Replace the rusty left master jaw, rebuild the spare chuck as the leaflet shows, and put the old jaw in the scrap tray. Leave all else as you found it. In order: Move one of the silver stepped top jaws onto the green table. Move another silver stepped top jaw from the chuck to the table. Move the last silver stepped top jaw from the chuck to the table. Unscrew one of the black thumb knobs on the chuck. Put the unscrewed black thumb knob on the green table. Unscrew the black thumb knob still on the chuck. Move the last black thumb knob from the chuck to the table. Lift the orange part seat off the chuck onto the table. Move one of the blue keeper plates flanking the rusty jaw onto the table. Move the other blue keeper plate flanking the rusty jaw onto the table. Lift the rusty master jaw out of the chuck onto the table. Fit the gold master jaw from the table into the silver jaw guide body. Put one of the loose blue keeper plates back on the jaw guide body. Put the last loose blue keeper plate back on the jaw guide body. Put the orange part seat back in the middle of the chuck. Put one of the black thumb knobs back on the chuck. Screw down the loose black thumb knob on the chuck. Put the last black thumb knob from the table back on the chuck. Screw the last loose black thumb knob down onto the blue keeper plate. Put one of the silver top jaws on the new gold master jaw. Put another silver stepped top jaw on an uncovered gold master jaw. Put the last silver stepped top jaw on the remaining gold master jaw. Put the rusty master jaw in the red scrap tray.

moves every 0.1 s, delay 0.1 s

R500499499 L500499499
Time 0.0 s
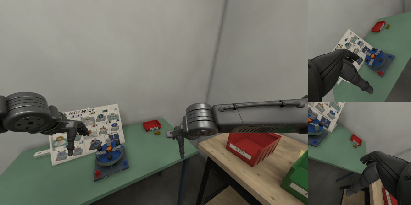C521 R524582333500600500492500600080t513490603i518589604m503590605r489590602l476588586e598529286 L429574329500600500508500400081t513510603i518411604m503410605r489410602l476412586e388519244 E495521

hold
Li501500500r500509501l500502501
Lm501500500r500536496l502520506
R501500499 Li502500500m502500500r502553473l505545497
Lr502543457l506551473
Lr502519463l503531461
Ll502509469
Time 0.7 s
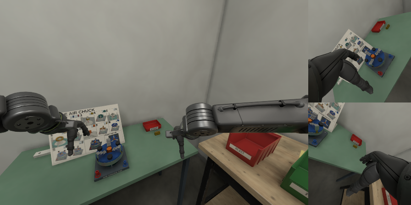C521 R524582333500600500492500600080t513490603i518589604m503590605r489590602l476588586e598529286 L429574329500600500508500400081t513510603i520411604m505411605r491464577l481458582e388519244 E495521

Ll500500489
Lr500500496l501500496
R500496499 L501497499r500500498
R500489499e500491500 L501490499r500500498e501491501
R500481499e500483500 L501481499r500500499l500500499e501482501
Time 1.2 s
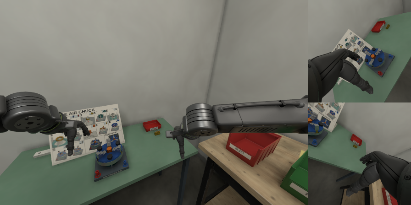C521 R524582333500600500492500600080t513490603i518589604m503590605r489590602l476588586e598529286 L429574329500600500508500400081t513511603i520411604m505411605r491467557l482467551e388519244 E495521

R501474498e500476500 L501474498e500475501
R501474498e500473501 L500474498e500473501
R501480498e500479501 L500480498e500478502
R500489499
hold
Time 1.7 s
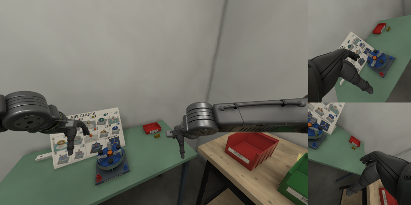C521 R524582333500600500492500600080t513490603i518589604m503590605r489590602l476588586e598529286 L429574329500600500508500400081t513511603i520411604m505411605r491467556l482467550e388519244 E495521

hold
hold
hold
R509499496
R519499493
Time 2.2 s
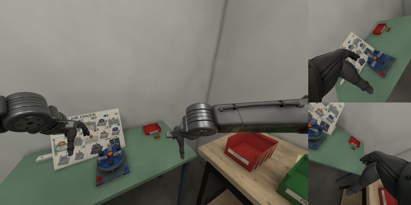C521 R524582333500600500492500600080t513490603i518589604m503590605r489590602l476588586e598529286 L429574329500600500508500400081t513511603i520411604m505411605r491467556l482467550e388519243 E495521

R536499489 L501499499
R550499485
R563500481e550534455
R570500479e552544447
R570500478e547550444
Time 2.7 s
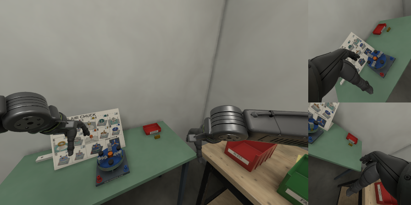C521 R540582329500600500492500600080t513490603i518589604m503590605r489590602l476588586e610536276 L429574329500600500508500400081t513511603i520411604m505411605r491467556l482467550e388519243 E495521

R566500479
R553500483
R539500488
R523500492
hold
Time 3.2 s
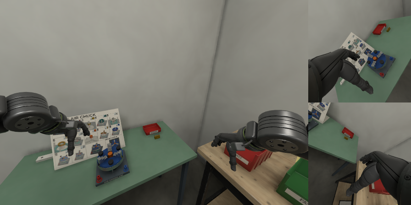C521 R563583322499600500492500600080t513490603i518589604m503590605r489590602l476588586e625555257 L429574329500600500508500400081t513511603i520411604m505411605r491467556l482467550e388519244 E495521

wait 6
R500499498
hold
hold
hold
R500499499
L497499499500499499500
L492498498501497498500
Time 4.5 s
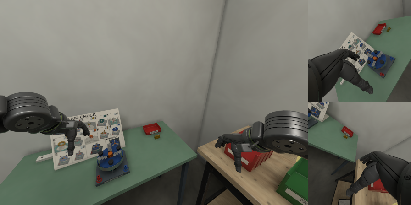C521 R565582321500600500492500600080t513490603i518589604m503590605r489590602l476588586e626558255 L429574329500600500508500400081t513511603i520411604m505411605r491467556l482467550e388519244 E495521

L484497497502494496500
L475495495503490493500e488511483
L467495493503486489500e484517477
L461497490504482485500e481523472
L457501489504480482500e477532469
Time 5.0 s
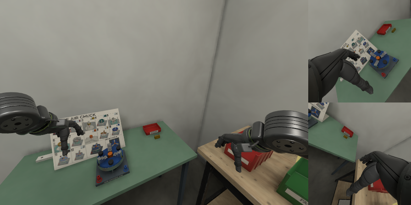C521 R565582321500600500492500600080t513490603i518589604m503590605r489590602l476588586e626558255 L422573328507600503518501402081t513511603i520411604m505411605r491467556l482467550e384523239 E495521

L458506488504479478500e475541469
L462513489503479474500e475550472
L471520492503480470500
L484527497501483467500e478569487
L502532503500487465500e482576500
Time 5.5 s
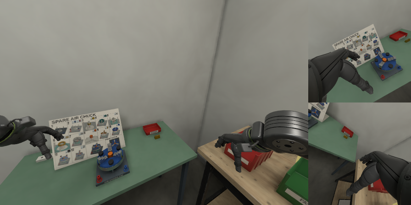C521 R565582322500600500492500600080t513490603i518589604m503590605r489590602l476588586e626558255 L408576325536592514544496410081t513511603i520411604m505411605r491467556l482467550e375540227 E495521

L524534511498492463500
L548532519496498464500e494579534
L572526524494504466500e503573552
L596516527493511470500e512563569
L617506524493517476500e523545584
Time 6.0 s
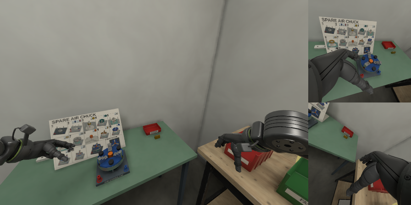C521 R565582322500600500492500600080t513490603i518589604m503590605r489590602l476588586e626558255 L418588330574565517546470416081t513511603i520411604m505411605r491467556l482467550e370571234 E495521

L632496516492522483500e532525593
L640490504493525491500e542504597
L641488490494526500500e552483597
L635491476495526509500e558464590
L622497465498524517500e564447580
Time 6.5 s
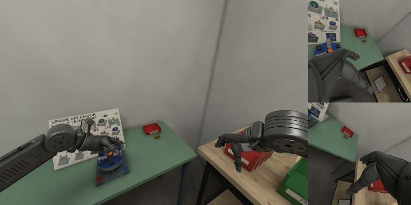C521 R565582321500600500492500600080t513490603i518589604m503590605r489590602l476588586e626558254 L469587335588546487512453413081t513511603i520411604m505411605r491467556l482467550e382581269 E495521

L603507459501521524500e570433566
L582516459504516530500e573426551
L560524464508512534500e573421535
L538529473511507535500e572422520
L519530483514504535500e569426507
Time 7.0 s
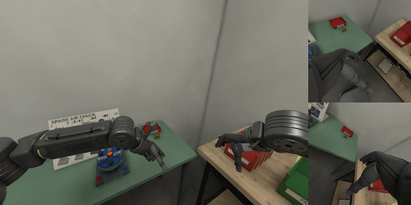C521 R565582321500600500492500600080t513490603i518589604m503590605r489590602l476588586e626558254 L510591320562571465502454411081t513511603i520411604m505411605r491467556l482467550e409556295 E495521

L503528493516500534500e565431496
L491523503517498532500e561438488
L483516510517496529500e555447483
L480510514517495525500e547457482
L479505514515495520500e540466482
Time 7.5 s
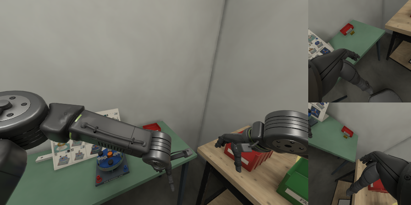C521 R564582321500600500492500600080t513490603i518589604m503590605r489590602l476588586e625558255 L511603318522596482517478404081t513511603i520411604m505411605r491467556l482467550e434529295 E495521

L481501513513496516500e532474484
L485499510509497511500e523482487
L490498506506498507500
hold
L497499500
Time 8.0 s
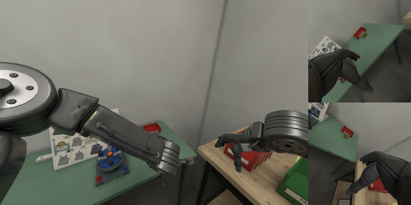C521 R564582321500600500492500600080t513490603i518589604m503590605r489590602l476588586e625558255 L504604324501600499525498403081t513511603i520411604m505411605r491467556l482467550e446519289 E495521

hold
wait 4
L498499498
hold
hold
L499499498
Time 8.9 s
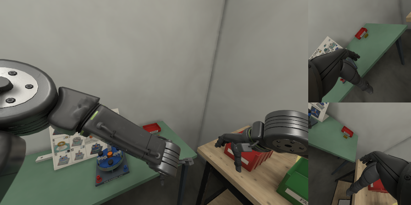C521 R564582321500600500492500600080t513490603i518589604m503590605r489590602l476588586e625558255 L503604324500600500525500403081t513511603i520411604m505411605r491467556l482467550e446518288 E495521

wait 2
E501504
E505523
E510552
E515577
E517585
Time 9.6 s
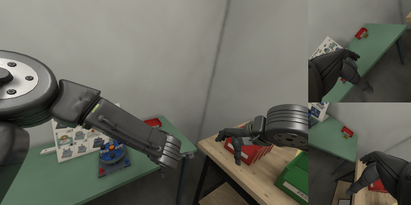C525 R566581320500600500493500600080t513490603i518589604m503590605r489590602l476588586e626556252 L505602324500600500524500403081t513511603i520411604m505411605r491467556l482467550e447516289 E496525

E514568
hold
hold
hold
hold
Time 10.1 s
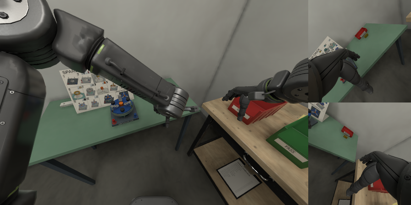C543 R572574317500600500500500600080t513490603i518589604m503590605r489590602l476588586e627550245 L511596324500600500517500401081t513511603i520411604m505411605r491467556l482467550e451510293 E500544

hold
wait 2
B503501503
B510502510
B522505520
B533508531
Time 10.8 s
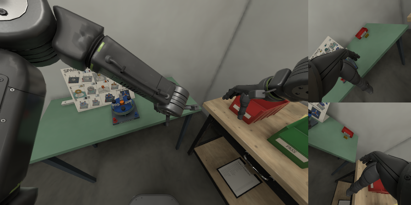C543 R572574317500600500500500600080t513490603i518589604m503590605r489590602l476588586e627550246 L511595324500600500517500401081t513511603i520411604m505411605r491467556l482467550e451510295 E500544

B542512540
B548514546
B553515550
B554514551
B552514549
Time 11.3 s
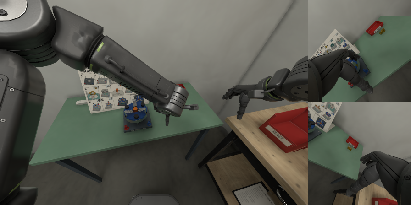C544 R571574317500600500500500600080t513490603i518589604m503590605r489590602l476588586e627549245 L511596324500600499517499401081t513511603i520411604m505411605r491467556l482467550e451510293 E500544

B547513545
B540511539
B531508530
B520505519
B509502508
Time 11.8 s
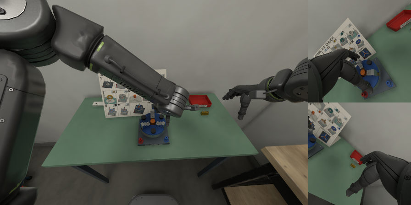C544 R572574316500600500500500600080t513490603i518589604m503590605r489590602l476588586e628550243 L511596323500600499517499401081t513511603i520411604m505411605r491467556l482467550e452509291 E500544

hold
hold
hold
hold
hold
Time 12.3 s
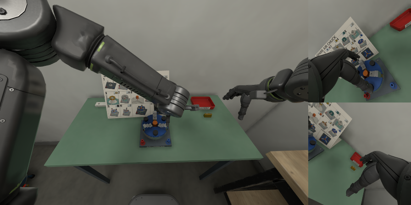C544 R572574316500600500500500600080t513490603i518589604m503590605r489590602l476588586e627550246 L511595324500600500517500401081t513511603i520411604m505411605r491467556l482467550e451510294 E500544

hold
hold
hold
L499504499500503500500t500495501i500508501m500506500
L499510500500507500500t500489501i500514501m500511500e494512510
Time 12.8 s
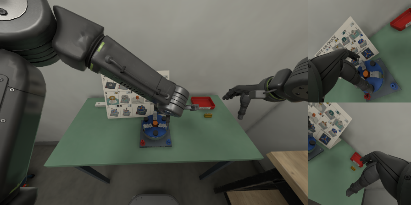C544 R572574316500600500500500600080t513490603i518589604m503590605r489590602l476588586e627550245 L511596324500600500517500401081t513511603i520411604m505411605r491467556l482467550e451510293 E500544

L500516500500515500500t500489501i500513500m500512500e487519515
L501519499500522500500t500488500i500511500m500512500e478527520
L501521498500530500500t500488500i500505500m500512500e468537524
L501522498500534499500t500494500i500505500m500505500e460547526
L500522498501535499500t500495500i500505500m500505500e460548522
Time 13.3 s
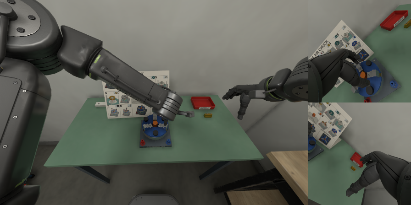C544 R572574317500600500500500600080t513490603i518589604m503590605r489590602l476588586e627550245 L511601324500600499496499400053t513494605i520429605m505428605r491467556l482467550e446517299 E500544

L500522499501532499500t500495500i500503500r500499499e468539515
L500520499501525499500t501475495i499511498m500513497r500500498l500500498
L501517499500517500500t500499500i500501500m500501500r500500499l501500500
L501511498500510500500t500505500l500500501
Lm500495501r500500501l500500501
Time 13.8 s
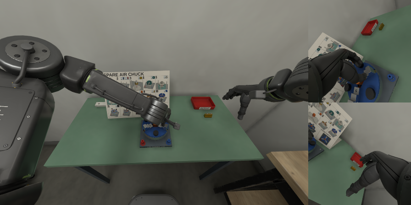C544 R572574316500600500500500600080t513490603i518589604m503590605r489590602l476588586e627550245 L512610324500600500457500410026t513477603i519438604m505438604r492467555l482467549e434531305 E500544

hold
L498500499
hold
hold
L498506500t500494500i500505500m500505500
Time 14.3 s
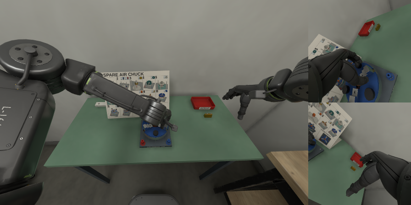C544 R572574316500600500500500600080t513490603i518589604m503590605r489590602l476588586e627550245 L512612324500600500453500412042t513488604i520434605m505433605r492467556l482467550e434532305 E500544

L498513501500500499500
L498519502i500505500m500505500
L498520502t500496500i500505500m500505500
L498517501i500505500m500505500
L498512499t500497500i500505500m500505500
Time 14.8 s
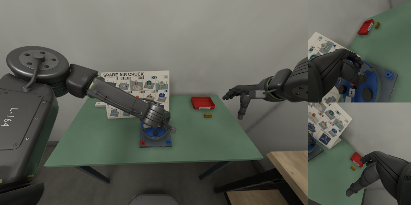C544 R572574316500600500500500600080t513490603i518589604m503590605r489590602l476588586e627550245 L512616325500600500453500412030t513482604i520440605m505440605r492467556l482467550e434536307 E500544

L499507498t500497500i500505500m500505500
Lt500497500i500505500m500505500
L499501499t500496500i500505500m500505500
Li500500499m500499500
Lt500495499i500503499m500502499r500499499
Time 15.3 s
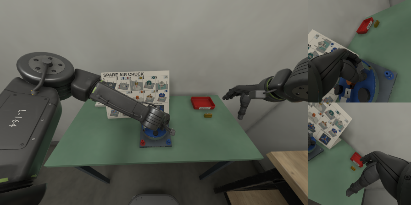C544 R572574316500600500500500600080t513490603i518589604m503590605r489590602l476588586e627550245 L512620325500600500453500412020t513479604i520447606m505446606r492467556l482467550e434539307 E500544

Lt501489497i499506498m500505497r500500498l500500498
Lt501485495i499509497m499509496r500500497l501500498
Lm499508497l501500498
L499496499t501485495i498509497r500500498l501499498
L499491499t501485496r500500498l501500498e501492498
L502486499r500500498l500500498e502488497
L507484499501501500500e506487497
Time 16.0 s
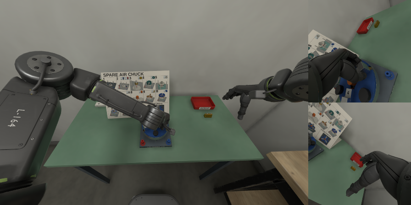C544 R572574316500600500500500600080t513490603i518589604m503590605r489590602l476588586e627550245 L512619325500600500453500412017t513477604i519447605m505447605r492467552l483467547e434539307 E500544

L520489499500506500500r500500498l500500498e512501502
L536499500500513500500e520516507
L550514501500522500500e532526510
L558529502500530499500r500499498l500499499e539536510
L556543501500533499500e537547509
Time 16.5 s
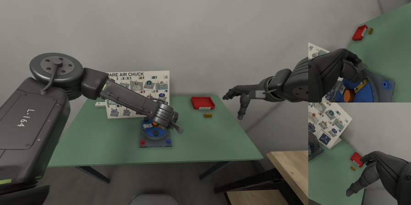C544 R572574316500600500500500600080t513490603i518589604m503590605r489590602l476588586e627550245 L524618325500600500440499420017t513477604i519447605m505447605r492467549l482467545e440540308 E500544

L547553500501532499500e531559507
L533554499501525499500e522558503
L518547499501516498500
L507536499t501484495r500499499l500499499
L501524499
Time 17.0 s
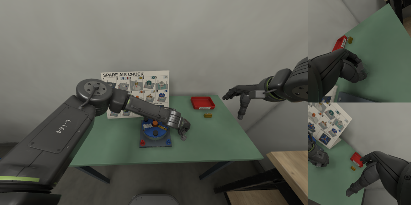C544 R572574316500600500500500600080t513490603i518589604m503590605r489590602l476588586e627550245 L539638326500600499416500446017t513477604i519447605m505447605r492466548l482466544e451559311 E500544

L499515499
hold
Li500508498r499499500
hold
hold
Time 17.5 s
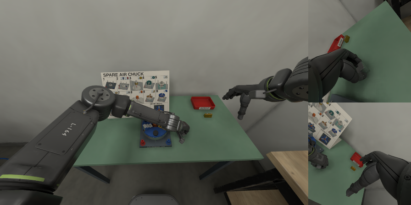C544 R572574316500600500500500600080t513490603i518589604m503590605r489590602l476588586e627550245 L540643326501600500415501447017t513477604i520447605m505447605r492465547l482465543e452565310 E500544

hold
L499500499t500488497i499507498m500506498
Lt500496499i499502499m500502499
Lt500501500i500499500m500499500
Lt500501500i500499500m500499500
Lt500502500i500498500m500498500
L499500499t500502500i500497500m500498500
Lt500505500i500493500m500494500r500501501l500500501
Lt500509500i500489500m500489500r500501504l501502502
Lt500507500r500501503l501502504
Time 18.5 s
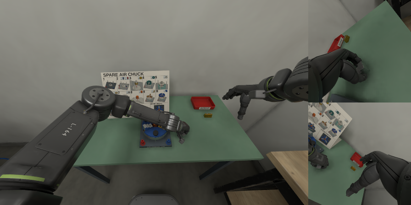C544 R572574316500600500500500600080t513490603i518589604m503590605r489590602l476588586e627550245 L540643326501600500415501447026t513481604i520443605m505443605r491465547l482465543e452565310 E500544

Lr500501506l500501503
hold
Lr500500504l500500501
Lr500500502l500500501
Ll501500501
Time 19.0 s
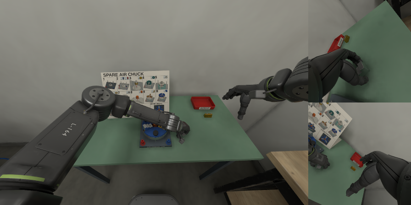C544 R572574316500600500500500600080t513490603i518589604m503590605r489590602l476588586e627550245 L540643326501600500415501447042t513488604i520434605m505434605r491466555l482467547e452565310 E500544

Ll501500501
Ll500500501
L499497499l500500501
L499493499l500500502
L499486499
L496474500500503500500
L492462502500506500500
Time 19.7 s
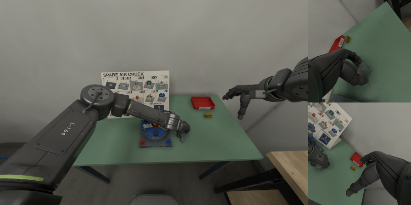C544 R572574316500600500500500600080t513490603i518589604m503590605r489590602l476588586e627550245 L540641326501600500415501447042t513488604i520434605m505434605r491466555l482467550e452564311 E500544

L482450506500511500500
L472444511500516501500e467460498
L460444516500520501500
L451449520500523500500
L443457523500524500500
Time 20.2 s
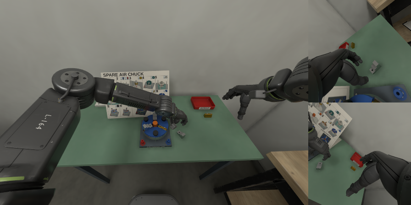C544 R572574316500600500500500600080t513490603i518589604m503590605r489590602l476588586e627550245 L530621330499600500407500464042t513488604i520434605m505434605r491466555l482467550e442550310 E500544

L438466526500524500500
L437477526500522500500
L440487524499518500500
L451498519499512500500
L465505514499507500500
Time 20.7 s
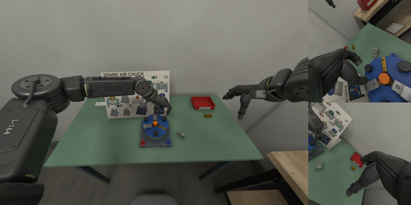C544 R572574316500600500500500600080t513490603i518589604m503590605r489590602l476588586e627550245 L507610340500600501400500492042t513488604i520434605m505434605r491466555l482467550e421552306 E500544

L480507507
L490504503
hold
hold
hold
L499506499t500497500i500503500m500502500e502501501
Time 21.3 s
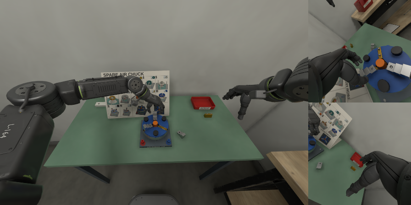C544 R572574316500600500500500600080t513490603i518589604m503590605r489590602l476588586e627550245 L501612343500600500400500496042t513488604i520434605m505434605r491466555l482467550e416557304 E500544

L499512499t500495500i500505500m500505500e502505501
L499518499t500495500i500505500e503507501
L499519499500501500500t500496500i500505500m500505500
L499516499t500496500i500505500m500504500
L499511499i500505500m500505500
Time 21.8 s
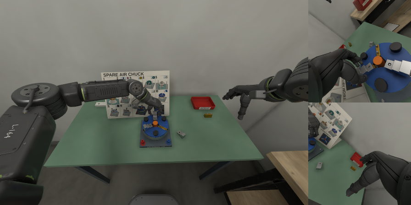C544 R572574316500600500500500600080t513490603i518589604m503590605r489590602l476588586e627550245 L501617343500600500400500497030t513483604i520440605m505440605r491466555l482467550e416558305 E500544

L499506498t500496500i500505500m500504500
L499503498t500496500i500505500m500504500
Lt500496500i500505500m500504500
Lt500496500i500501500m500504500
Lt500501500m501502500
Lt500494499i499504499m500502499l501500499
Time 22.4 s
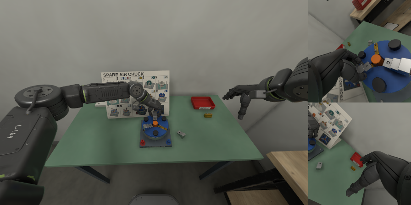C544 R572574316500600500500500600080t513490603i518589604m503590605r489590602l476588586e627550245 L501620343500600500400500497020t513478605i520446606m505446606r491466555l482467550e417560305 E500544

Lt501488497i499508498m500505498r500500498l501500498
Lt502483495i498510497m500507497
L499497499m500507497r500500497l500500498
L499492499t501484495i498510497m499508497l500500498
L496486497i499510497m499508497r500500498
L490481494r500500498l501499498
L478481487500504500500
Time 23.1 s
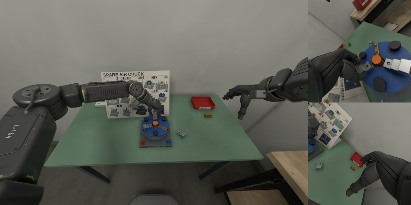C544 R572574316500600500500500600080t513490603i518589604m503590605r489590602l476588586e627550245 L500618343500600500400500497017t513476604i520447606m505447605r492466552l482467547e416559305 E500544

L461485479500509500500r500500498l500500498e467496483
L447494470500516500500e457502475
L437505465500522500500t502484495r500500498l500500498e454507471
L435519463500526500500e457516469
L439533465499528500500e466522472
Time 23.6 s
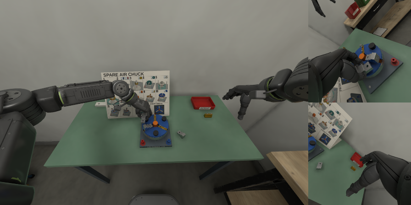C544 R572574316500600500500500600080t513490603i518589604m503590605r489590602l476588586e628550245 L483615333500600501401500514017t513477604i520447606m505447605r492467549l482466544e403558298 E500544

L449547470499527500500r500499499l500499499e477524479
L461557477499524500500
L474558484499518500500
L486549491
L494536495r500499499
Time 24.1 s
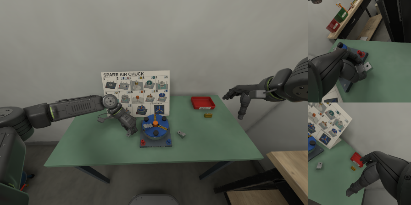C544 R572574316500600500500500600080t513490603i518589604m503590605r489590602l476588586e628550245 L466634324501600500411501545017t513477604i520447606m505447605r492466548l482465543e394567289 E500544

L498524497
L499514498
hold
hold
hold
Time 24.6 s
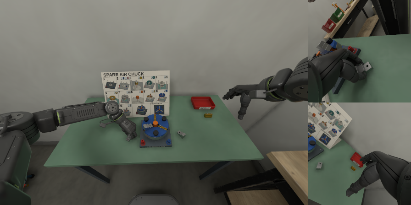C544 R572574316500600500500500600080t513490603i518589604m503590605r489590602l476588586e628550245 L465643323500600500412500547017t513477604i520447606m505447605r492465547l482465543e395573289 E500544

hold
hold
hold
L500500500
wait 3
Lt501492498i499505499m500504499
L500501499t499500500i500500501m500501500
Lt500501500i500499500m500499500
Lt500501500i500498500m500498500
Lt500501500i500498499m500497500
Lt500502500i500497500m500497500
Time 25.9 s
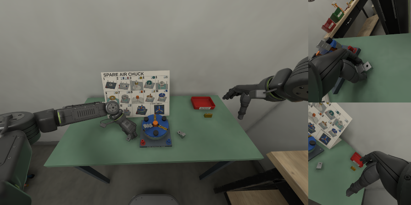C544 R572574317500600500500500600080t513490603i518589604m503590605r489590602l476588586e627550245 L465643324500600500412500547021t513479605i520446606m505445605r492465547l482465543e395573290 E500544

Lt500508500i500490500m500492500r500501503l500500502
Lt500509500i500489500m500490500l500501503
Lr500501506l500502505
Lt500503500
Ll500500503
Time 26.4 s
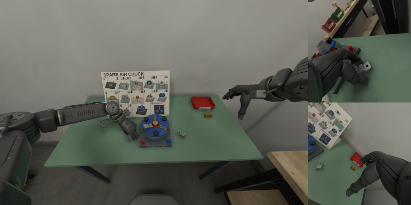C544 R572574316500600500500500600080t513490603i518589604m503590605r489590602l476588586e628550245 L465643323500600500412500547040t512487605i520434606m505435605r492466551l482466546e395573290 E500544

Lr500500502l501500501
Lr500500502l501500501
Ll500500501
L500499499l500500501
L500498499l500500501
L500495499
L499489499
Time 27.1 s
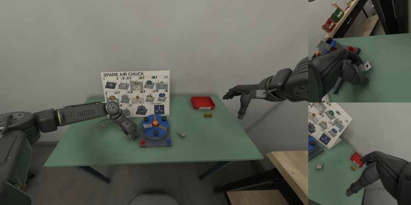C544 R572574316500600500500500600080t513490603i518589604m503590605r489590602l476588586e628550245 L465643323500600500412500547042t512488605i520433606m505434605r492466555l482467550e395573290 E500544

L500478499500503500500e499487502
L501464499500507500500
L505450499500513500500
L511437500500520500500e513470515
Re500498500 L520434500500526500500e524459523
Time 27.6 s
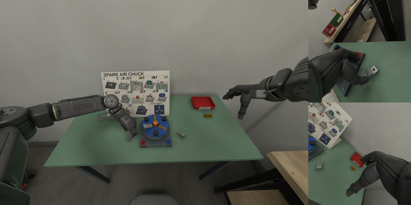C544 R572574316500600500500500600080t513490603i518589604m503590605r489590602l476588586e628550245 L466631323501600500416500554042t512488605i520433606m505434605r492466555l482467550e395568290 E500544

L532437500500529501500e537451529
L542452499500527501500e549452532
L551470499499524501500e557462531
L550488499499518500500e556478527
L543500500500512500500
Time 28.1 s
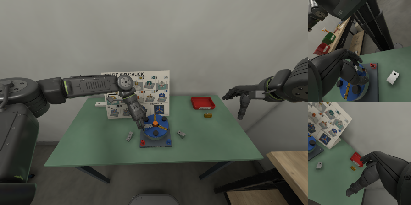C544 R572574316500600500500500600080t513490603i518589604m503590605r489590602l476588586e627550245 L481611324500600500441500581042t512488605i520433606m505434605r492466555l482467550e409552301 E500544

L529505499
L516504499
hold
L501500499
hold
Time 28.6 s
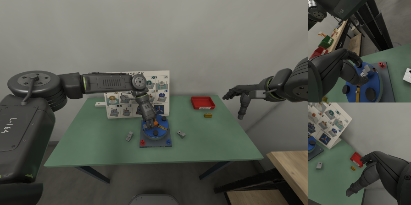C544 R572574316500600500500500600080t513490603i518589604m503590605r489590602l476588586e627550245 L490612324500600500447500585042t512488605i520433606m505434605r492466555l482467550e421550306 E500544

hold
L499506499t500495500i499506500m500505500
L498512499
L498517498t500495500i500506500m500505500
L498518498500501499500t500496500i500506500m500505500
L498516498t500496500i500506500m500505500
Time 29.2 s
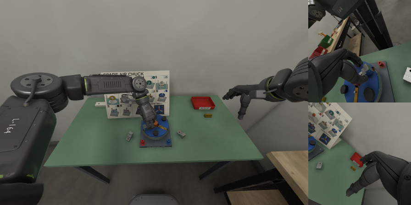C544 R572574316500600500500500600080t513490603i518589604m503590605r489590602l476588586e627550245 L490615324500600500447500585033t513484605i520439606m505438605r492466555l482467550e421552306 E500544

L499512499t500496500i500507500m500505500
L499507499500500500500t500495500i500507500m500505500
Lt500495500i500503500m500505500
Lt500495500i500501499m500505500
Lt500498500i500504499m500501500
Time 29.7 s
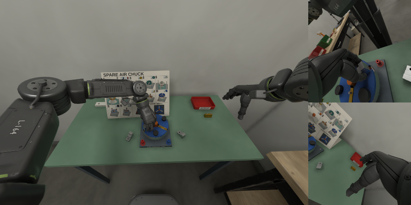C544 R572574316500600500500500600080t513490603i518589604m503590605r489590602l476588586e627550245 L490620324500600500448500585020t513478605i520446606m505446606r492466555l482467550e421555307 E500544

Lt501492498i499508498m500503498r500500499l500500499
Lt501486496i498510498m500506497r500500497l500500498
Lt502482494i498511496m500508496l501500498
Ll501500498
Lt501484495r500500498l501499498
Lr500500498l500500498
L498499499r500500498l500500498
hold
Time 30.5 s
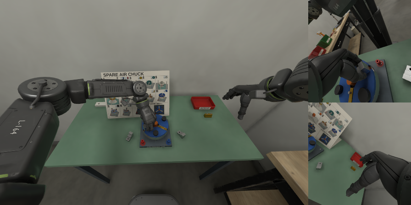C544 R572574316500600500500500600080t513490603i518589604m503590605r489590602l476588586e627550245 L490620324500600500448500585017t513477605i520448606m506447605r492466551l482467546e421555307 E500544

Lt502484495r500500498l500500498
hold
hold
L498494499i498510497r500499498l500499499
L498489499e501492500
L494484499500499500500
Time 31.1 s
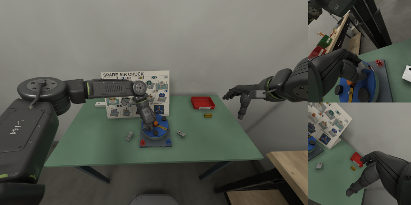C544 R572574316500600500500500600080t513490603i518589604m503590605r489590602l476588586e627550245 L490619324500600500448500585017t512477604i520447606m506447605r492466548l482466544e421555306 E500544

L488483498500498500500
L473490496500492500500i499511497r499499499l500499499
L458501495500486500500
L443515494500476500500e443503470
L435525493500468500500e438507462
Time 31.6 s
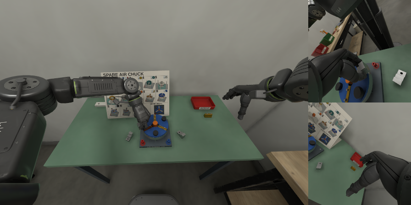C544 R572574316500600500500500600080t513490603i518589604m503590605r489590602l476588586e627550245 L481616323500600500439500580017t513477604i520448606m506447605r491465547l482465542e413551303 E500544

L432533492500462500500e437510454
L433537492499460500500e441513450
L436540492499462500500e449516450
L440542493500467500500e460517456
L452540494500476500500e474515468
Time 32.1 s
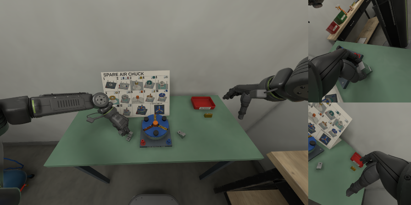C544 R572573316500600500500500600080t513490603i518589604m503590605r489590602l476588586e628550245 L455630321501600500408501540017t513477604i521448606m506447605r491465547l482465542e390555286 E500544

L466534495500485500500e486513481
L481525497e494511491
L492517498e499509498
L497509499e501506501
L500504499e502502503
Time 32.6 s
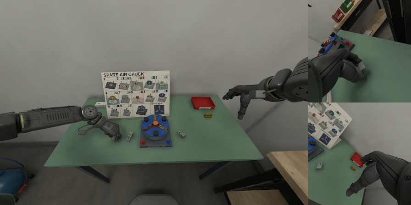C544 R572574317500600500500500600080t513490603i518589604m503590605r489590602l476588586e628550245 L444642319501600499403501523017t513477604i521448606m506447605r491465547l482465542e383561277 E500544

Lt503483495m499507498r500499500
hold
hold
hold
hold
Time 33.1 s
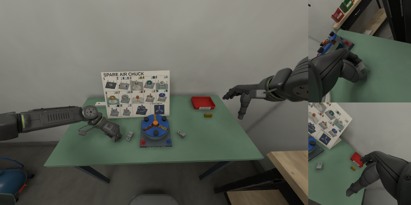C544 R572574317500600500500500600080t513490603i518589604m503590605r489590602l476588586e628549245 L444643320501600500403501523017t513477605i521448606m505447605r491464547l482465542e383561278 E500544

hold
hold
L501500499
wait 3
L500500499t502487496i498508497m500505498
Lt501496499i499503499m500502499
L500501499t500501500i500499500m500499500
Lt500501500i500498500m500498500
Lt500501500i500498500m500498500
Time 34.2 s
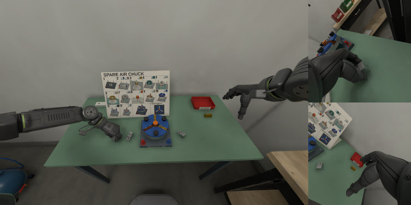C544 R572574317500600500500500600080t513490603i518589604m503590605r489590602l476588586e628549245 L444643320501600500403501523019t513479605i520447606m505447605r491464547l482465542e383561278 E500544

Lt500502500i500498500m500497500
Lt500505500i500494500m500494500r500501501l500501501
Lt500506500i500491500m500492500l501502502
Lt500503500m500494500r500502505l500501503
Li500496499r500501504l500501503
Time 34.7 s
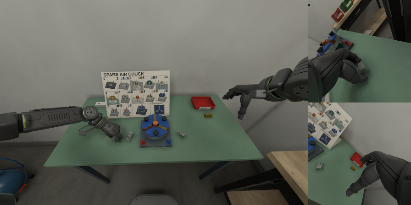C544 R572574317500600500500500600080t513490603i518589604m503590605r489590602l476588586e628549245 L444643320501600500403501523031t513484605i520441606m505440605r492465548l482466543e383561278 E500544

Li500499499l500501505
Lr500500502
Ll501500503
Lr500500502
L500499499
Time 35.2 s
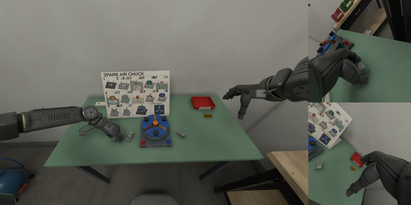C544 R572574317500600500500500600080t513490603i518589604m503590605r489590602l476588586e628549245 L444643320501600500403501523035t513485605i520437605m505437605r492466553l482467550e383561278 E500544

Lr500500502
L500497499
L499492499
L501485499r500500501
L508472499500496500500
L518460498500492500500
L535453497500483501500e500476499
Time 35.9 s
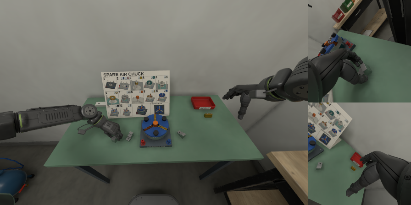C544 R572574316500600500500500600080t513490603i518589604m503590605r489590602l476588586e628549245 L445639320501600500403501522035t513485605i520437605m505437605r492466555l482467550e383560277 E500544

L552452496500475501500e504474505
L565457495500467501500e511474514
L571464494500463500500e520476523
L574470493501461499500e528484531
L575475493501462498500e535497538
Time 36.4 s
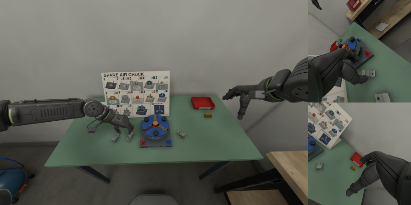C544 R572574317500600500500500600080t513490603i518589604m503590605r489590602l476588586e628550245 L464622319497600500401497488035t513485605i520437605m505437605r492466555l482467550e385551280 E500544

L576480493501465498500e542506544
L576484494502469497500e553510548
L566492496502476497500e554510543
L552499497502485497500
L532503497501492498500
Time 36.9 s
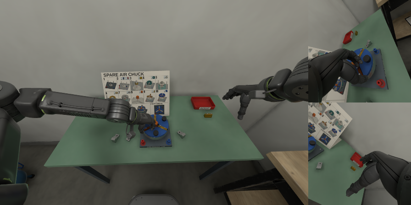C544 R572574317500600500500500600080t513490603i518589604m503590605r489590602l476588586e627550245 L493615317498600499416498445035t513485605i520437605m505437605r492466555l482467550e402550296 E500544

L516503498
hold
hold
hold
L499500499
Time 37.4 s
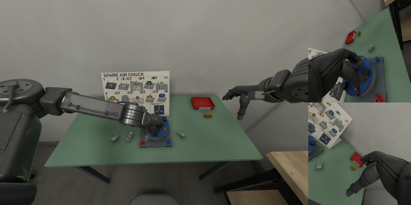C544 R572574316500600500500500600080t513490603i518589604m503590605r489590602l476588586e627550245 L502616316499600500420499440035t513485605i520437605m505437605r492466555l482467550e410553301 E500544

hold
hold
L498500499
hold
L498500499
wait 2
L499504498t500498500i500501500m500501500
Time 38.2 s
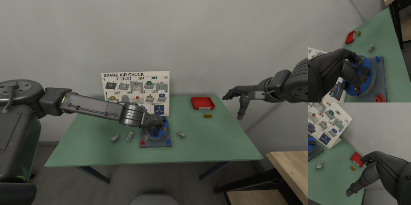C544 R572574316500600500500500600080t513490603i518589604m503590605r489590602l476588586e627550245 L501616316500600500420500440035t513485605i520437605m505437605r492466555l482467550e409553301 E500544

L499508498t500497499
L499511498t500492499i499503500m500504499r500500499l500500499
L499512499t500498500i499500500m500501500r500501500l500500501
L499510499t500494499i500503500m500504499r500500499l500500499
L500507498t500503500i500501500m500499500r500500501l500500501
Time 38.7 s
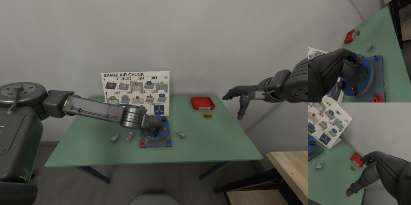C544 R572574316500600500500500600080t513490603i518589604m503590605r489590602l476588586e627550245 L501620316500600500420499440028t513480604i519439605m505440605r492467555l482467550e410555301 E500544

L504504493m500499500
L508502488t500504501
L510500485
L508500485t500500501
L497500488t500499500
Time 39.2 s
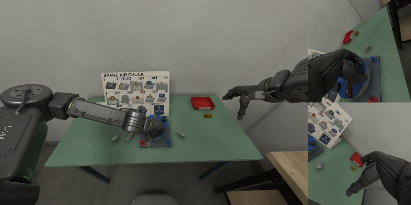C544 R572574316500600500500500600080t513490603i518589604m503590605r489590602l476588586e627550245 L504621313500600500420500440031t513483605i519440605m505439605r492466556l482467550e411558303 E500544

L485500495
L476499508
L474499521e477491487
L481500529m499505500e486490492
L491500529m499510499e500493499
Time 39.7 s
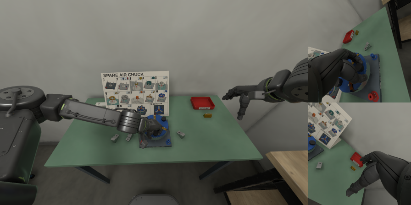C544 R572574317500600500500500600080t513490603i518589604m503590605r489590602l476588586e627550245 L498621315500600500420500440036t513482605i521434606m506433606r492466556l482467550e407557301 E500544

L505500521e510497506
L517499510i500505500m500501500e519500511
L526499492i500501500e523503513
L527499478m500498500e522506512
L517499470i500499500e515505508
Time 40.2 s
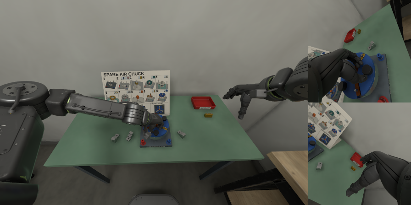C544 R572573316500600500500500600080t513490603i518589604m503590605r489590602l476588586e628549245 L503620320499600500420499440030t509484605i520440605m505442605r492466556l482467550e411555302 E500544

Re500498501 L506499470t507495500m500498500
L492499477t508491500
L480500488t502496500
L473499506t500499500
L472499520t499501500e475492486
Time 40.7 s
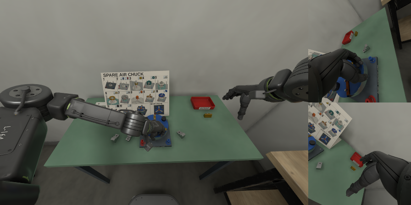C544 R572574317500600500500500600080t513490603i518589604m503590605r489590602l476588586e627550245 L502621311500600500420500440030t514481605i520440605m505438605r492466556l482467550e411558303 E500544

L481500528m499505499e487492492
L492500528m499510499e499493499
L506500521i498508499m500505499e512496507
L517499510m500501500e519499511
L525499493i500501500m500499500e524502513
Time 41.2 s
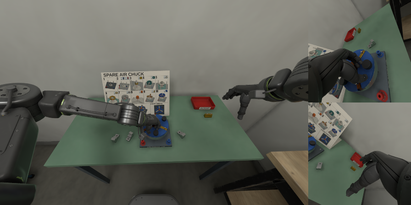C544 R572574317500600500500500600080t513490603i518589604m503590605r489590602l476588586e628550245 L499621320500600500420500440029t513482605i520440605m505441605r492466556l482467550e407555300 E500544

L526499478e524504512
L517499470
L506499469t506495500
L492499477t507491499
L480499489t502496500
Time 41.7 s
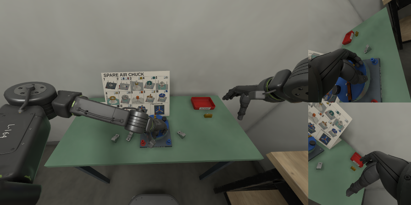C544 R572574316500600500500500600080t513490603i518589604m503590605r489590602l476588586e627550245 L505621313499600500420500440031t512483605i520440605m505440605r492466556l482467550e414557304 E500544

L473500506t500499500
L472499521t499501500
L481500528
L492500528i499501500m498510498
L505500520i498507499
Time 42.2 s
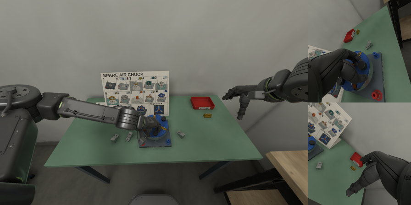C544 R572574317500600500500500600080t513490603i518589604m503590605r489590602l476588586e627550245 L497621317500600500420500440034t513482604i521434606m505438606r492466556l482467550e405556300 E500544

L517499510i499505499m500501500e519498511
L525499493i500501500e524500513
L527499478m500498500e524504512
L517499471m500499500e514505508
L505499469t506495500e503505502
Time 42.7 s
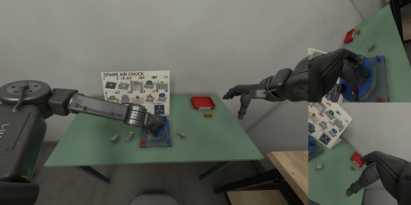C544 R572573316500600500500500600080t513490603i518589604m503590605r489590602l476588586e628549245 L504620317499600500420499440037t506489604i520440605m505440605r492466556l482467550e412554303 E500544

L492498478t507491500e491501496
L480500488t502496500
L473499506t500499500
L472500520
L481500528t499501500
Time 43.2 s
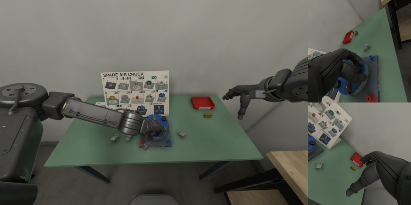C544 R572574317500600500500500600080t513490603i518589604m503590605r489590602l476588586e627550245 L500620312500600500420500440033t513481604i520440605m506432606r492466556l482467550e409556302 E500544

L492500528m499510498
L506500521i498507499
L517499510i499505499m500501500
L525499493i500501500e524501513
L526499478e524503512
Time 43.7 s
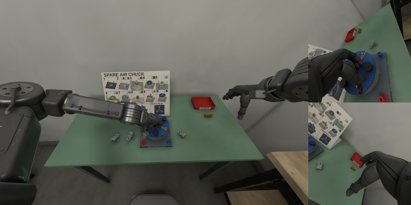C544 R572574316500600500500500600080t513490603i518589604m503590605r489590602l476588586e628550245 L501620321500600500420499440029t513482604i520440605m505441605r492466556l482467550e409555301 E500544

L517499470m500499500e515503508
L505499469t507495500
L492499477t508491500
L480500489t503496500
L473500506t500499500
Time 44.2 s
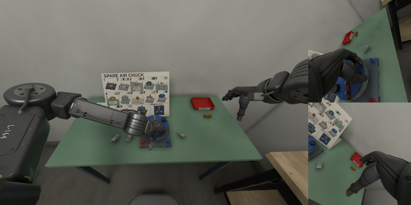C544 R572575316500600500500500600080t513490603i518589604m503590605r489590602l476588586e627551245 L504622311499600500420500440030t513482604i520440605m505439605r492466556l482467550e413557304 E500544

L472499520
L481500528t499501500
L492500528m498510499
L505500521m499506499
L517499510i498506499m500501500
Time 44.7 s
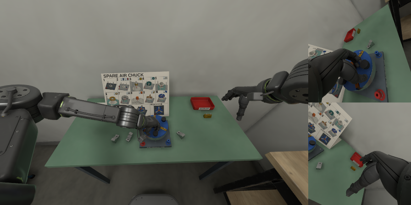C544 R572575317500600500500500600080t513490603i518589604m503590605r489590602l476588586e627550245 L497622319500600500420500440031t513482604i521438606m505440605r492466556l482467550e406556300 E500544

L525499493i499501500e525500513
L527499478
L517499471m500499500
L505499469t507495500i501499500
L491499477t507491500
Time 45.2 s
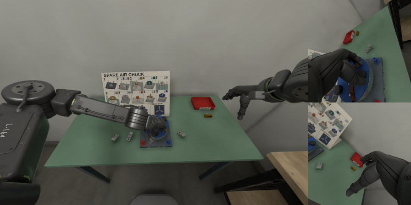C544 R572574316500600500500500600080t513490603i518589604m503590605r489590602l476588586e628550245 L506621315499600500420499440035t510487605i519440605m505440605r492466556l482467550e414555303 E500544

L480499489t502496500
L473499506t500499500
L472499520
L481500528
L492500527i499502500m499510498e500494499
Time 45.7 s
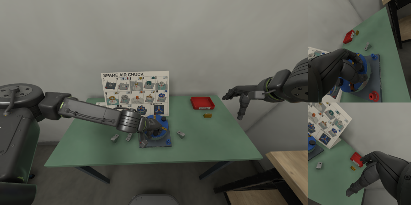C544 R572574317500600500500500600080t513490603i518589604m503590605r489590602l476588586e627550245 L498620315500600500420500440036t513482604i522434606m506433606r492466556l482467550e407556300 E500544

L504500510i497508499e509496505
L513499493i498506499m500501500e513500508
L514499486i500501500e511503507
Le506503504
Lm500499500
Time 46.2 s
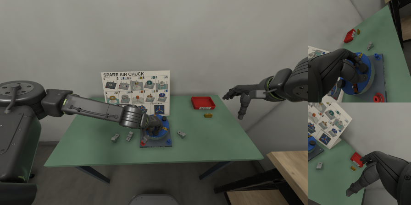C544 R572574316500600500500500600080t513490603i518589604m503590605r489590602l476588586e627550245 L501620317500600500420500440029t513482604i520440605m505440605r492466556l482467550e409554301 E500544

hold
hold
hold
L504500493
L508501488500500499500
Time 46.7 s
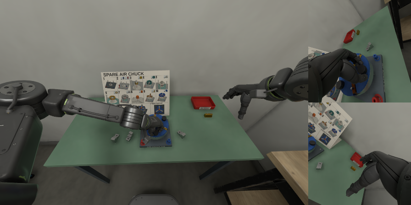C544 R572573316500600500500500600080t513490603i518589604m503590605r489590602l476588586e627550245 L501620316500600500420500440030t513482604i520440605m505439605r492466556l482467550e410554302 E500544

L511501484
L508500485
L498499489
L486499494e487498493
L476500507e478495488
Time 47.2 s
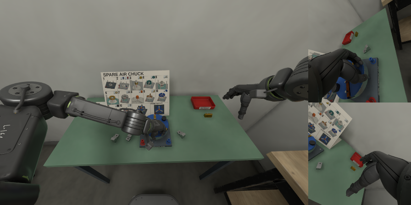C544 R572573316500600500500500600080t513490603i518589604m503590605r489590602l476588586e627550245 L504620311500600500420500440030t513482604i520440605m505439605r492466556l482467550e412556303 E500544

L474500520e478492487
L481500529e487492492
L492501529m499509499e498494499
L505500521m499506499e513495507
L517499510i499504499m500501500e519498511
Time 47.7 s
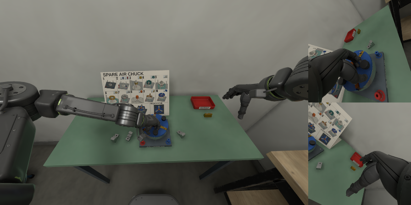C544 R572573317500600500500500600080t513490603i518589604m503590605r489590602l476588586e627550245 L497620319501600500420500440030t513482604i520438606m505439605r492466556l482467550e406554299 E500544

L525499492i500501500
L526499478
L517498471i500499500m500499500
L505499470
L492499477t507490500
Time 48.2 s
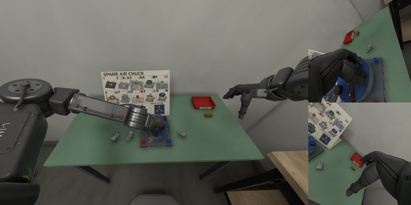C544 R572573316500600500500500600080t513490603i518589604m503590605r489590602l476588586e628549245 L506619315500600500420500440035t510487605i520440605m505440605r492466556l482467550e414554303 E500544

L481500488t502496500
L473499505t500499500
L472499520t499501500e479490487
L481500528
L492500529m499509498
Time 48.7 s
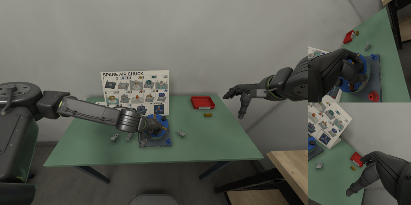C544 R572573317500600500500500600080t513490603i518589604m503590605r489590602l476588586e627550245 L498620315501600500420501440036t513481605i521434606m506433606r492466556l482467550e407555300 E500544

L506500521i498507499m500505499
L517499510m500501500
L525499493i500501500
L526499478
L517499470
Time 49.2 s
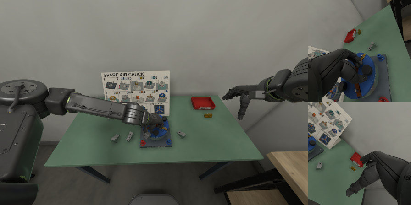C544 R572574316500600500500500600080t513490603i518589604m503590605r489590602l476588586e628550245 L503621320500600500420500440032t509484605i520440605m505440605r492466556l482467550e411554302 E500544

L505499469t507495500
L492499477t509491500
L481499488t503496500e481498490
L474500506t500499500e476495487
L472500520e479490487
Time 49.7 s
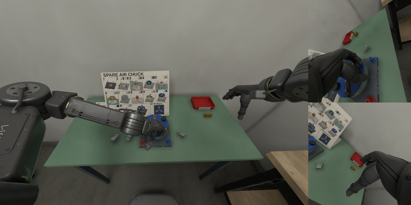C544 R572574317500600500500500600080t513490603i518589604m503590605r489590602l476588586e627550245 L502620311501600500420500440030t514481605i520440605m505439605r492466556l482467550e411555303 E500544

L481500528e486491492
L492500528m498509498
L506500520i498507499
L517499510m500501500
L525499493i500501500
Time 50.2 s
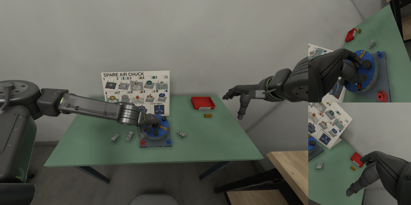C544 R572574317500600500500500600080t513490603i518589604m503590605r489590602l476588586e628550245 L499620320501600500420500440029t513481605i520440605m505441605r492466556l482467550e408553300 E500544

L526499478m501499501
L517499470t501500500m500499500
L505499469
L492499477t509491500e492501496
L481499489t503496500
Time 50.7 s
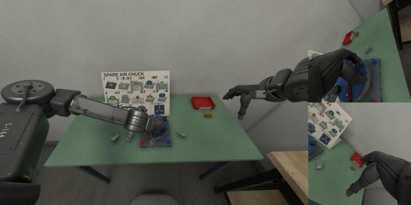C544 R572574316500600500500500600080t513490603i518589604m503590605r489590602l476588586e627550245 L505620313500600500420500440032t512484605i520440605m505439605r492466556l482467550e414555304 E500544

L473499506t500499500
L472500520
L481500528
L492500528i499501500m499509499
L506500521i498507499m500505499
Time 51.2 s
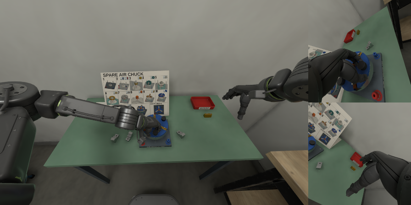C544 R572574317500600500500500600080t513490603i518589604m503590605r489590602l476588586e627550245 L497620317501600500420500440033t513482605i522434606m505438605r492466556l482467550e406554300 E500544

L517499510m500501500
L526499493i500501500e524502513
L526499478e524503512
L517499470e516502508
L505498469e504505502
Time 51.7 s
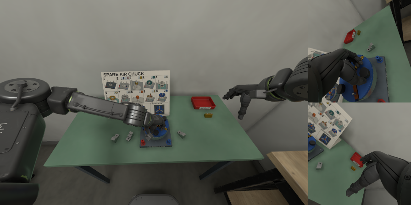C544 R572574316500600500500500600080t513490603i518589604m503590605r489590602l476588586e628550245 L504620318500600500420500440037t505489604i520440605m505440605r492466556l482467550e413553303 E500544

L492499477t508490500e492502496
L480500489t503496499e481500490
L473500506t500499500e477495487
L472499520t499501500e476493486
L481500528
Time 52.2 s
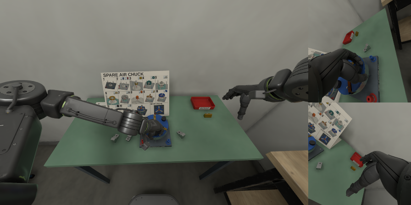C544 R572574317500600500500500600080t513490603i518589604m503590605r489590602l476588586e627550245 L500620312501600500420501440032t513481604i520440605m506433606r492466556l482467550e409554302 E500544

L492500528m499509498
L506500521i498507499
L518499510m500501500
L525499493m500499500
L526499478
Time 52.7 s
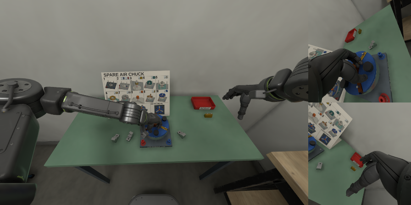C544 R572574316500600500500500600080t513490603i518589604m503590605r489590602l476588586e628550245 L501620321500600499420500440029t513482605i520440605m505440605r492466556l482467550e410552301 E500544

L516499470i500499500
L505499469t507495500
L492499477t508490500
L481500488t503496499e483497491
L474499506t500499500e476494487
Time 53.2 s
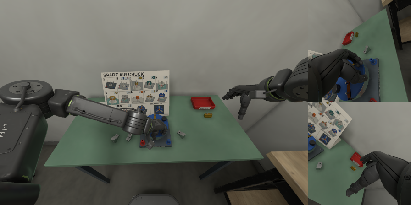C544 R572574316500600500500500600080t513490603i518589604m503590605r489590602l476588586e627550245 L504620312500600500420500440030t513482604i520439605m505439605r492466556l482467550e413555303 E500544

L472499520t499501500e477491486
L481500528e488492492
L492500528m498509499
L506499521i498507499
L518499510i499505500m500501500
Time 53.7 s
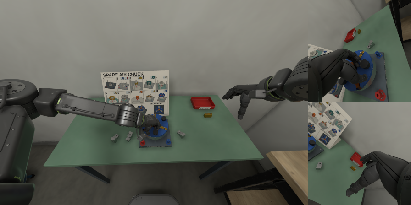C544 R572574317500600500500500600080t513490603i518589604m503590605r489590602l476588586e627550245 L497620319501600500420500440031t513482604i520438605m505439605r492466556l482467550e406552299 E500544

L525499493i500501500
L526499478
L517499470
L505499470t507495500
L494499488t508490500
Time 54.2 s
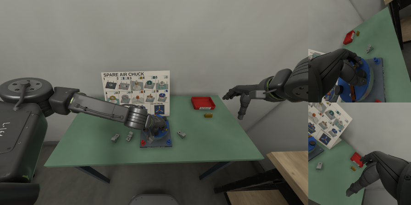C544 R572574316500600500500500600080t513490603i518589604m503590605r489590602l476588586e628550245 L506620315500600500420500440035t509488605i520440605m505440605r492466556l482467550e414553303 E500544

L485500505t503496500
L485500512t500499500
Lt499501500
L495499503
hold
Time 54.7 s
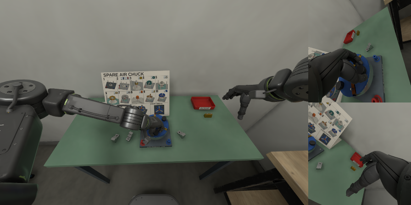C544 R572574316500600500500500600080t513490603i518589604m503590605r489590602l476588586e628550245 L502620316501600500420500440030t513482604i520440605m505440605r492466556l482467550e410554302 E500544

hold
hold
L503499494e505497502
L508499489501500501500
L510499485
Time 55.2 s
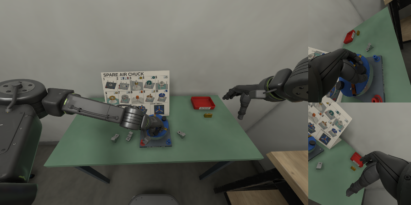C544 R572574316500600500500500600080t513490603i518589604m503590605r489590602l476588586e627550245 L502619315500600500420500440030t513482604i520440605m505440605r492466556l482467550e410553302 E500544

L509499485
L498500489
L486500494
L476500507
L473499520
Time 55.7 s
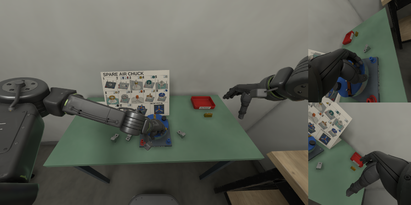C544 R572573316500600500500500600080t513490603i518589604m503590605r489590602l476588586e627549245 L502619311500600501420500440031t513482604i520440605m505438605r492466556l482467550e412553303 E500544

L481500528
L492500528m499508498e499493499
L506500520i499507500m500504499e513495507
L518499509m500501500
L526499492i500501500
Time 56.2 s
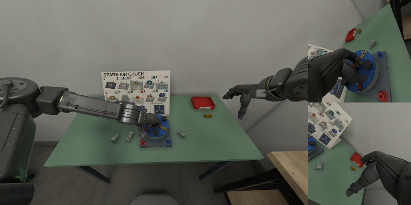C544 R572574316500600500500500600080t513490603i518589604m503590605r489590602l476588586e628550245 L499620321500600500420500440030t513482604i520439605m505440605r492466556l482467550e408551300 E500544

L526499478m500499500
L516499471i500499500m500499500
L505499471t506493500
L493499489t504491499
L485500506t501497500
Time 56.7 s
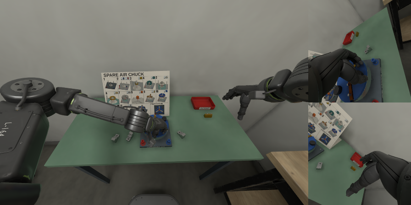C544 R572574316500600500500500600080t513490603i518589604m503590605r489590602l476588586e627550245 L505620313499600501420500440031t513483604i520439605m505439605r492466556l482467550e415554304 E500544

L484500512
Lt499501500e493494496
L495499503
hold
hold
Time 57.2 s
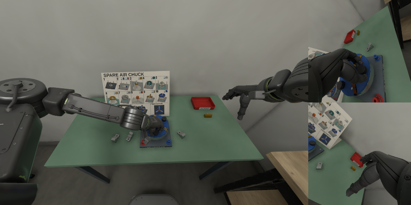C544 R572574316500600500500500600080t513490603i518589604m503590605r489590602l476588586e628550245 L501620316500600501420500440030t513482604i520439605m505439605r492466556l482467550e411553302 E500544

hold
hold
Lt500498500i500503500m500502500
L499500499499499499500t500496500i500505500m500504500
Li500505500m500504500
Lt500496500i500505500m500504500
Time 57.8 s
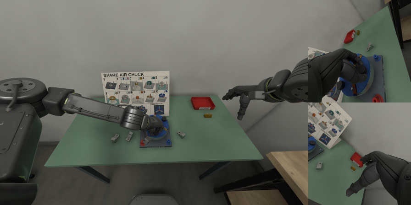C544 R572574316500600500500500600080t513490603i518589604m503590605r489590602l476588586e627550245 L501620316500600500420500439025t513480604i520443605m505442605r492466556l482467550e411552302 E500544

Lt500501500i500506500m500504500
L499499499500498500500t501500500i500501500m500500501
L499499499500486500500t501493499i499503499m500502499r500500499l500500499
L499500499500472500500t501486497i499505498m500504498r500500497l500500498
L499500499500459500500t501482495i499508497m500507497l501500498e522513511
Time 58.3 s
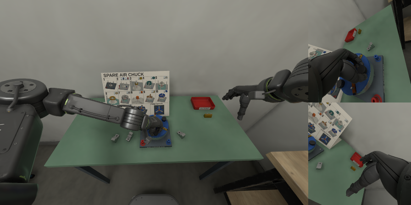C544 R572574316500600500500500600080t513490603i518589604m503590605r489590602l476588586e627550245 L501620316500600499425500434022t513479604i520445606m505444605r492466555l482467550e411553302 E500544

L500499499501453500500t501484495r500500497l501500498e533500515
L500497499501456500500t502484495i498509497m499508497l501500498e538489514
L500496499502465500500r500500498e537481511
L499496499501478500500r500500498l500500498e525484506
Lr500500498l500500498
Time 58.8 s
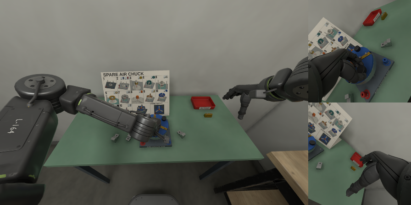C544 R572573316500600500500500600080t513490603i518589604m503590605r489590602l476588586e627549245 L501619316501600500472500404020t512477604i520445605m505445605r492466552l483467547e422552307 E500544

hold
Lr500500498l500499498
L499499499
hold
Lt501484496r500499499l500499499
hold
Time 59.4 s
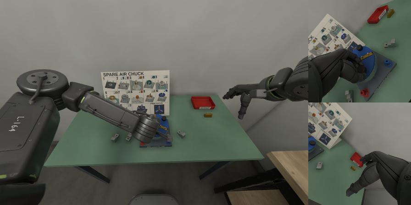C544 R572573316500600500500500600080t513490603i518589604m503590605r489590602l476588586e627550245 L501618316501600500478500403020t512477604i520445605m505445605r492467549l482466544e425549307 E500544

L500499499
hold
Lr499499499
hold
hold
L502493499e506489500
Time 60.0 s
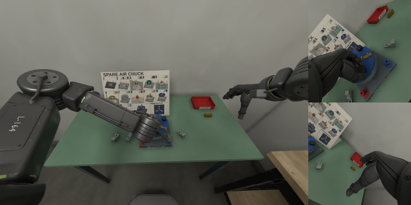C544 R572573316500600500500500600080t513490603i518589604m503590605r489590602l476588586e627550245 L502618316500600500478500403020t512477604i520445605m505445605r491465547l482465543e425549307 E500544

L508488500500501500500e512482500
L525489501500506500500e522488504
L543496503500513500500e532499507
L560508504500523500500e541511509
L571519505500531500500e548515508
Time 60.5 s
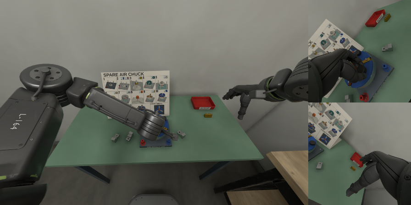C544 R572574317500600500500500600080t513490603i518589604m503590605r489590602l476588586e627550245 L508616317500600500472500404020t512477604i520445605m504445605r491465547l482465543e431546309 E500544

L575529505501538499500e550521506
L575535505501541499500e552524503
L572540504501539498500e549535501
L566544504501535498500e544551497
L552543503501526498500e532560494
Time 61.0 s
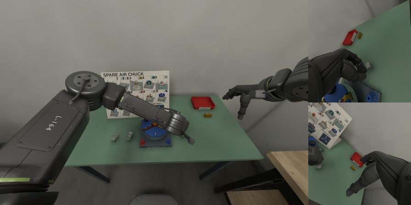C544 R572574316500600500500500600080t513490603i518589604m503590605r489590602l476588586e627550245 L537627319498600499431498428020t512477604i520445605m504445605r491465547l482465543e451554311 E500544

L536539502501517498500e521559492
L519531500e510548492
L508522500e503536493
L502513499
hold
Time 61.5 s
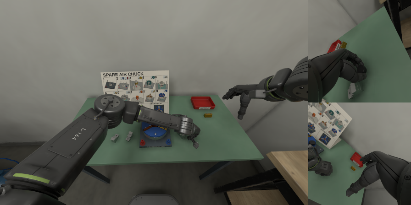C544 R572574316500600500500500600080t513490603i518589604m503590605r489590602l476588586e627549245 L552641320500600499416499446020t512477604i520445605m504445605r491465547l482465543e460574308 E500544

hold
hold
hold
Lt502488497i499507499m501505499r500499500
L499500499t500496499i500502499m500502499
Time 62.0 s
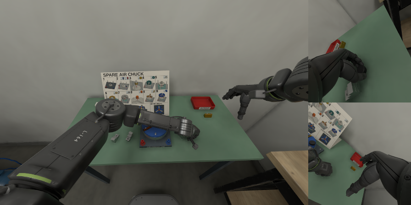C544 R572574316500600500500500600080t513490603i518589604m503590605r489590602l476588586e627550245 L552643320500600500416500446020t512477604i520445605m505445605r491465547l482465543e460577308 E500544

Lt500501500i500499500m499500500r500501500e498508498
Lt500501500m499499500r500501500
Lt500501500i500498500m500498500
Lt500502500i500497500m500497500
Lt500505500i500494500m500495500r500500501l500500501
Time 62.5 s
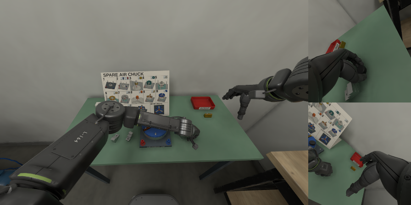C544 R572574316500600500500500600080t513490603i518589604m503590605r489590602l476588586e627550245 L552644320500600500416500446025t511480604i520443605m504442605r491465547l482465543e459578307 E500544

Lt501504500m501496500l500501503
Lr500501505
Lm501499500r500501504l501502503
Ll501501503
Lr500500502l501501502
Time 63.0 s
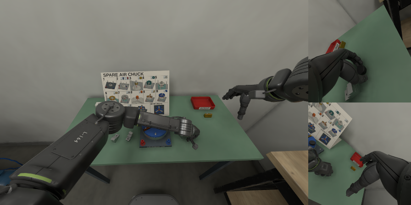C544 R572574316500600500500500600080t513490603i518589604m503590605r489590602l476588586e627550245 L552644320500600500416500446034t512484604i520438605m505438605r491466552l482467547e459579307 E500544

Le499507498
L499499499r500500502l500500502
L499497499r500500502e496511497
L498492499e496510498
L497485499r500500501e494511498
L492472501500499500500e489505500
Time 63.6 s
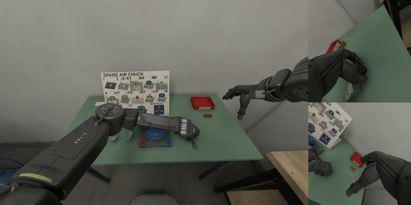C544 R572574316500600500500500600080t513490603i518589604m503590605r489590602l476588586e627550245 L552643320500600500416500446034t512484604i520438605m505438605r492466555l482467550e458581307 E500544

L485459503500498500500e482491505
L470450507500496500500
L455448511500494500500
L442452514500493500500
L433459517500491500500
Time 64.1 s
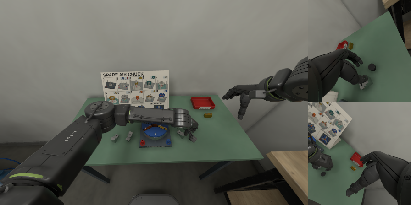C544 R572574316500600500500500600080t513490603i518589604m503590605r489590602l476588586e627550245 L544628322500600500418500443034t512484604i520438605m505438605r492466555l482467550e449578308 E500544

L427467518500491501500
L424474519500490501500e434480490
L422481519499490501500
L422487519499491500500
L423493519499492500500
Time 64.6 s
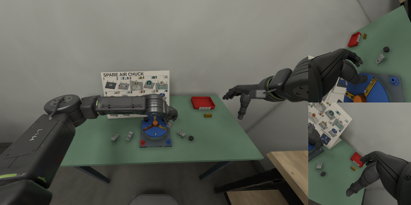C544 R572574316500600500500500600080t513490603i518589604m503590605r489590602l476588586e627550245 L517615330501600501425501433034t512484604i520438605m505438605r492466555l482467550e423571306 E500544

L428498518500494501500
L441504514500495501500
L458508510
L476507505
L489505502
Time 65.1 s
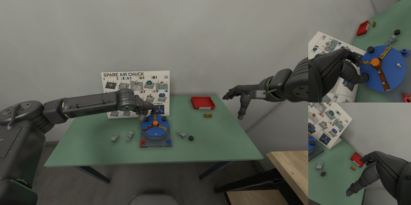C544 R572574316500600500500500600080t513490603i518589604m503590605r489590602l476588586e628550245 L491614337500600500431501427034t512484604i520438605m505438605r492466555l482467550e403569296 E500544

hold
hold
hold
L499499499
L499501499t500497500i500501500m500501500
L499505499t501492499i500504499m500504499r500500499l500500499
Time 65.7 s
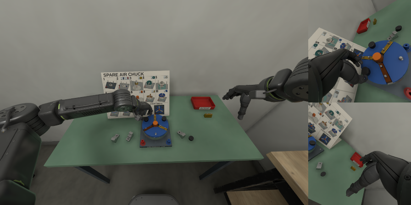C544 R572574316500600500500500600080t513490603i518589604m503590605r489590602l476588586e627550245 L488616337500600500432500427034t512484604i520438605m505438605r492466555l482467550e401570295 E500544

L499510499t500497500i500502500m500502500r500499500l501500500e500501500
L499512499t500501500r500500501
L499512499r500500501l500500501
L500509499m500499500
L503506496
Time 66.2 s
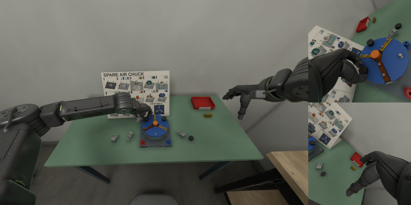C544 R572574316500600500500500600080t513490603i518589604m503590605r489590602l476588586e627550245 L488620337500600500432500427029t512481604i520440605m505440605r492466556l482467550e401570295 E500544

L508503492
L511501488
L512500487
L505500488
L493499489
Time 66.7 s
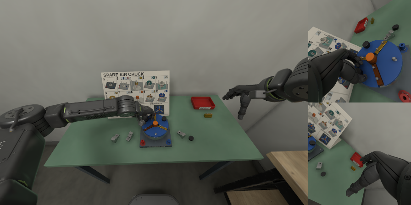C544 R572574316500600500500500600080t513490603i518589604m503590605r489590602l476588586e627550245 L491621334500600500432500427030t512482604i520440605m505439605r492466556l482467551e402572296 E500544

L480499497
L471499510
L473500521
L481500527m498508499
L494500525m499509498
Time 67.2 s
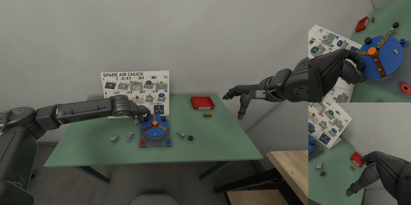C544 R572574317500600500500500600080t513490603i518589604m503590605r489590602l476588586e627550245 L484621337500600500431500427035t512482604i522434606m506436606r492466556l482467551e398571293 E500544

L508500518i498507499m500503499
L521499505500500500500i499502500m501500500
L530499489m500498501
L527499477i500499500e515501510
L516499471
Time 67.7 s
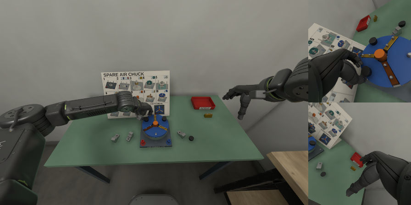C544 R572574316500600500500500600080t513490603i518589604m503590605r489590602l476588586e628550245 L490621340500600500432499427034t506486604i519440605m505440605r492466556l482467551e403572296 E500544

L503498473t509492500
L489499480t506492500
L477499493t501498500
L470500509
L472500521
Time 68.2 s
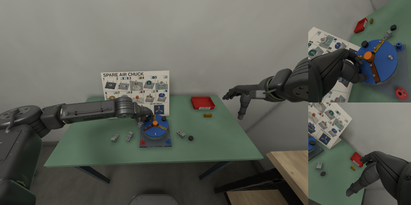C544 R572574316500600500500500600080t513490603i518589604m503590605r489590602l476588586e627550245 L489621333500600500431500427031t514481604i519439605m506435606r492466556l482467551e400572295 E500544

L481500527t499501500m499508498
L494500525m499508498
L509499518i499507499m500502499
L521499505i500502500
L529499489
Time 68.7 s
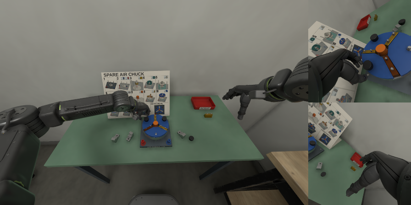C544 R572574316500600500500500600080t513490603i518589604m503590605r489590602l476588586e628550245 L486621342500600499431500427029t513482604i520440605m505440605r492466556l482467551e400571294 E500544

L526499477
L516499471m500499501e505502503
L503499473t509493500e496500497
L489499480t506493500e487497491
L478499493t501498500
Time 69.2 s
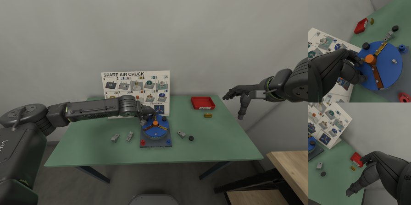C544 R572574316500600500500500600080t513490603i518589604m503590605r489590602l476588586e627550245 L492621334500600500432500427031t513483604i520440605m505439606r492466556l482467551e404572297 E500544

L470500509
L473500520
L481500527t499501500m499507498
L494500525m499508498
L508499518i498507499m500503499
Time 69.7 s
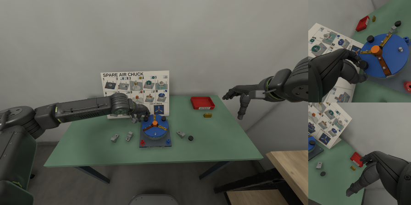C544 R572574317500600500500500600080t513490603i518589604m503590605r489590602l476588586e627550245 L483621339500600500431500427032t513482604i520436606m505439605r492466556l482467551e398571293 E500544

L521499505i500502500m500500501
L529499489m500499500
L526499478i500499500m500499500
L516499471
L503499473t509492500
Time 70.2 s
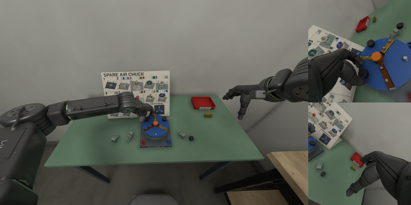C544 R572574316500600500500500600080t513490603i518589604m503590605r489590602l476588586e628550245 L492621338500600500431500427037t506489604i520440605m505439605r492466556l482467551e404571296 E500544

L489499480t506492500e486496491
L477500493t501498500e481495487
L470499509e481493487
L473500520e487494491
L481500527t499501500m499508499
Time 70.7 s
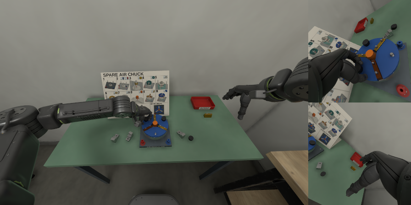C544 R572574317500600500500500600080t513490603i518589604m503590605r489590602l476588586e627550245 L486620335500600500431500427034t513481604i520437606m506432606r492466556l482467551e399571294 E500544

L494500525m499509499
L508499518i499507500m500502500
L521499505i500502500
L530499489
L527499477m500499500
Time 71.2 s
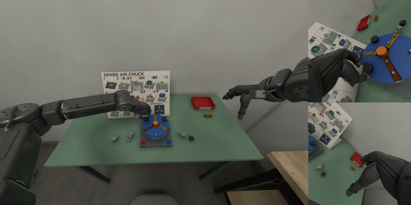C544 R572574316500600500500500600080t513490603i518589604m503590605r489590602l476588586e628550245 L488620342500600499431500427030t512482605i520440605m505440605r492466556l482467551e402570295 E500544

L516499471i500499500
L503499473t509492500
L489499480t506493500
L477499493t501498500
L469500509
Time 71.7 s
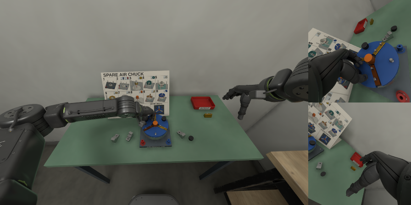C544 R572574316500600500500500600080t513490603i518589604m503590605r489590602l476588586e627550245 L490620333500600500432500427030t514481605i520439605m505440605r492466556l482467551e402572296 E500544

L472500521
L481500527t499501500
L494500525i499506499m499509498e506495506
L509499518i499507499m500502499
L521499505i500502500
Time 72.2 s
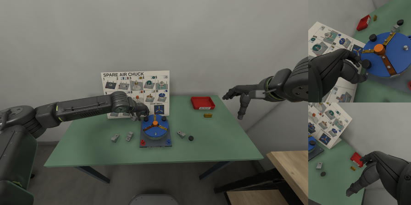C544 R572574316500600500500500600080t513490603i518589604m503590605r489590602l476588586e628550245 L484620341500600499431500427030t513482605i520439605m505440605r492466556l482467551e399570293 E500544

L530499489
L526499477i500499500m500499501
L516499471
L503499473t509492500
L489499480t506493500
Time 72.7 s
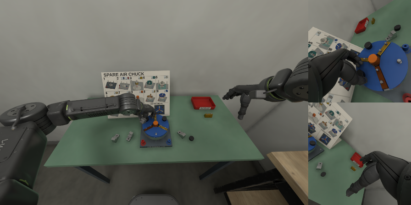C544 R572574316500600500500500600080t513490603i518589604m503590605r489590602l476588586e628550245 L493620336500600500431500427033t511485605i520439605m506439606r492466556l482467551e404571297 E500544

L478499493t501498500
L470500509
L472500521
L480500527m498507498e496493498
L494500519i498505500m499508498
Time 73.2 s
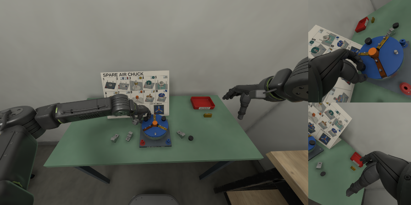C544 R572574317500600500500500600080t513490603i518589604m503590605r489590602l476588586e627550245 L484620337500600500431500427034t513481605i522434606m506436606r492466556l482467551e398571293 E500544

L509500502i498507500m500502499
L516499491i500502500
L514499489
hold
hold
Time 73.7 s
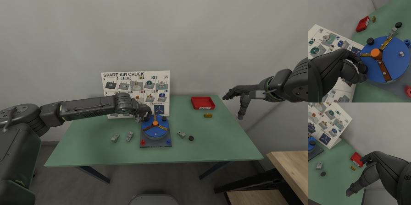C544 R572574316500600500500500600080t513490603i518589604m503590605r489590602l476588586e627550245 L488620338500600500432500427029t513482605i520440605m505440605r492466556l482467551e400570295 E500544

hold
hold
L505500494
L511500489
L514500486
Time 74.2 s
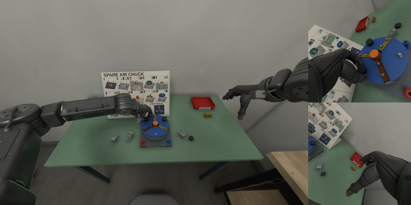C544 R572574316500600500500500600080t513490603i518589604m503590605r489590602l476588586e628550245 L489620337500600500432500427029t513482605i520440605m505440605r492466556l482467551e401570295 E500544

L511499487
L500499489
L487499492
L475500503
L470500515
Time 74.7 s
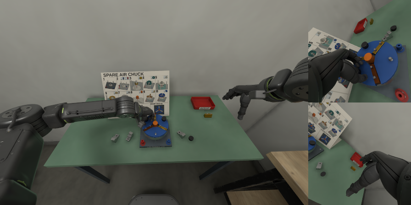C544 R572574316500600500500500600080t513490603i518589604m503590605r489590602l476588586e627550245 L490620333500600500432500427030t513482605i520440605m506439605r492466556l482467551e402571295 E500544

L476500525
L487500527m498509499
L501500522i498506499e510496509
L515499513m500501500
L526499497m500499500
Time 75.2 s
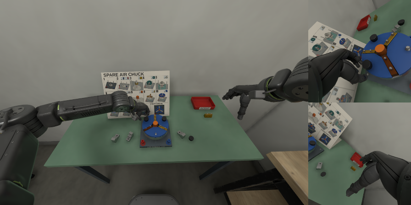C544 R572574316500600500500500600080t513490603i518589604m503590605r489590602l476588586e628550245 L485620341500600499431500427029t513482605i520440605m505441605r492466556l482467551e400570294 E500544

L530499483
L522499473i500499500
L511499470t507495500
L496499476t509490499
L483499486t503496499
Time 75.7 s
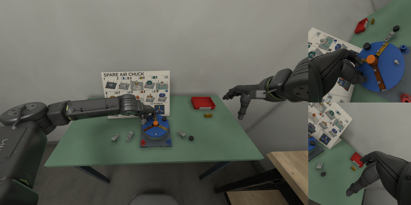C544 R572574316500600500500500600080t513490603i518589604m503590605r489590602l476588586e628550245 L493620335500600500431500427032t512483605i520439605m505439605r492466556l482467551e404571297 E500544

L473499501t500499500
L469499515
L476500525t499501500
L487500527t499501500m499508498e501494502
L501500521i498506500m500505499
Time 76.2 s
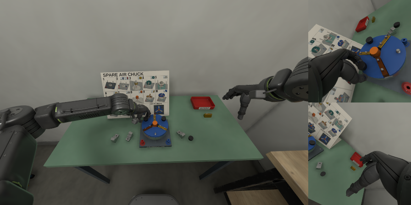C544 R572574317500600500500500600080t513490603i518589604m503590605r489590602l476588586e627550245 L484620338500600500431500427033t513482604i521434605m505438605r492466556l482467551e398570293 E500544

L515499512i499504500m500501500
L526499497i500501500
L530499483
L522499474
L511499471t507495500
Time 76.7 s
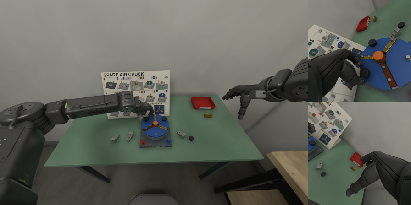C544 R572574316500600500500500600080t513490603i518589604m503590605r489590602l476588586e628550245 L491620339500600500431499427037t505489604i520440605m505440605r492466556l482467551e404570297 E500544

L496499476t509490500
L483499485t503496500
L473499501t500499500
L469499515
L476500525e490492494
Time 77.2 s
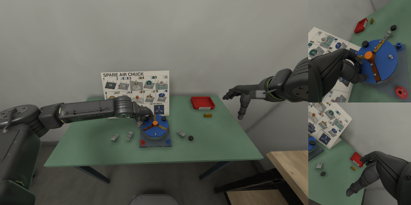C544 R572574316500600500500500600080t513490603i518589604m503590605r489590602l476588586e627550245 L488620334500600500431500427032t513481604i520440605m506434606r492466556l482467551e400571294 E500544

L487500527m499508498
L501500521i498506499
L515499513m500501500
L526499497i500501500
L530499483
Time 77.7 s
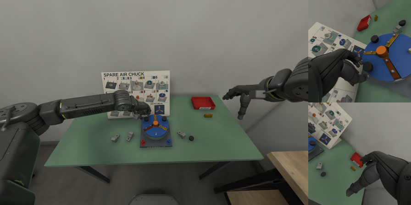C544 R572574316500600500500500600080t513490603i518589604m503590605r489590602l476588586e628550245 L487620342500600499431500427029t513482604i519440605m505440605r492466556l482467551e401569295 E500544

L522499473m500499500
L511499470t507495500
L496499476t509490500
L483500485t503496500
L473499501t500499500
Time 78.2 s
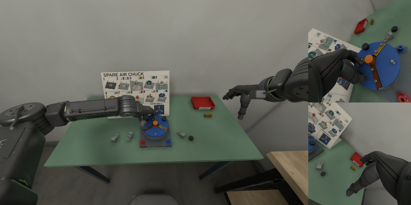C544 R572574316500600500500500600080t513490603i518589604m503590605r489590602l476588586e627550245 L491620333500600500432500427030t514481604i520440605m505439605r492466556l482467551e403571297 E500544

L469499515t499501500
L476499525t499501500m499504500e492492495
L487500527m499509499
L502500522
L515499513i499504499m500501499
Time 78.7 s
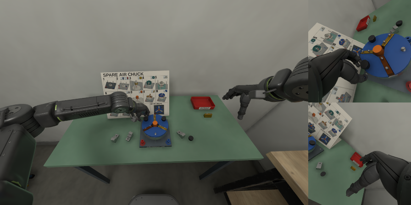C544 R572574316500600500500500600080t513490603i518589604m503590605r489590602l476588586e627550245 L484620340500600499431500427030t513482604i520438605m505440605r492466556l482467551e398569293 E500544

L526499497i500501500m500499500
L529499483
L522499473
L511499470t507495500
L496499476t509490500
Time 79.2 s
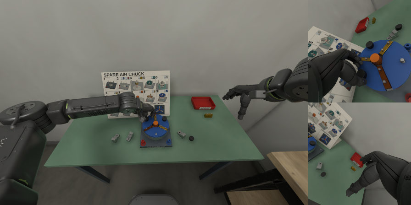C544 R572574316500600500500500600080t513490603i518589604m503590605r489590602l476588586e628550245 L493620337500600500431500427036t509488605i520440605m505439605r492466556l482467551e405570297 E500544

L483500485t503496500
L473500501t500499500
L469499515t499501500
L476499525t499501500e492492495
L487500527i499501500m498509498
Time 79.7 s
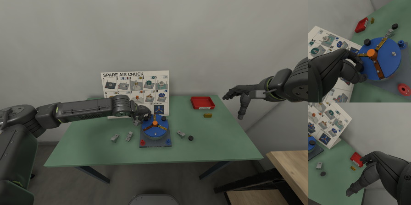C544 R572574317500600500500500600080t513490603i518589604m503590605r489590602l476588586e627550245 L486620335500600500431500428035t513482604i521435606m506433606r492466556l482467551e398570293 E500544

L502500522i498506499m499505499
L515499513i499504499m500501500
L526499497i500501500
L529499482
L522499473
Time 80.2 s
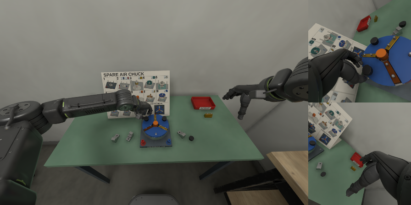C544 R572574316500600500500500600080t513490603i518589604m503590605r489590602l476588586e628550245 L489620341500600499432499427032t509484604i520440605m505440605r492466556l482467551e402569296 E500544

L511499470t507495500
L496498476t508491500
L483499485t502496500
L473499501t500499500
L469500515
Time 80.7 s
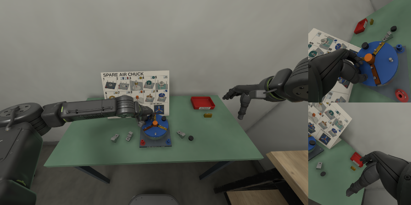C544 R572574316500600500500500600080t513490603i518589604m503590605r489590602l476588586e627550245 L490619333500600500432500427029t514481604i520440605m505439606r492466556l482467551e401570296 E500544

L476500525t499501500e491494494
L487500527m498509498e503494503
L501500522
L515499513i499504499m500501500
L526499497i500501500
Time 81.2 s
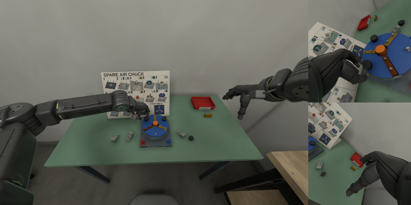C544 R572574316500600500500500600080t513490603i518589604m503590605r489590602l476588586e628550245 L485620341500600499431500427030t513482604i520439605m505441605r492466556l482467551e399568294 E500544

L530499483m501499500
L522499473i500499500m500499500
L511499472t507495500
L496499486t509490500
L484500503t503496500
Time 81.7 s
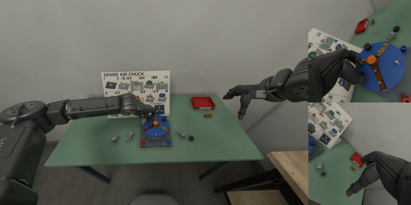C544 R572574316500600500500500600080t513490603i518589604m503590605r489590602l476588586e628550245 L493620335500600500431500427032t512484604i520439605m505439605r492466556l482467551e404570297 E500544

L483500510t500499500
hold
L494499503t499501500
hold
hold
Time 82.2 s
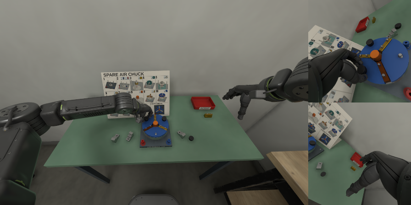C544 R572574316500600500500500600080t513490603i518589604m503590605r489590602l476588586e628550245 L488620337500600500432500427030t513482604i520439605m505439605r492466556l482467551e401569295 E500544

hold
L505500493
L510500489
L513500486501500500500
L511499487e505500504
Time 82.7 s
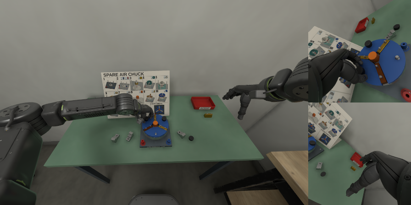C544 R572574316500600500500500600080t513490603i518589604m503590605r489590602l476588586e628550245 L490620336500600500431500427030t513482604i520439605m505439605r492466556l482467551e402570296 E500544

L499499488e499498499
L487499492e488496492
L475500503
L470499516
L476500525
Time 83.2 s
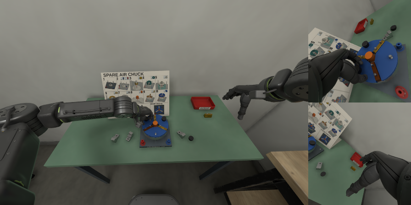C544 R572574316500600500500500600080t513490603i518589604m503590605r489590602l476588586e627550245 L488620333500600501431501427034t513482604i520439605m506433606r492466556l482467551e400569295 E500544

L487500527m499509498
L502500521i499507500m500506499
L516499513m500501500
L526499497i500501500
L529499483
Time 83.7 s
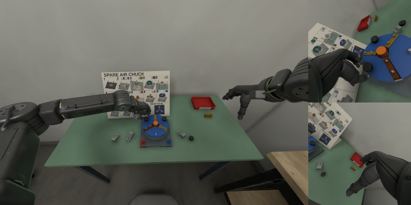C544 R572574316500600500500500600080t513490603i518589604m503590605r489590602l476588586e628550245 L487620342500600500431500427030t513482604i520440606m505440605r492466556l482467551e401569295 E500544

L521499473
L510499471t505493500e502500501
L495499478t504491499
L482499486t501497500
L473499501t499500500
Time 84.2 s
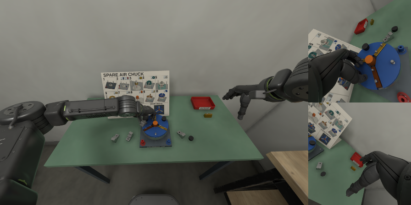C544 R572574316500600500500500600080t513490603i518589604m503590605r489590602l476588586e627550245 L491620333500600501432500427029t513481604i520440605m505440605r492466556l482467551e403569297 E500544

R498499499 L469499515t499501500
L477500524
L488500524m499508498
L503500510m500504499
L514499495i499504499m500501500
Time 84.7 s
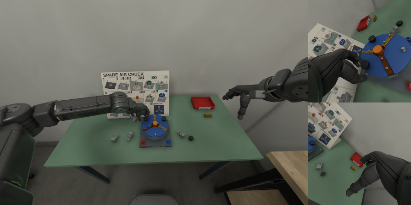C544 R572574317500600500500500600080t513490603i518589604m503590605r489590602l476588586e627550245 L484620339500600500432500427030t512482604i520438605m505440605r492466556l482467551e398568293 E500544

L515499489i500501500
L510499491m500499500
hold
L501500498
hold
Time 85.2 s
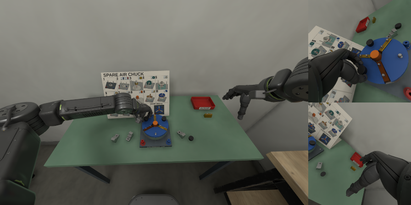C544 R572574317500600500500500600080t513490603i518589604m503590605r489590602l476588586e627550245 L488619337500600501432500427030t512482604i520440605m505439605r492466556l482467551e401569295 E500544

hold
Lt500496500i500505500m500504500
L499499499499500500500
Lt500496500i500505500m500504500
Lt500501500i500506500m500504500
Li500501500m500505500
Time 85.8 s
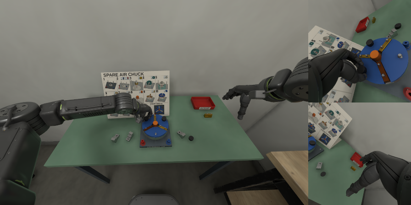C544 R572574317500600500500500600080t513490603i518589604m503590605r489590602l476588586e627550245 L488620337500600500432500427023t512479604i520444606m505443605r492466556l482467551e401569295 E500544

L500500499500497500500t500496499i499502499m500501499l500500499
L499500499500485500500t501488497i499504498m500502498r500500498l500500498
L499500498500471500500t501484496i499507498m500504498l501500498
L499499499501459500500r500500497l501499498e519502512
L500498499501453500500t501486496i499508498m500507498l501499498e526489518
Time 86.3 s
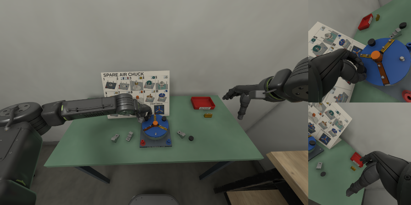C544 R572574317500600500500500600080t513490603i518589604m503590605r489590602l476588586e628550245 L488620337500600499441499419021t513478604i520445605m505444605r492466554l482467549e402570296 E500544

L500497499501457500500t502486496i498509497r500500498l501500498e527481519
L500496499501465500500r500500498l500500498e525478517
L499496499501478500500r500500498l500500498e517483511
Le510490506
Li499508498r500500498l500500498
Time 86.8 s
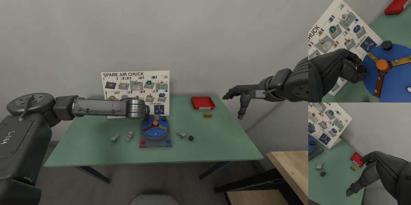C544 R572574316500600500500500600080t513490603i518589604m503590605r489590602l476588586e627550245 L488619337501600500491500400020t513477604i520446605m506444605r492466551l482467546e411564302 E500544

hold
hold
Lr500499498l500499499
L498497500
L496492500e497492499
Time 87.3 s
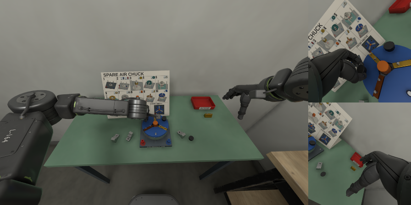C544 R572574317500600500500500600080t513490603i518589604m503590605r489590602l476588586e627550245 L488618337500600500494500400020t513477604i520445605m506444605r492466549l482466544e412563303 E500544

L487493502500503500500e487488494
L475499504500508500500
L464512506500517500500
L455527508500526500500
L455541508500532500500
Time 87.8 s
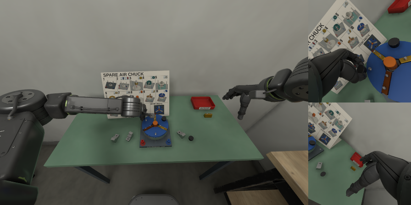C544 R572574317500600500500500600080t513490603i518589604m503590605r489590602l476588586e627550245 L482618339500600500487500401020t513477604i520445605m506444605r492465548l482466543e405561299 E500544

L460552507500533500500
L471552505500529499500e480514481
L482546502501520499500e492512491
L490535501501511499500e499512497
L496524499
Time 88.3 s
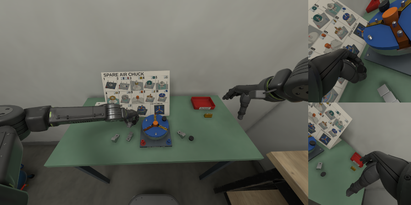C544 R572574317500600500500500600080t513490603i518589604m503590605r489590602l476588586e628550245 L469636342500600499449499414020t513477604i520445605m506444605r492465548l482466543e394566289 E500544

L498515499500502500500
hold
L500502499
hold
hold
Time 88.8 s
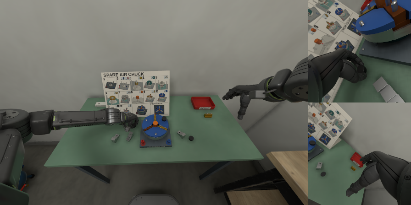C544 R572574317500600500500500600080t513490603i518589604m503590605r489590602l476588586e628550245 L467643342500600500445500416020t513477604i520445605m506444605r492465548l482466543e394569289 E500544

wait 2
Lt500493499i500504499m500504499r500499500
L499500499t499500500i500501500m500501500r500500499
Lt500501500i500499500m500499500r500501500
Lt500501500i500498500m500498500r500501500
L500500499t501501500i500497500m500497500
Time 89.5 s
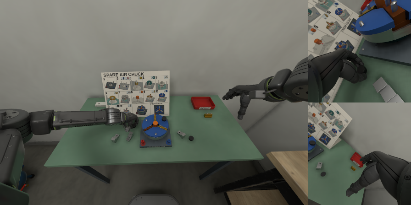C544 R572574317500600500500500600080t513490603i518589604m503590605r489590602l476588586e628550245 L467643342500600500445500416023t512479604i520445606m506443605r492466547l482466543e394569289 E500544

Lt501502500i500497500m500497500
Lt500508500i500490500m500492500r500500502l500500501
Lt500510500i500489500m500490500r500499504l500501504
Lr500500504
hold
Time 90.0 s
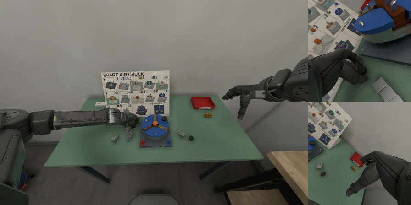C544 R572574317500600500500500600080t513490603i518589604m503590605r489590602l476588586e628550245 L468643342500600500445500416039t513486604i520435606m506435605r492466549l482466545e394569289 E500544

Lr500500502l500500501
Lr500500502l500500501
Ll500500501
Lr500500503l501501503
hold
L499499499l500500501
L499495499
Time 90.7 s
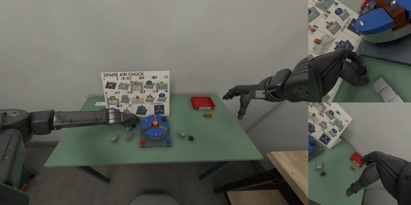C544 R572574317500600500500500600080t513490603i518589604m503590605r489590602l476588586e628550245 L468643342500600500445500416047t513490604i520431606m506431605r492466555l482467550e394569289 E500544

L500490499
L502479498
L505466498
L512454495500501500500
L524445491500502500500e506473508
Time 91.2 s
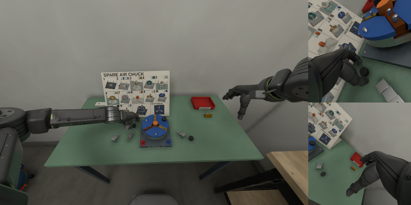C544 R572574317500600500500500600080t513490603i518589604m503590605r489590602l476588586e628550245 L468638341500600500445500416047t513490604i520431606m506431605r492466556l482467550e393567289 E500544

L538445486500503500500e514474515
L551451482500503500500e526475523
L559462479500503500500
L562474478500503500500
L557484479
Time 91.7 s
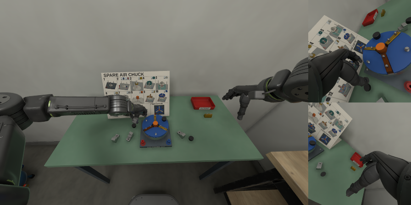C544 R572574317500600500500500600080t513490603i518589604m503590605r489590602l476588586e628550245 L483619337500600500443500418047t513490604i520431606m506431605r492466556l482467550e399558295 E500544

L546492483
L531496488
hold
hold
hold
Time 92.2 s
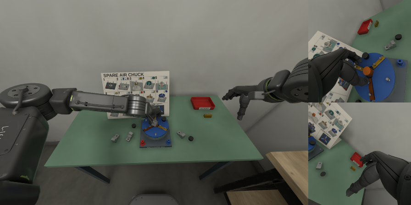C544 R572575316500600500500500600080t513490603i518589604m503590605r489590602l476588586e627550245 L500615331500600500441500419047t513490604i520431606m506431605r492466556l482467550e412557303 E500544

hold
hold
hold
Lt500502500i499497500m499504499
Lt500508501i497490501m499515491
Lt500515500i495484499m499527477
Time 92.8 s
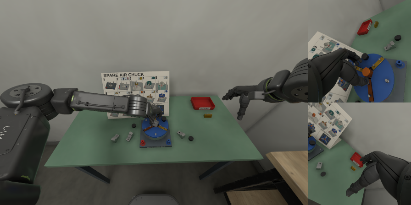C544 R572575317500600500500500600080t513490603i518589604m503590605r489590602l476588586e627550245 L501615331500600500441500419047t513491604i520429606m505433604r492466556l482467550e412557303 E500544

Lt500517499i494484498m500527467
Lt500512498m502516469
hold
hold
Lm500500497
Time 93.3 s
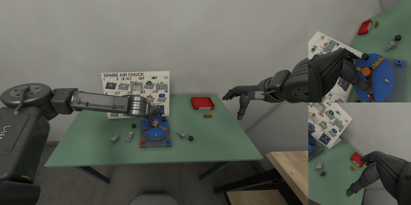C544 R572575317500600500500500600080t513490603i518589604m503590605r489590602l476588586e627550245 L501615331500600500441500419060t513510603i513411604m505464565r492466556l482467550e412557303 E500544

Lt500493501i500502501
L499501499t500487501i499508501
L499504499t500484501i499511501
L499506499t500487500i500511500
L499506499t500493500i500512500
L499506499501501500500t500493500i500512500
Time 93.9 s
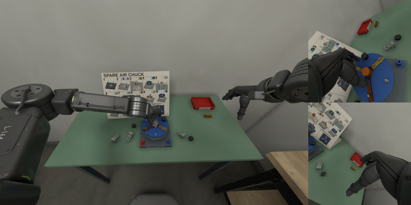C544 R572575317500600500500500600080t513490603i518589604m503590605r489590602l476588586e627550245 L501616331500600500441500419039t513494604i513423605m505463563r492466556l482467550e413558303 E500544

L499506499t500492500i500504501m500500499r500500499e501500501
Lt500498500i500501500r499500500
Li500503500
Lt500495500i501510499m500500499r500500499l501500499
Lt500499500i500501500m500500501r501500500l501500500
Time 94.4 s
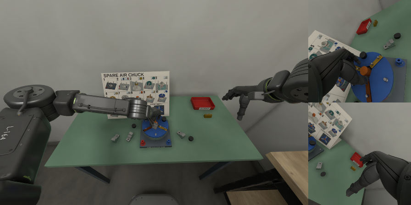C544 R572575317500600500500500600080t513490603i518589604m503590605r489590602l476588586e627550245 L501618331500600500441500420027t513488604i513432605m505463562r491466555l482467550e413559303 E500544

Li500499500m500500501
Lr500500501l500500501
L499502499t500496500i500505500
L499506499500499500500i500505500
L499509499t500495500i500505500
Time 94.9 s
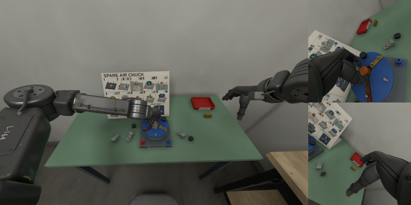C544 R572575317500600500500500600080t513490603i518589604m503590605r489590602l476588586e627550245 L501619331500600501441500420024t513486604i513436605m505463562r492466556l482467550e413559303 E500544

L499509499t500496500i500505500
L499507499t500496500i500505500
Lt500496500i500505500
Lt499500500
Lt501486496i502514495m500500499r500500499l500500499
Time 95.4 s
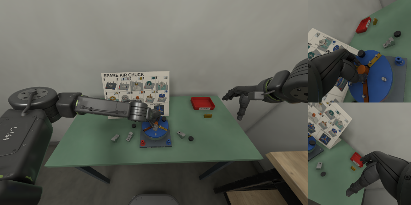C544 R572575317500600500500500600080t513490603i518589604m503590605r489590602l476588586e627550245 L501622331500600500441500419014t513480605i513443606m505463562r492466556l482467550e413561303 E500544

Lt503471489i505528488m500500497r500500497l500500498
Lt505461480i507536479
Lt504463481i507535480m500500497l501500498
Lt505462480i508536479m500500497r500500498l501499498
Lt504463481r500500498
Lm500500497r500500498l500500498
L500498499
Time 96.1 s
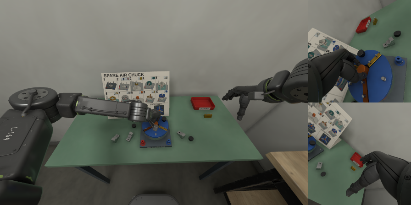C544 R572575317500600500500500600080t513490603i518589604m503590605r489590602l476588586e627550245 L501622331500600500441500419011t513477604i513445605m506463557r492466552l483466546e413561303 E500544

L500497499m500500497r500500498l500500498
L500495499
L499493499
L499491499m500499498r500499498l500499499
L499490499
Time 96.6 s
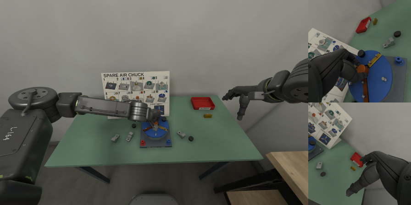C544 R572575316500600500500500600080t513490603i518589604m503590605r489590602l476588586e627550244 L501621330500600500441500419011t513477604i513445605m506463554r492466549l482466544e413561303 E500544

L499493499499500500500
L499494499
L499494500r499499499l500499499
L499496499
hold
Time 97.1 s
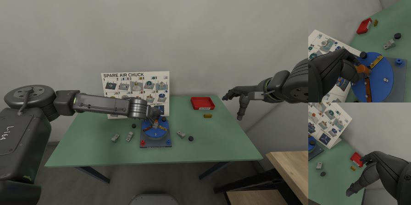C544 R572575317500600500500500600080t513490603i518589604m503590605r489590602l476588586e627550245 L501618331500600500441500419011t513477604i513445605m506462552r492465548l482465543e413559303 E500544

hold
hold
L502492500t504465482i507535481
L507484502500499500500t504467485i507533484
L522477507501495500500t503469486i506531485
L538475511501490500500t503471487i506530486e543488516
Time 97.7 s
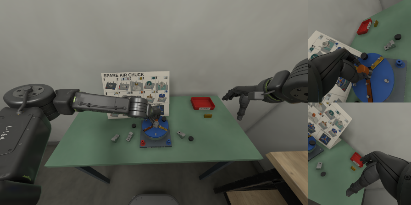C544 R572575317500600500500500600080t513490603i518589604m503590605r489590602l476588586e628550245 L502616331500600500441500419011t513477604i513445605m506462552r491464547l482464543e414558303 E500544

L552485516501484500500t503472489i506529487e560491519
L558500518501479500500t502473489i505528487
L556523517501476499500i505527488
Re500500501 L548542514501474499500t503474489e572522508
L535559510501474499500t504474490e563528502
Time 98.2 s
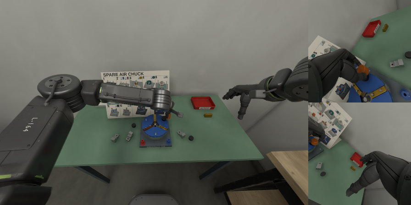C544 R572574317500600500500500600080t513490603i518589604m503590605r489590602l476588586e627550245 L520611337499600500460499408011t512477604i513444605m506462552r491464547l482464543e435555310 E500544

L523567506502477499500t504475490e553532498
L512562503502483499500i504526489e534540495
L505551500502489499500e520542494
L501535500e510532495
L499524499e505522496
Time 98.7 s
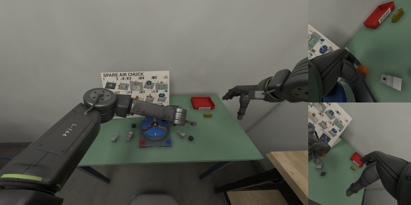C544 R572574316500600500500500600080t513490603i518589604m503590605r489590602l476588586e627550245 L530635341500600500487500401011t512477604i512444605m506462552r491464547l482464543e454568310 E500544

hold
L499506498
hold
hold
hold
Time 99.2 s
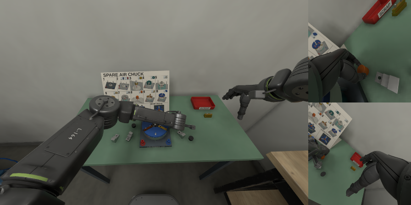C544 R572574316500600500500500600080t513490603i518589604m503590605r489590602l476588586e627550245 L530641340500600501490501401011t512477604i512444605m506462552r491464547l482464543e455574309 E500544

Lt503481494i504520493
Lt501493498i501507498
L499500499t500501500i500499500
Lt500501500i499499500
Lt500501500i500499500
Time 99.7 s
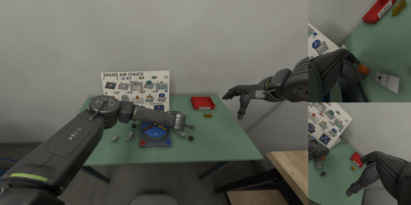C544 R572574316500600500500500600080t513490603i518589604m503590605r489590602l476588586e627550245 L530641340500600501490501401013t512479604i513443605m506462552r491464547l482464543e455574309 E500544

Lt500502500i500498500
Lt500506500i500495500m500500502r500501501l500501501
Lt501511500i500489500m500501505r500501504l500502504
Lt501514500i500485500r500501503l500501503
Lt500514500i500486500m500500505r500501506l501501504
Lt500509500m500500505l501501503
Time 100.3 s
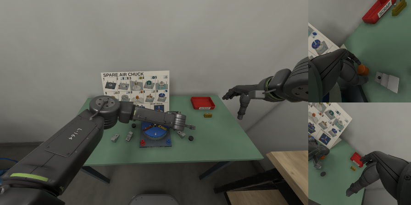C544 R572574316500600500500500600080t513490603i518589604m503590605r489590602l476588586e627550245 L530642340500600501490501401030t513490604i513431606m506463557r491465550l481466546e455574309 E500544

hold
Lm500500503r500500502l500501502
hold
Ll500500501
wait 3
L499497499
L499492499
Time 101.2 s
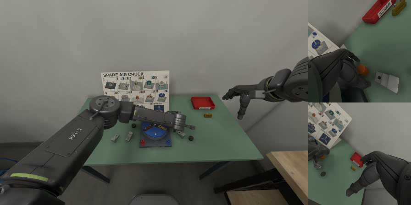C544 R572574316500600500500500600080t513490603i518589604m503590605r489590602l476588586e627550245 L530642340500600501490501401043t513499604i513423606m506463562r491466555l482467550e455574309 E500544

L498483499
L495468497500499500500e499469505
L490453493500498500500e496447506
L480442485500496501500e493422503
L468438477500494501500e486411497
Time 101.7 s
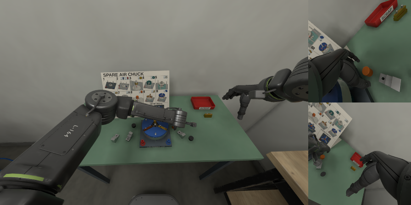C544 R572574316500600500500500600080t513490603i518589604m503590605r489590602l476588586e627550245 L530633340501600501490501400043t513499604i513423606m506463562r491466555l482467550e454566310 E500544

L454444467499492501500e476415491
L444455461499492501500e470424485
L440474457498493501500e467443484
L442491459498494501500
L455506467
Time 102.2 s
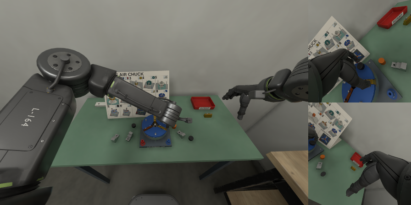C544 R572574317500600500500500600080t513490603i518589604m503590605r489590602l476588586e627550245 L513613328501600502499502400043t513499604i513423606m506463562r491466555l482467550e445535307 E500544

L469515478499497501500
L483514488
L493509494499499501500
hold
hold
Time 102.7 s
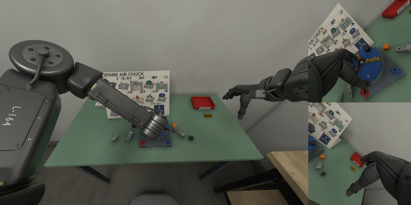C544 R572574317500600500500500600080t513490603i518589604m503590605r489590602l476588586e627550245 L501617319500600501503501400043t513499604i513423606m506463562r491466555l482467550e438533306 E500544

hold
hold
hold
Lt500503500i502496500m499500510
Lt500507500i504492500m498491528
Lt500510499i506490499m499467539
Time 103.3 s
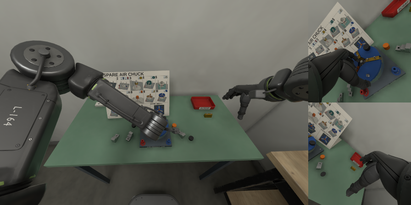C544 R572574317500600500500500600080t513490603i518589604m503590605r489590602l476588586e627550245 L501617319500600500503500400044t513499604i513422606m505464565r491466555l482467550e438533306 E500544

Lt500509499i505493499m500450531
Lm501461513
Lm501476502
Lm501491499
hold
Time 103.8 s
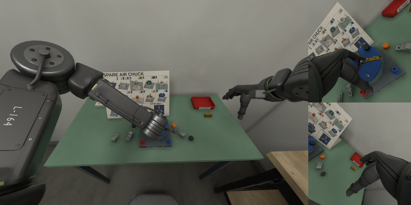C544 R572574317500600500500500600080t513490603i518589604m503590605r489590602l476588586e627550245 L501617319500600500503500400081t513511603i519412605m505415605r491466555l482467550e438533306 E500544

Lt500495502i501505501m500508500
L498501499t500489501i501511501m500512500
Lt500489501
L499502499t500495501i500500499m500501500
L499503499t500504499i500496499m500501500
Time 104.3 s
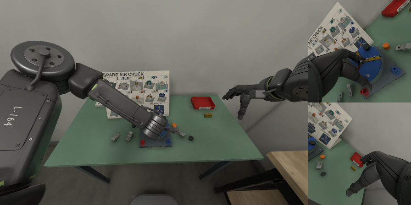C544 R572574317500600500500500600080t513490603i518589604m503590605r489590602l476588586e627550245 L501617319500600500503500400068t513502605i520422606m505421605r491466555l482467550e438533306 E500544

L499507498t500502499i500501500m500501500
L499510498t500498499i500504500
L499513498
L499513499t500498500i500499500
L499512499t500489501i499505500m500506500r500500499l500500499
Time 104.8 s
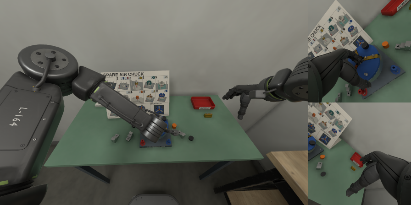C544 R572574317500600500500500600080t513490603i518589604m503590605r489590602l476588586e627550245 L501620319500600500503500400065t513500605i520423606m505422605r491466555l482467550e439536307 E500544

L499508499t500499500i500500499m500501500r501500500l501500500
Lt500492500i499503500m500503500r500500499
Lt500504499i500497500m500497500r500500501l500500501
Lm501496500
Li500496500
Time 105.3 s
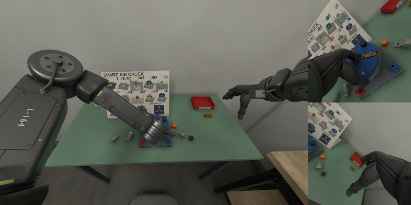C544 R572574317500600500500500600080t513490603i518589604m503590605r489590602l476588586e627550245 L501624319500600500503500400056t513494605i520425606m505426605r492466555l482467550e440538308 E500544

Lm501496500
Lt500496500i500500499m501502500
Lt500494500i500502499m501505500
Lt500494500i500504500
Lt500495500i500506500m500499500
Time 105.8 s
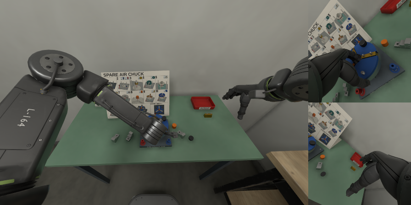C544 R572574317500600500500500600080t513490603i518589604m503590605r489590602l476588586e627550245 L501624319500600500503500400057t513495604i520425605m505426605r492466556l482467550e440538308 E500544

Lt500499500i500506500
Lt500495500i500502500m500502500r500500499
Lt501488499i499505500m500507499r500500498l500500498
Lt501480498i499509500m500511499r500500497l501500498
Lt501480498i499511500
Lt501479497i499512499m500512498r500500498l501499498
Lr500500498l501500498
Lr500500498l500500498
L499500499r500500498l500500498
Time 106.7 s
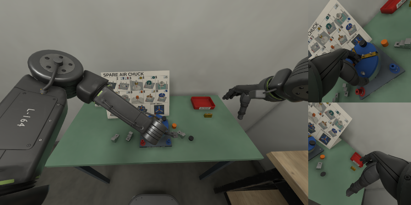C544 R572574317500600500500500600080t513490603i518589604m503590605r489590602l476588586e627550245 L501624319500600500503500400051t512491604i520428605m505428605r492466552l483467547e440538308 E500544

hold
Lr500500498l500500498
L499497499
L499492499e500493498
L499487499r500499498l500499499e498490497
L499482499e499486495
L504479502500501500500
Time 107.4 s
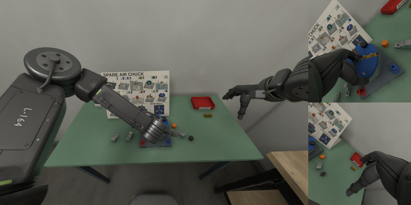C544 R572574316500600500500500600080t513490603i518589604m503590605r489590602l476588586e627550245 L501622319500600500503500400051t512491605i520428605m505428605r492466548l482466544e439537307 E500544

L513477506500503500500
L527478515500509499500
L543483523500517500500r499499499l500499499
L556491531501526499500e525505503
L563500535501533499500e524522508
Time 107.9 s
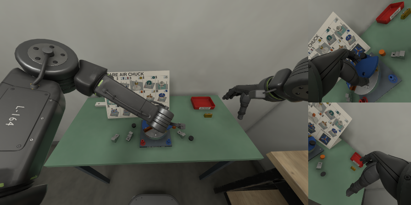C544 R572574317500600500500500600080t513490603i518589604m503590605r489590602l476588586e627550245 L510614324499600499492499400051t512491605i520428605m505428605r492465547l482465543e441532306 E500544

L565508536501538499500e524531509
L563516535501541499500
L561524534501542499500e528547508
L559532532501541498500e530565507
L552542529501538498500e527578502
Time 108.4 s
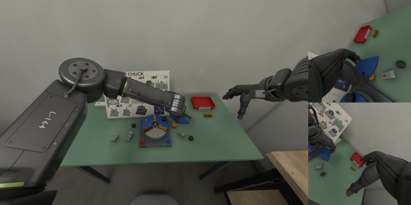C544 R572574316500600500500500600080t513490603i518589604m503590605r489590602l476588586e627550245 L536619338498600499443498418051t512491605i520428605m505428605r491465547l482465543e452543309 E500544

L543551525501533498500e530587495
L530554518502526498500e525580488
L517549510502516498500e522565487
L507539504e513545488
L502527500501503499500e508531490
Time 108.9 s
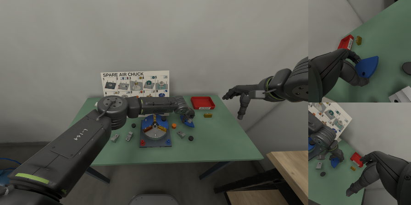C544 R572574316500600500500500600080t513490603i518589604m503590605r489590602l476588586e627550245 L551638347499600499416499446051t512491605i520428605m505428605r491465547l482465543e463573307 E500544

L499517499
L499509498
hold
hold
hold
Lt501489499i500505500m500505499
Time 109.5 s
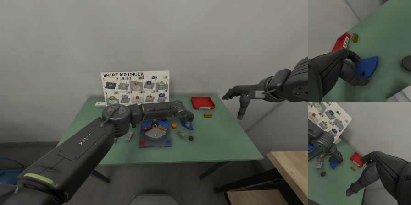C544 R572574316500600500500500600080t513490603i518589604m503590605r489590602l476588586e627550245 L551644347500600500415500447051t512491604i519428605m505428605r491465547l482465543e465581305 E500544

L499501499t501500500i501500500m500501500e501506498
Lt500501500i500499500m500499500
Lt500501500i500498500m500498500
Lt500501500i499498500m500497500
Lt500502500i500497500m500497500
Lt500506500i500496500m500494500r500500502l500501503
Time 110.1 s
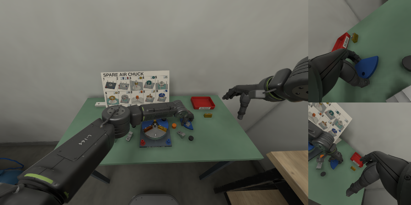C544 R572574317500600500500500600080t513490603i518589604m503590605r489590602l476588586e627550245 L551644347500600500415500447056t512494604i519426605m505426605r491465547l482465543e465582305 E500544

Lt500507500i500498500m500494501r500501503
Li500499500m501494501r500501506l501502505
Lt500501500m501495501l500500503
Lt500499500l500500502
Lt500498500r500500502l500500501e502505498
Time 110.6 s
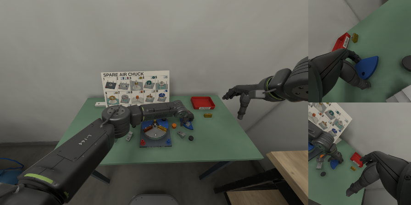C544 R572574317500600500500500600080t513490603i518589604m503590605r489590602l476588586e627550245 L551644347500600500415500447066t512500604i520423605m505421605r491466553l481466548e465582305 E500544

Ll501500501
L499500498r500500502e501508497
L499496499l500500501e500505498
L499490499
L497478499500503500500m500501500
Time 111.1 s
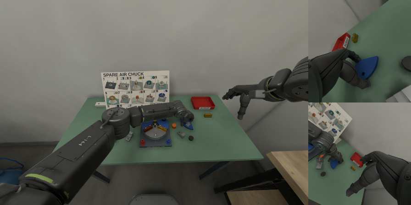C544 R572574317500600500500500600080t513490603i518589604m503590605r489590602l476588586e627550245 L551643347500600500415500447066t512499604i520423605m506418606r491466555l482466549e464584304 E500544

L494463498500506500500m500504500
L486449496500513500500l501500501
L475440494500521500500m500503500
L460440492500529500500
L445447489499535500500l500501500
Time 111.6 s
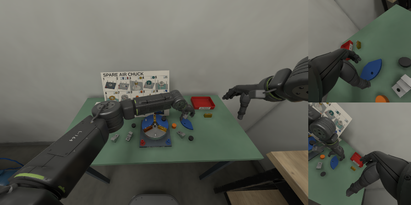C544 R572574316500600500500500600080t513490603i518589604m503590605r489590602l476588586e627550245 L546627346500600501408500460064t512499604i520423605m506422606r491466555l482467550e458578308 E500544

L434459487499539500500
L426471485499542500500e444496498
L422483485499542499500e446500494
L420493484499540500500e449499492
L421501484499536500500e451492491
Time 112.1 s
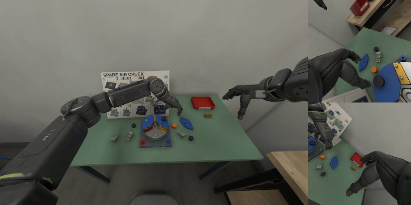C544 R572574316500600500500500600080t513490603i518589604m503590605r489590602l476588586e627550245 L520614341500600501401500512063t512499604i520423605m506423606r491466555l482468550e436574309 E500544

L424507485499531500500e453484490
L433509487498524500500e458480489
L447510489e467484490
L464508493
L480505496499503501500
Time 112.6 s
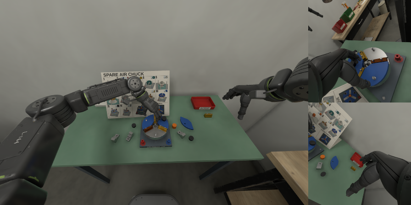C544 R572574316500600500500500600080t513490603i518589604m503590605r489590602l476588586e628550245 L494616336501600500411501546063t512499604i520423605m506423606r491466555l482468550e417569304 E500544

L491502498
L497500498
hold
hold
L499505499
L499510499
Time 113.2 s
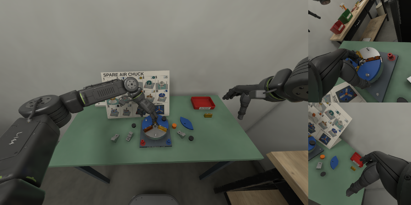C544 R572574316500600500500500600080t513490603i518589604m503590605r489590602l476588586e627550245 L491617336500600500412500548063t512499604i520423605m506423606r491466555l482468550e414568303 E500544

L499515499
L500516499
L500513499
L499510499
Lm500499500
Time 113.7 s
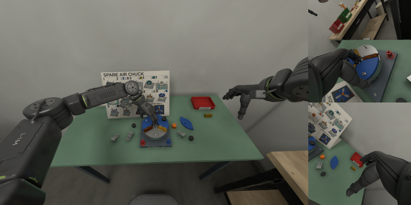C544 R572574316500600500500500600080t513490603i518589604m503590605r489590602l476588586e627550245 L491622336500600500412500548063t512499604i520423605m505424605r491466555l482468550e415571303 E500544

Li500499500m500498500
hold
L500501498m501497500
L500501498500500500500i500499500
Lm501496500
L500500498t500495500i500505500m501499500
L499499498m501500500
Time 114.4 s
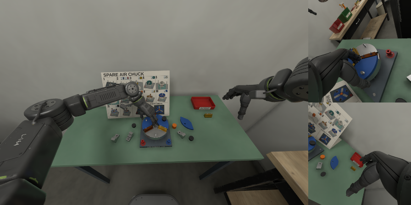C544 R572574316500600500500500600080t513490603i518589604m503590605r489590602l476588586e628550245 L491624336501600499412501547062t512499604i520424605m505425605r491466555l482468550e415572303 E500544

Lt500495500i500505500
Lt500495500i500499500
Lt500495500
hold
Lt500495500i499505500m501504500
Lt501487499i499509500m500509499r500500498l501499498
L499499499t501481498i499512500m500512499
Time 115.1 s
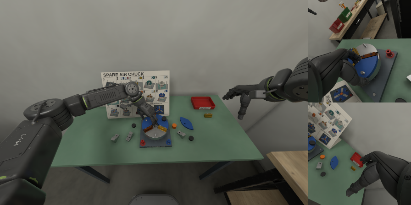C544 R572574316500600500500500600080t513490603i518589604m503590605r489590602l476588586e627550245 L490624336500600499412501547053t512491605i520426605m505426605r491466555l482467550e414572303 E500544

L499495499r500500498
L499490499t502480497i500511500m500511499r500500498l500500498
L499484499r500500498
L497483499r500500498l500500498
L489484497500499500500e492490498
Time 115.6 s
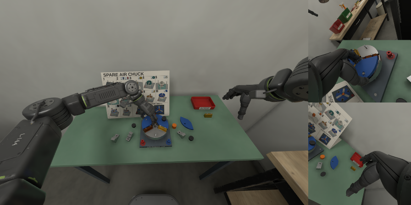C544 R572574316500600500500500600080t513490603i518589604m503590605r489590602l476588586e627550245 L491621336500600499412501547051t513490605i520427606m505427605r491466552l482467547e414571303 E500544

L477488495500498500500i499511499m500511498r500500498l501499498e481490492
L460494492500494500500
L445502489500489500500
L433508487500483500500t501480497r500499498l500500498
L427512485500479500500
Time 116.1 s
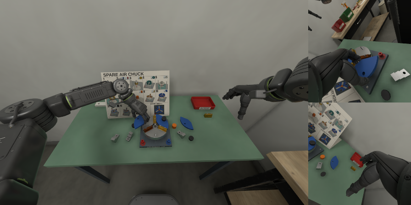C544 R572574316500600500500500600080t513490603i518589604m503590605r489590602l476588586e627550245 L478618334500600500409500540051t513491605i520428605m505428605r492466550l482466545e405568298 E500544

L425514484500476500500e444499445
L424516484500474500500e450495443
L425518484499472500500r500499499l500499500
L426521484499472500500
L426523485500473500500
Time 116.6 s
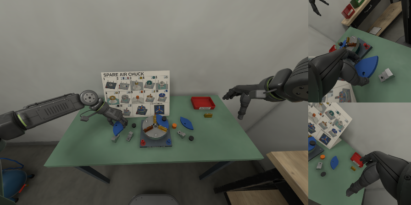C544 R572574317500600500500500600080t513490603i518589604m503590605r489590602l476588586e628550245 L448624328501600500400501507051t513491605i520428605m505428605r492465548l482465543e383568276 E500544

L427525485500475501500
L431528486500478501500
L437530487500482501500
L451530489500488501500
L467527492500493501500
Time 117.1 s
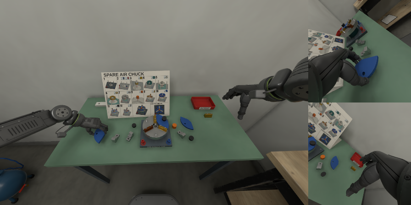C544 R572574317500600500500500600080t513490603i518589604m503590605r489590602l476588586e628550245 L421636323501600500403501475051t513491605i520428605m505428605r492464548l482465543e373567256 E500544

L482522495
L493516497
L498509499
L500504499500500500500
hold
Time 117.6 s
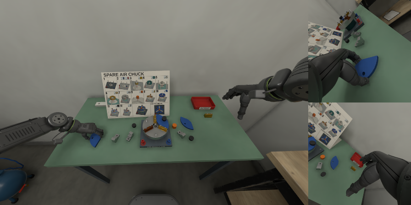C544 R572574317500600500500500600080t513490603i518589604m503590605r489590602l476588586e628550245 L414643322500600500404500471051t513491605i520428605m505428605r492464548l482465543e373568253 E500544

hold
hold
Lt500480497
hold
hold
L501499500
hold
hold
L501499499
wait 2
L500500499t500484498i500507500m500508499
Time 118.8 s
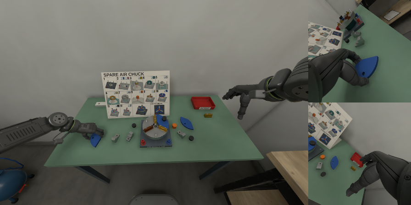C544 R572574317500600500500500600080t513490603i518589604m503590605r489590602l476588586e628550245 L415644322500600500404500471051t512491605i520428605m505428605r492464548l482465543e373568253 E500544

Lt500495500i500503500m500503500
Lt500501500i500499500m500499500
Lt500501500i500499500m500499500
L500501499t500501500i500498500m500498500
Lt500502500i500498500m500498500
Lt500506500i500495500m500495500r500500501l500501501
Li500497500m500495500r500501504l500500502
Li500499500m500495500r500501503l500501503
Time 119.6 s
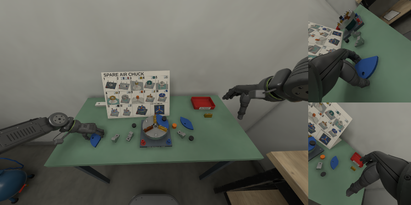C544 R572574317500600500500500600080t513490603i518589604m503590605r489590602l476588586e628550245 L414644322500600500404500471061t512497605i520423605m505423605r492464548l482465544e373568254 E500544

Lt501501500r500502503
Lm501497500r500502503l501502503
L500499499l501501503
Lr500500502l501501502
Ll500500502
L501497499m500501500r500500501
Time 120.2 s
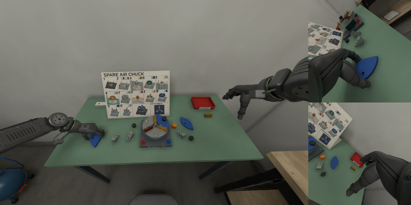C544 R572574317500600500500500600080t513490603i518589604m503590605r489590602l476588586e628550245 L414644322500600500404500471066t513499605i520422605m506419605r492467554l482467549e373568253 E500544

L501493499m499503500r500500501
L504487499m499504500
L516480500500504500500m500503500r500499501
L530474500500509500500
L547471501500519500500e507498524
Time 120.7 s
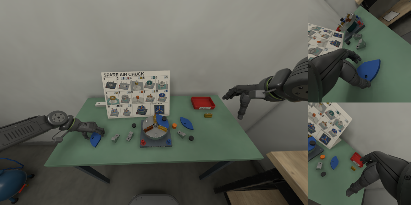C544 R572574317500600500500500600080t513490603i518589604m503590605r489590602l476588586e628550245 L417640322500600500404500473064t513499605i520422605m505422605r492466555l482467550e373567253 E500544

L560471502500527500500
L566473502500534500500
L568476502500538500500
L566479501500540500500
L565481501500541500500e537506559
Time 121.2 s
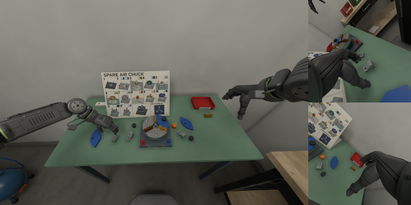C544 R572574317500600500500500600080t513490603i518589604m503590605r489590602l476588586e628550245 L441629323500600500401500513064t513499605i520422605m506423605r492466555l482467550e377568266 E500544

L565482501500541499500e543499560
L566483501500540499500e551488562
L568483501500540500500e560478562
L570483502500539500500e568470559
Re500501501 L570484501500535500500e573466552
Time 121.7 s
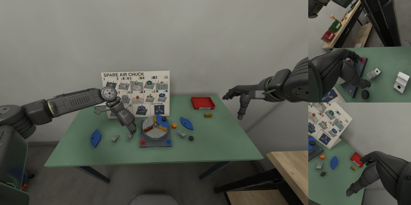C544 R572574317500600500500500600080t513490603i518589604m503590605r489590602l476588586e628550245 L467623324500600500423500564064t513499605i520422605m506423605r492466555l482467550e395567290 E500544

L566485501500528500500e572466541
L554487501501518500500e560470528
L539491500501510500500e543481517
L522494500e525491509
Le512496504
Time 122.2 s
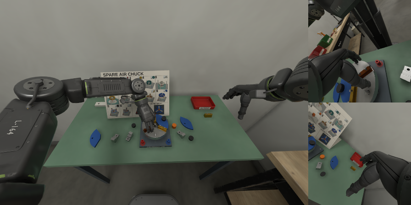C544 R572574316500600500500500600080t513490603i518589604m503590605r489590602l476588586e627550245 L490617324500600500448500585064t513499605i520422605m506423605r492466555l482467550e420554306 E500544

hold
L500500499
hold
hold
hold
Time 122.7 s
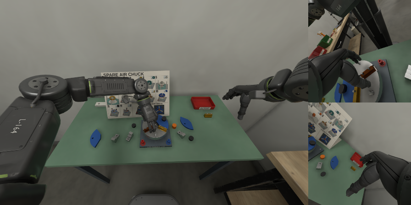C544 R572574316500600500500500600080t513490603i518589604m503590605r489590602l476588586e627550245 L492617325500600500448500585064t513499605i520422605m506423605r492466555l482467550e423553307 E500544

hold
L497499499
hold
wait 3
L499500498t500495500i500506500m500506500
L499501498t500490500i500511500m500511500
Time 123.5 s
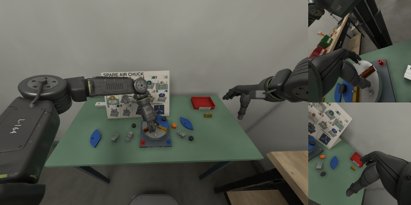C544 R572574316500600500500500600080t513490603i518589604m503590605r489590602l476588586e627550245 L491617325500600500448500585064t513499605i520422605m506423605r492466555l482467550e423553307 E500544

L499502499t500489500i500512500m500512500
L499502499t500489500i500510500m500510500
L499502499t500497500i500505500m500505500
L499502499t500497500i500503500m500503500
L499502499t500501500m500501500
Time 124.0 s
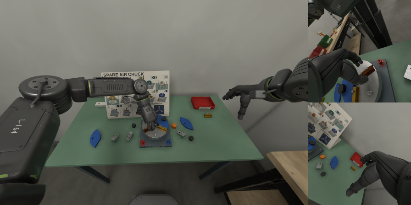C544 R572574316500600500500500600080t513490603i518589604m503590605r489590602l476588586e627550245 L491618325500600500448500585036t513486605i520437605m506437605r492466555l482467550e423554307 E500544

L499502499t500494499i499504499m500503499r500500499
L499504499t500498500i500501500m500501500r499500500
L499506498t500494499i500502500m500502500
L499510498t499500500i500498500m500499500r500500501
L499513499m500499500
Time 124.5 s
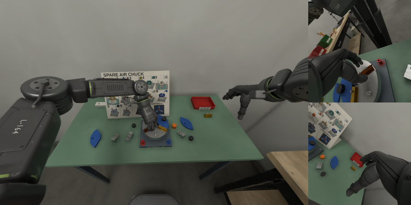C544 R572574316500600500500500600080t513490603i518589604m503590605r489590602l476588586e627550245 L491619325500600500448500585030t513482604i520440605m506440605r491466555l482467550e423555307 E500544

L499513499t500502500
L499510499
L499506499
hold
hold
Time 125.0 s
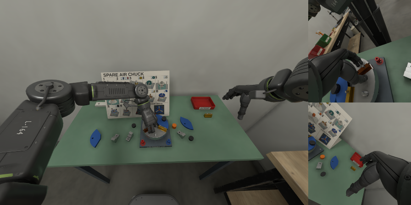C544 R572574316500600500500500600080t513490603i518589604m503590605r489590602l476588586e627550245 L491624324500600500448500585032t513483604i520438605m506439605r492466556l482467550e423557307 E500544

hold
Lt500495500i500504500m500504500
hold
Lm500504500
Lt500496500i500504500m500504500
Lt500496500m500504500
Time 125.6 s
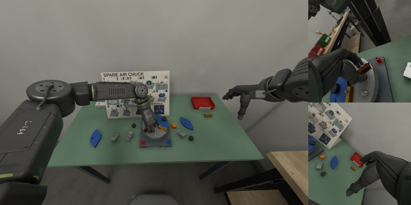C544 R572574316500600500500500600080t513490603i518589604m503590605r489590602l476588586e627550245 L491624325500600500448500585026t513480604i520442605m505443605r492466556l482467550e423557307 E500544

Lt500496500i500504500m500504500
Lt500495500i500504500m500504500
Lt500495500i500504500m500504500
Lt500495500i500504500m500504500
Lt500494499i500504500m500504500
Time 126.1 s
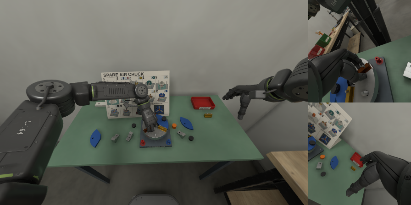C544 R572574316500600500500500600080t513490603i518589604m503590605r489590602l476588586e627550245 L491624325500600500448500585017t513477605i520448605m505449605r492466556l482467550e423557307 E500544

Lt500494499i500504500m500499500
Lt500494500i500504500m500499500
Lt500499500i499500500m500501500
Lt500494498i499503499m500505499r500500499
L499501499t501488495i499506497m499507497r500500497l500500498
Lt502483494i499509497m499509496l501500498
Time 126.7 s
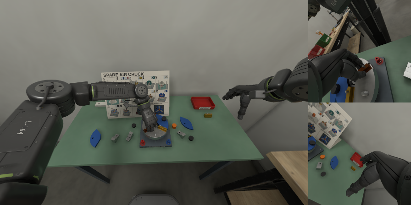C544 R572574317500600500500500600080t513490603i518589604m503590605r489590602l476588586e627550245 L491624325500600500448500585009t513472604i519451605m506451605r492466555l482467550e423557307 E500544

Li499508497m499508496
Li498508497r500500498l501500498
Lr500500498
Lr500500498l500500498
hold
Lr500500498l500500498
L499499499
L499495499
L499489499t501484494r500499498l500499499
L498482498500499500500
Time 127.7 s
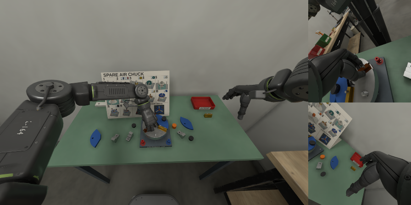C544 R572574316500600500500500600080t513490603i518589604m503590605r489590602l476588586e627550245 L491624324500600500448500585007t513471604i519452605m505452605r492466550l482467544e423557307 E500544

L495478495e493487497
L485481486500496500500e480486492
L473490477500494500500e465489485
L459507467500489499500r499499499l500499499e449496476
L451524460500485499500
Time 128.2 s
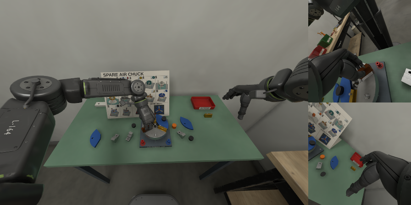C544 R572574316500600500500500600080t513490603i518589604m503590605r489590602l476588586e627550245 L488617321500600500445500584007t512471604i519452605m505452605r492466548l482466544e417553305 E500544

L450539458499483500500
L456548462499483500500
L469547472499488500500e472520479
L482541483e486517489
L492530492
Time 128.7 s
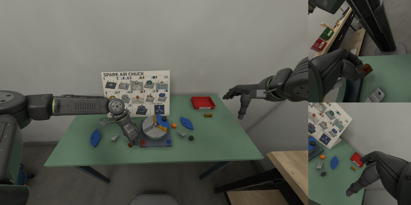C544 R572573317500600500500500600080t513490603i518589604m503590605r489590602l476588586e628550245 L471632307500600500429500570007t512471604i519452605m505452605r491465547l482465543e398558293 E500544

L497520497
L499511498
hold
hold
hold
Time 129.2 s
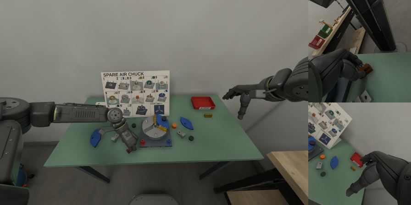C544 R572574317500600500500500600080t513490603i518589604m503590605r489590602l476588586e627550245 L469640305500600500428500569007t512471604i519452605m505452605r491465547l482465543e397561292 E500544

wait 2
Rr500499500
Ri501500500m501500500r500483501l501493503
Ri502500500r501456489l503469505
Rm502500500r502448464l506449488
Rr502465456l505455464
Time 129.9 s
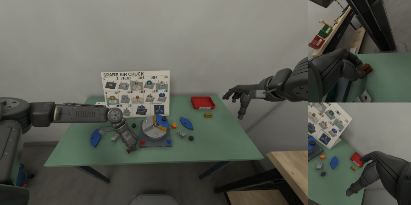C544 R572574317500600500500500600080t513490603i519589604m504590605r490556598l478566591e628550245 L469640305500600500428500569007t512471604i519452605m505452605r491465547l482465543e397561293 E500544

Rr501488467l504479461
Rl500497477
Rr500500496l500500495
R500501500t500502501i500495501m500497500r500501498l500500498 L500500499t501488496i500506498m500506498r500499500
R502507505t500508501i500489501m500492500 L500501499t500496499i500502499m500502499r500499500
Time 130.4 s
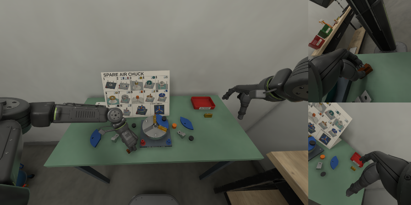C544 R572574317500600500500500600080t513489603i520589604m505590605r491533557l482532552e628550245 L469640305500600500428500569007t512471604i519452605m505452605r491465547l482465543e397561293 E500544

R506517512t500511501i500486501m500488500r500500499 Lt500501500i500499500m500499500r500501500
R511531523t500513500i500488500m500488500 Lt500501500i499498500r500501500
R516545534t500512500i500489500m500488500e499501507 Lt500501500i499498500m500498500
R519556542t500512500i500489500m500488500e498501514 Lt500502500i500497500m500497500
R522562546t500512500i500491500m500488500e496501520 L499498499t500505500i500494500m500492500r500500501l500500501
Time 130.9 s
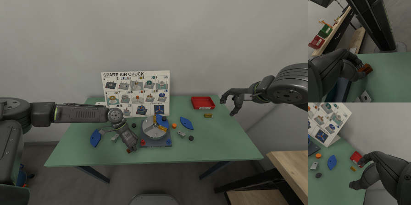C544 R575584325500600499500501600052t513506604i520569606m505572605r492534555l482533551e627551247 L469641306500600500428500569012t512474604i519450605m505450605r491465547l482465543e397562293 E500544

R523565548t500506500i500495500m500495500e495504526 L499494499t501510500i501490500m500486500r500502502l501502502
R523566549t500504500i500497500m500495500e492502532 L498488499t501507500m500490500r500501505l500502504
R523566549t500499500m500499500e490507537 L494480499l500501503
R523566549t500511498i500493498m500493498r500500499l501500499 L486474499m500500501r500500503
R522564547502499499500t500501500i501500500m500499500r500500501l501500500 L469471499i500499500r500500502l501500501
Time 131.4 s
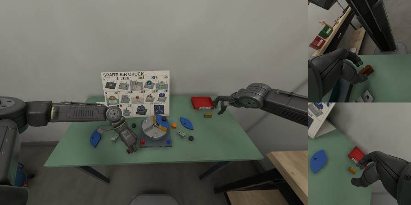C544 R585610345500600499500501600035t513515604i520561606m505563605r492534555l482533550e625552257 L468637305500600500428500569031t513482604i520439605m505438605r491466552l482467547e396560292 E500544

R521561544t500508499i500497499m500496499r500501500l500500499 L452473499r500500502l501500501
R517550536t500497501i500503501m500502501r500500501l500501500 L437478499l500500501e464491458
R512537528l500501500 L430483499r500500502l500500501e466494455
R507521516 L429488498l500500501e471496457
R504510508i500501500 L434492498l500500501
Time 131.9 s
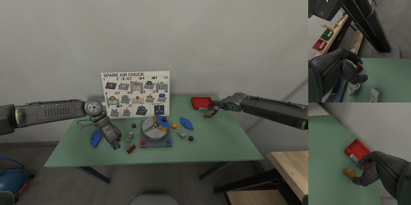C544 R592632360500600499499501600030t513518605i520561606m505561605r492534556l482533550e619557272 L447628305501600501427500569032t513483604i519439605m505439606r491466555l482467548e384556278 E500544

Rl500499500 L446494499l500500501
L460497499l500500501
L475499499
Ll501500501
hold
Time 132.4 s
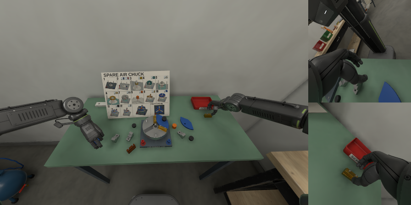C544 R593633362501600500499500600032t513517605i520561605m505562605r492533556l482532550e618558274 L429626305501600500428501569032t513483604i519439605m505439606r491466555l482467549e377556266 E500544

hold
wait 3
L501499500
hold
hold
hold
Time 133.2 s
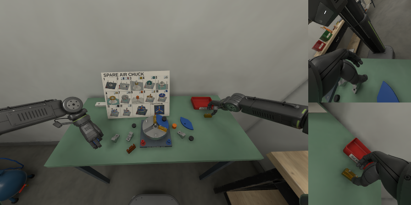C544 R593633362501600500499500600032t513517605i520561605m505562605r492533556l482532550e618558274 L429626306500600500428500569032t513483604i519439605m505439606r492466555l482467550e377556266 E500544

hold
R499505499500500501500t500506500i500495500m500495500
R498512499
R498517499t500506500i500495500m500495500
R498518499t500505500i500494500m500495500
R499515499t500504500i500495500m500495500
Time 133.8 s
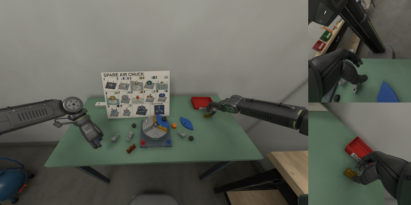C544 R592637362500600500499500600020t513523605i520556605m505556605r492533556l482532550e617559275 L429626306500600500428500569032t513483604i519439605m505439606r492466555l482467550e377556266 E500544

R499511499t500505500i500494500m500495500
Rt500505500i500494500m500495500
R500503499t500505500i500494500m500495500
Rt500500499i500499500m500494500
Rt500506498i499496499m500498499r500500499
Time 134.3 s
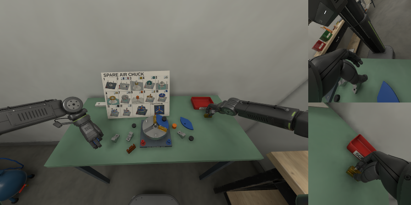C544 R592640362500600500499500600009t513527605i520549606m506549606r492533556l482532550e616561276 L429626306500600500428500569032t513483604i519439605m505439606r492466555l482467550e377556266 E500544

Rt501513495i499493497m499496497r500500498l501501498
Rt502520493i498491496m499494496r500500497
Rt502520492i498491496m499493496l501500498
Rt502519493r500500497l500500498
R500495499i498490496l500500498
R499488498r500500498l500500498e501493500
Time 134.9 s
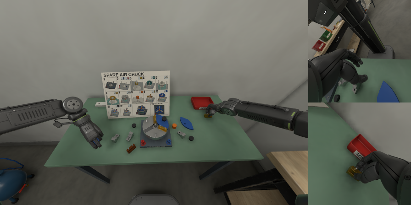C544 R592641362500600500499500600007t513529604i520549606m505549605r492533552l482533547e616561277 L429626306500600500428500569032t513483604i519439605m505439606r492466555l482467550e377556266 E500544

R491477496r500500498l500501498e502489496
R478465491499498500500e503485495
R461459485498496500500r500500498l500501498e502483496
R446458479497493499500e500484499
R435462476497491499500e495483506
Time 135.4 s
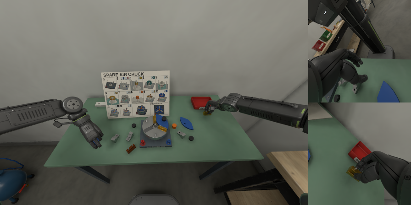C544 R585630359500600499497501600007t513529604i520549605m504549605r492533549l482534544e617557274 L429625305500600500428500569032t513483604i519439605m505439606r492466555l482467550e377556266 E500544

R428466474497489499500r500501499l500501499 L500500499
R425470473496487499500
R424474472495486499500
R423477471495485499500e477483527
R422479471495485499500t502518493r500501499e470482532
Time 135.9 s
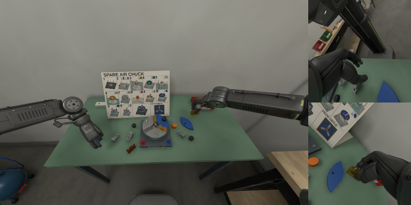C544 R556618349502600495481506598007t513529604i520549605m504549605r492534548l482535543e614551278 L429626305500600500428500569032t513483604i519439605m505439606r492466555l482467550e377556266 E500544

R422481471495485499500e466483534
R422484470494485499500e462485535
R422487470495485500500e457485535
R421490470495485500500e449487536
R421494470496487500500r499501499e445490535
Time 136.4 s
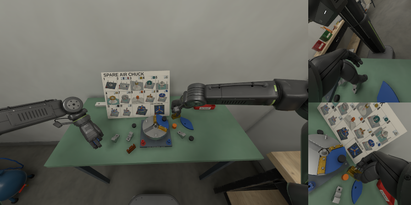C544 R526612338506599489462513592007t513529604i520549605m504549605r492535547l482535543e601544291 L429626305500600500428500569032t513483604i519439605m505439606r492466555l482467550e377556266 E500544

R421498470496488499500e440494534
R427505472497490500500e439501530
R436513475498493500500e444507525
R452520481498495501500e456511518
R471522488e471514512
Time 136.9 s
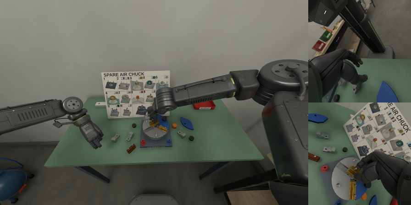C544 R497613327509598485449518584007t513529604i520549605m504549605r491536547l482535543e579542304 L429626305500600500428500569032t513483604i519439605m505439606r492466555l482467550e377556266 E500544

R487518493500499501500e485513507
R497511497
R500505498
hold
hold
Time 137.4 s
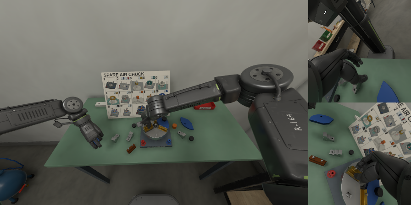C544 R491619325509598485448518584007t513529604i520549605m504549605r491536547l482535543e571546307 L429626305500600500428500569032t513483604i519439605m505439606r492466555l482467550e377556266 E500544

hold
hold
hold
R502499499
R502499499
R502499499
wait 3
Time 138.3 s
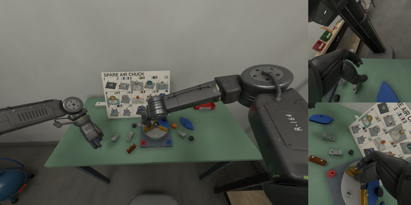C544 R491619325509598485448517584007t513529604i520549605m504549605r491536547l482535543e572546307 L429626305500600500428500569032t513483604i519439605m505439606r492466555l482467550e377556266 E500544

R501500498501500502500t501518494i498489496
R501502498
R501503498
R501503499
R501502500
R501502500503501503500
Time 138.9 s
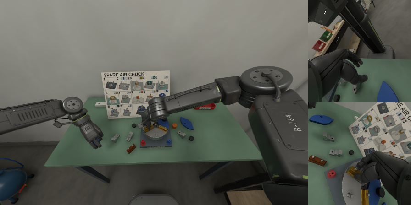C544 R491620325507599486448516584007t512529605i520548605m504549605r491536547l482535543e572547307 L429626305500600500428500569032t513483604i519439605m505439606r492466555l482467550e377556266 E500544

R504502498507501509500
R505503497509501513500
R506503496508501514500
R505503496506500511500
R505502498
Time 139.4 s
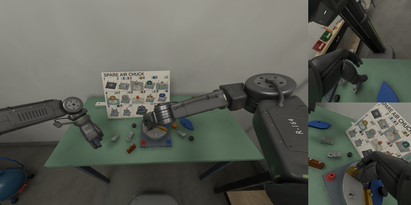C544 R492622325494600494448502585007t512529605i520548606m504549605r491536547l482535543e578552306 L429626305500600500428500569032t513483604i519439605m505439606r492466555l482467550e377556266 E500544

R503502498503500501500
R501502498503500496500
R499503497504500494500
R499504498504500494500e486495505
R499503498e490497503
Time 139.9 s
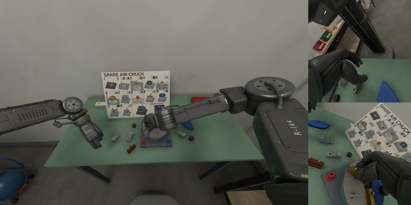C544 R492623325495600499447498585007t512529605i520548606m504549605r491536547l482535543e579554306 L429626305500600500428500569032t513483604i519439605m505439606r492466555l482467550e377556266 E500544

Le501500502
hold
hold
hold
hold
R501501499t502514495i499492497m500495498 L497502503500496500500t500503500i500497500m500497499
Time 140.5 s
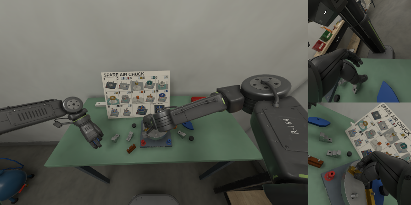C544 R492624325498600500448498585007t512529605i520548606m504549605r491536547l482535543e577553307 L429626305500600500428500569032t513483604i519439605m505439606r492466555l482467550e377556266 E500544

R501502499t501505498i500497499m500498499 L493505508500491500500t500509500i500491500m500491499
Rt500499500i500501500m500501500 L489509512500481500500t500514500i500486500m500486500
R501501499t500498500i499501500m500501500 L487511515500472500500t500515500i500485500m500485500
Ri499502500m500501500 L486512517500464501500
R501499499t500497501i500502500m500502500 L485511517500459501500
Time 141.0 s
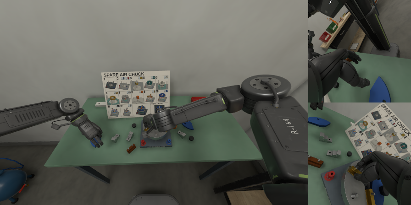C544 R492624325498600500448498585010t512528604i520550606m504551605r491536547l482535543e577553307 L426629310501600499415501552062t512498604i520423605m505423605r492466555l482467550e376558264 E500544

R501495498t500493500i500506499m500505499r500499501l500499501 L485511517501457501500
R503489498t501486500i500512499m500511500l500500502 L485511517501456500500e492503479
R510482499i500510500m500508500r500500504l500499503 L485511517501457500500e493502481
R522477499t501495500i500505500m501505500r500499504l501498505 L485511517501460500500e495501485
R542477499r500499506 L486511516501468500500
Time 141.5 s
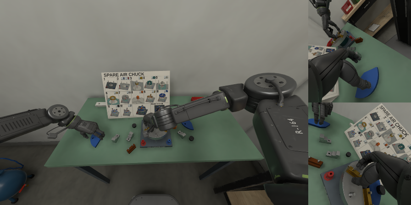C544 R494621324498600501448498585033t512516604i520562605m505561605r491535549l481535545e578551306 L419634317500600499400500496068t512501604i520420605m505420605r492466555l482467550e374560256 E500544

R559479499l500500502 L488509514501478500500
R573483499r500500503l500500501e568487456 L492506509501488500500
R580486499l500500501e570489446
R582489499
R582490498r500500501l501500501 L501499499500499501500
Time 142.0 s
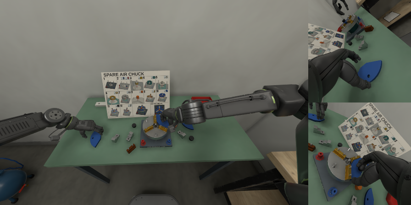C544 R518613325497600501447498585032t513517605i519561605m505561605r491534555l482533549e600545293 L415637322500600500404500471068t512501604i520420605m505420605r492466555l482467550e373560254 E500544

R582492498
R583494498e550520423 L501499499
R584495499
R584496499
R584496499
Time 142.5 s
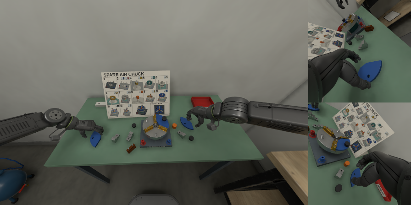C544 R551610325497600501448498585032t513517605i519561605m505561605r491534556l482533550e622550264 L415637322500600500404500470068t512501604i520420605m505420605r492466555l482467550e373560254 E500544

R584497499
R581498498
R576498498
R562499498
R547499499
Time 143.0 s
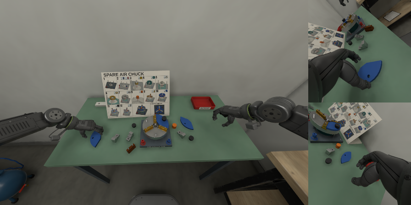C544 R582609325497600501448497585032t513517605i519561605m505561605r491534556l482533550e629560240 L415637322500600500404500470068t512501604i520420605m505420605r492466555l482467550e372560254 E500544

R528499499
R514500499
R505500499
hold
hold
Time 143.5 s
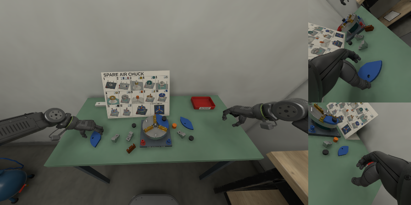C544 R592609325497600501448498585032t513517605i519561605m506561605r491534556l482533550e629562235 L415637322500600500404499470068t512501604i520420605m505420605r492466555l482467550e373560254 E500544

hold
hold
hold
R499499499
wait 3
L499505499
L499511499501501499500
L498516499
L499516499
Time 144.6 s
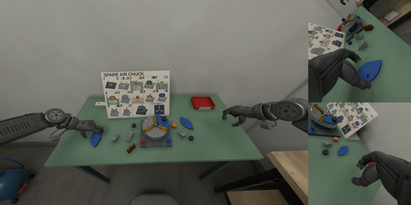C544 R592609325497600501448498585032t513517605i519561605m506561605r491534556l482533550e629562235 L415638322500600500404500471068t512501604i520420605m505420605r492466555l482467550e373560255 E500544

L499514499
L500510498
R500500499 L500506499
hold
hold
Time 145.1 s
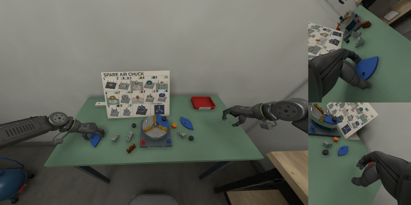C544 R592609325497600501448498585032t513517605i519561605m506561605r491534556l482533550e629562235 L415643322500600500404501471068t512501604i520420605m505420605r492466555l482467550e373562257 E500544

hold
hold
Lt500494500i500506500m500505500
hold
Lt500494500i500506500m500505500
Lt500495500i500506500m500505500
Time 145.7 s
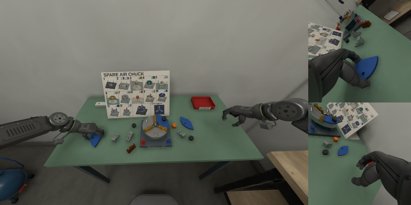C544 R592609325497600501448498585032t513517605i519561605m505561605r491534556l482533550e629562235 L415644322500600501404501471059t513496604i519426605m505424605r492466555l482467550e373562257 E500544

Lt500495500i500506500m500505500
Lt500499500i500501500m500505500
Li500501500m501500500
Lt500491500i500504500m500503500r500500499l500500499
Lt501482499i500508500m500506499r500500497l500500498
Lt501478498i499511500m500509499
Ll501500498
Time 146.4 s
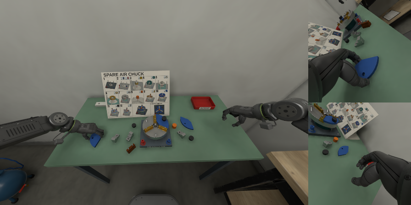C544 R592609325497600501448498585032t513517605i519561605m506561605r491534556l482533550e629562235 L414644322500600501404500471052t512493604i520429605m505428605r492466554l482467549e373562257 E500544

Lt502479497i499511499m500510498r500500498l501500498
Lr500500498
Lr500500498l500500498
hold
Lm499509499r500500498l500500498
L500499499
L501493499
L505487500r500499498l500499499
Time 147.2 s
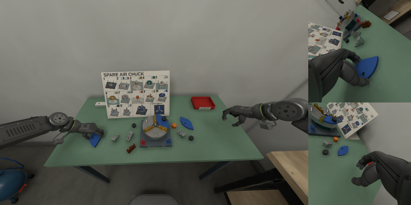C544 R592609325497600501448498585032t513517605i519561605m505561605r491534556l482533550e629562235 L414644322500600500404500471051t513492604i520429605m505429605r492467549l482467544e373562257 E500544

L517479502500502500500
L531475505500505500500
L548471508500511500500
L561469510499516500500
L570469512499521500500
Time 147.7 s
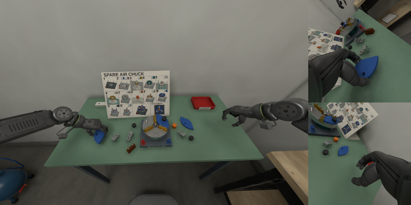C544 R592609325498600501448498585032t513517605i519561605m505561605r491534556l482533550e629562235 L425635324500600500402500478051t513492604i520429605m505429605r492466548l482466543e374560259 E500544

L573470512499525500500
L575471512500527500500e534488557
L575472512500529500500e542488560
L576474512500529499500e549490560
Re500500502 L576475513500528499500e555490558
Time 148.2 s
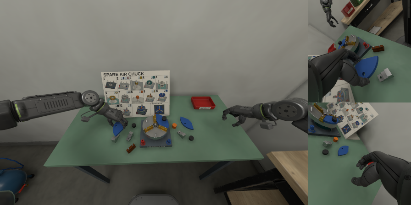C544 R592609325498600501448498585032t513517605i519561605m506561605r491534556l482533550e629562235 L454624329499600499401499513051t513492604i520429605m505429605r492466548l482466543e385556279 E500544

L577478512500525499500
L575480512500522500500
L567484510500516500500
L556490508500511499500e550499528
L538499505e535503518
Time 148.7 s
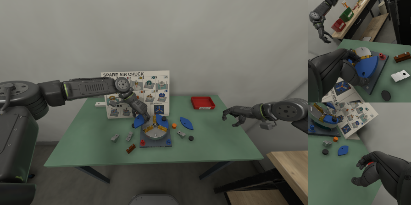C544 R591609325497600501448498585032t513517605i519561605m506561605r491534556l482533550e628563234 L483616334499600498410500544051t513492604i520429605m505429605r492466548l482466543e407554300 E500544

L521505502
L508507500
L501504499501500500500t500479497m500510498r500499499l500499499
hold
hold
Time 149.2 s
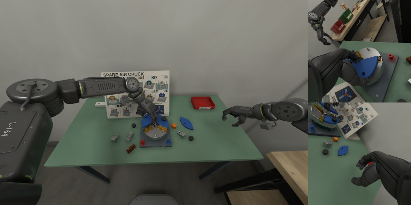C544 R591609325497600501448498585032t513517605i519561605m505561605r491534556l482533550e629563234 L491618335499600499412500547051t513492604i520429605m505429605r492465547l482465543e416555305 E500544

hold
R499499499 L499499499r499499500
hold
L498499499
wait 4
L499500499500500499500
L499501499
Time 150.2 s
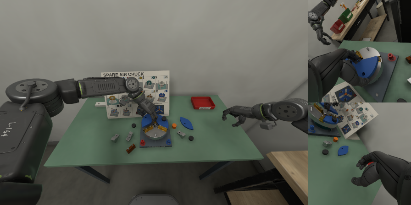C544 R591609325497600501448498585032t513517605i519561605m505561605r491534556l482533550e628563235 L491618336499600499412500547051t512492604i520429605m505429605r491464547l482465543e416555305 E500544

L499502499
L499503499501500499500
L499503499
L499503499
L499502499
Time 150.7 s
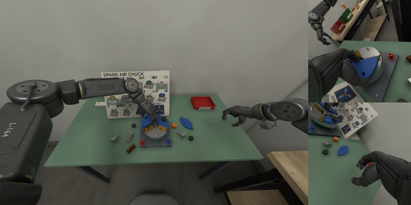C544 R591609325497600501448498585032t513517605i519561605m505561605r491534556l482533550e628563235 L491619336500600500412501547051t512492604i520429605m505429605r491464547l482465543e416556304 E500544

L499502499
L499502499
L498502499
L498502499
L498503499t502479497
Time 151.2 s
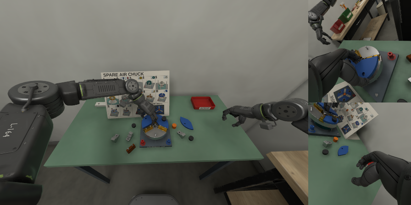C544 R591609325497600501448498585032t513517605i519561605m505561605r491534556l482533550e628563235 L491620336501600500412501547051t512492604i520429605m505429605r491464547l482465543e416556305 E500544

L498503499
L498504500
L499504500
L499505500
L499505499
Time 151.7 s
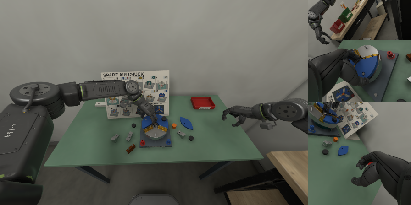C544 R591609325497600501448498585032t513517605i519561605m505561605r491534556l482533550e628563235 L491622336501600500412501547051t513492604i520428605m505428605r491464547l482465543e416557305 E500544

L499505499
hold
hold
hold
hold
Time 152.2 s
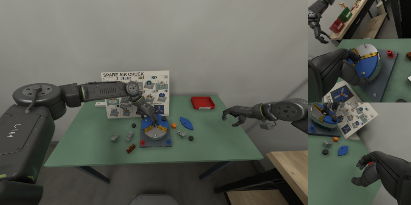C544 R591609325497600501448498585032t513517605i519561605m505561605r491534556l482533550e628563235 L491623336501600500412501547051t513492604i520429605m505428605r491464547l482465543e416559305 E500544

L499500499t501490500i500506500m500505500
Lt500499500i500500501m500501500
Lt500501500i500499500m500499500
Lt500501500i500499500m500498500
L499500498t500502500i500498500m500498500
Lt500502500i500497500m500497500
Lt500505500i500494500m500494500r500500502l500501503
Lm501493500r500501503
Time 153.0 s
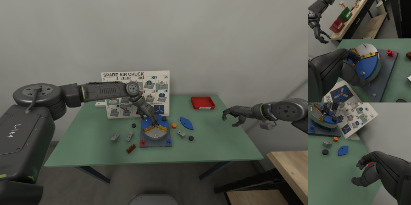C544 R591609325497600501448498585032t513517605i519561605m505561605r491534556l482533550e629563235 L491624336501600500412501547057t513495605i520426606m505426605r491464547l482465543e416559305 E500544

Lt500503500i500493499m501493500r500501506l501502505
Lm501493500l500500503
Li500494499m502493500l500500502
L501499498i500494499m502492499r500500502l500500501
Li500493499l501500501
L501498497m502492499
L501495497r500500501l500500501
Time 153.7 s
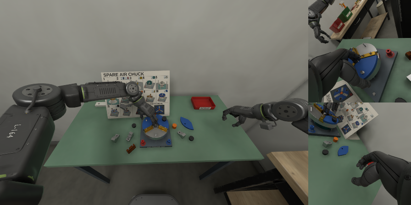C544 R592609324497600501448498585032t513517605i519561605m505561605r491534556l482533550e629563234 L491624336501600500411501546064t513499605i520423606m505423605r491466554l482467548e416559304 E500544

L501489497m502492500
L506482498500499500500i499494498r500501501e503490501
L515476500500497500500i498495498l501500501e510487504
L532474504500492500500m502496500e522484508
L550477509500484500500i500504501m500505500e532484510
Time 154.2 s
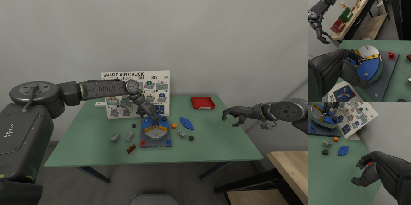C544 R591609325497600501448498585032t513517605i519561605m505561605r491534556l482533550e629563234 L492620336500600500411500546070t513499605i520417604m506416605r491466555l482467549e417556305 E500544

L565483512500474500500i500506501m499507500l500501500e543483512
L574490513500466500500m499506500e551481511
L578498513500461499500i500503501m499503500e559479509
L578506512501459499500
L576515512501458499500e573484501
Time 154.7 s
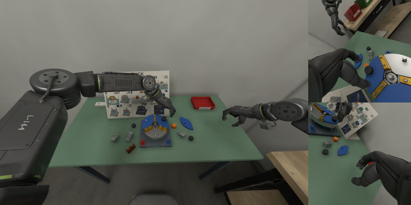C544 R591609325497600501448498585032t513517605i519561605m506561605r491534556l482533550e628563235 L516614341499600499401499513065t513499605i519422605m506422605r491467556l482468550e433549309 E500544

L574525512502458499500e578496497
L567536511502461499500e576513494
L557546509502467498500e570526491
L541548505502475498500e553536492
L525543502502484498500e533537494
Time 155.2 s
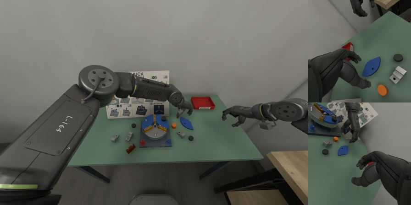C544 R591609325497600501448498585032t513517605i519561605m506561605r491534556l482533550e628563235 L544625346499600498409498459064t513499605i520423606m505422605r491467555l482468550e462549309 E500544

L512531500e517529497
L504518500e509519498
Le505510499
hold
hold
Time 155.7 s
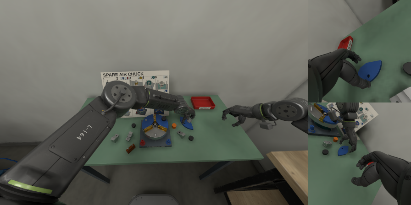C544 R591609325497600501448498585032t513517605i519561605m505561605r491534556l482533550e628563235 L551637347501600499415500447064t513499605i520423606m505422605r491467555l482468550e470558307 E500544

L499500498
hold
hold
L498504498t500502500i500497500m500498500
L498510498500500501500e502512499
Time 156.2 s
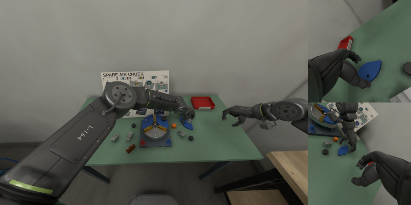C544 R591609325497600501448498585032t513517605i519561605m506561605r491534556l482533550e628563235 L551637347501600500415501447064t513499605i520423606m505422605r491467555l482468550e470559307 E500544

L498514499e500519499
L498515499e499521499
L498513499e499519499
L499510498501500500500e500515499
L499506498
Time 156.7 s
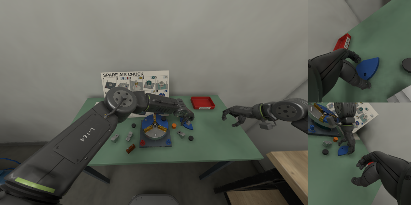C544 R591609325497600501448498585032t513517605i519561605m505561605r491534556l482533550e628563235 L551642347500600500415500447068t513501605i520420606m505421605r491467555l482468550e470564307 E500544

L499502499
hold
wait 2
Lt500497500i500501500m500503500
Lt500495500i500503500m500505500
Li500503500m500505500
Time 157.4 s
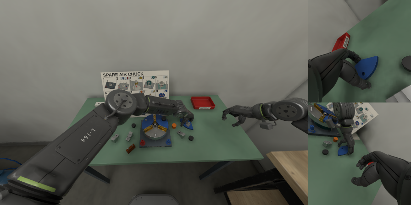C544 R591609325497600501448498585032t513517605i519561605m506561605r491534556l482533550e628563235 L551644347500600500415500447067t513501605i520421606m505421605r491467555l482468550e470566307 E500544

Lt500495500i500503500m500505500
Lt500495500i500503500m500505500
Lt500495500i500503500m500505500
Lt500496500i500503500m500499500
Lt500501500i500503500
Li500503500
Lt500499500i500499500m500501500
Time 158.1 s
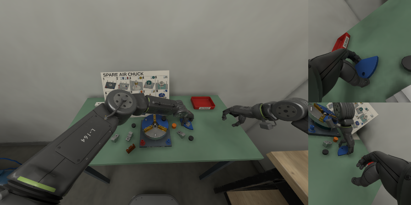C544 R591609325497600501448498585032t513517605i519561605m505561605r491534556l482533550e628563235 L551644347500600500415500447055t513495605i520427606m505426605r491467555l482468550e470566307 E500544

Lt500490500i500502500m500505500r500500499
Lt501482499i500506500m500508499r500500497l501500498
Lt501479497i500509499m500510498
Ll501499498
Li499511499m500511498r500500498l501500498
Lt501481497r500500498l501500498
Li499510500r500500498l500500498
Lr500500498l500500498
hold
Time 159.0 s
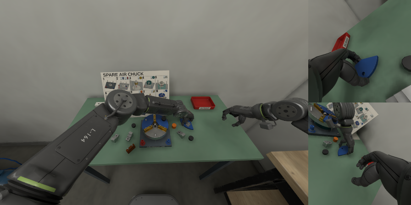C544 R591609325497600501448498585032t513517605i519561605m505561605r491534556l482533550e628563235 L551644347500600500415500447051t513491604i520428605m506428605r492467551l482467546e470566307 E500544

Lr500499498l500499498
L499498498
L499491498e497500501
L498481498500499500500e492497503
L493465496500495500500r500499499l500499499e481487506
L487451492500490500500e473482509
L475443485499481500500e459483510
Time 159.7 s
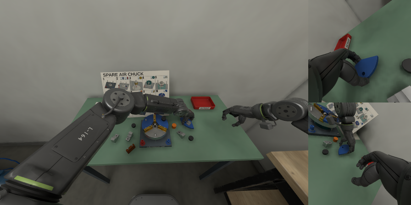C544 R591609325497600501448498585032t513517605i519561605m505561605r491534556l482533550e628563235 L550639347499600500416500446051t513491604i520428605m506428605r492466548l482466543e467565308 E500544

L462442478500472500500e450484510
L450448473500464499500r500499499e447481506
L443457470501460499500e455478503
L439468467500458500500e463474500
L436477464499458500500e469468497
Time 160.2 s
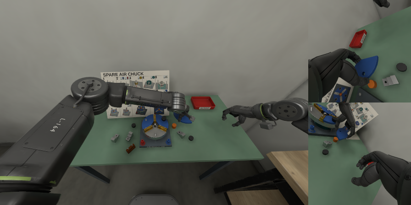C544 R591609325497600501448498585032t513517605i519561605m506561605r491534556l482533550e628563235 L536619339500600500441500419051t513491604i520428605m506428605r492464547l482465543e449556311 E500544

L433486462499459501500e477455493
L431492461499462501500e482446489
L436499464499469501500e490444486
L444505469499477501500e493455487
L460511479499486502500e497473492
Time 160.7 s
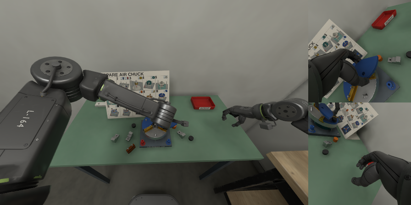C544 R591609325497600501448498585032t513517605i519561605m506561605r491534556l482533550e628563235 L511613324502600500491500400051t513491604i520428605m506428605r492464547l482465543e438540308 E500544

L475514487e500491497
L487511494e501500500
Le503502500
hold
hold
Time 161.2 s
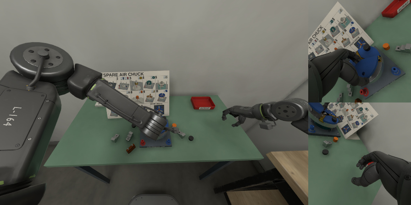C544 R591609325497600501448498585032t513517605i519561605m505561605r491534556l482533550e628563235 L501617319500600499503499400051t513491604i520428605m506428605r492464547l482465543e437534306 E500544

hold
hold
L499501499
L500502499499499500500
L500504499
L500504499
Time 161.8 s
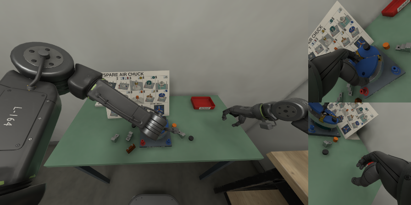C544 R591609325497600501448498585032t513517605i519561605m506561605r491534556l482533550e628563235 L501618319500600499503499400051t513491604i520428605m506428605r492464547l482465543e437534306 E500544

L499504499
L499503499
L499502499
L499502499
L499502499
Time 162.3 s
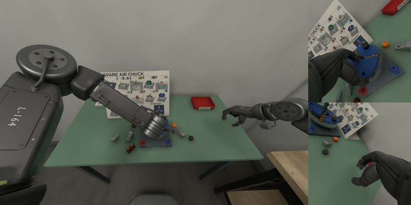C544 R591609325497600501448498585032t513517605i519561605m506561605r491534556l482533550e628563235 L501619319500600498504498400051t513491604i520428605m506428605r492464547l482465543e438535307 E500544

L499502498
L499502498
L499503498
L499503499
L499503499
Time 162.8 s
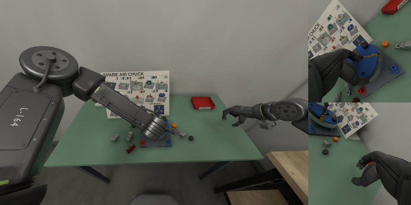C544 R591609325497600501448498585032t513517605i519561605m506561605r491534556l482533550e628563235 L501621319500600498504498400051t513491604i520428606m506428605r492464547l482465543e438536307 E500544

L499504499
L499504499
L499505499
L499505499
L499504499
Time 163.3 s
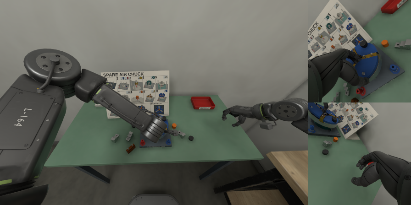C544 R591609325497600501448498585032t513517605i519561605m505561605r491534556l482533550e628563235 L501622319500600498504498400051t513491604i520428606m506428605r492464547l482465543e439538308 E500544

hold
hold
hold
L499501499t500490500i500505500m500505500
Lt500499500i501500500m501500500
Lt500501500i500499500m500499500
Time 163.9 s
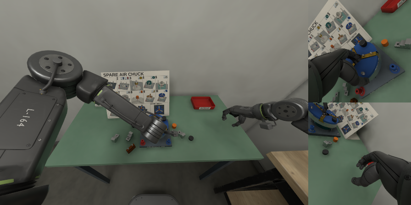C544 R591609325497600501448498585032t513517605i519561605m505561605r491534556l482533550e628563235 L501624319500600498504498400051t513492604i520428606m505428605r492464547l482465543e439538308 E500544

Lt500501500i500498500m500498500
Lt500502500i499498500m500497500
Lt500502500i500497500m500497500
Lt500506500i500494500m501494500r500500502l500500502
Lt500505500i500493500m501493500r500501503l500501502
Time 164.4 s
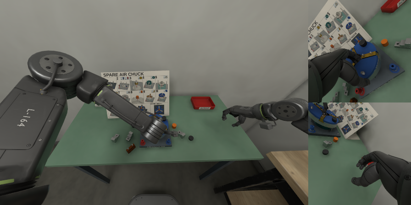C544 R591609325497600501448498585032t513517605i519561605m505561605r491534556l482533550e628563235 L501624319500600498504498400057t513495605i520425606m505426605r492464547l482465543e439539308 E500544

Lt500503500i500493499m501493500r500502506l500502505
Li500493499m501493500l500501503
Li500492498m501493500r500500503
Lm501493500r500500502l501500501
Li500492498m501493500r500500502
Li499491498m502493500l500500501
L500496502m502492500l500500501
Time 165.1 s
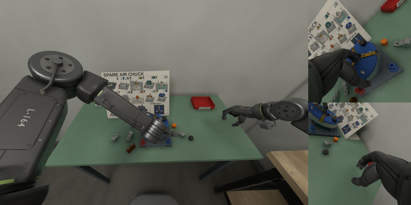C544 R591609325497600501448498585032t513517605i519561605m505561605r491534556l482533550e628563236 L501624319500600498504498400064t513499605i520423605m505423605r492466555l482467548e439539309 E500544

L500490503i499491499l500500501
L507482508i499491499l500500501e502487497
L518475516501502500500i499490498l500500501e509485496
L533476526501504499500m503493500e519489498
L548484534501507500500i500504500m501500500e531499501
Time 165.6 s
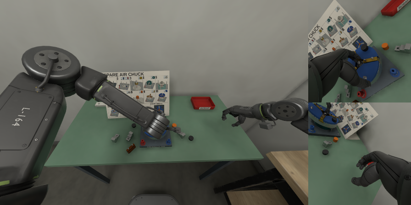C544 R591609325497600501448498585032t513517605i519561605m506561605r491534556l482533550e629562235 L504619322500600498504498400071t513499605i520414604m506417605r492466555l482467549e440536307 E500544

L557497539501508499500i500509501m499506500e541510503
L560511541502509499500m499507500e543528506
L553526537502509499500i500505501e535552509
L541540529502507499500e523570509
Re500499501 L525546518e512572506
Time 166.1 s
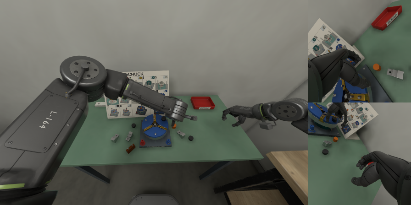C544 R591609325497600501448498585032t513517605i519561605m505561605r491534556l482533550e628563235 L525621337499600499492499400064t513499605i519422605m506422605r492466555l482467550e453542309 E500544

L512543509e505562502
L504532503501501499500e501544500
Le499527499
L499508499
hold
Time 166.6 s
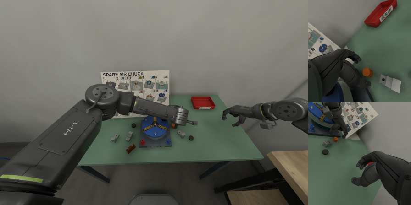C544 R591609325497600501448498585032t513517605i519561605m506561605r491534556l482533550e628563235 L531634340499600499490499401064t513499605i519423605m506422605r492466555l482467550e457563310 E500544

hold
hold
L499500499t500498500i500502500m500502500
L499502499t500495500i500504500m500505500e498508499
L499505499i500504500e499512499
L498509498t500498500i500501500m500501500e497518498
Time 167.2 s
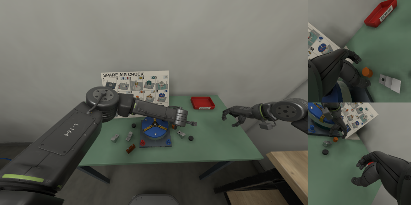C544 R591610325497600501448498585032t513517605i519561605m506561605r491534556l482533550e628563235 L530636341500600500490500401058t513496605i519426605m506426606r492466555l482467550e456566310 E500544

L498513498t500492500i500504500m500504499r500500499e499518498
L499514498501500499500t500498500i500501500m500501500r500500501e498520497
L499513499t500491500i500505500m500505500r500500499l501500499e499519497
L499510499t500502500i501500500m500499500r500500501l500500501e500516497
L499506499m500499500l500500501e500510498
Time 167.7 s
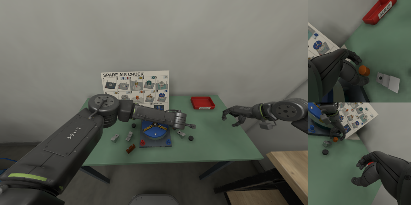C544 R591609325497600501448498585032t513517605i519561605m505561605r491534556l482533550e628563235 L530640340500600500490500401046t513489605i519430605m505430605r492466555l482467549e455572309 E500544

Li500498500
L499500499500500500500
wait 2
Lt500497500i500502500m500503500
Lt500495500i500504500m500505500
Li500505500m500505500
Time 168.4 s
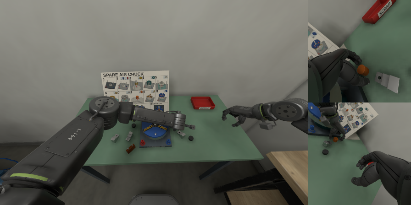C544 R591609325497600501448498585032t513517605i519561605m506561605r491534556l482533550e628563235 L530641341500600500490500401049t513491605i520430605m505430605r492466556l482467550e455575309 E500544

Lt500496500i500505500m500505500
Lt500496500i500505500m500505500
Lt500496500i500505500m500505500
Lt499496500i500505500m500505500
Lt499496500i500505500m500505500
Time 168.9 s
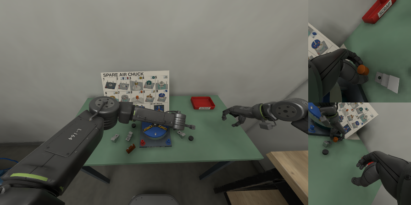C544 R591609325497600501448498585032t513517605i519561605m506561605r491534556l482533550e628563235 L530641340500600500490500401035t513485605i520438605m505438605r492466556l482467550e455575309 E500544

Lt500495500i500506500m500505500
Lt500495500i500506500m500505500
Lt500495500i500506500m500505500
Lt500495500i500506500m500505500
Lt500496499i500503499m500502499
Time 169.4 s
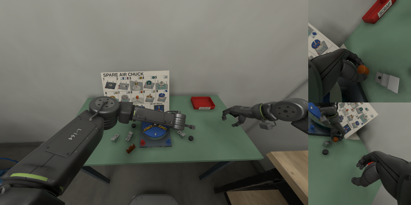C544 R591609325497600501448498585032t513517605i519561605m506561605r491534556l482533550e628563235 L530641340500600500490500401023t512480605i520445606m505445606r492466556l482467550e455575309 E500544

Lt501487497i499506498m500505498r500500498l500500498
Lt502478493i498509497m499508496
Lt503476491i498511496m499510495r500500497l501500498
Lt503476492i498513496m499511496l501499498
Lm500511496r500500498
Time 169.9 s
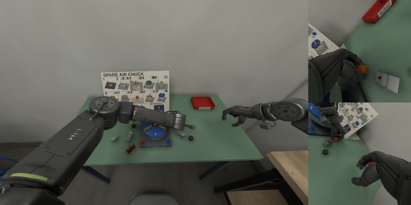C544 R591609325497600501448498585032t513517605i519561605m506561605r491534556l482533550e628563235 L530642340500600500490500401020t513477604i520445606m505446605r492466553l482467548e455575309 E500544

Lr500500498l500500498
Lr500500498l500500498
hold
Lt502477492r500500498l500500498
hold
L499495499r500500498l500500498
L499487499
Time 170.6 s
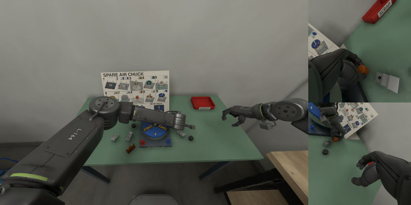C544 R591609325497600501448498585032t513517605i519561605m506561605r491534556l482533550e628563235 L530641340500600500490500401020t512478604i520446606m505446605r492466549l482466544e455575309 E500544

L498472499500502500500e496479504
L496455498500505500500r499499499l500499499e491463506
L488441496500511500500e478451507
Re500500502 L476434491501520500500e458450504
L460438486501527499500e437457499
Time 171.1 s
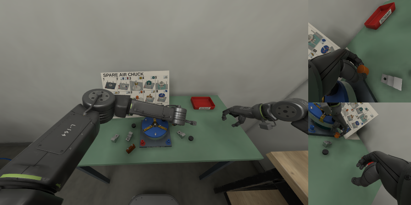C544 R591609325497600501448498585032t513517605i519561605m505561605r491534556l482533550e628563235 L529630340501600500485501401020t512478604i520446606m505446605r491466548l482465543e452565310 E500544

Re500497502 L444449480500532499500r500499499
L435469477500531499500
L435489477500526499500
L447504481500519499500
L465514487499511500500
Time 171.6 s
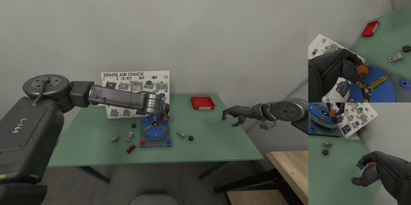C544 R591609325497600501448498585032t513517605i519561605m506561605r491534556l482533550e629563235 L510612334502600502449503414020t512478604i520446606m505446605r491465547l482465542e422553307 E500544

L482515492
L492510496
hold
hold
hold
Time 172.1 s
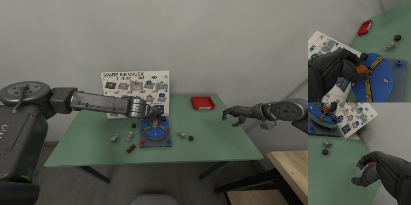C544 R591609325497600501448498585032t513517605i519561605m506561605r491534556l482533550e628563235 L501616331502600501441502419020t512478604i520446606m505446605r491465547l482465542e412556303 E500544

hold
L499500499
L499501499
L499502499
L499503499501500500500
L499504499
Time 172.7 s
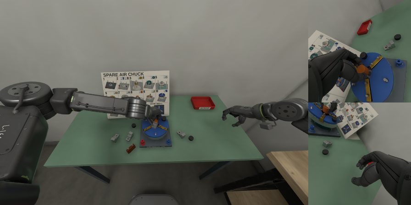C544 R591609325497600501448498585032t513517605i519561605m505561605r491534556l482533550e628563235 L501617330502600501441502419020t512478604i520446606m505446605r491465547l482465542e412556303 E500544

L499504499
L499504499
L499504499
L499504499
L499505499
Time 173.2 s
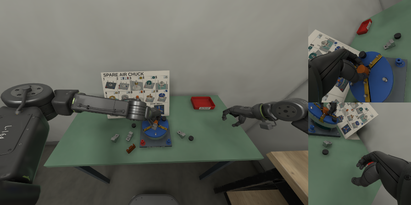C544 R591609325497600501448498585032t513517605i519561605m505561605r491534556l482533550e628563235 L501619331502600501441502419020t512478604i520446606m505446605r491465547l482465542e412557303 E500544

L499505499
L499504499
hold
hold
hold
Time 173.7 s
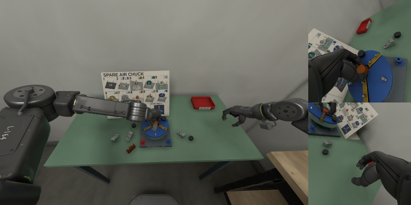C544 R591609325497600501448498585032t513517605i519561605m505561605r491534556l482533550e628563235 L501621331502600501441502419020t512478604i520446606m505446605r491465547l482465542e412559303 E500544

Lt502482495i499510497m500508497r500499500
Lt501494499i500503499m500503499r500499500
L499500499t500501500i500499500m500499500r500501500
Lt500501500i499498500m500499500r500501500
Lt500501500i499498500m500498500
Lt500502500i500498500m500498500
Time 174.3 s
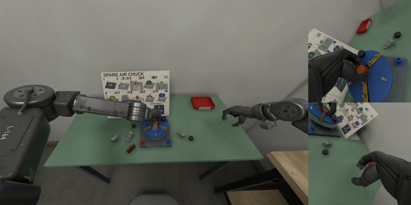C544 R591609325497600501448498585032t513517605i519561605m506561605r491534556l482533550e628563235 L501621331502600501441502419024t512480605i520444606m505444606r492465547l482465542e412559303 E500544

Lt500505500i500494500m500494500r500500501l500500501
Lt500508500i500493500m500493500r500502502l500501503
Li500495500m500495500r500501505l500502505
Lt501506500r500501503l500501503
Lr500500502
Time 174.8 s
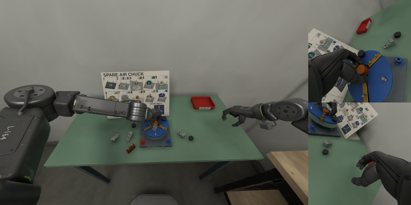C544 R591609325497600501448498585032t513517605i519561605m505561605r491534556l482533550e628563235 L501621331502600501441502419037t512486605i520437606m505437606r492466551l482467546e412559303 E500544

Lr500499503l501500501
Lt500498500
L499499499t500496500r500499503l500500501
L499498499r500500502l500500501
L499495499499500501500l500500501
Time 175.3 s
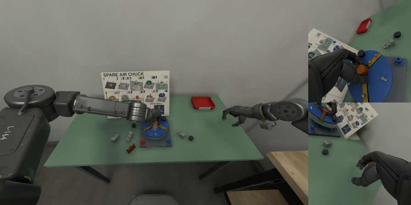C544 R591609325497600501448498585032t513517605i519561605m506561605r491534556l482533550e628563235 L501621331502600501441502419037t513486605i520437606m505437606r492465554l482467548e412559303 E500544

L499491499498500502500l500500501
L499488498l500500501
L498487496
L494489492l501500501
L491492489
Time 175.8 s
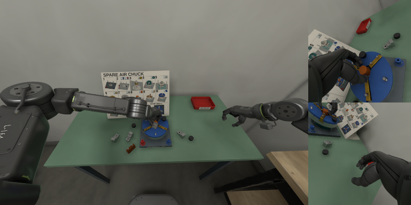C544 R591609325497600501448498585032t513517605i519561605m505561605r491534556l482533550e628563235 L500617330500600500441500419036t513485605i520437606m505437606r492466555l482467549e413556303 E500544

L490497488
L491501489
L494505493
L497507496
L498508498
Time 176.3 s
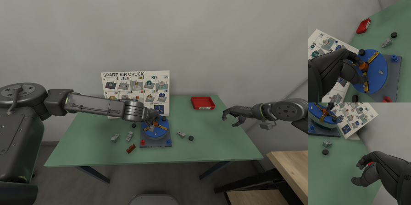C544 R591609325497600501448498585032t513517605i519561605m505561605r491534556l482533550e629563235 L498617327500600500441500419036t513485605i520436606m505437606r492466555l482467550e410556302 E500544

L499509498
L498511498i501501499
L498512498
hold
Lm500500501
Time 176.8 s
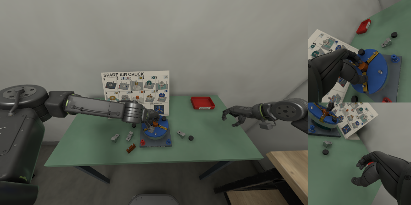C544 R591609325497600501448498585032t513517605i519561605m505561605r491534556l482533550e629563236 L498618327501600501441502419035t513485605i520437604m505437604r492466555l482467550e409557302 E500544

L499506498i501500501
L498501498
L498497498m500499502
L499493498
L499493498i500501501
hold
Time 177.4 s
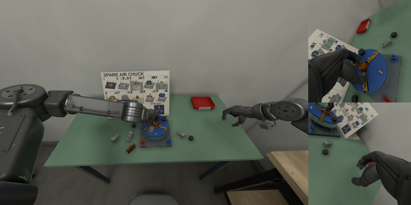C544 R591609325497600501448498585032t513517605i519561605m506561605r491534556l482533550e628562235 L497617326501600500441500419036t513485605i521437605m506436606r492466555l482467550e409557301 E500544

Li499500500
Lm500501499
L499499499
hold
L495498502t500504500i500495500m500495500
L486497506e491496494
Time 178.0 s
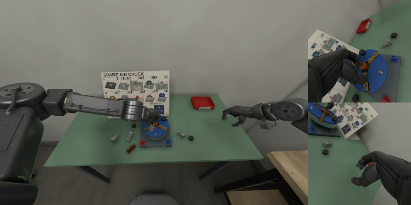C544 R591609325497600501448498585032t513517605i519561605m506561605r491534556l482533550e628563235 L498616326500600499441500419035t513485605i520437606m505437605r492466555l482467550e409556301 E500544

L471498514e477493486
L454500522501499500500i500499500
L442507528501498500500
L436519532500497500500
L441534529500496500500
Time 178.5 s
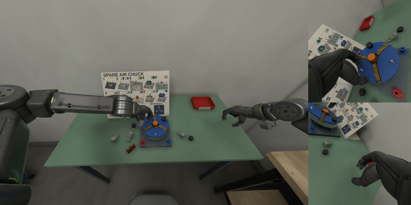C544 R591609325497600501448498585032t513517605i519561605m506561605r491534556l482533550e628563235 L486616333500600500442500419044t513489605i520432606m506432605r492466555l482467550e400555295 E500544

L452549524e482521484
L467553515501497500500e492524492
L481548508
L491535502
hold
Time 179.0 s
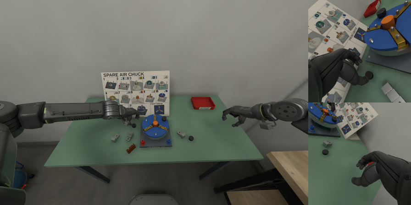C544 R591609325497600501448498585032t513517605i519561605m505561605r491534556l482533550e629563235 L468633342500600500445500417044t513489605i520432606m506432605r492466555l482467550e393562289 E500544

L499508499
hold
hold
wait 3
L499504499t500495500i500505500m500505500
L498509498
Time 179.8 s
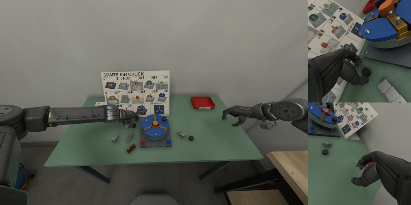C544 R591609325497600501448498585032t513517605i519561605m506561605r491534556l482533550e629563235 L468638342500600500445500416044t513489605i520432606m506432605r492466555l482467550e393565289 E500544

L498512498499500501500t500495500i500505500m500505500
L499513499t500495500i500506500m500505500
L499511499i500506500m500505500
L499508499500500500500t500496500i500506500m500505500
L499504499t500495500i500506500m500505500
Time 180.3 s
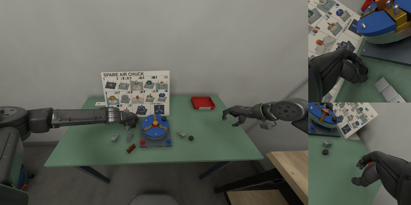C544 R591609325497600501448498585032t513517605i519561605m506561605r491534556l482533550e629563235 L467642342499600499445499416029t513482605i520441606m505440605r492466555l482467550e394567290 E500544

L499502499i500506500m500505500
Lt499500500i500501500m500505500
Lt500494499i500503499m500502499
Lt501486497i499506498m500504498r500500498l500500498
Lt501483495i499507497m499505497
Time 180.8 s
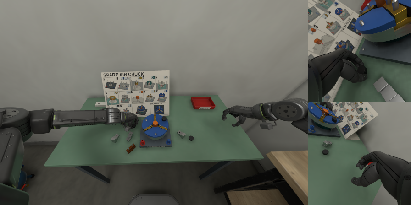C544 R591609325497600501448498585032t513517605i519561605m506561605r491534556l482533550e629563235 L467643342500600500445499416022t513480605i520446606m506445606r492466555l482467550e394568290 E500544

Li499507498r500500498
Lt501484496i499508498m500507498r500500498l500500498
L500495499t502485496i499509498m500508498r500500498
L500487499r500500498l501500498
L506472498500495500500
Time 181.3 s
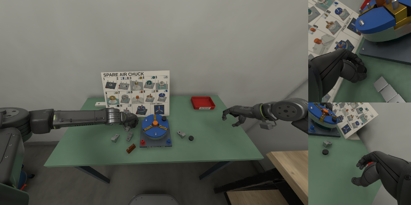C544 R591609325497600501448498585032t513517605i519561605m505561605r491534556l482533550e629563235 L467643342500600500445499416020t512478604i521446606m505445605r492466552l482467547e394568289 E500544

L515456496500487500500r500500498l500499498e506484507
L528444493500478501500e516481516
L540438491501470501500t502483495i498510497m500508497r500500498l500500498e531479527
L546443490501470501500r500500498l500499498e542479533
L546454490501474501500r500499498e548473533
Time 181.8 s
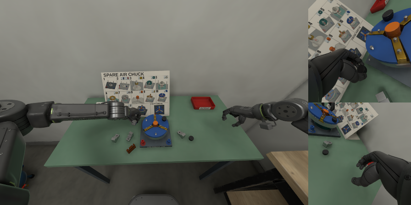C544 R592609325497600501448498585032t513517605i519561605m506561605r491534556l482533550e629563235 L474627341499600499462499407020t513478604i521446606m505445605r492466550l482466544e397562293 E500544

L537472491500483501500e542474526
L523491493e532481517
L511502496500496500500e518490509
L503504498r499499499
hold
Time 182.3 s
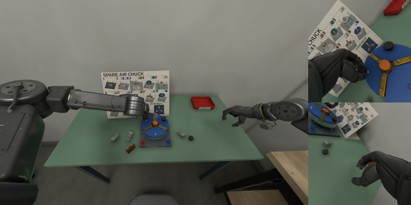C544 R591609325497600501448498585032t513517605i519561605m506561605r491534556l482533550e628563235 L487616338498600499486499401020t513478604i521446606m505445605r492465548l482465543e411554302 E500544

hold
hold
hold
L500501499501500501500
L499503499502500501500e503495501
L499505498e506493502
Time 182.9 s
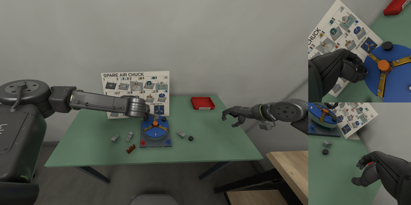C544 R591610325497600501448498585032t513517605i519561605m505561605r491534556l482533550e628563235 L488618338498600500486499401020t513478604i521446606m505445605r491464547l482465543e412554303 E500544

L499506498e506492502
L500505499
L499505499500502500500
L499503499500509500500
L499501499500517500500
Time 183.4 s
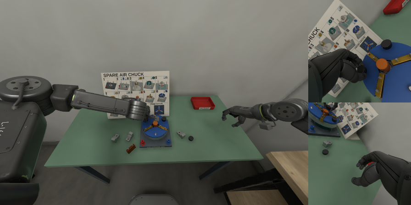C544 R591610325497600501448498585032t513517605i519561605m506561605r491534556l482533550e628563235 L488620338498600501486501401020t513478605i521447606m505445605r491464547l482465543e414552304 E500544

L499501499500526500500
L499501499500533500500
L498501499500538500500
L498500499500540499500
L499500500500530499500
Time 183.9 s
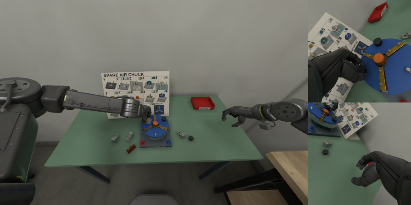C544 R591610325497600501448498585032t513517605i519561605m506561605r491534556l482533550e629563235 L488620338497600502453500412020t513478605i520447606m505445605r491464547l482465543e408551300 E500544

L499500500
hold
hold
hold
hold
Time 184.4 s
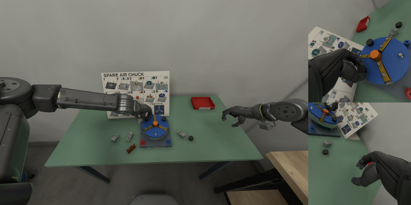C544 R591610325497600501448498585032t513517605i519561605m506561605r491534556l482533550e629563235 L488620338499600502432501427020t514478605i520447606m505446605r491464547l482465543e405550299 E500544

Lt501491498i499505499m500504499
L499501499t499500500i500501500m500501500
Lt500501500i500499500m500499500
Lt500501500i500498500m500498500
Lt500501500i500498500m500497500
Lt500502500i500497500m500497500
Lt500504500i500494500m500496500r500500502l500501503
Lt499502500i499495500r500501503
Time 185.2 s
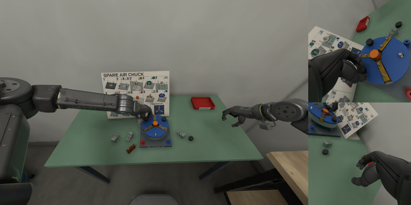C544 R591610325497600501448498585032t513517605i519561605m506561605r491534556l482533550e629563235 L488621337499600502432501427026t514481605i521444606m505442605r491464547l482465543e405550298 E500544

Lt499500500r500501506l500501505
L499500499
hold
Lr500500502l500500501
L499499499l500500501
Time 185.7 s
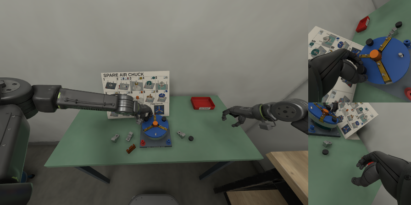C544 R591610325497600501448498585032t513517605i519561605m505561605r491534556l482533550e629563235 L488621338499600502432501427031t513483605i520439606m505440606r491465553l482466548e405550298 E500544

hold
L496498502r500500501l501500501
L490499507498501499500
L486499511r500501501
L485499511l500501501
L487499504499500499500
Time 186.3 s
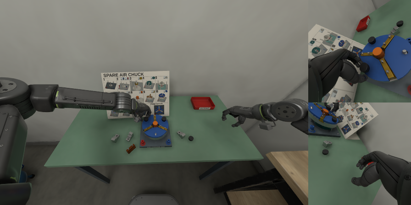C544 R591610325497600501448498585032t513517605i519561605m506561605r491534556l482533550e629563235 L486620340499600501431500427031t513482605i520439606m505440606r491466555l482466549e404550298 E500544

L490500492
L499500480
L512500472
L523500474
L529500483i501507499
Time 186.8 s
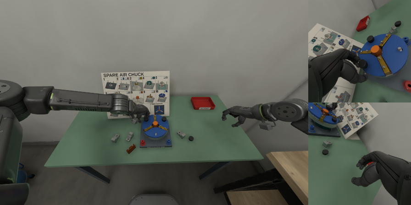C544 R592610325497600501448498585032t513517605i519561605m505561605r491534556l482533550e629563234 L485620336500600500432500427035t513482605i519432606m505438606r491466556l482467550e402550295 E500544

L526500495i501509499
L518499509i500503499m501506498
L503499521e511496506
L487500528i500499500m501500500e502494500
L475500524m500499501
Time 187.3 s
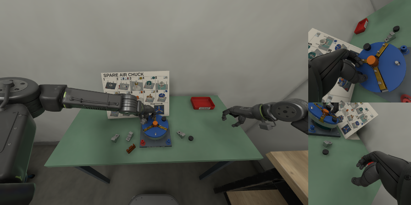C544 R591610325497600501448498585032t513517605i519561605m506561605r491534556l482533550e628562235 L492620337500600499431500427030t514483605i520441605m505440605r491466556l482467550e408551300 E500544

L470499514t495497499
L473499502t491491499
L481500488
L495500476t500498500
L511499470t501500500
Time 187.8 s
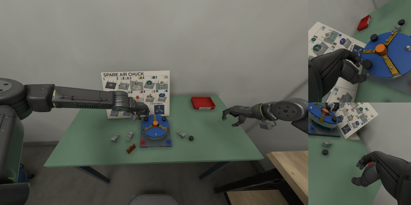C544 R591609325497600500448498585032t513517605i519561605m505561605r491534556l482533550e629562235 L483620340500600500431500427029t511481604i520440605m505439606r491466556l482467550e403549296 E500544

L523499473
L528500482
L525500495i500508499m501505499
L517500510i500502500m501507498e520498512
L504500521m500502499
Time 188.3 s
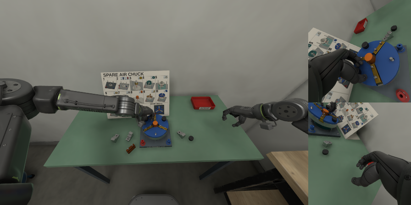C544 R591609325497600501448498585032t513517605i519561605m506561605r491534556l482533550e628563235 L491620334500600500431500427029t512481604i520440605m505439606r491466556l482467550e405551299 E500544

L488500528i500499500
L476499524m500499500
L469499515
L472499503t490492499
L480500488t494492499
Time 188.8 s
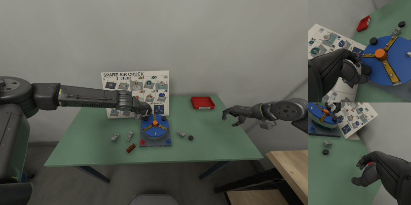C544 R591609325497600501448498585032t513517605i519561605m506561605r491534556l482533550e628563235 L486620342500600500431500427033t514485605i520440605m506440605r491466556l482467550e405550299 E500544

L495500476t499498500
L511499469t501500500e502501501
L523499473t502501500
L529500482t501501500
L525500495i500508499
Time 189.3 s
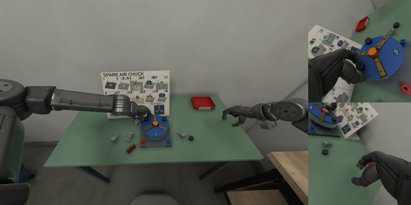C544 R591609324497600501448498585032t513517605i519561605m505561605r491534556l482533550e629563234 L487620334500600500432500427034t512481604i520436605m505434606r491466556l482467550e402550296 E500544

L517500510i500502500m500506499
L503500522m500502500
L488500529
L476500524m500499500
L470499514e485496490
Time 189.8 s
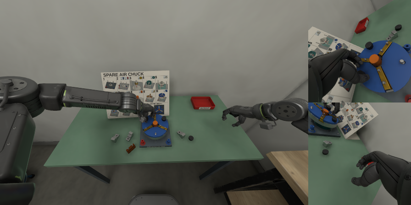C544 R591609325497600501448498585032t513517605i519561605m506561605r491534556l482533550e628563235 L491620339500600499431499427035t520487605i520440605m506440605r491466556l482467550e408550300 E500544

L472500502t490491499
L480500488t494492499
L495499476t499498500
L511499469t501500500
L523499473t502501500
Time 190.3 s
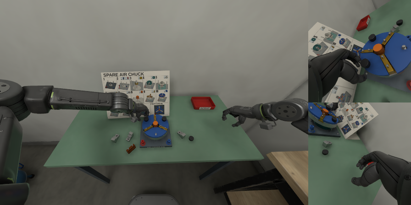C544 R592609325497600501448498585032t513517605i519561605m506561605r491534556l482533550e629563235 L484620338500600500432500427031t511481604i520436606m505439605r491466556l482467550e402550295 E500544

L528500482
L525500496i500508499m501505499
L517500510i500502500m500507499e520498512
L504500522m500502500
L488500528i500499500
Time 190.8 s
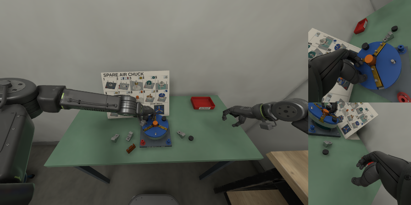C544 R591609325497600501448498585032t513517605i519561605m505561605r491534556l482533550e628563235 L493620335500600500431500427029t513482604i520440605m505440605r491466556l482467550e407551300 E500544

L476499524
L469499514t495498500
L471499502t490492500
L480500488t493492499
L495500477t499498500
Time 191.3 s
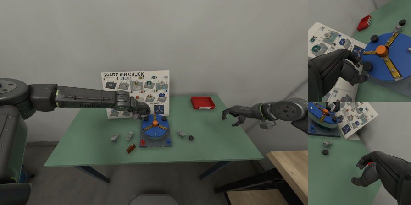C544 R591609325497600501448498585032t513517605i519561605m506561605r491534556l482533550e629562235 L484620342500600500431500427030t512483605i520440605m505440605r491466556l482467550e404550297 E500544

L512499470
L523499473e511501508
L528500482
L525500495i500508499
L517500509i500502500m500506499
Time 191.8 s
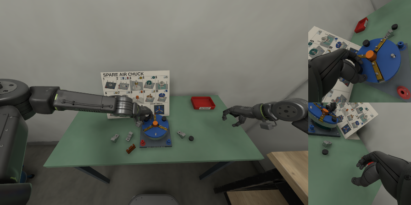C544 R591609324497600501448498585032t513517605i519561605m505561605r491534556l482533550e628563234 L490620333500600500432500427032t512482605i520439605m505437606r491466556l482467550e404551297 E500544

L504500521m500502500
L488500528i500499500m500501500
L476500525m500499500
L470499515
L472500502t490492499e482496488
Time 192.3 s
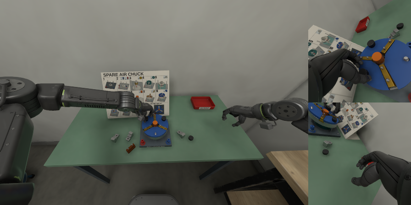C544 R591609325497600501448498585032t513517605i519561605m505561605r491534556l482533550e628563236 L489620341500600499431499427038t519490605i520440605m505440605r491466556l482467550e407550300 E500544

L480500488t494492498
L495499476t499498499
L511499469t501500500
L522499473
L528500483i500507500
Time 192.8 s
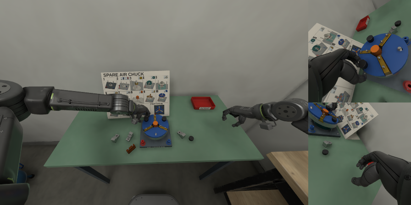C544 R591609325497600501448498585032t513517605i519561605m506561605r491534556l482533550e629563234 L485621336500600500432500427034t512481604i520432606m505438606r491466556l482467550e402550295 E500544

L519500496i499508499m501505499
L502500509i500502500m501507499
L490500515m500502500
L488500512i500499500
Lt501500500m500499500
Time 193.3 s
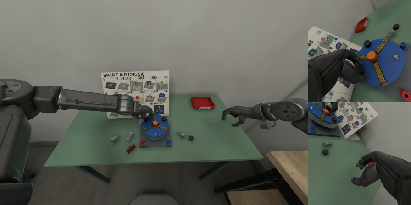C544 R591609325497600501448498585032t513517605i519561605m505561605r491534556l482533550e628563235 L489621337500600500431500427029t512482604i520440605m505440605r491466556l482467550e405551299 E500544

L497499501
hold
hold
L494499504
L489499509
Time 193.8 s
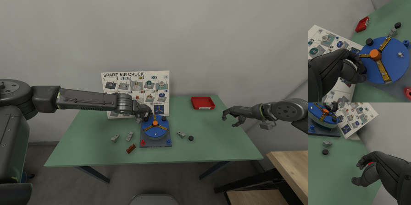C544 R591609325497600501448498585032t513517605i519561605m506561605r491534556l482533550e628563235 L488621338500600500431500427030t513482604i520440605m505439605r491466556l482467550e404551298 E500544

L486498511e497495497
L486499509
L489499498
L493499486
L505499475
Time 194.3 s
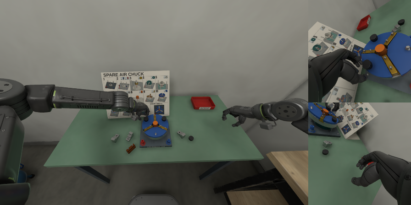C544 R591609325497600501448498585032t513517605i519561605m505561605r491534556l482533550e629563235 L484620340500600500431500427030t513482604i520440605m505439605r491466556l482467550e402550296 E500544

L518499472
L527500478500500500500i501504500
L528500488i501509500
L522500502m501506499e523499514
L512499516i500501500m500504499
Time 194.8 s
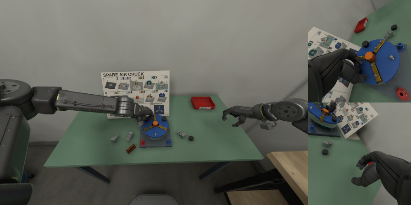C544 R591609324497600501448498585032t513517605i519561605m506561605r491534556l482533550e628563234 L491620333500600500432500427030t513482604i520440606m505438605r491466556l482467550e404551298 E500544

L495500526m500501500
L481500528i500499500
L472500519
L469499509t491496500
L476500495t490491499
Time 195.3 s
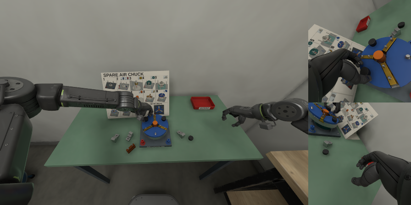C544 R591609325497600501448498585032t513517605i519561605m506561605r491534556l482533550e628563236 L487621342500600500432500427036t517488605i520440606m505440605r491466556l482467550e406550300 E500544

L487500482
L503499472t500499500
L518499469e505502504
L526499477e516501511
L528500488i500509499
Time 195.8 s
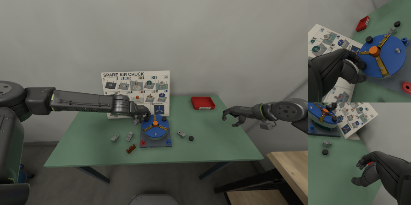C544 R591609324497600501448498585032t513517605i519561605m505561605r491534556l482533550e629562234 L486620335500600501432500427035t512482604i520434606m505435606r491466556l482467550e402551295 E500544

L521500503t501500500
L512500516i500501500m500504499
L495500526i500499500m500501500
L481500528
L472499519
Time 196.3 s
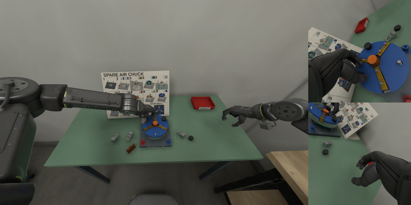C544 R591609325497600501448498585032t513517605i519561605m506561605r491534556l482533550e628563235 L492621338500600500431500427032t517484605i520440605m505440605r491466556l482467550e408551300 E500544

L470499509t491496500
L476500495t490491499e483496488
L486500482
L503499472t500499500
L518499469
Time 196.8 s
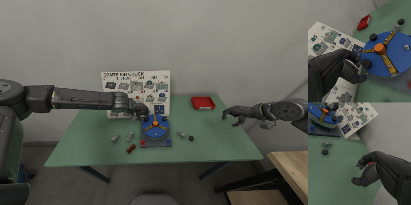C544 R592609325497600500448498585032t513517605i519561605m506561605r491534556l482533550e629562234 L484620339500600500432500427030t511481604i520439605m505440605r491466556l482467550e402550296 E500544

L527500477t502501500
L528500488i500509499
L521500503m501507498
L512500516i500501500
L495500526m500501500
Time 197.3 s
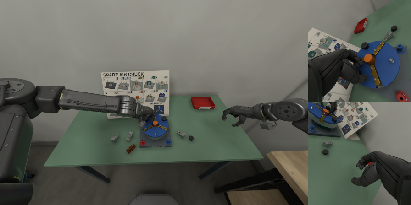C544 R591609325497600501448498585032t513517605i519561605m506561605r491534556l482533550e628563235 L492620334500600500432500427030t513482604i520441605m505440605r491466556l482467550e406551300 E500544

L481500528i500499500m500499500e496495497
L472499519
L470499508t492495500
L476500495t490490499
L486500482t497495499
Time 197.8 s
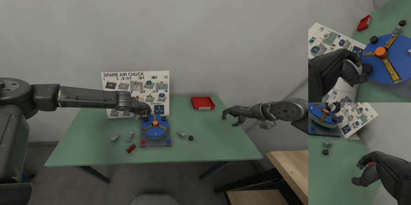C544 R591609325497600501448498585032t513517605i519561605m505561605r491534556l482533550e629562235 L485621342500600500432500427032t513484605i520440605m506439605r491466556l482467550e405550298 E500544

L503499473t500499500
L518499469
L527500477
L528500488t501501500i501509499m500501500e521501514
L521500503m501507499e521497513
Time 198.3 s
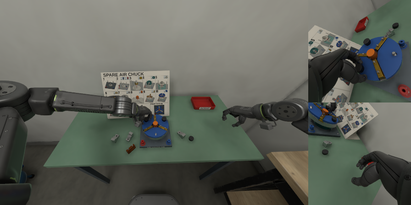C544 R591609324497600501448498585032t513517605i519561605m505561605r491534556l482533550e629563234 L489621333500600500432500427033t512482605i520438605m505434606r491466556l482467550e403551296 E500544

L512499516i500501500m500504500e517497510
L495500526m500501500e505498503
L481500528e496496497
L472500519i500499500m500499500e486496491
L470500508t492495499
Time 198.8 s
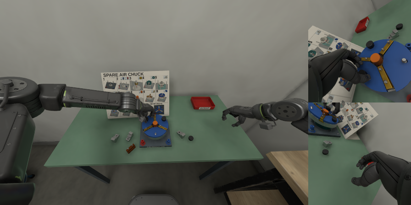C544 R591609325497600501448498585032t513517605i519561605m505561605r491534556l482533550e628562235 L490621340500600500431500427037t521489605i520440605m505440605r491466556l482467550e407551300 E500544

L476500495t491490499
L486500482t497496500
L503499472t500499500
L518499469
L527499477t501501500
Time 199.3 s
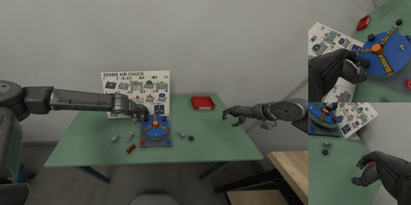C544 R592609325497600501448498585032t513517605i519561605m505561605r491534556l482533550e629563234 L484621337500600501432500427033t512481604i519433606m505439605r491466556l482467550e401550295 E500544

L528500488i501509500
L522500502i500506500m501507499
L512499516i500501500
L495500526m500501500e508496504
L481500528
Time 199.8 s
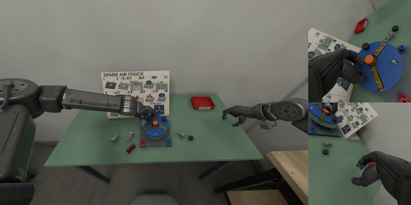C544 R591609325497600501448498585032t513517605i519561605m505561605r491534556l482533550e628563235 L493621336500600500432500427029t512482604i520440605m505440605r491466556l482467550e407552300 E500544

L472499520
L472499509t493494500
L487500495t491490499
L504500484t497496499
L511499483t500499500
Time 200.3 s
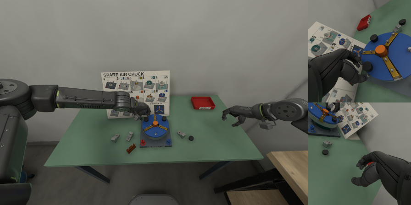C544 R591609325497600501448498585032t513517605i519561605m506561605r491534556l482533550e629562235 L486621341500600500432500427029t512481604i520440605m505440605r491466556l482467550e404550297 E500544

Lt501501500
hold
hold
hold
hold
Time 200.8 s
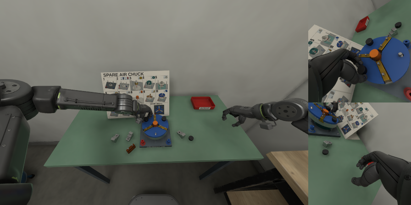C544 R591609325497600501448498585032t513517605i519561605m506561605r491534556l482533550e629563235 L488621338500600500432500427030t512482604i520440605m505440605r491466556l482467550e404551298 E500544

Lt500495500i500505500m500505500
L499499498
Li500505500m500505500
Lt501501500i500505500m500506500
Lt501496499i500502499m500503499
L499500498500502500500t502485496i499506498m500507497r500500498l501500498
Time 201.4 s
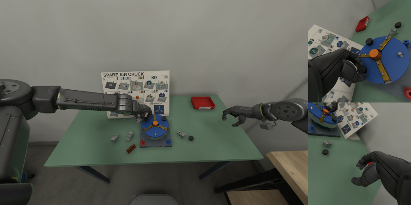C544 R591609325497600501448498585032t513517605i519561605m506561605r491534556l482533550e629563235 L488621337500600500432500427023t512480605i520444606m505444606r491466556l482467550e404551298 E500544

L499501497500515500500t502475492i498510497m499510495
L499500497499529500500t502473490i498512496m499512494r500500497
L499500499499540500500i498513496m499514494l501500498
L499499500500544500500t501476491i498514495r500500498
L499499501501546499500r500500498l501500498
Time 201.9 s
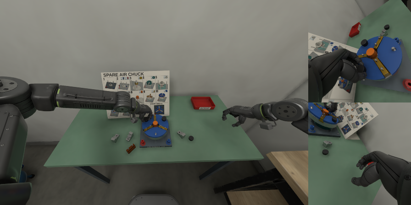C544 R591609325497600501448498585032t513517605i519561605m506561605r491534556l482533550e629563235 L488621337499600499416499446019t515476604i520445605m504444605r491467553l482467548e405549298 E500544

L499499500501547499500t498477491r500500498l500500498
L499499499500548498500
L500499498500546498500t495476491m501511495r500500498l500500498e515526510
L500499498500534498500
hold
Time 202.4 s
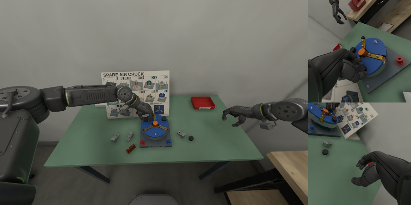C544 R591609325497600501448498585032t513517605i519561605m506561605r491534556l482533550e629563235 L488621337499600500400499506018t517476604i519444605m504447605r492467550l482467545e407558300 E500544

Lt493476490r500499498l500499499
hold
hold
Lt492476490r500499499l500499499
L499499498t495487496i500507498m501505498
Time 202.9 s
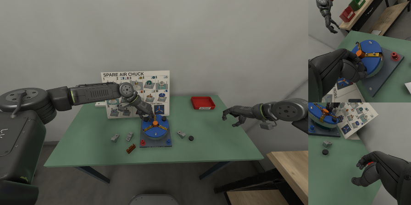C544 R591609325497600501448498585032t513517605i519561605m505561605r491534556l482533550e629563234 L488621337500600500403500522018t517476604i519445605m504447605r492466548l482466543e409560301 E500544

Lt501500500i500500501m500501500r500500501l500501500
Lt501501500i500499500m500499500r500501501l500501501
L499500498t500501500i499498500m500498500
Lt499501500m500498500
Lt499502500i500497500m500498500
Lt498508500i500492500m500490500r500500502l501500501
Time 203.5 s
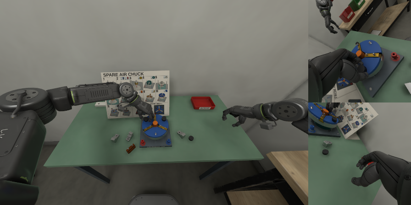C544 R591609325497600501448498585032t513517605i519561605m505561605r491534556l482533550e628563235 L488621337500600500403500523023t517479604i519443605m504444605r492466548l482467544e409560301 E500544

Lt497510500i501490500m501486500r500499504l501501504
Lt497508500i501493500m501491500r500500504
Lt497504500r500501503
Lt498501500i500499500r500501502l500500501
Lr500500502l500500501
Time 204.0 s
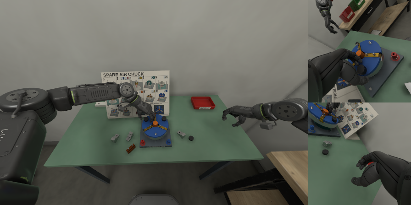C544 R591609325497600501448498585032t513517605i519561605m505561605r491534556l482533550e629563235 L488621337500600500403500523044t513489604i520433605m505432605r492467553l482468548e409560301 E500544

Ll500500501
L499499499l500500501
Lr500500501l500500501
L499498499l500500501
L499495499
L500489498
L506482497500499500500
L518476494500496500500
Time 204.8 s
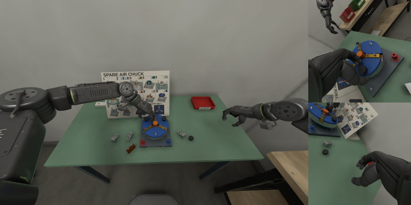C544 R591609325497600501448498585032t513517605i519561605m506561605r491534556l482533550e629563235 L488619337500600500403500523044t513489604i520433605m505432605r492467555l482468550e409559301 E500544

L535476490500491500500
L553482484500485500500e529478513
L567492480500479500500e542472516
L574502478500474500500e553466516
L576511477500471499500e567461514
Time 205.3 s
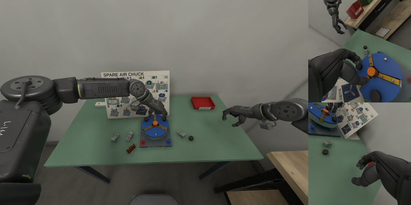C544 R591609325497600501448498585032t513517605i519561605m505561605r491534556l482533550e629563235 L506613333499600500400499505044t513489604i520432605m505432605r492467555l482468550e416552304 E500544

L575518477500470499500e574469511
L574525477501470499500e576493510
L572530478501471499500e573516508
L568536479501473498500e565540506
Re501497501 L561541482501476498500e556560502
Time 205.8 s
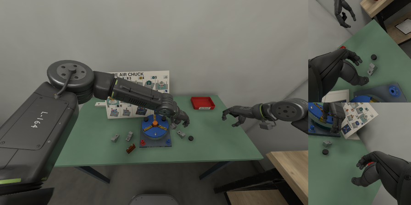C544 R591610325497600501448498585032t513517605i519561605m505561605r491534556l482533550e628563235 L535622325497600499406497465044t513489604i520432605m505432605r492467555l482468550e444545310 E500544

L549542486501482497500e540568498
L532539490502488498500e526564495
L517529494e513547495
L506517497e506530496
Le502514498
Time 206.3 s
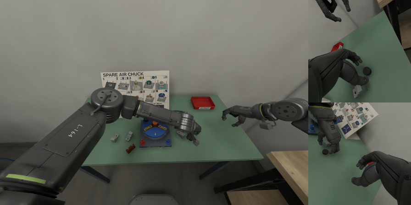C544 R591609325497600501448498585032t513517605i519561605m505561605r491534556l482533550e628562235 L551636320499600499415499448044t513489604i520432605m505432605r492467555l482468550e459566309 E500544

hold
hold
hold
L500504499t500497500i500503500m500503500
L500509499500499500500t500495500i500505500m500505500e501514497
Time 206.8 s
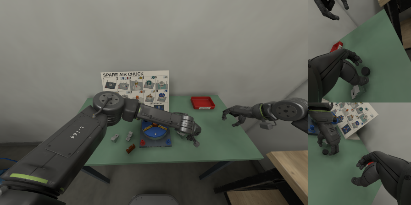C544 R591609325497600501448498585032t513517605i519561605m506561605r491534556l482533550e628562235 L552638320500600500415500447044t513489604i520433605m505432605r492467555l482468550e460569309 E500544

L500512499t500495500i500505500m500505500e500520496
L500513500500499499500t500496500i500505500m500505500e499521496
L499511500t500496500i500505500m500505500e499519496
L499508499t500496500i500505500m500505500e499515497
L499504499t500496500i500506500m500505500e500509498
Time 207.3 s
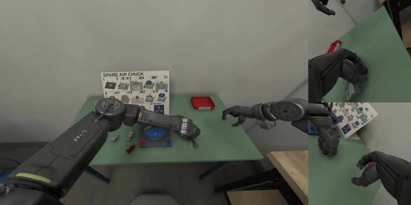C544 R591609325497600501448498585032t513517605i519561605m505561605r491534556l482533550e628562235 L552642320500600500416500446030t513482605i520441605m505440605r492467555l482468550e460576308 E500544

Lt500496500i500506500m500505500e500507498
Lt500496500i500506500m500505500
Lt499500500i500506500m501500500
Lt500494499i500503499m500502499
Lt501487497i499504498m500505498r500500498l500499498
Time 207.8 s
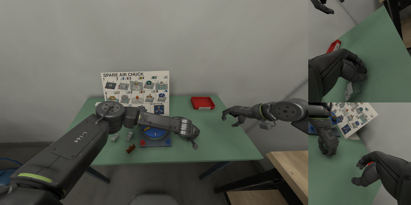C544 R591610325497600501448498585032t513517605i519561605m505561605r491534556l482533550e628562235 L552644320500600500416500446023t513481605i520447606m505445606r492467555l482468550e459579307 E500544

Lt502483495i499505497m500507497l501500498
L499500499t501488497i499505498m500505498r500500497l501499498
L498496499t501487497i499507499m500507498l501499498
L497489499i499507498r500500498e496503500
L488479499500497500500m499508497r500500498l500500498e486501502
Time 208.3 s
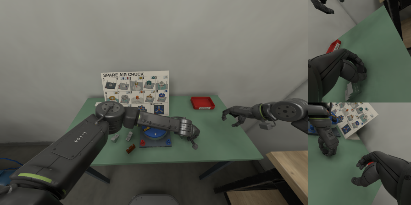C544 R591610325497600501448498585032t513517605i519561605m506561605r491534556l482533550e628562235 L552643320500600500416500446020t513478604i520447606m506445605r492467552l483466547e459579307 E500544

L475469497500493500500r500500498l500500498
L459461496500486500500t502485496r500500498
L445457495500478500500t502484495i498507498r500500498l500500498e455480507
L436455494500472500500t502482495i498508498m500508497e451472506
L430456494500467501500r499499498l500499499e455460504
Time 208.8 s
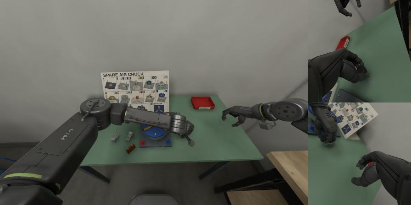C544 R591609325497600501448498585032t513517605i519561605m505561605r491534556l482533550e628562235 L539630319501600500426501433020t513478604i520447605m504446605r492467549l482466544e448576309 E500544

Re499501501 L428459493500466501500i499509497e458442501
L426463493500467501500t501483495e462428497
L430471494500471501500e466425492
L438481494500478501500e471435488
L452494496499486501500r500499499e480452488
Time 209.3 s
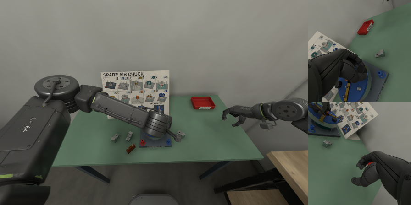C544 R591609325497600501448498585032t513517605i519561605m505561605r491534556l482533550e628563235 L511615317501600501460502408019t513478604i520447605m504446605r491466548l482465543e430554309 E500544

L470506497e493469492
L484511498e500482497
L493508499
L497504499500499501500
hold
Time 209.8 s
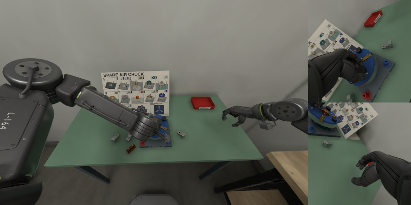C544 R591610325497600501448498585032t513517605i519561605m506561605r491534556l482533550e628563235 L502617317501600500469500405019t513478604i521447605m504446605r491465547l482465543e425542306 E500544

hold
hold
L499501498501500501500
L499502497502500502500
L499504497
L499505498
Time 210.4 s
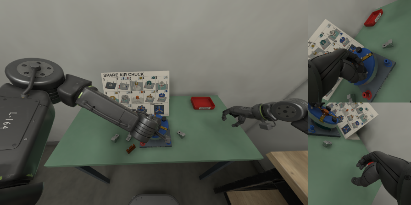C544 R591610325497600501448498585032t513517605i519561605m506561605r491534556l482533550e628563235 L502618316499600501469501405019t513478604i521447605m504446605r491465547l482465543e427542307 E500544

L499505499
L499505499500502500500
L499503499500509500500
L499501499500518500500
L499500499500527500500e479494493
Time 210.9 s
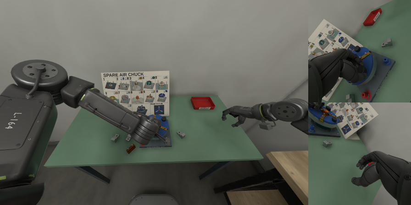C544 R591610325497600501448498585032t513517605i519561605m506561605r491534556l482533550e628563235 L502620316498600502467501406019t513478604i520447605m504446605r491465547l482465543e427543307 E500544

L498500499500533499500
L498500499500538499500e478488489
L498500499500539499500
L499499499500529499500
L499499500500517499500
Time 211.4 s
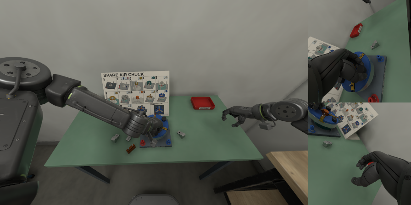C544 R591610325497600501448498585032t513517605i519561605m506561605r491534556l482533550e628563235 L502620316499600503430501429019t514478604i520447605m504446605r491465547l482465543e419540304 E500544

hold
L499500500500502500500
hold
L499500499
Lt500491498i499505499m500504499
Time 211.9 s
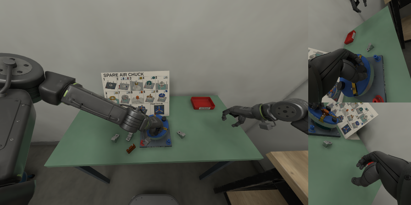C544 R591610325497600501448498585032t513517605i519561605m505561605r491534556l482533550e628563235 L502620316500600503420502440019t514478604i520447605m504446605r491465547l482465543e418538303 E500544

Lt501500500i500500501m500501500
L499501499t500501500i500499500m500499500
Lt500501500i500498500m500498500
Lt500502500m500498500
Lt500502500i500497500m500497500
Lt500504500i500497500m500497500
Lt499501500i500496500m500497500r500500501l500501502
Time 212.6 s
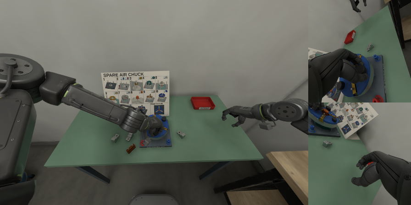C544 R591610325497600501448498585032t513517605i519561605m506561605r491534556l482533550e628563235 L502620316500600503420501440026t515481605i521444606m504443605r491465547l482465543e418538302 E500544

Lr500501505l500501503
Lt498499500r500501504
Li499499500m501499500l500501504
L499499499r500500502
Ll501501503
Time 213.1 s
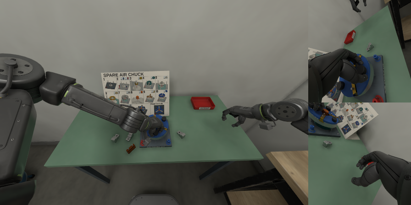C544 R591610325497600501448498585032t513517605i519561605m506561605r491534556l482533550e628563235 L502620316500600503420501440030t513483605i520440606m505440606r492466551l482467547e418538303 E500544

L499498499r500500502
L496498502499500500500r500500502
L492499508498500500500
L488499513r500500502
L487500514498500500500
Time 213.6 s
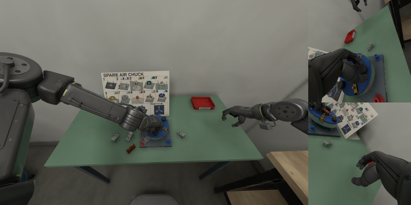C544 R591610325497600501448498585032t513517605i519561605m505561605r491534556l482533550e628563235 L500620317500600501420500440030t513482605i520440606m505439606r492466554l482468550e417537302 E500544

L488499507
L489500494
L496499480
L507499470
L518500470e515507509
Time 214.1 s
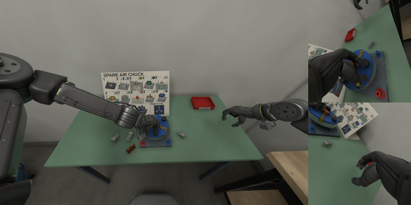C544 R591610325497600501448498585032t513517605i519561605m505561605r491534556l482533550e629563235 L497620317500600500420500440032t513482605i519436606m505439606r492466555l482468550e414536300 E500544

L525500477i501507499
L524500490i501509499
L519500506i500503499m500507498
L507500520i500500499m500502499
L493500530i500499500
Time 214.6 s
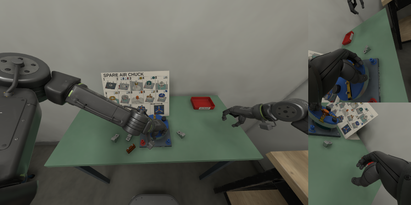C544 R591610325497600501448498585032t513517605i519561605m505561605r491534556l482533550e628563235 L505620313499600500420499440029t513482605i520441605m505440605r492466555l482468550e421538304 E500544

L481500528
L474499519
L474499506t492491499e481496490
L479499491t495493499e483499491
L491500477t499498499e490502496
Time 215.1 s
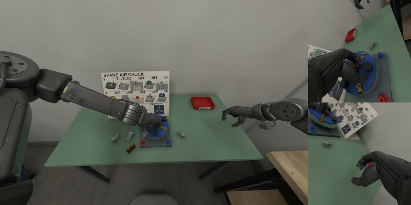C544 R591610325497600501448498585032t513517605i519561605m505561605r491534556l482533550e629563235 L498620321500600500420500440030t512482605i520440605m505440605r492466555l482468550e417536301 E500544

L505499468t501500500
L518500469
L525500477
L524500490i500508499
L519500506i500502500m501506499
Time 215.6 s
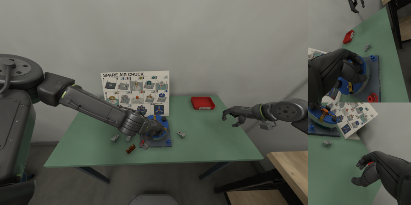C544 R591610324497600501448498585032t513517605i519561605m505561605r491534556l482533550e628563234 L502620311499600500420500440031t513482604i520439605m505437605r492466555l482468550e417538302 E500544

L507500520
L493500530i500499500
L481499528m500499500e490492493
L473499519e482491490
L473499507t490493499
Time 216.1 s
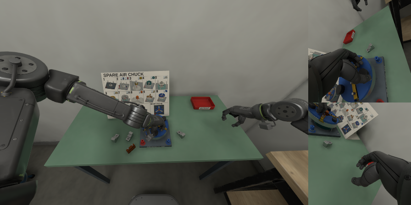C544 R591609325497600501448498585032t513517605i519561605m506561605r491534556l482533550e628563236 L502620320499600499420499440037t520489605i520440605m506440605r492466555l482468550e420537304 E500544

L479500492t494492499
L491500478t499498500
L506499468t501500500
L518499469
L525500477
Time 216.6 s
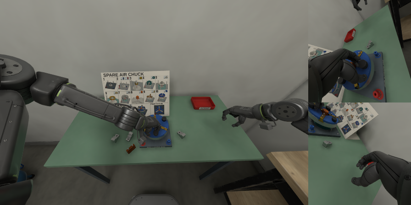C544 R591610325497600501448498585032t513517605i519561605m506561605r491534556l482533550e629563234 L498620315500600500420500440034t512481604i520432606m506438605r492466555l482468550e414537300 E500544

L523500491i500508499m500505499
L518500507i500502500m500507499e521497507
L507500520m500502500
L493500530i500499500
L481499528
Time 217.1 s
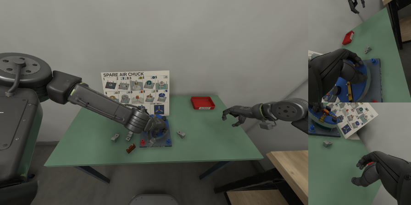C544 R591609325497600501448498585032t513517605i519561605m506561605r491534556l482533550e628563235 L505620315499600500420499440030t513482604i520440605m505440605r492466555l482468550e421538304 E500544

L473499519m500499500
L473500506t491492499
L479500491t495493499
L491500477t499498500
L506499468
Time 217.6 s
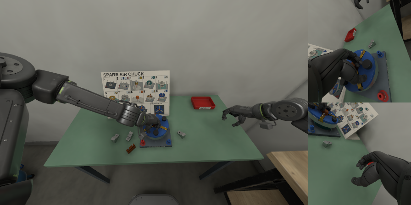C544 R591609325497600500448498585032t513517605i519561605m506561605r491534556l482533550e629563235 L497620319500600500420500440030t511482604i520440605m506439605r492466555l482468550e415537300 E500544

L518500469e515506509
L525500477
L524500491i500508499
L519499507i500502500m500507499
L507500521m500502500
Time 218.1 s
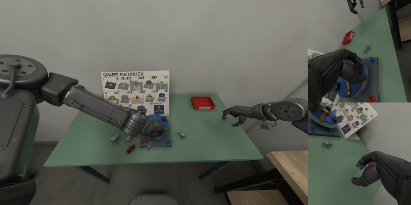C544 R591609325497600501448498585032t513517605i519561605m505561605r491534556l482533550e628563235 L504620312499600500420500440030t512482604i520440605m505438605r492466555l482468550e419539303 E500544

L492500530i500499500
L480500528m500499500
L473499519
L474499506t491492499
L479500491e481498491
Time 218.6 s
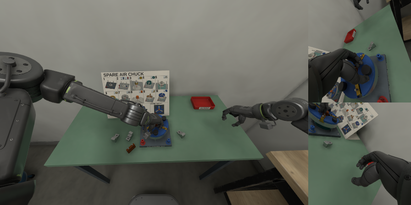C544 R591609325497600501448498585032t513517605i519561605m505561605r491534556l482533550e628563236 L500620321500600500420500440033t514485605i520440605m505439605r492466555l482468550e418537303 E500544

L491499478t500498500e490502496
L506499468t501500500e502506503
L518500469e514508509
L525500477i500507500
L523500491i500508500m501505499
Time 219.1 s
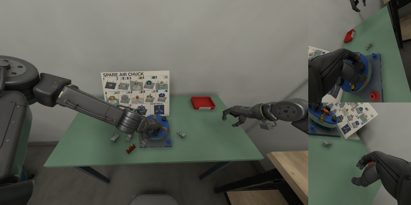C544 R591609324497600500448498585032t513517605i519561605m505561605r491534556l482533550e628563234 L500620313500600500420500440034t512482604i520437605m505433606r492466555l482468550e415538301 E500544

L518500507i500502500m501507499
L507500520m500502500
L493500530i500499500
L481500528i500499500m500499500
L473499519e481491490
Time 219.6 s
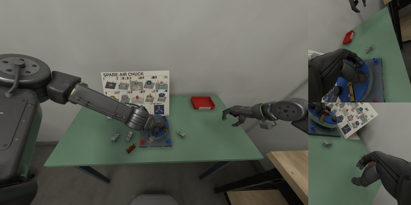C544 R591609325497600501448498585032t513517605i519561605m506561605r491534556l482533550e628563235 L504620317499600499420499440034t520486605i520440605m505440605r492466555l482468550e420539304 E500544

L473500507t490492499
L479500491t494492499
L491499478t499498500
L506499468
L518499469t502501500
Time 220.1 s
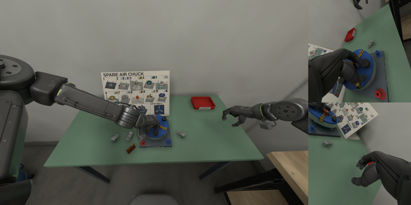C544 R591609325497600501448498585032t513517605i519561605m505561605r491534556l482533550e629563235 L497620317500600500420500440031t511481604i520436606m506439605r492466555l482468550e414538300 E500544

L525500477t501501500i500507499
L518500491i500508499
L503500509i500502500m500507499e506496502
L492500517m500502500
L490500514i500499500
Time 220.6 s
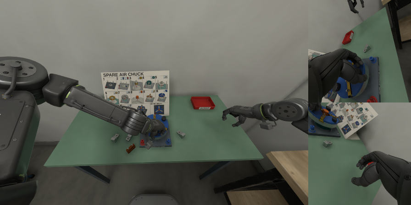C544 R591609325497600501448498585032t513517605i519561605m505561605r491534556l482533550e628563235 L503620313499600500420499440029t512482604i520441605m505440605r492466555l482468550e418540304 E500544

Lm500499500
Li500499500
hold
hold
L495499505
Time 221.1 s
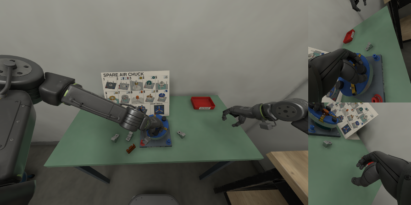C544 R591609325497600501448498585032t513517605i519561605m505561605r491534556l482533550e628563235 L501621316500600500420500440030t512482604i520439605m505439605r492466555l482468550e417539302 E500544

L491499511
L489499514
L489499512
L489499500
L491499488
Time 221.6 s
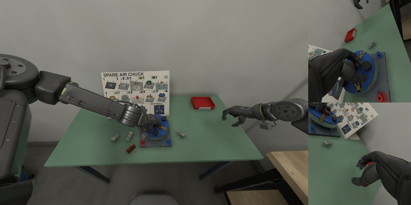C544 R591609325497600501448498585032t513517605i519561605m506561605r491534556l482533550e628563235 L498621320500600500420500440030t512482604i520439605m505439605r492466555l482468550e415538301 E500544

L501499475
L513500468
L522500473i500504500e519507511
L525500483i500508499e525504512
L521500499m501506499e523500509
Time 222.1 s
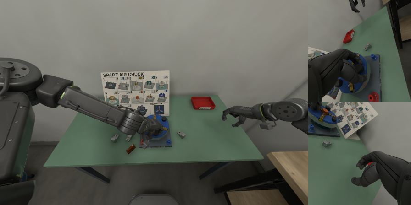C544 R591609324497600500448498585032t513517605i519561605m505561605r491534556l482533550e628563234 L501620312500600500420500440033t512482604i520438606m505435606r492466555l482468550e415540301 E500544

L515500513i500501500e517498506
L500500526i500499500m500501500e504495500
L486500531e492493495
L476499524e483493491
L472499513t492495500e477494489
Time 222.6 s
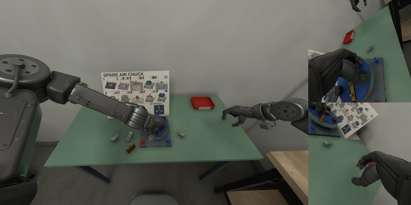C544 R591609325497600501448498585032t513517605i519561605m506561605r491534556l482533550e628563235 L504621319499600499420499440037t521489605i520439605m505440605r492466555l482468550e420539304 E500544

L476499499t491490499e479499490
L484500484t497496499e483502493
L499499472t500499500e495506500
L512499467e508508506
L522500473e519508511
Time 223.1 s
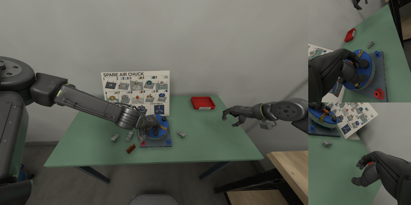C544 R591609325497600501448498585032t513517605i519561605m506561605r491534556l482533550e629563235 L498620316500600500420500440032t511481604i519434605m505440605r492466555l482468550e413539300 E500544

L525500484i501508500e524506512
L521500499e522501509
L514500513i500501500m500503499e516499506
L500500525e504495500
L487500530e491492495
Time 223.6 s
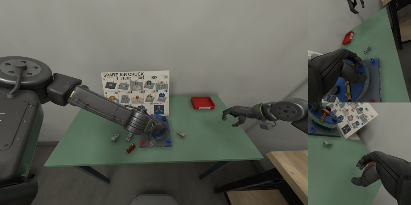C544 R591609325497600501448498585032t513517605i519561605m506561605r491534556l482533550e628563235 L506620314499600500420499440029t512482605i520440605m505440605r492466555l482468550e420540304 E500544

L477500524e484493492
L472500514m500499500e479496490
L476500500t491491499e480499491
L483500485t497496499e481502492
L498499472t500499500e495506499
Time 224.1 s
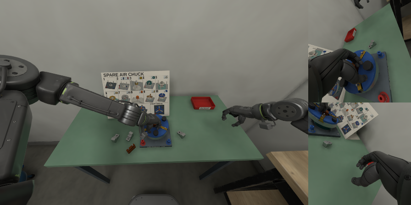C544 R591609325497600500448498585032t513517605i519561605m505561605r491534556l482533550e629563235 L498621320500600500420500440030t511482604i520440605m505439605r492466555l482468550e415538301 E500544

L512499466e507509506
L522500472e519508511
L525500484i500508499m500502500e524506512
L521500499e522502509
L515499514i500501500m500504500e516498506
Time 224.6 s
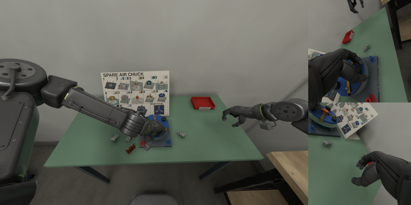C544 R591609325497600501448498585032t513517605i519561605m506561605r491534556l482533550e628563235 L503621311499600500420500440030t512482605i520440605m505438605r492466555l482468550e417541303 E500544

L500500525m500501500e504495500
L487499531i500499500e492492495
L476499524e483493491
L472499514e477494489
L476500499t490490499e478497490
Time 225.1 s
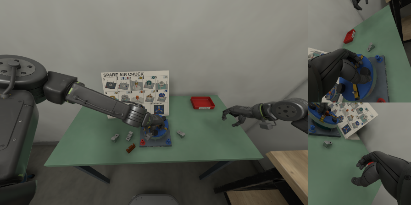C544 R591609325497600501448498585032t513517605i519561605m505561605r491534556l482533550e628563236 L501620321500600500420499440036t517488605i520439605m505440605r492466555l482468550e418539304 E500544

L484500485t497496499e483502493
L498500472t500499500e493507499
L512499467e507509506
L522500473t501501500e519508511
L525500484i501509500e524505512
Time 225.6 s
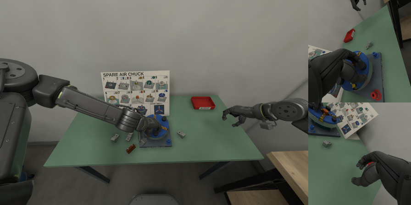C544 R591609325497600501448498585032t513517605i519561605m506561605r491534556l482533550e629563234 L499620314500600500420500440035t512481605i520434605m504435606r492466555l482468550e413540301 E500544

L522500499m501506499e522502510
L514500513i500501500e516498506
L500500525e504494500
L486500530e492492495
L476499524e482492491
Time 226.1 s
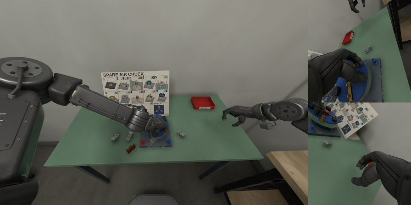C544 R591609325497600501448498585032t513517605i519561605m505561605r491534556l482533550e628563235 L505621316499600499420499440032t516484605i520440605m505440605r492466555l482468550e420541304 E500544

L472499514e479496490
L476500499t491490499e478498490
L484500485t497496500m500499500e483502493
L499500472t500499500e493506499
L512499467e507509506
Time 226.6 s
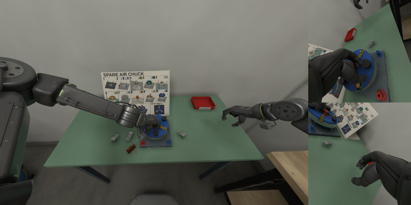C544 R591609325497600500448498585032t513517605i519561605m506561605r491534556l482533550e629563235 L497621318500600500420500440029t511481604i520439605m505439605r492466555l482468550e413539300 E500544

L522500473e519508511
L524500484i501508499m500501500e522505512
L512499500i500505500m501506499e512500506
L497499514i500501500m500504499e499496499
L490500516m500501500e493496496
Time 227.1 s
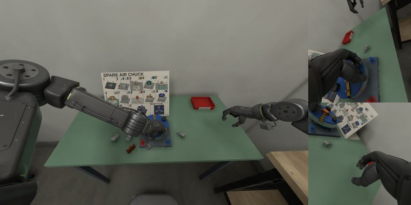C544 R591610325497600501448498585032t513517605i519561605m506561605r491534556l482533550e628563235 L503621313499600500420500440029t512482604i520440605m505439605r492466555l482468550e418542304 E500544

Li500499500e494497497
hold
hold
hold
L499499499
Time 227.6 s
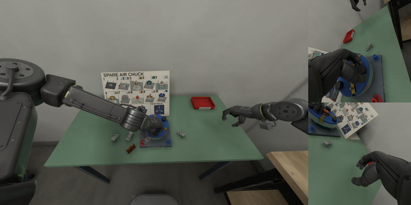C544 R591609325497600501448498585032t513517605i519561605m505561605r491534556l482533550e628563235 L501621316500600500420500440030t512482604i520440605m505439605r492466555l482468550e416541303 E500544

Lt501495500i500505500m500505500
L498500499501500499500
Lt500495500i500505500m500506500
Lt500501500i500505500m500506500
Lt500496499i499502499m500502499
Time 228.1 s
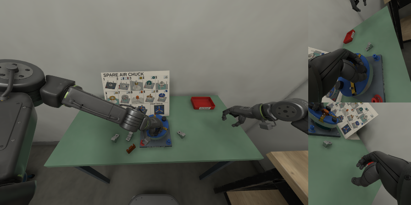C544 R591609325497600501448498585032t513517605i519561605m505561605r491534556l482533550e629563235 L501621316500600500420501440022t513479605i520444606m505444606r492466555l482468550e416541303 E500544

Lt501485496i499506498m500506497r500500498l500499499
L499500499500508500500t503475492i498510497m500510495l500500498
L499500498500522500500t503473490i498512496m499512495r500500497
L499500499500530500500t503473490i498513496m499513495l501500498
L500499499500528500500r500500498l501499498
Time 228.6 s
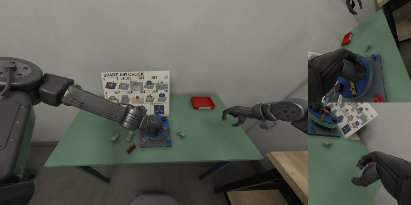C544 R591609325497600501448498585032t513517605i519561605m506561605r491534556l482533550e629563235 L501621316500600500413500450019t514477604i519445605m504446605r492466553l482468548e416540302 E500544

L500499499500522500500t500475490i499514495r500500498
L500499498500518500500r500500498l500500498
L500499499500516500500
L503500502502514499500t498474490m501511495r500500498l500500498e506500502
L501500500501517500500e467545506
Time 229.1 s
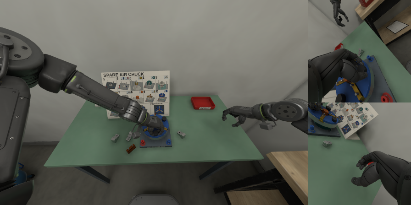C544 R591609325497600501448498585032t513517605i519561605m506561605r491534556l482533550e629563235 L502621316500600500402500479018t516477604i520446605m504447605r492466550l482467545e426526300 E500544

L499499499500527500500
L496499498498538501500t495471489i498509497m500506497r500499498l500499499
L497499497498545500500
L498499497498543498500t494473489i498513496
L499499497498531498500
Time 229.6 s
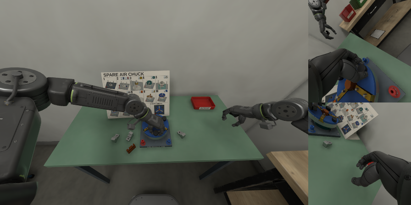C544 R591609325497600501448498585032t513517605i519561605m506561605r491534556l482533550e629563235 L502621316499600501402499520018t517477604i520445605m504447605r492465548l482466543e415546303 E500544

hold
Lt492474490m501510496r499499499l500499499
hold
L500499499500501500500
Lt496477491i498510496r500499500
Lt496489497i499505499m500505498
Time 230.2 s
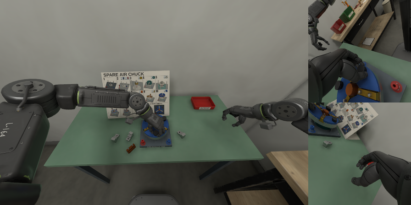C544 R591609325497600501448498585032t513517605i519561605m506561605r491534556l482533550e629563235 L501621316501600500408501539018t517477604i521447605m505446605r491464547l482465542e415554304 E500544

L499500500t499500500i500499500m499500500r500501500
Lt499501500i500499500m500499500r500501500
Lt499501500i500498500m500498500
Lt499501500i500498500m500497500
Lt499503500i500496500m500496500
Lt497509500i499491500m500491500r500500501l500501501
Lt496509500i499491500m500491500r500501505l500502504
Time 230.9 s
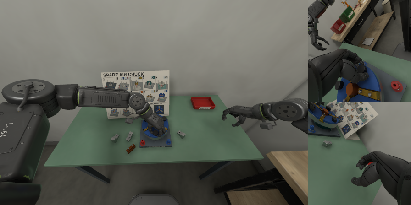C544 R591609325497600501448498585032t513517605i519561605m505561605r491534556l482533550e629563235 L501621316501600500408501539027t517481605i521442605m505442605r491465547l482465542e414555304 E500544

Lt497506500r500501504l501502504
Lt498502500l501501505
Lr500500504
Ll500500503
Lr500500503
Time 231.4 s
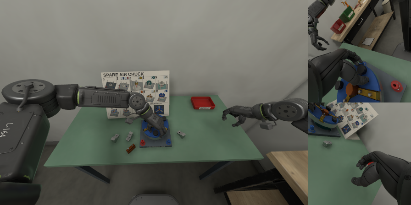C544 R591609325497600501448498585032t513517605i519561605m506561605r491534556l482533550e628563235 L501621316501600500408501539043t513489605i520434605m505434605r492466553l482467548e414555304 E500544

Lt499499500
Lr500500501
L499498499
L499494499
L498488499
L490483499e491490495
L479480500500499500500e482488490
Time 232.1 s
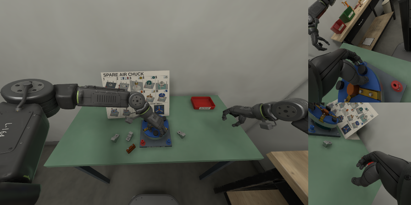C544 R591609325497600501448498585032t513517605i519561605m505561605r491534556l482533550e628563235 L501620316501600500408501539042t513488605i520434605m505434605r492466555l482467550e414554304 E500544

L461486501500497500500e469490482
L444497503500496500500
L431510503500494500500m501500500
L424520504500493501500
L423528504500492501500e454516460
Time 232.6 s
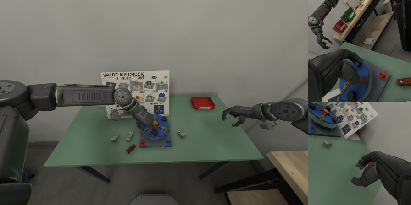C544 R591609325497600501448498585032t513517605i519561605m505561605r491534556l482533550e628563235 L486616317501600500407501536042t513488605i520434605m505434605r492466555l482467550e401552296 E500544

L423533504500492501500e460515460
L426535503500493501500
L430535503500494501500
L441531502
L454524501500497501500
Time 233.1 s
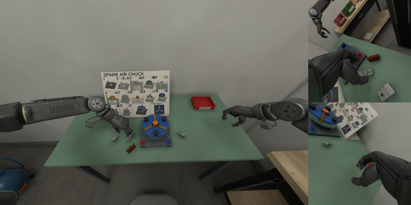C544 R591609325497600501448498585032t513517605i519561605m505561605r491534556l482533550e629563235 L457628319501600500403501526042t513488605i520434605m506434605r492466555l482467550e385558280 E500544

L470516500
hold
hold
hold
hold
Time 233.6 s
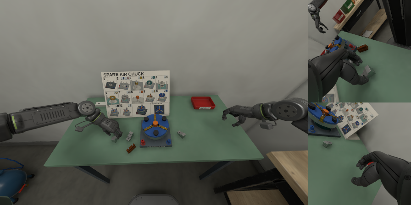C544 R592609325497600501448498585032t513517605i519561605m505561605r491534556l482533550e629563235 L444635320500600500403500523042t513488605i520434605m506434605r492466555l482467550e381562274 E500544

hold
hold
L500500500
L501500500
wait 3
L499505498t500499500i500501500m500501500
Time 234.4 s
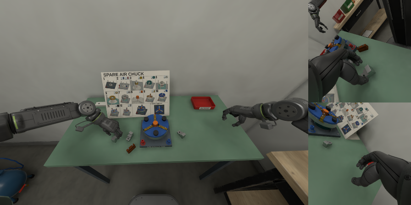C544 R591609325497600501448498585032t513517605i519561605m505561605r491534556l482533550e629563235 L445635320500600500403500523042t513488605i520434605m506434605r492466555l482467550e381562274 E500544

L498512497500501500500t500495500i500505500m500505500
L497517497
L497518498t500495500i500505500m500505500e503505504
L498515498t500495500i500505500m500505500e503504504
L499511499t500495500i500505500m500505500e503503504
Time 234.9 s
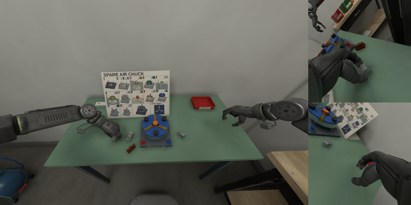C544 R591609325497600501448498585032t513517605i519561605m506561605r491534556l482533550e629563235 L444640320500600500403500524031t513483605i520439605m506439605r492466555l482467550e382564275 E500544

L500507499t500495500i500506500m500505500e502502503
Lt500494500i500506500m500506500
Lt500495500i500506500m500506500
Lt500498499i499502499m500501499
Lt500492497i499504498m499503498r500500499
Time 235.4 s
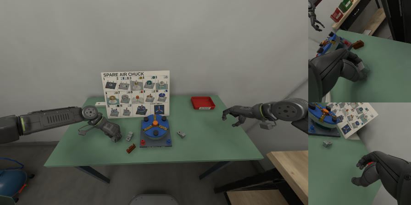C544 R591609325497600501448498585032t513517605i519561605m505561605r491534556l482533550e629563235 L444642320500600500403500524019t513478605i521446606m506446606r492466555l482467550e382564276 E500544

Lt501485495i499506498m499506497r500500497l501500498
Lt502482494i499508498m499508497
Lt502483495
L500496499i498509497r500500498l500500498
L501489499r500500498
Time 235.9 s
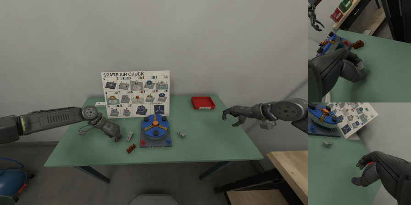C544 R591609325497600501448498585032t513517605i519561605m506561605r491534556l482533550e629563235 L444643320500600500403500524017t513476604i520446605m505446605r492466552l483467548e382564276 E500544

L509480500500503500500r500500498l500500498
L520471501500507499500
L536464502500515499500r500500498l501499498
L549459504499524499500e528486537
L559458505499531500500e542483548
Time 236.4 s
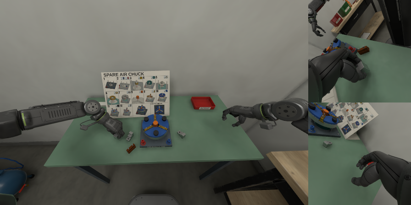C544 R592609325497600501448498585032t513517605i519561605m506561605r491534556l482533550e629563235 L451634320500600500406500533017t513476604i519446605m505446605r492466550l482467545e384562278 E500544

L565458505499536500500t501484495r500499498l500499499e554484554
L567460505500538500500e559486551
L568462504500536499500e565487547
L563469503500530499500r500499499l499499499e566483540
L555478503500522499500e559484530
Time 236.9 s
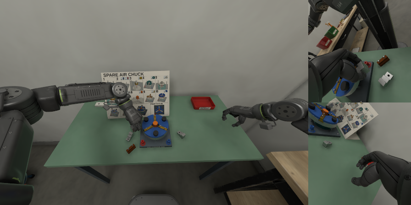C544 R591610325497600501448498585032t513517605i519561605m505561605r491534556l482533550e629563235 L477618323500600499432501574017t512476604i519446605m505446605r492465548l482465543e403556297 E500544

L541488502500514499500e545490520
L525499501
L511505500
hold
hold
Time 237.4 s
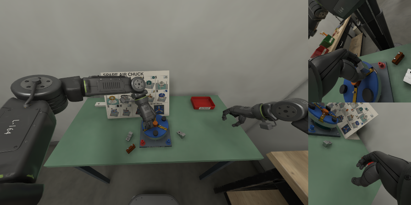C544 R591609325497600501448498585032t513517605i519561605m506561605r491534556l482533550e628563235 L490615324501600498445502584017t512476604i519446605m505446605r492465547l481464543e420553306 E500544

hold
hold
hold
L499501498499499500500
L498502498
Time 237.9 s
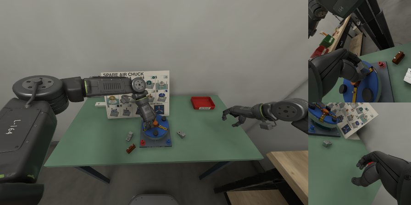C544 R591609325497600501448498585032t513517605i519561605m506561605r491534556l482533550e628563235 L490616324501600499445502584017t512476604i519446605m505446605r492465547l481464543e420553306 E500544

L498503499
L499503499
L499503499
L499503499
L499503499
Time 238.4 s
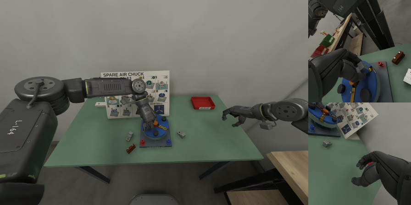C544 R591609325497600501448498585032t513517605i519561605m505561605r491534556l482533550e628563235 L490617324501600498445502583017t512476604i519446605m505446605r492465547l481464543e420554306 E500544

L499503499
L499503499
L499504499
L499504499
L499504499
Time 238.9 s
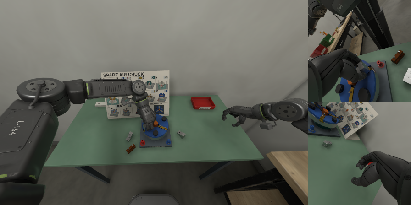C544 R591609325497600501448498585032t513517605i519561605m505561605r491534556l482533550e628563235 L490619324501600498445502583017t512476604i519446605m505446605r492465547l481464543e420555306 E500544

L499503499
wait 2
Lt500488497i500506498m500506498r500499500
L499501499t500496499i500502499m500502499r500499500
Lt500501500i500499500m500499500r500501500
Lt500501500m500499500r500501500
Lt500502500i500498500m500498500
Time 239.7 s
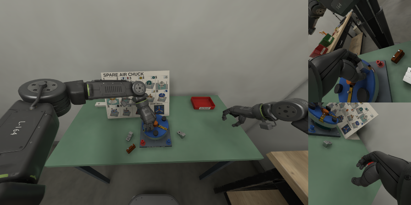C544 R591609325497600501448498585032t513517605i519561605m506561605r491534556l482533550e628563235 L490620324501600498445502583019t512477604i520446605m505445605r492464547l481464543e421556306 E500544

Lt500502500i500498500m500498500
Lt500505500i500494500m500494500r500500501l500500501
Lt501509500i500490500m500490500r500502502l501502504
Lr500501505l501501503
Ll501502504
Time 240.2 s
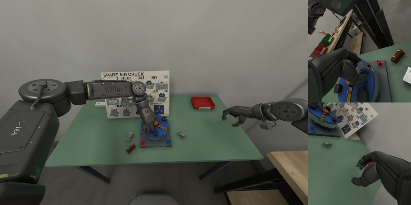C544 R591609325497600501448498585032t513517605i519561605m506561605r491534556l482533550e628563235 L490620324501600498445502583032t512483604i520439605m505439605r492466548l481465544e421556306 E500544

Li500498500r500500503l500500502
hold
Lr500500502l500500501
Ll500500501
Lr500500503l501501502
hold
L499498499
L499493499
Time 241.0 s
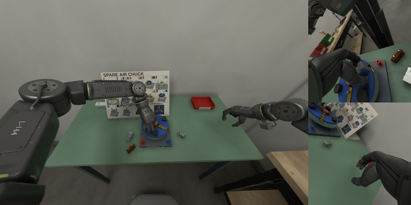C544 R591609325497600501448498585032t513517605i519561605m506561605r491534556l482533550e628563235 L490620324501600498445502583042t513488604i520434605m505434605r492466555l482467549e421556306 E500544

L498486498
L492477498500498500500e492486496
L483472498500495500500
L468476498500489500500
L454488499500483500500
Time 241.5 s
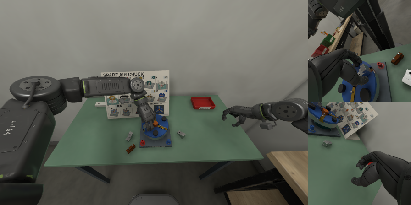C544 R591609325497600501448498585032t513517605i519561605m505561605r491534556l482533550e628563235 L488614323501600498443502582042t513488604i520434605m505434605r492466556l483467550e418552305 E500544

L446510499500477500500e450500472
L445530499501473501500e450511469
L455548498501472501500e461518474
L467558498501475501500e473524481
L480554498501482500500e485521489
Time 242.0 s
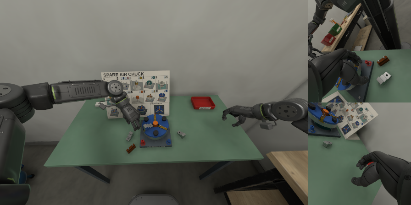C544 R591609325497600501448498585032t513517605i519561605m506561605r491534556l482533550e629563235 L470619324501600499421501561042t513488604i520434605m505434605r492466556l483467550e400553295 E500544

L490543498501489500500
L496526498501494500500
hold
hold
L499500499500500500500
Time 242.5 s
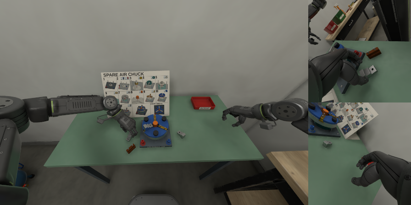C544 R591609325497600501448498585032t513517605i519561605m505561605r491534556l482533550e629563235 L465635323501600500412501547042t513488604i520434605m505434605r492466556l483467550e396560292 E500544

hold
hold
hold
L499506499t500495500i500505500m500505500
L499512500501501500500
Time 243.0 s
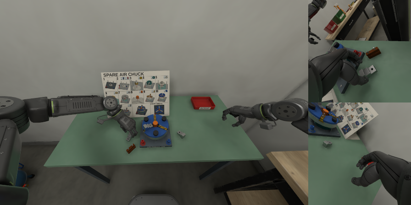C544 R591609325497600501448498585032t513517605i519561605m505561605r491534556l482533550e629563235 L465635323501600500412501547041t513488604i520434605m505434605r492466556l483467550e396560292 E500544

L499517500t500495500i500505500m500505500
L499518500t500496500i500505500m500505500
L500516499t500496500i500505500m500505500
L500511499t500496500i500505500m500505500
L500507499t500496500i500505500m500505500
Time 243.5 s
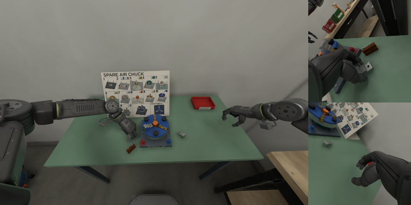C544 R591609325497600501448498585032t513517605i519561605m506561605r491534556l482533550e629563235 L465642324500600500412500548026t513481604i520442605m505443605r492466556l483467550e397563293 E500544

Lt500496500i500505500m500505500
Lt500496500i500505500m500505500
Lt500498499i500501499m500501499
Lt500491498i499503499m500503498r499500498l500500499
Lt501485495i499506498m500506497l500500498
L499499499t501484495i499507498m500507497r500500497
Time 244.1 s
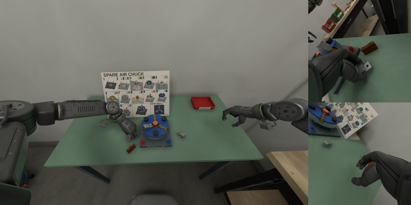C544 R591609325497600501448498585032t513517605i519561605m505561605r491534556l482533550e629563235 L465643324500600500412500547019t513478604i520446605m505446605r492466555l482467550e397565293 E500544

Lt501484495i499508497m500508497l501500498
Lr500500498l501500498
Lr500500498
Li499508498r500500498l500500498
hold
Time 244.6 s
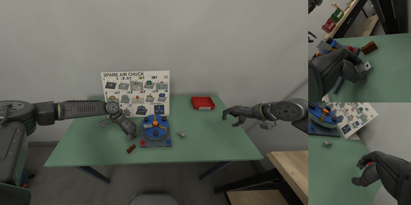C544 R591609325497600501448498585032t513517605i519561605m505561605r491534556l482533550e629563235 L465643324500600500412500547017t513476604i520447605m505447605r492467551l483467546e397565293 E500544

Lr500500498l500500498
L499499499
hold
Lr500499498l500499499
hold
L499495499
L499488499
L502475500500499500500r499499499l500499499
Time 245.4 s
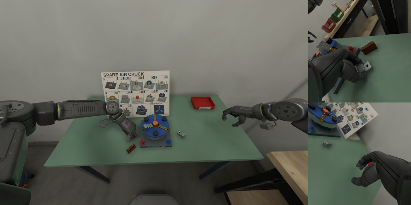C544 R591609325497600501448498585032t513517605i519561605m506561605r491534556l482533550e629563235 L465643324500600500412500547017t513476604i520447605m505447605r492466548l482466543e397564293 E500544

L505461502500495500500e496479499
L513450506499490500500e498474499
L523443512499484499500e503469502
L536443519499479499500r500498500e513470509
L547449525499475499500e523470515
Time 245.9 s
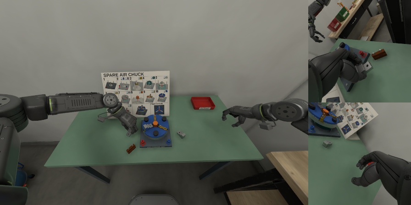C544 R591610325497600501448498585032t513517605i519561605m506561605r491534556l482533550e629563235 L468629325500600500408501539017t513476604i520447605m505447605r491465547l482465543e396557292 E500544

L556459529499474499500e533475521
L561470532499475498500e541479524
L559482531500478498500e546484525
L553493528500483498500
L540503521501489499500
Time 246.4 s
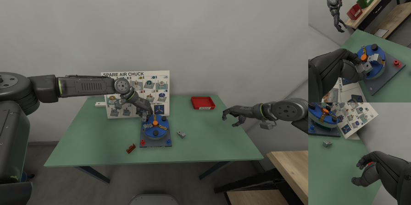C544 R591609325497600501448498585032t513517605i519561605m506561605r491534556l482533550e629563235 L489612337502600498400502507017t513476604i520447605m505447605r491463547l482465542e409546300 E500544

L525510513501494499500
L512512506
hold
hold
hold
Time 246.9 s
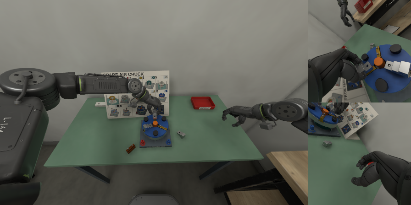C544 R591609325497600501448498585032t513517605i519561605m505561605r491534556l482533550e628563234 L500615343503600499400503497017t513476604i520447605m505447605r491463547l482465542e418547305 E500544

hold
hold
hold
L499500499t502485495
L499501499500498501500
L499503500
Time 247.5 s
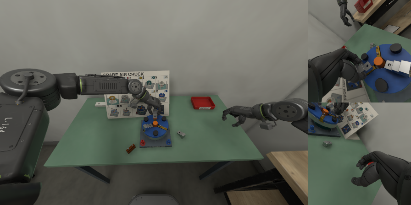C544 R591609325497600501448498585032t513517605i519561605m506561605r491534556l482533550e628563235 L500616343503600499400503497017t513476604i520447605m505447605r491463547l482465542e419548305 E500544

L499503499
L499503499
L499503499
L499503499
L499503499
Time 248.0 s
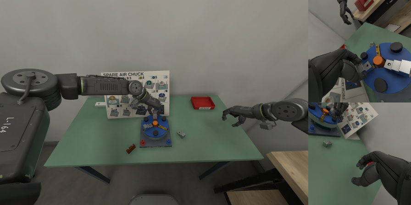C544 R591609325497600501448498585032t513517605i519561605m506561605r491534556l482533550e628563235 L500617343502600499400502495017t513476604i520447605m505447605r491463547l482465542e419548305 E500544

L499503499
L499503499
L499504499
L499504499
L499504498
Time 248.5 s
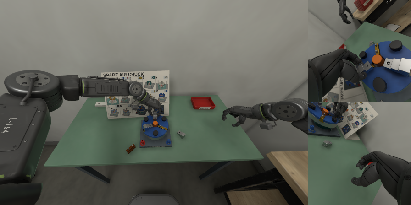C544 R591609325497600501448498585032t513517605i519561605m505561605r491534556l482533550e628563235 L500619343502600499400502495017t513476604i520447605m505447605r491463547l482465542e419549305 E500544

hold
hold
L499500499
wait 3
Le497511500
Le492525499
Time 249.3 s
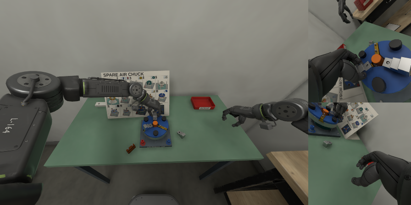C544 R591609325497600501448498585032t513517605i519561605m505561605r491534556l482533550e628563235 L500620343502600499400502495017t513476604i520447605m505447605r491463547l482465542e419550306 E500544

Le489535498
Re500500501 L499500499e490542496
Le492546495
Le495548494
Le499549493
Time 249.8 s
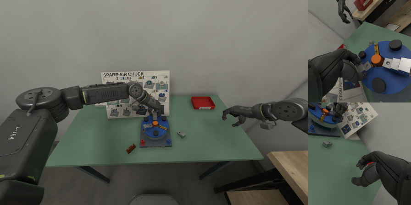C544 R591609325497600501448498585032t513517605i519561605m505561605r491534556l482533550e629563235 L501620343502600499400502496017t513477604i520447605m505447605r491463547l482465542e416562304 E500544

Lt501492498i500504499m500504499e501541493
L498501500t500501500i500501500m500501500
Li500499500m500499500
Lt500501500i500498500m500498500
L499500499t500502500i500498500m500498500
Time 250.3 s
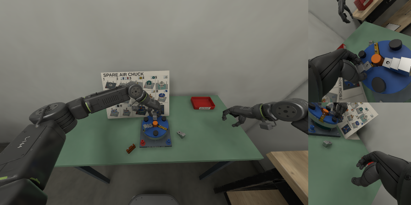C544 R591609325497600501448498585032t513517605i519561605m505561605r491534556l482533550e628563235 L500621343502600499400502495020t513479604i520446605m505446605r491463547l482465542e415576302 E500544

Lt500503500i500497500m500497500
Lt500508500i500491500m500491500r500502502l500501503
Lt500508500i500490500m500490500r500501503
Lm500492500r500502505l500501505
Lt499503500r500501503l500501503
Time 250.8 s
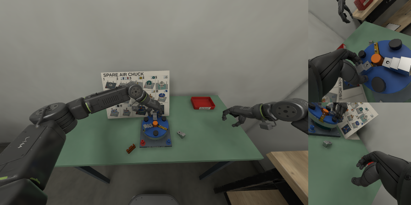C544 R591609325497600501448498585032t513517605i519561605m506561605r491534556l482533550e628563235 L500621343502600499400502495038t513486604i520436606m506436605r491465550l482466545e416576302 E500544

hold
Lr500500502l500500501
Ll501500501
Ll501500501
L499499499r500500502l501500501
L499498499l500500501
L499495499l500500501
L499489499
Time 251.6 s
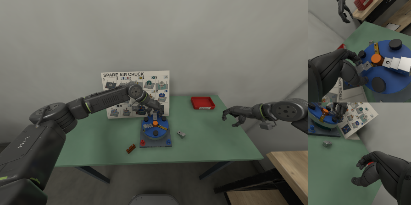C544 R591609325497600501448498585032t513517605i519561605m505561605r491534556l482533550e628563235 L500620343502600499400502495042t512488604i520434605m506434605r492466555l482467549e416576302 E500544

L500482498
L503475497500499500500
L514476492500497500500
L529483485500493500500
L544496479500487500500
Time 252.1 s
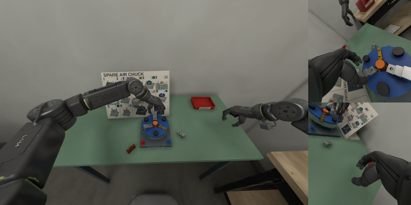C544 R591609325497600501448498585032t513517605i519561605m505561605r491534556l482533550e629563235 L503613342502600499400502493042t512488604i520434605m506434605r492466555l482467550e416573303 E500544

L556510473500480501500
L563522470501475501500
L565530469501472501500
L562536470501473500500
L556542473501477499500
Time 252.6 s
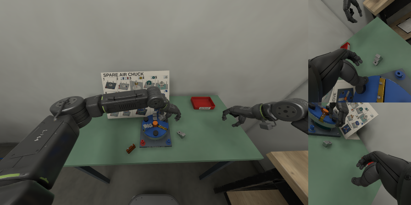C544 R591609325497600501448498585032t513517605i519561605m505561605r491534556l482533550e628563235 L525619332499600499406499465042t512488604i520434605m506434605r492466555l482467550e429573307 E500544

L543542478501483499500
L527538485501490499500
L513529492
Le507508498
hold
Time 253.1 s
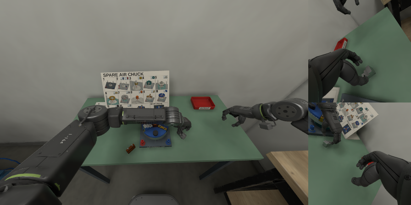C544 R591609325497600501448498585032t513517605i519561605m505561605r491534556l482533550e628563235 L539634326500600499415500448042t512488604i520434605m506433605r492466555l482467550e444583307 E500544

hold
L499500499
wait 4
L498500500
hold
hold
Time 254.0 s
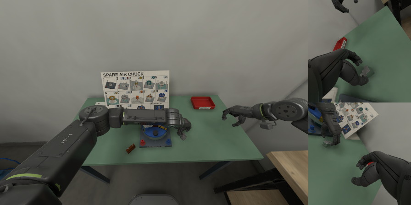C544 R591609325497600501448498585032t513517605i519561605m506561605r491534556l482533550e628563235 L540635326500600500415500448042t512488604i520434605m506433605r492466555l482467550e444583307 E500544

hold
L499505498501499500500t500497501i500503500m500503500
L499511498t500495501i500505500m500505500
L499516498t500495500i500505500m500505500
L499517499t500495500i500506500m500505500
L499515499t500495500i500506500m500505500
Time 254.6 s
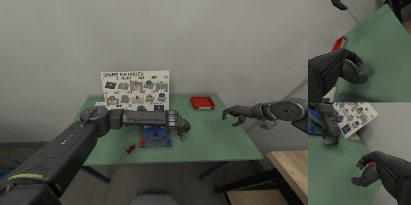C544 R591609325497600501448498585032t513517605i519561605m505561605r491534556l482533550e628563235 L539638326500600500415500447034t512484605i520438605m506438605r492466555l482467550e445585306 E500544

L499511499t500496500i500506500m500505500
Lt500495500i500506500m500505500
Lt500495500i500506500m500505500
Lt500495500i500501500m500505500
Lt500499500i500502500m500501500
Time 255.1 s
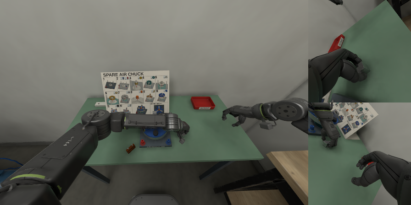C544 R591609325497600501448498585032t513517605i519561605m505561605r491534556l482533550e628563235 L539642326500600501415500447020t513478605i520446606m506445605r492466555l482467550e445588305 E500544

Lt501493498i499505499m500503499
Lt501486496i499509497m499506497r500500498l500500498
Lt502482494i498510496m499508496l501500498
Lr500500498
L499496499t502482494i498510497m500508497r500500498l501499498
L498488499r500500498
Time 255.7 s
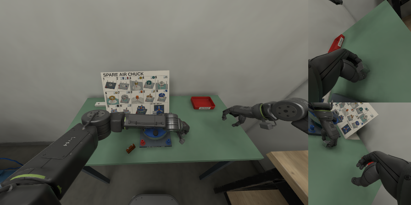C544 R591609325497600501448498585032t513517605i519561605m506561605r491534556l482533550e628563235 L539643326500600501415500447017t513476604i520447605m505447605r492466553l483467548e445588305 E500544

L496476499500496500500r500500498l500500498
L490462499500491500500
L481450499500483500500i499511497r500500498l500500498e486477507
L468443498501474500500e480473507
L456443498501468501500e474461508
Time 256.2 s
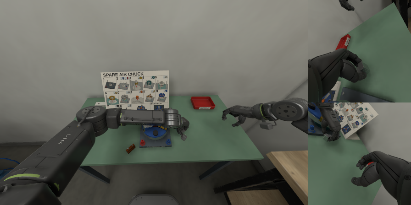C544 R591609325497600501448498585032t513517605i519561605m505561605r491534556l482533550e628563235 L536631326500600500422500438017t513476604i520447606m506446605r492466550l482466545e442584307 E500544

L446448497501466501500r500499498l500499499e470450507
L445459498501470501500e469444505
L449473498500477501500e470450501
L461488498500485501500e477463499
Re500499502 L475501498t502483495r500499499l500499499e486478498
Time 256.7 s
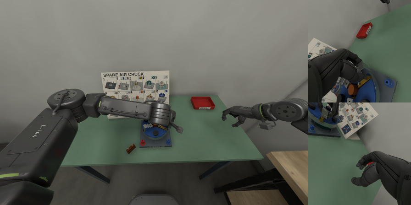C544 R591609325497600501448498585032t513517605i519561605m506561605r491534556l482533550e628563235 L517614325499600502452501412017t512476604i521447606m506446605r492465548l482465544e430566309 E500544

L487507499e494489499
hold
L497503499
hold
hold
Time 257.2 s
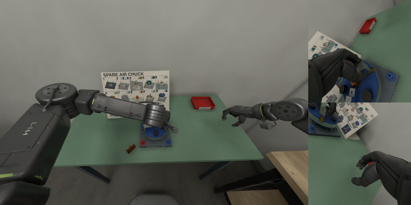C544 R591609325497600501448498585032t513517605i519561605m505561605r491534556l482533550e628563235 L512616325499600501456501410017t512477605i521448606m506446605r492464547l482464543e427561308 E500544

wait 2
L499500499500498499500e501497501
Re500498502 L499501499501497498500e501496500
L499502499501497498500e502493501
L499502499
L499503499e503493501
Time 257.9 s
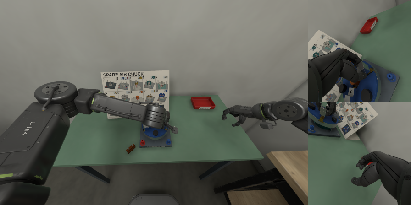C544 R591609325497600501448498585032t513517605i519561605m505561605r491534556l482533550e628563235 L512616325500600502458502409017t512477605i521448606m506447605r492464547l482464543e427560308 E500544

Re501496502 L499502499e503490501
L499502499e504488501
Re500501502 L499503499e504490501
L499503499e503494500
Re500503501 L499503499t503482495e502498501
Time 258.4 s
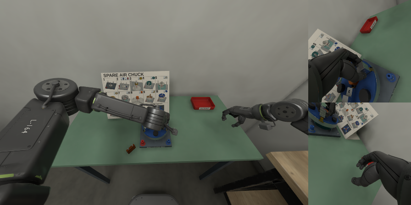C544 R591610325497600501448498585032t513517605i519561605m505561605r491534556l482533550e628562235 L512618325500600502459502409017t512477605i521448606m506447605r492464547l482464543e428556309 E500544

L499504499e502501500
Re500495502 L499504499
hold
hold
hold
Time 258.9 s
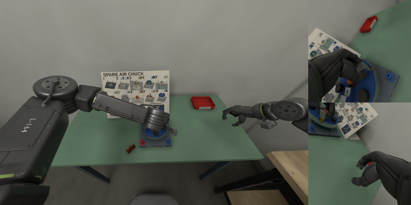C544 R591609325497600501448498585032t513517605i519561605m506561605r491534556l482533550e628563235 L512620325500600502459502409017t513477605i521448606m506447605r492464547l482464543e429555309 E500544

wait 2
L499501499t502491498i499506499m500504499
Lt501500500i500501500m500501500
Lt500501500i500499500m500499500
Lt500501500i500498500m500498500
Lt500502500i500498500m500498500
Lt500502500i500497500m500497500
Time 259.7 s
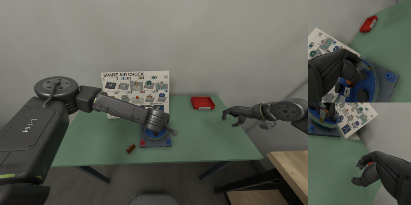C544 R591609325497600501448498585032t513517605i519561605m505561605r491534556l482533550e628563235 L512620325500600502459502409021t513479605i521446606m506445606r492464547l482464543e429556309 E500544

Lt500506499i499492499m500493499r500500501l500502502
Lt500504500m500495500r500502505l500501502
Lt500502500i499496499r500501504l500501503
Ll500501502
Lr500500502l501502503
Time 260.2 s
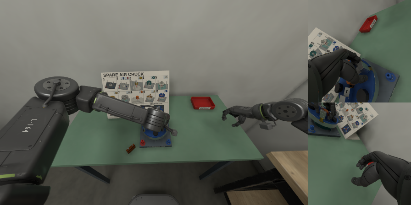C544 R591609325497600501448498585032t513517605i519561605m505561605r491534556l482533550e628563235 L512620325500600502459502409033t512484605i520438605m506439606r492465551l482466545e429556309 E500544

Lm499500500l501501503
Ll501501502
L499499499r500500502l500500502
L499496499
L499490498
L496483497500502500500r500500501l500500501
L492474496500506500500r500501501
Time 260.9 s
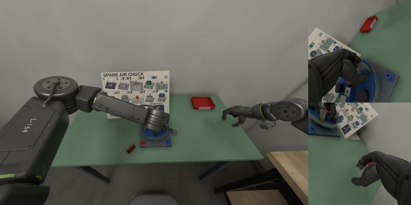C544 R591609325497600501448498585032t513517605i519561605m505561605r491534556l482533550e628563235 L512619325500600502459502409032t513483605i520438605m505439606r492466554l482467549e429555309 E500544

L484472493500513500500
L474477488500523500500
L467487485500531500500
L463496483499537500500
L463503484499540500500
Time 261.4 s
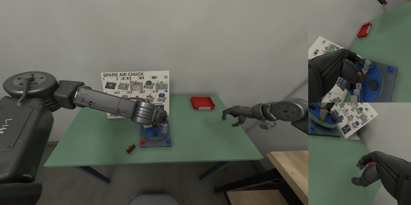C544 R591609325497600501448498585032t513517605i519561605m506561605r491534556l482533550e628563235 L505611322500600502441502419032t513483605i520438605m505439606r492467555l482468550e417550305 E500544

L465507484499542500500e458491473
L468509485499542500500
L470510486499542500500
L471512487500541499500
L471513488500541499500
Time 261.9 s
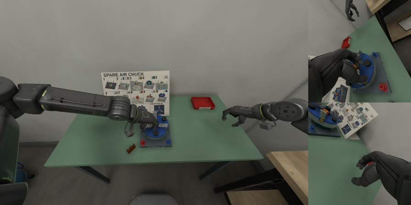C544 R591609325497600501448498585032t513517605i519561605m505561605r491534556l482533550e629563235 L492613316500600501407500464032t513483605i520438605m505439606r492467555l482468550e400547294 E500544

L471515488499542499500
L471516488499542500500
L471518486499543500500
L471520486499542500500
L470524485499541500500
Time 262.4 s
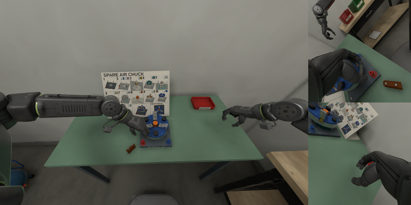C544 R591609325497600501448498585032t513517605i519561605m505561605r491534556l482533550e629563235 L481619312500600501402500520032t513483605i520438605m505439606r492467555l482468550e394554290 E500544

L470528485499540500500e502519502
L473530487499533500500
L479529490499523501500
L486524493499513501500
hold
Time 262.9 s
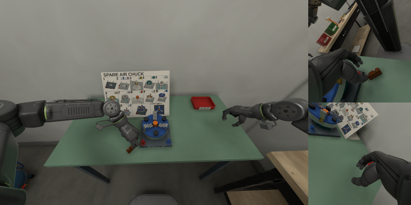C544 R591609325497600501448498585032t513517605i519561605m506561605r491534556l482533550e629563235 L470630307500600500423500564032t513483605i520438605m505439606r492467555l482468550e393562289 E500544

hold
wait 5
L500500499
hold
hold
L500505499501500500500t500494500i500505500m500506500
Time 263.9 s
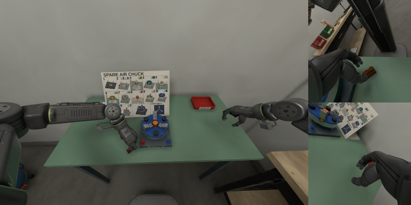C544 R591609325497600501448498585032t513517605i519561605m506561605r491534556l482533550e629563235 L468634306500600499427500568032t513483605i520438605m505439606r492467555l482468550e394564290 E500544

L500510500501500499500
L500515500t500494500m500506500
L499516500t500495500i500505500m500506500
L499514499t500495500m500506500
L499510499t500495500i500505500m500506500
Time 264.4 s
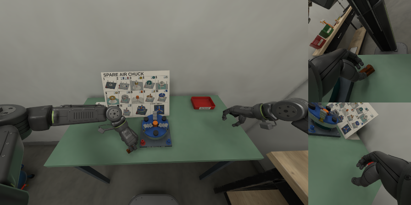C544 R591609325497600501448498585032t513517605i519561605m506561605r491534556l482533550e629563235 L469638306500600500427500568017t513476605i520445605m505447606r492467555l482468550e394566290 E500544

L500506499t500495500i500505500m500506500
Lt500494499i500505500m500501499
L499501499t500499499i500505500
Lt500498499i500502500m500502499
Lt500491497i499503498m500506498r500500499l500500499
Lt501484495i498506497m500509497r500500498l501500498
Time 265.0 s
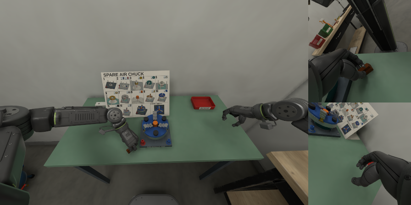C544 R591609325497600501448498585032t513517605i519561605m506561605r491534556l482533550e629563235 L469640306500600500427500568009t513472605i520451606m505451606r492467555l482468550e395567290 E500544

Lt502480493i498508497m500510496r500500497
Ll501500498
R497494499 L499496499i499508497r500500498l501500498
R493485499 L499490500r500500498l500500498
R486470499 L496480506500499500500m498510495r500500498l500500498e497487499
R478453498 L492470516500496500500
R472438499 L486461529500490500500r500500498l500500498
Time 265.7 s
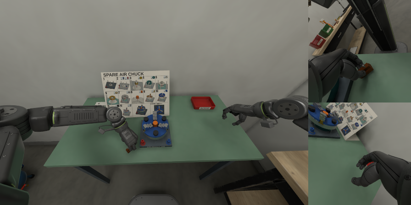C544 R590605325497600501448498585032t513517605i519561605m506561605r491534556l482533550e629562235 L468638306500600500427500568007t513471604i520451605m506451606r492467551l483467546e394566290 E500544

R467428499 L480453541500482500500
R466425499 L476448550500473500500
R466425498 L473446555500466500500r499499498l500499499
R470433498 L473446555500461500500e489476487
R476447498 L474448555501458500500
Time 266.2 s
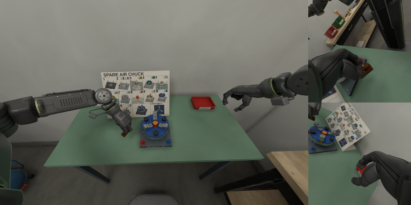C544 R578579325498600501448498585032t513517605i519561605m506561605r491534556l482533550e628555243 L461620322500600500412500547007t513471604i520451605m504451606r492466549l482467544e390558286 E500544

R483464498 L475449553501457500500
L475451552501456500500
L476452551501456500500
L476453551501456500500e503477499
L476453552501456500500e507474502
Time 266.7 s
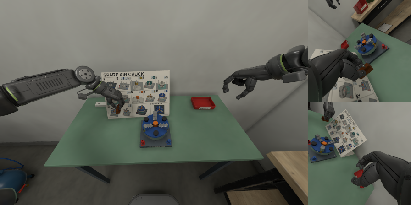C544 R572564325498600501448498585032t513517605i519561605m506561605r491534556l482533550e627548249 L451600344500600500401500490007t513471604i520451605m504451606r491466548l482466544e388550282 E500544

L475452554501456501500e512472506
L473450556501457501500e517472510
L473449557501459501500e524473517
L473448557501463500500e530475521
L474450556501468500500e537478525
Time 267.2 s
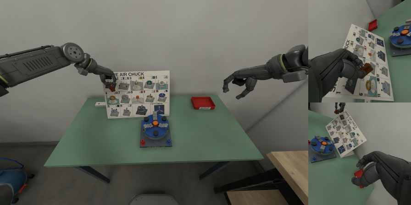C544 R571564325497600501448498585032t513517605i519561605m505561605r491534556l482533550e627548249 L441581366500600500424500435007t513471604i520451605m504451605r491466548l482466544e392540285 E500544

L477456549501476501500
L482465539
L488476525
L494487513
hold
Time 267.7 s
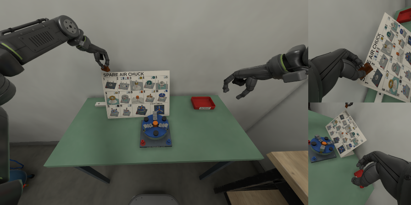C544 R571564324497600501448498585032t513517605i519561605m506561605r491534556l482533550e627548249 L432565385500600499447499415007t513471604i520451605m504451605r491466548l482466544e406534294 E500544

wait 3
R500499499
hold
hold
L500499497
hold
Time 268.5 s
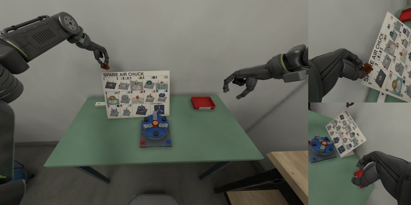C544 R572564325497600501448498585032t513517605i519561605m506561605r491534556l482533550e627548249 L431564387499600500447500415007t513471604i520451605m504451605r491466548l482466544e408533295 E500544

hold
L500499498t501482493i498509496m500509496r500499499l500499499
hold
hold
B500498498
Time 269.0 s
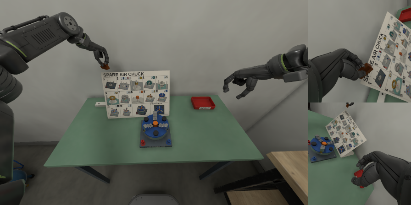C544 R572564325497600501448498585032t513517605i519561605m506561605r491534556l482533550e627548249 L431564386499600500447500415007t512471604i519451605m504451606r491465547l482466543e408533295 E500544

B501490490
B501479480
B501468469
B502458459
B502449451
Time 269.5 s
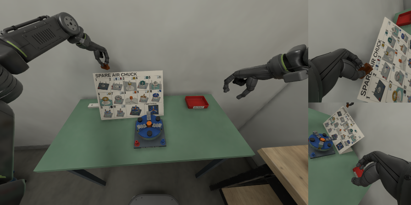C544 R572564324498600501448498585032t513517605i519561605m506561605r491534556l482533550e629548249 L432565386500600500447500415007t512471604i519451605m504451606r491465547l482466543e410533295 E500544

B501443445
B501439441
B501437438
B501437438
B501440440
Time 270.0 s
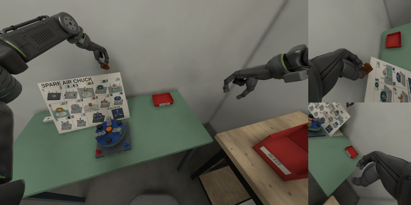C544 R572564324497600501448498585032t513517605i519561605m506561605r491534556l482533550e627548248 L431564386499600500447500415007t512471604i519451605m504451606r491465547l482466543e408533295 E500544

B501444445
B501450451
B501458459
Lt500482493r500499500l500499500 B502467468
B501478479
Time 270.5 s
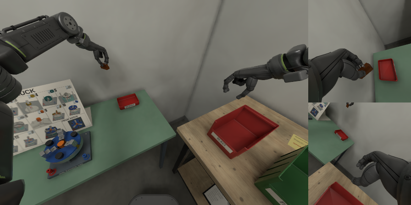C544 R571564324497600501448498585032t513517605i519561605m505561605r491534556l482533550e625548249 L431564386499600500447499415007t512471604i519451605m504451606r491465547l482466543e406533295 E500544

B501490490
hold
hold
hold
hold
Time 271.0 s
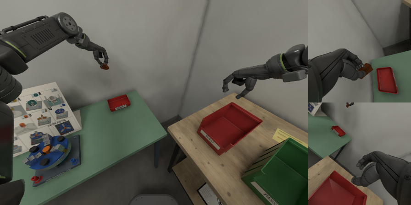C544 R571564324498600501447498585032t513517605i519561605m506561605r491534556l482533550e627548249 L431564386499600500447500415007t512471604i519451605m504451606r492464547l481465543e408534295 E500544

hold
hold
hold
hold
L499509498
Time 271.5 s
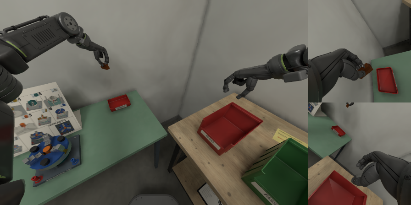C544 R572564325497600501448498585032t513517605i519561605m506561605r491534556l482533550e626548249 L431564386499600500447500415007t512471604i519451605m504451606r492464547l481465543e407533295 E500544

L499521498
L499540498
L499557498
L498571498e487529500
L498578498e490532502
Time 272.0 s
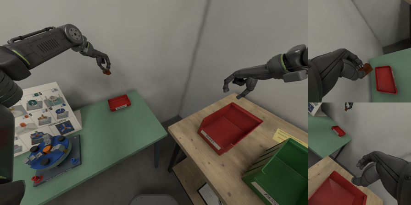C544 R572564325497600501448498585032t513517605i519561605m506561605r491534556l482533550e626548249 L431574386499600500447499415007t512471604i519451605m504451606r492464547l481465543e404538295 E500544

L497582498e493535502
L498582498501501499500e497538505
L498581498e501540507
L498576497e503539506
L498562497e505533505
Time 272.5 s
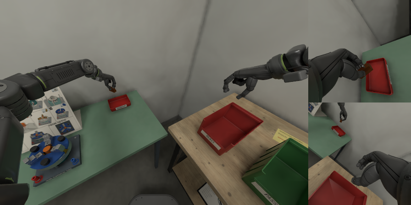C544 R572564325497600501448498585032t513517605i519561605m505561605r491534556l482533550e627548249 L431607386500600500447500415007t512471604i519451605m504451606r492464547l481465543e402552296 E500544

L498546498e507525506
L499527498
hold
hold
hold
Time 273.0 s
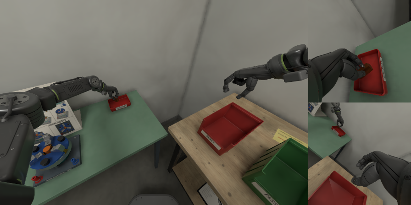C544 R572564324497600501448498585032t513517605i519561605m505561605r491534556l482533550e627548249 L430625386500600500446500416007t512471604i519451605m504451606r492464547l481465543e403561297 E500544

hold
hold
hold
L500498499
hold
L500497499
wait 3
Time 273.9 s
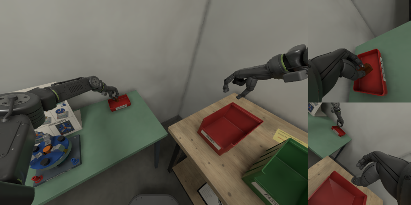C544 R572564324497600501448498585032t513517605i519561605m505561605r491534556l482533550e627548249 L430626386500600501446500416007t512471604i519451605m504451606r492464547l481465543e403561297 E500544

L500506499
L500514499
L501524499
L501529499
L500528498t502482493i499509497m500510495
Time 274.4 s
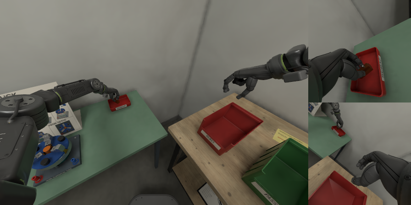C544 R572564325497600501448498585032t513517605i519561605m506561605r491534556l482533550e627548249 L430630387500600500446500416007t512471604i519451605m504451606r492464547l481465543e404563298 E500544

L500522498
L500515498500500500500
L500511499
hold
L500503499
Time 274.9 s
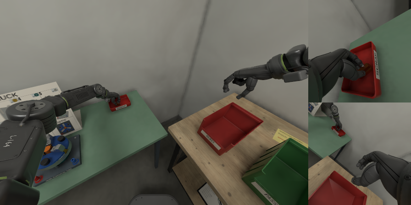C544 R572564324497600501448498585032t513517605i519561605m505561605r491534556l482533550e627548249 L430639386500600500446500416007t512471604i519451605m504451606r492464547l481465543e406569298 E500544

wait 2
L500500498t501486496i500507498m500507497
Lt500495499i500502499m500503499
Lt500501500i500499500m500499500
Li499498500
Lt500502500i499498500m500498500
Lt500502500i500498500m500497500
Lt500505500i500495500m500493500r500501501l500501501
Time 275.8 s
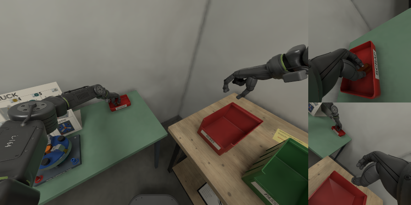C544 R572564325497600501448498585032t513517605i519561605m506561605r491534556l482533550e627548249 L430639387500600500446500416012t512473605i519449605m504450605r492464547l481465543e407570299 E500544

L500500499t501510500i501490500m500486500r500502503l501502502
Lm501488500r500501505l501503503
Lm501495500r500501504l501501504
Lt500502500
Lr500500502l500500502
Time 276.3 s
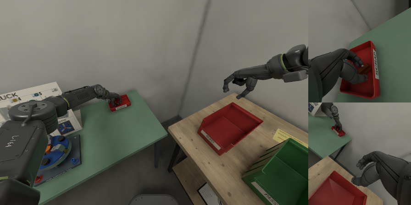C544 R572564325497600501448498585032t513517605i519561605m506561605r491534556l482533550e627548249 L430640387500600500446500416033t513483605i520439605m505437605r492466552l482467547e407570299 E500544

Lm500501500r500500502
Ll500500501
Lr500500502l500500501
Ll500500501
L499497498l500500502
L499490498
L499482498
L500474499
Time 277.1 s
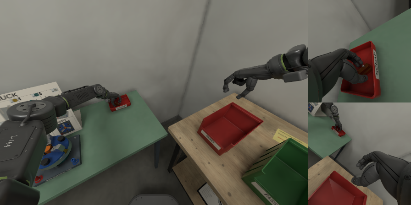C544 R572564325497600501448498585032t513517605i519561605m506561605r491534556l482533550e627548249 L430638386500600500446500416033t513484605i520438605m505438605r492466555l482467550e406570298 E500544

L500467499e495479499
L500459499
L500453498
L500455498
L500462498
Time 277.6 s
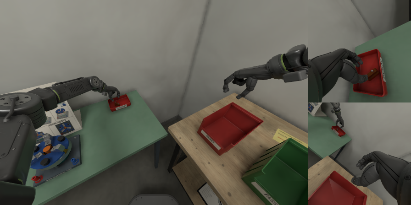C544 R572564325497600501448498585032t513517605i519561605m506561605r491534556l482533550e627548249 L430624386500600500447500415033t513483605i520438605m505438605r492466555l482467550e403561297 E500544

L500475498
hold
hold
hold
hold
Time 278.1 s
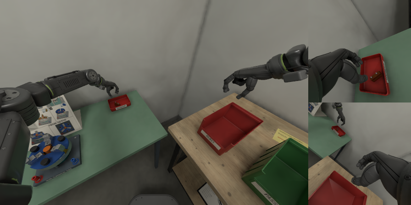C544 R572564325497600501448498585032t513517605i519561605m506561605r491534556l482533550e627548249 L431616386500600500446500416033t513483605i520438605m505438605r492466555l482467550e402556296 E500544

hold
hold
hold
hold
hold
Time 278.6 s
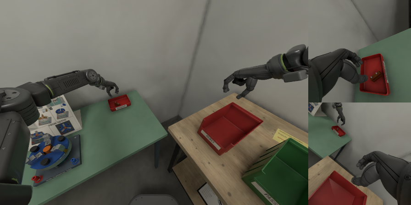C544 R572564325497600501448498585032t513517605i519561605m506561605r491534556l482533550e627548249 L431616386500600500446500416033t513483605i520438605m505438605r492466555l482467550e402556296 E500544

hold
hold
hold
hold
hold
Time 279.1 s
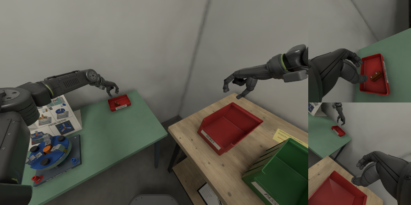C544 R572564325497600501448498585032t513517605i519561605m506561605r491534556l482533550e627548249 L430616386500600500446500416033t513483605i520438605m505438605r492466555l482467550e402556296 E500544

done
